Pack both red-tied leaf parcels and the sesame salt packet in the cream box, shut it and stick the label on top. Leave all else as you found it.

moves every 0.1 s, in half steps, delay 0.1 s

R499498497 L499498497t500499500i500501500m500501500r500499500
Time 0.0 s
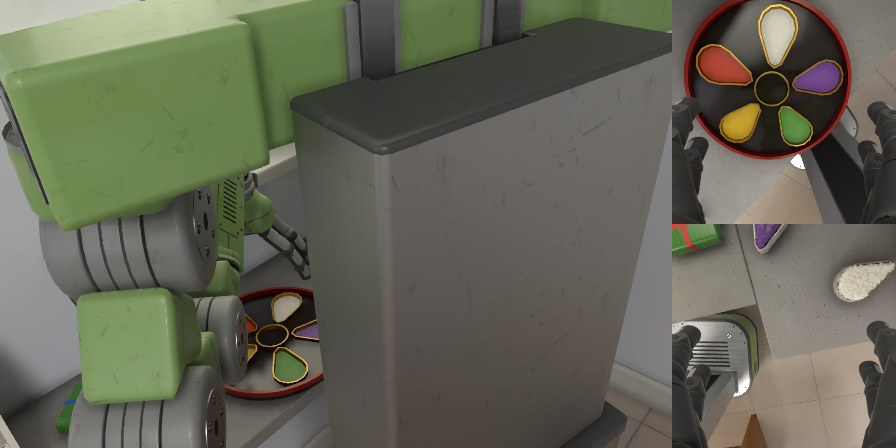C531 R555645486488599509583505556126t518426647i518574647m482574647r482426647e540611412 L458639445511599509599490489126t518574647i518426647m482426647r482574647e454608369

R487492507503484499500t500505500i500495500m500495500r500505500 L485502490503492504500t500495500i500505500m500505500r500495500
R466482520508460498500 L460508478507482508500i500505500m500505500r500495500
R446472532515438494500t500504500i500496500m500496500r500504500 L434516466512470511500t500495500i500505500m500505500r500495500
R432466536518422492500t500503500i500497500m500497500r500503500 L417520456513464514500t500497500i500504500m500504500r500496500
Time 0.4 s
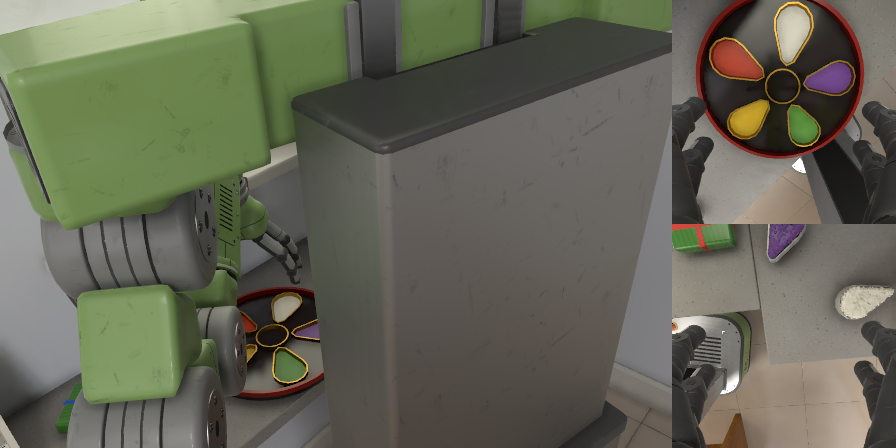C531 R550643489488599510571502570122t518431647i518569647m482569647r482431647e540610413 L453640443507599512600494497122t518569647i518431647m482431647r482569647e453610366

R427464537520416493500t500507502i500488503m500488503r500512503 L408522451515460515500t500497500i500503500m500503500r500497500e501536432
R425464536520414493500t500501500i500499500m500499500r500501500 L407522453517458514500t500498501i500505501m500505501r500495501e506534432
R501500498500500500500t500505502i500491502m500491502r500509502 L499500497500500500500t500488503i500519503m500519503r500481503
Rt500515502i500476502m500476502r500524502 Lt500478503i500534502m500534502r500466502
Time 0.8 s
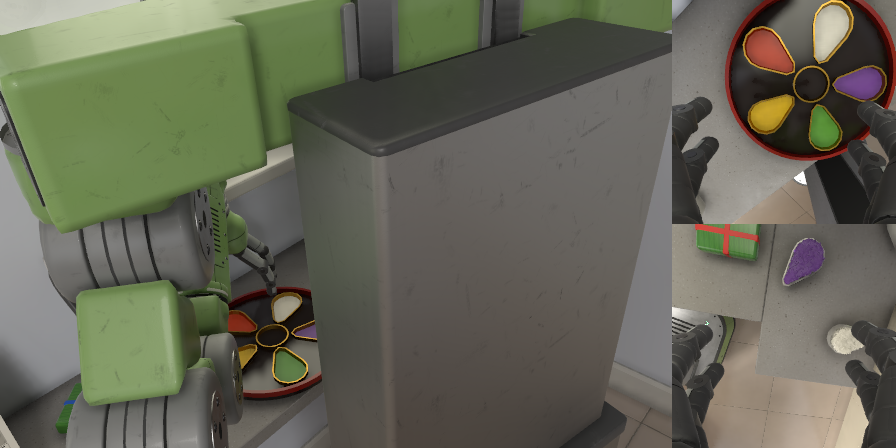C531 R545640492488598513554496584112t518435648i518563648m482563648r482437648e539609415 L446642439502599517600497507113t518565647i518436647m482436647r482564647e453615360

Rt500527501i500459499m500459499r500541499 Lt500475501i500536499m500536499r500464499
Rt500526499i500464497m500464497r500536497 Lt500482499i500525498m500525498r500475498
Ri500478497m500478497r500522497
Rt500489497i500524498m500524498r500476498 Lt500511498i500478499m500478499r500522499
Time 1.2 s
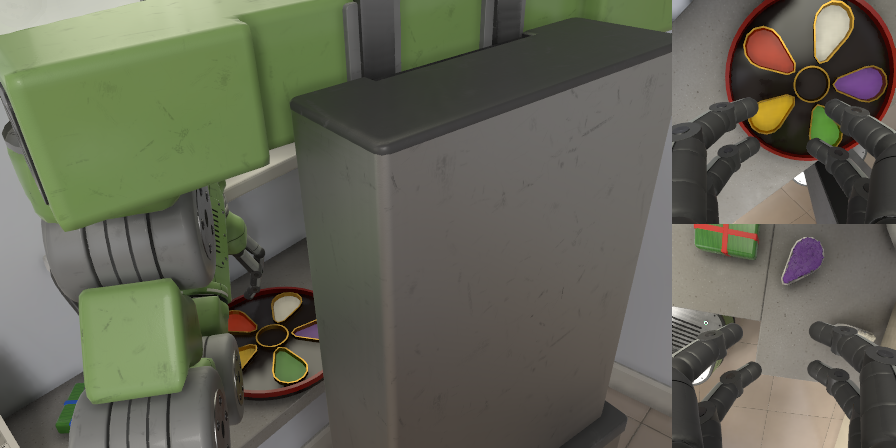C531 R545640492488598513554496584046t518463649i518525648m482525648r482475648e539609415 L445642439502599517600497508049t518539649i518473648m482473648r482527648e453615360

Rt500478498i500535499m500535499r500465499 Lt500519498i500469499m500469499r500531499
Rt500475499i500537499m500537499r500463499 Lt500522498i500467499m500467499r500533499
Rt500484499i500524498m500524498r500476498 Lt500516499i500478499m500478499r500522499
Rt500489500i500513499m500513499r500487499 Li500488499m500488499r500512499
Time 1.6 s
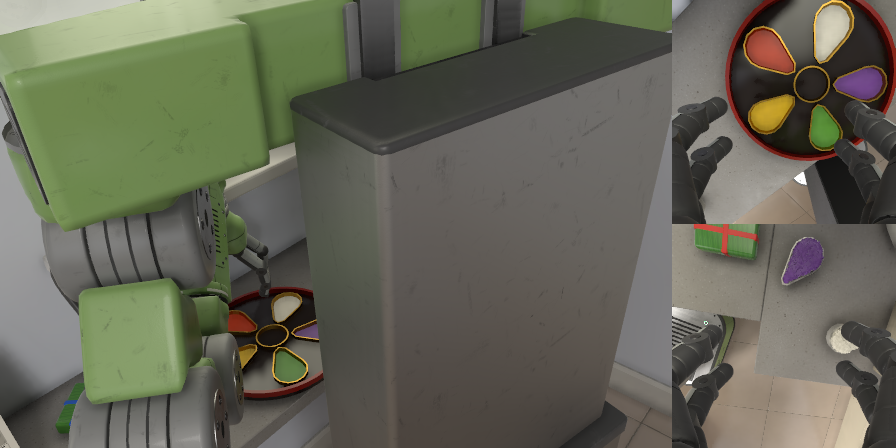C531 R545640492488598513554496584101t518441647i518558647m482558647r482442647e539609415 L446642439502599517600497508099t518559647i518443648m482443648r482557648e453615360

hold
Rt500497500
Rt500500499
R500498504502494501500t500501500 L496500495502498501500
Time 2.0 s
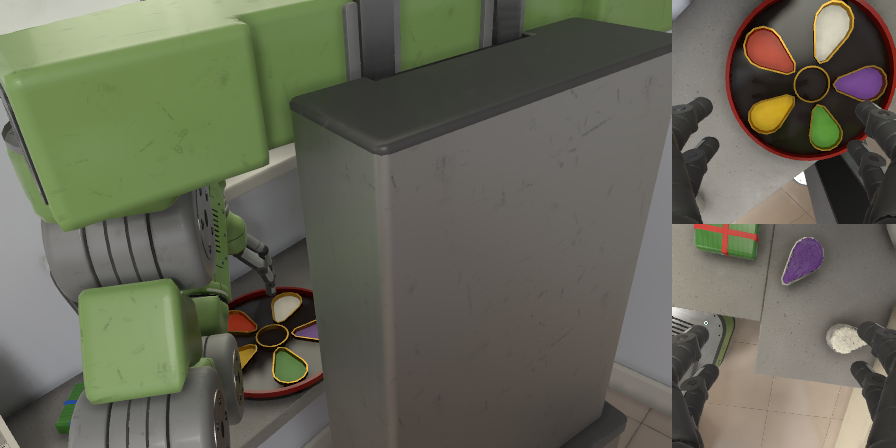C531 R545640492488598513554496584118t518433647i518566647m482566647r482434647e539609415 L446642439502599517600497508113t518565647i518435647m482435647r482565647e453615360

R503492527505476498500e507500529 L478504486505488503500e501504478
R500484550510454494500 L455510475510478506500e502516460
R465474554514436492500 L431516464516470509500
R426468543518424492500 L416520458519464511500
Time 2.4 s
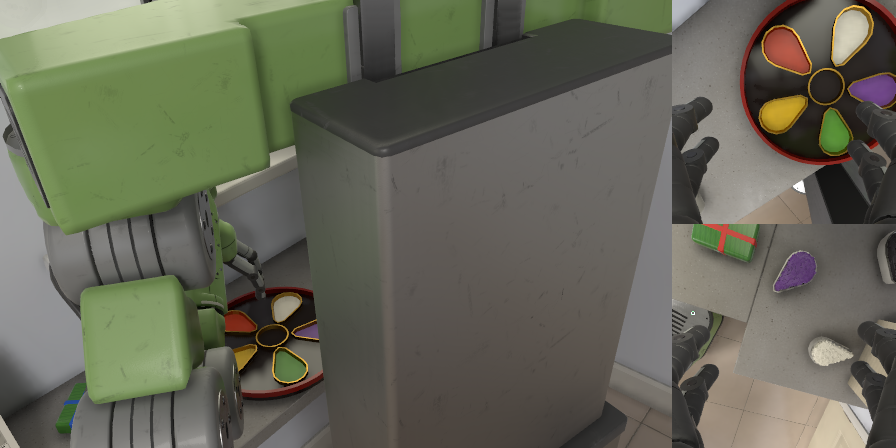C531 R544638499487598514534491594117t518434647i518566647m482566647r482434647e540609420 L439643436497598522598499518114t518565647i518435647m482435647r482565647e453616356

R400464532519420490500 L409520454522460510500
R396466522519420490500 L409522454522460510500
R405466514520418488500 L413522454521462512500
R417468505521416487500 L419520457518464512500
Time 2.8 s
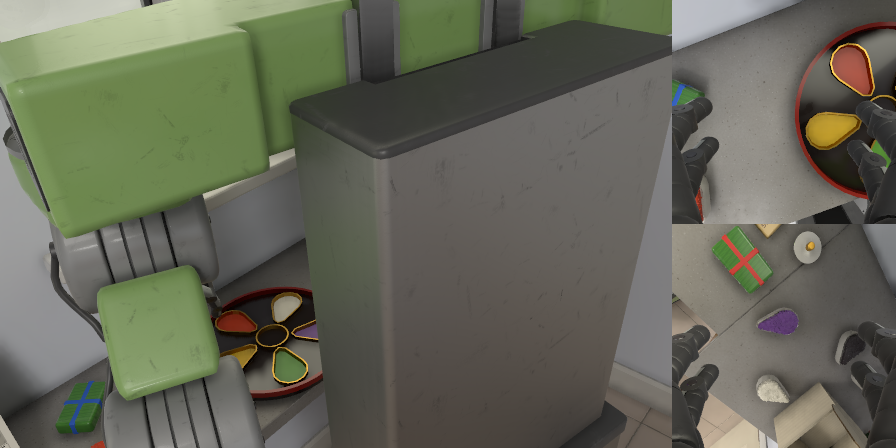C531 R525631506485597518478479595117t518434647i518566647m482566647r482434647e537606426 L421648428483593534590500544114t518565647i518435647m482435647r482565647e456624345

R426470498521416487500 L434516466515470510500
R428470494522416485500 L452512476512478507500
R427472491523418483500 L476506486507488504500
R427474487523418483500
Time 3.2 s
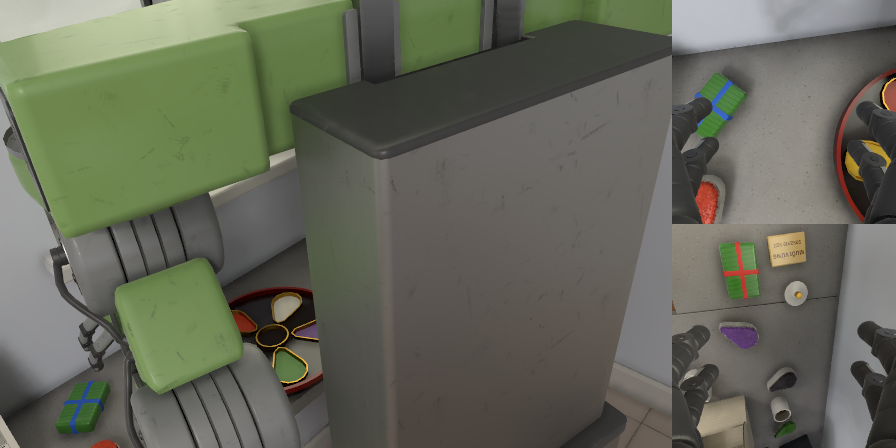C531 R509625506483596524426472562117t518434647i518566647m482566647r482434647e533604426 L408651422472588539580500560114t518565647i518435647m482435647r482565647e461629338

R430476482522418480500
R433478477522418480500
R433482472523418479500
R438486468524418477500
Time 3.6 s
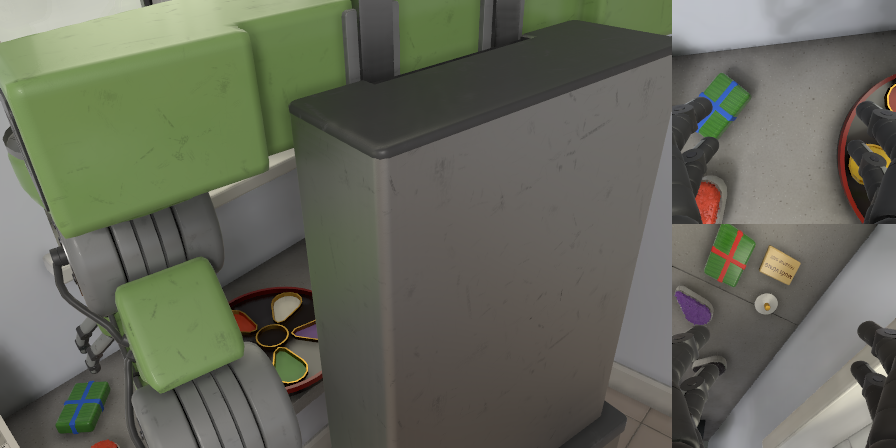C531 R495621502482594529402479506117t518434647i518566647m482566647r482434647e529604425 L408651422471588539580500561114t518565647i518435647m482435647r482565647e462629338

R443492459524420477500
R452498450523420476500
R468508443523420474500
R484518438526420473500
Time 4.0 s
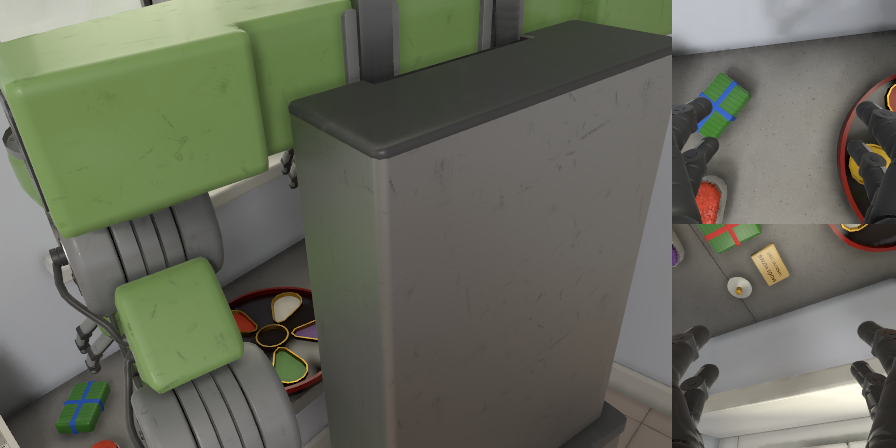C531 R483620494480592533414500450117t518434647i518566647m482566647r482434647e528606420 L408651422471588538580500560114t518565647i518435647m482435647r482565647e462629338

R503526437527422472500
R517530441525422471500 L501498498
R530532446525422468500
R533534452524424470500
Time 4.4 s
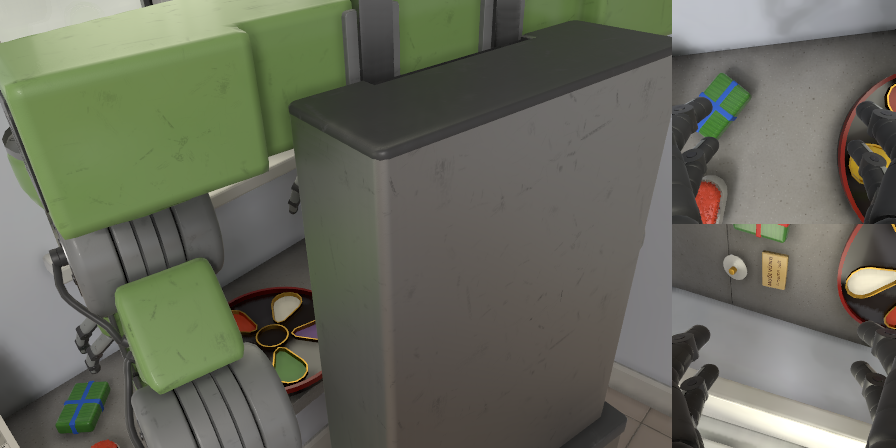C531 R484625482478589539456527414117t518434647i518566647m482566647r482434647e534611408 L408651421471588539580500560114t518565647i518435647m482435647r482565647e461629338

R530530462522436473500
R524522472517450477500
R515512485510472487500
hold
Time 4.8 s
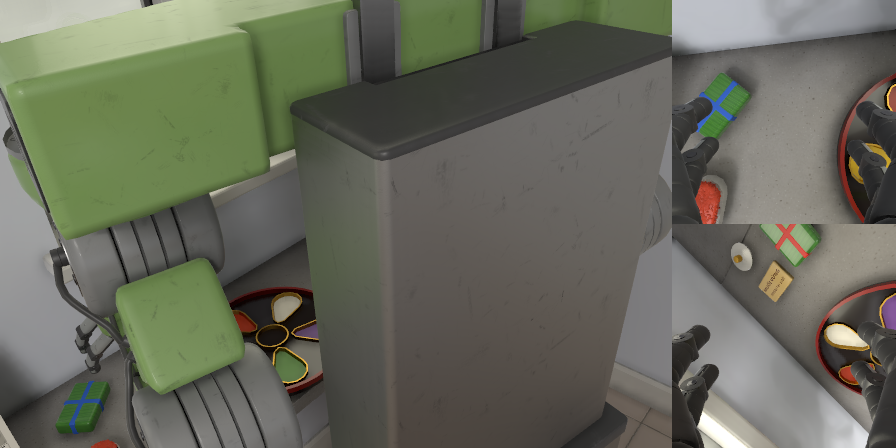C531 R490630475477587543500544410117t518434647i518566647m482566647r482434647e543613395 L408651421471588539580500560114t518565647i518435647m482435647r482565647e461629338

hold
R500500500
B498497501
B494489502
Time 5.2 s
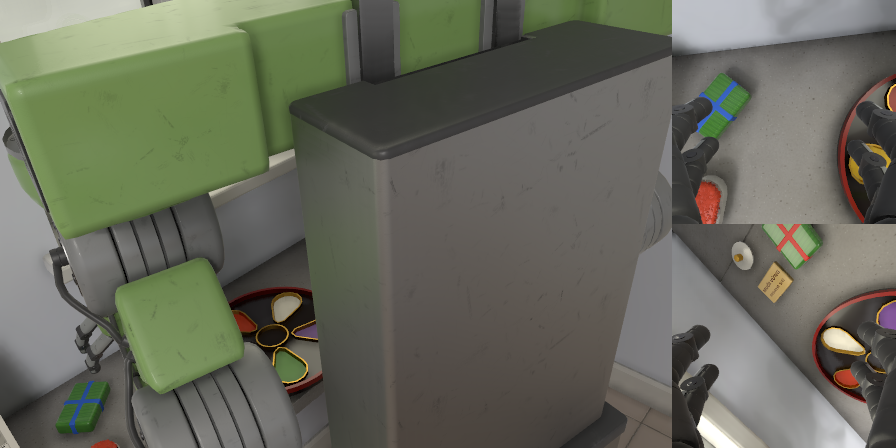C531 R490631475477587543502544410117t518434647i518566647m482566647r482434647e544613394 L408651421471588539580500560114t518565647i518435647m482435647r482565647e462629338

B488477504
B482466506
B477456507
B473448508
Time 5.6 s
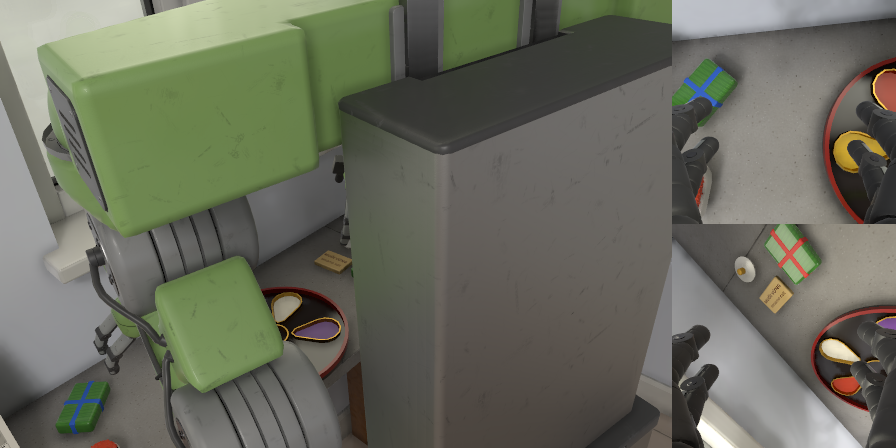C531 R499631476477588542503544410117t518434647i518566647m482566647r482434647e553613395 L417651421471588538579499561114t518565647i518435647m482435647r482565647e471629338

B470442510
B468439511
B468439511
B469442510
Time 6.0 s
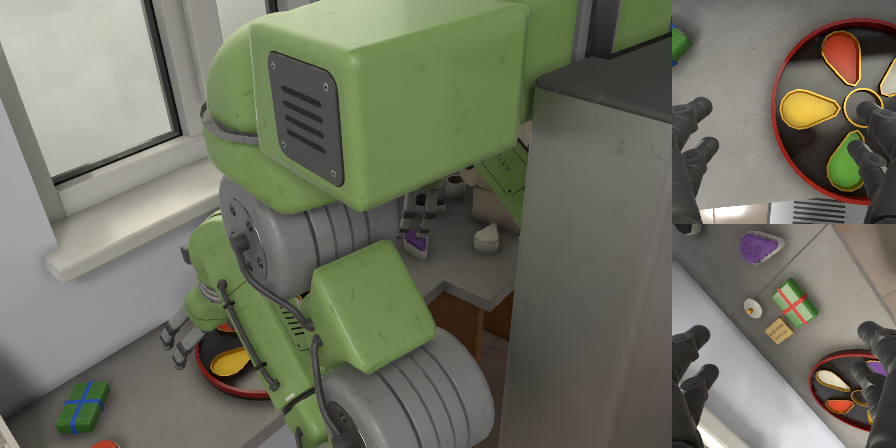C531 R523631478475588541505544410117t518434647i518566647m482566647r482434647e577613399 L443651421469588537577500564114t518565647i518435647m482435647r482565647e497629340

B472447509
B475453508
B480461506
B485472505
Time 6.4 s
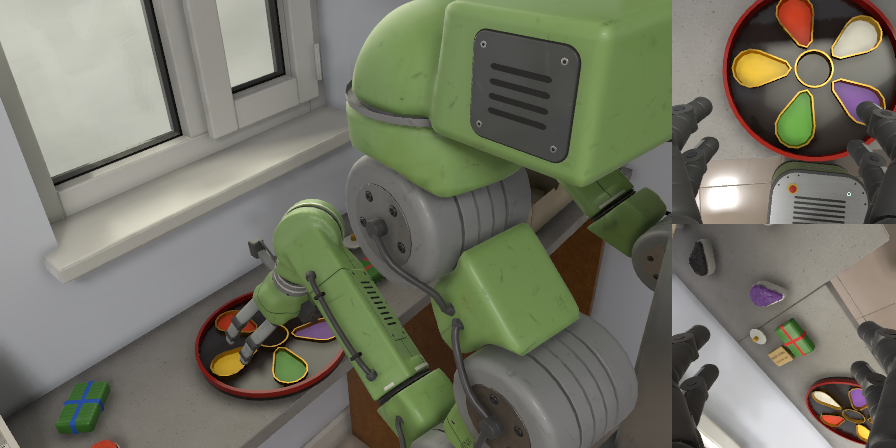C531 R545631481474587541507544410117t518434647i518566647m482566647r482434647e601613403 L466650422468587537575500566114t518565647i518435647m482435647r482565647e522629342

B492483503
B497493501
R492500498 B500494501
B500489502
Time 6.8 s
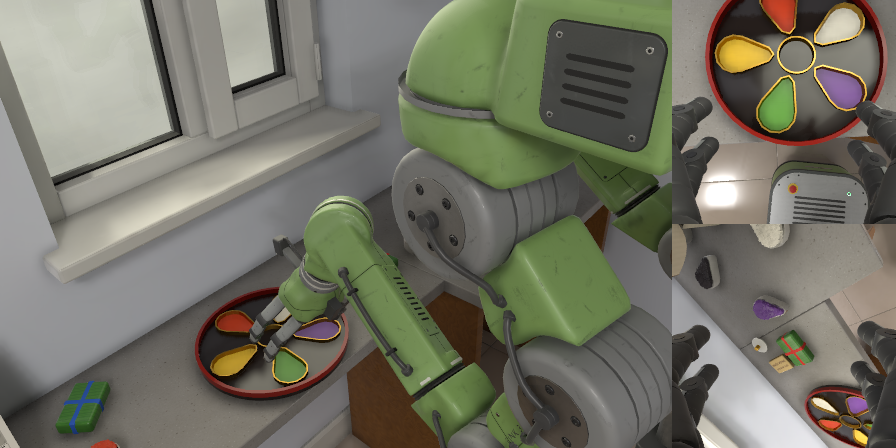C531 R551631482474587541508544411117t518434647i518566647m482566647r482434647e610613405 L472650422468587536575500566114t518565647i518435647m482435647r482565647e532629343

B499479504
B499471505
B498463506
B498457508
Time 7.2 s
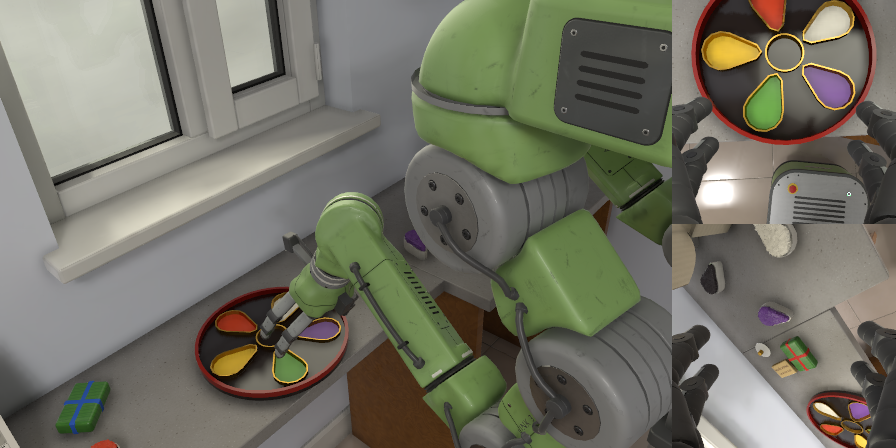C531 R556631487474588540509544411117t518434647i518566647m482566647r482434647e615613410 L478651426468588536574500567114t518565647i518435647m482435647r482565647e538629347

B498451509
B499446510
B499441510
B498437511
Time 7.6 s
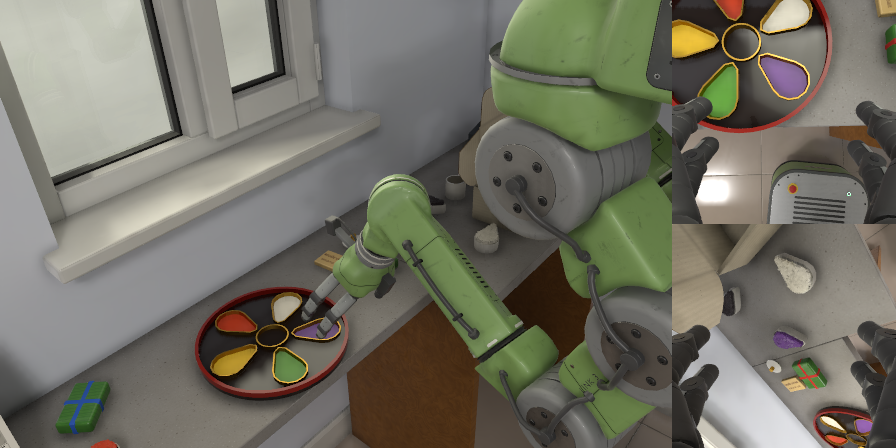C531 R570631498472587540511544411117t518434647i518566647m482566647r482434647e630613422 L494651436467588535573500569114t518565647i518435647m482435647r482565647e554629357

B498433512
B498431513
B498430513
B498429513
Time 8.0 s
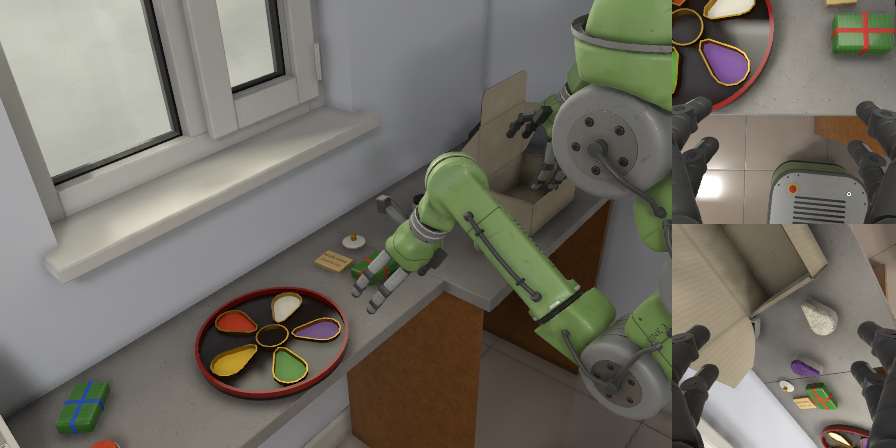C531 R588631514471588539514544411117t518434647i518566647m482566647r482434647e650613440 L514651449466587534570500571114t518565647i518435647m482435647r482565647e576629372

B498429513
B499430513
B498432512
B498436511
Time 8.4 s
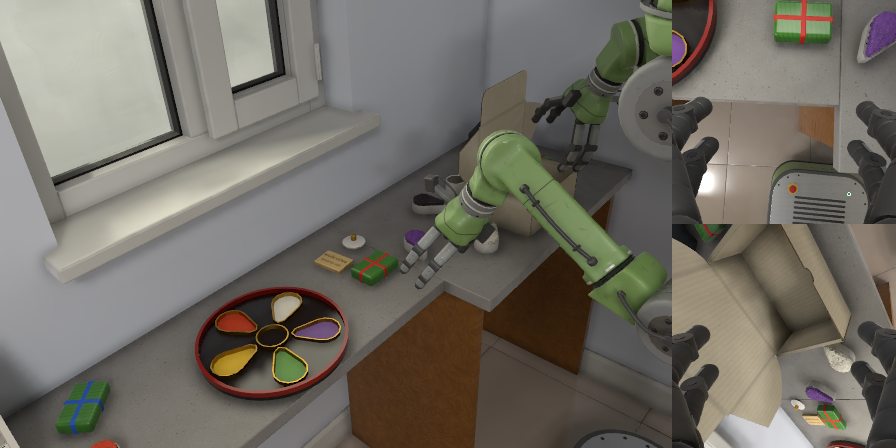C531 R606631532469587538518544412117t518434647i518566647m482566647r482434647e671613459 L534651464464587533567500574114t518565647i518435647m482435647r482565647e600629389

B498440511
B499444511
B499448510
B499455508
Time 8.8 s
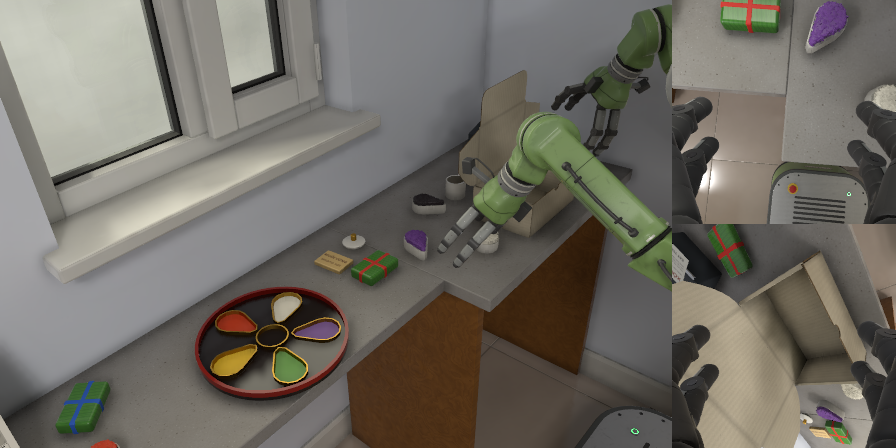C531 R621631547468588537520544412117t518434647i518566647m482566647r482434647e688613477 L551650477463587531565500576114t518565647i518435647m482435647r482565647e619629405

B498461506
B499468505
B499476505
B500484504
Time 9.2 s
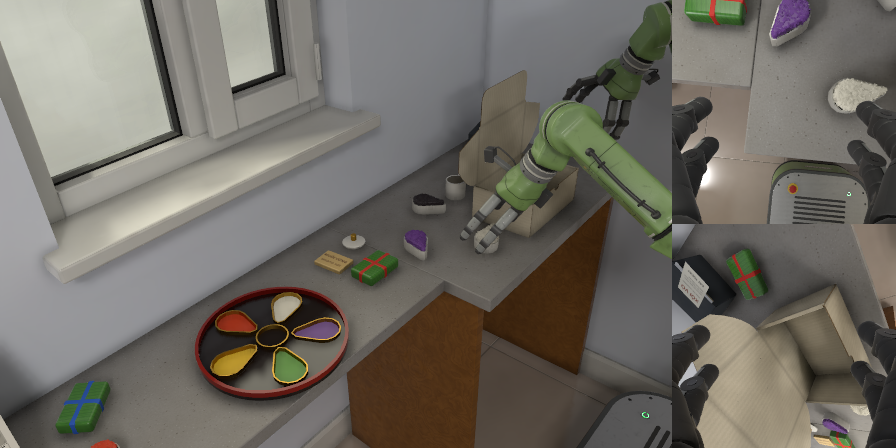C531 R630631557468588536522544413117t518434647i518566647m482566647r482434647e700613489 L562650486463587531564500577114t518565647i518435647m482435647r482565647e632629415

B499491502
hold
hold
hold
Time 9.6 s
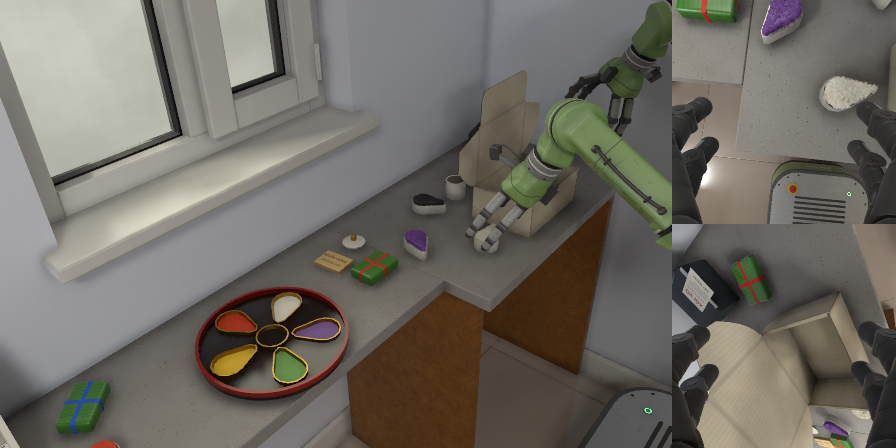C531 R631631559467588536522544413117t518434647i518566647m482566647r482434647e703613492 L564651487463588531563500577114t518565647i518435647m482435647r482565647e636629418

hold
hold
hold
R500504500 L500504500
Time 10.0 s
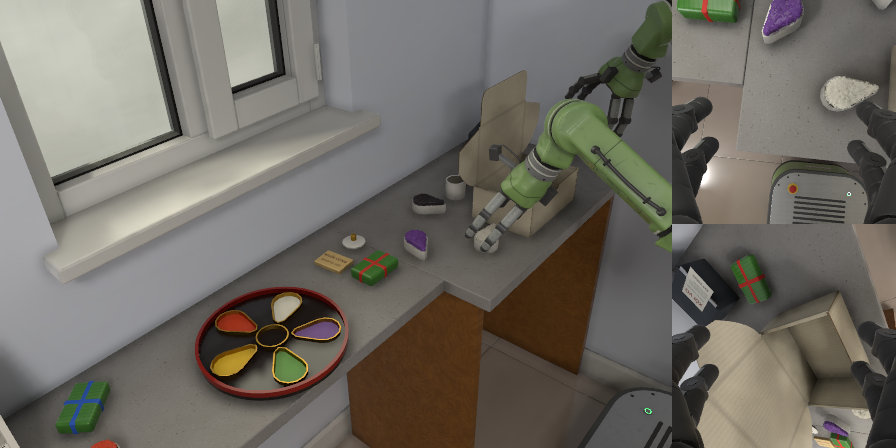C531 R631631558468588536522544413117t518434647i518566647m482566647r482434647e703613492 L564651487463588531563500577114t518565647i518435647m482435647r482565647e636629418

R501518498e500518500 L501518498e500518500
R501536498e501536498 L501536498e501536498
R501550498e501548498 L501550498e501548498
R500554500e501550498 L500554500e501548498
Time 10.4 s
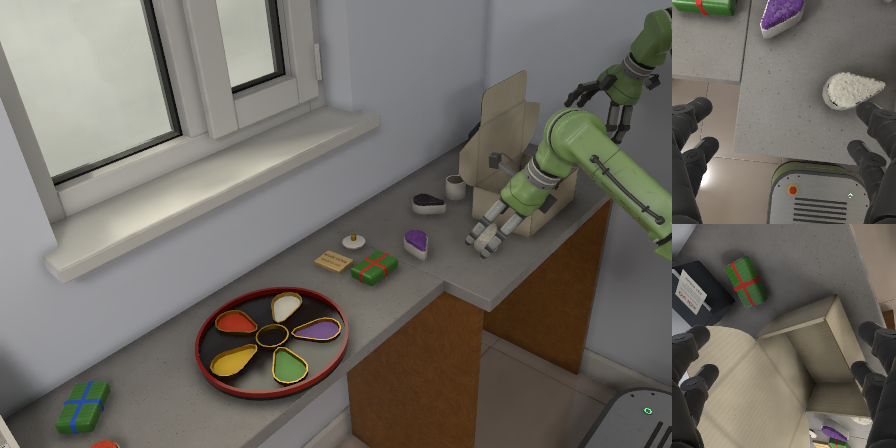C531 R631636558468588536522544413117t518434647i518566647m482566647r482434647e703617492 L564656487463588531563500577114t518565647i518435647m482435647r482565647e636632418

R500552500e500550500 L500552500e501548498
R500544500e499546502 L500544500e500546500
R500530500e496538503 L501530498e496542503
Re496522503 L501514498
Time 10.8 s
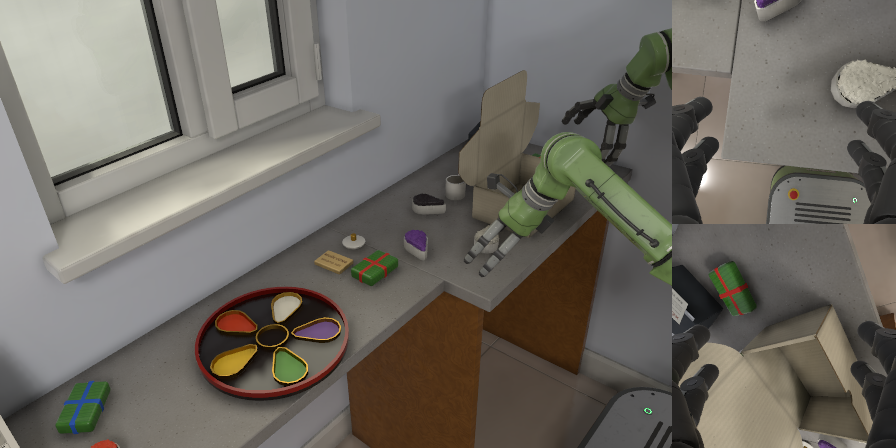C531 R631646558468588536522544413117t518434647i518566647m482566647r482434647e703627492 L564666487463588531563500577114t518565647i518435647m482435647r482565647e636642418

hold
hold
hold
hold
hold
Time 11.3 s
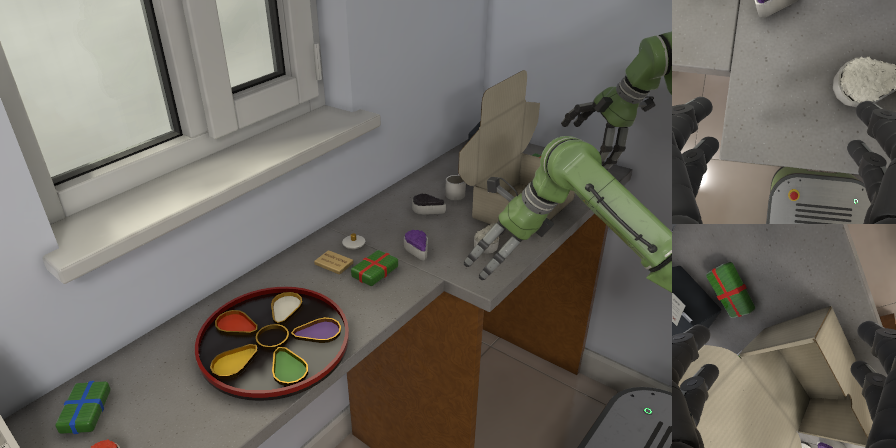C531 R631647559468587536522544413117t518434647i518566647m482566647r482434647e702630492 L564667487463587531563500577114t518565647i518435647m482435647r482565647e636645418

Re491522509 Le500498500
hold
hold
hold
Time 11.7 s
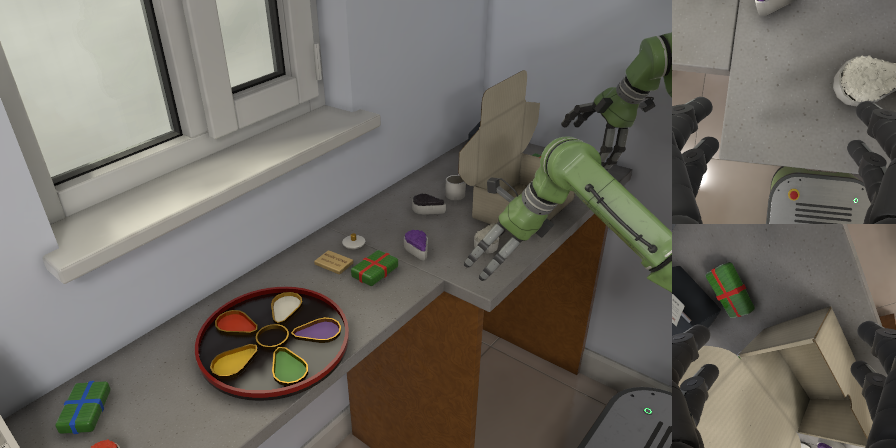C531 R631647559467587536522544413117t518434647i518566647m482566647r482434647e701633493 L564667487463588531563500577114t518565647i518435647m482435647r482565647e636645418

R501500498
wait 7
R499498502503496499500
R494494506507488499500
R489488512514478499500e494510503
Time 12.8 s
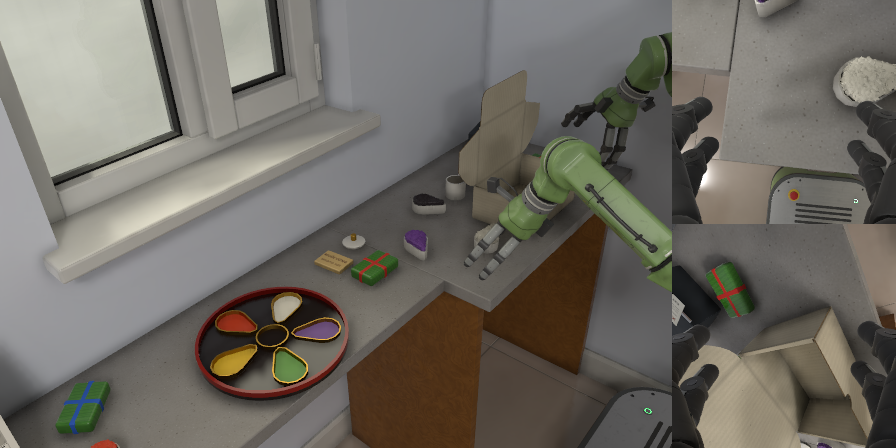C531 R631647559467587536523544413117t518434647i518566647m482566647r482434647e701632493 L564667487463588531563500577114t518565647i518435647m482435647r482565647e636645418

R483482518520470497500
R478478522527462497500
R474470527535454494500
R471464532543446492500
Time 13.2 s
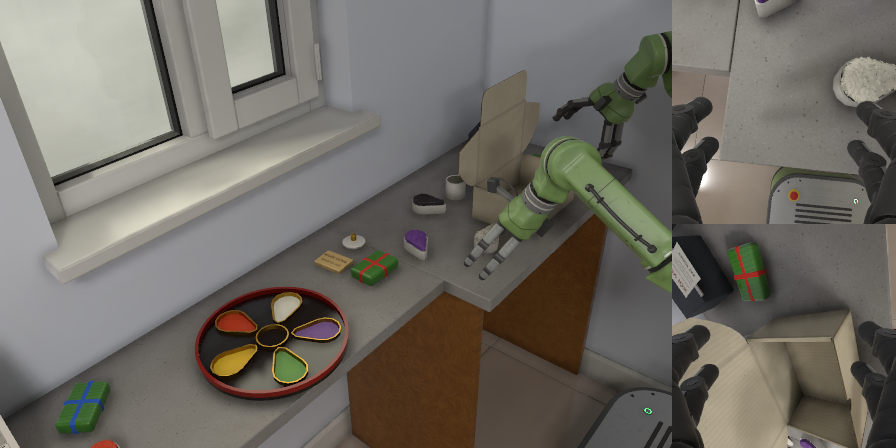C531 R628644562461583540540554426117t518434647i518566647m482566647r482434647e700634495 L564667487463587531563500577114t518565647i518435647m482435647r482565647e636646418

R467458534550442489500
R465450538557438488500
R469454540560440483500
R483474539555444475500
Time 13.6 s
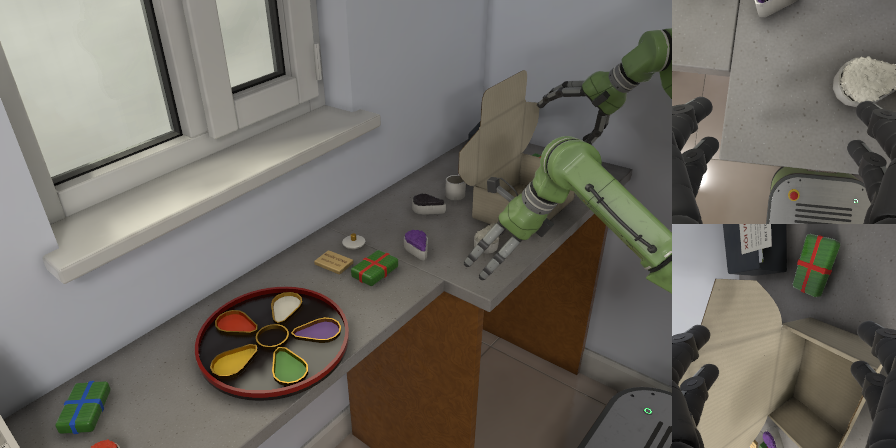C531 R620635569449571548567568470117t518434647i518566647m482566647r482434647e698635496 L564667487463588531563500577114t518565647i518435647m482435647r482565647e636646418

R501500498500500500500
R507506483
hold
hold
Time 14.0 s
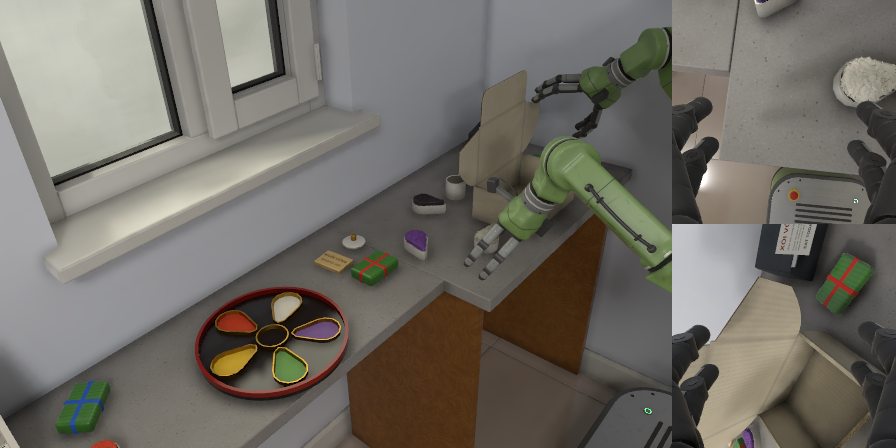C531 R619632572446568550572568485117t518434647i518566647m482566647r482434647e697635497 L564667487463588531563500577114t518565647i518435647m482435647r482565647e636646418

hold
R500500500501498498500 L496498503
R500506496507486488500e494504506 L475488516500498500500
R498512492514470476500e489510512 L449476531
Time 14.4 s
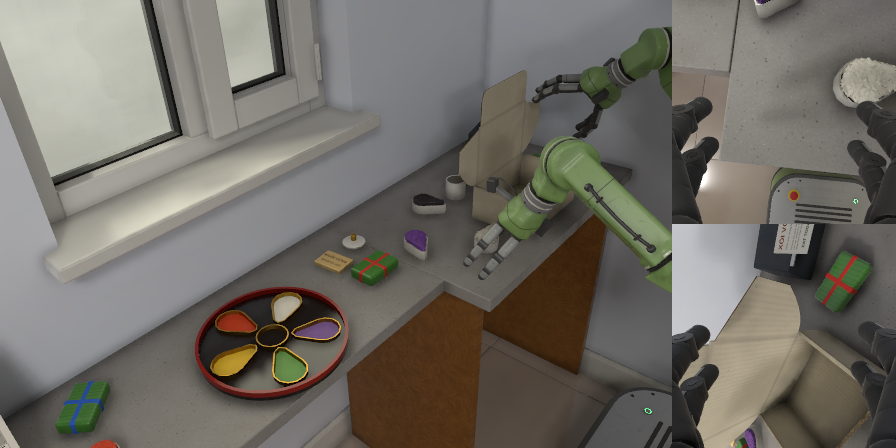C531 R619633572446568550573567486117t518434647i518566647m482566647r482434647e697635497 L563667487463588531563500577114t518565647i518435647m482435647r482565647e635646418

R496520491520456463500e484510516 L421468536500496500500
R496522491524450456500 L403466526500496500500e422498571
R500524491526446453500e490494510 L394472501500496500500e424500559
R503524490526444453500e491494509 L395478474502496501500
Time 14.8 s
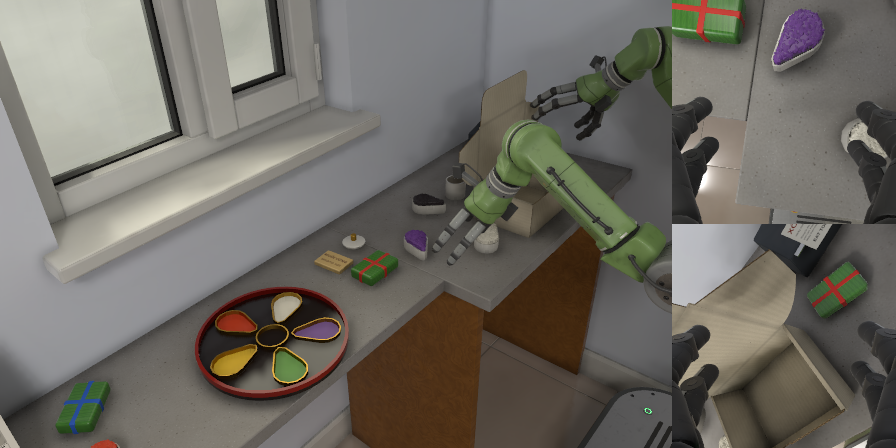C531 R618637570451575544587546519117t518434647i518566647m482566647r482434647e694636499 L546661493462588530561500579114t518565647i518435647m482435647r482565647e623645431

R504522493527444455500e490496510 L399488451501494503500
R504520493526446457500 L404492438499494502500
R502520492521456462500e493496505 L408498431
R501514494516468470500e492502507 L411500430499496502500
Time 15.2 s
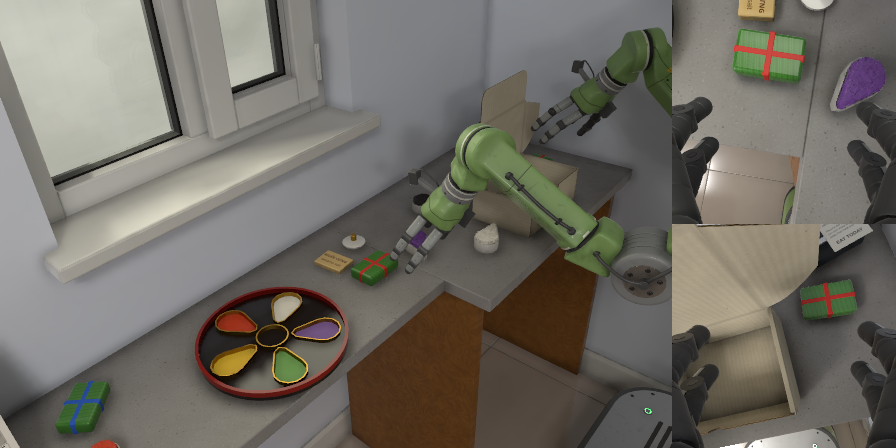C531 R619642568459581541581511558117t518434647i518566647m482566647r482434647e693635501 L525659483462588528559500581114t518565647i518435647m482435647r482565647e611643436

R502506497509482484500e493506505 L411502430501494503500
L413500431
R503498499 L424500439499496502500
R501500498500500500500 L439500453499496502500
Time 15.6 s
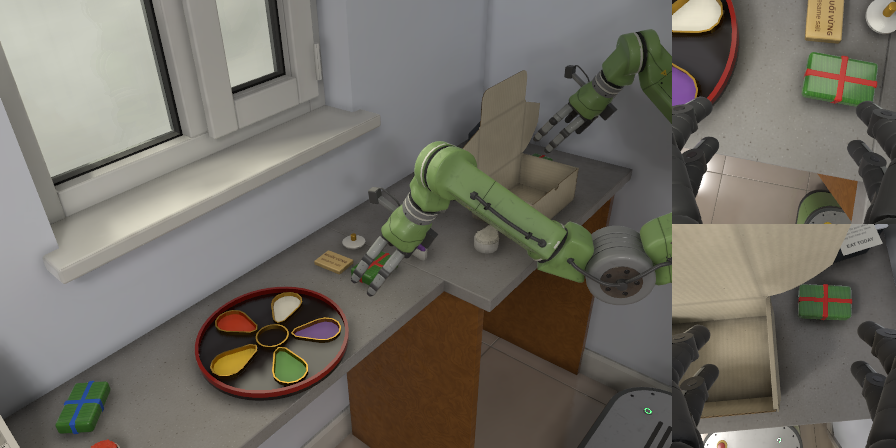C531 R619643568463583542574500567117t518434647i518566647m482566647r482434647e691636502 L507659469460588528557499582114t518565647i518435647m482435647r482565647e599641436

L466500474
L490498490
hold
hold
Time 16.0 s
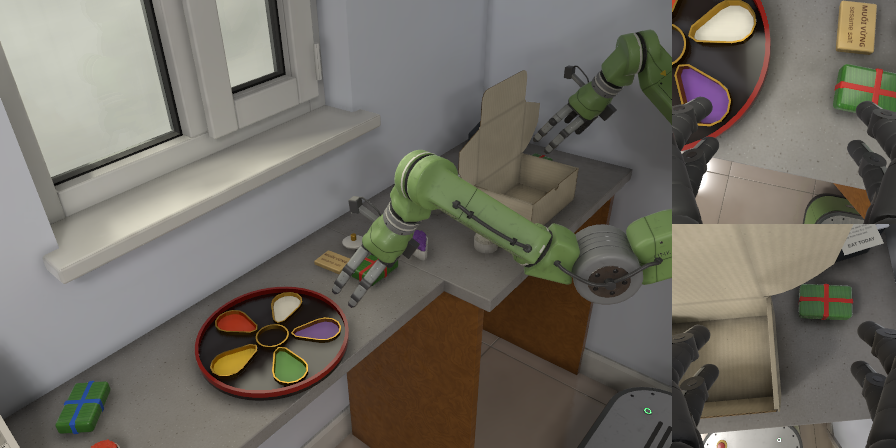C531 R619644568463583541574500567117t518434647i518566647m482566647r482434647e691635502 L500659464460587527555500583114t518565647i518435647m482435647r482565647e593640435

R502498501
hold
hold
L503498502
hold
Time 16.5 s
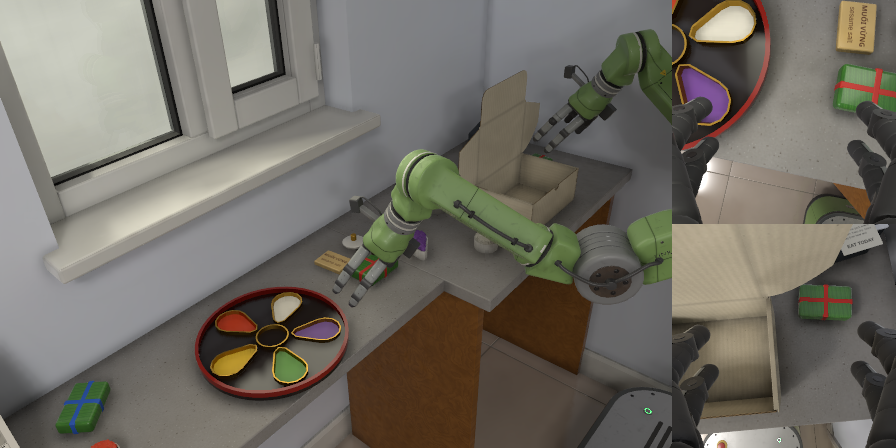C531 R619643568463583541574500567117t518434647i518566647m482566647r482434647e691635502 L500659465459587527555500583114t518565647i518435647m482435647r482565647e593640435

hold
hold
B500500499
B500500489
B500500471
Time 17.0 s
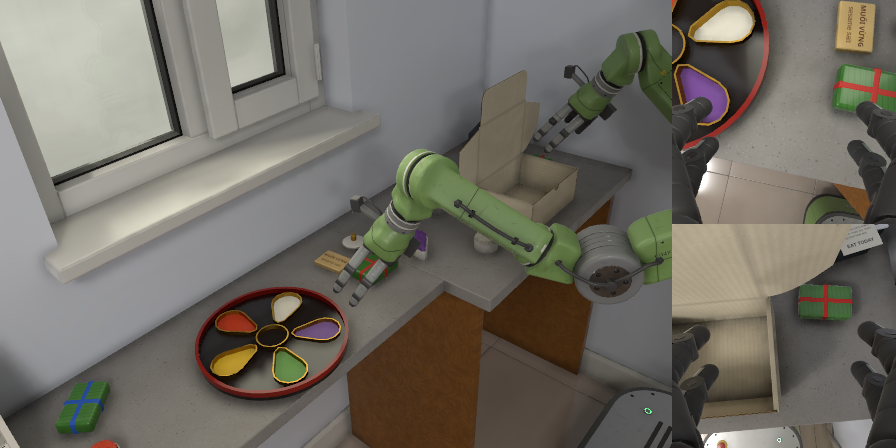C531 R619643568463583541574500567117t518434647i518566647m482566647r482434647e691635502 L501659465459587527555500583114t518565647i518435647m482435647r482565647e593640435

B500500454
B500500446
B500500449
B500500462
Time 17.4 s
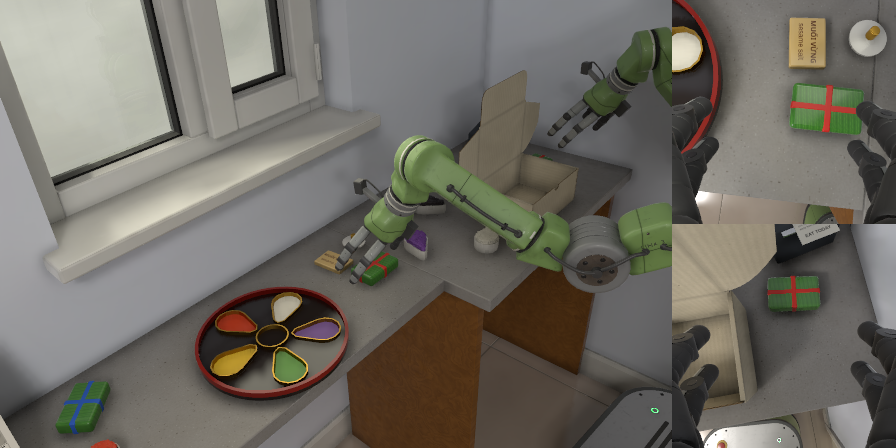C531 R632643573468583545581500559117t518434647i518566647m482566647r482434647e697635500 L503659484463587531564500577114t518565647i518435647m482435647r482565647e592640444

B500500482
hold
hold
hold
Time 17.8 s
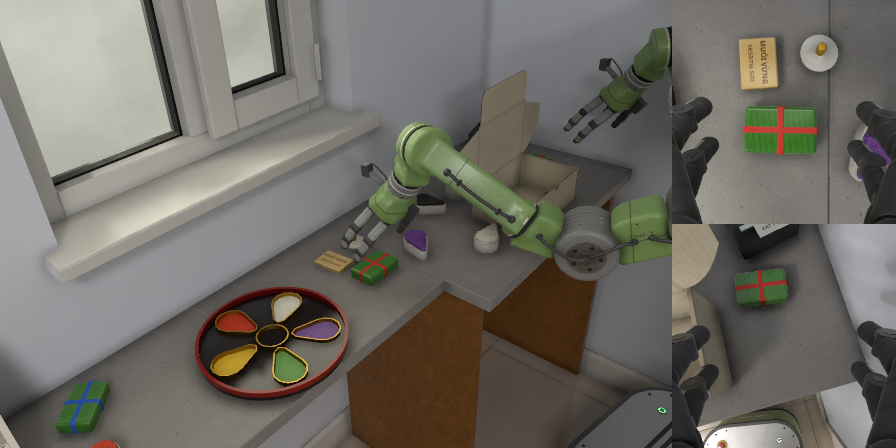C531 R641643576471583547585500553117t518434647i518566647m482566647r482434647e700635498 L506659496465587533569500572114t518565647i518435647m482435647r482565647e592640450

hold
hold
R489518517502490501500 L496524503497500496500
R473536533502480501500 L492552507494500494500
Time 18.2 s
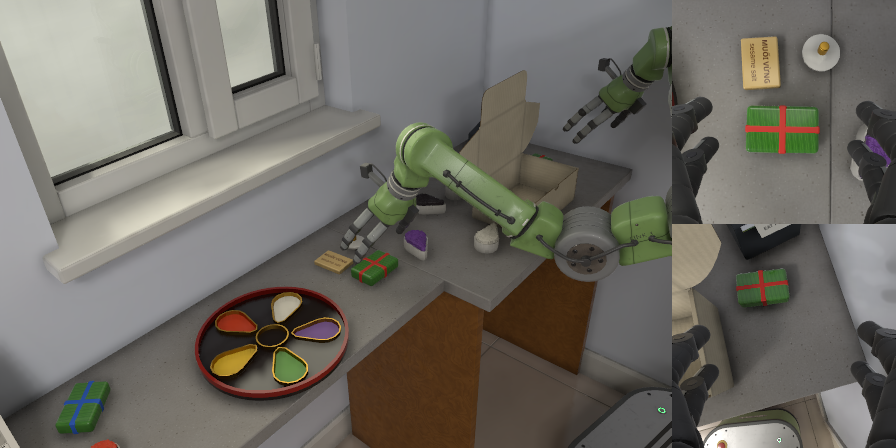C531 R640643576471583547585500553117t518434647i518566647m482566647r482434647e700635498 L506659495465587533569500572114t518565647i518435647m482435647r482565647e592640449

R458552547501474503500 L490564510494500494500
R452554553501472503500 L491556509
R450550552501474503500 L494548506498500499500
R453542547502476501500 L495540504
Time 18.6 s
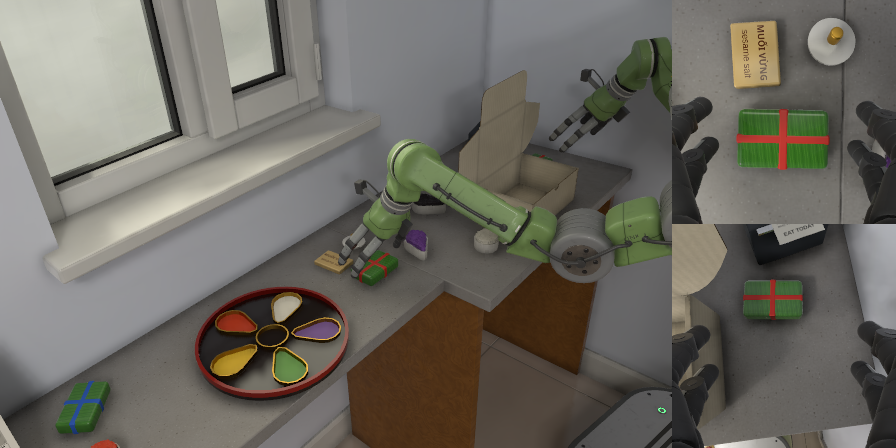C531 R632653584463583542575500566117t518434647i518566647m482566647r482434647e696639504 L504671497468590530569500572114t518565647i518435647m482435647r482565647e591642450

R457534540502480501500 L499524502
R464526532502484501500
R478514520
hold
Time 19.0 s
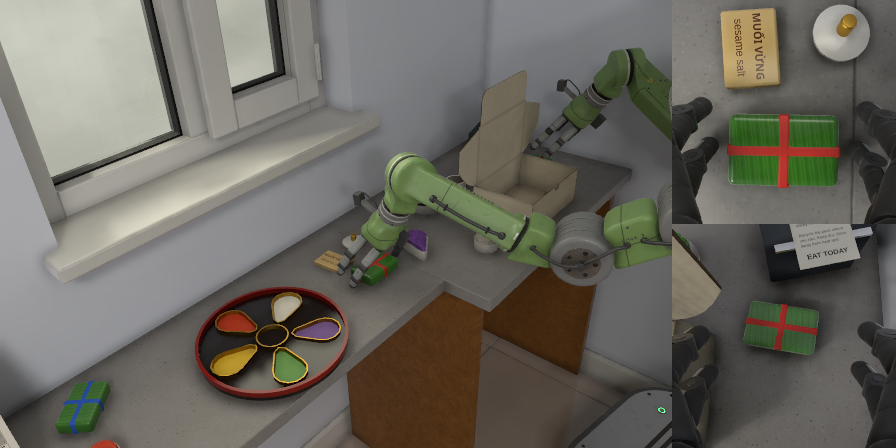C531 R623660593457583537565500576117t518434647i518566647m482566647r482434647e691640512 L503676498468590530569500572114t518565647i518435647m482435647r482565647e591643450

L503502499
hold
hold
R502500501
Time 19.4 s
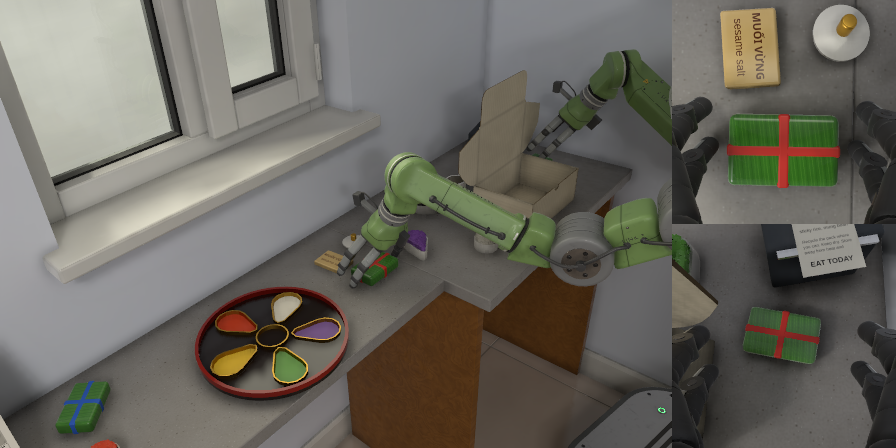C531 R622661594456582537564500577117t518434647i518566647m482566647r482434647e690640513 L503676498468590531569500572114t518565647i518435647m482435647r482565647e591643450

hold
hold
R503500499
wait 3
Lt500493500i500505500m500505500r500494500
Lt500488500i500511500m500511500r500489500
Lt500488500i500511500m500512500r500488500
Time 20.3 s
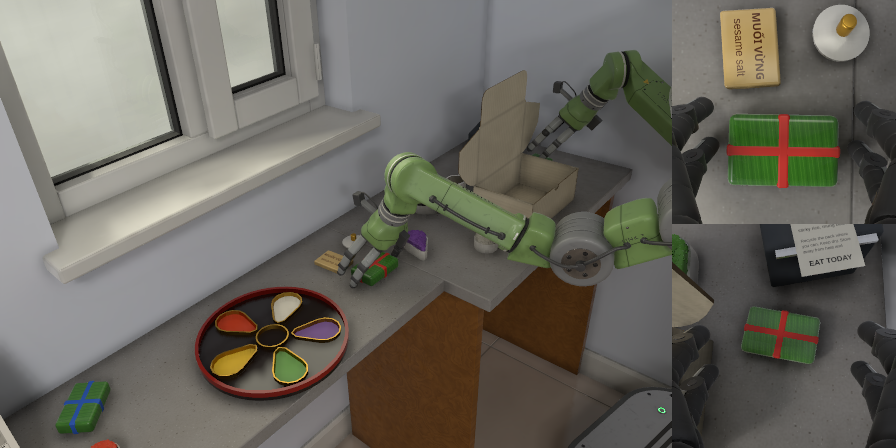C531 R622661594456582537564500577117t518434647i518566647m482566647r482434647e690640513 L503676498468590530569500572107t518561647i518438647m482436647r482564646e591643450

Li500511500m500512500r500487501
Lt500496500i500510500m500512500r500487501
Lt500497500i500505500m500506500r500493501
Lt500496500i500504500m500506501r500494501
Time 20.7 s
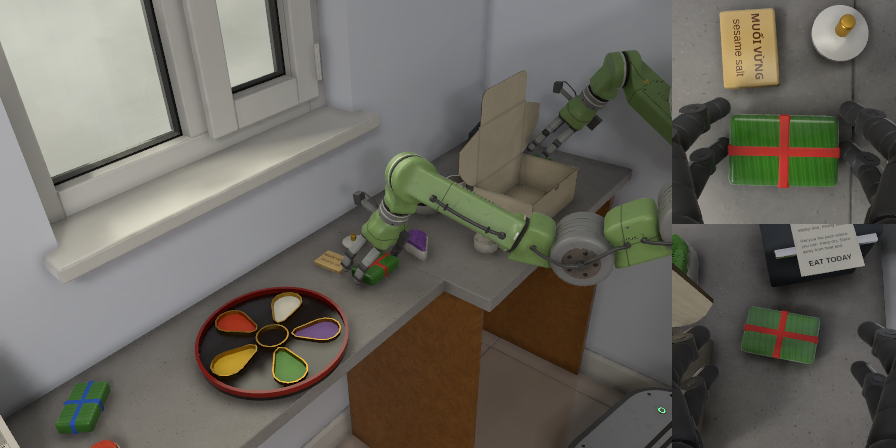C531 R622661594456582537564500577117t518434647i518566647m482566647r482434647e690640513 L503676498468590530569500572084t518551647i518451647m482449646r482555646e591643451

Lt500507500m500500501r500494501
Lr500494500
Lt500501500m500502500r500498500
Lt500492500i500507500m500508500r500492501
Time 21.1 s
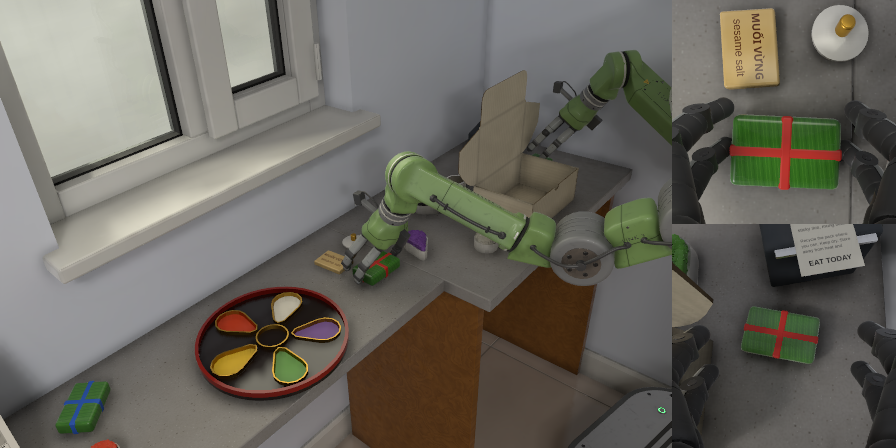C531 R622661594456582537564500577117t518434647i518566647m482566647r482434647e690640513 L503676498468590530569500572088t518556647i518452647m482450647r482554646e591643451

Lt500490500i500510500m500510500r500490501
Lt500492500m500511500r500488501
hold
L504492497
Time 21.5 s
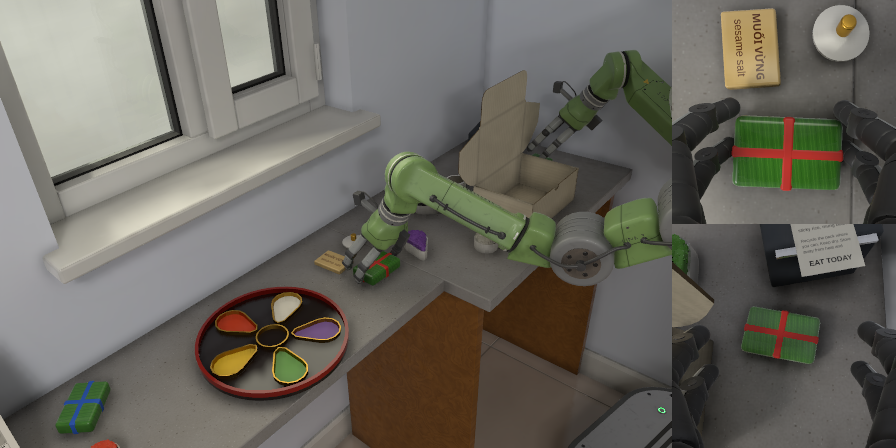C531 R622661594456582537564500577117t518434647i518566647m482566647r482434647e690640513 L503676498468590530569500572072t518546647i518458647m482453647r482554646e591643451

L507472495
L516444493
L529420493
L553420504
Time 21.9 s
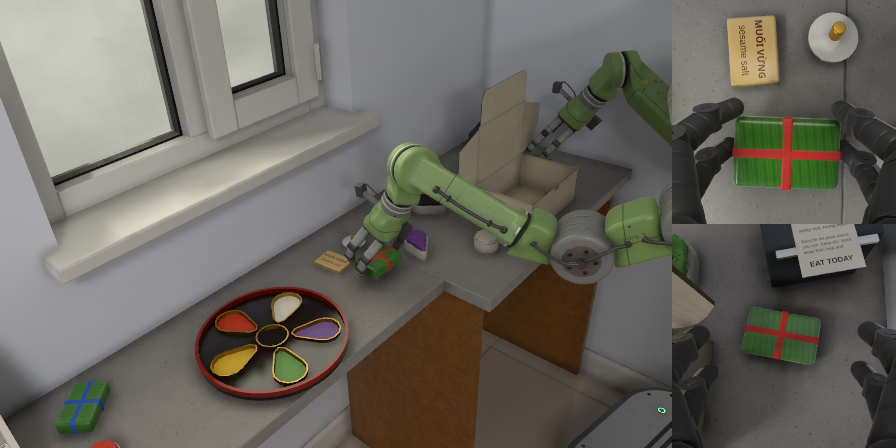C531 R622661594456582537564500577117t518434647i518566647m482566647r482434647e690640513 L505669497468590530569500572068t518544647i518460647m482453647r482552647e591642450

R503498499 L584442522
L605464533
L612472537
L614472538
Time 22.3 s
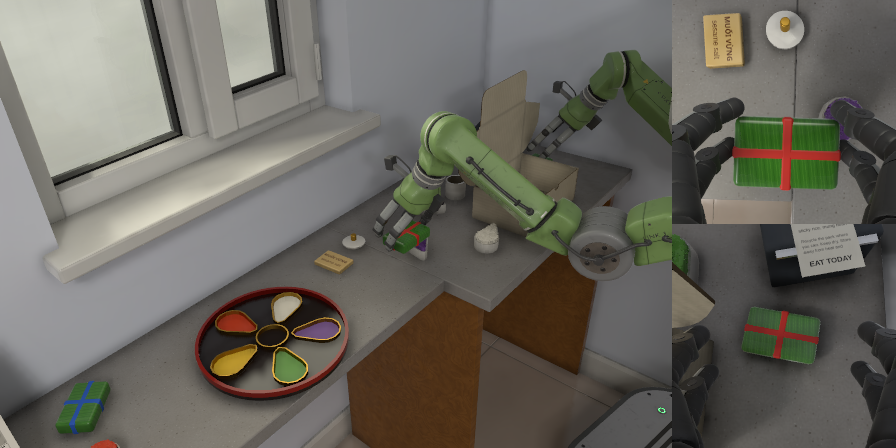C531 R622661594456582537564500577117t518434647i518566647m482566647r482434647e690640513 L522658501467590530569501572068t518544647i518461647m482453647r482552647e599641450

L614474538
L613476540
L611478543
L609482551
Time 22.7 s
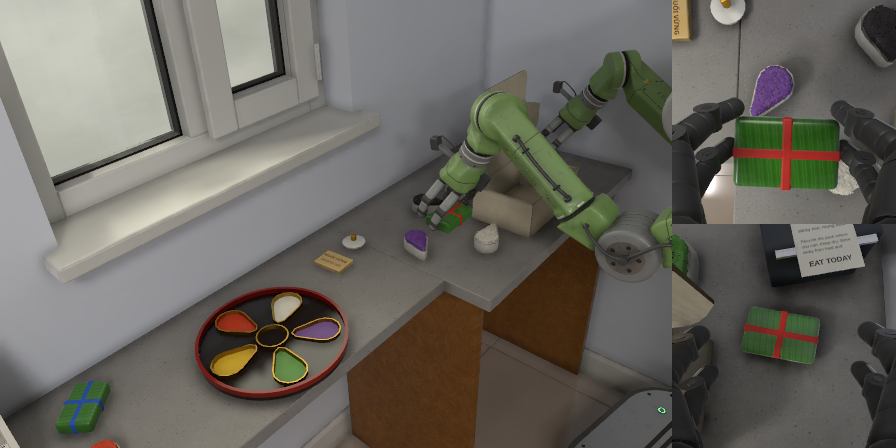C531 R622661594456582537564500577117t518434647i518566647m482566647r482434647e690640513 L544654509467590530569501572068t518544647i518461647m482453647r482552647e610641448

L607484559
L601488565
L595490571
L593494576
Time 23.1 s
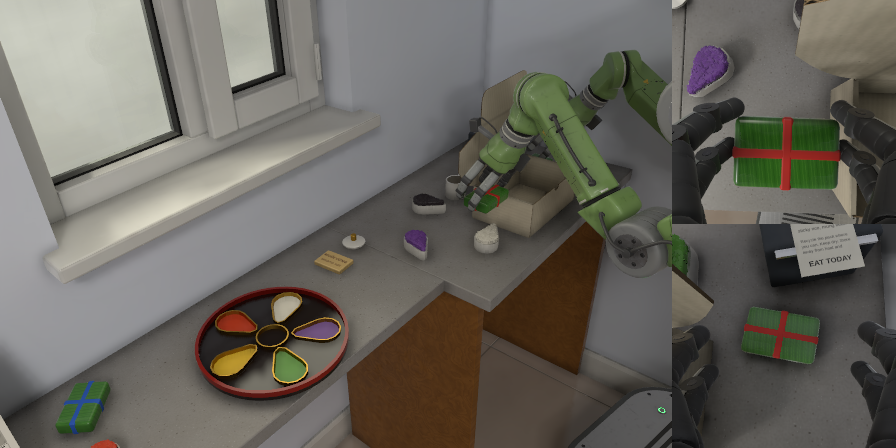C531 R622661594456582537564500577117t518434647i518566647m482566647r482434647e690640513 L565651521468590530569501572068t518544647i518461647m482453647r482552647e616640448

L589496579
L588496581
L587496583503502499500
L579496576
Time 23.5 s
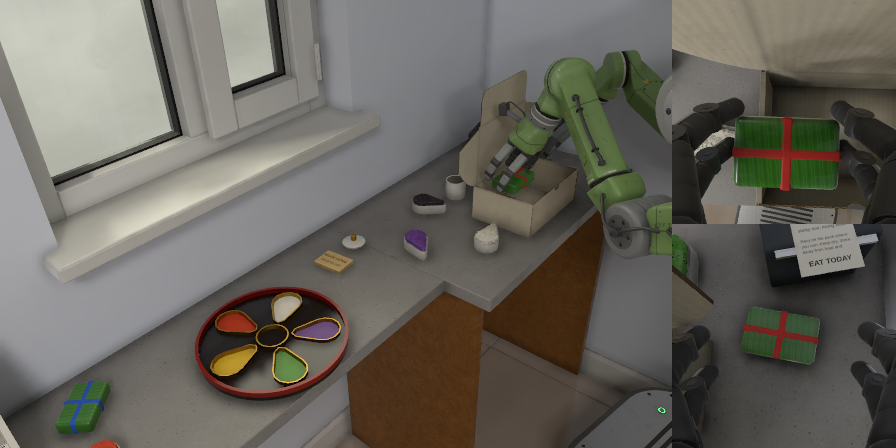C531 R622661594456582537564500577117t518434647i518566647m482566647r482434647e690640513 L583651538468590529569501572068t518544647i518461647m482453647r482552647e617638456

L567496565
L546496541
L522498519
hold
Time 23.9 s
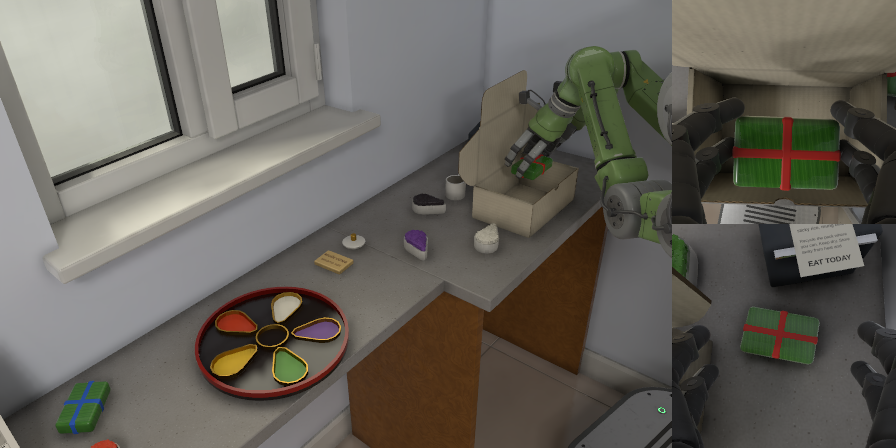C531 R622661594456582537564500577117t518434647i518566647m482566647r482434647e690640513 L595650550468590530569501572068t518544647i518461647m482453647r482552647e620636466

hold
hold
hold
hold
L498498495
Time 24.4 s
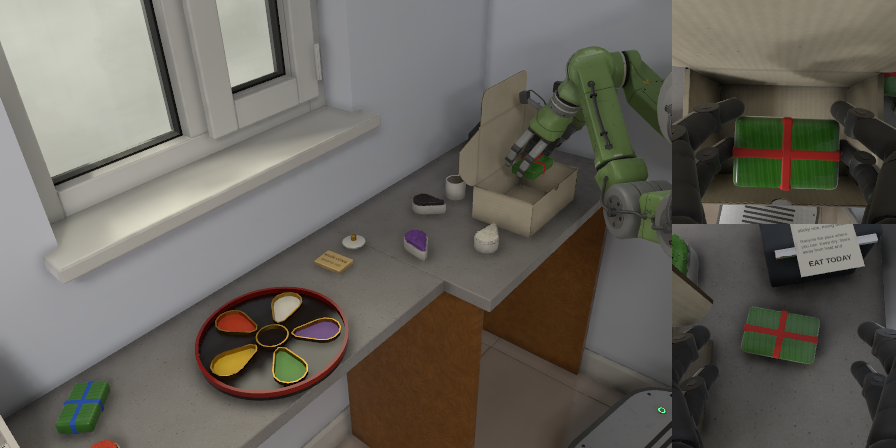C531 R622661594456582537564500577117t518434647i518566647m482566647r482434647e690640513 L595650550468590531570500572068t518544647i518461647m482453647r482552647e620636467

hold
hold
hold
R490522506 L495526504
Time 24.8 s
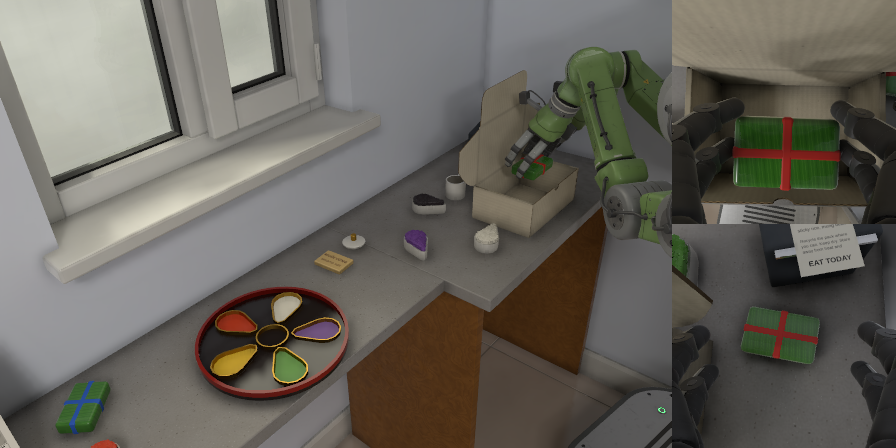C531 R622661594456582537564500577117t518434647i518566647m482566647r482434647e690640513 L595650550468590531570500572068t518544647i518461647m482453647r482552647e620636466

R482546513 L492554510
R477554517 L491580509
R477546517 L494586503
R478540515 L498576499
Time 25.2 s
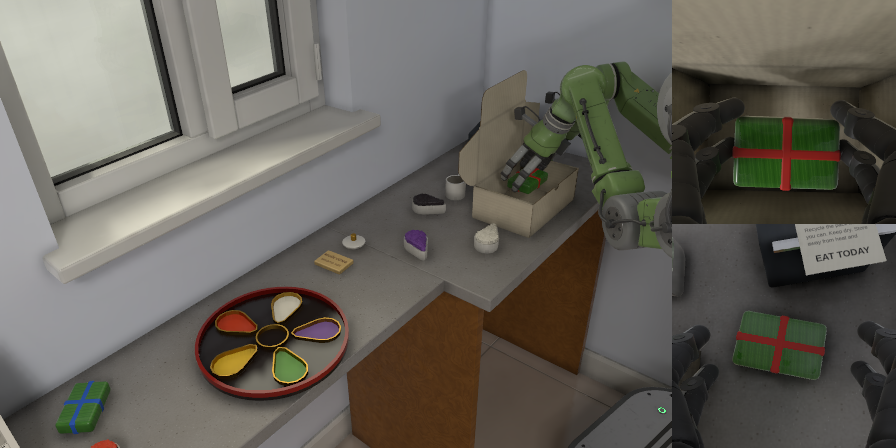C531 R619670597457582536564500577117t518434647i518566647m482566647r482434647e689641514 L593662551468590530569500572068t518544647i518461647m482453647r482552647e620641465

R480534512 L501556498
R487518507 L501540498
L499530497
R500498500 L499516497
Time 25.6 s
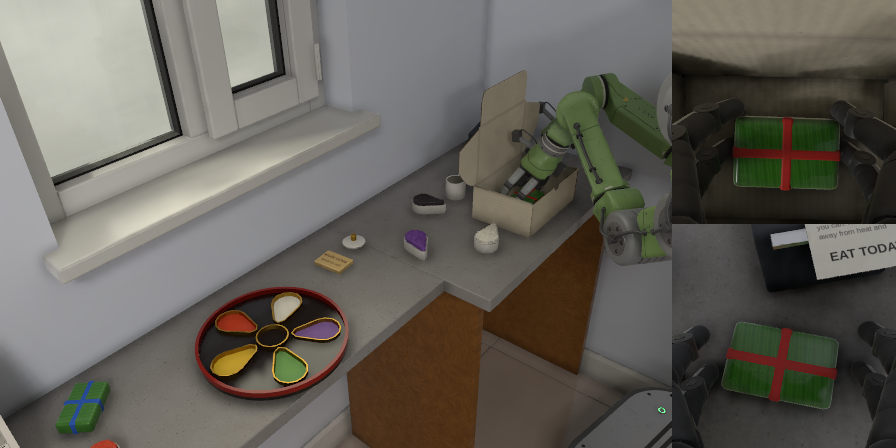C531 R615675599456582537564500577117t518434647i518566647m482566647r482434647e687643516 L593674552468590531569500572068t518544647i518461647m482453647r482552647e620646462

hold
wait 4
R500498496
hold
hold
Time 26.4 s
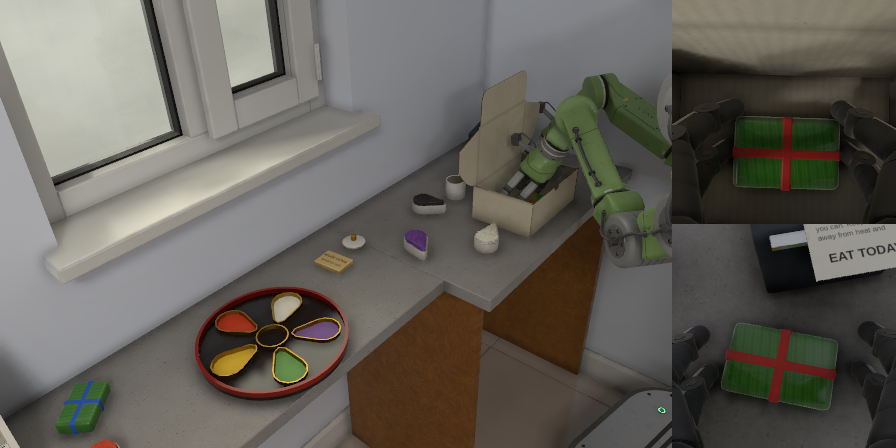C531 R615676599456582537564500577117t518434647i518566647m482566647r482434647e687643516 L593675552468590531569500572067t518544647i518461647m482453647r482552647e620647461

hold
Rt500505500i500495500m500495500r500505500 Lt500502500i500500499m500506500r500492500
Rt500511500i500489500m500489500r500511500 Lt500507500i500492500m500499500r500498500
Rt500511500i500488500m500488500r500512500 Lt500513500i500483500m500490500r500505500
Rt500508500i500488500m500488500r500512500 Lt500513500i500481500m500488500r500507500
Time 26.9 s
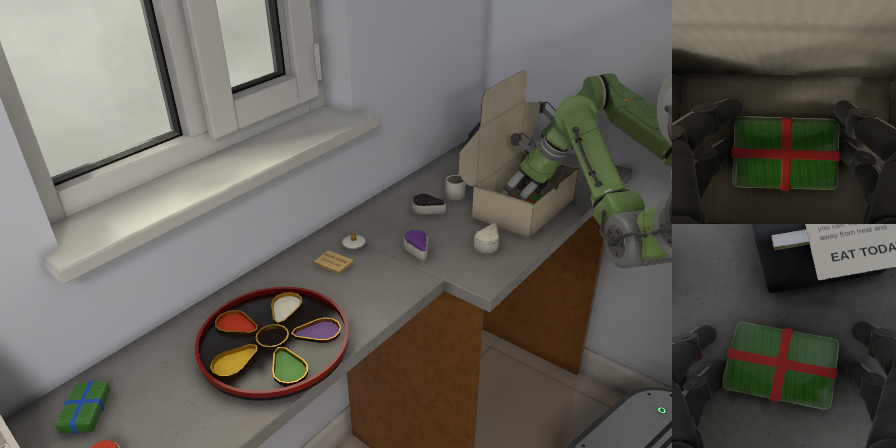C531 R615675599456582537564500577102t518441647i518559647m482559647r482441647e687643516 L593675552468590531569500572075t518549647i518458647m482451647r482552647e620647461

Rt500505500i500489500m500489500r500511500 Li500485500m500489500r500508500
Rt500504500i500495500m500495500r500498500 Li500493500m500495500r500507500
Rt500505500i500496500m500501500 Lr500505500
Rt500499500m500498500r500503500
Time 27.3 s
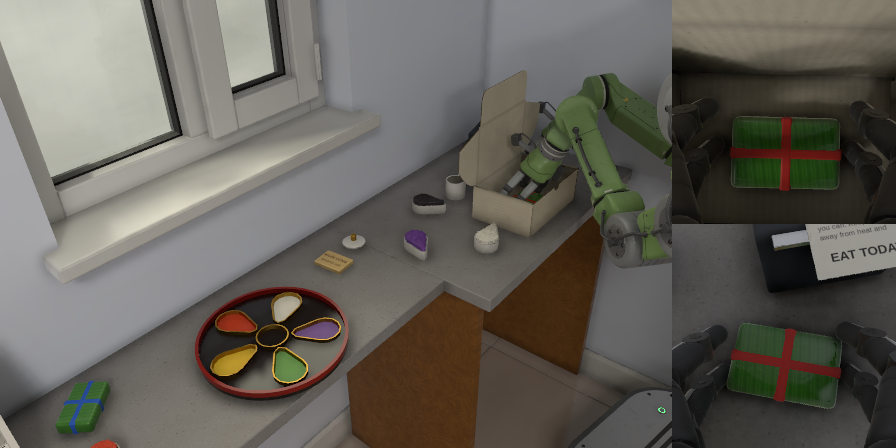C531 R615675599456582537564500577084t518449647i518549647m482552646r482446647e687643516 L593675551468590531569500572103t518559647i518440647m482440647r482560647e620647461

R499498497t500498500i500493500m500492500r500510500 Lr500502499
Rt500502500i500489500m500487500r500515500 Lr500501499
Rt500504500i500489499m500487500r500514500 Lr500499500
Rt500504500 Lr500498500
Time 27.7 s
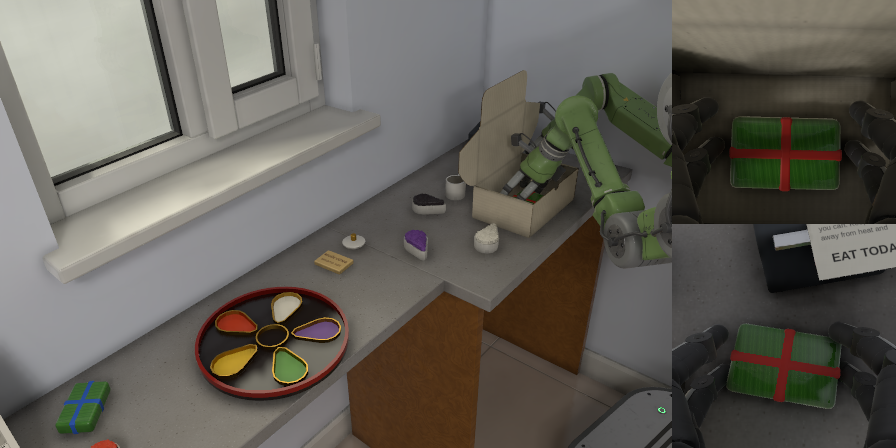C531 R615675599456582537564500577076t518450647i518541647m482551646r482448646e687643516 L593675551468590531569500572103t518559647i518440647m482440647r482562646e620647461

Ri500496500
Lr500498500
hold
hold
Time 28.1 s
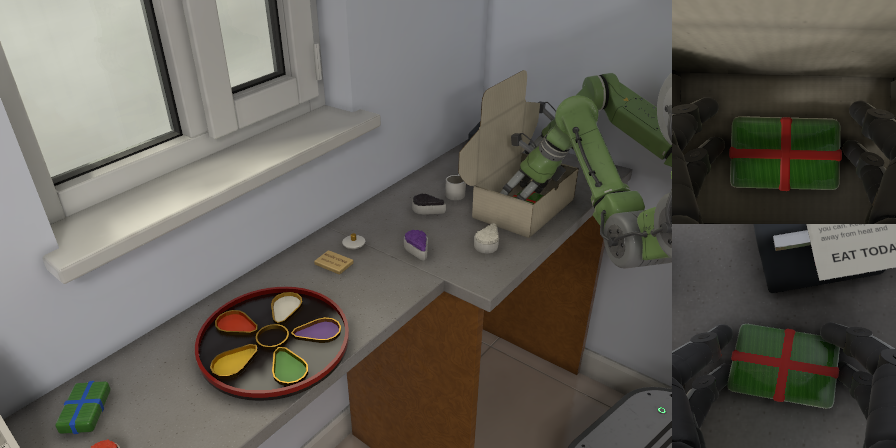C531 R615675599456582537564500577069t518452647i518537646m482550646r482449646e687643516 L593675551468590531569500572103t518560647i518440647m482440647r482560646e620647461

R505490496 L501486498
R512476491t500502499i500510500m500496500r500506500 L502460497
R521452482r500506500 L506430494
R531432474t500501500m500495500r500507500 L510408490
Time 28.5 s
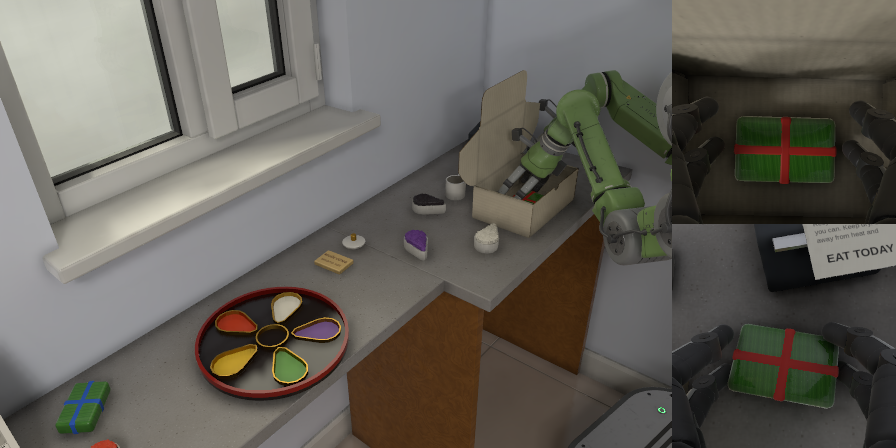C531 R616672598456582537564500577071t518454647i518541647m482550646r482449646e687643515 L593670551468590531570500572104t518560647i518440647m482440647r482560646e620646462

R537420461i500503500m500493500r500508500 L502406476
R541420447500502500500r500509500 L482420458
R522426435m500492500r500509500 L456442439501498503500
R490434423500504500500m500491500r500510500 L439460425
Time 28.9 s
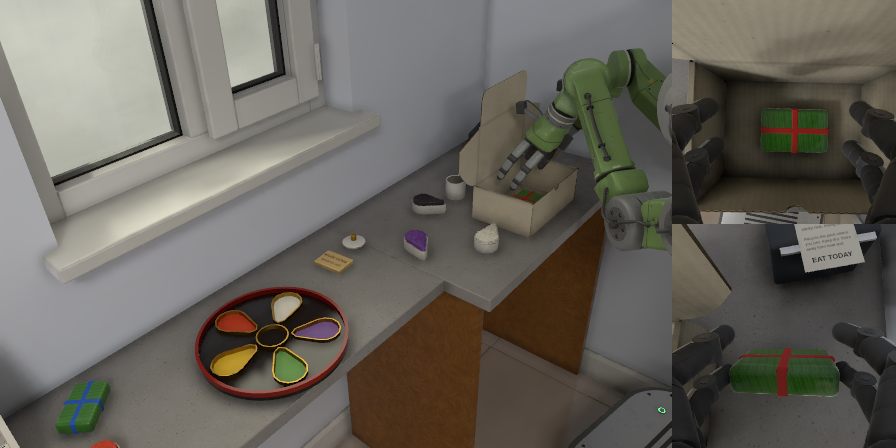C531 R624657590456582537565500576076t518454647i518546646m482550646r482450646e691640511 L592653546468590531570500572104t518560647i518440647m482440647r482560646e620639462

R459446418m500490500 L428474419501496503500
R442462415498504499500m500489500r500511500 L421480420501496503500
R433478415498504499500m500488500r500512500 L419484423503496504500
R431488414 L416486424
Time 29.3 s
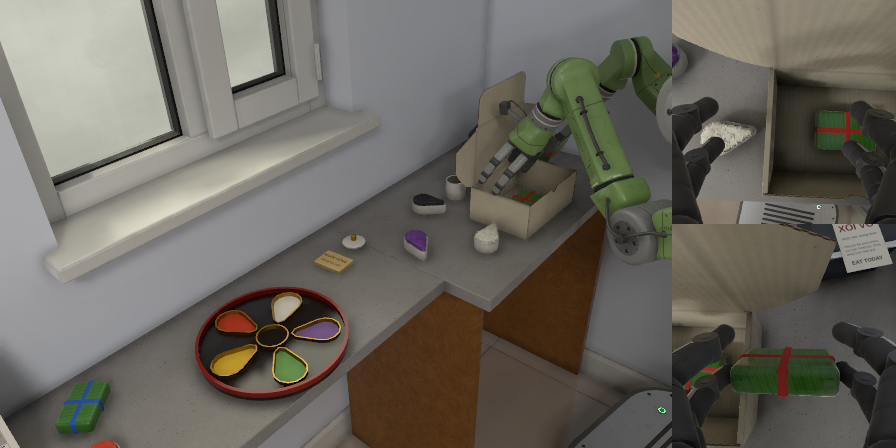C531 R616648574458582539567500574076t518454647i518546646m482550646r482451646e691638506 L577648530466588532568500573104t518560647i518440647m482440647r482560646e618639453

R431496414500502500500m500487500r500512500 L414490427503496504500
R432502412499504502500m500486500r500512500 L411494430
R438506418m500485500r500513500 L410498436500496504500
R449508431m500484500 L405502440502498505500
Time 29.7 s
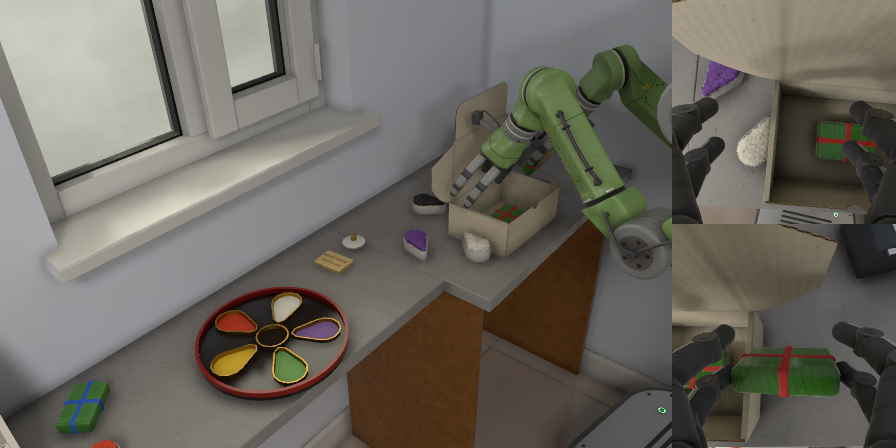C531 R602648556459582540569500572076t518454647i518546647m482550646r482452646e687637504 L559646515464587533567499574104t518560647i518440647m482440647r482560646e617640446

R468504455500500500500m500484500r500513500 L405508449502498505500
R485502478m500483500 L401514456503496504500
Rm500483500r500514500 L399518464503496504500
Rm500482499 L396520472503496504500
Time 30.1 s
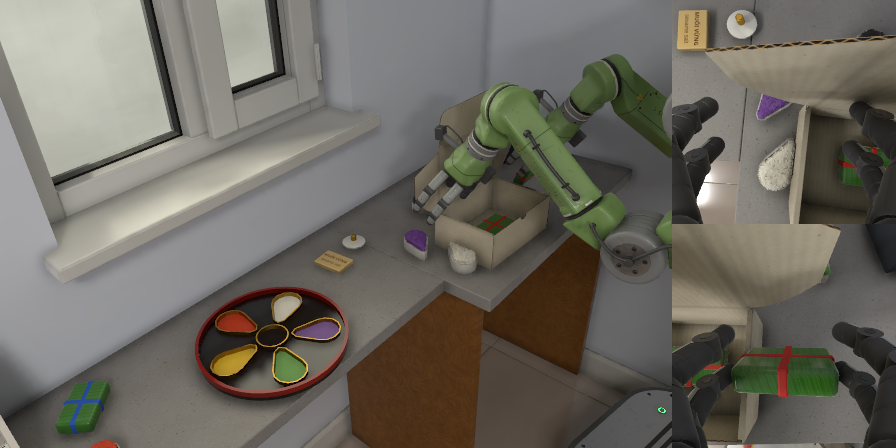C531 R596649548459582540570499572076t518454647i518546647m482549647r482452647e684637502 L539648506462586534566500575104t518560647i518440647m482440647r482560646e612641446

Rm500482499 L396524481502496505500t500500499
Rm500482499r500516499 L395526487502496505500
Rm500482499 L395528495
Rr500517499 L395528499504498505500
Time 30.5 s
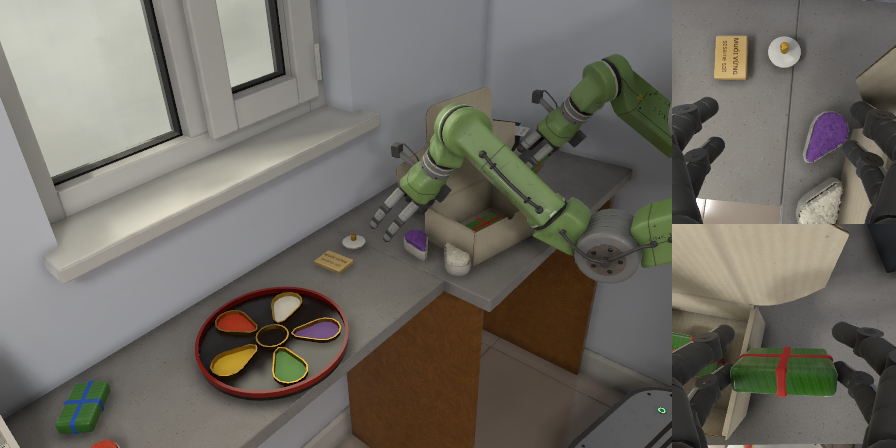C531 R596649548459582540569500572076t518454647i518546647m482548647r482451647e684637502 L517653502459585534564500577104t518560646i518440647m482440647r482560646e601642449

Rm500481499 L397528505504496505500
Rm500481498r500518499 L396526506503496506500
L404522508
Rm500480498r500519499 L420518508502498505500
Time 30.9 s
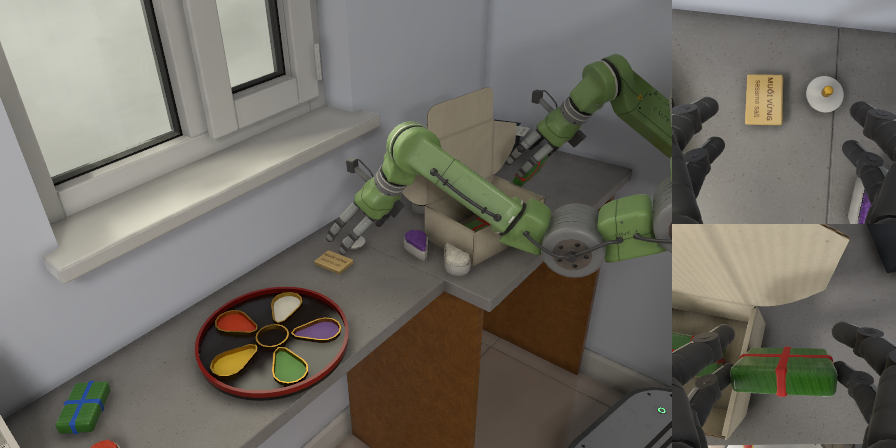C531 R596649548459582540569500572076t518454647i518546647m482548647r482451647e684637502 L495659502457583535563500578104t518560646i518440647m482440647r482560646e588640453

Rr500519498 L447510505503498504500
Rm500480498r500520498 L477502504
hold
Rr500520498
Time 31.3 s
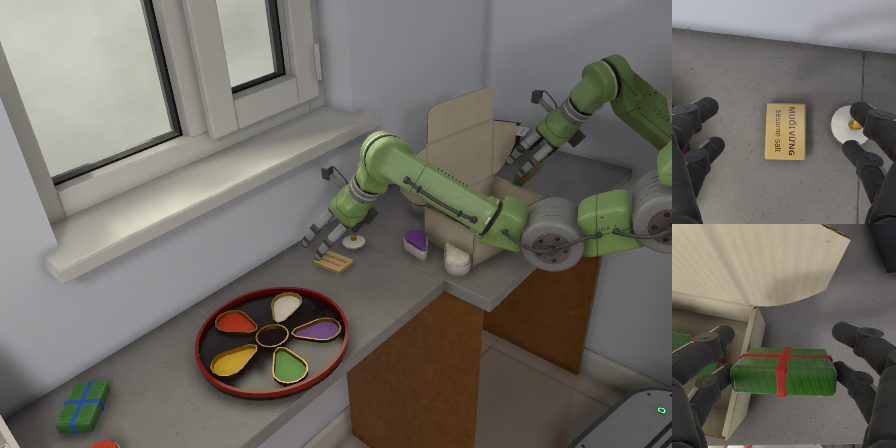C531 R595649548459582540569500572076t518454647i518546647m482548647r482452647e684637502 L485661503456582535562500578104t518560646i518440647m482440647r482560646e580637454

Rm500479498r500521498
R503498499
Rr500521498
R504498500r500522498 L503498502
Rm500478498
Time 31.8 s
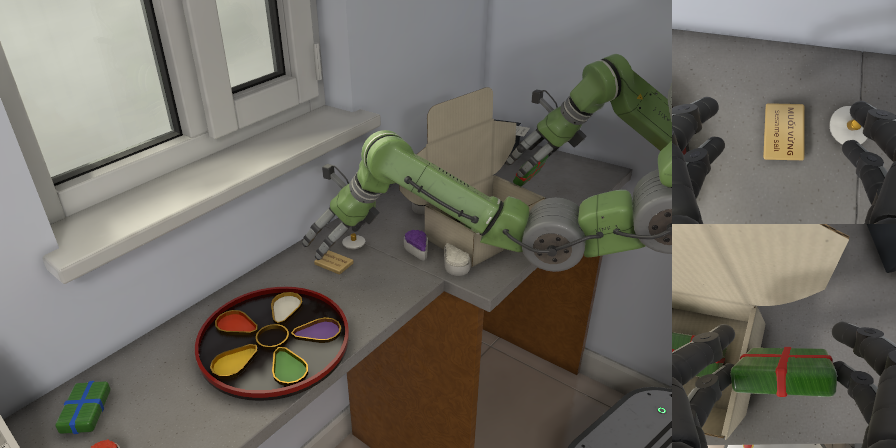C531 R596649548459582540569500572076t518454647i518546647m482548647r482452646e684637502 L485661503455582535562500578104t518560646i518440647m482440647r482560646e580637454

hold
Rr500523498
Rm500477497
R503496499 Lt500497500i500501499m500502499r500496500
R509482500r500524497 L502500501t500491500i500507499m500507499r500491500
R513466501 L501504503t500488501i500511500m500511500r500487501
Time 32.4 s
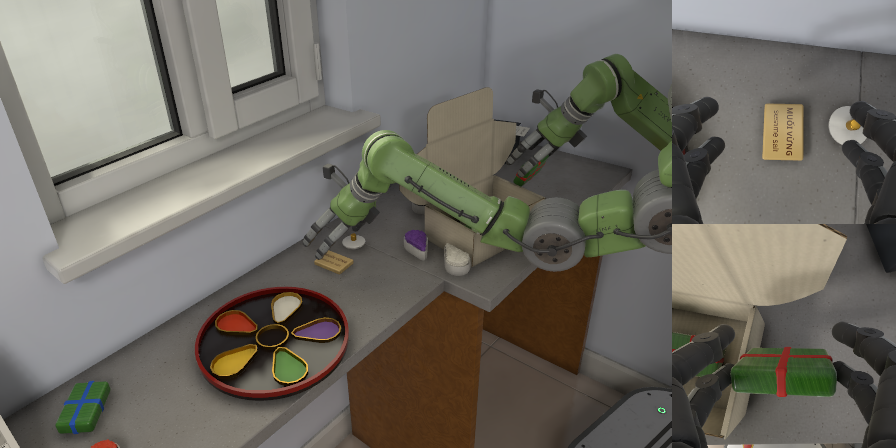C531 R596649549459582540569500572076t518454647i518546647m482547646r482452646e684637502 L485661504455582535562500578103t518559646i518440647m482441647r482559646e580638454

R514450496m500477497r500525497 L501506503i500512500m500513500r500487500
R507444488500502500500 L499506502498500499500t500494500i500513500m500512500r500489500
R482456474500504500500m500476497 L499506502i500505500m500505500r500495500
R455474466500506500500r500525497 L499506502t500496500i500505500m500504500r500497500
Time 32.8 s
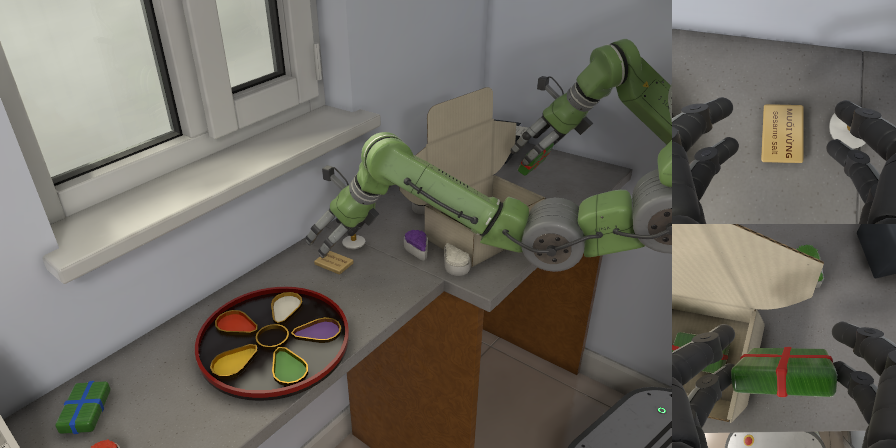C531 R598640548459582540570500572076t518454647i518546647m482547646r482452646e683633502 L485663504455582535562500578078t518547647i518454647m482455646r482544647e580638455

R435492460498508499500 L501508503499500497500t500505500r500498500
R429496458499508502500m500475497r500526497 L499508502t500501500i500509499m500509499r500491499
R429500458499508502500 L499506502t500499500i500502500m500501500r500499500
R431500459499508502500 L499504502t500495500
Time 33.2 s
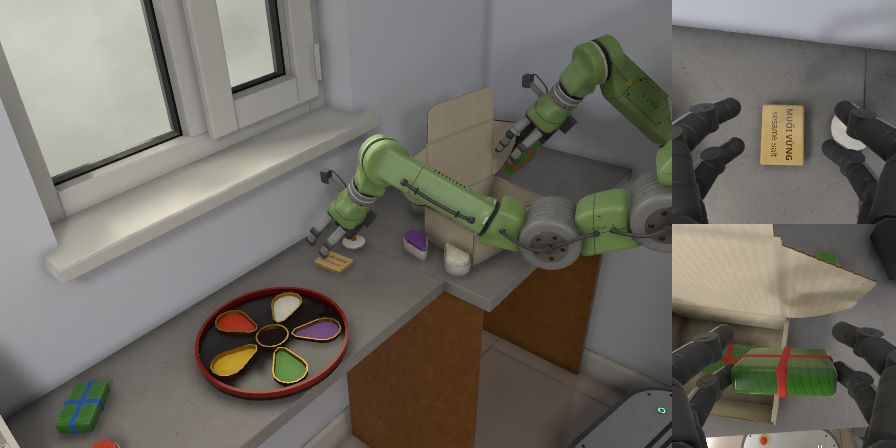C531 R586637540461582542573500568076t518454647i518546647m482547646r482452646e673629502 L484665505457583534562500578073t518548647i518459646m482459646r482540646e579637455

R436506462500506500500 L501504503498500499500t500495500m500497501
R441514463m500474497r500527497 L501506503t500499500i500502500m500502500r500498500
R449522465501502503500 L499508502t500496499i500508499m500509499r500492499
R459524470 L499512502t500498500i500499500m500499500r500501500
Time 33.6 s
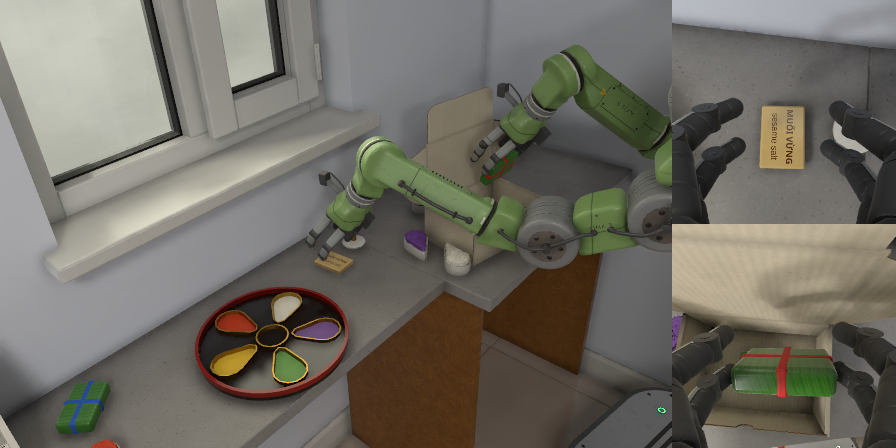C531 R572639533464582544576499565076t518454647i518546647m482547646r482453646e661626499 L484666505457584534562500578067t518543647i518460647m482459647r482540647e579637456

R477516483 L499520502m500497500
Rm500473497 L498530503
R503498499r500528497 L497538505
L497536505
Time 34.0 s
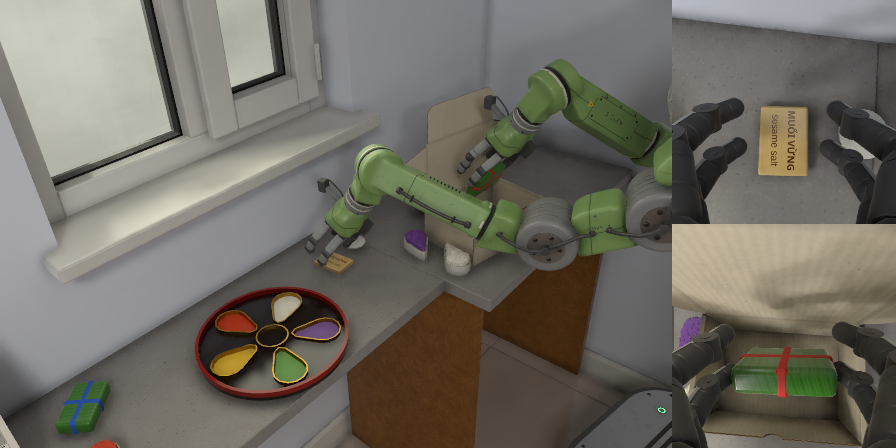C531 R566642529463582544577500564076t518454647i518546647m482547646r482453646e658626498 L483671506457584534562500578065t518541647i518460646m482460646r482540647e579638456

L498522503
Rm500472496 L502508501500500500500
Rr500528496
L503506499
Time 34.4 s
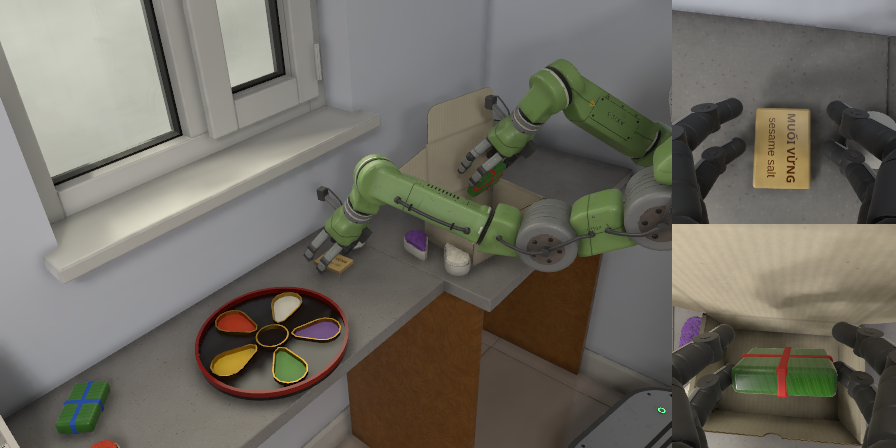C531 R566642529463582544577500564076t518454647i518546647m482547646r482453646e658626498 L482675507457584534562500578065t518541647i518459646m482459646r482541646e578639456

Lm500500501
Rm500471496r500529496 Lr500501501
R499512502 L503504499t500494500i500506500m500506501r500494501
R496538507 L503502499t500489500i500511500m500511500r500488500
R494558510 L503502499t500488500i500512500m500512500r500488500
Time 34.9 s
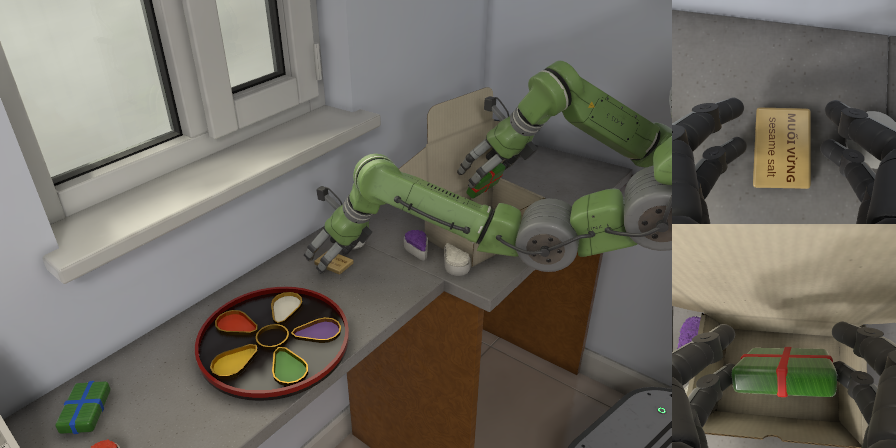C531 R566644529463582544577500564076t518454647i518546647m482547646r482453646e658627498 L482675507457584534562500578060t518538647i518462647m482461647r482540647e578639456

R496558511 Lt500495500i500510500m500512500r500488500
R500548504m500470496 Lt500495500i500505500m500505500r500495500
R504536497498500499500r500530496 Lt500498500i500501500m500502500r500498500
R508524490497500498500 L503502499t500495499i500505499m500508498r500493498
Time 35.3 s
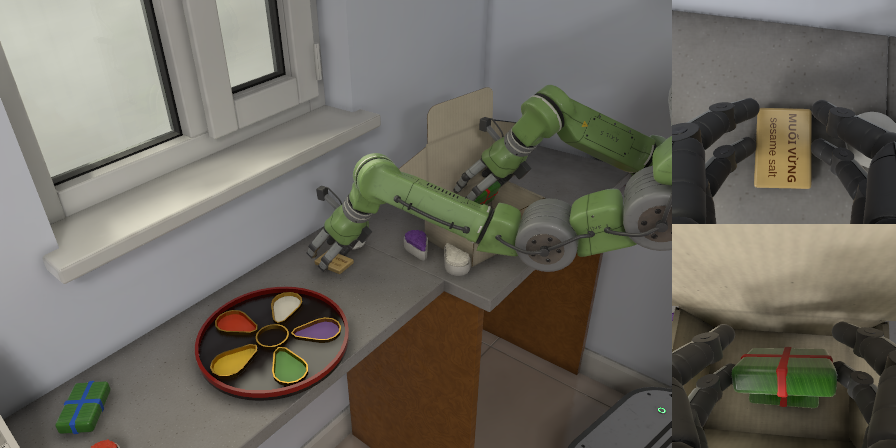C531 R565656531463582544577500564076t518454647i518546647m482547646r482453646e660632498 L482675507457584534562500578039t518528647i518473647m482468647r482532647e578639456

R514514483494500494500 Lt500495498i500507498m500509497r500491498
R519512478490498492500 Lt500494499i500508498m500511498r500489498
R520514477489500491500m500469496 Lt500496499
R518518480489500491500 Lm500510498
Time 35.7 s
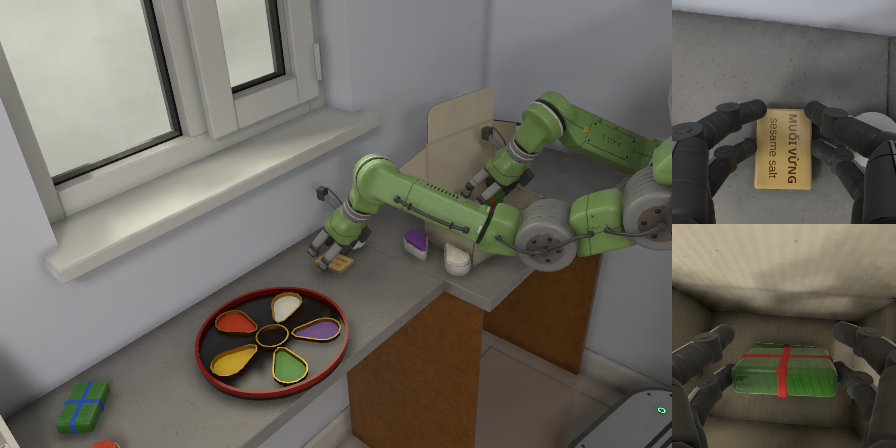C531 R567660527466585540576500565076t518454647i518546647m482547646r482453646e661633498 L482675507458584534562500578027t518522645i518479645m482470646r482531646e578639456

R515520481490500492500m500469495 Lt500504501i500494502m500505500r500494500
R513528484492500493500r500531496 Lm500506500r500493500
R512534486493500492500 Lr500492500
R509530491495500493500m500468495 Lm500508499r500491499
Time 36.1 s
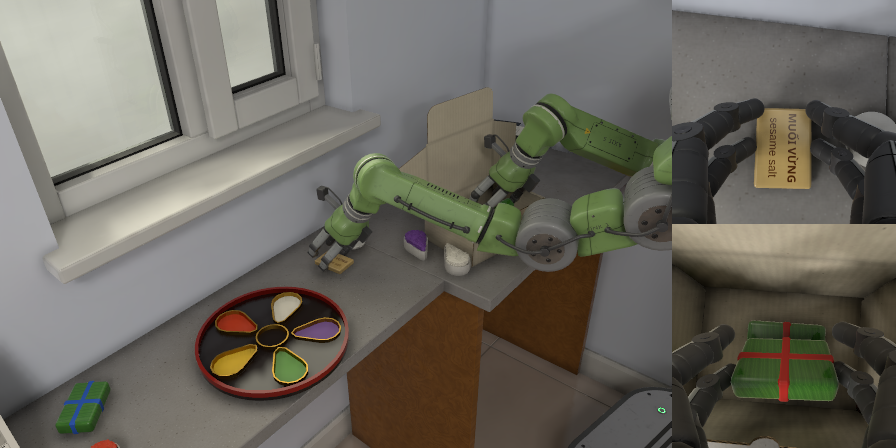C531 R570664523470589534577501564076t518454647i518546647m482547646r482453646e661633498 L482675507457584534562500579033t518525646i518475646m482469647r482531647e578639456

R505518496496500495500 Lm500509499r500490499
Lm500510499
Lm500511498r500489498
R502500501 Lm500512498r500488498
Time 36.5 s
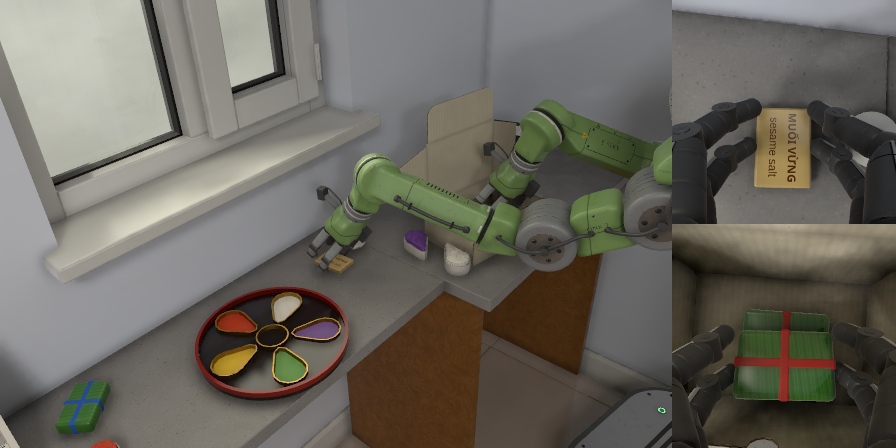C531 R571667522473591532577500564076t518454647i518546647m482547646r482453646e661633498 L482675507457584534562500579035t518525646i518474647m482469648r482531647e578639456

Lr500487498
R500500504 L504492497m500513497r500486497
R494502510m500468495 L507472495m500514497r500485497
R491504516r500532496 L514440492m500515497r500484497
R491504516 L523414488m500516496
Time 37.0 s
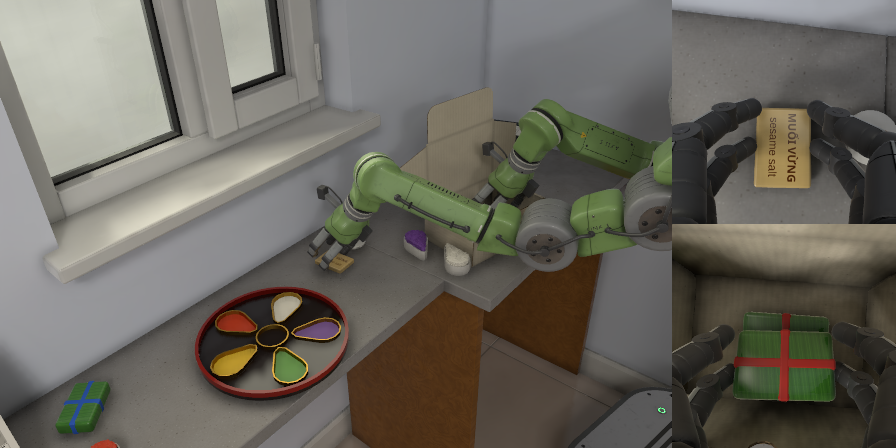C531 R570667523473591532577500564076t518454647i518546647m482547646r482453646e661633498 L482673506458584534562500578035t518525646i518474647m482469648r482531647e578638456

R494504515 L546412482500506500500m500517496r500483496
R495506513r500532495 L576430478500512500500r500482496
R498508508m500467495 L599446475498516499500m500518495r500482495
L608452475498518499500m500519495r500481495
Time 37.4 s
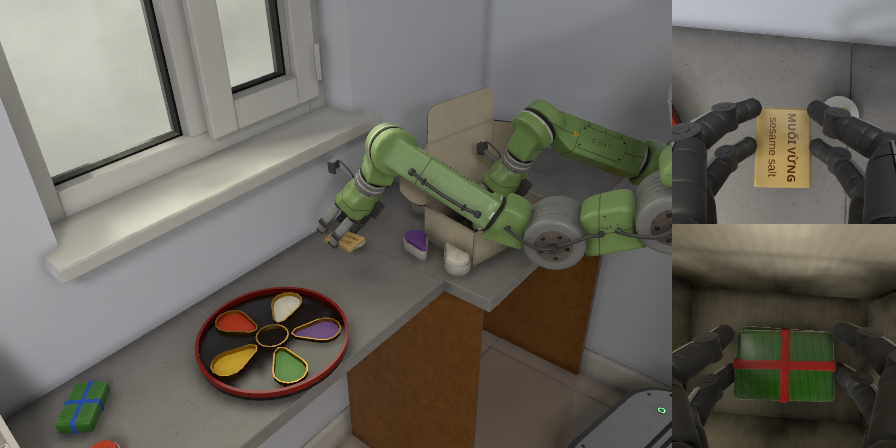C531 R568668526473591532577500564076t518454647i518546646m482547646r482453647e659633500 L491658503458584535565500576035t518525646i518474647m482469648r482530648e582637454

L609452476498518499500m500520494r500480494
L609454476499518497500m500521494
L601456478501518498500r500479494
L588462482501516498500m500522493r500478493
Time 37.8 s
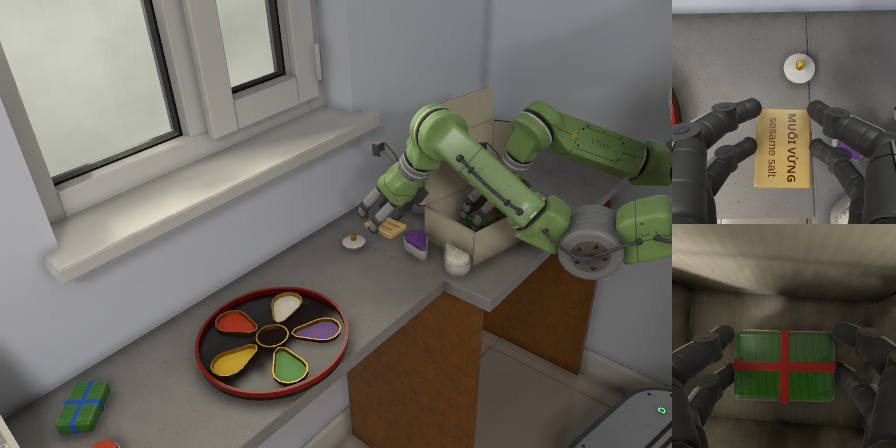C531 R568669527473591532577500564077t518454647i518546646m482546646r482453647e659633500 L513648498462584540574501568035t518525646i518474647m482470647r482530647e595639449

L561474488499510497500m500523493
L530488496m500524493r500477493
Rr500533494 L509496500498502499500r500476492
Lm500525492
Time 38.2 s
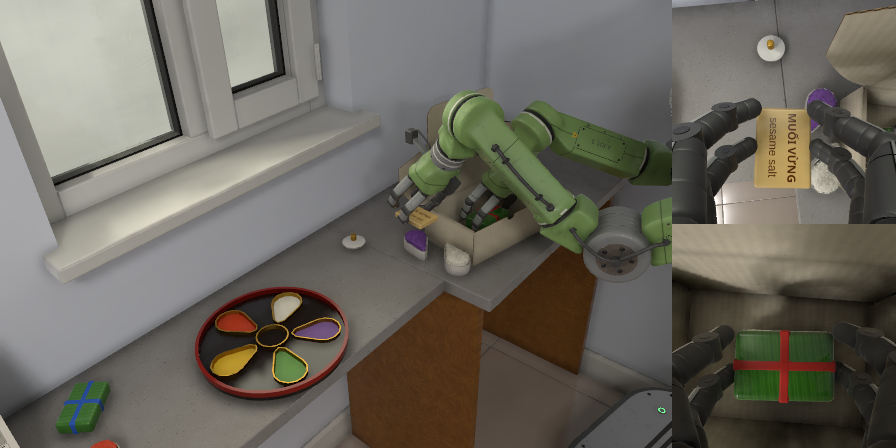C531 R568669527473591532577500564077t518454647i518546646m482546646r482453647e659633500 L525643496466584542578501562035t518525646i518474647m482470647r482530647e602639446

Lm500526492r500475492
Lr500474492
Rt500494500i500507500m500473498r500527497 Lm500527491r500474491
Rt500488500i500514500m500480501r500520499 Lm500528491r500473491
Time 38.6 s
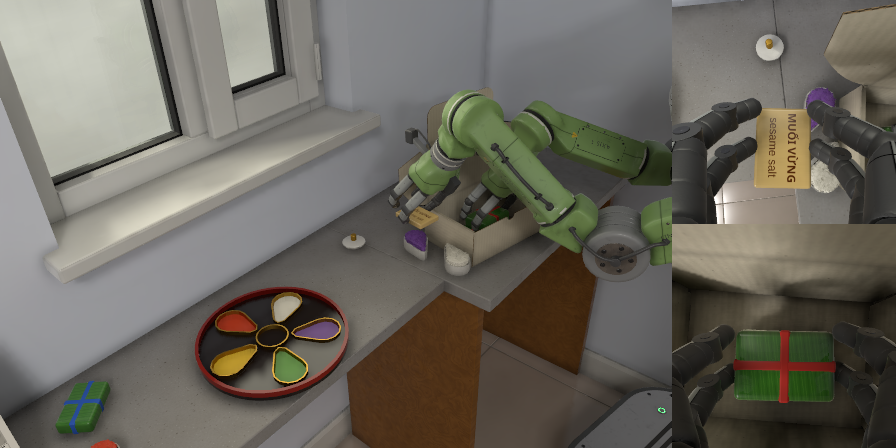C531 R568669527473591532577500564077t518454647i518546646m482546646r482453647e659633500 L525643496466584542579501562035t518525646i518474647m482470647r482530647e602638446

Rt500488500i500517500m500483502r500516501
Ri500509500m500485502r500514501 Lm500529490r500472490
Ri500502500m500487502r500512502 Lr500471490
Ri500498500m500490501r500510501 Lm500530489
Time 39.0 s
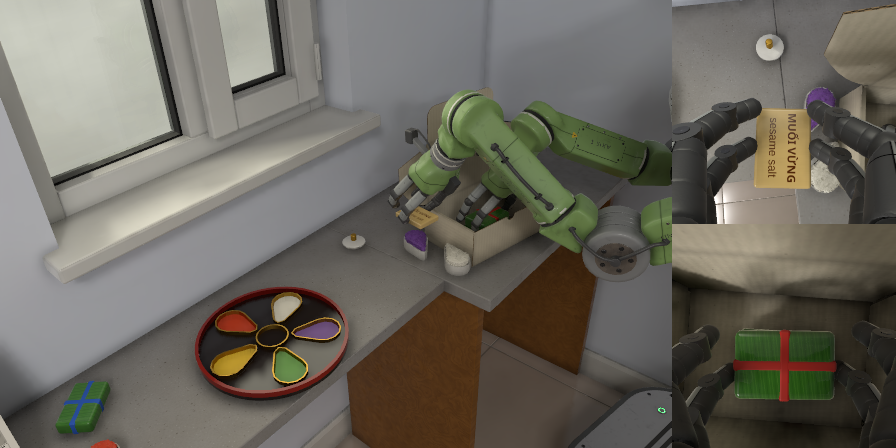C531 R568669527473591532577500564105t518441647i518561647m482548649r482452648e659633500 L525643496466584542579501562035t518525646i518474647m482470647r482530647e602638446

Rm500492501r500508501 Lm500531489r500470489
Rm500494500r500506500
R502500501m500496500r500504500 Lm500532488r500469489
Rm500497500r500502500 Lm500533488r500468488
Rm500499499r500500499
Rm500501499r500499499 Lm500534487r500467488
Rm500502499r500498499 Lr500467487
Rm500504499r500497500 Lm500535486r500466487
Rm500505499r500495500 Lm500536486
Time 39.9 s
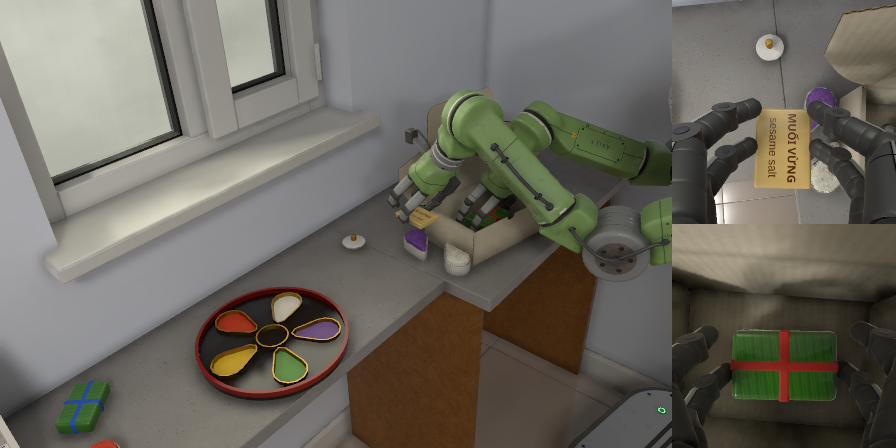C531 R568669527473591532577500564103t518441647i518560647m482552648r482448648e659633500 L525643496466584542579501562035t518525646i518474647m482470647r482530647e602638446

Rm500506499r500494499 Lr500465486
Rm500506499r500494499 Lm500537485
Lr500464486
R503484499 Lm500538484r500463485
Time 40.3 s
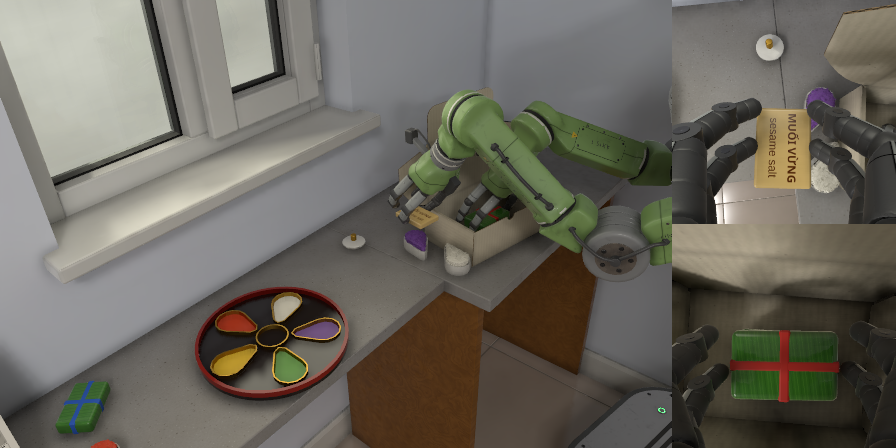C531 R568669527473591532576500564103t518441647i518560647m482558647r482442647e659633500 L525643496466584542579501562035t518525646i518474647m482470647r482530647e602638446

R504460497
R506432494 L513498505m500539484
R513412489 L533500518500502500500m500539483r500462484
R534416501500502500500 L556500536m500540483
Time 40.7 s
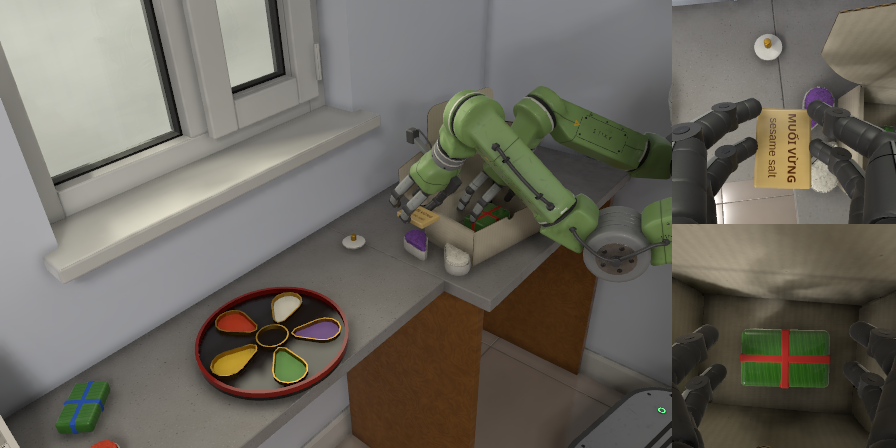C531 R568660526473591532576500565103t518441647i518560647m482559647r482441647e658630500 L527643497466584542579501562035t518525646i518474647m482470647r482530647e603638446

R566440525500506500500e537480507 L574500548500504500500r500461483e520508502
R590468548500508500500e560498511 L584500556r500460483e536516502
R600480555501508498500e569506511 L587502557502504501500e535512499
R601488556501508498500e570510509 L588504556500504500500e533508498
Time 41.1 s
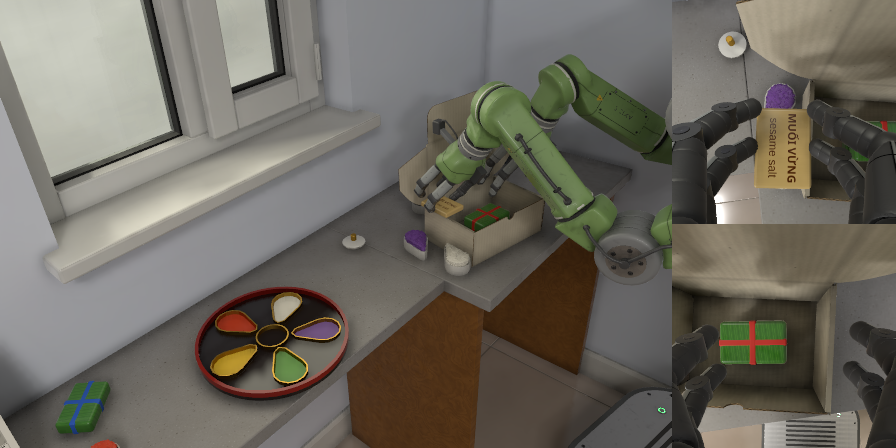C531 R582648532473590533579501562103t518441647i518560647m482559647r482441647e665626501 L541644507467584543580501560035t518525646i518474647m482470647r482530647e609641446

R600492555501510498500 L586502555501506498500e525506500
R593496551501510498500e556516506 L585502554e523502499
R579496544501508498500e545514502 L584502556500504500500
R554498530e530506500 L574502548500504500500
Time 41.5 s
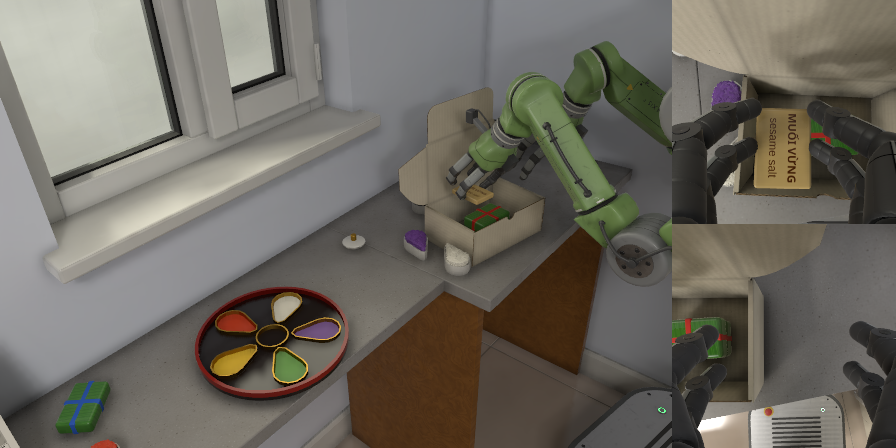C531 R600647542475590535582501557103t518441647i518560647m482559647r482441647e678629502 L558644518468584544581501558035t518525646i518474647m482470647r482530647e615642446

R528500516e514500499 L559500537
Re503498499 L536500522501502498500
L516500509
hold
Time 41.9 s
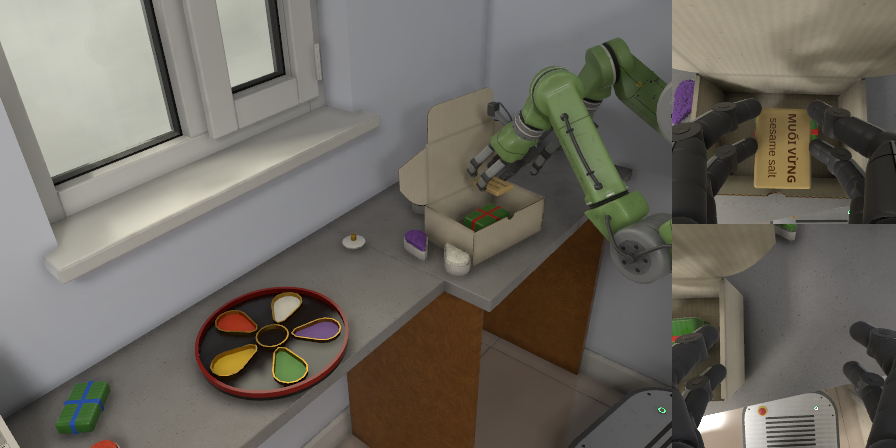C531 R606647545476591535583500556103t518441647i518560647m482559647r482441647e683630502 L569645525469584544582501557035t518525646i518474647m482470647r482530647e617642447

hold
hold
hold
Rt500505500i500498500m500497500r500502500 L497530505
R501498498t500510500i500492500m500491500r500508500 L493560512
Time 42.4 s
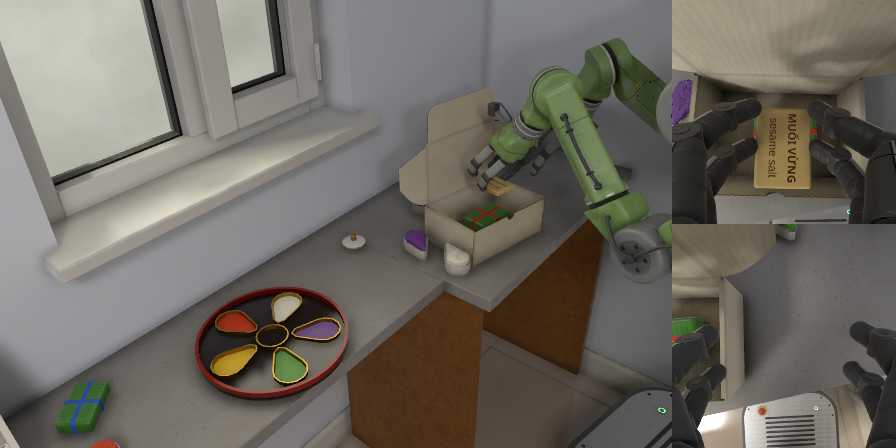C531 R606647545476591535583500556103t518441647i518560647m482559647r482441647e683630502 L569645525469584544583500556035t518525646i518474647m482470647r482530647e617642447

Rt500513500i500488500m500488500r500512500 L493572512
Rt500508500i500488500m500488500r500512500 L495562509
Rt500504500i500488500m500488500r500512500 L498548503
Rt500502500i500488500m500488500r500512500 L500534500
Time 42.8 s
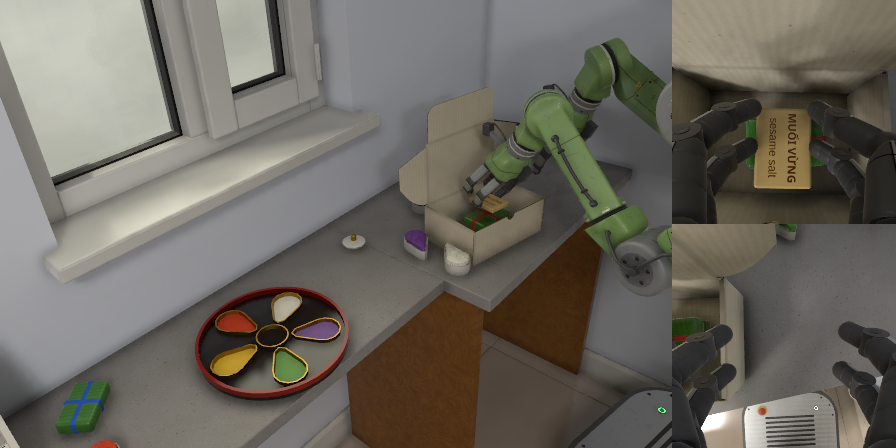C531 R605647545476591535583500556080t518453647i518549647m482548646r482451647e683630502 L567658527469584544583500556035t518525646i518474647m482470647r482530647e618648444

Rt500504500i500488500m500488500r500512500 L501518498
Rt500507500i500488500m500488500r500512500
Rt500508500i500488500m500488500r500512500
Rt500511500i500488500m500488500r500512500
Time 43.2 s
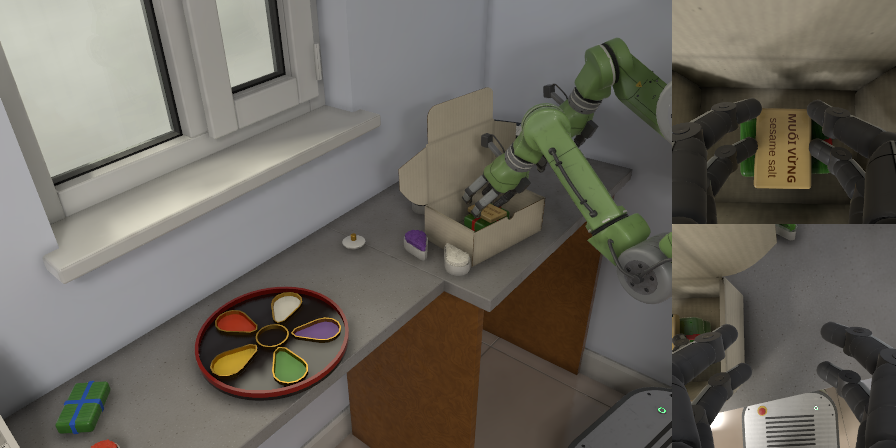C531 R605647545476591535583500556062t518457647i518535647m482534647r482465647e683630502 L567662527469584544583500556035t518525646i518474647m482470647r482530647e619649443

Rt500512500i500495500m500495500r500505500
Rt500512500i500495500m500495500r500506500
Rt500502499i500497499r500503499 L502498497
Rt500504499i500490498m500490498r500510498
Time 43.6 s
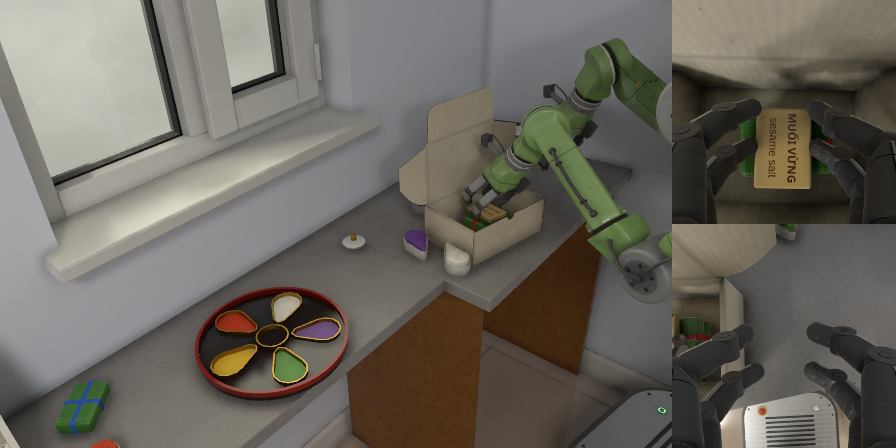C531 R605647545476591535583500556039t518471647i518526647m482525647r482475647e683630502 L567662527469584544583500556035t518525646i518474647m482470647r482530647e619649443

Rt500505500i500498500m500499500r500501500
Rt500504499i500498499m500497499r500503499
Rt500501500i500502501m500503501r500497501
Rt500502501
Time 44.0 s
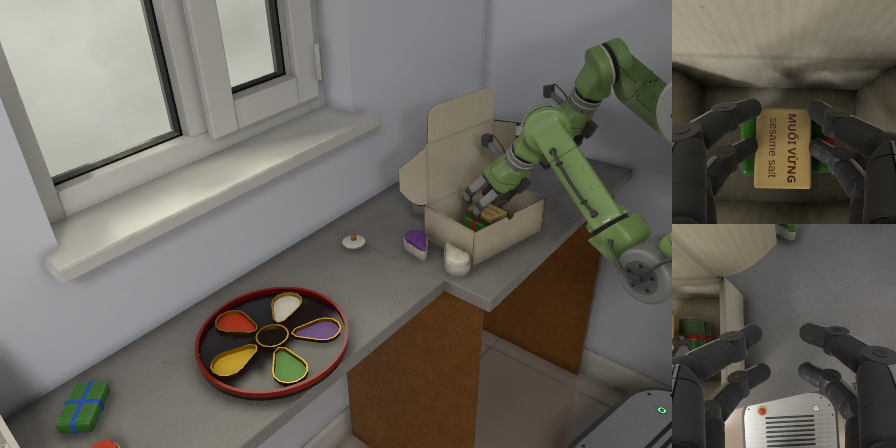C531 R605647545476591535583500556029t518476646i518521646m482520646r482480646e683630502 L567662527469584544583500556035t518525646i518474647m482470647r482530647e619649442

Rt500502501 Lt500507501i500493500m500534486r500466486
Lt500513500i500488500m500528488r500472488
Lt500513500i500487500m500525490r500475490
Lm500523491r500477491
Lm500521492r500479492
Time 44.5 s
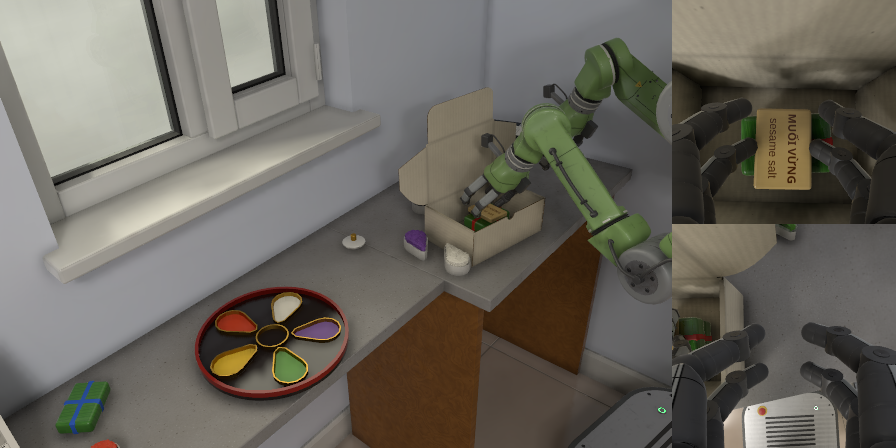C531 R605647545476591535583500556028t518478647i518522647m482521647r482478647e683630502 L567662527469584544583500556056t518537647i518465647m482470646r482530646e619649442

Lm500520493r500481493
Lm500518494r500482494
Lm500516495r500484495
Lm500514496r500485496
Lm500513497r500487497
Lm500511497r500489497
Lm500509498r500491498
Lm500508499r500492499
Lm500506499r500494499
Lm500504500r500496500
Lm500503500r500497500
Lm500501500r500499500
Lm500500501r500500501
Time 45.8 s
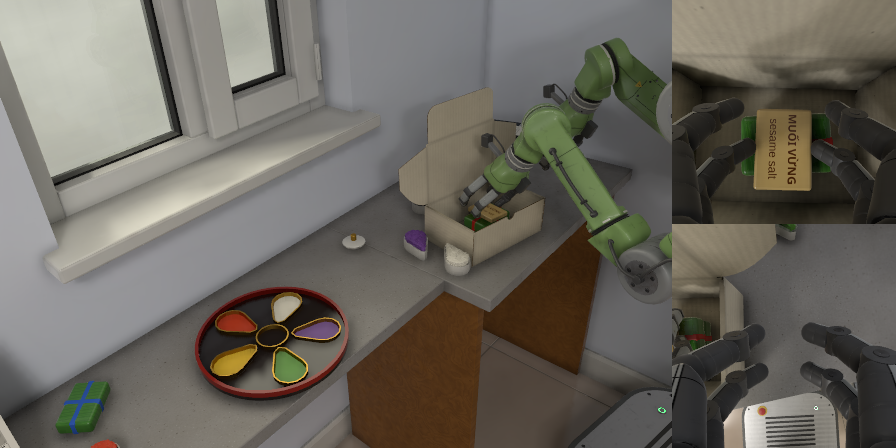C531 R605647545476591535583500556028t518478647i518522647m482521647r482478647e683630502 L567662527469584544583500556063t518540646i518460647m482468646r482532646e619649442

Lm500498501r500502501
Lm500497501r500503501
Lm500495500r500505500
Lm500494500r500506500
Lm500495500r500505500
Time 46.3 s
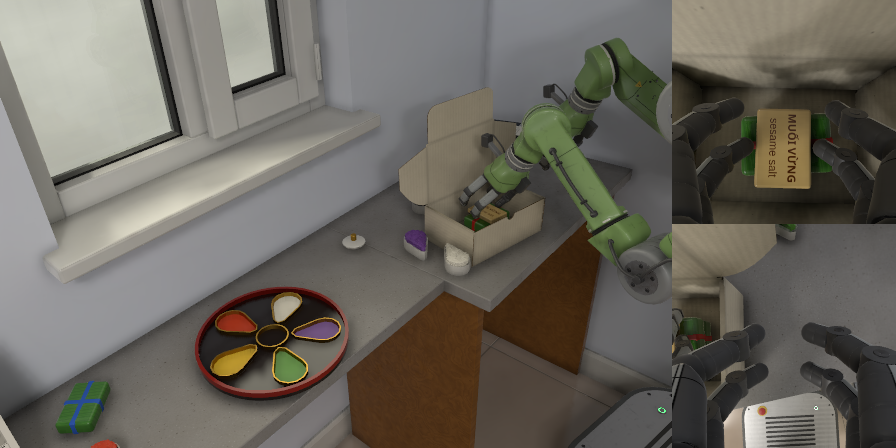C531 R605647545476591535583500556028t518478647i518522647m482521647r482478647e683630502 L567662527469584544583500556063t518540646i518460647m482465647r482535647e619649442

hold
Lm500498500
Lr500501500
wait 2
R503496499 L501498498
R503490499e497494501 L501490498e500492500
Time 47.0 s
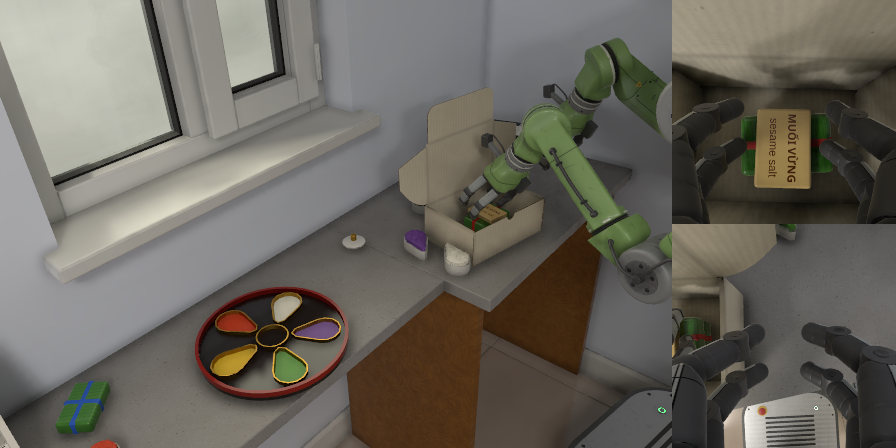C531 R605647545476591535583500556028t518478647i518522647m482521647r482478647e683630502 L567662527469584544583500556063t518540647i518460647m482460647r482540647e619649442

R503480499e497482501 L501480498e500480500
R501468498e497470501 L500468500e500468500
R501460498e497460501 L503460499e499462502
R501452498e496456503 L503450499e498458503
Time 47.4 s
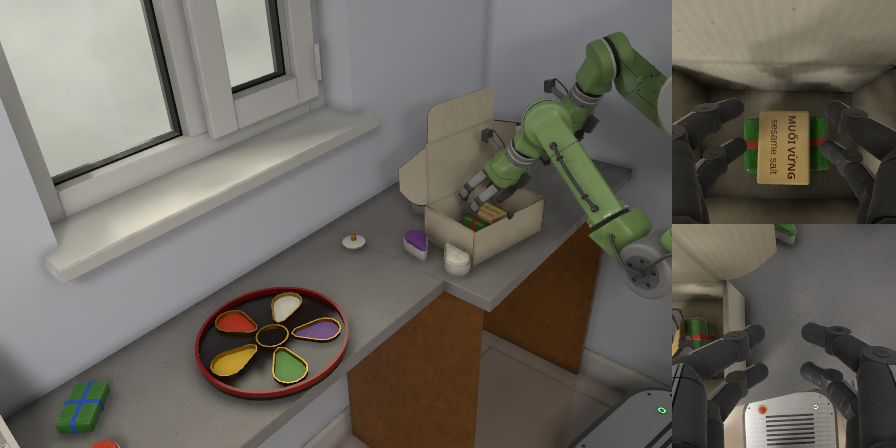C531 R606643545476591535583500556028t518478647i518522647m482521647r482478647e683627502 L567659527469584544583500556063t518540647i518460647m482460647r482540647e619646442

R503448499e496452503 L501448498e498456503
R501448498e497452501 L500450500e499454502
R501452498e497452501 L503452499e499454502
R501454498e497454501 L503454499e500454500
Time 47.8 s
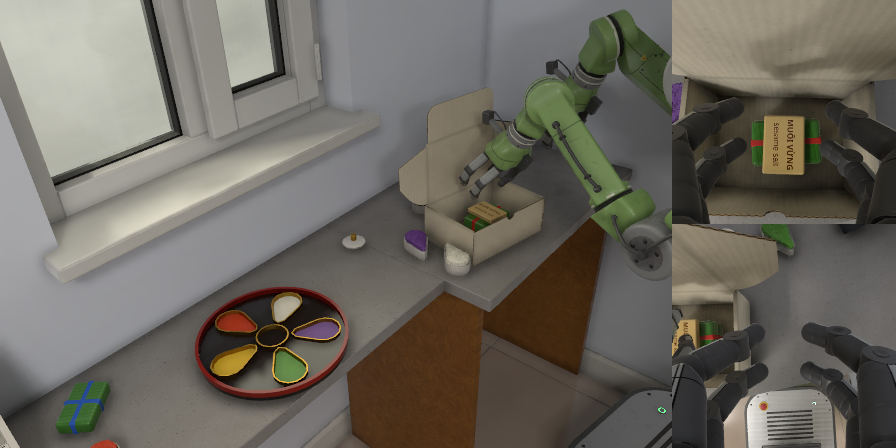C531 R606633545476591535583500556028t518478647i518522647m482521647r482478647e682617502 L567649527469584544583500556063t518540647i518460647m482460647r482540647e619637443

R503454499e499454502 L501454498e500454500
R503454499e499454502 L501454498e500454500
R503452499e499452502 L503452499e500456500
R501456498e499454502 L503456499e500456500
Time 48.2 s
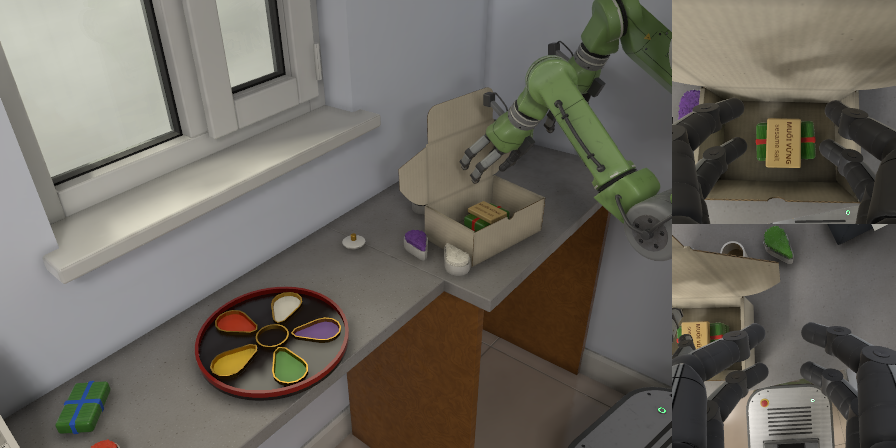C531 R606624545476591535583500556028t518478647i518522647m482521647r482478647e682608502 L567639527469584544583500556063t518540647i518460647m482460647r482540647e619627443

R501456498e497454501 L501454498e500456500
R501454498e497454501 L501454498e500456500
R503454499e499456502 L501454498e500456500
R503456499e499456502 L503456499e500456500
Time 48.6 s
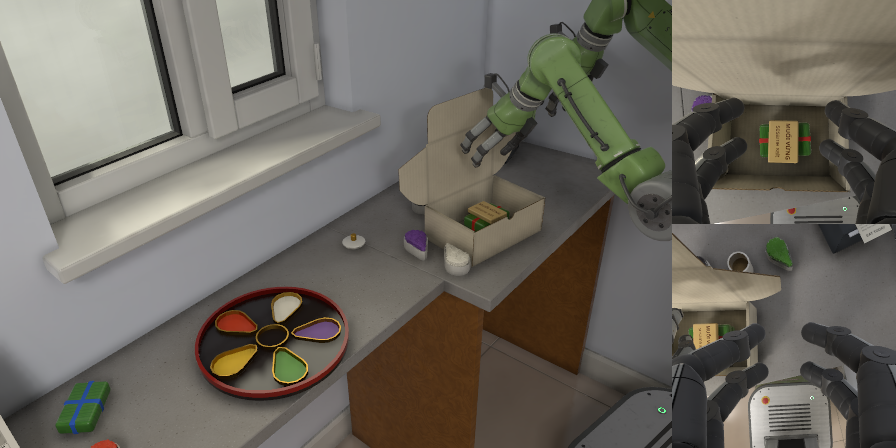C531 R605614545476591535583500556028t518478647i518522647m482521647r482478647e682599502 L567630527469584544583500556063t518540647i518460647m482460647r482540647e619618443

R503456499e499456502 L503454499e500456500
R501454498e497454501 L503454499e499456502
R501454498e497456501 L501456498e500456500
R501458498e500458500 L501458498e500458500
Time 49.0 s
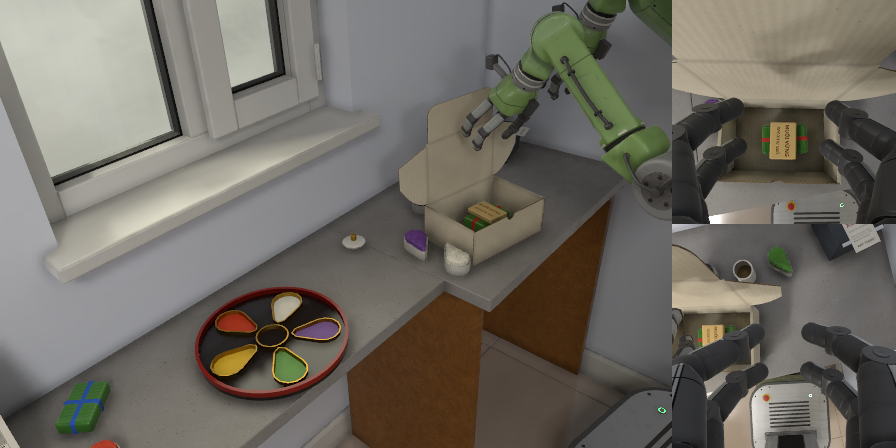C531 R606605545476591535583500556028t518478647i518522647m482521647r482478647e682590503 L567621527469584544583500556063t518540646i518460647m482460647r482540647e619609443

R503458499e500458500 L501456498e500458500
R503458499e500458500 L501458498e500458500
R503458499e499458502 L503458499e500458500
R501458498e497458501 L503458499e500458500
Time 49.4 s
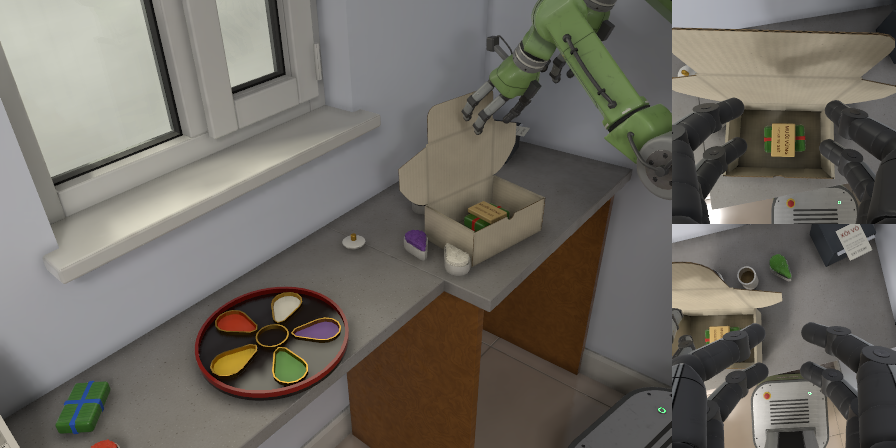C531 R605597545476591535583500556028t518478647i518522647m482521647r482478647e682581502 L567612527469584544583500556063t518540647i518460647m482460647r482540647e619601443

R501460498e500460500 L503460499e500460500
R501468498e500464500 L501468498e502462497
R503480499e503474499 L501480498e502472497
R503490499 L501490498
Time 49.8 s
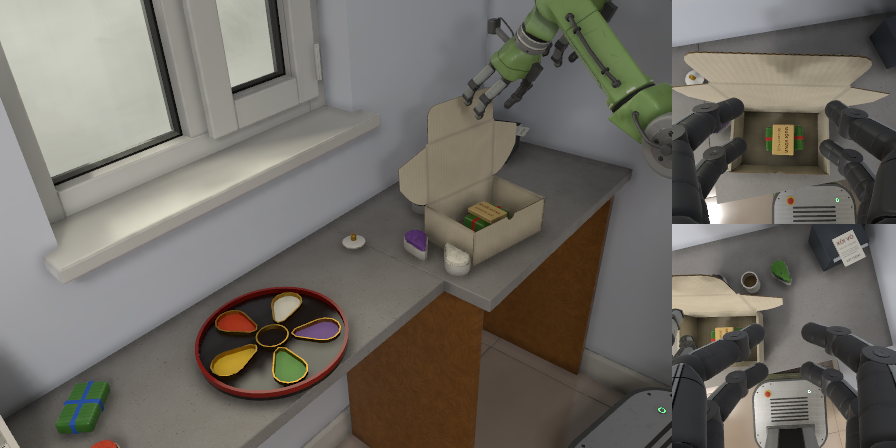C531 R605589545476591535583500556028t518478647i518522647m482521647r482478647e682573502 L567605527469584544583500556063t518540647i518460647m482460647r482540647e619592443

hold
hold
hold
L503496499
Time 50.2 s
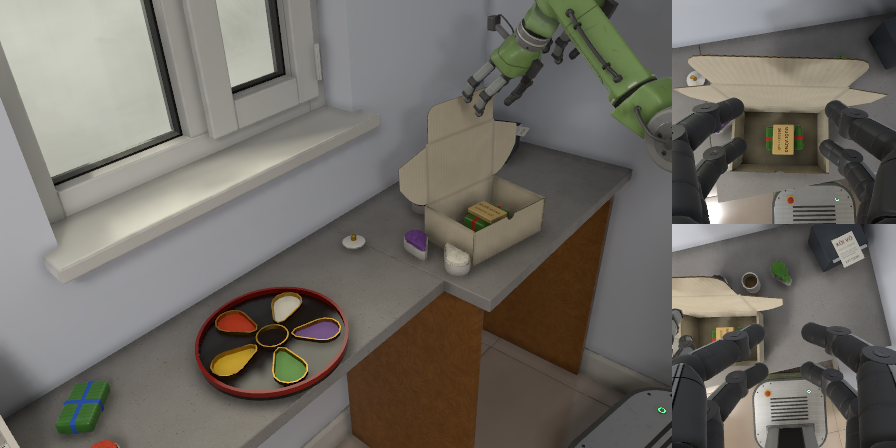C531 R605588545476591535583500556028t518478647i518522647m482521647r482478647e683572502 L567604527469584544583500556063t518540647i518460647m482460647r482540647e619591442

R502500497 L501498498501498498500t500502500i500498500m500498500r500502500
R498522492 L497510489504482489500
R491550488498500499500 L491526479508462477500t500502500i500498500r500502500
R486576483 L484538471512444466500
R483590481498500499500 L482544467515432460500
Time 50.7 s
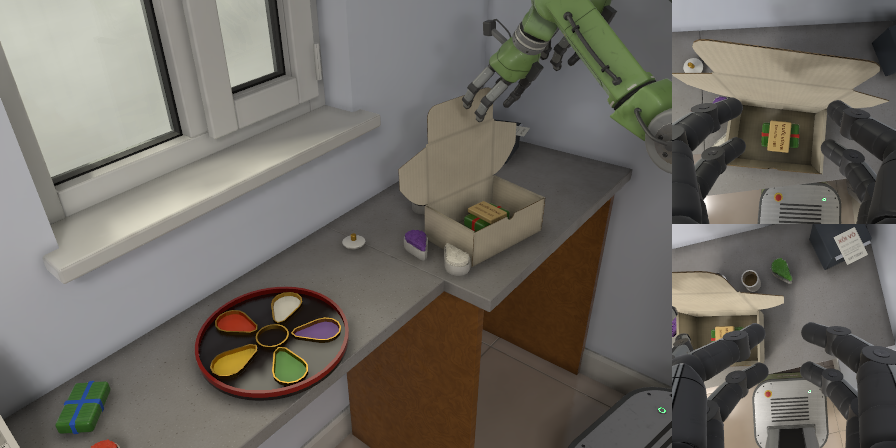C531 R605593544476591535583500556028t518478647i518522647m482521647r482478647e683574502 L566606525471585543575492566066t518541646i518459647m482459647r482541647e620592442

R481598480498500499500 L480546462514426458500
R480598478498500499500 L483548461513424459500
R480598478498500499500 L482548463512424461500
R482598479 L482548463510424462500
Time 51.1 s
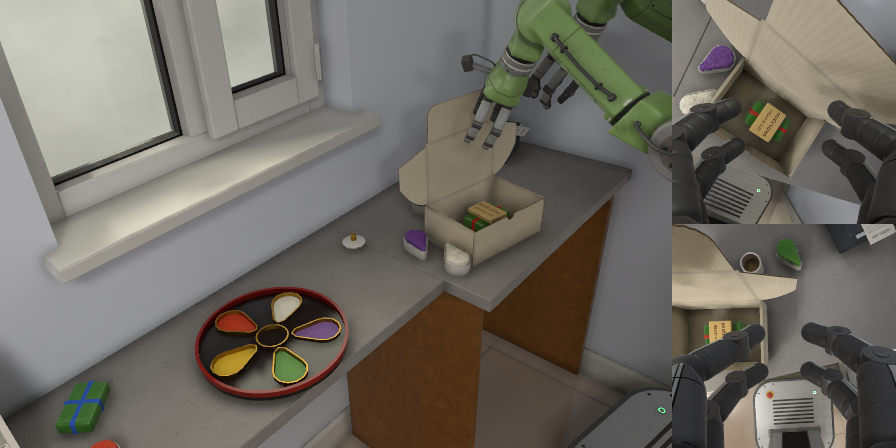C531 R600612540478592533583500556028t518478647i518522647m482522647r482478647e684582501 L562616518476589538528469591067t518542646i518459647m482459646r482542647e620594440

R482598479497500501500 L482546463509422464500
R482598479497500501500 L482548463509422464500
R481598480498500499500 L481548464508422465500
R483596481 L479548463505420466500
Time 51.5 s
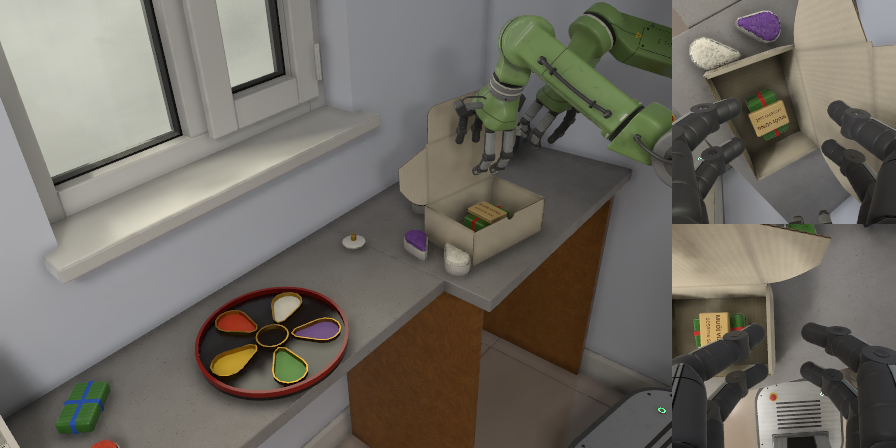C531 R596633536479592532583500556028t518478647i518522647m482522647r482478647e684588500 L558626510481593533469463587067t518542646i518459647m482459646r482542647e621596439

R485584482497500501500 L482548463504420468500
R488566484 L482548463503420470500
R494536490 L482548463502418471500
R500512496 L481546464502418471500
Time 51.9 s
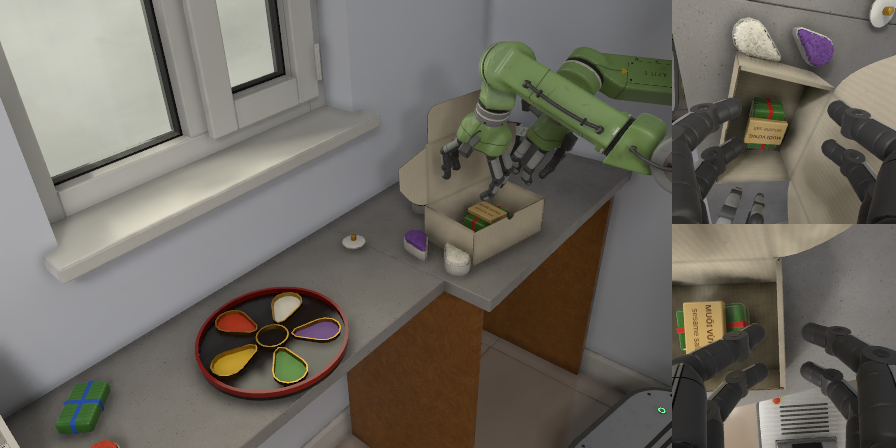C531 R593650533480593531583500555028t518478647i518522647m482522647r482478647e681592500 L554637503487595527420474554067t518542646i518459647m482459646r482542647e620598439

R503500499 L484548463501418473500
L482546463498420474500
L483540468496428477500
L487532474497442485500
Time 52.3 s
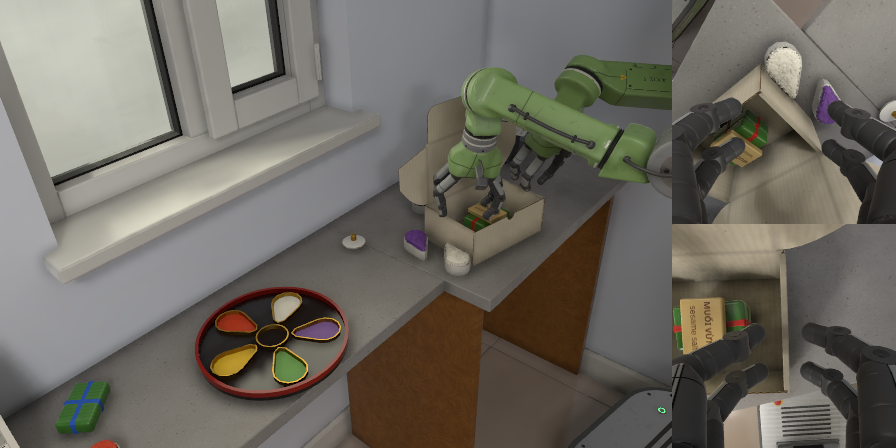C531 R592652532479593531583500556028t518478647i518522647m482522647r482478647e681592499 L550647495492597521400492500067t518542646i518459647m482459647r482542647e618600440

L493518484498464492500
L501508494
L503498499
hold
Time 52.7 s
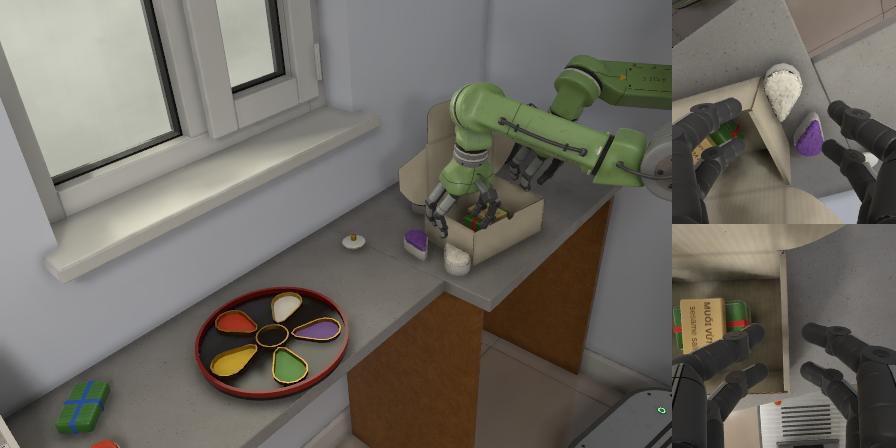C531 R592652532479593531583500556028t518478647i518522647m482522647r482478647e681592499 L548652492495598518404500472067t518542646i518459647m482459646r482542647e617600441

hold
hold
R500516504
R498532508
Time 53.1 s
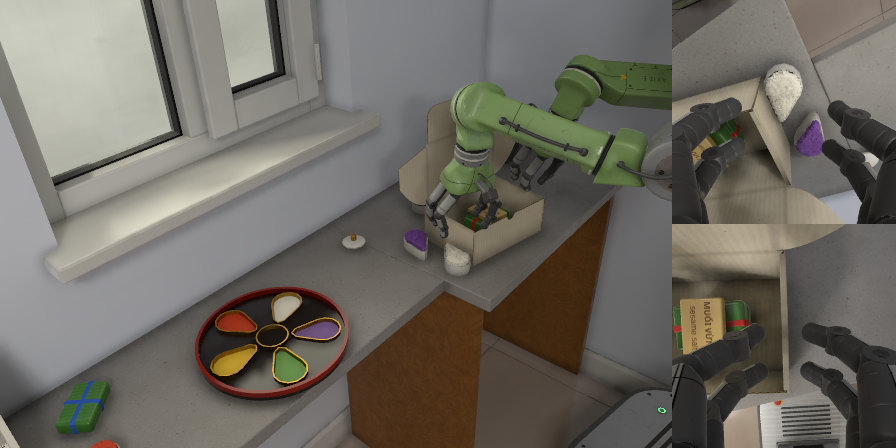C531 R592652532479593531583500556028t518478647i518522647m482522647r482478647e681592499 L548652492495598518404500472067t518542646i518459647m482459646r482542647e617600441

R497542510
R497542510
R497540510
R496534507
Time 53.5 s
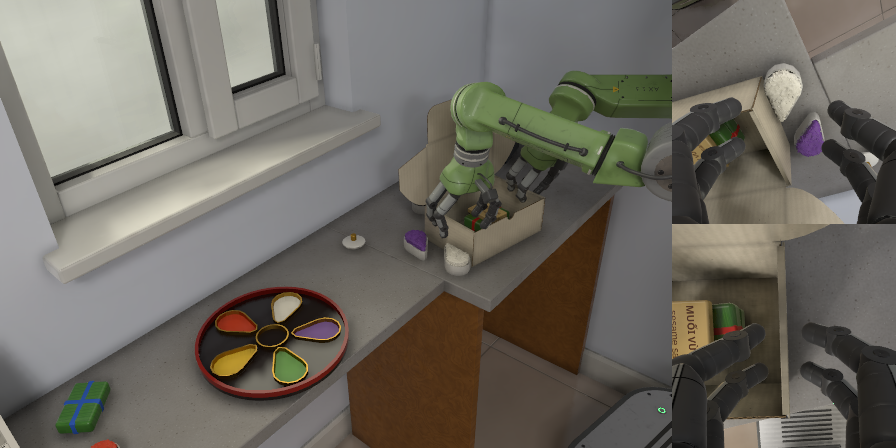C531 R591661535479593531583500556028t518478647i518522647m482522647r482478647e680594500 L548652492495598518404500472067t518542646i518459647m482459647r482542647e617600441

R498518503
R503508499
hold
R503498499
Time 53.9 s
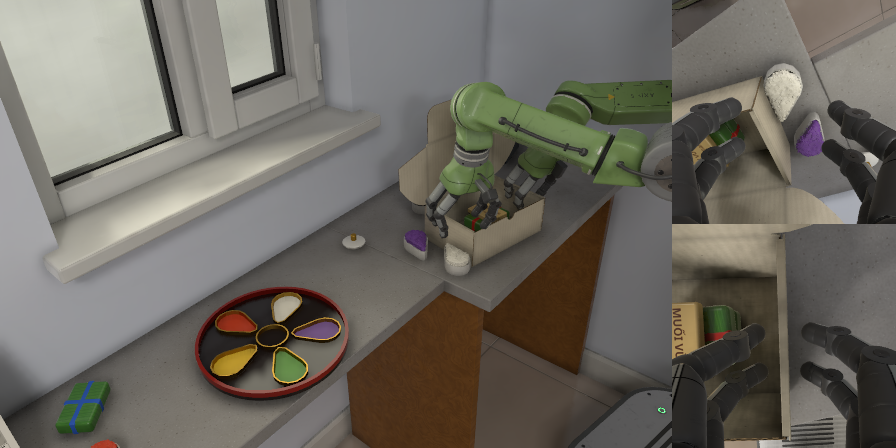C531 R591665535479593531583500556028t518478647i518522647m482522647r482478647e678594501 L548652492495598518404500472067t518542646i518459647m482459646r482542647e617600441

Rt500504500i500497500m500497500r500503500
Rt500506500i500495500m500495500r500505500
Rt500506500i500495500m500495500r500505500
Rt500506500i500495500m500495500r500505500
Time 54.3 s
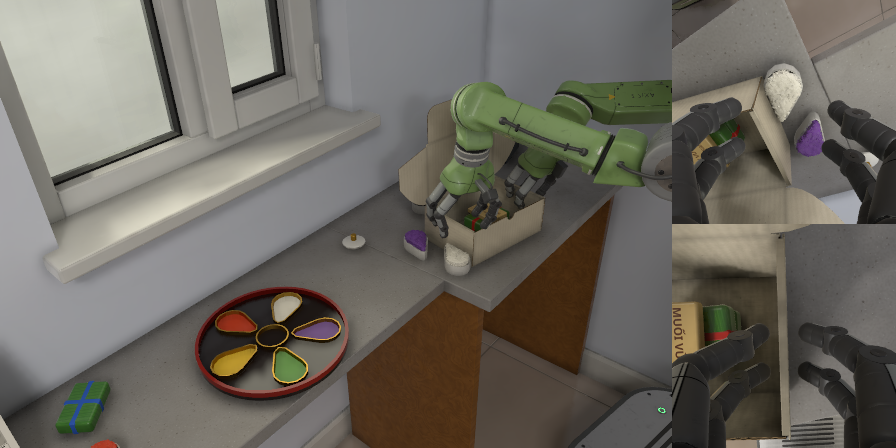C531 R591665535479593531583500556020t518483647i518519647m482518647r482481647e679594501 L548652492495598518404500472067t518542646i518459647m482459646r482542647e617600441

Rt500506500i500495500m500495500r500505500
Rt500506500i500495500m500495500r500505500
Rt500506500i500495500m500495500r500505500
Rt500506500i500495500m500495500r500505500
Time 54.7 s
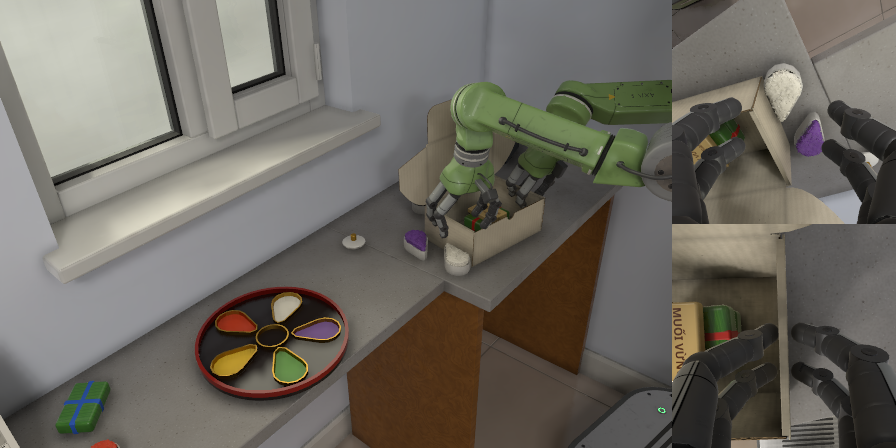C531 R591665535479593531583500556008t518489647i518513647m482513647r482487647e679594501 L548652492495598518404500472067t518542646i518459647m482459646r482542647e617600441

Rt500501499i500495500m500495500r500505500
Ri500497500m500499500r500505500
Ri500500499r500503500
Rt500509497i500492496m500491496r500507496
Rt500514495i500485493m500484493r500515493
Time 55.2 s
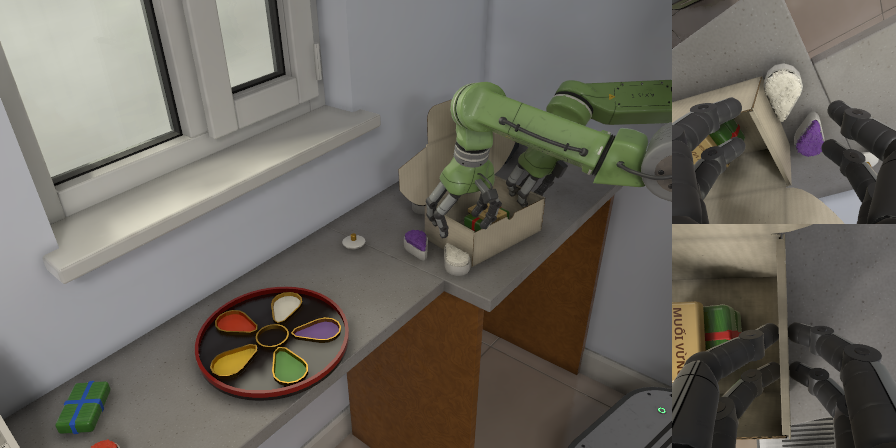C531 R591664535479593531583500556005t518490647i518511647m482511647r482491648e679594501 L548652492495598518404500472067t518542646i518459647m482459646r482542647e617600441

Rt500517493i500479490m500479489r500520489
R505498503500498500500
R520498518500496500500
R535498536500494500500
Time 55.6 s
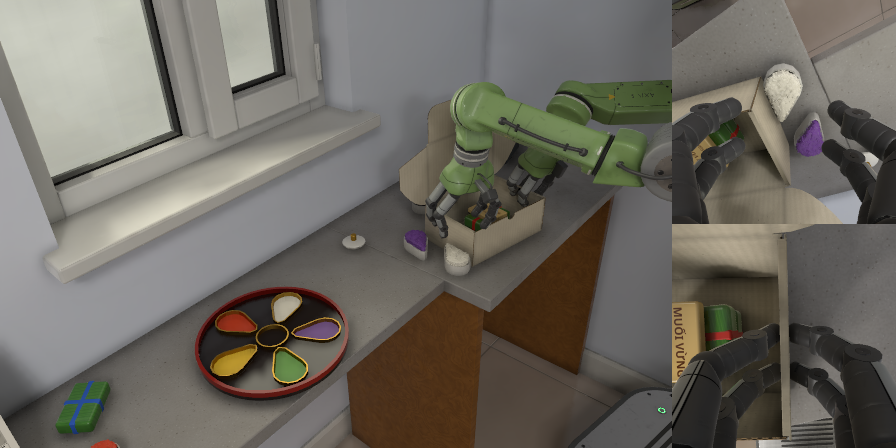C531 R591665536479593531583500557001t518492647i518509646m482509646r482492646e679594501 L548652492495598518404500472067t518542646i518459647m482459646r482542647e617600441

R545498546500492500500
R546498549500490500500
R548498550500490500500
R548498550500490500500 L502504501
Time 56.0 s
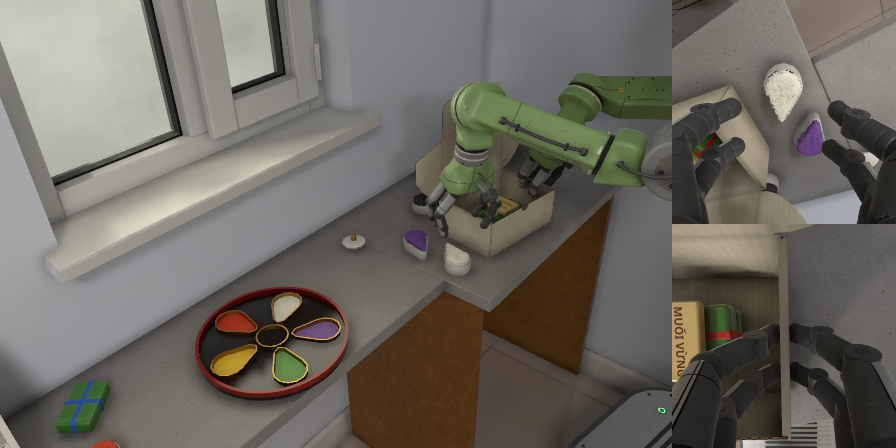C531 R599665545477593529579500562001t518493647i518509646m482509646r482492646e685595501 L548652492495598518404500472067t518542646i518459647m482459647r482542647e617600441

R548498550500490500500 L500526504498500499500
R548500550500490500500 L501552507497500498500
R545498550501490498500 L500568509496500500500
R546498549501492498500 L500570509496500500500
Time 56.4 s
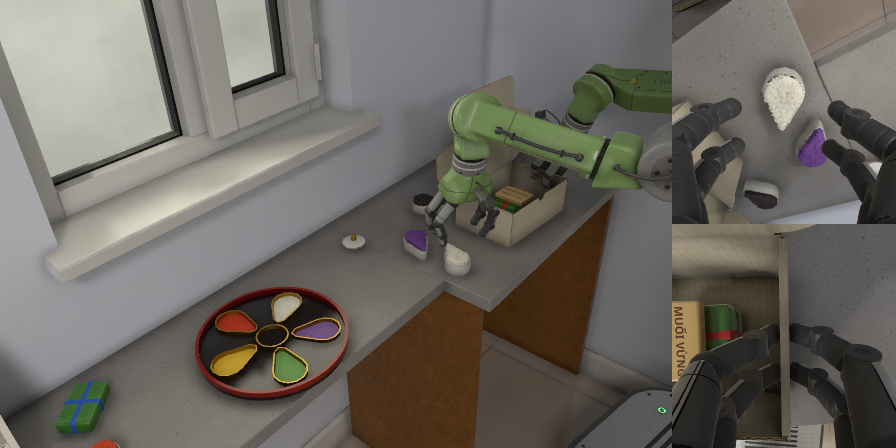C531 R609665555475593527574501567001t518493647i518509646m482509646r482492646e691596501 L548659493496599516404501472067t518542646i518459647m482459646r482542647e616601441

R544498545500492500500 L500560509
R539498540500492500500 L502550505
R523498524 L501544503
R511498509 L502542501
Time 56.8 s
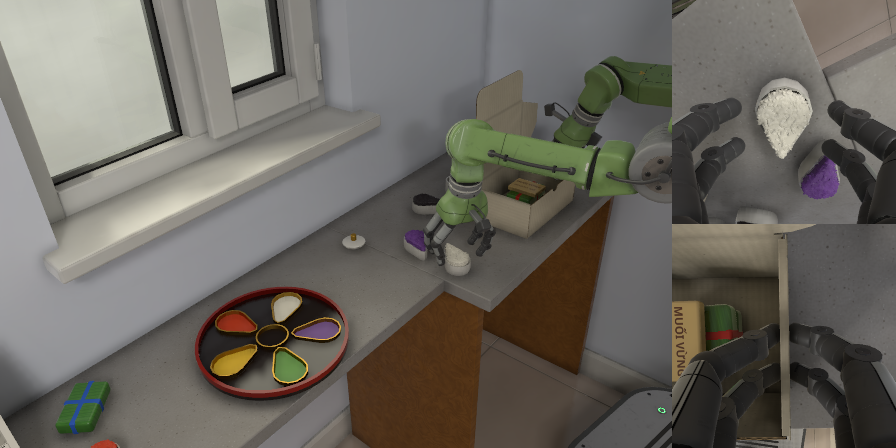C531 R617665564473593526570500572001t518493647i518510646m482509646r482492646e694596502 L547671495496599514404500472067t518542646i518459647m482459646r482542647e614602443

L501524503
L502508501
hold
hold
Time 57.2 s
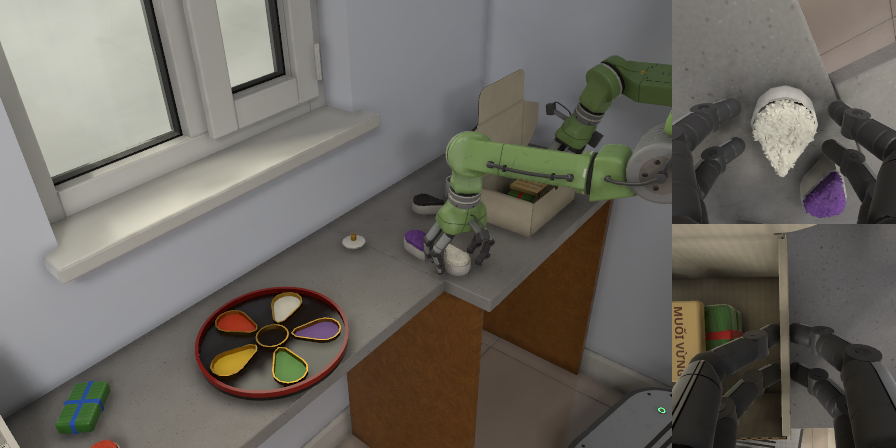C531 R617665565473593526570500572001t518493647i518510646m482509646r482492646e695596502 L547676495496599515404500472067t518542646i518459647m482459646r482542647e613602443

Rt500511495i500485493m500484493r500514493 L501498498t500497500i500503500m500503500r500497500
Rt500504498i500495498m500495498r500505498 Lt500492500i500508500m500508500r500492500
Rt500499500i500501500m500501500r500499500 Lt500488500i500512500m500512500r500488500
Rt500499500i500501500m500501500r500499500 Lt500488500i500512500m500512500r500488500
Rt500498500i500501500m500501500r500498500 Lt500488500i500512500m500512500r500488500
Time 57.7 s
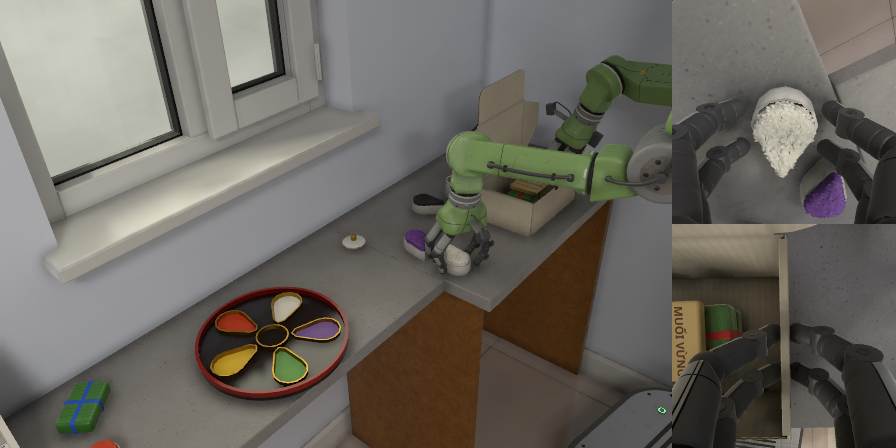C531 R617665565473593526570500572004t518492647i518511647m482511647r482491647e694596502 L547676495496599515404500472054t518535647i518465647m482465647r482535647e613602443

Rt500498500i500502500m500502500r500498500 Lt500491500i500512500m500512500r500488500
Rt500493500i500505500m500505500r500495500 Lt500498499i500504499m500502499r500498499
R501500498t500489500i500511500m500510500r500490500 Lt500495498i500509497m500504498r500497498
Ri500508500m500508500 Lt500493497i500511496m500506497r500495497
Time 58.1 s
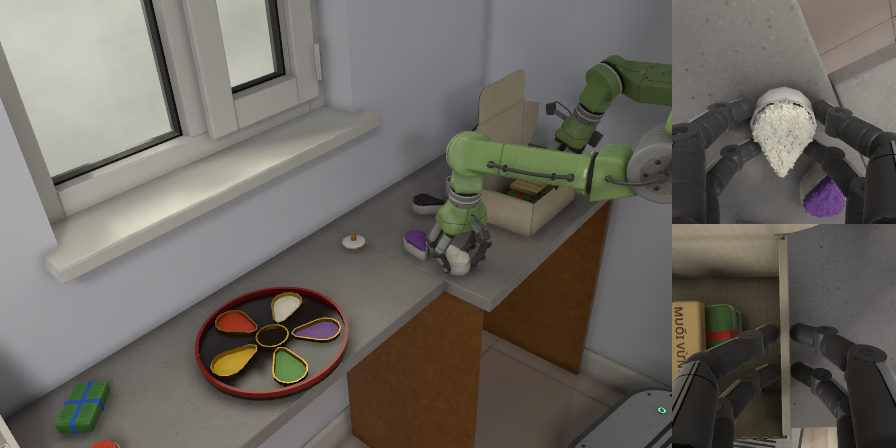C531 R617664565474593526570500572010t518488647i518514647m482513647r482489647e694596502 L547675495496599515404500472042t518529648i518470648m482474647r482525647e613602443

Rr500493500 Li500510497
Ri500501500 Lm500505499r500495499
Lt500492498i500511497m500506499r500494499
R504494497 L503496499t500491498i500513497m500507498r500493498
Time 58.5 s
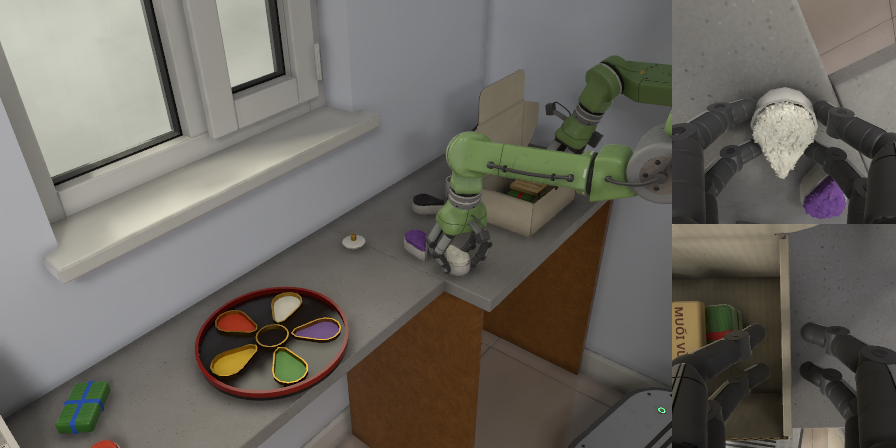C531 R617665565474593526570500572027t518479647i518521647m482521647r482480647e694596502 L547676495496599515404500472042t518529646i518471647m482475646r482525646e613602443

R507466495 L505490503500506500500t500490498i500514497m500509498r500491498
R511436492499502502500 L513484510500514500500
R513418501488518505500 L527486522500532500500
R514418512473538508500 L539492533500548500500t500493498i500510498m500504499r500496499
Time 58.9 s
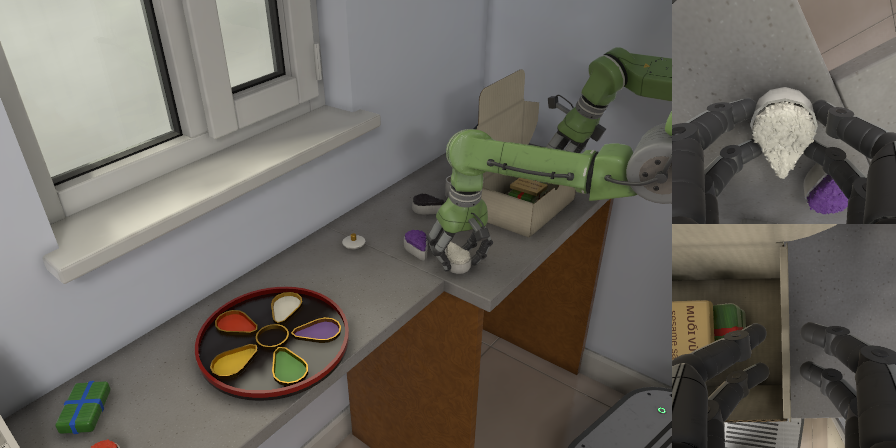C531 R618658564473593526570500571027t518479647i518521647m482521647r482479647e696595500 L548674496497599515403500476041t519528647i518471647m482475646r482524646e614602443

R511422526463554509500 L546496541500560500500t500492498i500511497m500506499r500495499
R506428535458560509500 L548498545500562500500t500491498i500513497m500507498r500493498
R505432537455564507500 L548498545501562498500t500490497i500514496m500509497r500492498
R504430539456566505500 L548498541501562498500
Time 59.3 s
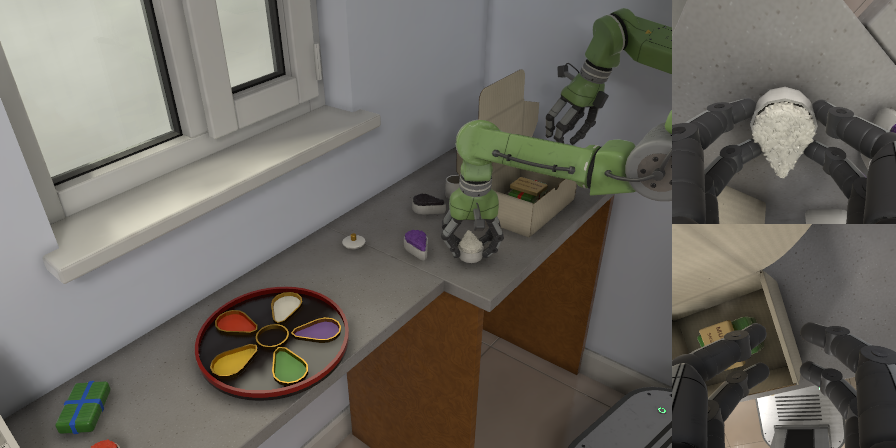C531 R620643567474596513588518543027t518479647i518521647m482521647r482479647e692591506 L557674504502599515401500514041t519528647i518471647m482475646r482524646e614602445

R501432539456566501500 L542498535503554499500
R497436542456564496500 L534500526502542501500m500508498
R491440545458564493500 L521506516500524500500
R482448549457564490500 L510512508501512498500
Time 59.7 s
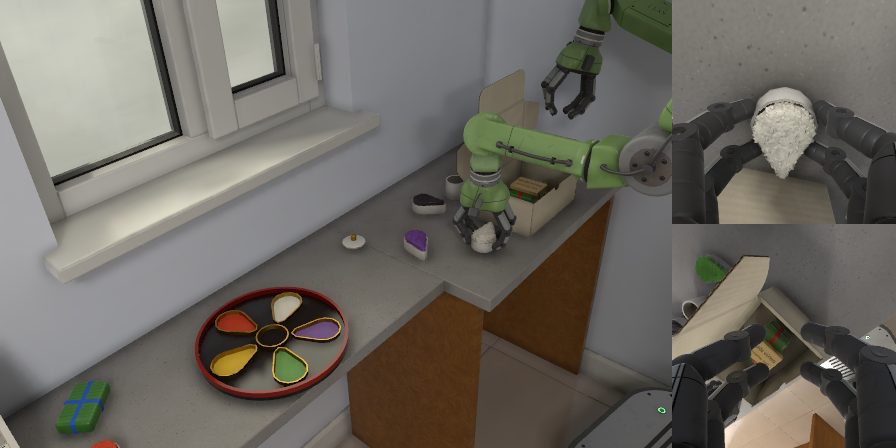C531 R620630575474596495596525492027t518479647i518521647m482521647r482479647e683584519 L565674511507599513414500550041t519528646i518471646m482476646r482524646e613601447

R471462552457564487500 L503508502
R461476554460562485500
R460492544465554485500
R465502533473542487500
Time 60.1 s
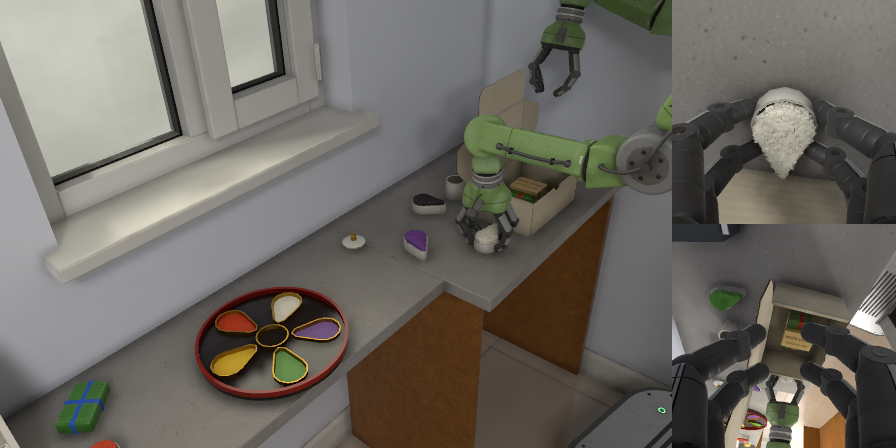C531 R614622586477594477583507445027t518479647i518521647m482521647r482479647e673574537 L567676512509599513416500555041t519528646i518471646m482476646r482524646e613601448

R481504517486524492500
hold
R502498497502502501500
R502496497
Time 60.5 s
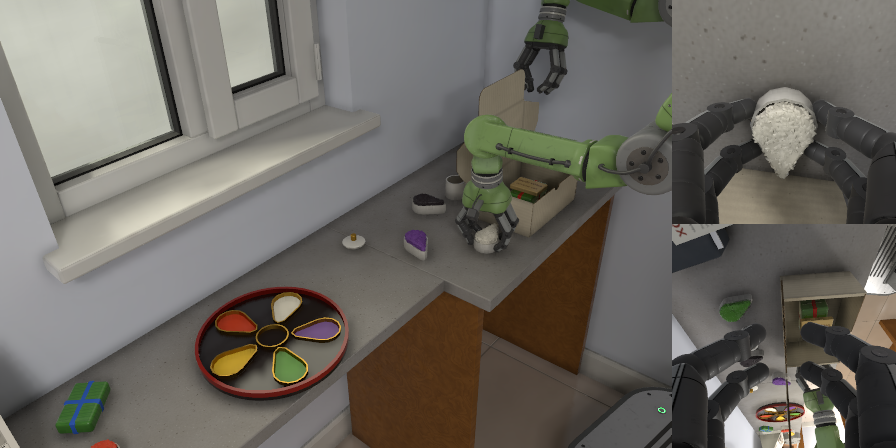C531 R609623590477592469570494429027t518479647i518521647m482521647r482479647e668569545 L567676512509599513416500555041t519528646i518471646m482476646r482524646e613601447

hold
hold
hold
R501500498 L500500500
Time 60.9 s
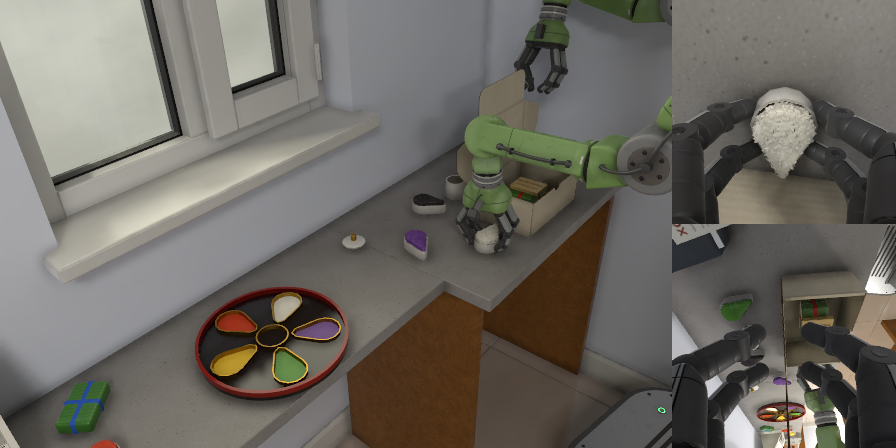C531 R610622590477593470570494429027t518479647i518521647m482521647r482479647e668569545 L567676512509599513416500555041t519528646i518471646m482476646r482524646e613601448

R499500497
hold
R501500498
hold
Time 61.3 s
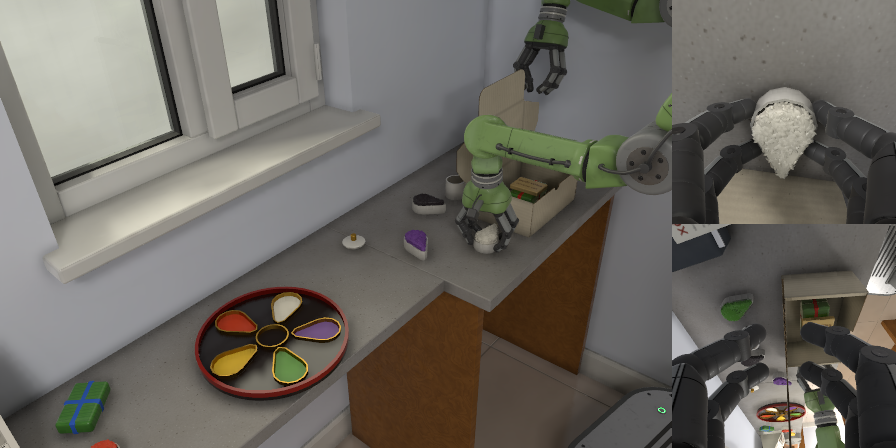C531 R609623590477593470570494429027t518479647i518521647m482521647r482479647e668569545 L567676512509599513416500555041t519528646i518471646m482475646r482524646e613601448

hold
Lt500495499i500507498m500504499r500496499
Lt500501500i500501500m500501500r500499500
L501500498i500499500m500499500r500501500
Lt500502500i500499500m500499500r500502500
Lt500502500i500498500m500498500r500502500
Lt500503500i500497500m500497500r500503500
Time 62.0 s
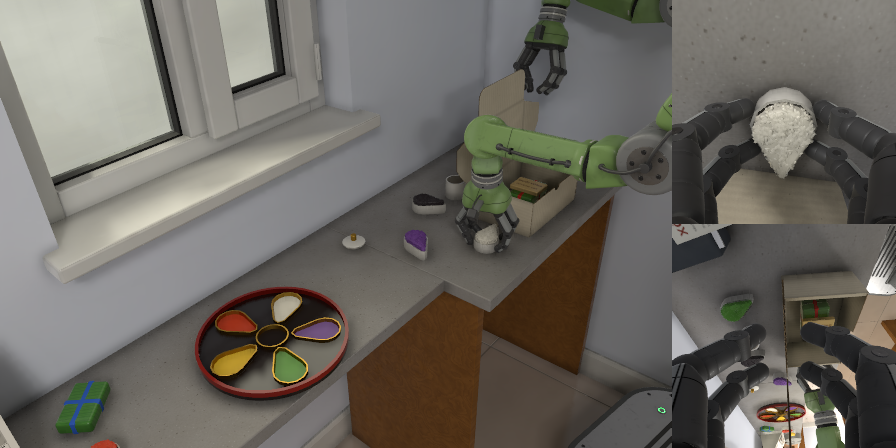C531 R609623590477593470570494429027t518479647i518521647m482521647r482479647e668569545 L567676512509599513416500555046t519531646i518469647m482473646r482526646e613601448

Lt500506500i500494500m500492500r500509500
Lt500504500i500496500m500492500
hold
hold
L501484498
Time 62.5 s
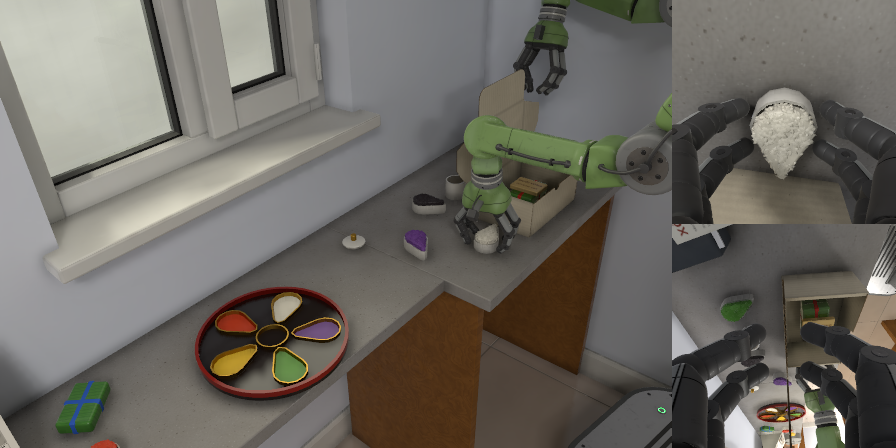C531 R609623590477593470570494429027t518479647i518521647m482521647r482479647e668569545 L567676512509599513416500555055t519535646i518465647m482466646r482534646e613601448

L501458498
L500432500r500501500
L499416502502504497500
L497404501504508493500
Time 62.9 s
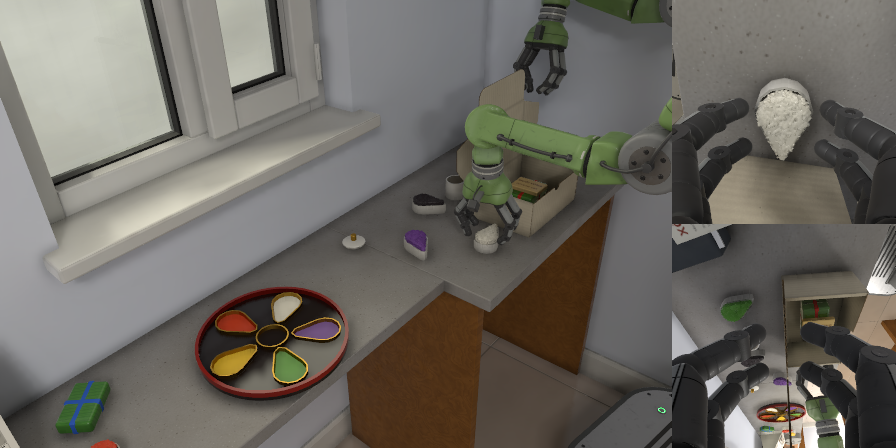C531 R609623590477593470570494429027t518479647i518521647m482521647r482479647e668569545 L567669512509599513416500555055t519535646i518464647m482465646r482535646e614601447

L491392500505510491500
L487386499506512490500
L480384503507512488500
L475388511507512488500
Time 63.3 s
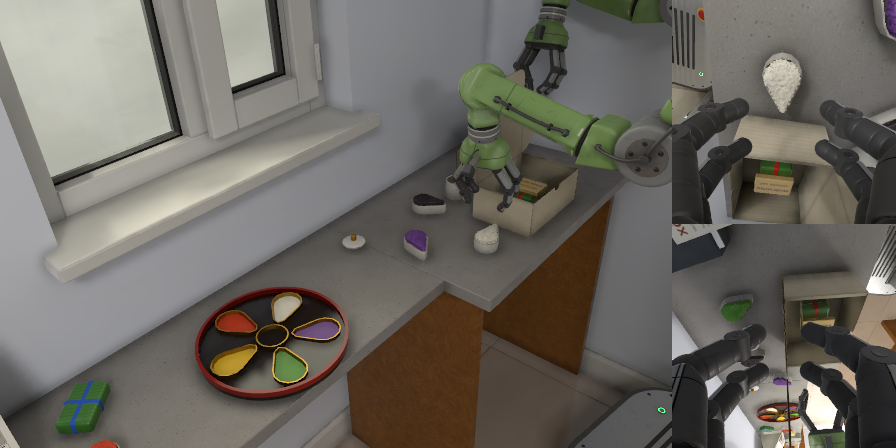C531 R609623590477592470570494429027t518479647i518521647m482521647r482479647e668569545 L565648512514598516420502560055t519535646i518464647m482465646r482535646e611597449

L468394528507512488500
L466412552509514489500
L467436580508514490500
L477466590508512490500
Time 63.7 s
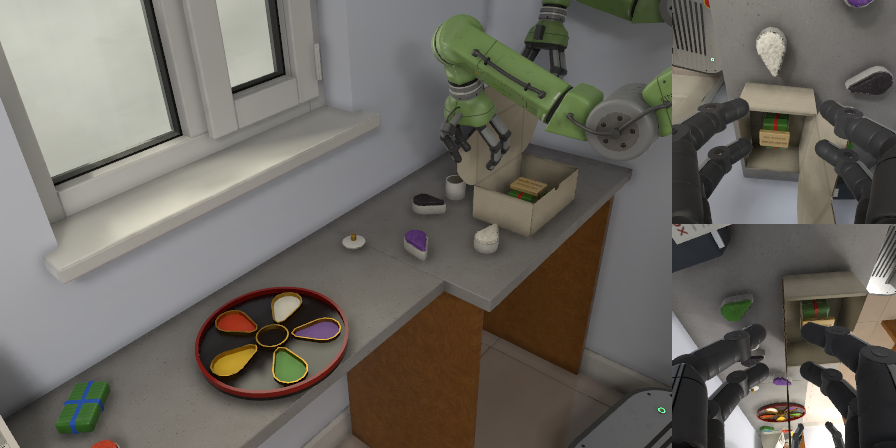C531 R609623590477593470570494429027t518479647i518521647m482521647r482479647e668569545 L559627518524595520426504567055t519535646i518464647m482465646r482535646e600589457

L485484585507508492500
L492496560505504496500
L496498528503502499500
hold
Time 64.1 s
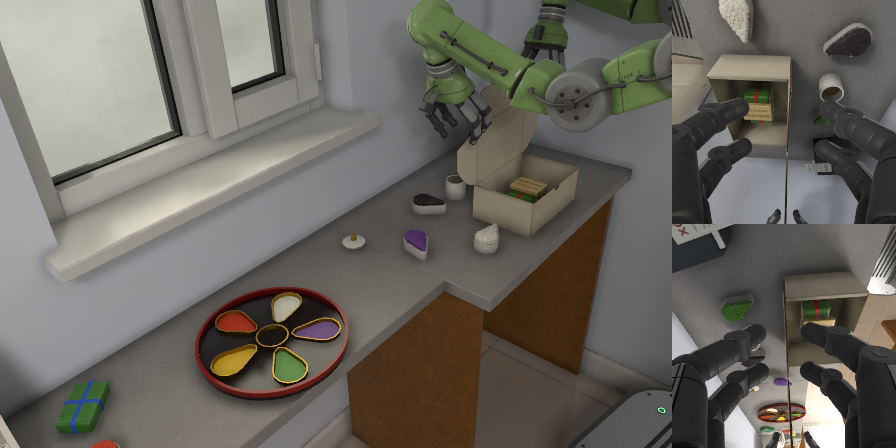C531 R609623590477593470570494429027t518479647i518521647m482521647r482479647e668569545 L555622535531593521431506572055t519535646i518464647m482465646r482535646e590583469

hold
hold
hold
R500520496t500504500i500497500m500496500r500503500 L504522500t500498500i500503500m500502500r500498500
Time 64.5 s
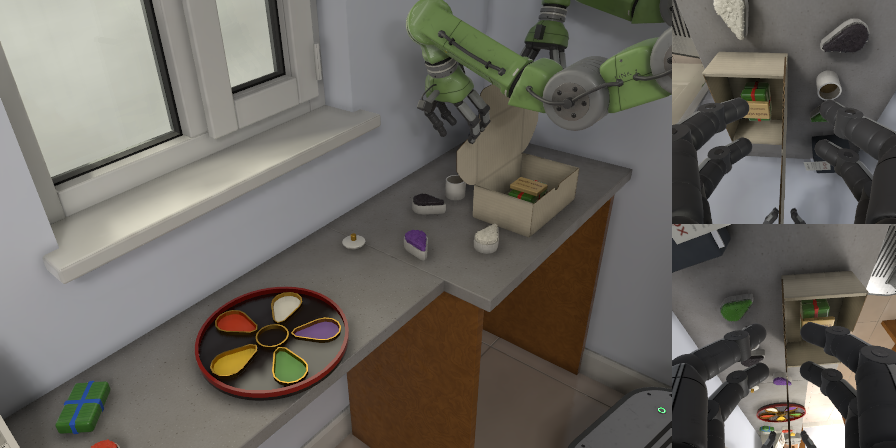C531 R609623590477593470570495429027t518479647i518521647m482521647r482479647e668569545 L555622536530593522431506572055t519535646i518464647m482465646r482535646e590583469

R500542491t500506500i500495500m500494500r500505500 L508544502502498501500t500492500i500508500m500508500r500492500
R500554488i500495500r500505500 L511554501t500488500i500512500m500511500r500489500
R500546491t500503499i500497499m500496499r500503499 L509546500t500488500i500512500m500511500r500489500
R501526494t500506497i500491497m500491496r500508497 L505528498t500488500i500512500m500511500r500489500
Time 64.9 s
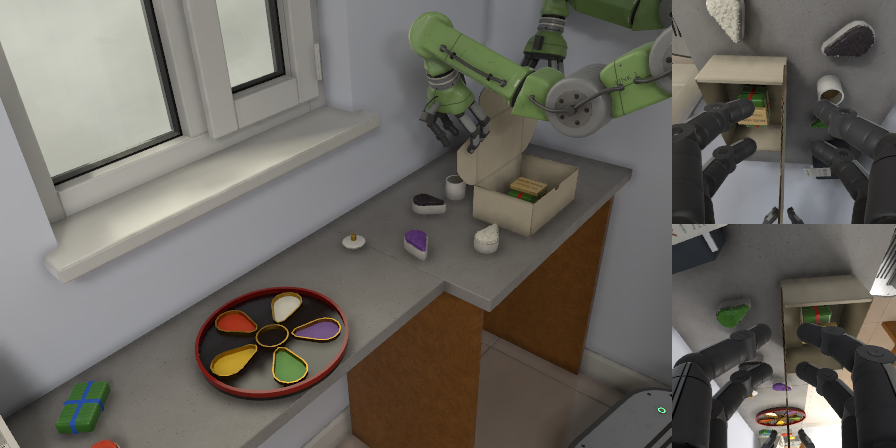C531 R609630589477592470570494429018t518484647i518517647m482517647r482483647e668572544 L556630536530593523430505572041t519528646i518471647m482471646r482529646e591586468

Rt500501500i500499500m500499500r500501500 L504510497500500500500t500493500i500510500m500511500r500489500
R501498498t500499501i500500501r500500501 L501498498t500495500i500505500m500504500r500496500
Lt500497500i500504500m500504500r500496500
Li500503499
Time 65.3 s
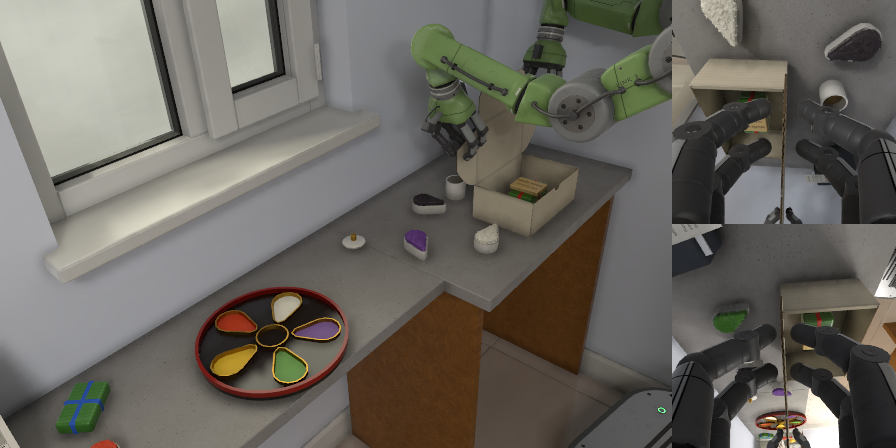C531 R609633588477593470570494429012t518486646i518514646m482513646r482486646e668573544 L557633536530593523430505572018t519517646i518483647m482482646r482518646e592587468

Rm500501500 Lt500495498i500509497m500508498r500492498
L502498497t499500500i500501500m500500501r500501500
R504496497 Lt500497499i500505499m500505499r500496499
Lt500502501i500496501m500498501r500501501
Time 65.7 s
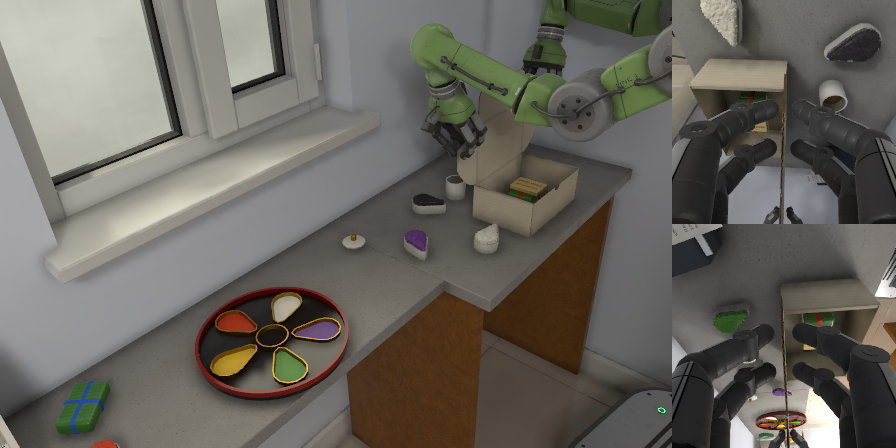C531 R609633588477593470570494429014t518485647i518515647m482515647r482485647e668573544 L557633536530593523430505572009t519513645i518489645m482487646r482514645e592587468

Li500497501
R501498498
Lr500501501
R506498494502506501500t500506500i500495500m500495500r500505500 L506498494502492501500t500496500i500504500m500505500r500496500
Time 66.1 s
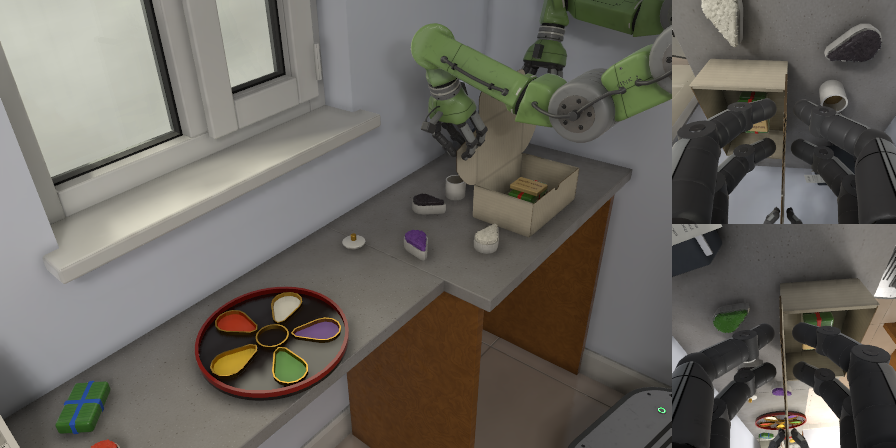C531 R609633588477593470570494429014t518485647i518515647m482515647r482485647e668573544 L557633536530593523430505572013t519515646i518486646m482485646r482514646e592587468

R512500486506518506500 L514498487504478505500m500505500r500496500
R519500478506532506500t500506500i500494500m500495500r500505500 L523498479505462507500t500496500i500505500m500505500r500495500
R521496475504544505500t500506500i500494500m500494500r500505500 L529496477505452507500t500496500i500505500m500505500r500495500
R519496474503554502500t500501500i500494500m500494500r500505500 L529496482503444504500t500496500i500505500m500505500r500495500
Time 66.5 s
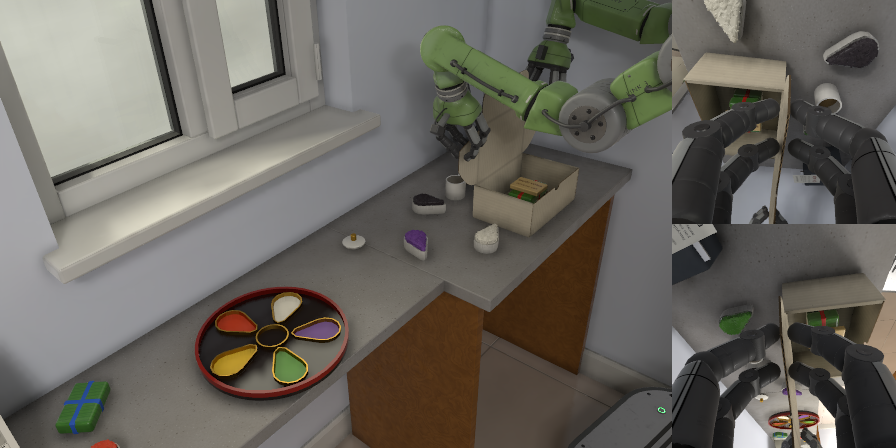C531 R610633587472593476561498421004t518491647i518510647m482511647r482489647e673579538 L559633535524593528421502561006t519511646i518489646m482490647r482511646e597591463

R513498473502558501500m500499499r500505500 L527500488502440501500t500501500i500505500m500505500r500495500
R508500473500560500500t500506497i500496498m500494497r500504498 L527500492500440500500t500498499i500502499m500503498r500498499
R507500472498560499500t500512495i500492495m500490495r500509495 L527500492500440500500t500493496i500507496m500509495r500493496
R503500470500560500500t500516493i500486492m500483492r500514492 L530500496500440500500t500487495i500512494m500514493r500487493
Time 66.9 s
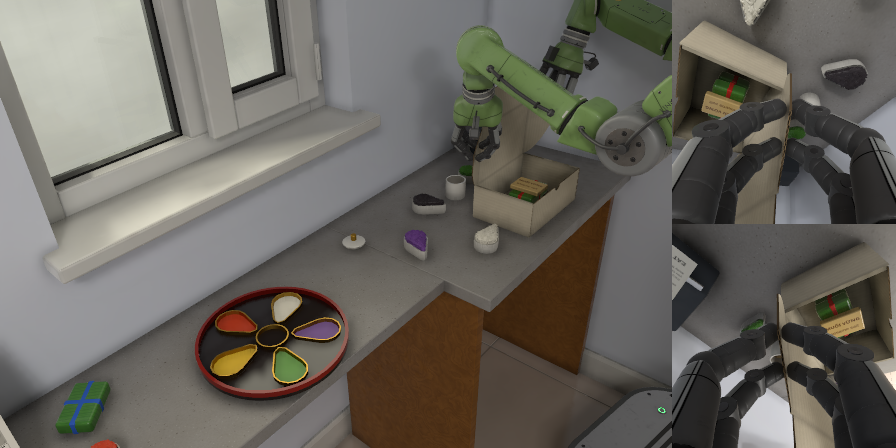C531 R613633582464593490526500403000t519490648i518506647m482509647r482493647e680587526 L564633532509593536403499525001t519512647i518494646m482492647r482508647e608597454

R501498469499562502500i500485492 L530500499501438498500t500487494i500513493m500516492r500485492
R499498470499562502500t500513494i500484492 L529498502501438498500t500489495r500486493
R496498470500560500500t500512494r500514493 L529498505500438500500
R492500473500560500500 L527498508500438500500
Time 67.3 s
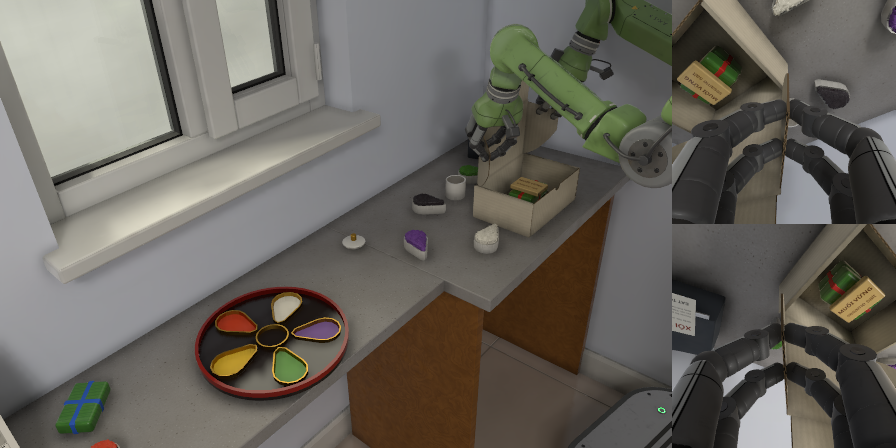C531 R613633577463593506483500401000t519494647i518506646m482507646r482494646e685592515 L569633532493593536402500482000t519508646i518495645m482493646r482506646e615599448

R489500474499562502500e508502470 L526500510502438501500
R489500471500560504500 L525500512503440502500
R491502470505558507500 L527502508509444505500
R500508468511548513500 L530508500515452510500
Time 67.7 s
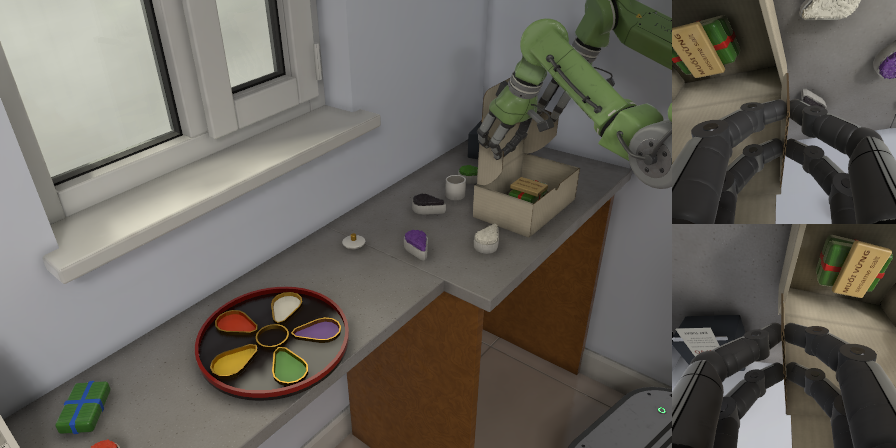C531 R611633572468592521444500417000t519494647i518506646m482507646r482494646e687594509 L574633534478593530418499443000t519508646i518495645m482493646r482506646e618600448

R509514468516534520500 L533512491521466516500
R516518470520520525500 L530516482525480521500
R522522473522508526500 L528520479526492523500
R523524476524502527500 L524524477527498526500
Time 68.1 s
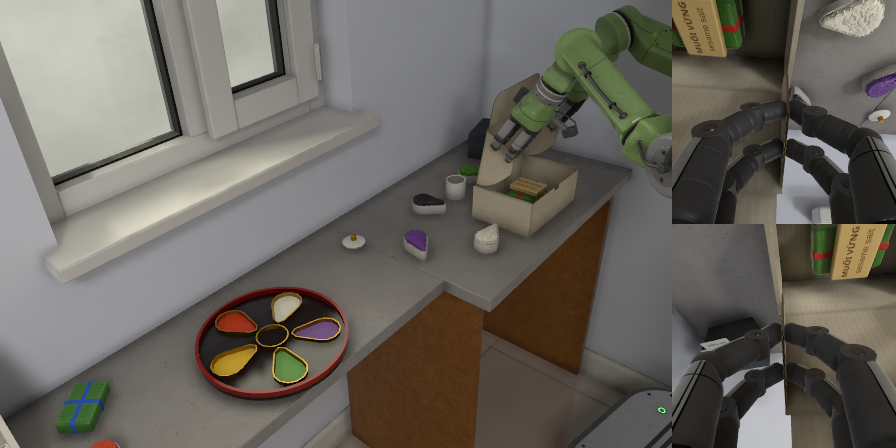C531 R612635567465585539424499435000t519494647i518506646m482507646r482494646e697598499 L579636533461585534436501424000t519508646i518495645m482494646r482507646e622601439

R523528479526500528500 L522526478527500526500
R521530479526500528500 L521528479527500526500
R520532481527500526500 L520528481527502526500
R519532483525500525500 L518528485525502525500
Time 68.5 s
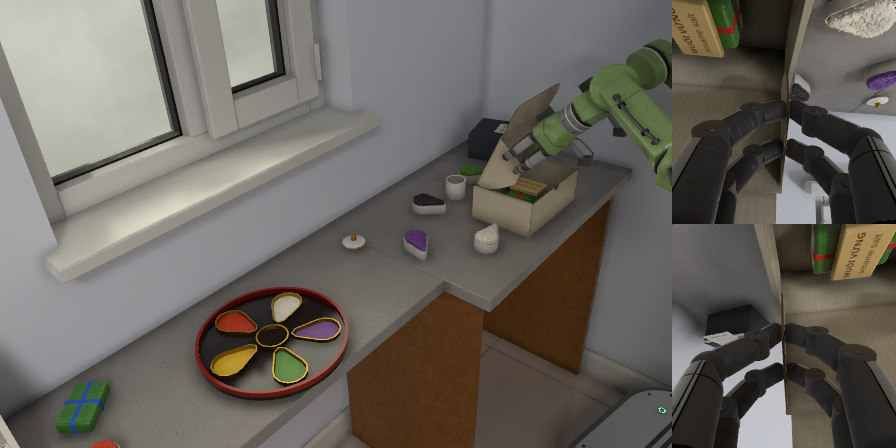C531 R616640562451570553424496435000t519494647i518506646m482507646r482494646e712599489 L583641529446570547436503423000t519508646i518495645m482494646r482507646e624602423

R515530485523500524500 L515526485524502523500
R510522490515498518500 L512518491519500515500
R506512494509498509500 L506510497510500508500
R503504499503500502500 L502500501
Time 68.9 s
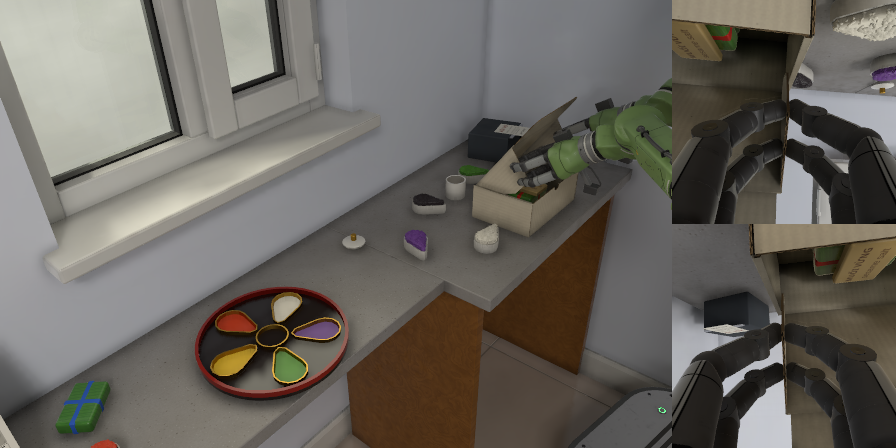C531 R619645560442553562425494434000t519494647i518506646m482507646r482494646e722599485 L586646526437553557435505424000t519508646i518495645m482494646r482507646e621601414

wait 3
Rt500509496i500488494m500490495r500511495
Rt500503499i500496499m500496499r500504499
Rt500499500i500501500m500501500r500499500
Rt500499500i500501500m500501500r500499500
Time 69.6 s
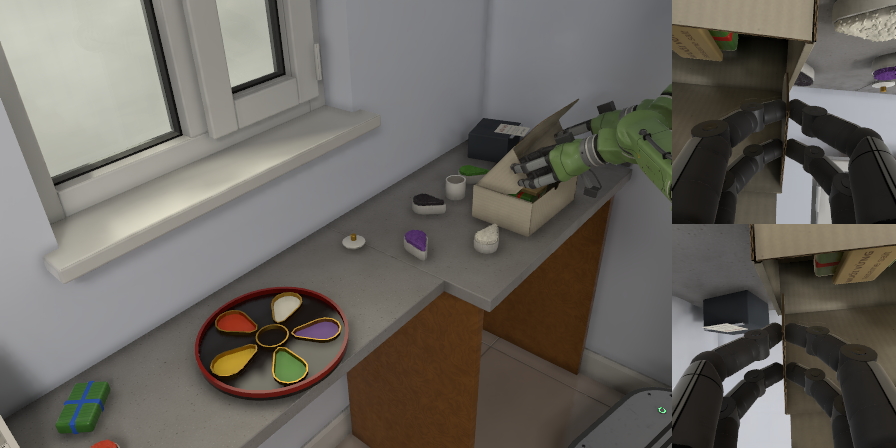C531 R619645560441552562425494434000t519493647i518507647m482508647r482493647e723599485 L586646526437552557435505424000t519508646i518495645m482494646r482507646e621601415

Rt500498500i500502500m500502500r500498500
Rt500498500i500502500m500502500
Rt500494500i500505500m500505500r500494500
Rt500488499i500511500m500511500r500489500
Rt500487499 Lm500514494r500485493
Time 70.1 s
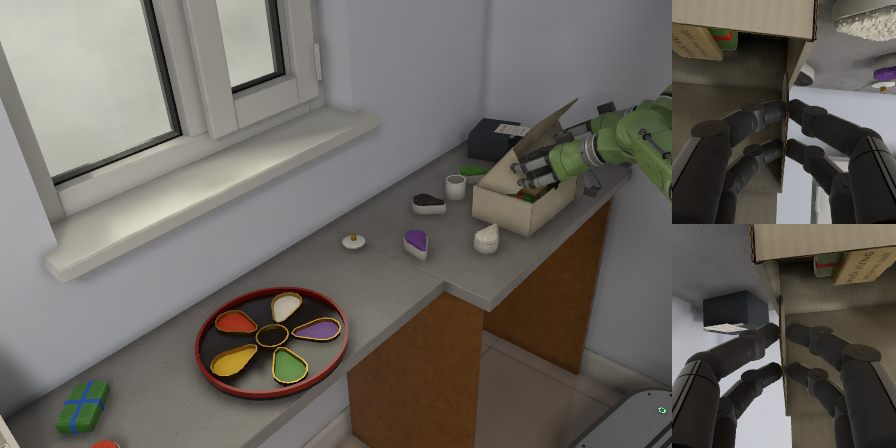C531 R619646560441552562425495434005t519489647i518510647m482510647r482490647e723599485 L586646526437552557435505424000t519508646i518495645m482494646r482507646e621601415

hold
Rt500499500
hold
R502496497t500503500
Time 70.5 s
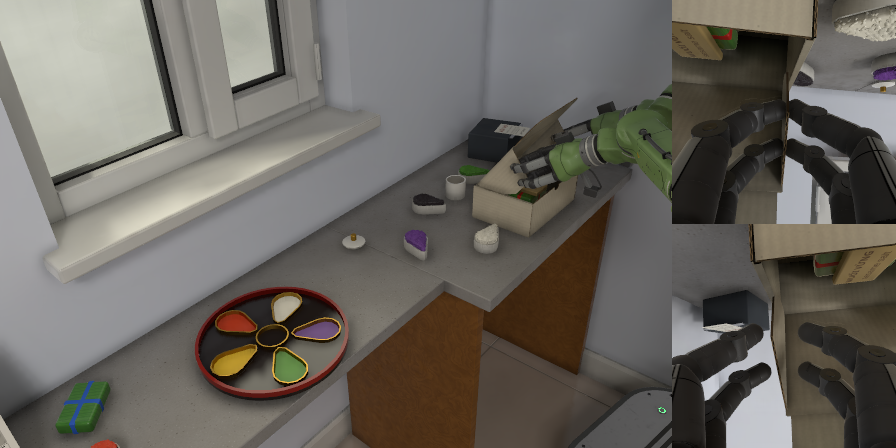C531 R619646560441552562425495434027t519477646i518519647m482520647r482480647e723599485 L586646526437552557435505424000t519508646i518495645m482494646r482507646e621601415

R518482480
R534468459502500497500
R545458443511486483500
R545452436525472468500
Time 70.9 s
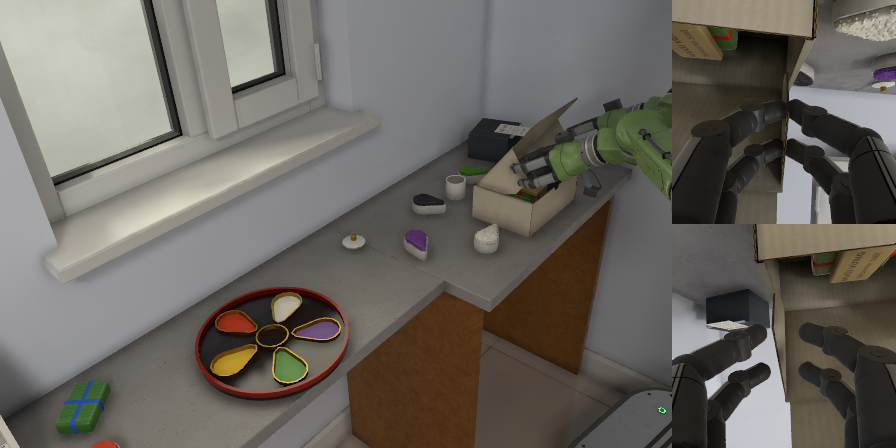C531 R622643556442552562425495434024t519480646i518520647m482520647r482480647e727597484 L586646526437552557435505424000t519508646i518495645m482494646r482507646e621601414

R542450432535458453500
R534450434541452447500 Lm500514493r500484492
R511446451542450445500
R487440470544448445500
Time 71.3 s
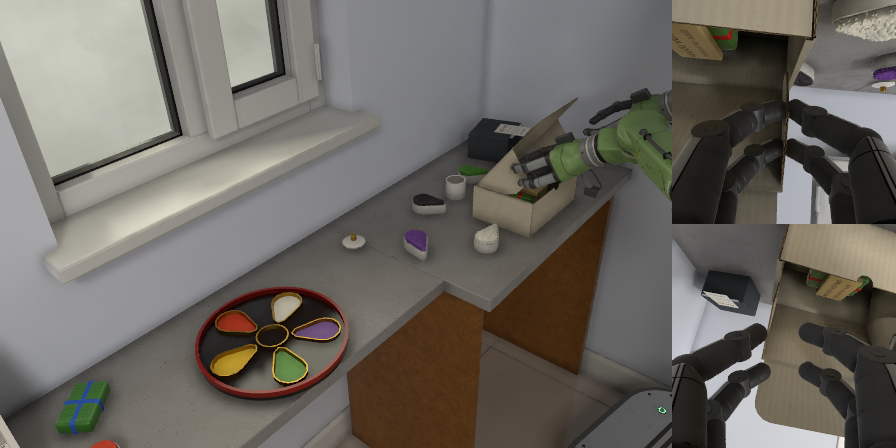C531 R631633542442556559448530420024t519480646i518520647m482520647r482480647e741590485 L586646526437552557435505424000t519508646i518495645m482494646r482507646e621601415

R466434483546448446500
R456432489545448447500
R451432493545448447500
R452434496545448447500
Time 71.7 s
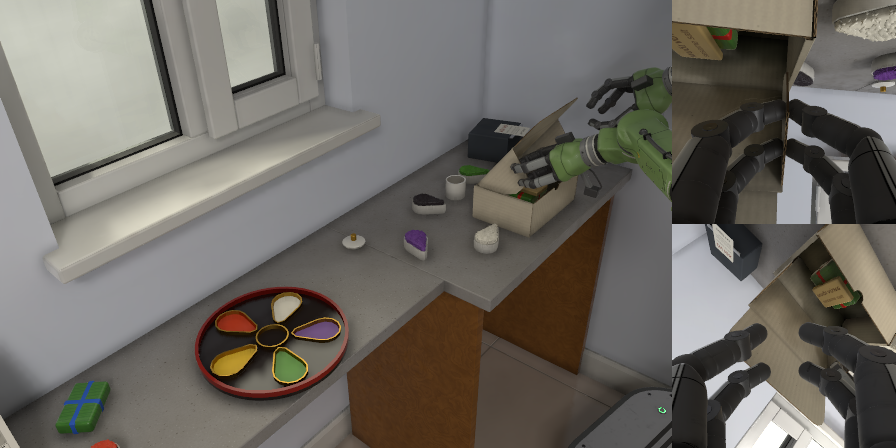C531 R626620538443560556496566425024t519480646i518520647m482520647r482480647e737590490 L586646526437552557435505424000t519508646i518495645m482494646r482507646e621601415

R452452501540454453500
R454478509530464462500
R463510518519478478500
R471532523
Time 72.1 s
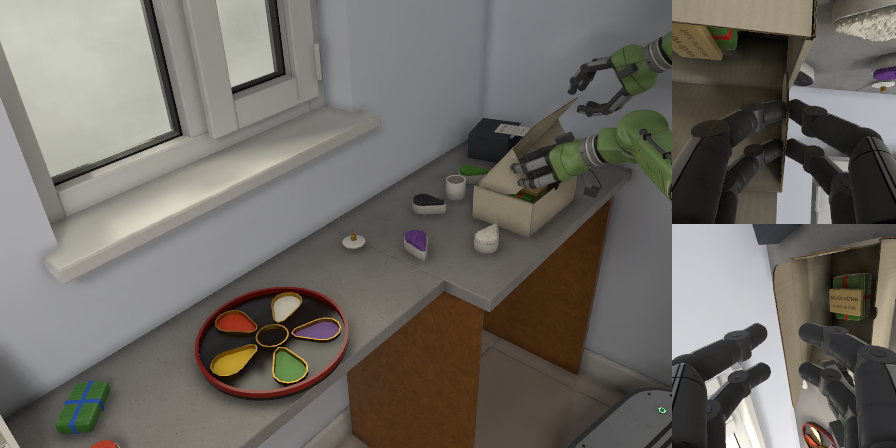C531 R616611538445563555540578451024t519480646i518520647m482520647r482480647e724591493 L586646526437552557435505424000t519508646i518495645m482494646r482507646e621601415

R478542522
R482536520
R489522512
hold
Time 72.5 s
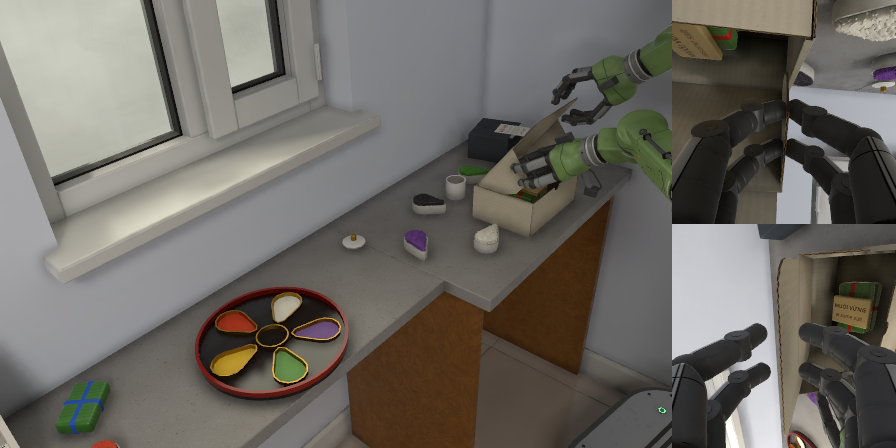C531 R611618543445563555544578455024t519480646i518520647m482520647r482480647e719593492 L586646526437552557435505424000t519508646i518495645m482494646r482507646e621601414

hold
hold
Rt500504500i500495500m500495500r500505500 Lt500495498i500506497m500507496r500492496
Lt500499500i500501500m500501500r500499500
Rt500504500i500495500m500495500r500505500 Lt500501500i500499500m500499500r500501500
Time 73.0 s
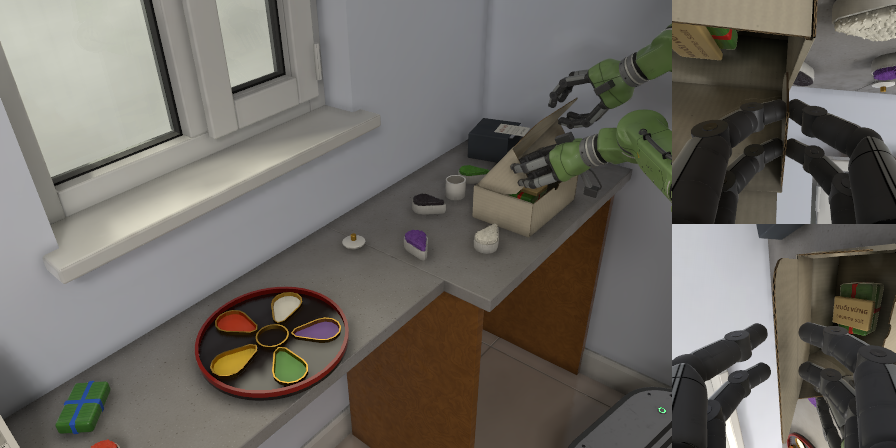C531 R610619543445563555544578455023t519481646i518519647m482519647r482481647e718594492 L586646526437552557435505424000t519508646i518495645m482494646r482507646e621601415

Rt500504500i500495500m500495500r500505500 Lt500502500i500499500m500499500r500502500
Rt500504500i500495500m500495500r500505500 Lt500502500i500498500m500498500
Rt500504500i500495500m500495500r500505500 Lt500502500i500497500m500497500r500502500
Rt500504500i500495500m500495500r500505500 Lt500506500i500493501m500493500r500506500
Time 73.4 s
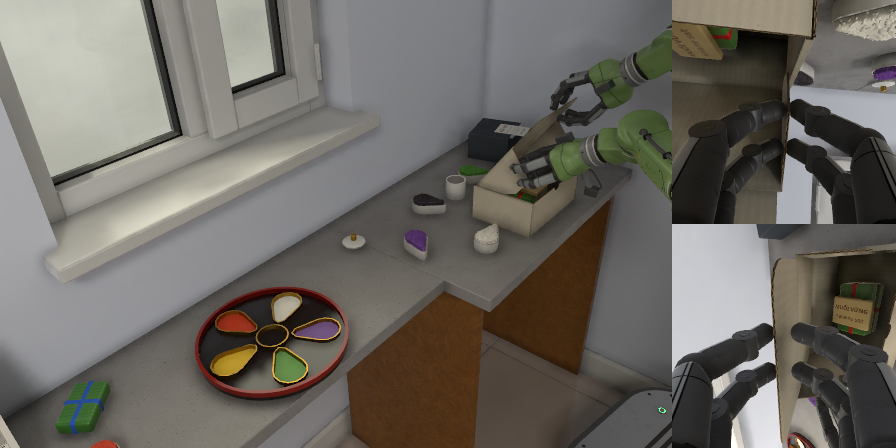C531 R610619543445563555544578455011t519486646i518513647m482513647r482487647e718593492 L586646526437552557435505424001t519511646i518493645m482492647r482509646e621601414

Rt500504500i500495500m500495500r500506500 Lt500507500i500493501m500493500
Rt500504500i500494500m500494500r500506500 Lt500507500i500494501
Rt500505501r500501500 Lt500502500
Rt500501500i500498499m500498499r500503499 Lt500498500i500498500r500501500
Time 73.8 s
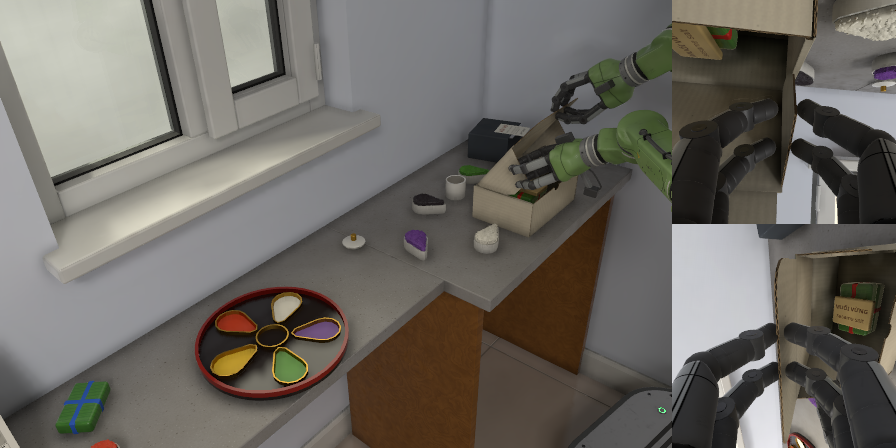C531 R610619543445563555544578455001t519491647i518507647m482508647r482492647e718593492 L586646526437552557435505424016t519518646i518486646m482485647r482515646e621601414

Rt500504498i500493496m500493496r500509496 Lr500501500
Rt500505496i500491495m500491495r500512495 Li500499500
Rr500511495
R501498498 L509490489
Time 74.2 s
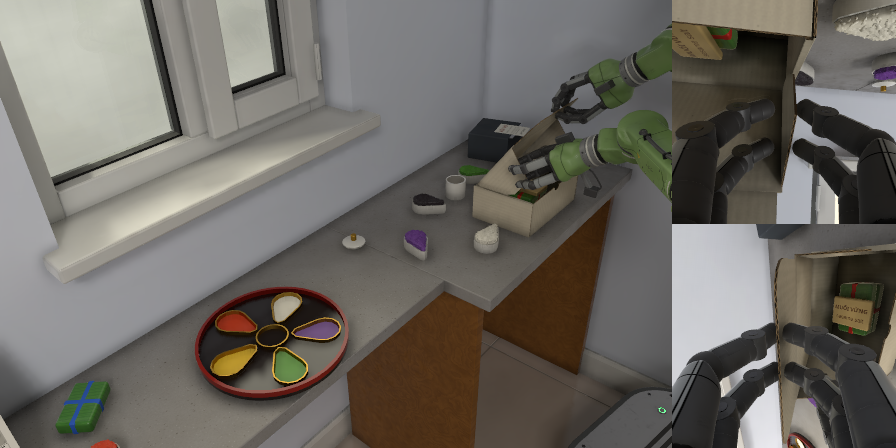C531 R610619543445563555544578455000t519492647i518506647m482506646r482492647e718594492 L586646526437552557435505424016t519516646i518485646m482484647r482516646e621601414

Rr500510496 L526474469
L516468447495498502500
L477476430484490500500
L444486428472490505500
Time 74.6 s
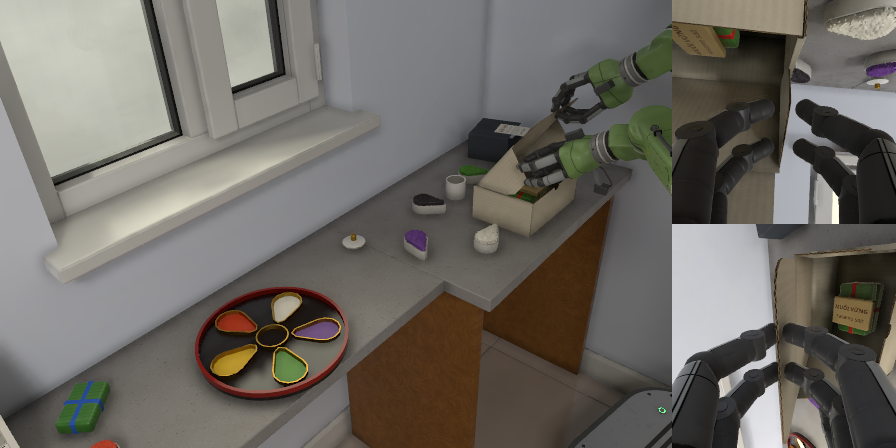C531 R610619543445563555544578455000t519491646i518506646m482506646r482492647e718593492 L589642521436553557435504424016t519516646i518484646m482484647r482516646e618599410

L435488444461502513500
R501500498 L441488470451522518500
R504502497502500501500 L454486497445540525500
R505504496503500502500 L463484514444550526500
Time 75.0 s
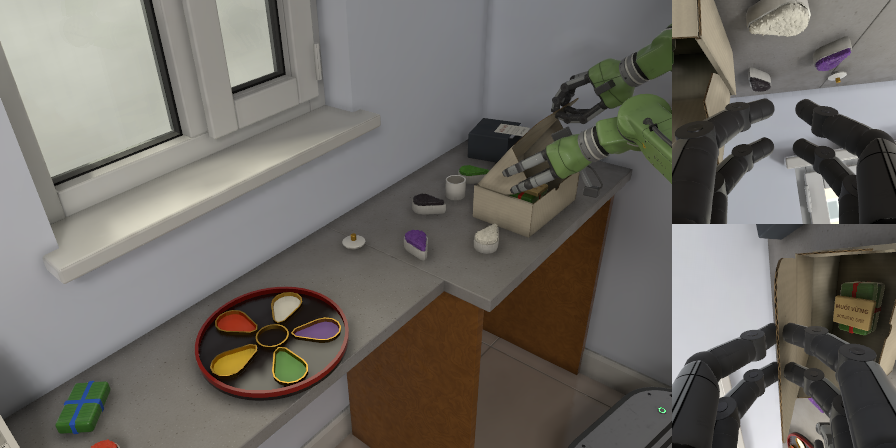C531 R610619543445563555544578455000t519492646i518506646m482506646r482492647e718593492 L577640509434561544434480428016t519516646i518484646m482484647r482516646e625597405

R505506496504500505500 L467482518442554527500
R505506496504500505500 L469482519442556527500
R506506494504500505500 L468482521442558527500
R505506496505500503500 L468484521442556527500
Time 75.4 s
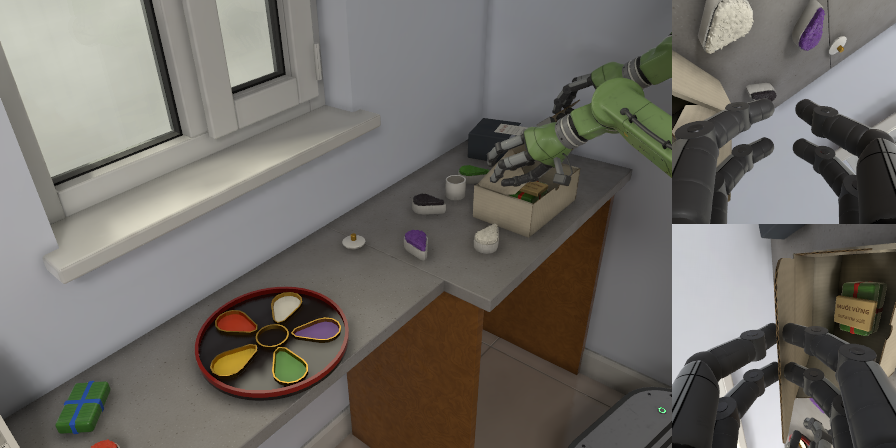C531 R611620542444560556542580457000t519492646i518506646m482506646r482492647e721594492 L570636512438566543422445470016t519516646i518484646m482484647r482516647e629598412

R505506496503500502500i500493497m500493497r500510495 L468484521442556527500
R505506496503500502500 L473488524445558525500
R505506496504500505500 L480496532448562519500
R505506496 L487502541453564515500
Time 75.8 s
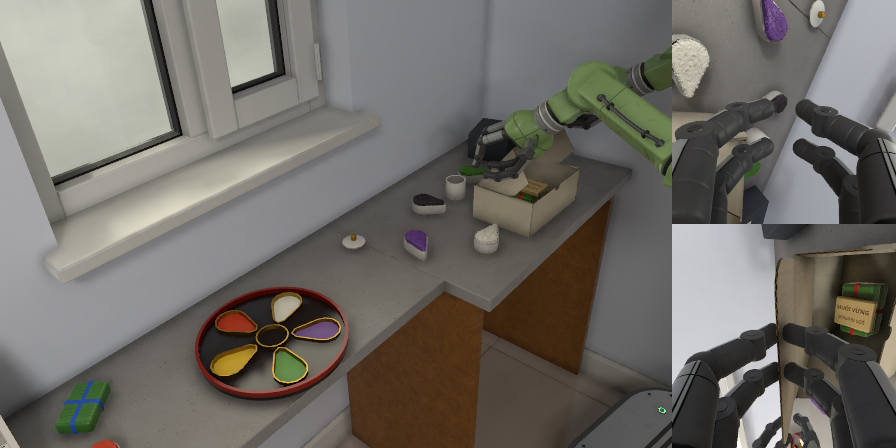C531 R612621541442558558540582459000t519492646i518506646m482506646r482492647e723594492 L564634517442571539432431526016t519516646i518484646m482484647r482516647e629599422

R504506497504498505500 L491506545456566512500
R502508497 L494506547458566509500
R502508497505500503500 L494508547458566509500
R502508497505500503500 L493508549458566509500
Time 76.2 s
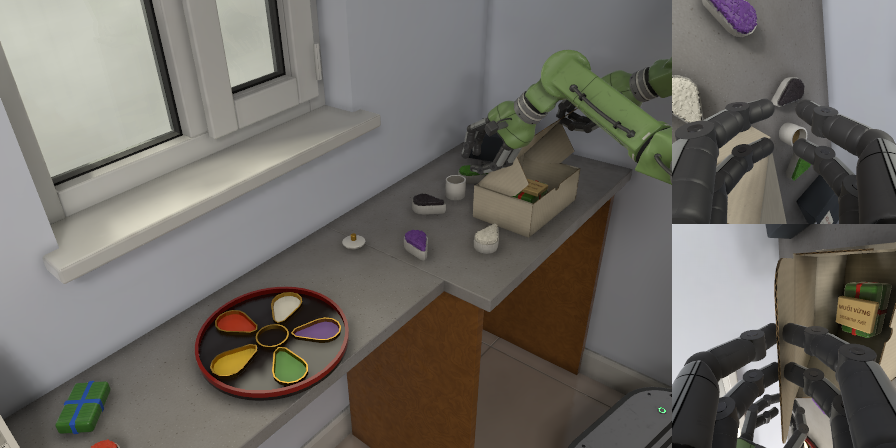C531 R612622541440554559538584461000t519492646i518506646m482506646r482492647e726594492 L562635526453579540461442571016t519516646i518484646m482484647r482516647e624600433

R502508497504500505500 L492508551458566509500
R501508498503500504500 L494510552460566510500
R501508498503500502500 L499514555460568510500
R501510498503500502500 L510524565467568507500
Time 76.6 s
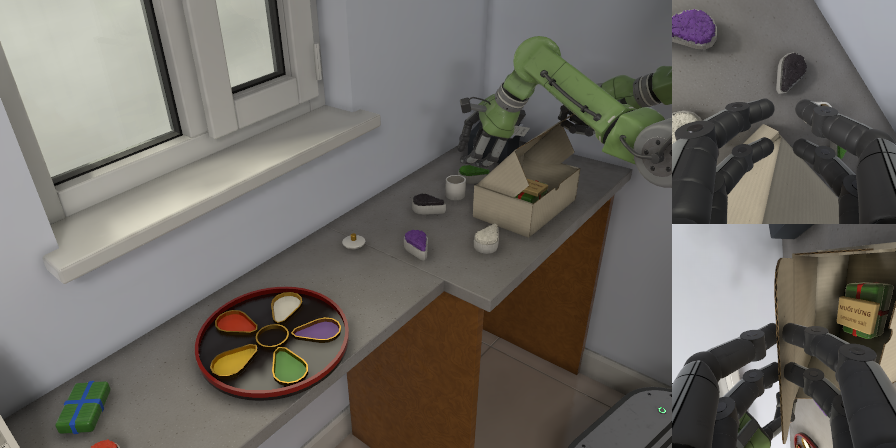C531 R613623540439551561535586463000t519492646i518506646m482506646r482492647e728594493 L561637536465587534504465594016t519516646i518484646m482484647r482516647e617598448

R501510498504500505500 L526538576476566503500
R501510498 L539550583483564497500
R501510498503498502500 L543554588489564496500
R501510498503500502500 L541556578491554495500
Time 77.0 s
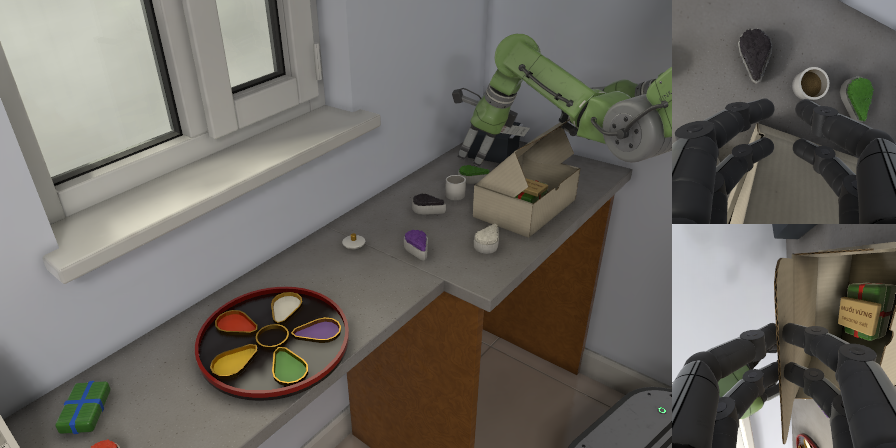C531 R614624540438548562533588466000t519492646i518506646m482506646r482492647e729594493 L566645551478593530547483586016t519516646i518484646m482484647r482516647e611594462

R501510498504500505500 L538560563495538497500
R501508498504500505500 L532554536498520499500
R505510496506500506500 L527540508500508500500
R503514495510500508500 L521524491
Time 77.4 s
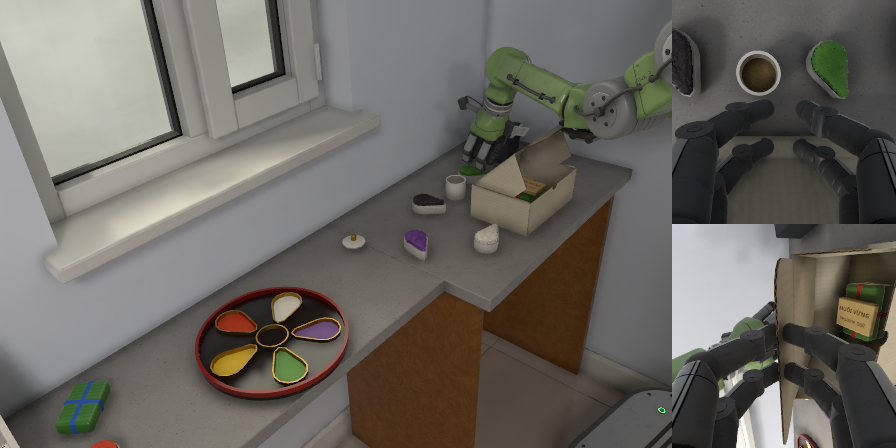C531 R614626540437545563531589468000t519491646i518506646m482506646r482492647e730594494 L573656564488595530570487570016t519516646i518484646m482484647r482516647e608591474

R504520493512500511500
R503526495516500513500
R501534498516500516500
R496536503518500517500
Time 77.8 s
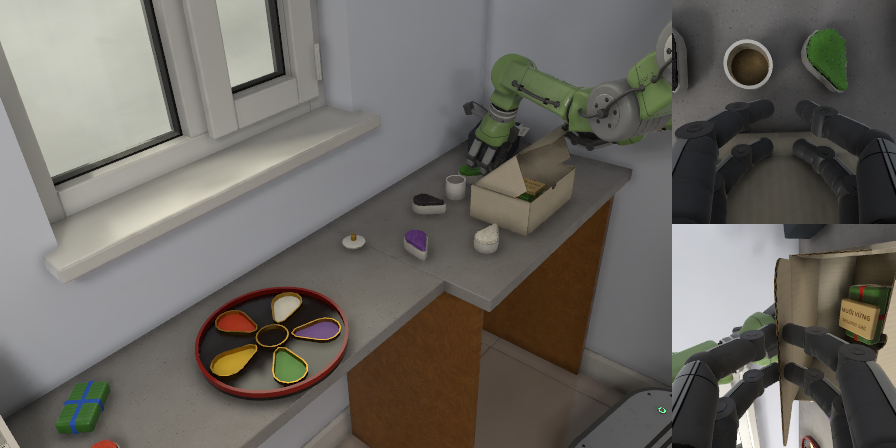C531 R615629538434535566524594475000t519491646i518505646m482506646r482492646e732595495 L576659564488595530571487570016t519516646i518484646m482483647r482516646e609592473

R495536504519500520500
R495536504519500520500 Lm500501499
R494534503519500520500
R492532507522502522500
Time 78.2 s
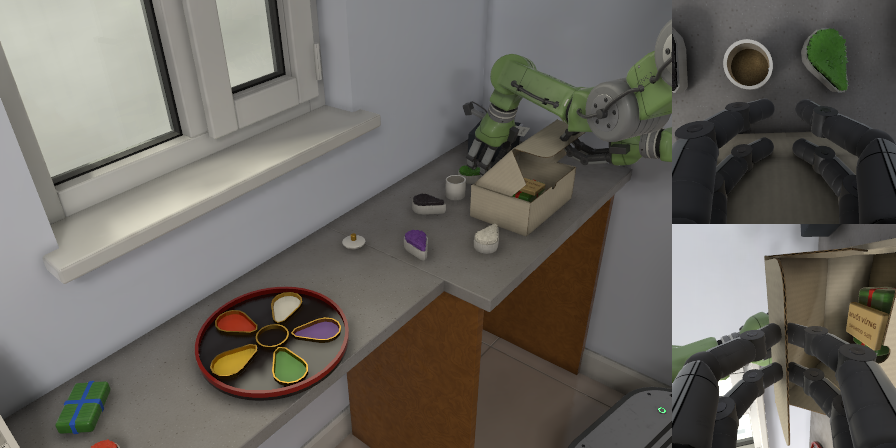C531 R614635539430517570512598487000t519492645i518506646m482506646r482492646e730598496 L576659564488595530571487570016t519516646i518484646m482484647r482516646e609592473

R490532510526502523500
R489530512528500524500 L503504495m500501500
R487526511524500523500
R489518508518500517500
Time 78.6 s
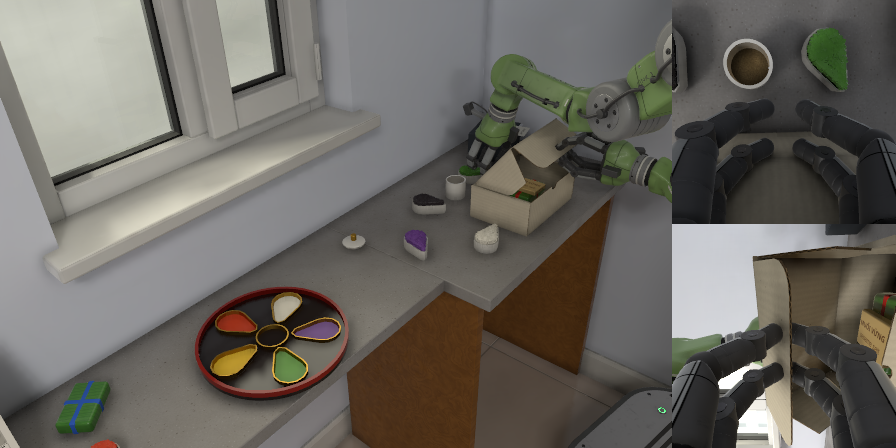C531 R613641541430494571496600504000t519492645i518507647m482507647r482492646e720602496 L576659564488595530571487570016t519516646i518484646m482484646r482516646e609592473

R494508503509500509500
Lm500501501r500501501
hold
Ri500490495m500491496
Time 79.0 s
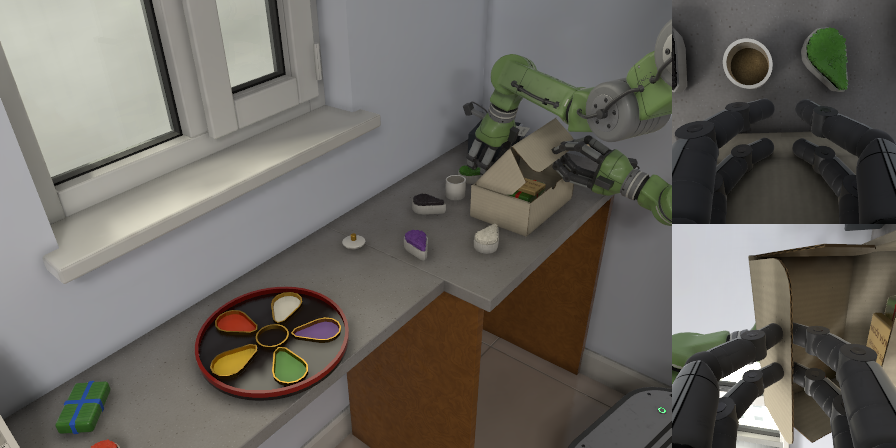C531 R611643542430482569487598512000t519492645i518507647m482507647r482492646e713604495 L576659564488595530571487570016t519516646i518484646m482484647r482516647e609592473

R496504503497500494500t500502499i500495498m500495498r500505498 L503498495500504500500m500501500
R493512508487500486500t499500500i500500501m500500501r500501500 L504488497500510500500
R492514510479500479500t500499500i500501500m500501500r500499500 L506478494499512502500
R493510508473500474500t500498500i500501499m500501499r500499500 L510466490501510503500r500500499
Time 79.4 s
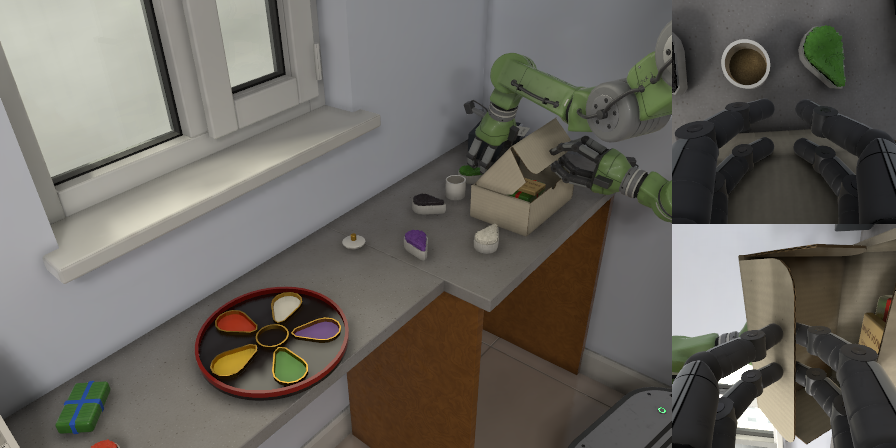C531 R610645543429490570493599507002t518492645i518510649m482510649r482491646e714603495 L576658564490595530574487566016t519516646i518484646m482484647r482517647e609592473

R497504505473502471500t500497500i500500498m500500498r500499500 L515462485
R501498503471502470500i500500498m500500498r500500499 L520462481
R502498501473500471500t500491501i500507498m500507498r500495500 L521464479500502500500m500500499
R500496500472500473500t500490501i500509498m500508498r500494499 L522464478r500499500
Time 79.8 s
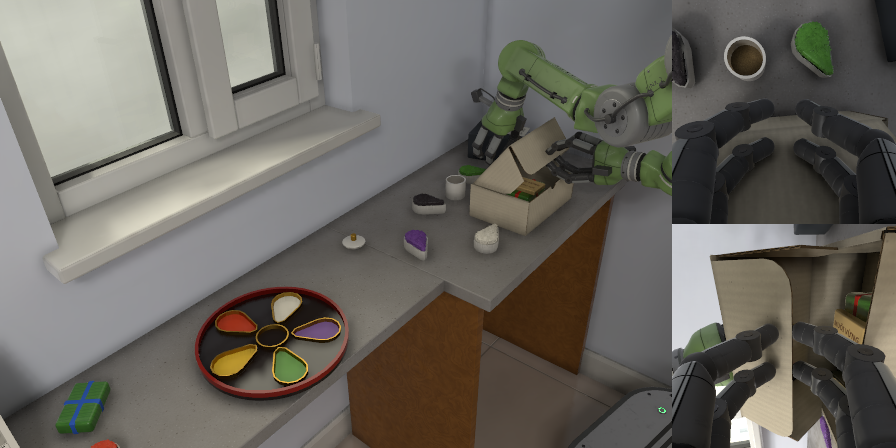C531 R610646544430517570512599488010t518488646i518514648m482514648r482484647e721601494 L579650561489594531576488564016t519516646i518484646m482484647r482516646e611592469

R502498497473500474500i500508498m500508498r500494499 L522470478
R507502492472500473500t500498500i500503500m500503500 L523478476501500503500
R511512488474500472500r500496500 L522490478500502504500
R513520484475500475500t500501500r500499500 L520500481498504503500
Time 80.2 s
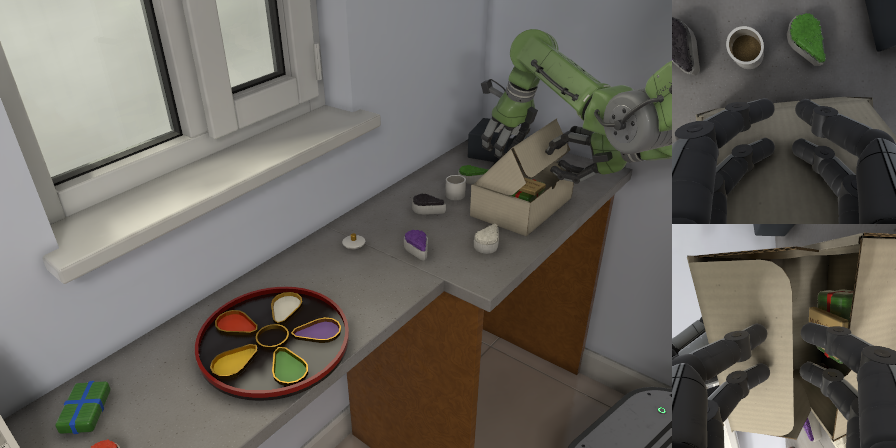C531 R611647543435542564529591470026t518480646i518521646m482521646r482479646e724598493 L583645557488594532577488563016t519516646i518484646m482484646r482515646e614593464

R513528484477500476500t500506499i500493498m500493498r500508499 L517508486498504503500
R510532487479500479500t500510497i500487495m500486495r500515496 L514512487498504503500r500501500
R510532487482500483500t500509497i500487495m500487495r500514496 L515516485497504505500
R512530486485500485500t500494502i500505502m500505502r500495502 L516520484497504505500
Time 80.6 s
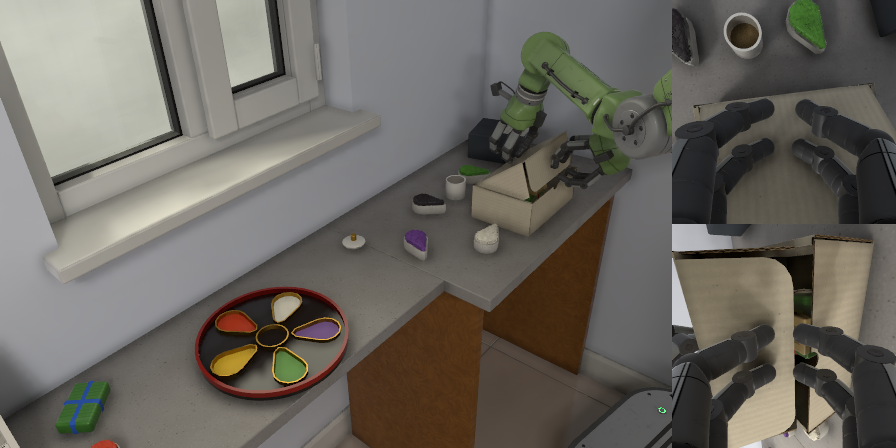C531 R613653540443560556543580457009t518488644i518513644m482512644r482488644e723597492 L586646554487594531579491561016t519516646i518484646m482484646r482515646e616595461

R511522488490500490500t500488504 L515518485499504506500
Rt500486504 L512514486498502503500r500502501
Rt500489502 Lr500503502
Rt500491502r500496501
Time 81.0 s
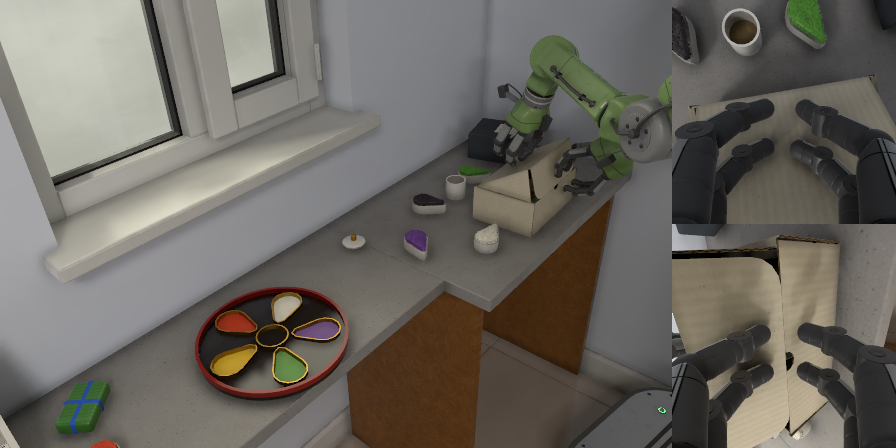C531 R616657538447567552547574453022t518481646i518519646m482519646r482482646e722597492 L588647553484594531580494559016t519516646i518484646m482484646r482513644e617595459

Lr500505502
Rr500499500 Lr500505502
Rt500496501
Rt500497501 Lr500506503
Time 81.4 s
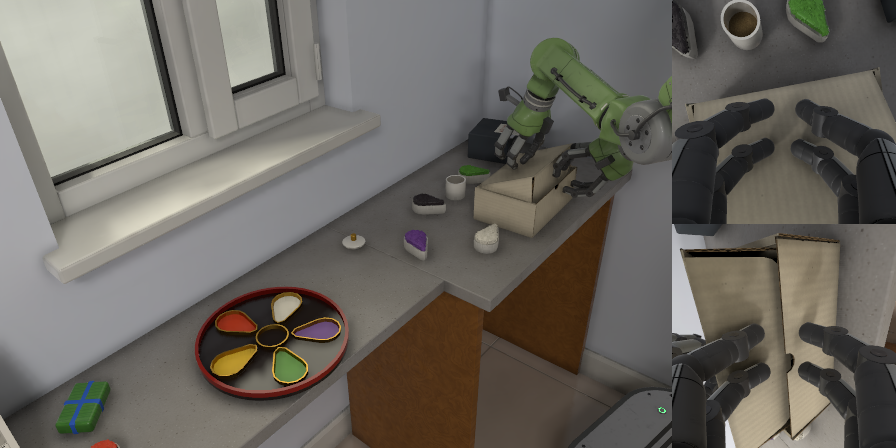C531 R615657538447567552547574452027t518477647i518520647m482520647r482480646e722597492 L589649552484594530580495559016t519516646i518484646m482484646r482514646e617596458

R501498498 L501504498t500499500i500501500m500501500r500503502
R513490489t500498501 L505512496497500501500t500497499i500504499m500504499r500498500
R531478481 L509524491495500504500t500491497i500512496m500512496r500489496
R554472493503502499500t500499501 L512532491494502506500t500487495i500519492m500519492r500481492
R572474519505502498500t500503499 L512532491494502506500t500502501i500497501m500497501r500503501
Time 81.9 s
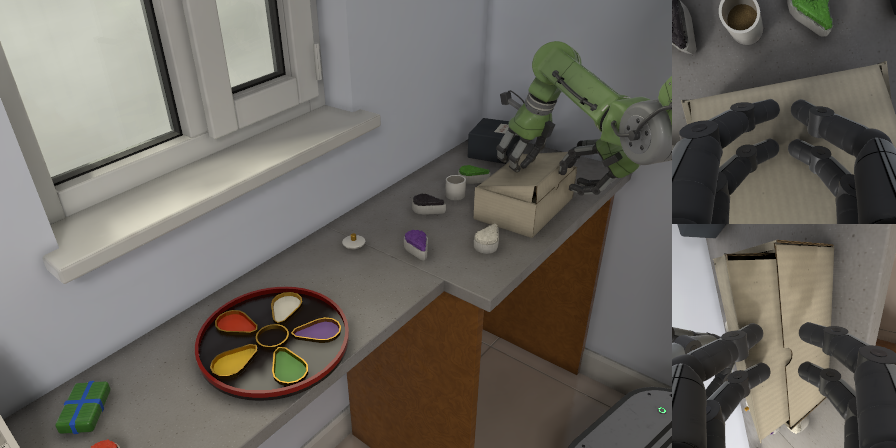C531 R619654536447567552547574452028t518476648i518520647m482520647r482480646e725596492 L590652551483594528581497559003t519510645i518491644m482492644r482509644e617596458

R575482551510506499500 L507520492r500509504
R566492575514508499500t500503499 Lm500492503r500508503
R550498592517510498500 L498488499m500495502r500507503
R537498598518510496500 L497470501500498500500
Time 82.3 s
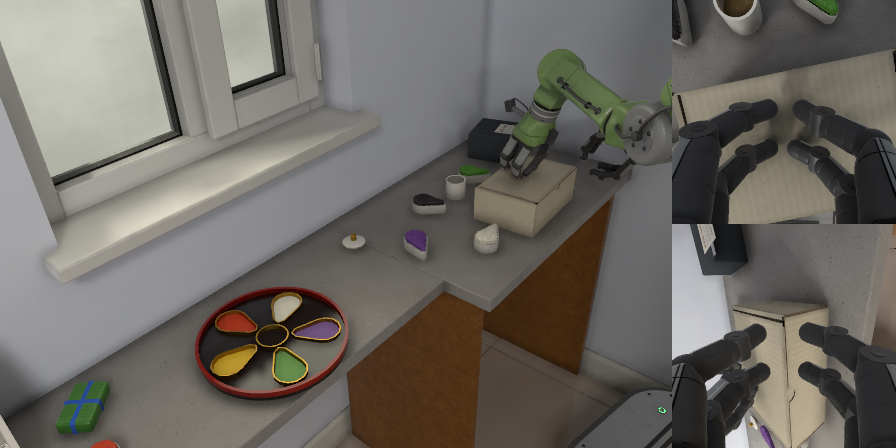C531 R633651548450563559546577456025t518479647i518520647m482520647r482480646e734592485 L591655550481595526581500559012t519514646i518487646m482487646r482512646e618596458

R518500604518512496500 L483458506500492500500m500499501r500503501
R498502606517512498500 L468458512497486496500r500500499
R483508609515510497500 L450458520494478494500r500499499
R475512607515510497500 L436460524492470493500
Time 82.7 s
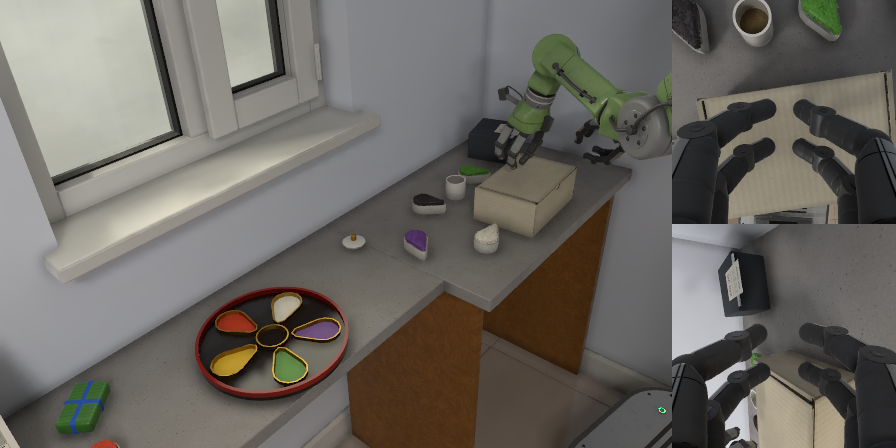C531 R636652569455557569544581462024t518480647i518520647m482520647r482480646e724594479 L587647551481595524577499564013t519514646i518486646m482485647r482515647e617595461

R470516607516512495500 L437464522492470493500
R470518604518512496500 L451472518494476494500
R472518604517510498500 L473482508497486498500
R474518600515510497500
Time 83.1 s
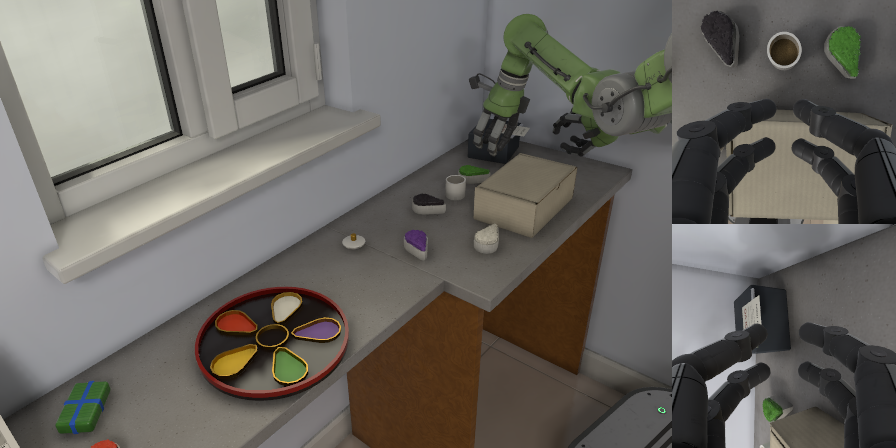C531 R630655591462549578544584468024t518480647i518520647m482520647r482480646e709600489 L575641556482597516564500577013t519514646i518486646m482485647r482515646e611589472

R478514589514510496500 L500498496
R483512573511508497500
R489508544
R494502519503502499500 L501498498
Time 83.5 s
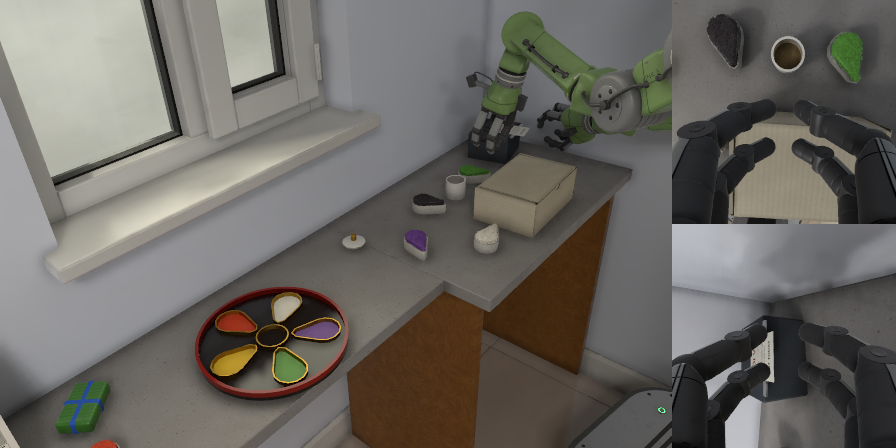C531 R627658609468543584544586473024t518480647i518520647m482520647r482480646e696602502 L575641556481597515563500578013t519514646i518486646m482485647r482515646e611589473

hold
hold
hold
hold
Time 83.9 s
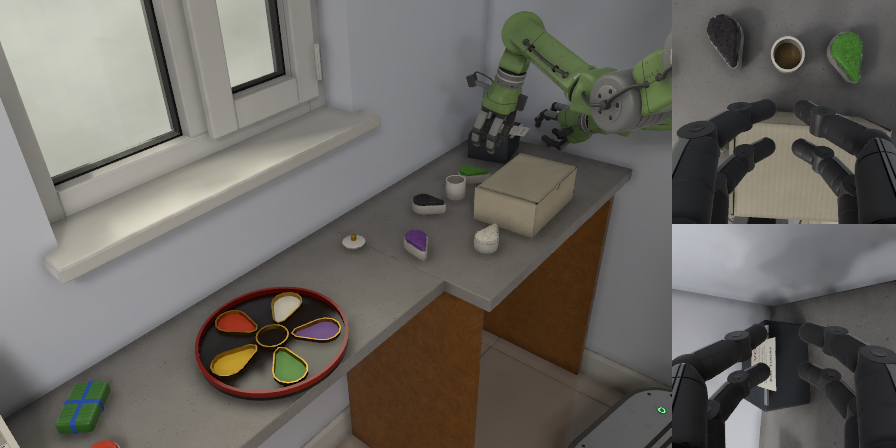C531 R626658610468543585544586473024t518480647i518520647m482520647r482480646e695602504 L575641556481597515563500578013t519514646i518486646m482485647r482515646e611588473

R499500497
hold
hold
hold
R487500511
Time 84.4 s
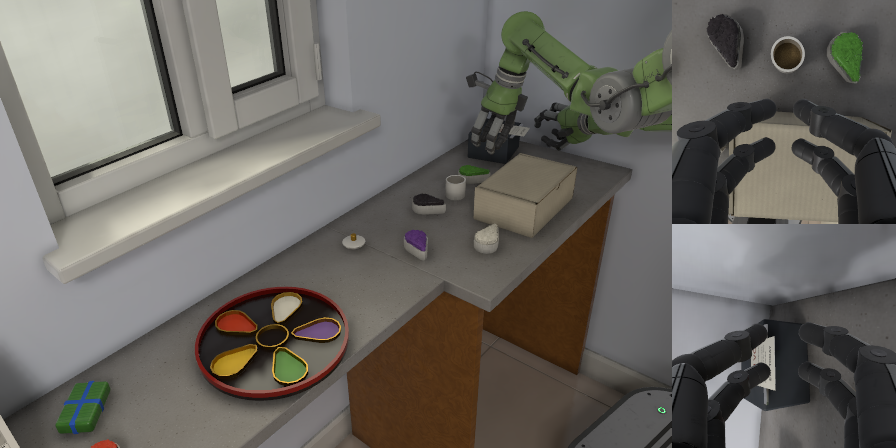C531 R626659610468543585544586473024t518480647i518520647m482520647r482480646e694602504 L575641556481597515563500578013t519514646i518486646m482485647r482515646e611588473

R475502525
R468502533
R471504527
R475502525
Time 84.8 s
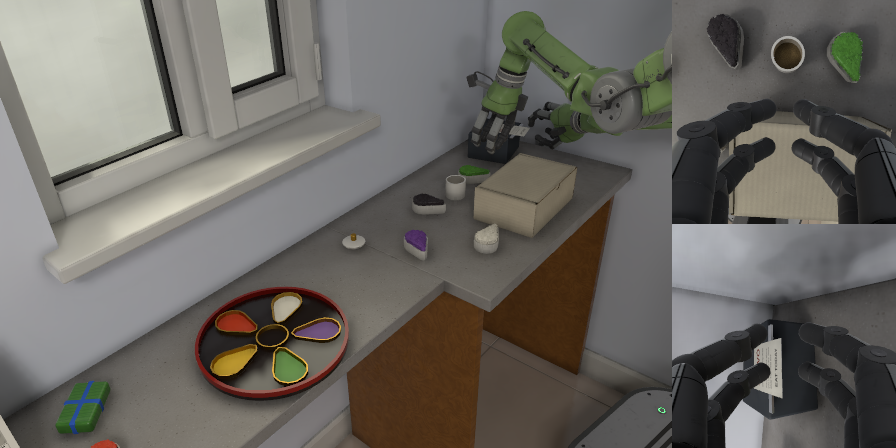C531 R622659614468542585544586473024t518480647i518520647m482520647r482480646e690601509 L575641556481597515563500578013t519514646i518486646m482485647r482515646e611588473

R479502521
R489500512
R496500503
hold
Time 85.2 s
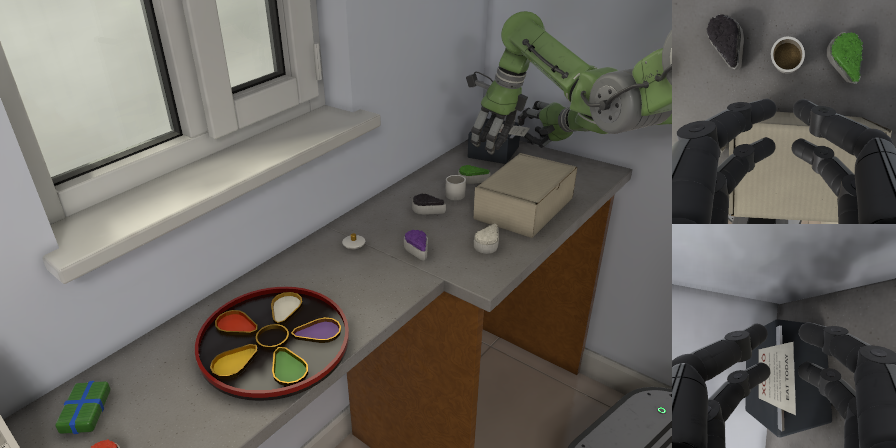C531 R618660619468542585544586473024t518480647i518520647m482520647r482480646e685600514 L575641556481597515563500578013t519514646i518486646m482485647r482515646e611589473

hold
Rt500503500i500497500m500497500r500502500
Rt500505500i500495500m500495500r500505500
Rt500505500m500495500
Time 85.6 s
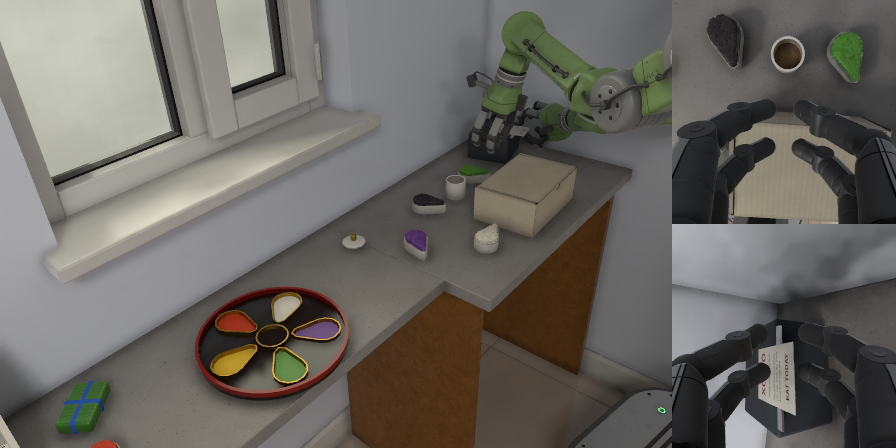C531 R618660619468543585544586473022t518481647i518519647m482519647r482481646e685600514 L575641556481597515563500578013t519514646i518486646m482485647r482515646e611589473

Rt500505500i500495500m500495500r500505500
Rt500505500i500495500m500495500r500505500
Rt500505500i500495500m500495500r500505500
Rt500505500i500495500m500495500r500505500
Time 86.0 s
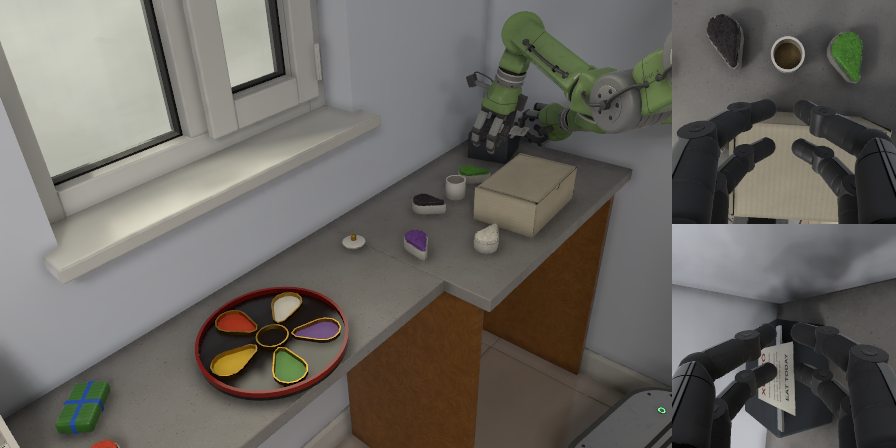C531 R618660619468543585544586473009t518488647i518513647m482513647r482487647e685600514 L575641556481597515563500578013t519514646i518486646m482485647r482515646e611588473

Rt500505500i500495500m500495500r500505500
Rt500505500i500495500m500495500r500505500
Rt500504500i500495500m500495500r500505500
R501494498t500501499i500498499m500498499r500502499
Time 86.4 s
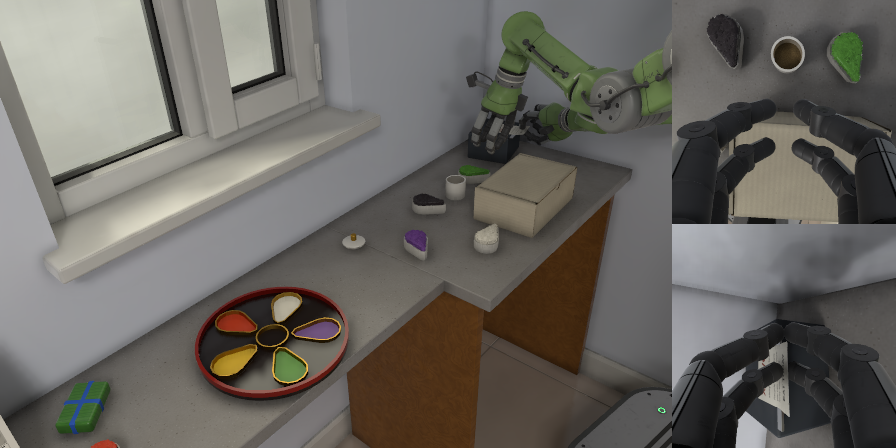C531 R618660619468543585544586473000t518494647i518508647m482507647r482492647e685600514 L575641556481597515563500578013t519514646i518486646m482485647r482515646e611588473

R498484499t500504497i500493496m500493496r500506496
R500470500t500503498i500495497m500495497r500504497
R504456497r500504498
R508446493
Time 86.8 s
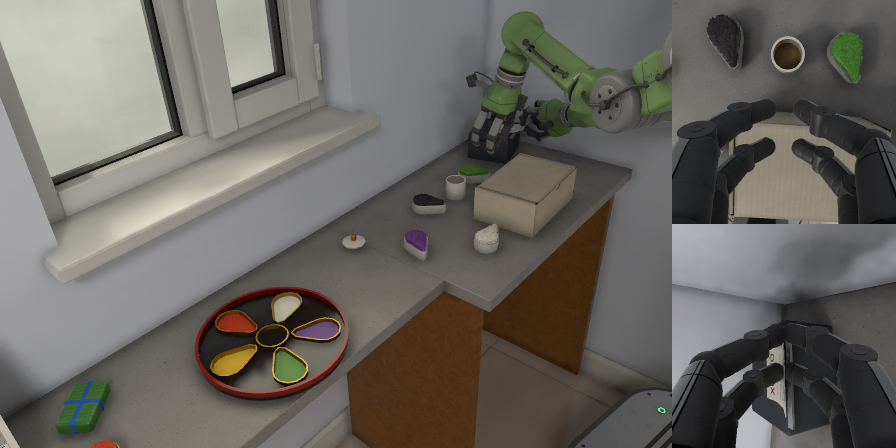C531 R618656619468543585544586473000t518494646i518506646m482506646r482492646e686600514 L575641556481597515563500578013t519514646i518486646m482485647r482515646e611588473

R510440487
R507442479
R497456452502502501500
R486470422502506501500
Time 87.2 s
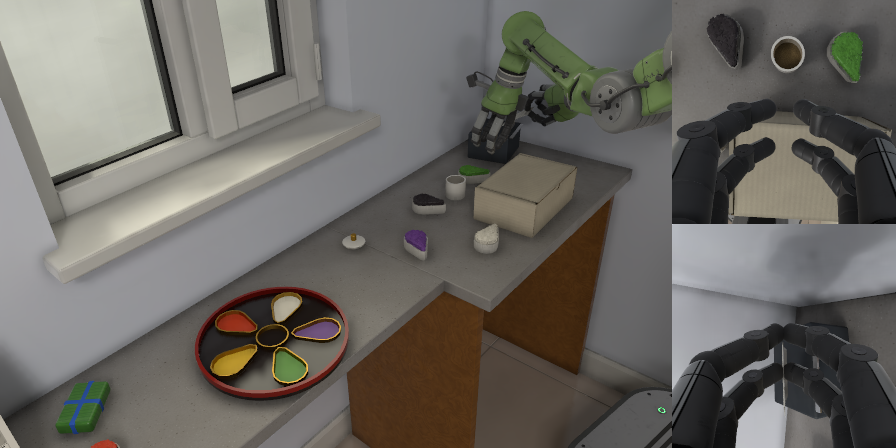C531 R619645616468543585544586473000t518494646i518506646m482506646r482492646e690599509 L575641556481597515563500578013t519514646i518486646m482485647r482515646e611588473

R480478400502506501500
R480478393501506503500
R481482391501508503500t500502499i500497499
R481484391502508501500
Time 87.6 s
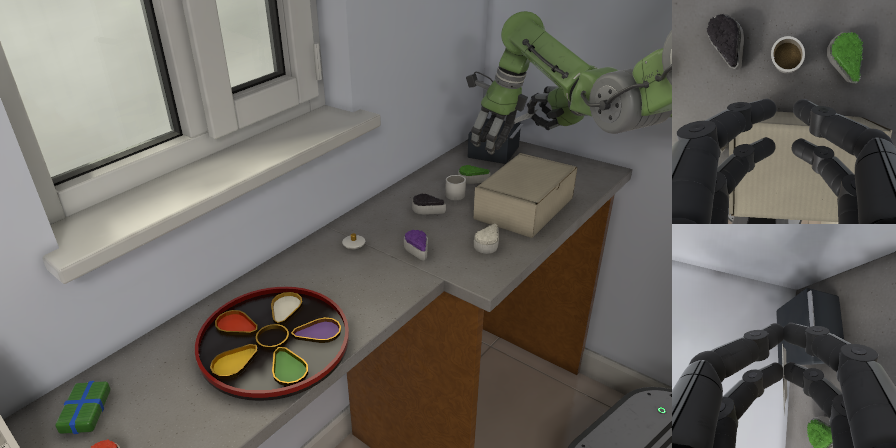C531 R615641596471542586542586471000t518494646i518506646m482506646r482492646e696600500 L575641556481597515563500578013t519514646i518486646m482485647r482515646e611588473

R480488393502508501500
R478496392502506501500
R478506392502506501500
R481512391502506501500
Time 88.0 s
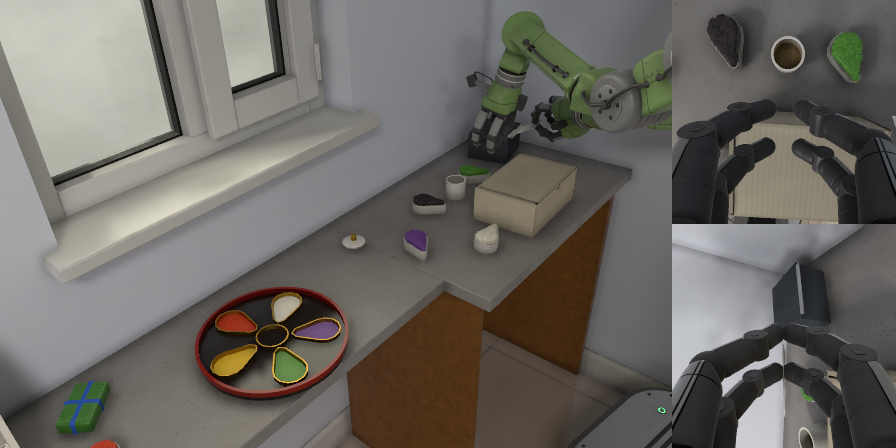C531 R611639574476541588540587470000t518494646i518507646m482506646r482492646e699600497 L575641556481597515563500578013t519514646i518486646m482485647r482515646e611588473

R481518391501508503500
R480520395499508502500
R482520408500506500500
R487516429500504500500
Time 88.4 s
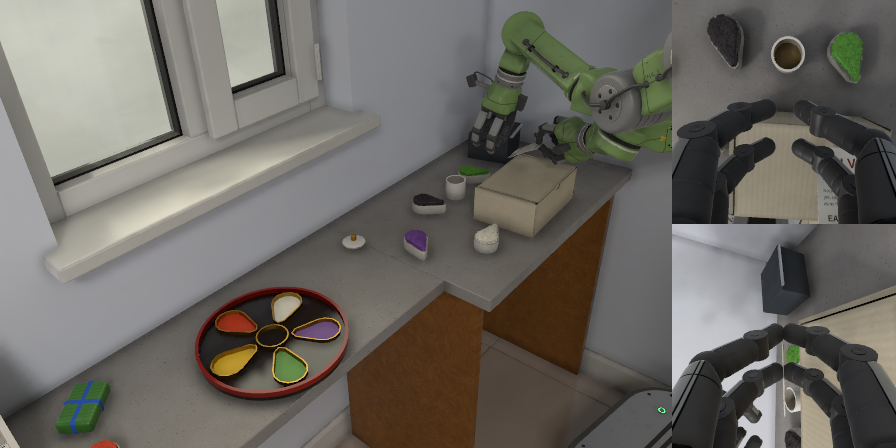C531 R608642553480541589537587469000t518494646i518507646m482506646r482492646e697600496 L575641556481597515563500578013t519514646i518486646m482485647r482515646e611588473

R492510457
Rt500503499i500496498
hold
hold
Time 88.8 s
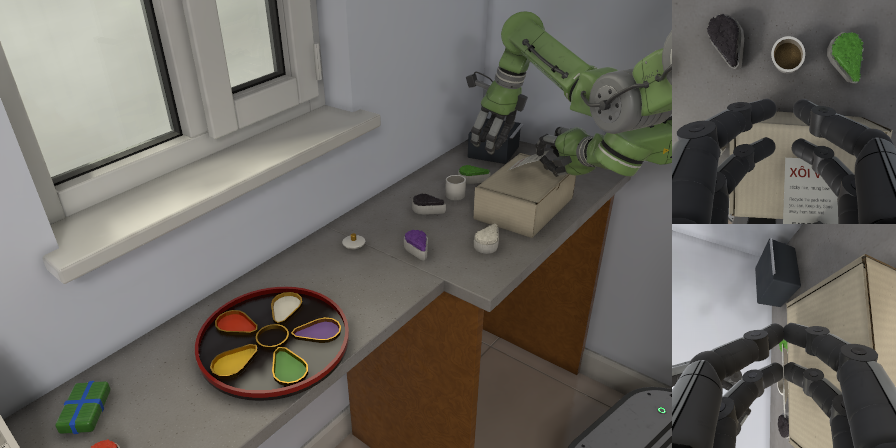C531 R606644545481541589537587468000t518494646i518507646m482506646r482492646e693600495 L575641556481597515563500578013t519514646i518486646m482485647r482515646e611588473

Rt500502499
R501500498 L505500498
R502510497500502500500 L524510493496502495500
R503522495500504500500 L547522489491506491500
R503524495502504501500 L562530487491508488500
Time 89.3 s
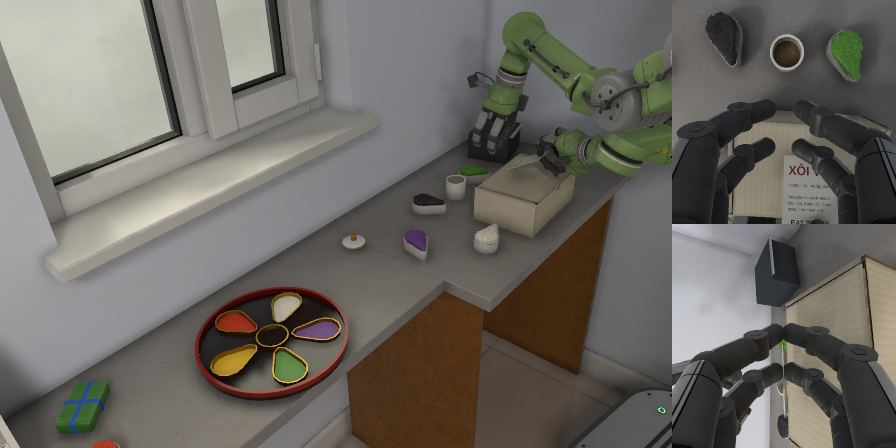C531 R606645545481541589537587468000t518494646i518507646m482506646r482492646e693600495 L576641555482597514563500577013t519514646i518486646m482485647r482515646e611589473

R502520497 L564532488491508488500
R501510498 L546536487493504492500
Ri500497499 L528540490496502495500
R497500501 L513538493
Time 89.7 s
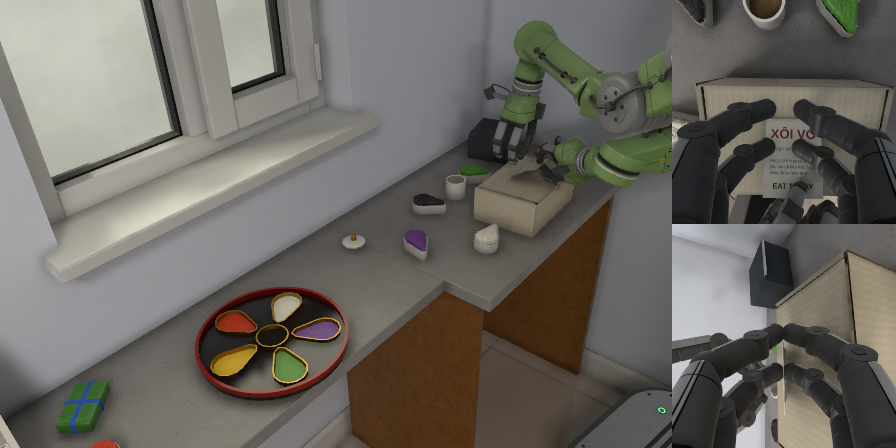C531 R607649545483540590536588468000t518494646i518507646m482506646r482492646e691600495 L588648553490599509567500574013t519514646i518486646m482485647r482515646e613590473

R495498504 L505530496
R493498505 L502526497
R493498505 L501522498
L501514498
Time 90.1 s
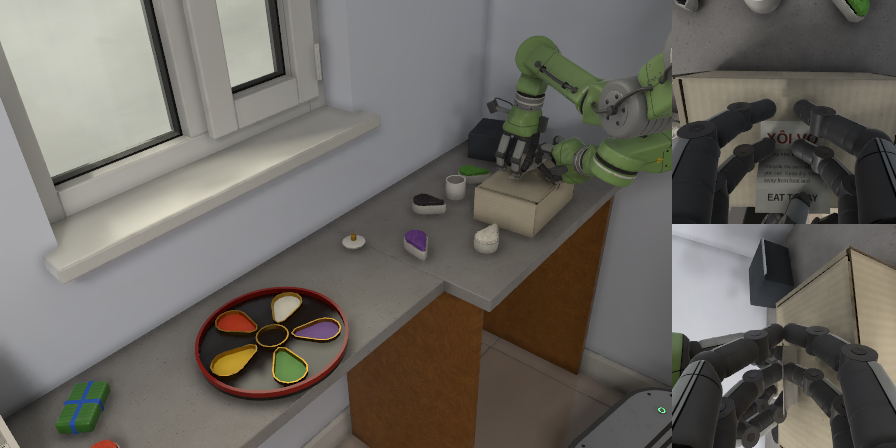C531 R606649546483540590536588468000t518494646i518507646m482506646r482492646e690600495 L589655552491599508567500574013t519514646i518486646m482485647r482515646e614591472

hold
hold
Lr500500501
Rt500503499i500496498m500496498
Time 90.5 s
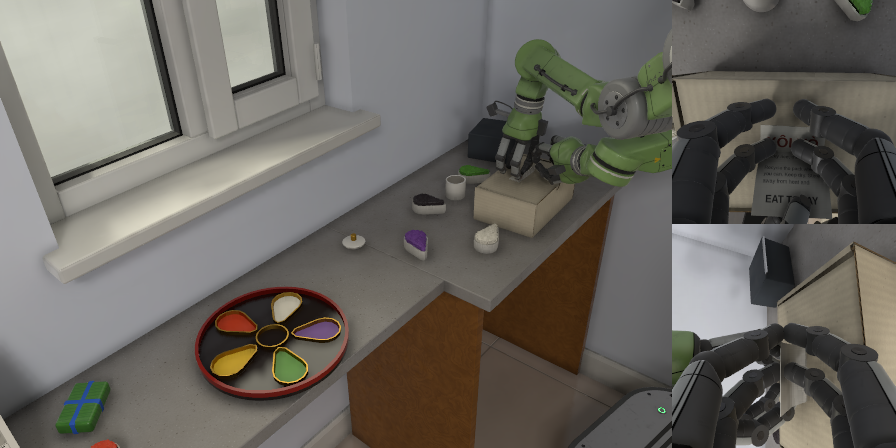C531 R605649546483540590536588468000t518494646i518507646m482507646r482492646e689600495 L589657552491599508567500574013t519514646i518486646m482486646r482514646e614591472

Rt500500499i500499499m500499499r500501499
Rt500496500i500504500m500504500r500497500 Lr500500501
Rt500493501i500507501m500507501r500494501
Rt500493501m500507501r500494501
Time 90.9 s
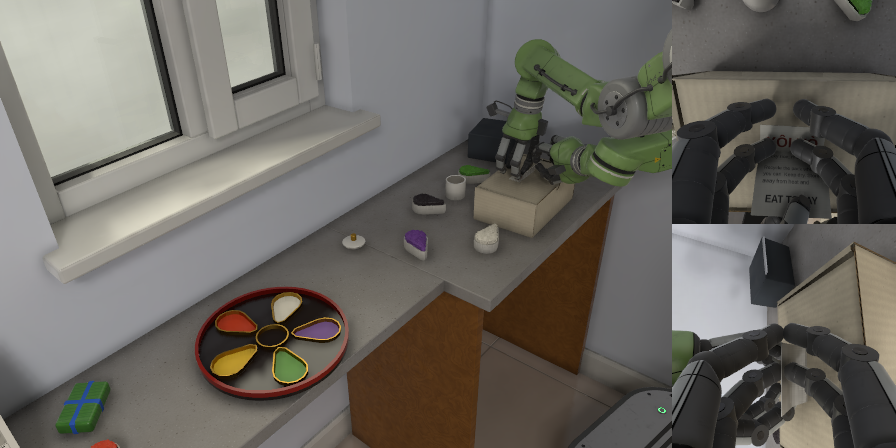C531 R605649546483540590536588468000t518492646i518508646m482508646r482492646e689600495 L590657552491599508567500574013t519514646i518486646m482486646r482514646e614591472

Rm500507501
Ri500502500m500505500
Rm500504500 Lr500501501
R503500499
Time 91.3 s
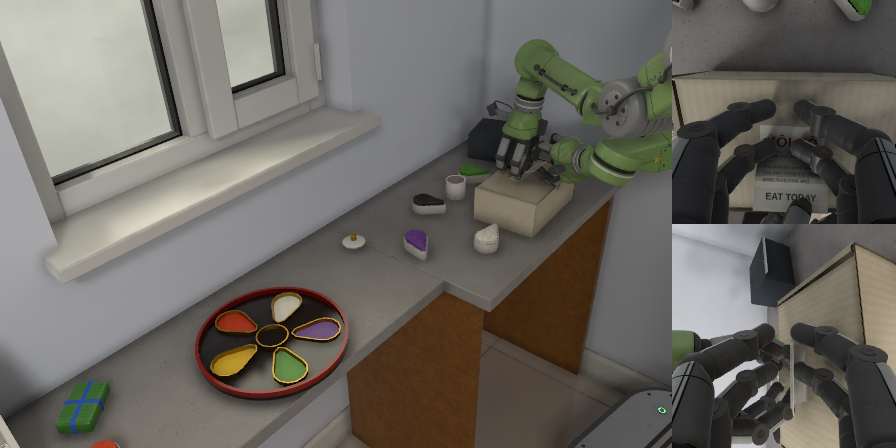C531 R605649546483540590536588468012t518486647i518513647m482515647r482486647e689600495 L590657552491599508567500574013t519514646i518486646m482486647r482514646e614591472

R508498493
R517498486
R521498482m500500501
R524498481m500498500
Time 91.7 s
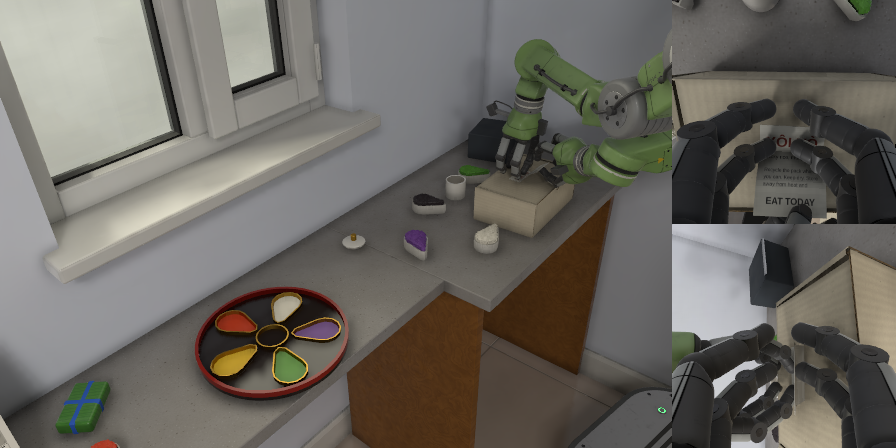C531 R607649545483540590536588468013t518486647i518514647m482517647r482486647e691600495 L590657552491599508567500574013t519514646i518486646m482486647r482514646e614591472

R530498478m500497500
R533498477 Lm500499500r500502501
R523498483
hold
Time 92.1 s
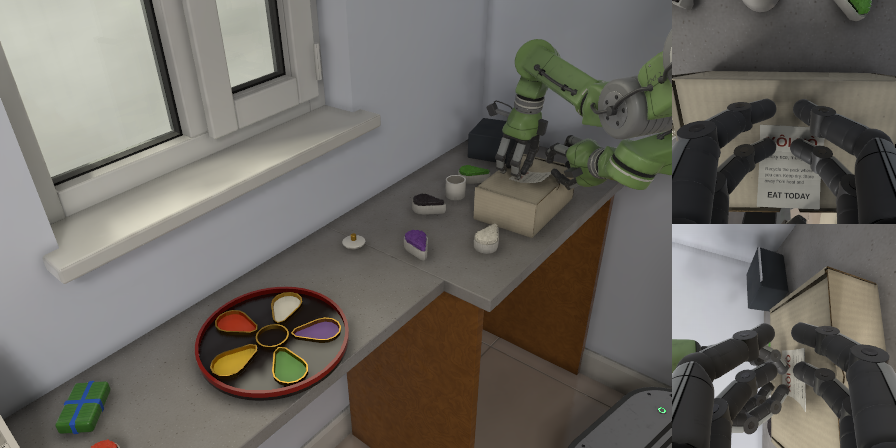C531 R612649541482540590536588468013t518486647i518514647m482515647r482486647e696601495 L590657552491599508567500574013t519514646i518486646m482486647r482514646e614591472

R501498498
hold
L499506497m500499501
L492504507
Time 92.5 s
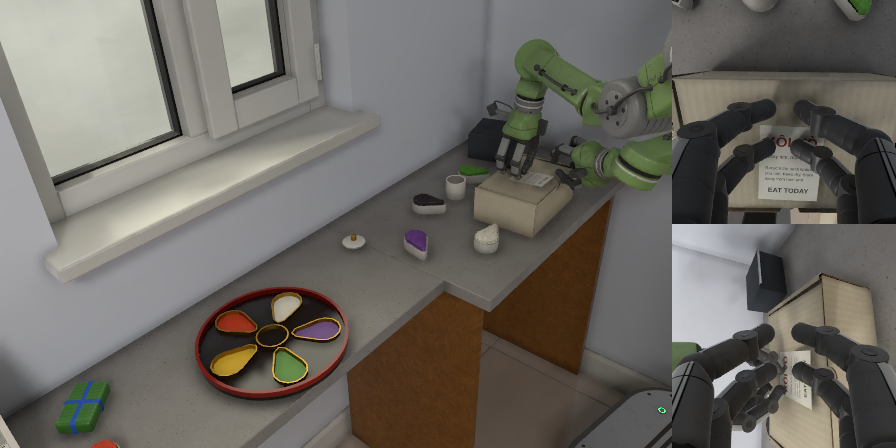C531 R614649540483540590536588468013t518486647i518514647m482514647r482486647e697601495 L590657552491599508567500574013t519514646i518486646m482486646r482514646e614591472

L485504515
L486504513r500503501
hold
L498504499
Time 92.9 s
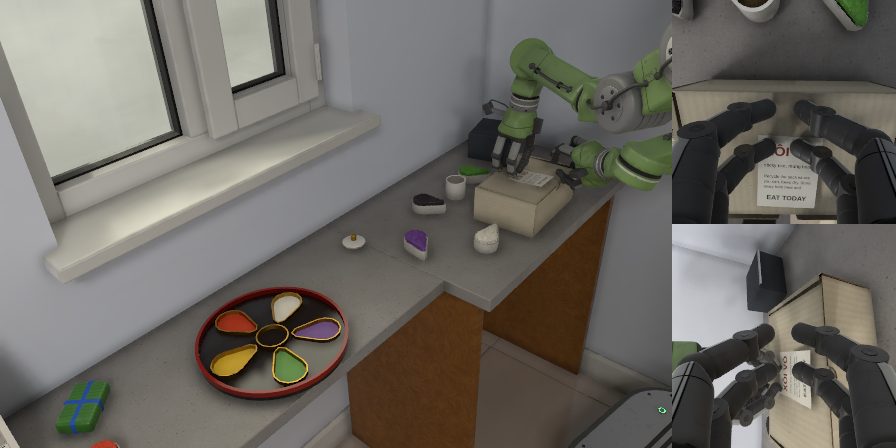C531 R614649540483540590536588468013t518486647i518514647m482514647r482486647e697601495 L588657555491599508567500574013t519514646i518486646m482486646r482513646e613590475

Lr500504502
R503500499 L502504497
R518500508499492506500 L510504490
R538500519497484510500 L521504482
R561500527497476514500 L530504475m500498501
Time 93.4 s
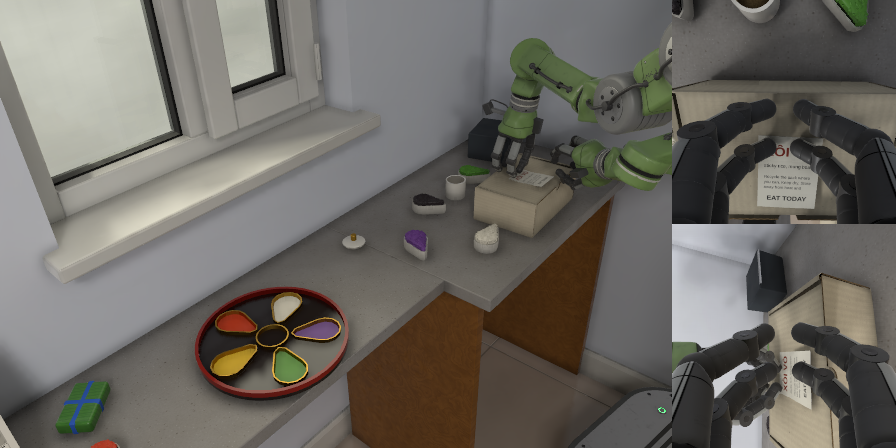C531 R614649540480540589535588468013t518486647i518514647m482514647r482486647e699601495 L588656554491599508567500574013t519514646i518486646m482486646r482513646e613590475

R575498530497470519500 L533504473
R590496532497468519500 L533504473
R593494531497470517500 L532504472r500504501
R580494524497474514500 L529504473
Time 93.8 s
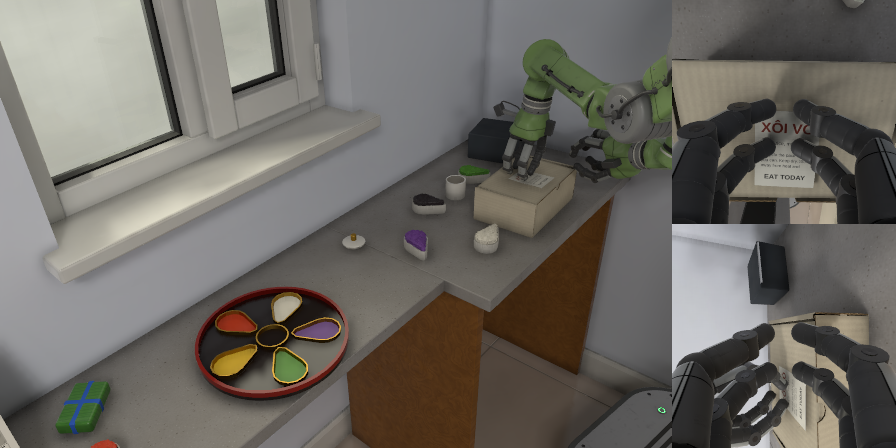C531 R628649547460540582531591472013t518486647i518514647m482514647r482486647e725598497 L594656550491599508567500574013t519514646i518486646m482485647r482514647e616592469

R558496516499480511500 L528504474
R531496506500488504500 L526502473
L523498474r500502501
L515478481m500501500r500501501
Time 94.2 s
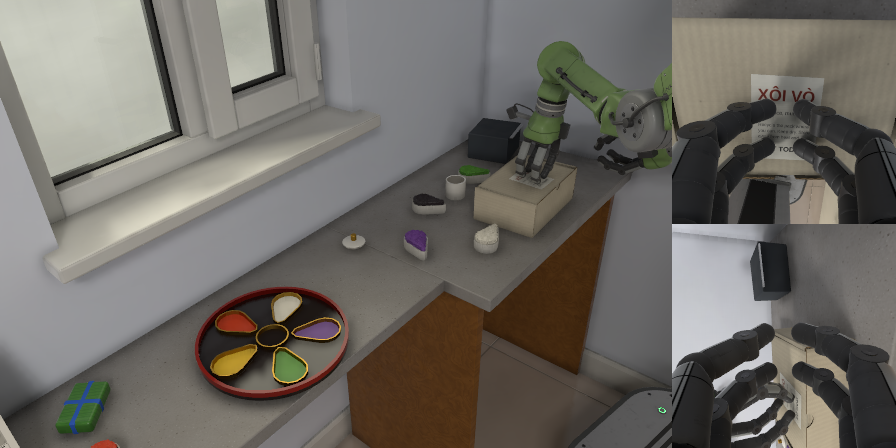C531 R640648550446538575529592474013t518486647i518514647m482514647r482486647e741591486 L600657545491599508567500574013t519514646i518486646m482485647r482516647e618594464

R500500500502500501500 L502456488502500501500e503502486
L482444474508500507500m500501499r500497499e503506465
R501500498 L467446452513500514500e507510438
L453448433516500520500e511510415
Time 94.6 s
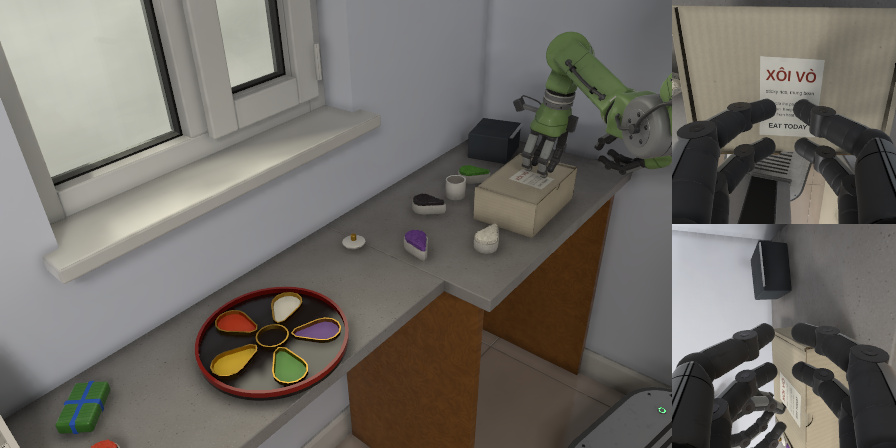C531 R640648550445538575529592474013t518486647i518514647m482514647r482486647e742591485 L600650542489599510567500574013t519514646i518486646m482486647r482517648e619595459

L447448423520500522500
L443448421520500522500
L444452423520498522500
L453460437516498520500
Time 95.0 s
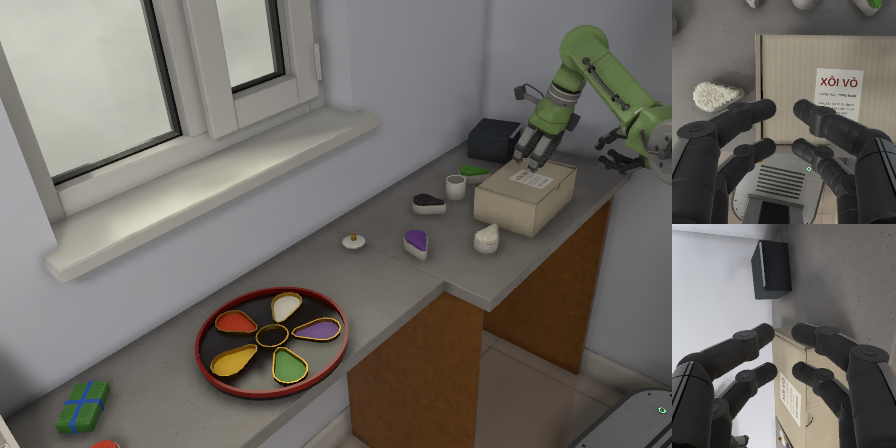C531 R640648550445537575528592475013t518486647i518514647m482514647r482486647e742591485 L590639528475594523567499574013t519514646i518486646m482486646r482515647e622597440

L465470451512498516500
L481482473506500510500
hold
hold
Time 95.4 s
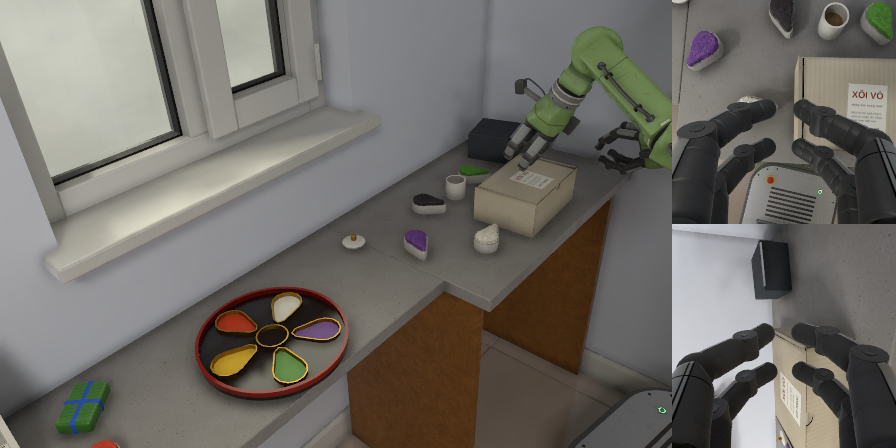C531 R640648550445537575528592475013t518486647i518514647m482514647r482486647e742591485 L582632518466588531567499575013t519514646i518486646m482486646r482515647e626596427

hold
hold
hold
L498502499
hold
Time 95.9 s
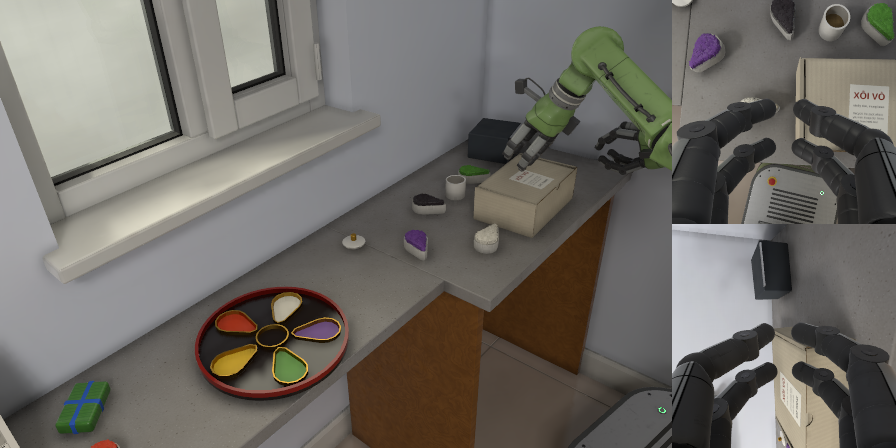C531 R640648550445537575528592475013t518486647i518514647m482514647r482486647e742591485 L582632518465588531567500574013t519514646i518486646m482486646r482515647e626596427

hold
L500500500
hold
R500498500t500498500i500503500m500502500r500497500 Lt500503500i500496500m500497500r500503499
R503484502t500492500i500508500m500508500r500492500 L497492494t500509500i500491500m500491500r500508499
R504470505t500487500i500513500m500513500r500487500 L492484489t500514500i500486500m500486500r500514500
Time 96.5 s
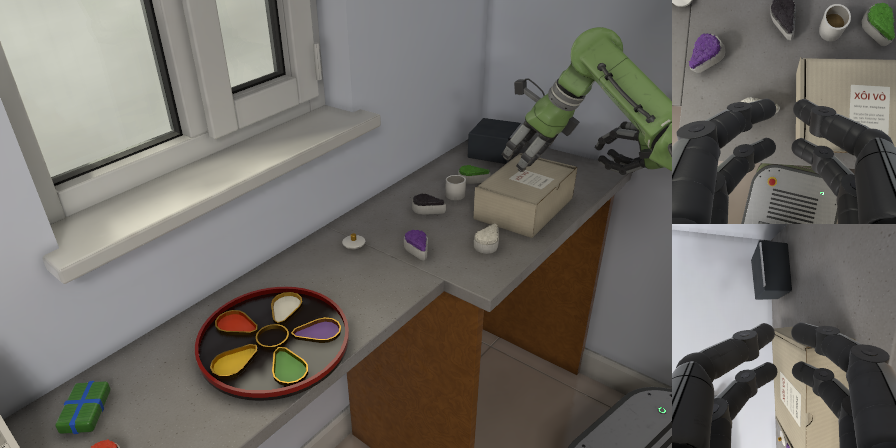C531 R640648550445537575528592475014t518485647i518514647m482515647r482486647e742591485 L582633518465588531567500574014t519515646i518485646m482485646r482515647e625596427

R506464506t500484500i500516500m500517500r500484500 L489478487t500515500i500485500m500484500r500516500
R506462506 L489478487
R508462507 L489480487r500506500
R505464507 L489480487
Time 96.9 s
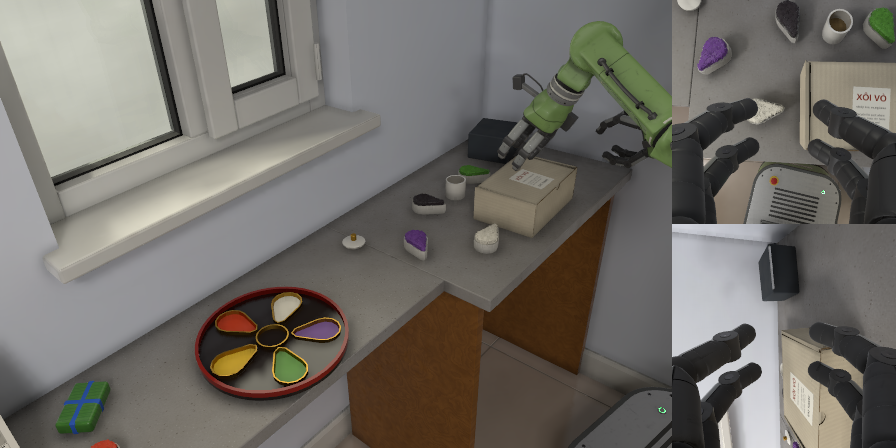C531 R641641551445538575529592474045t518469647i518530647m482530647r482470647e743589482 L580629516465588531567500574046t519531646i518470646m482469646r482531646e626595426

R504478505
Rr500499500 L497496496
hold
hold
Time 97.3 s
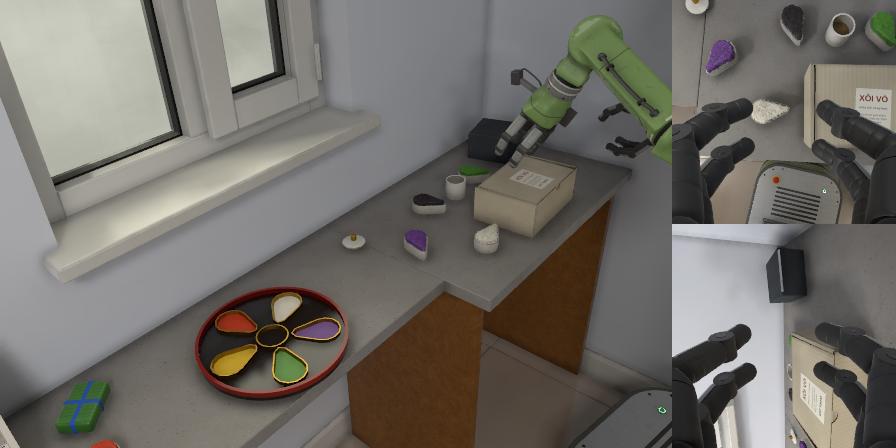C531 R642636552445538575529592475050t518467647i518533647m482533647r482467647e744587480 L578626514465588531567500574049t519533646i518468646m482467646r482533646e627595426

hold
hold
R500502500
hold
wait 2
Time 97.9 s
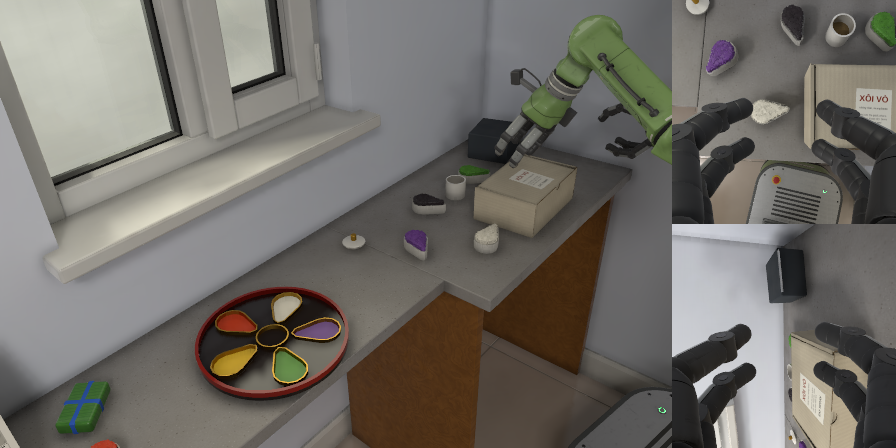C531 R642637552445537575529592475050t518467647i518533647m482533647r482467647e744587480 L578626514465588531567500574049t519533646i518468646m482467646r482533646e627595426

hold
hold
hold
hold
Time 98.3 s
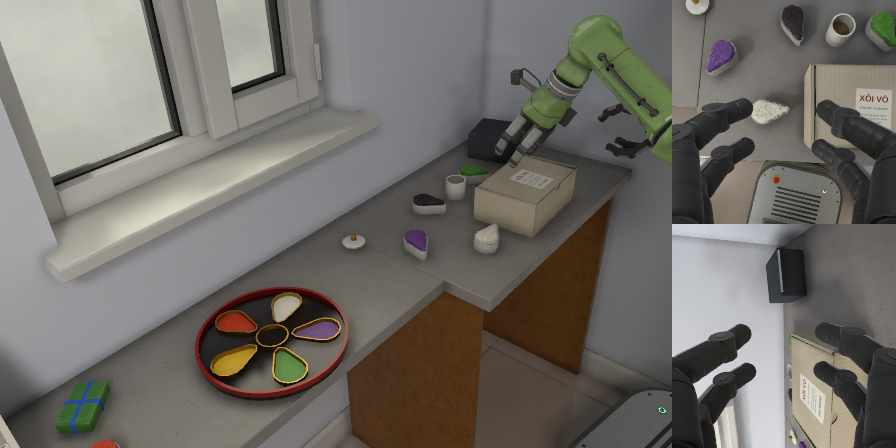C531 R642637552445537575528592475050t518467647i518533647m482533647r482467647e744587480 L578626514465588531567500574049t519533646i518468646m482467646r482533646e627595426

hold
hold
hold
hold
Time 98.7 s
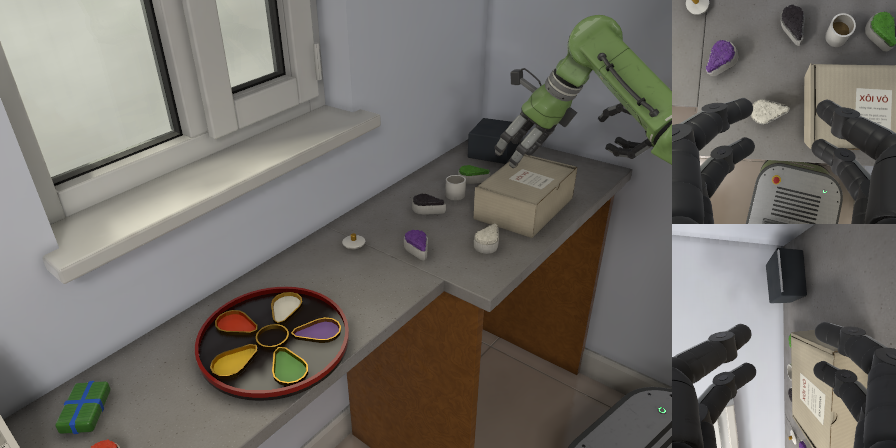C531 R642637552445537575528592475050t518467647i518533647m482533647r482467647e744587480 L578626514465588531567500574049t519533646i518468646m482467646r482533646e627595426

done
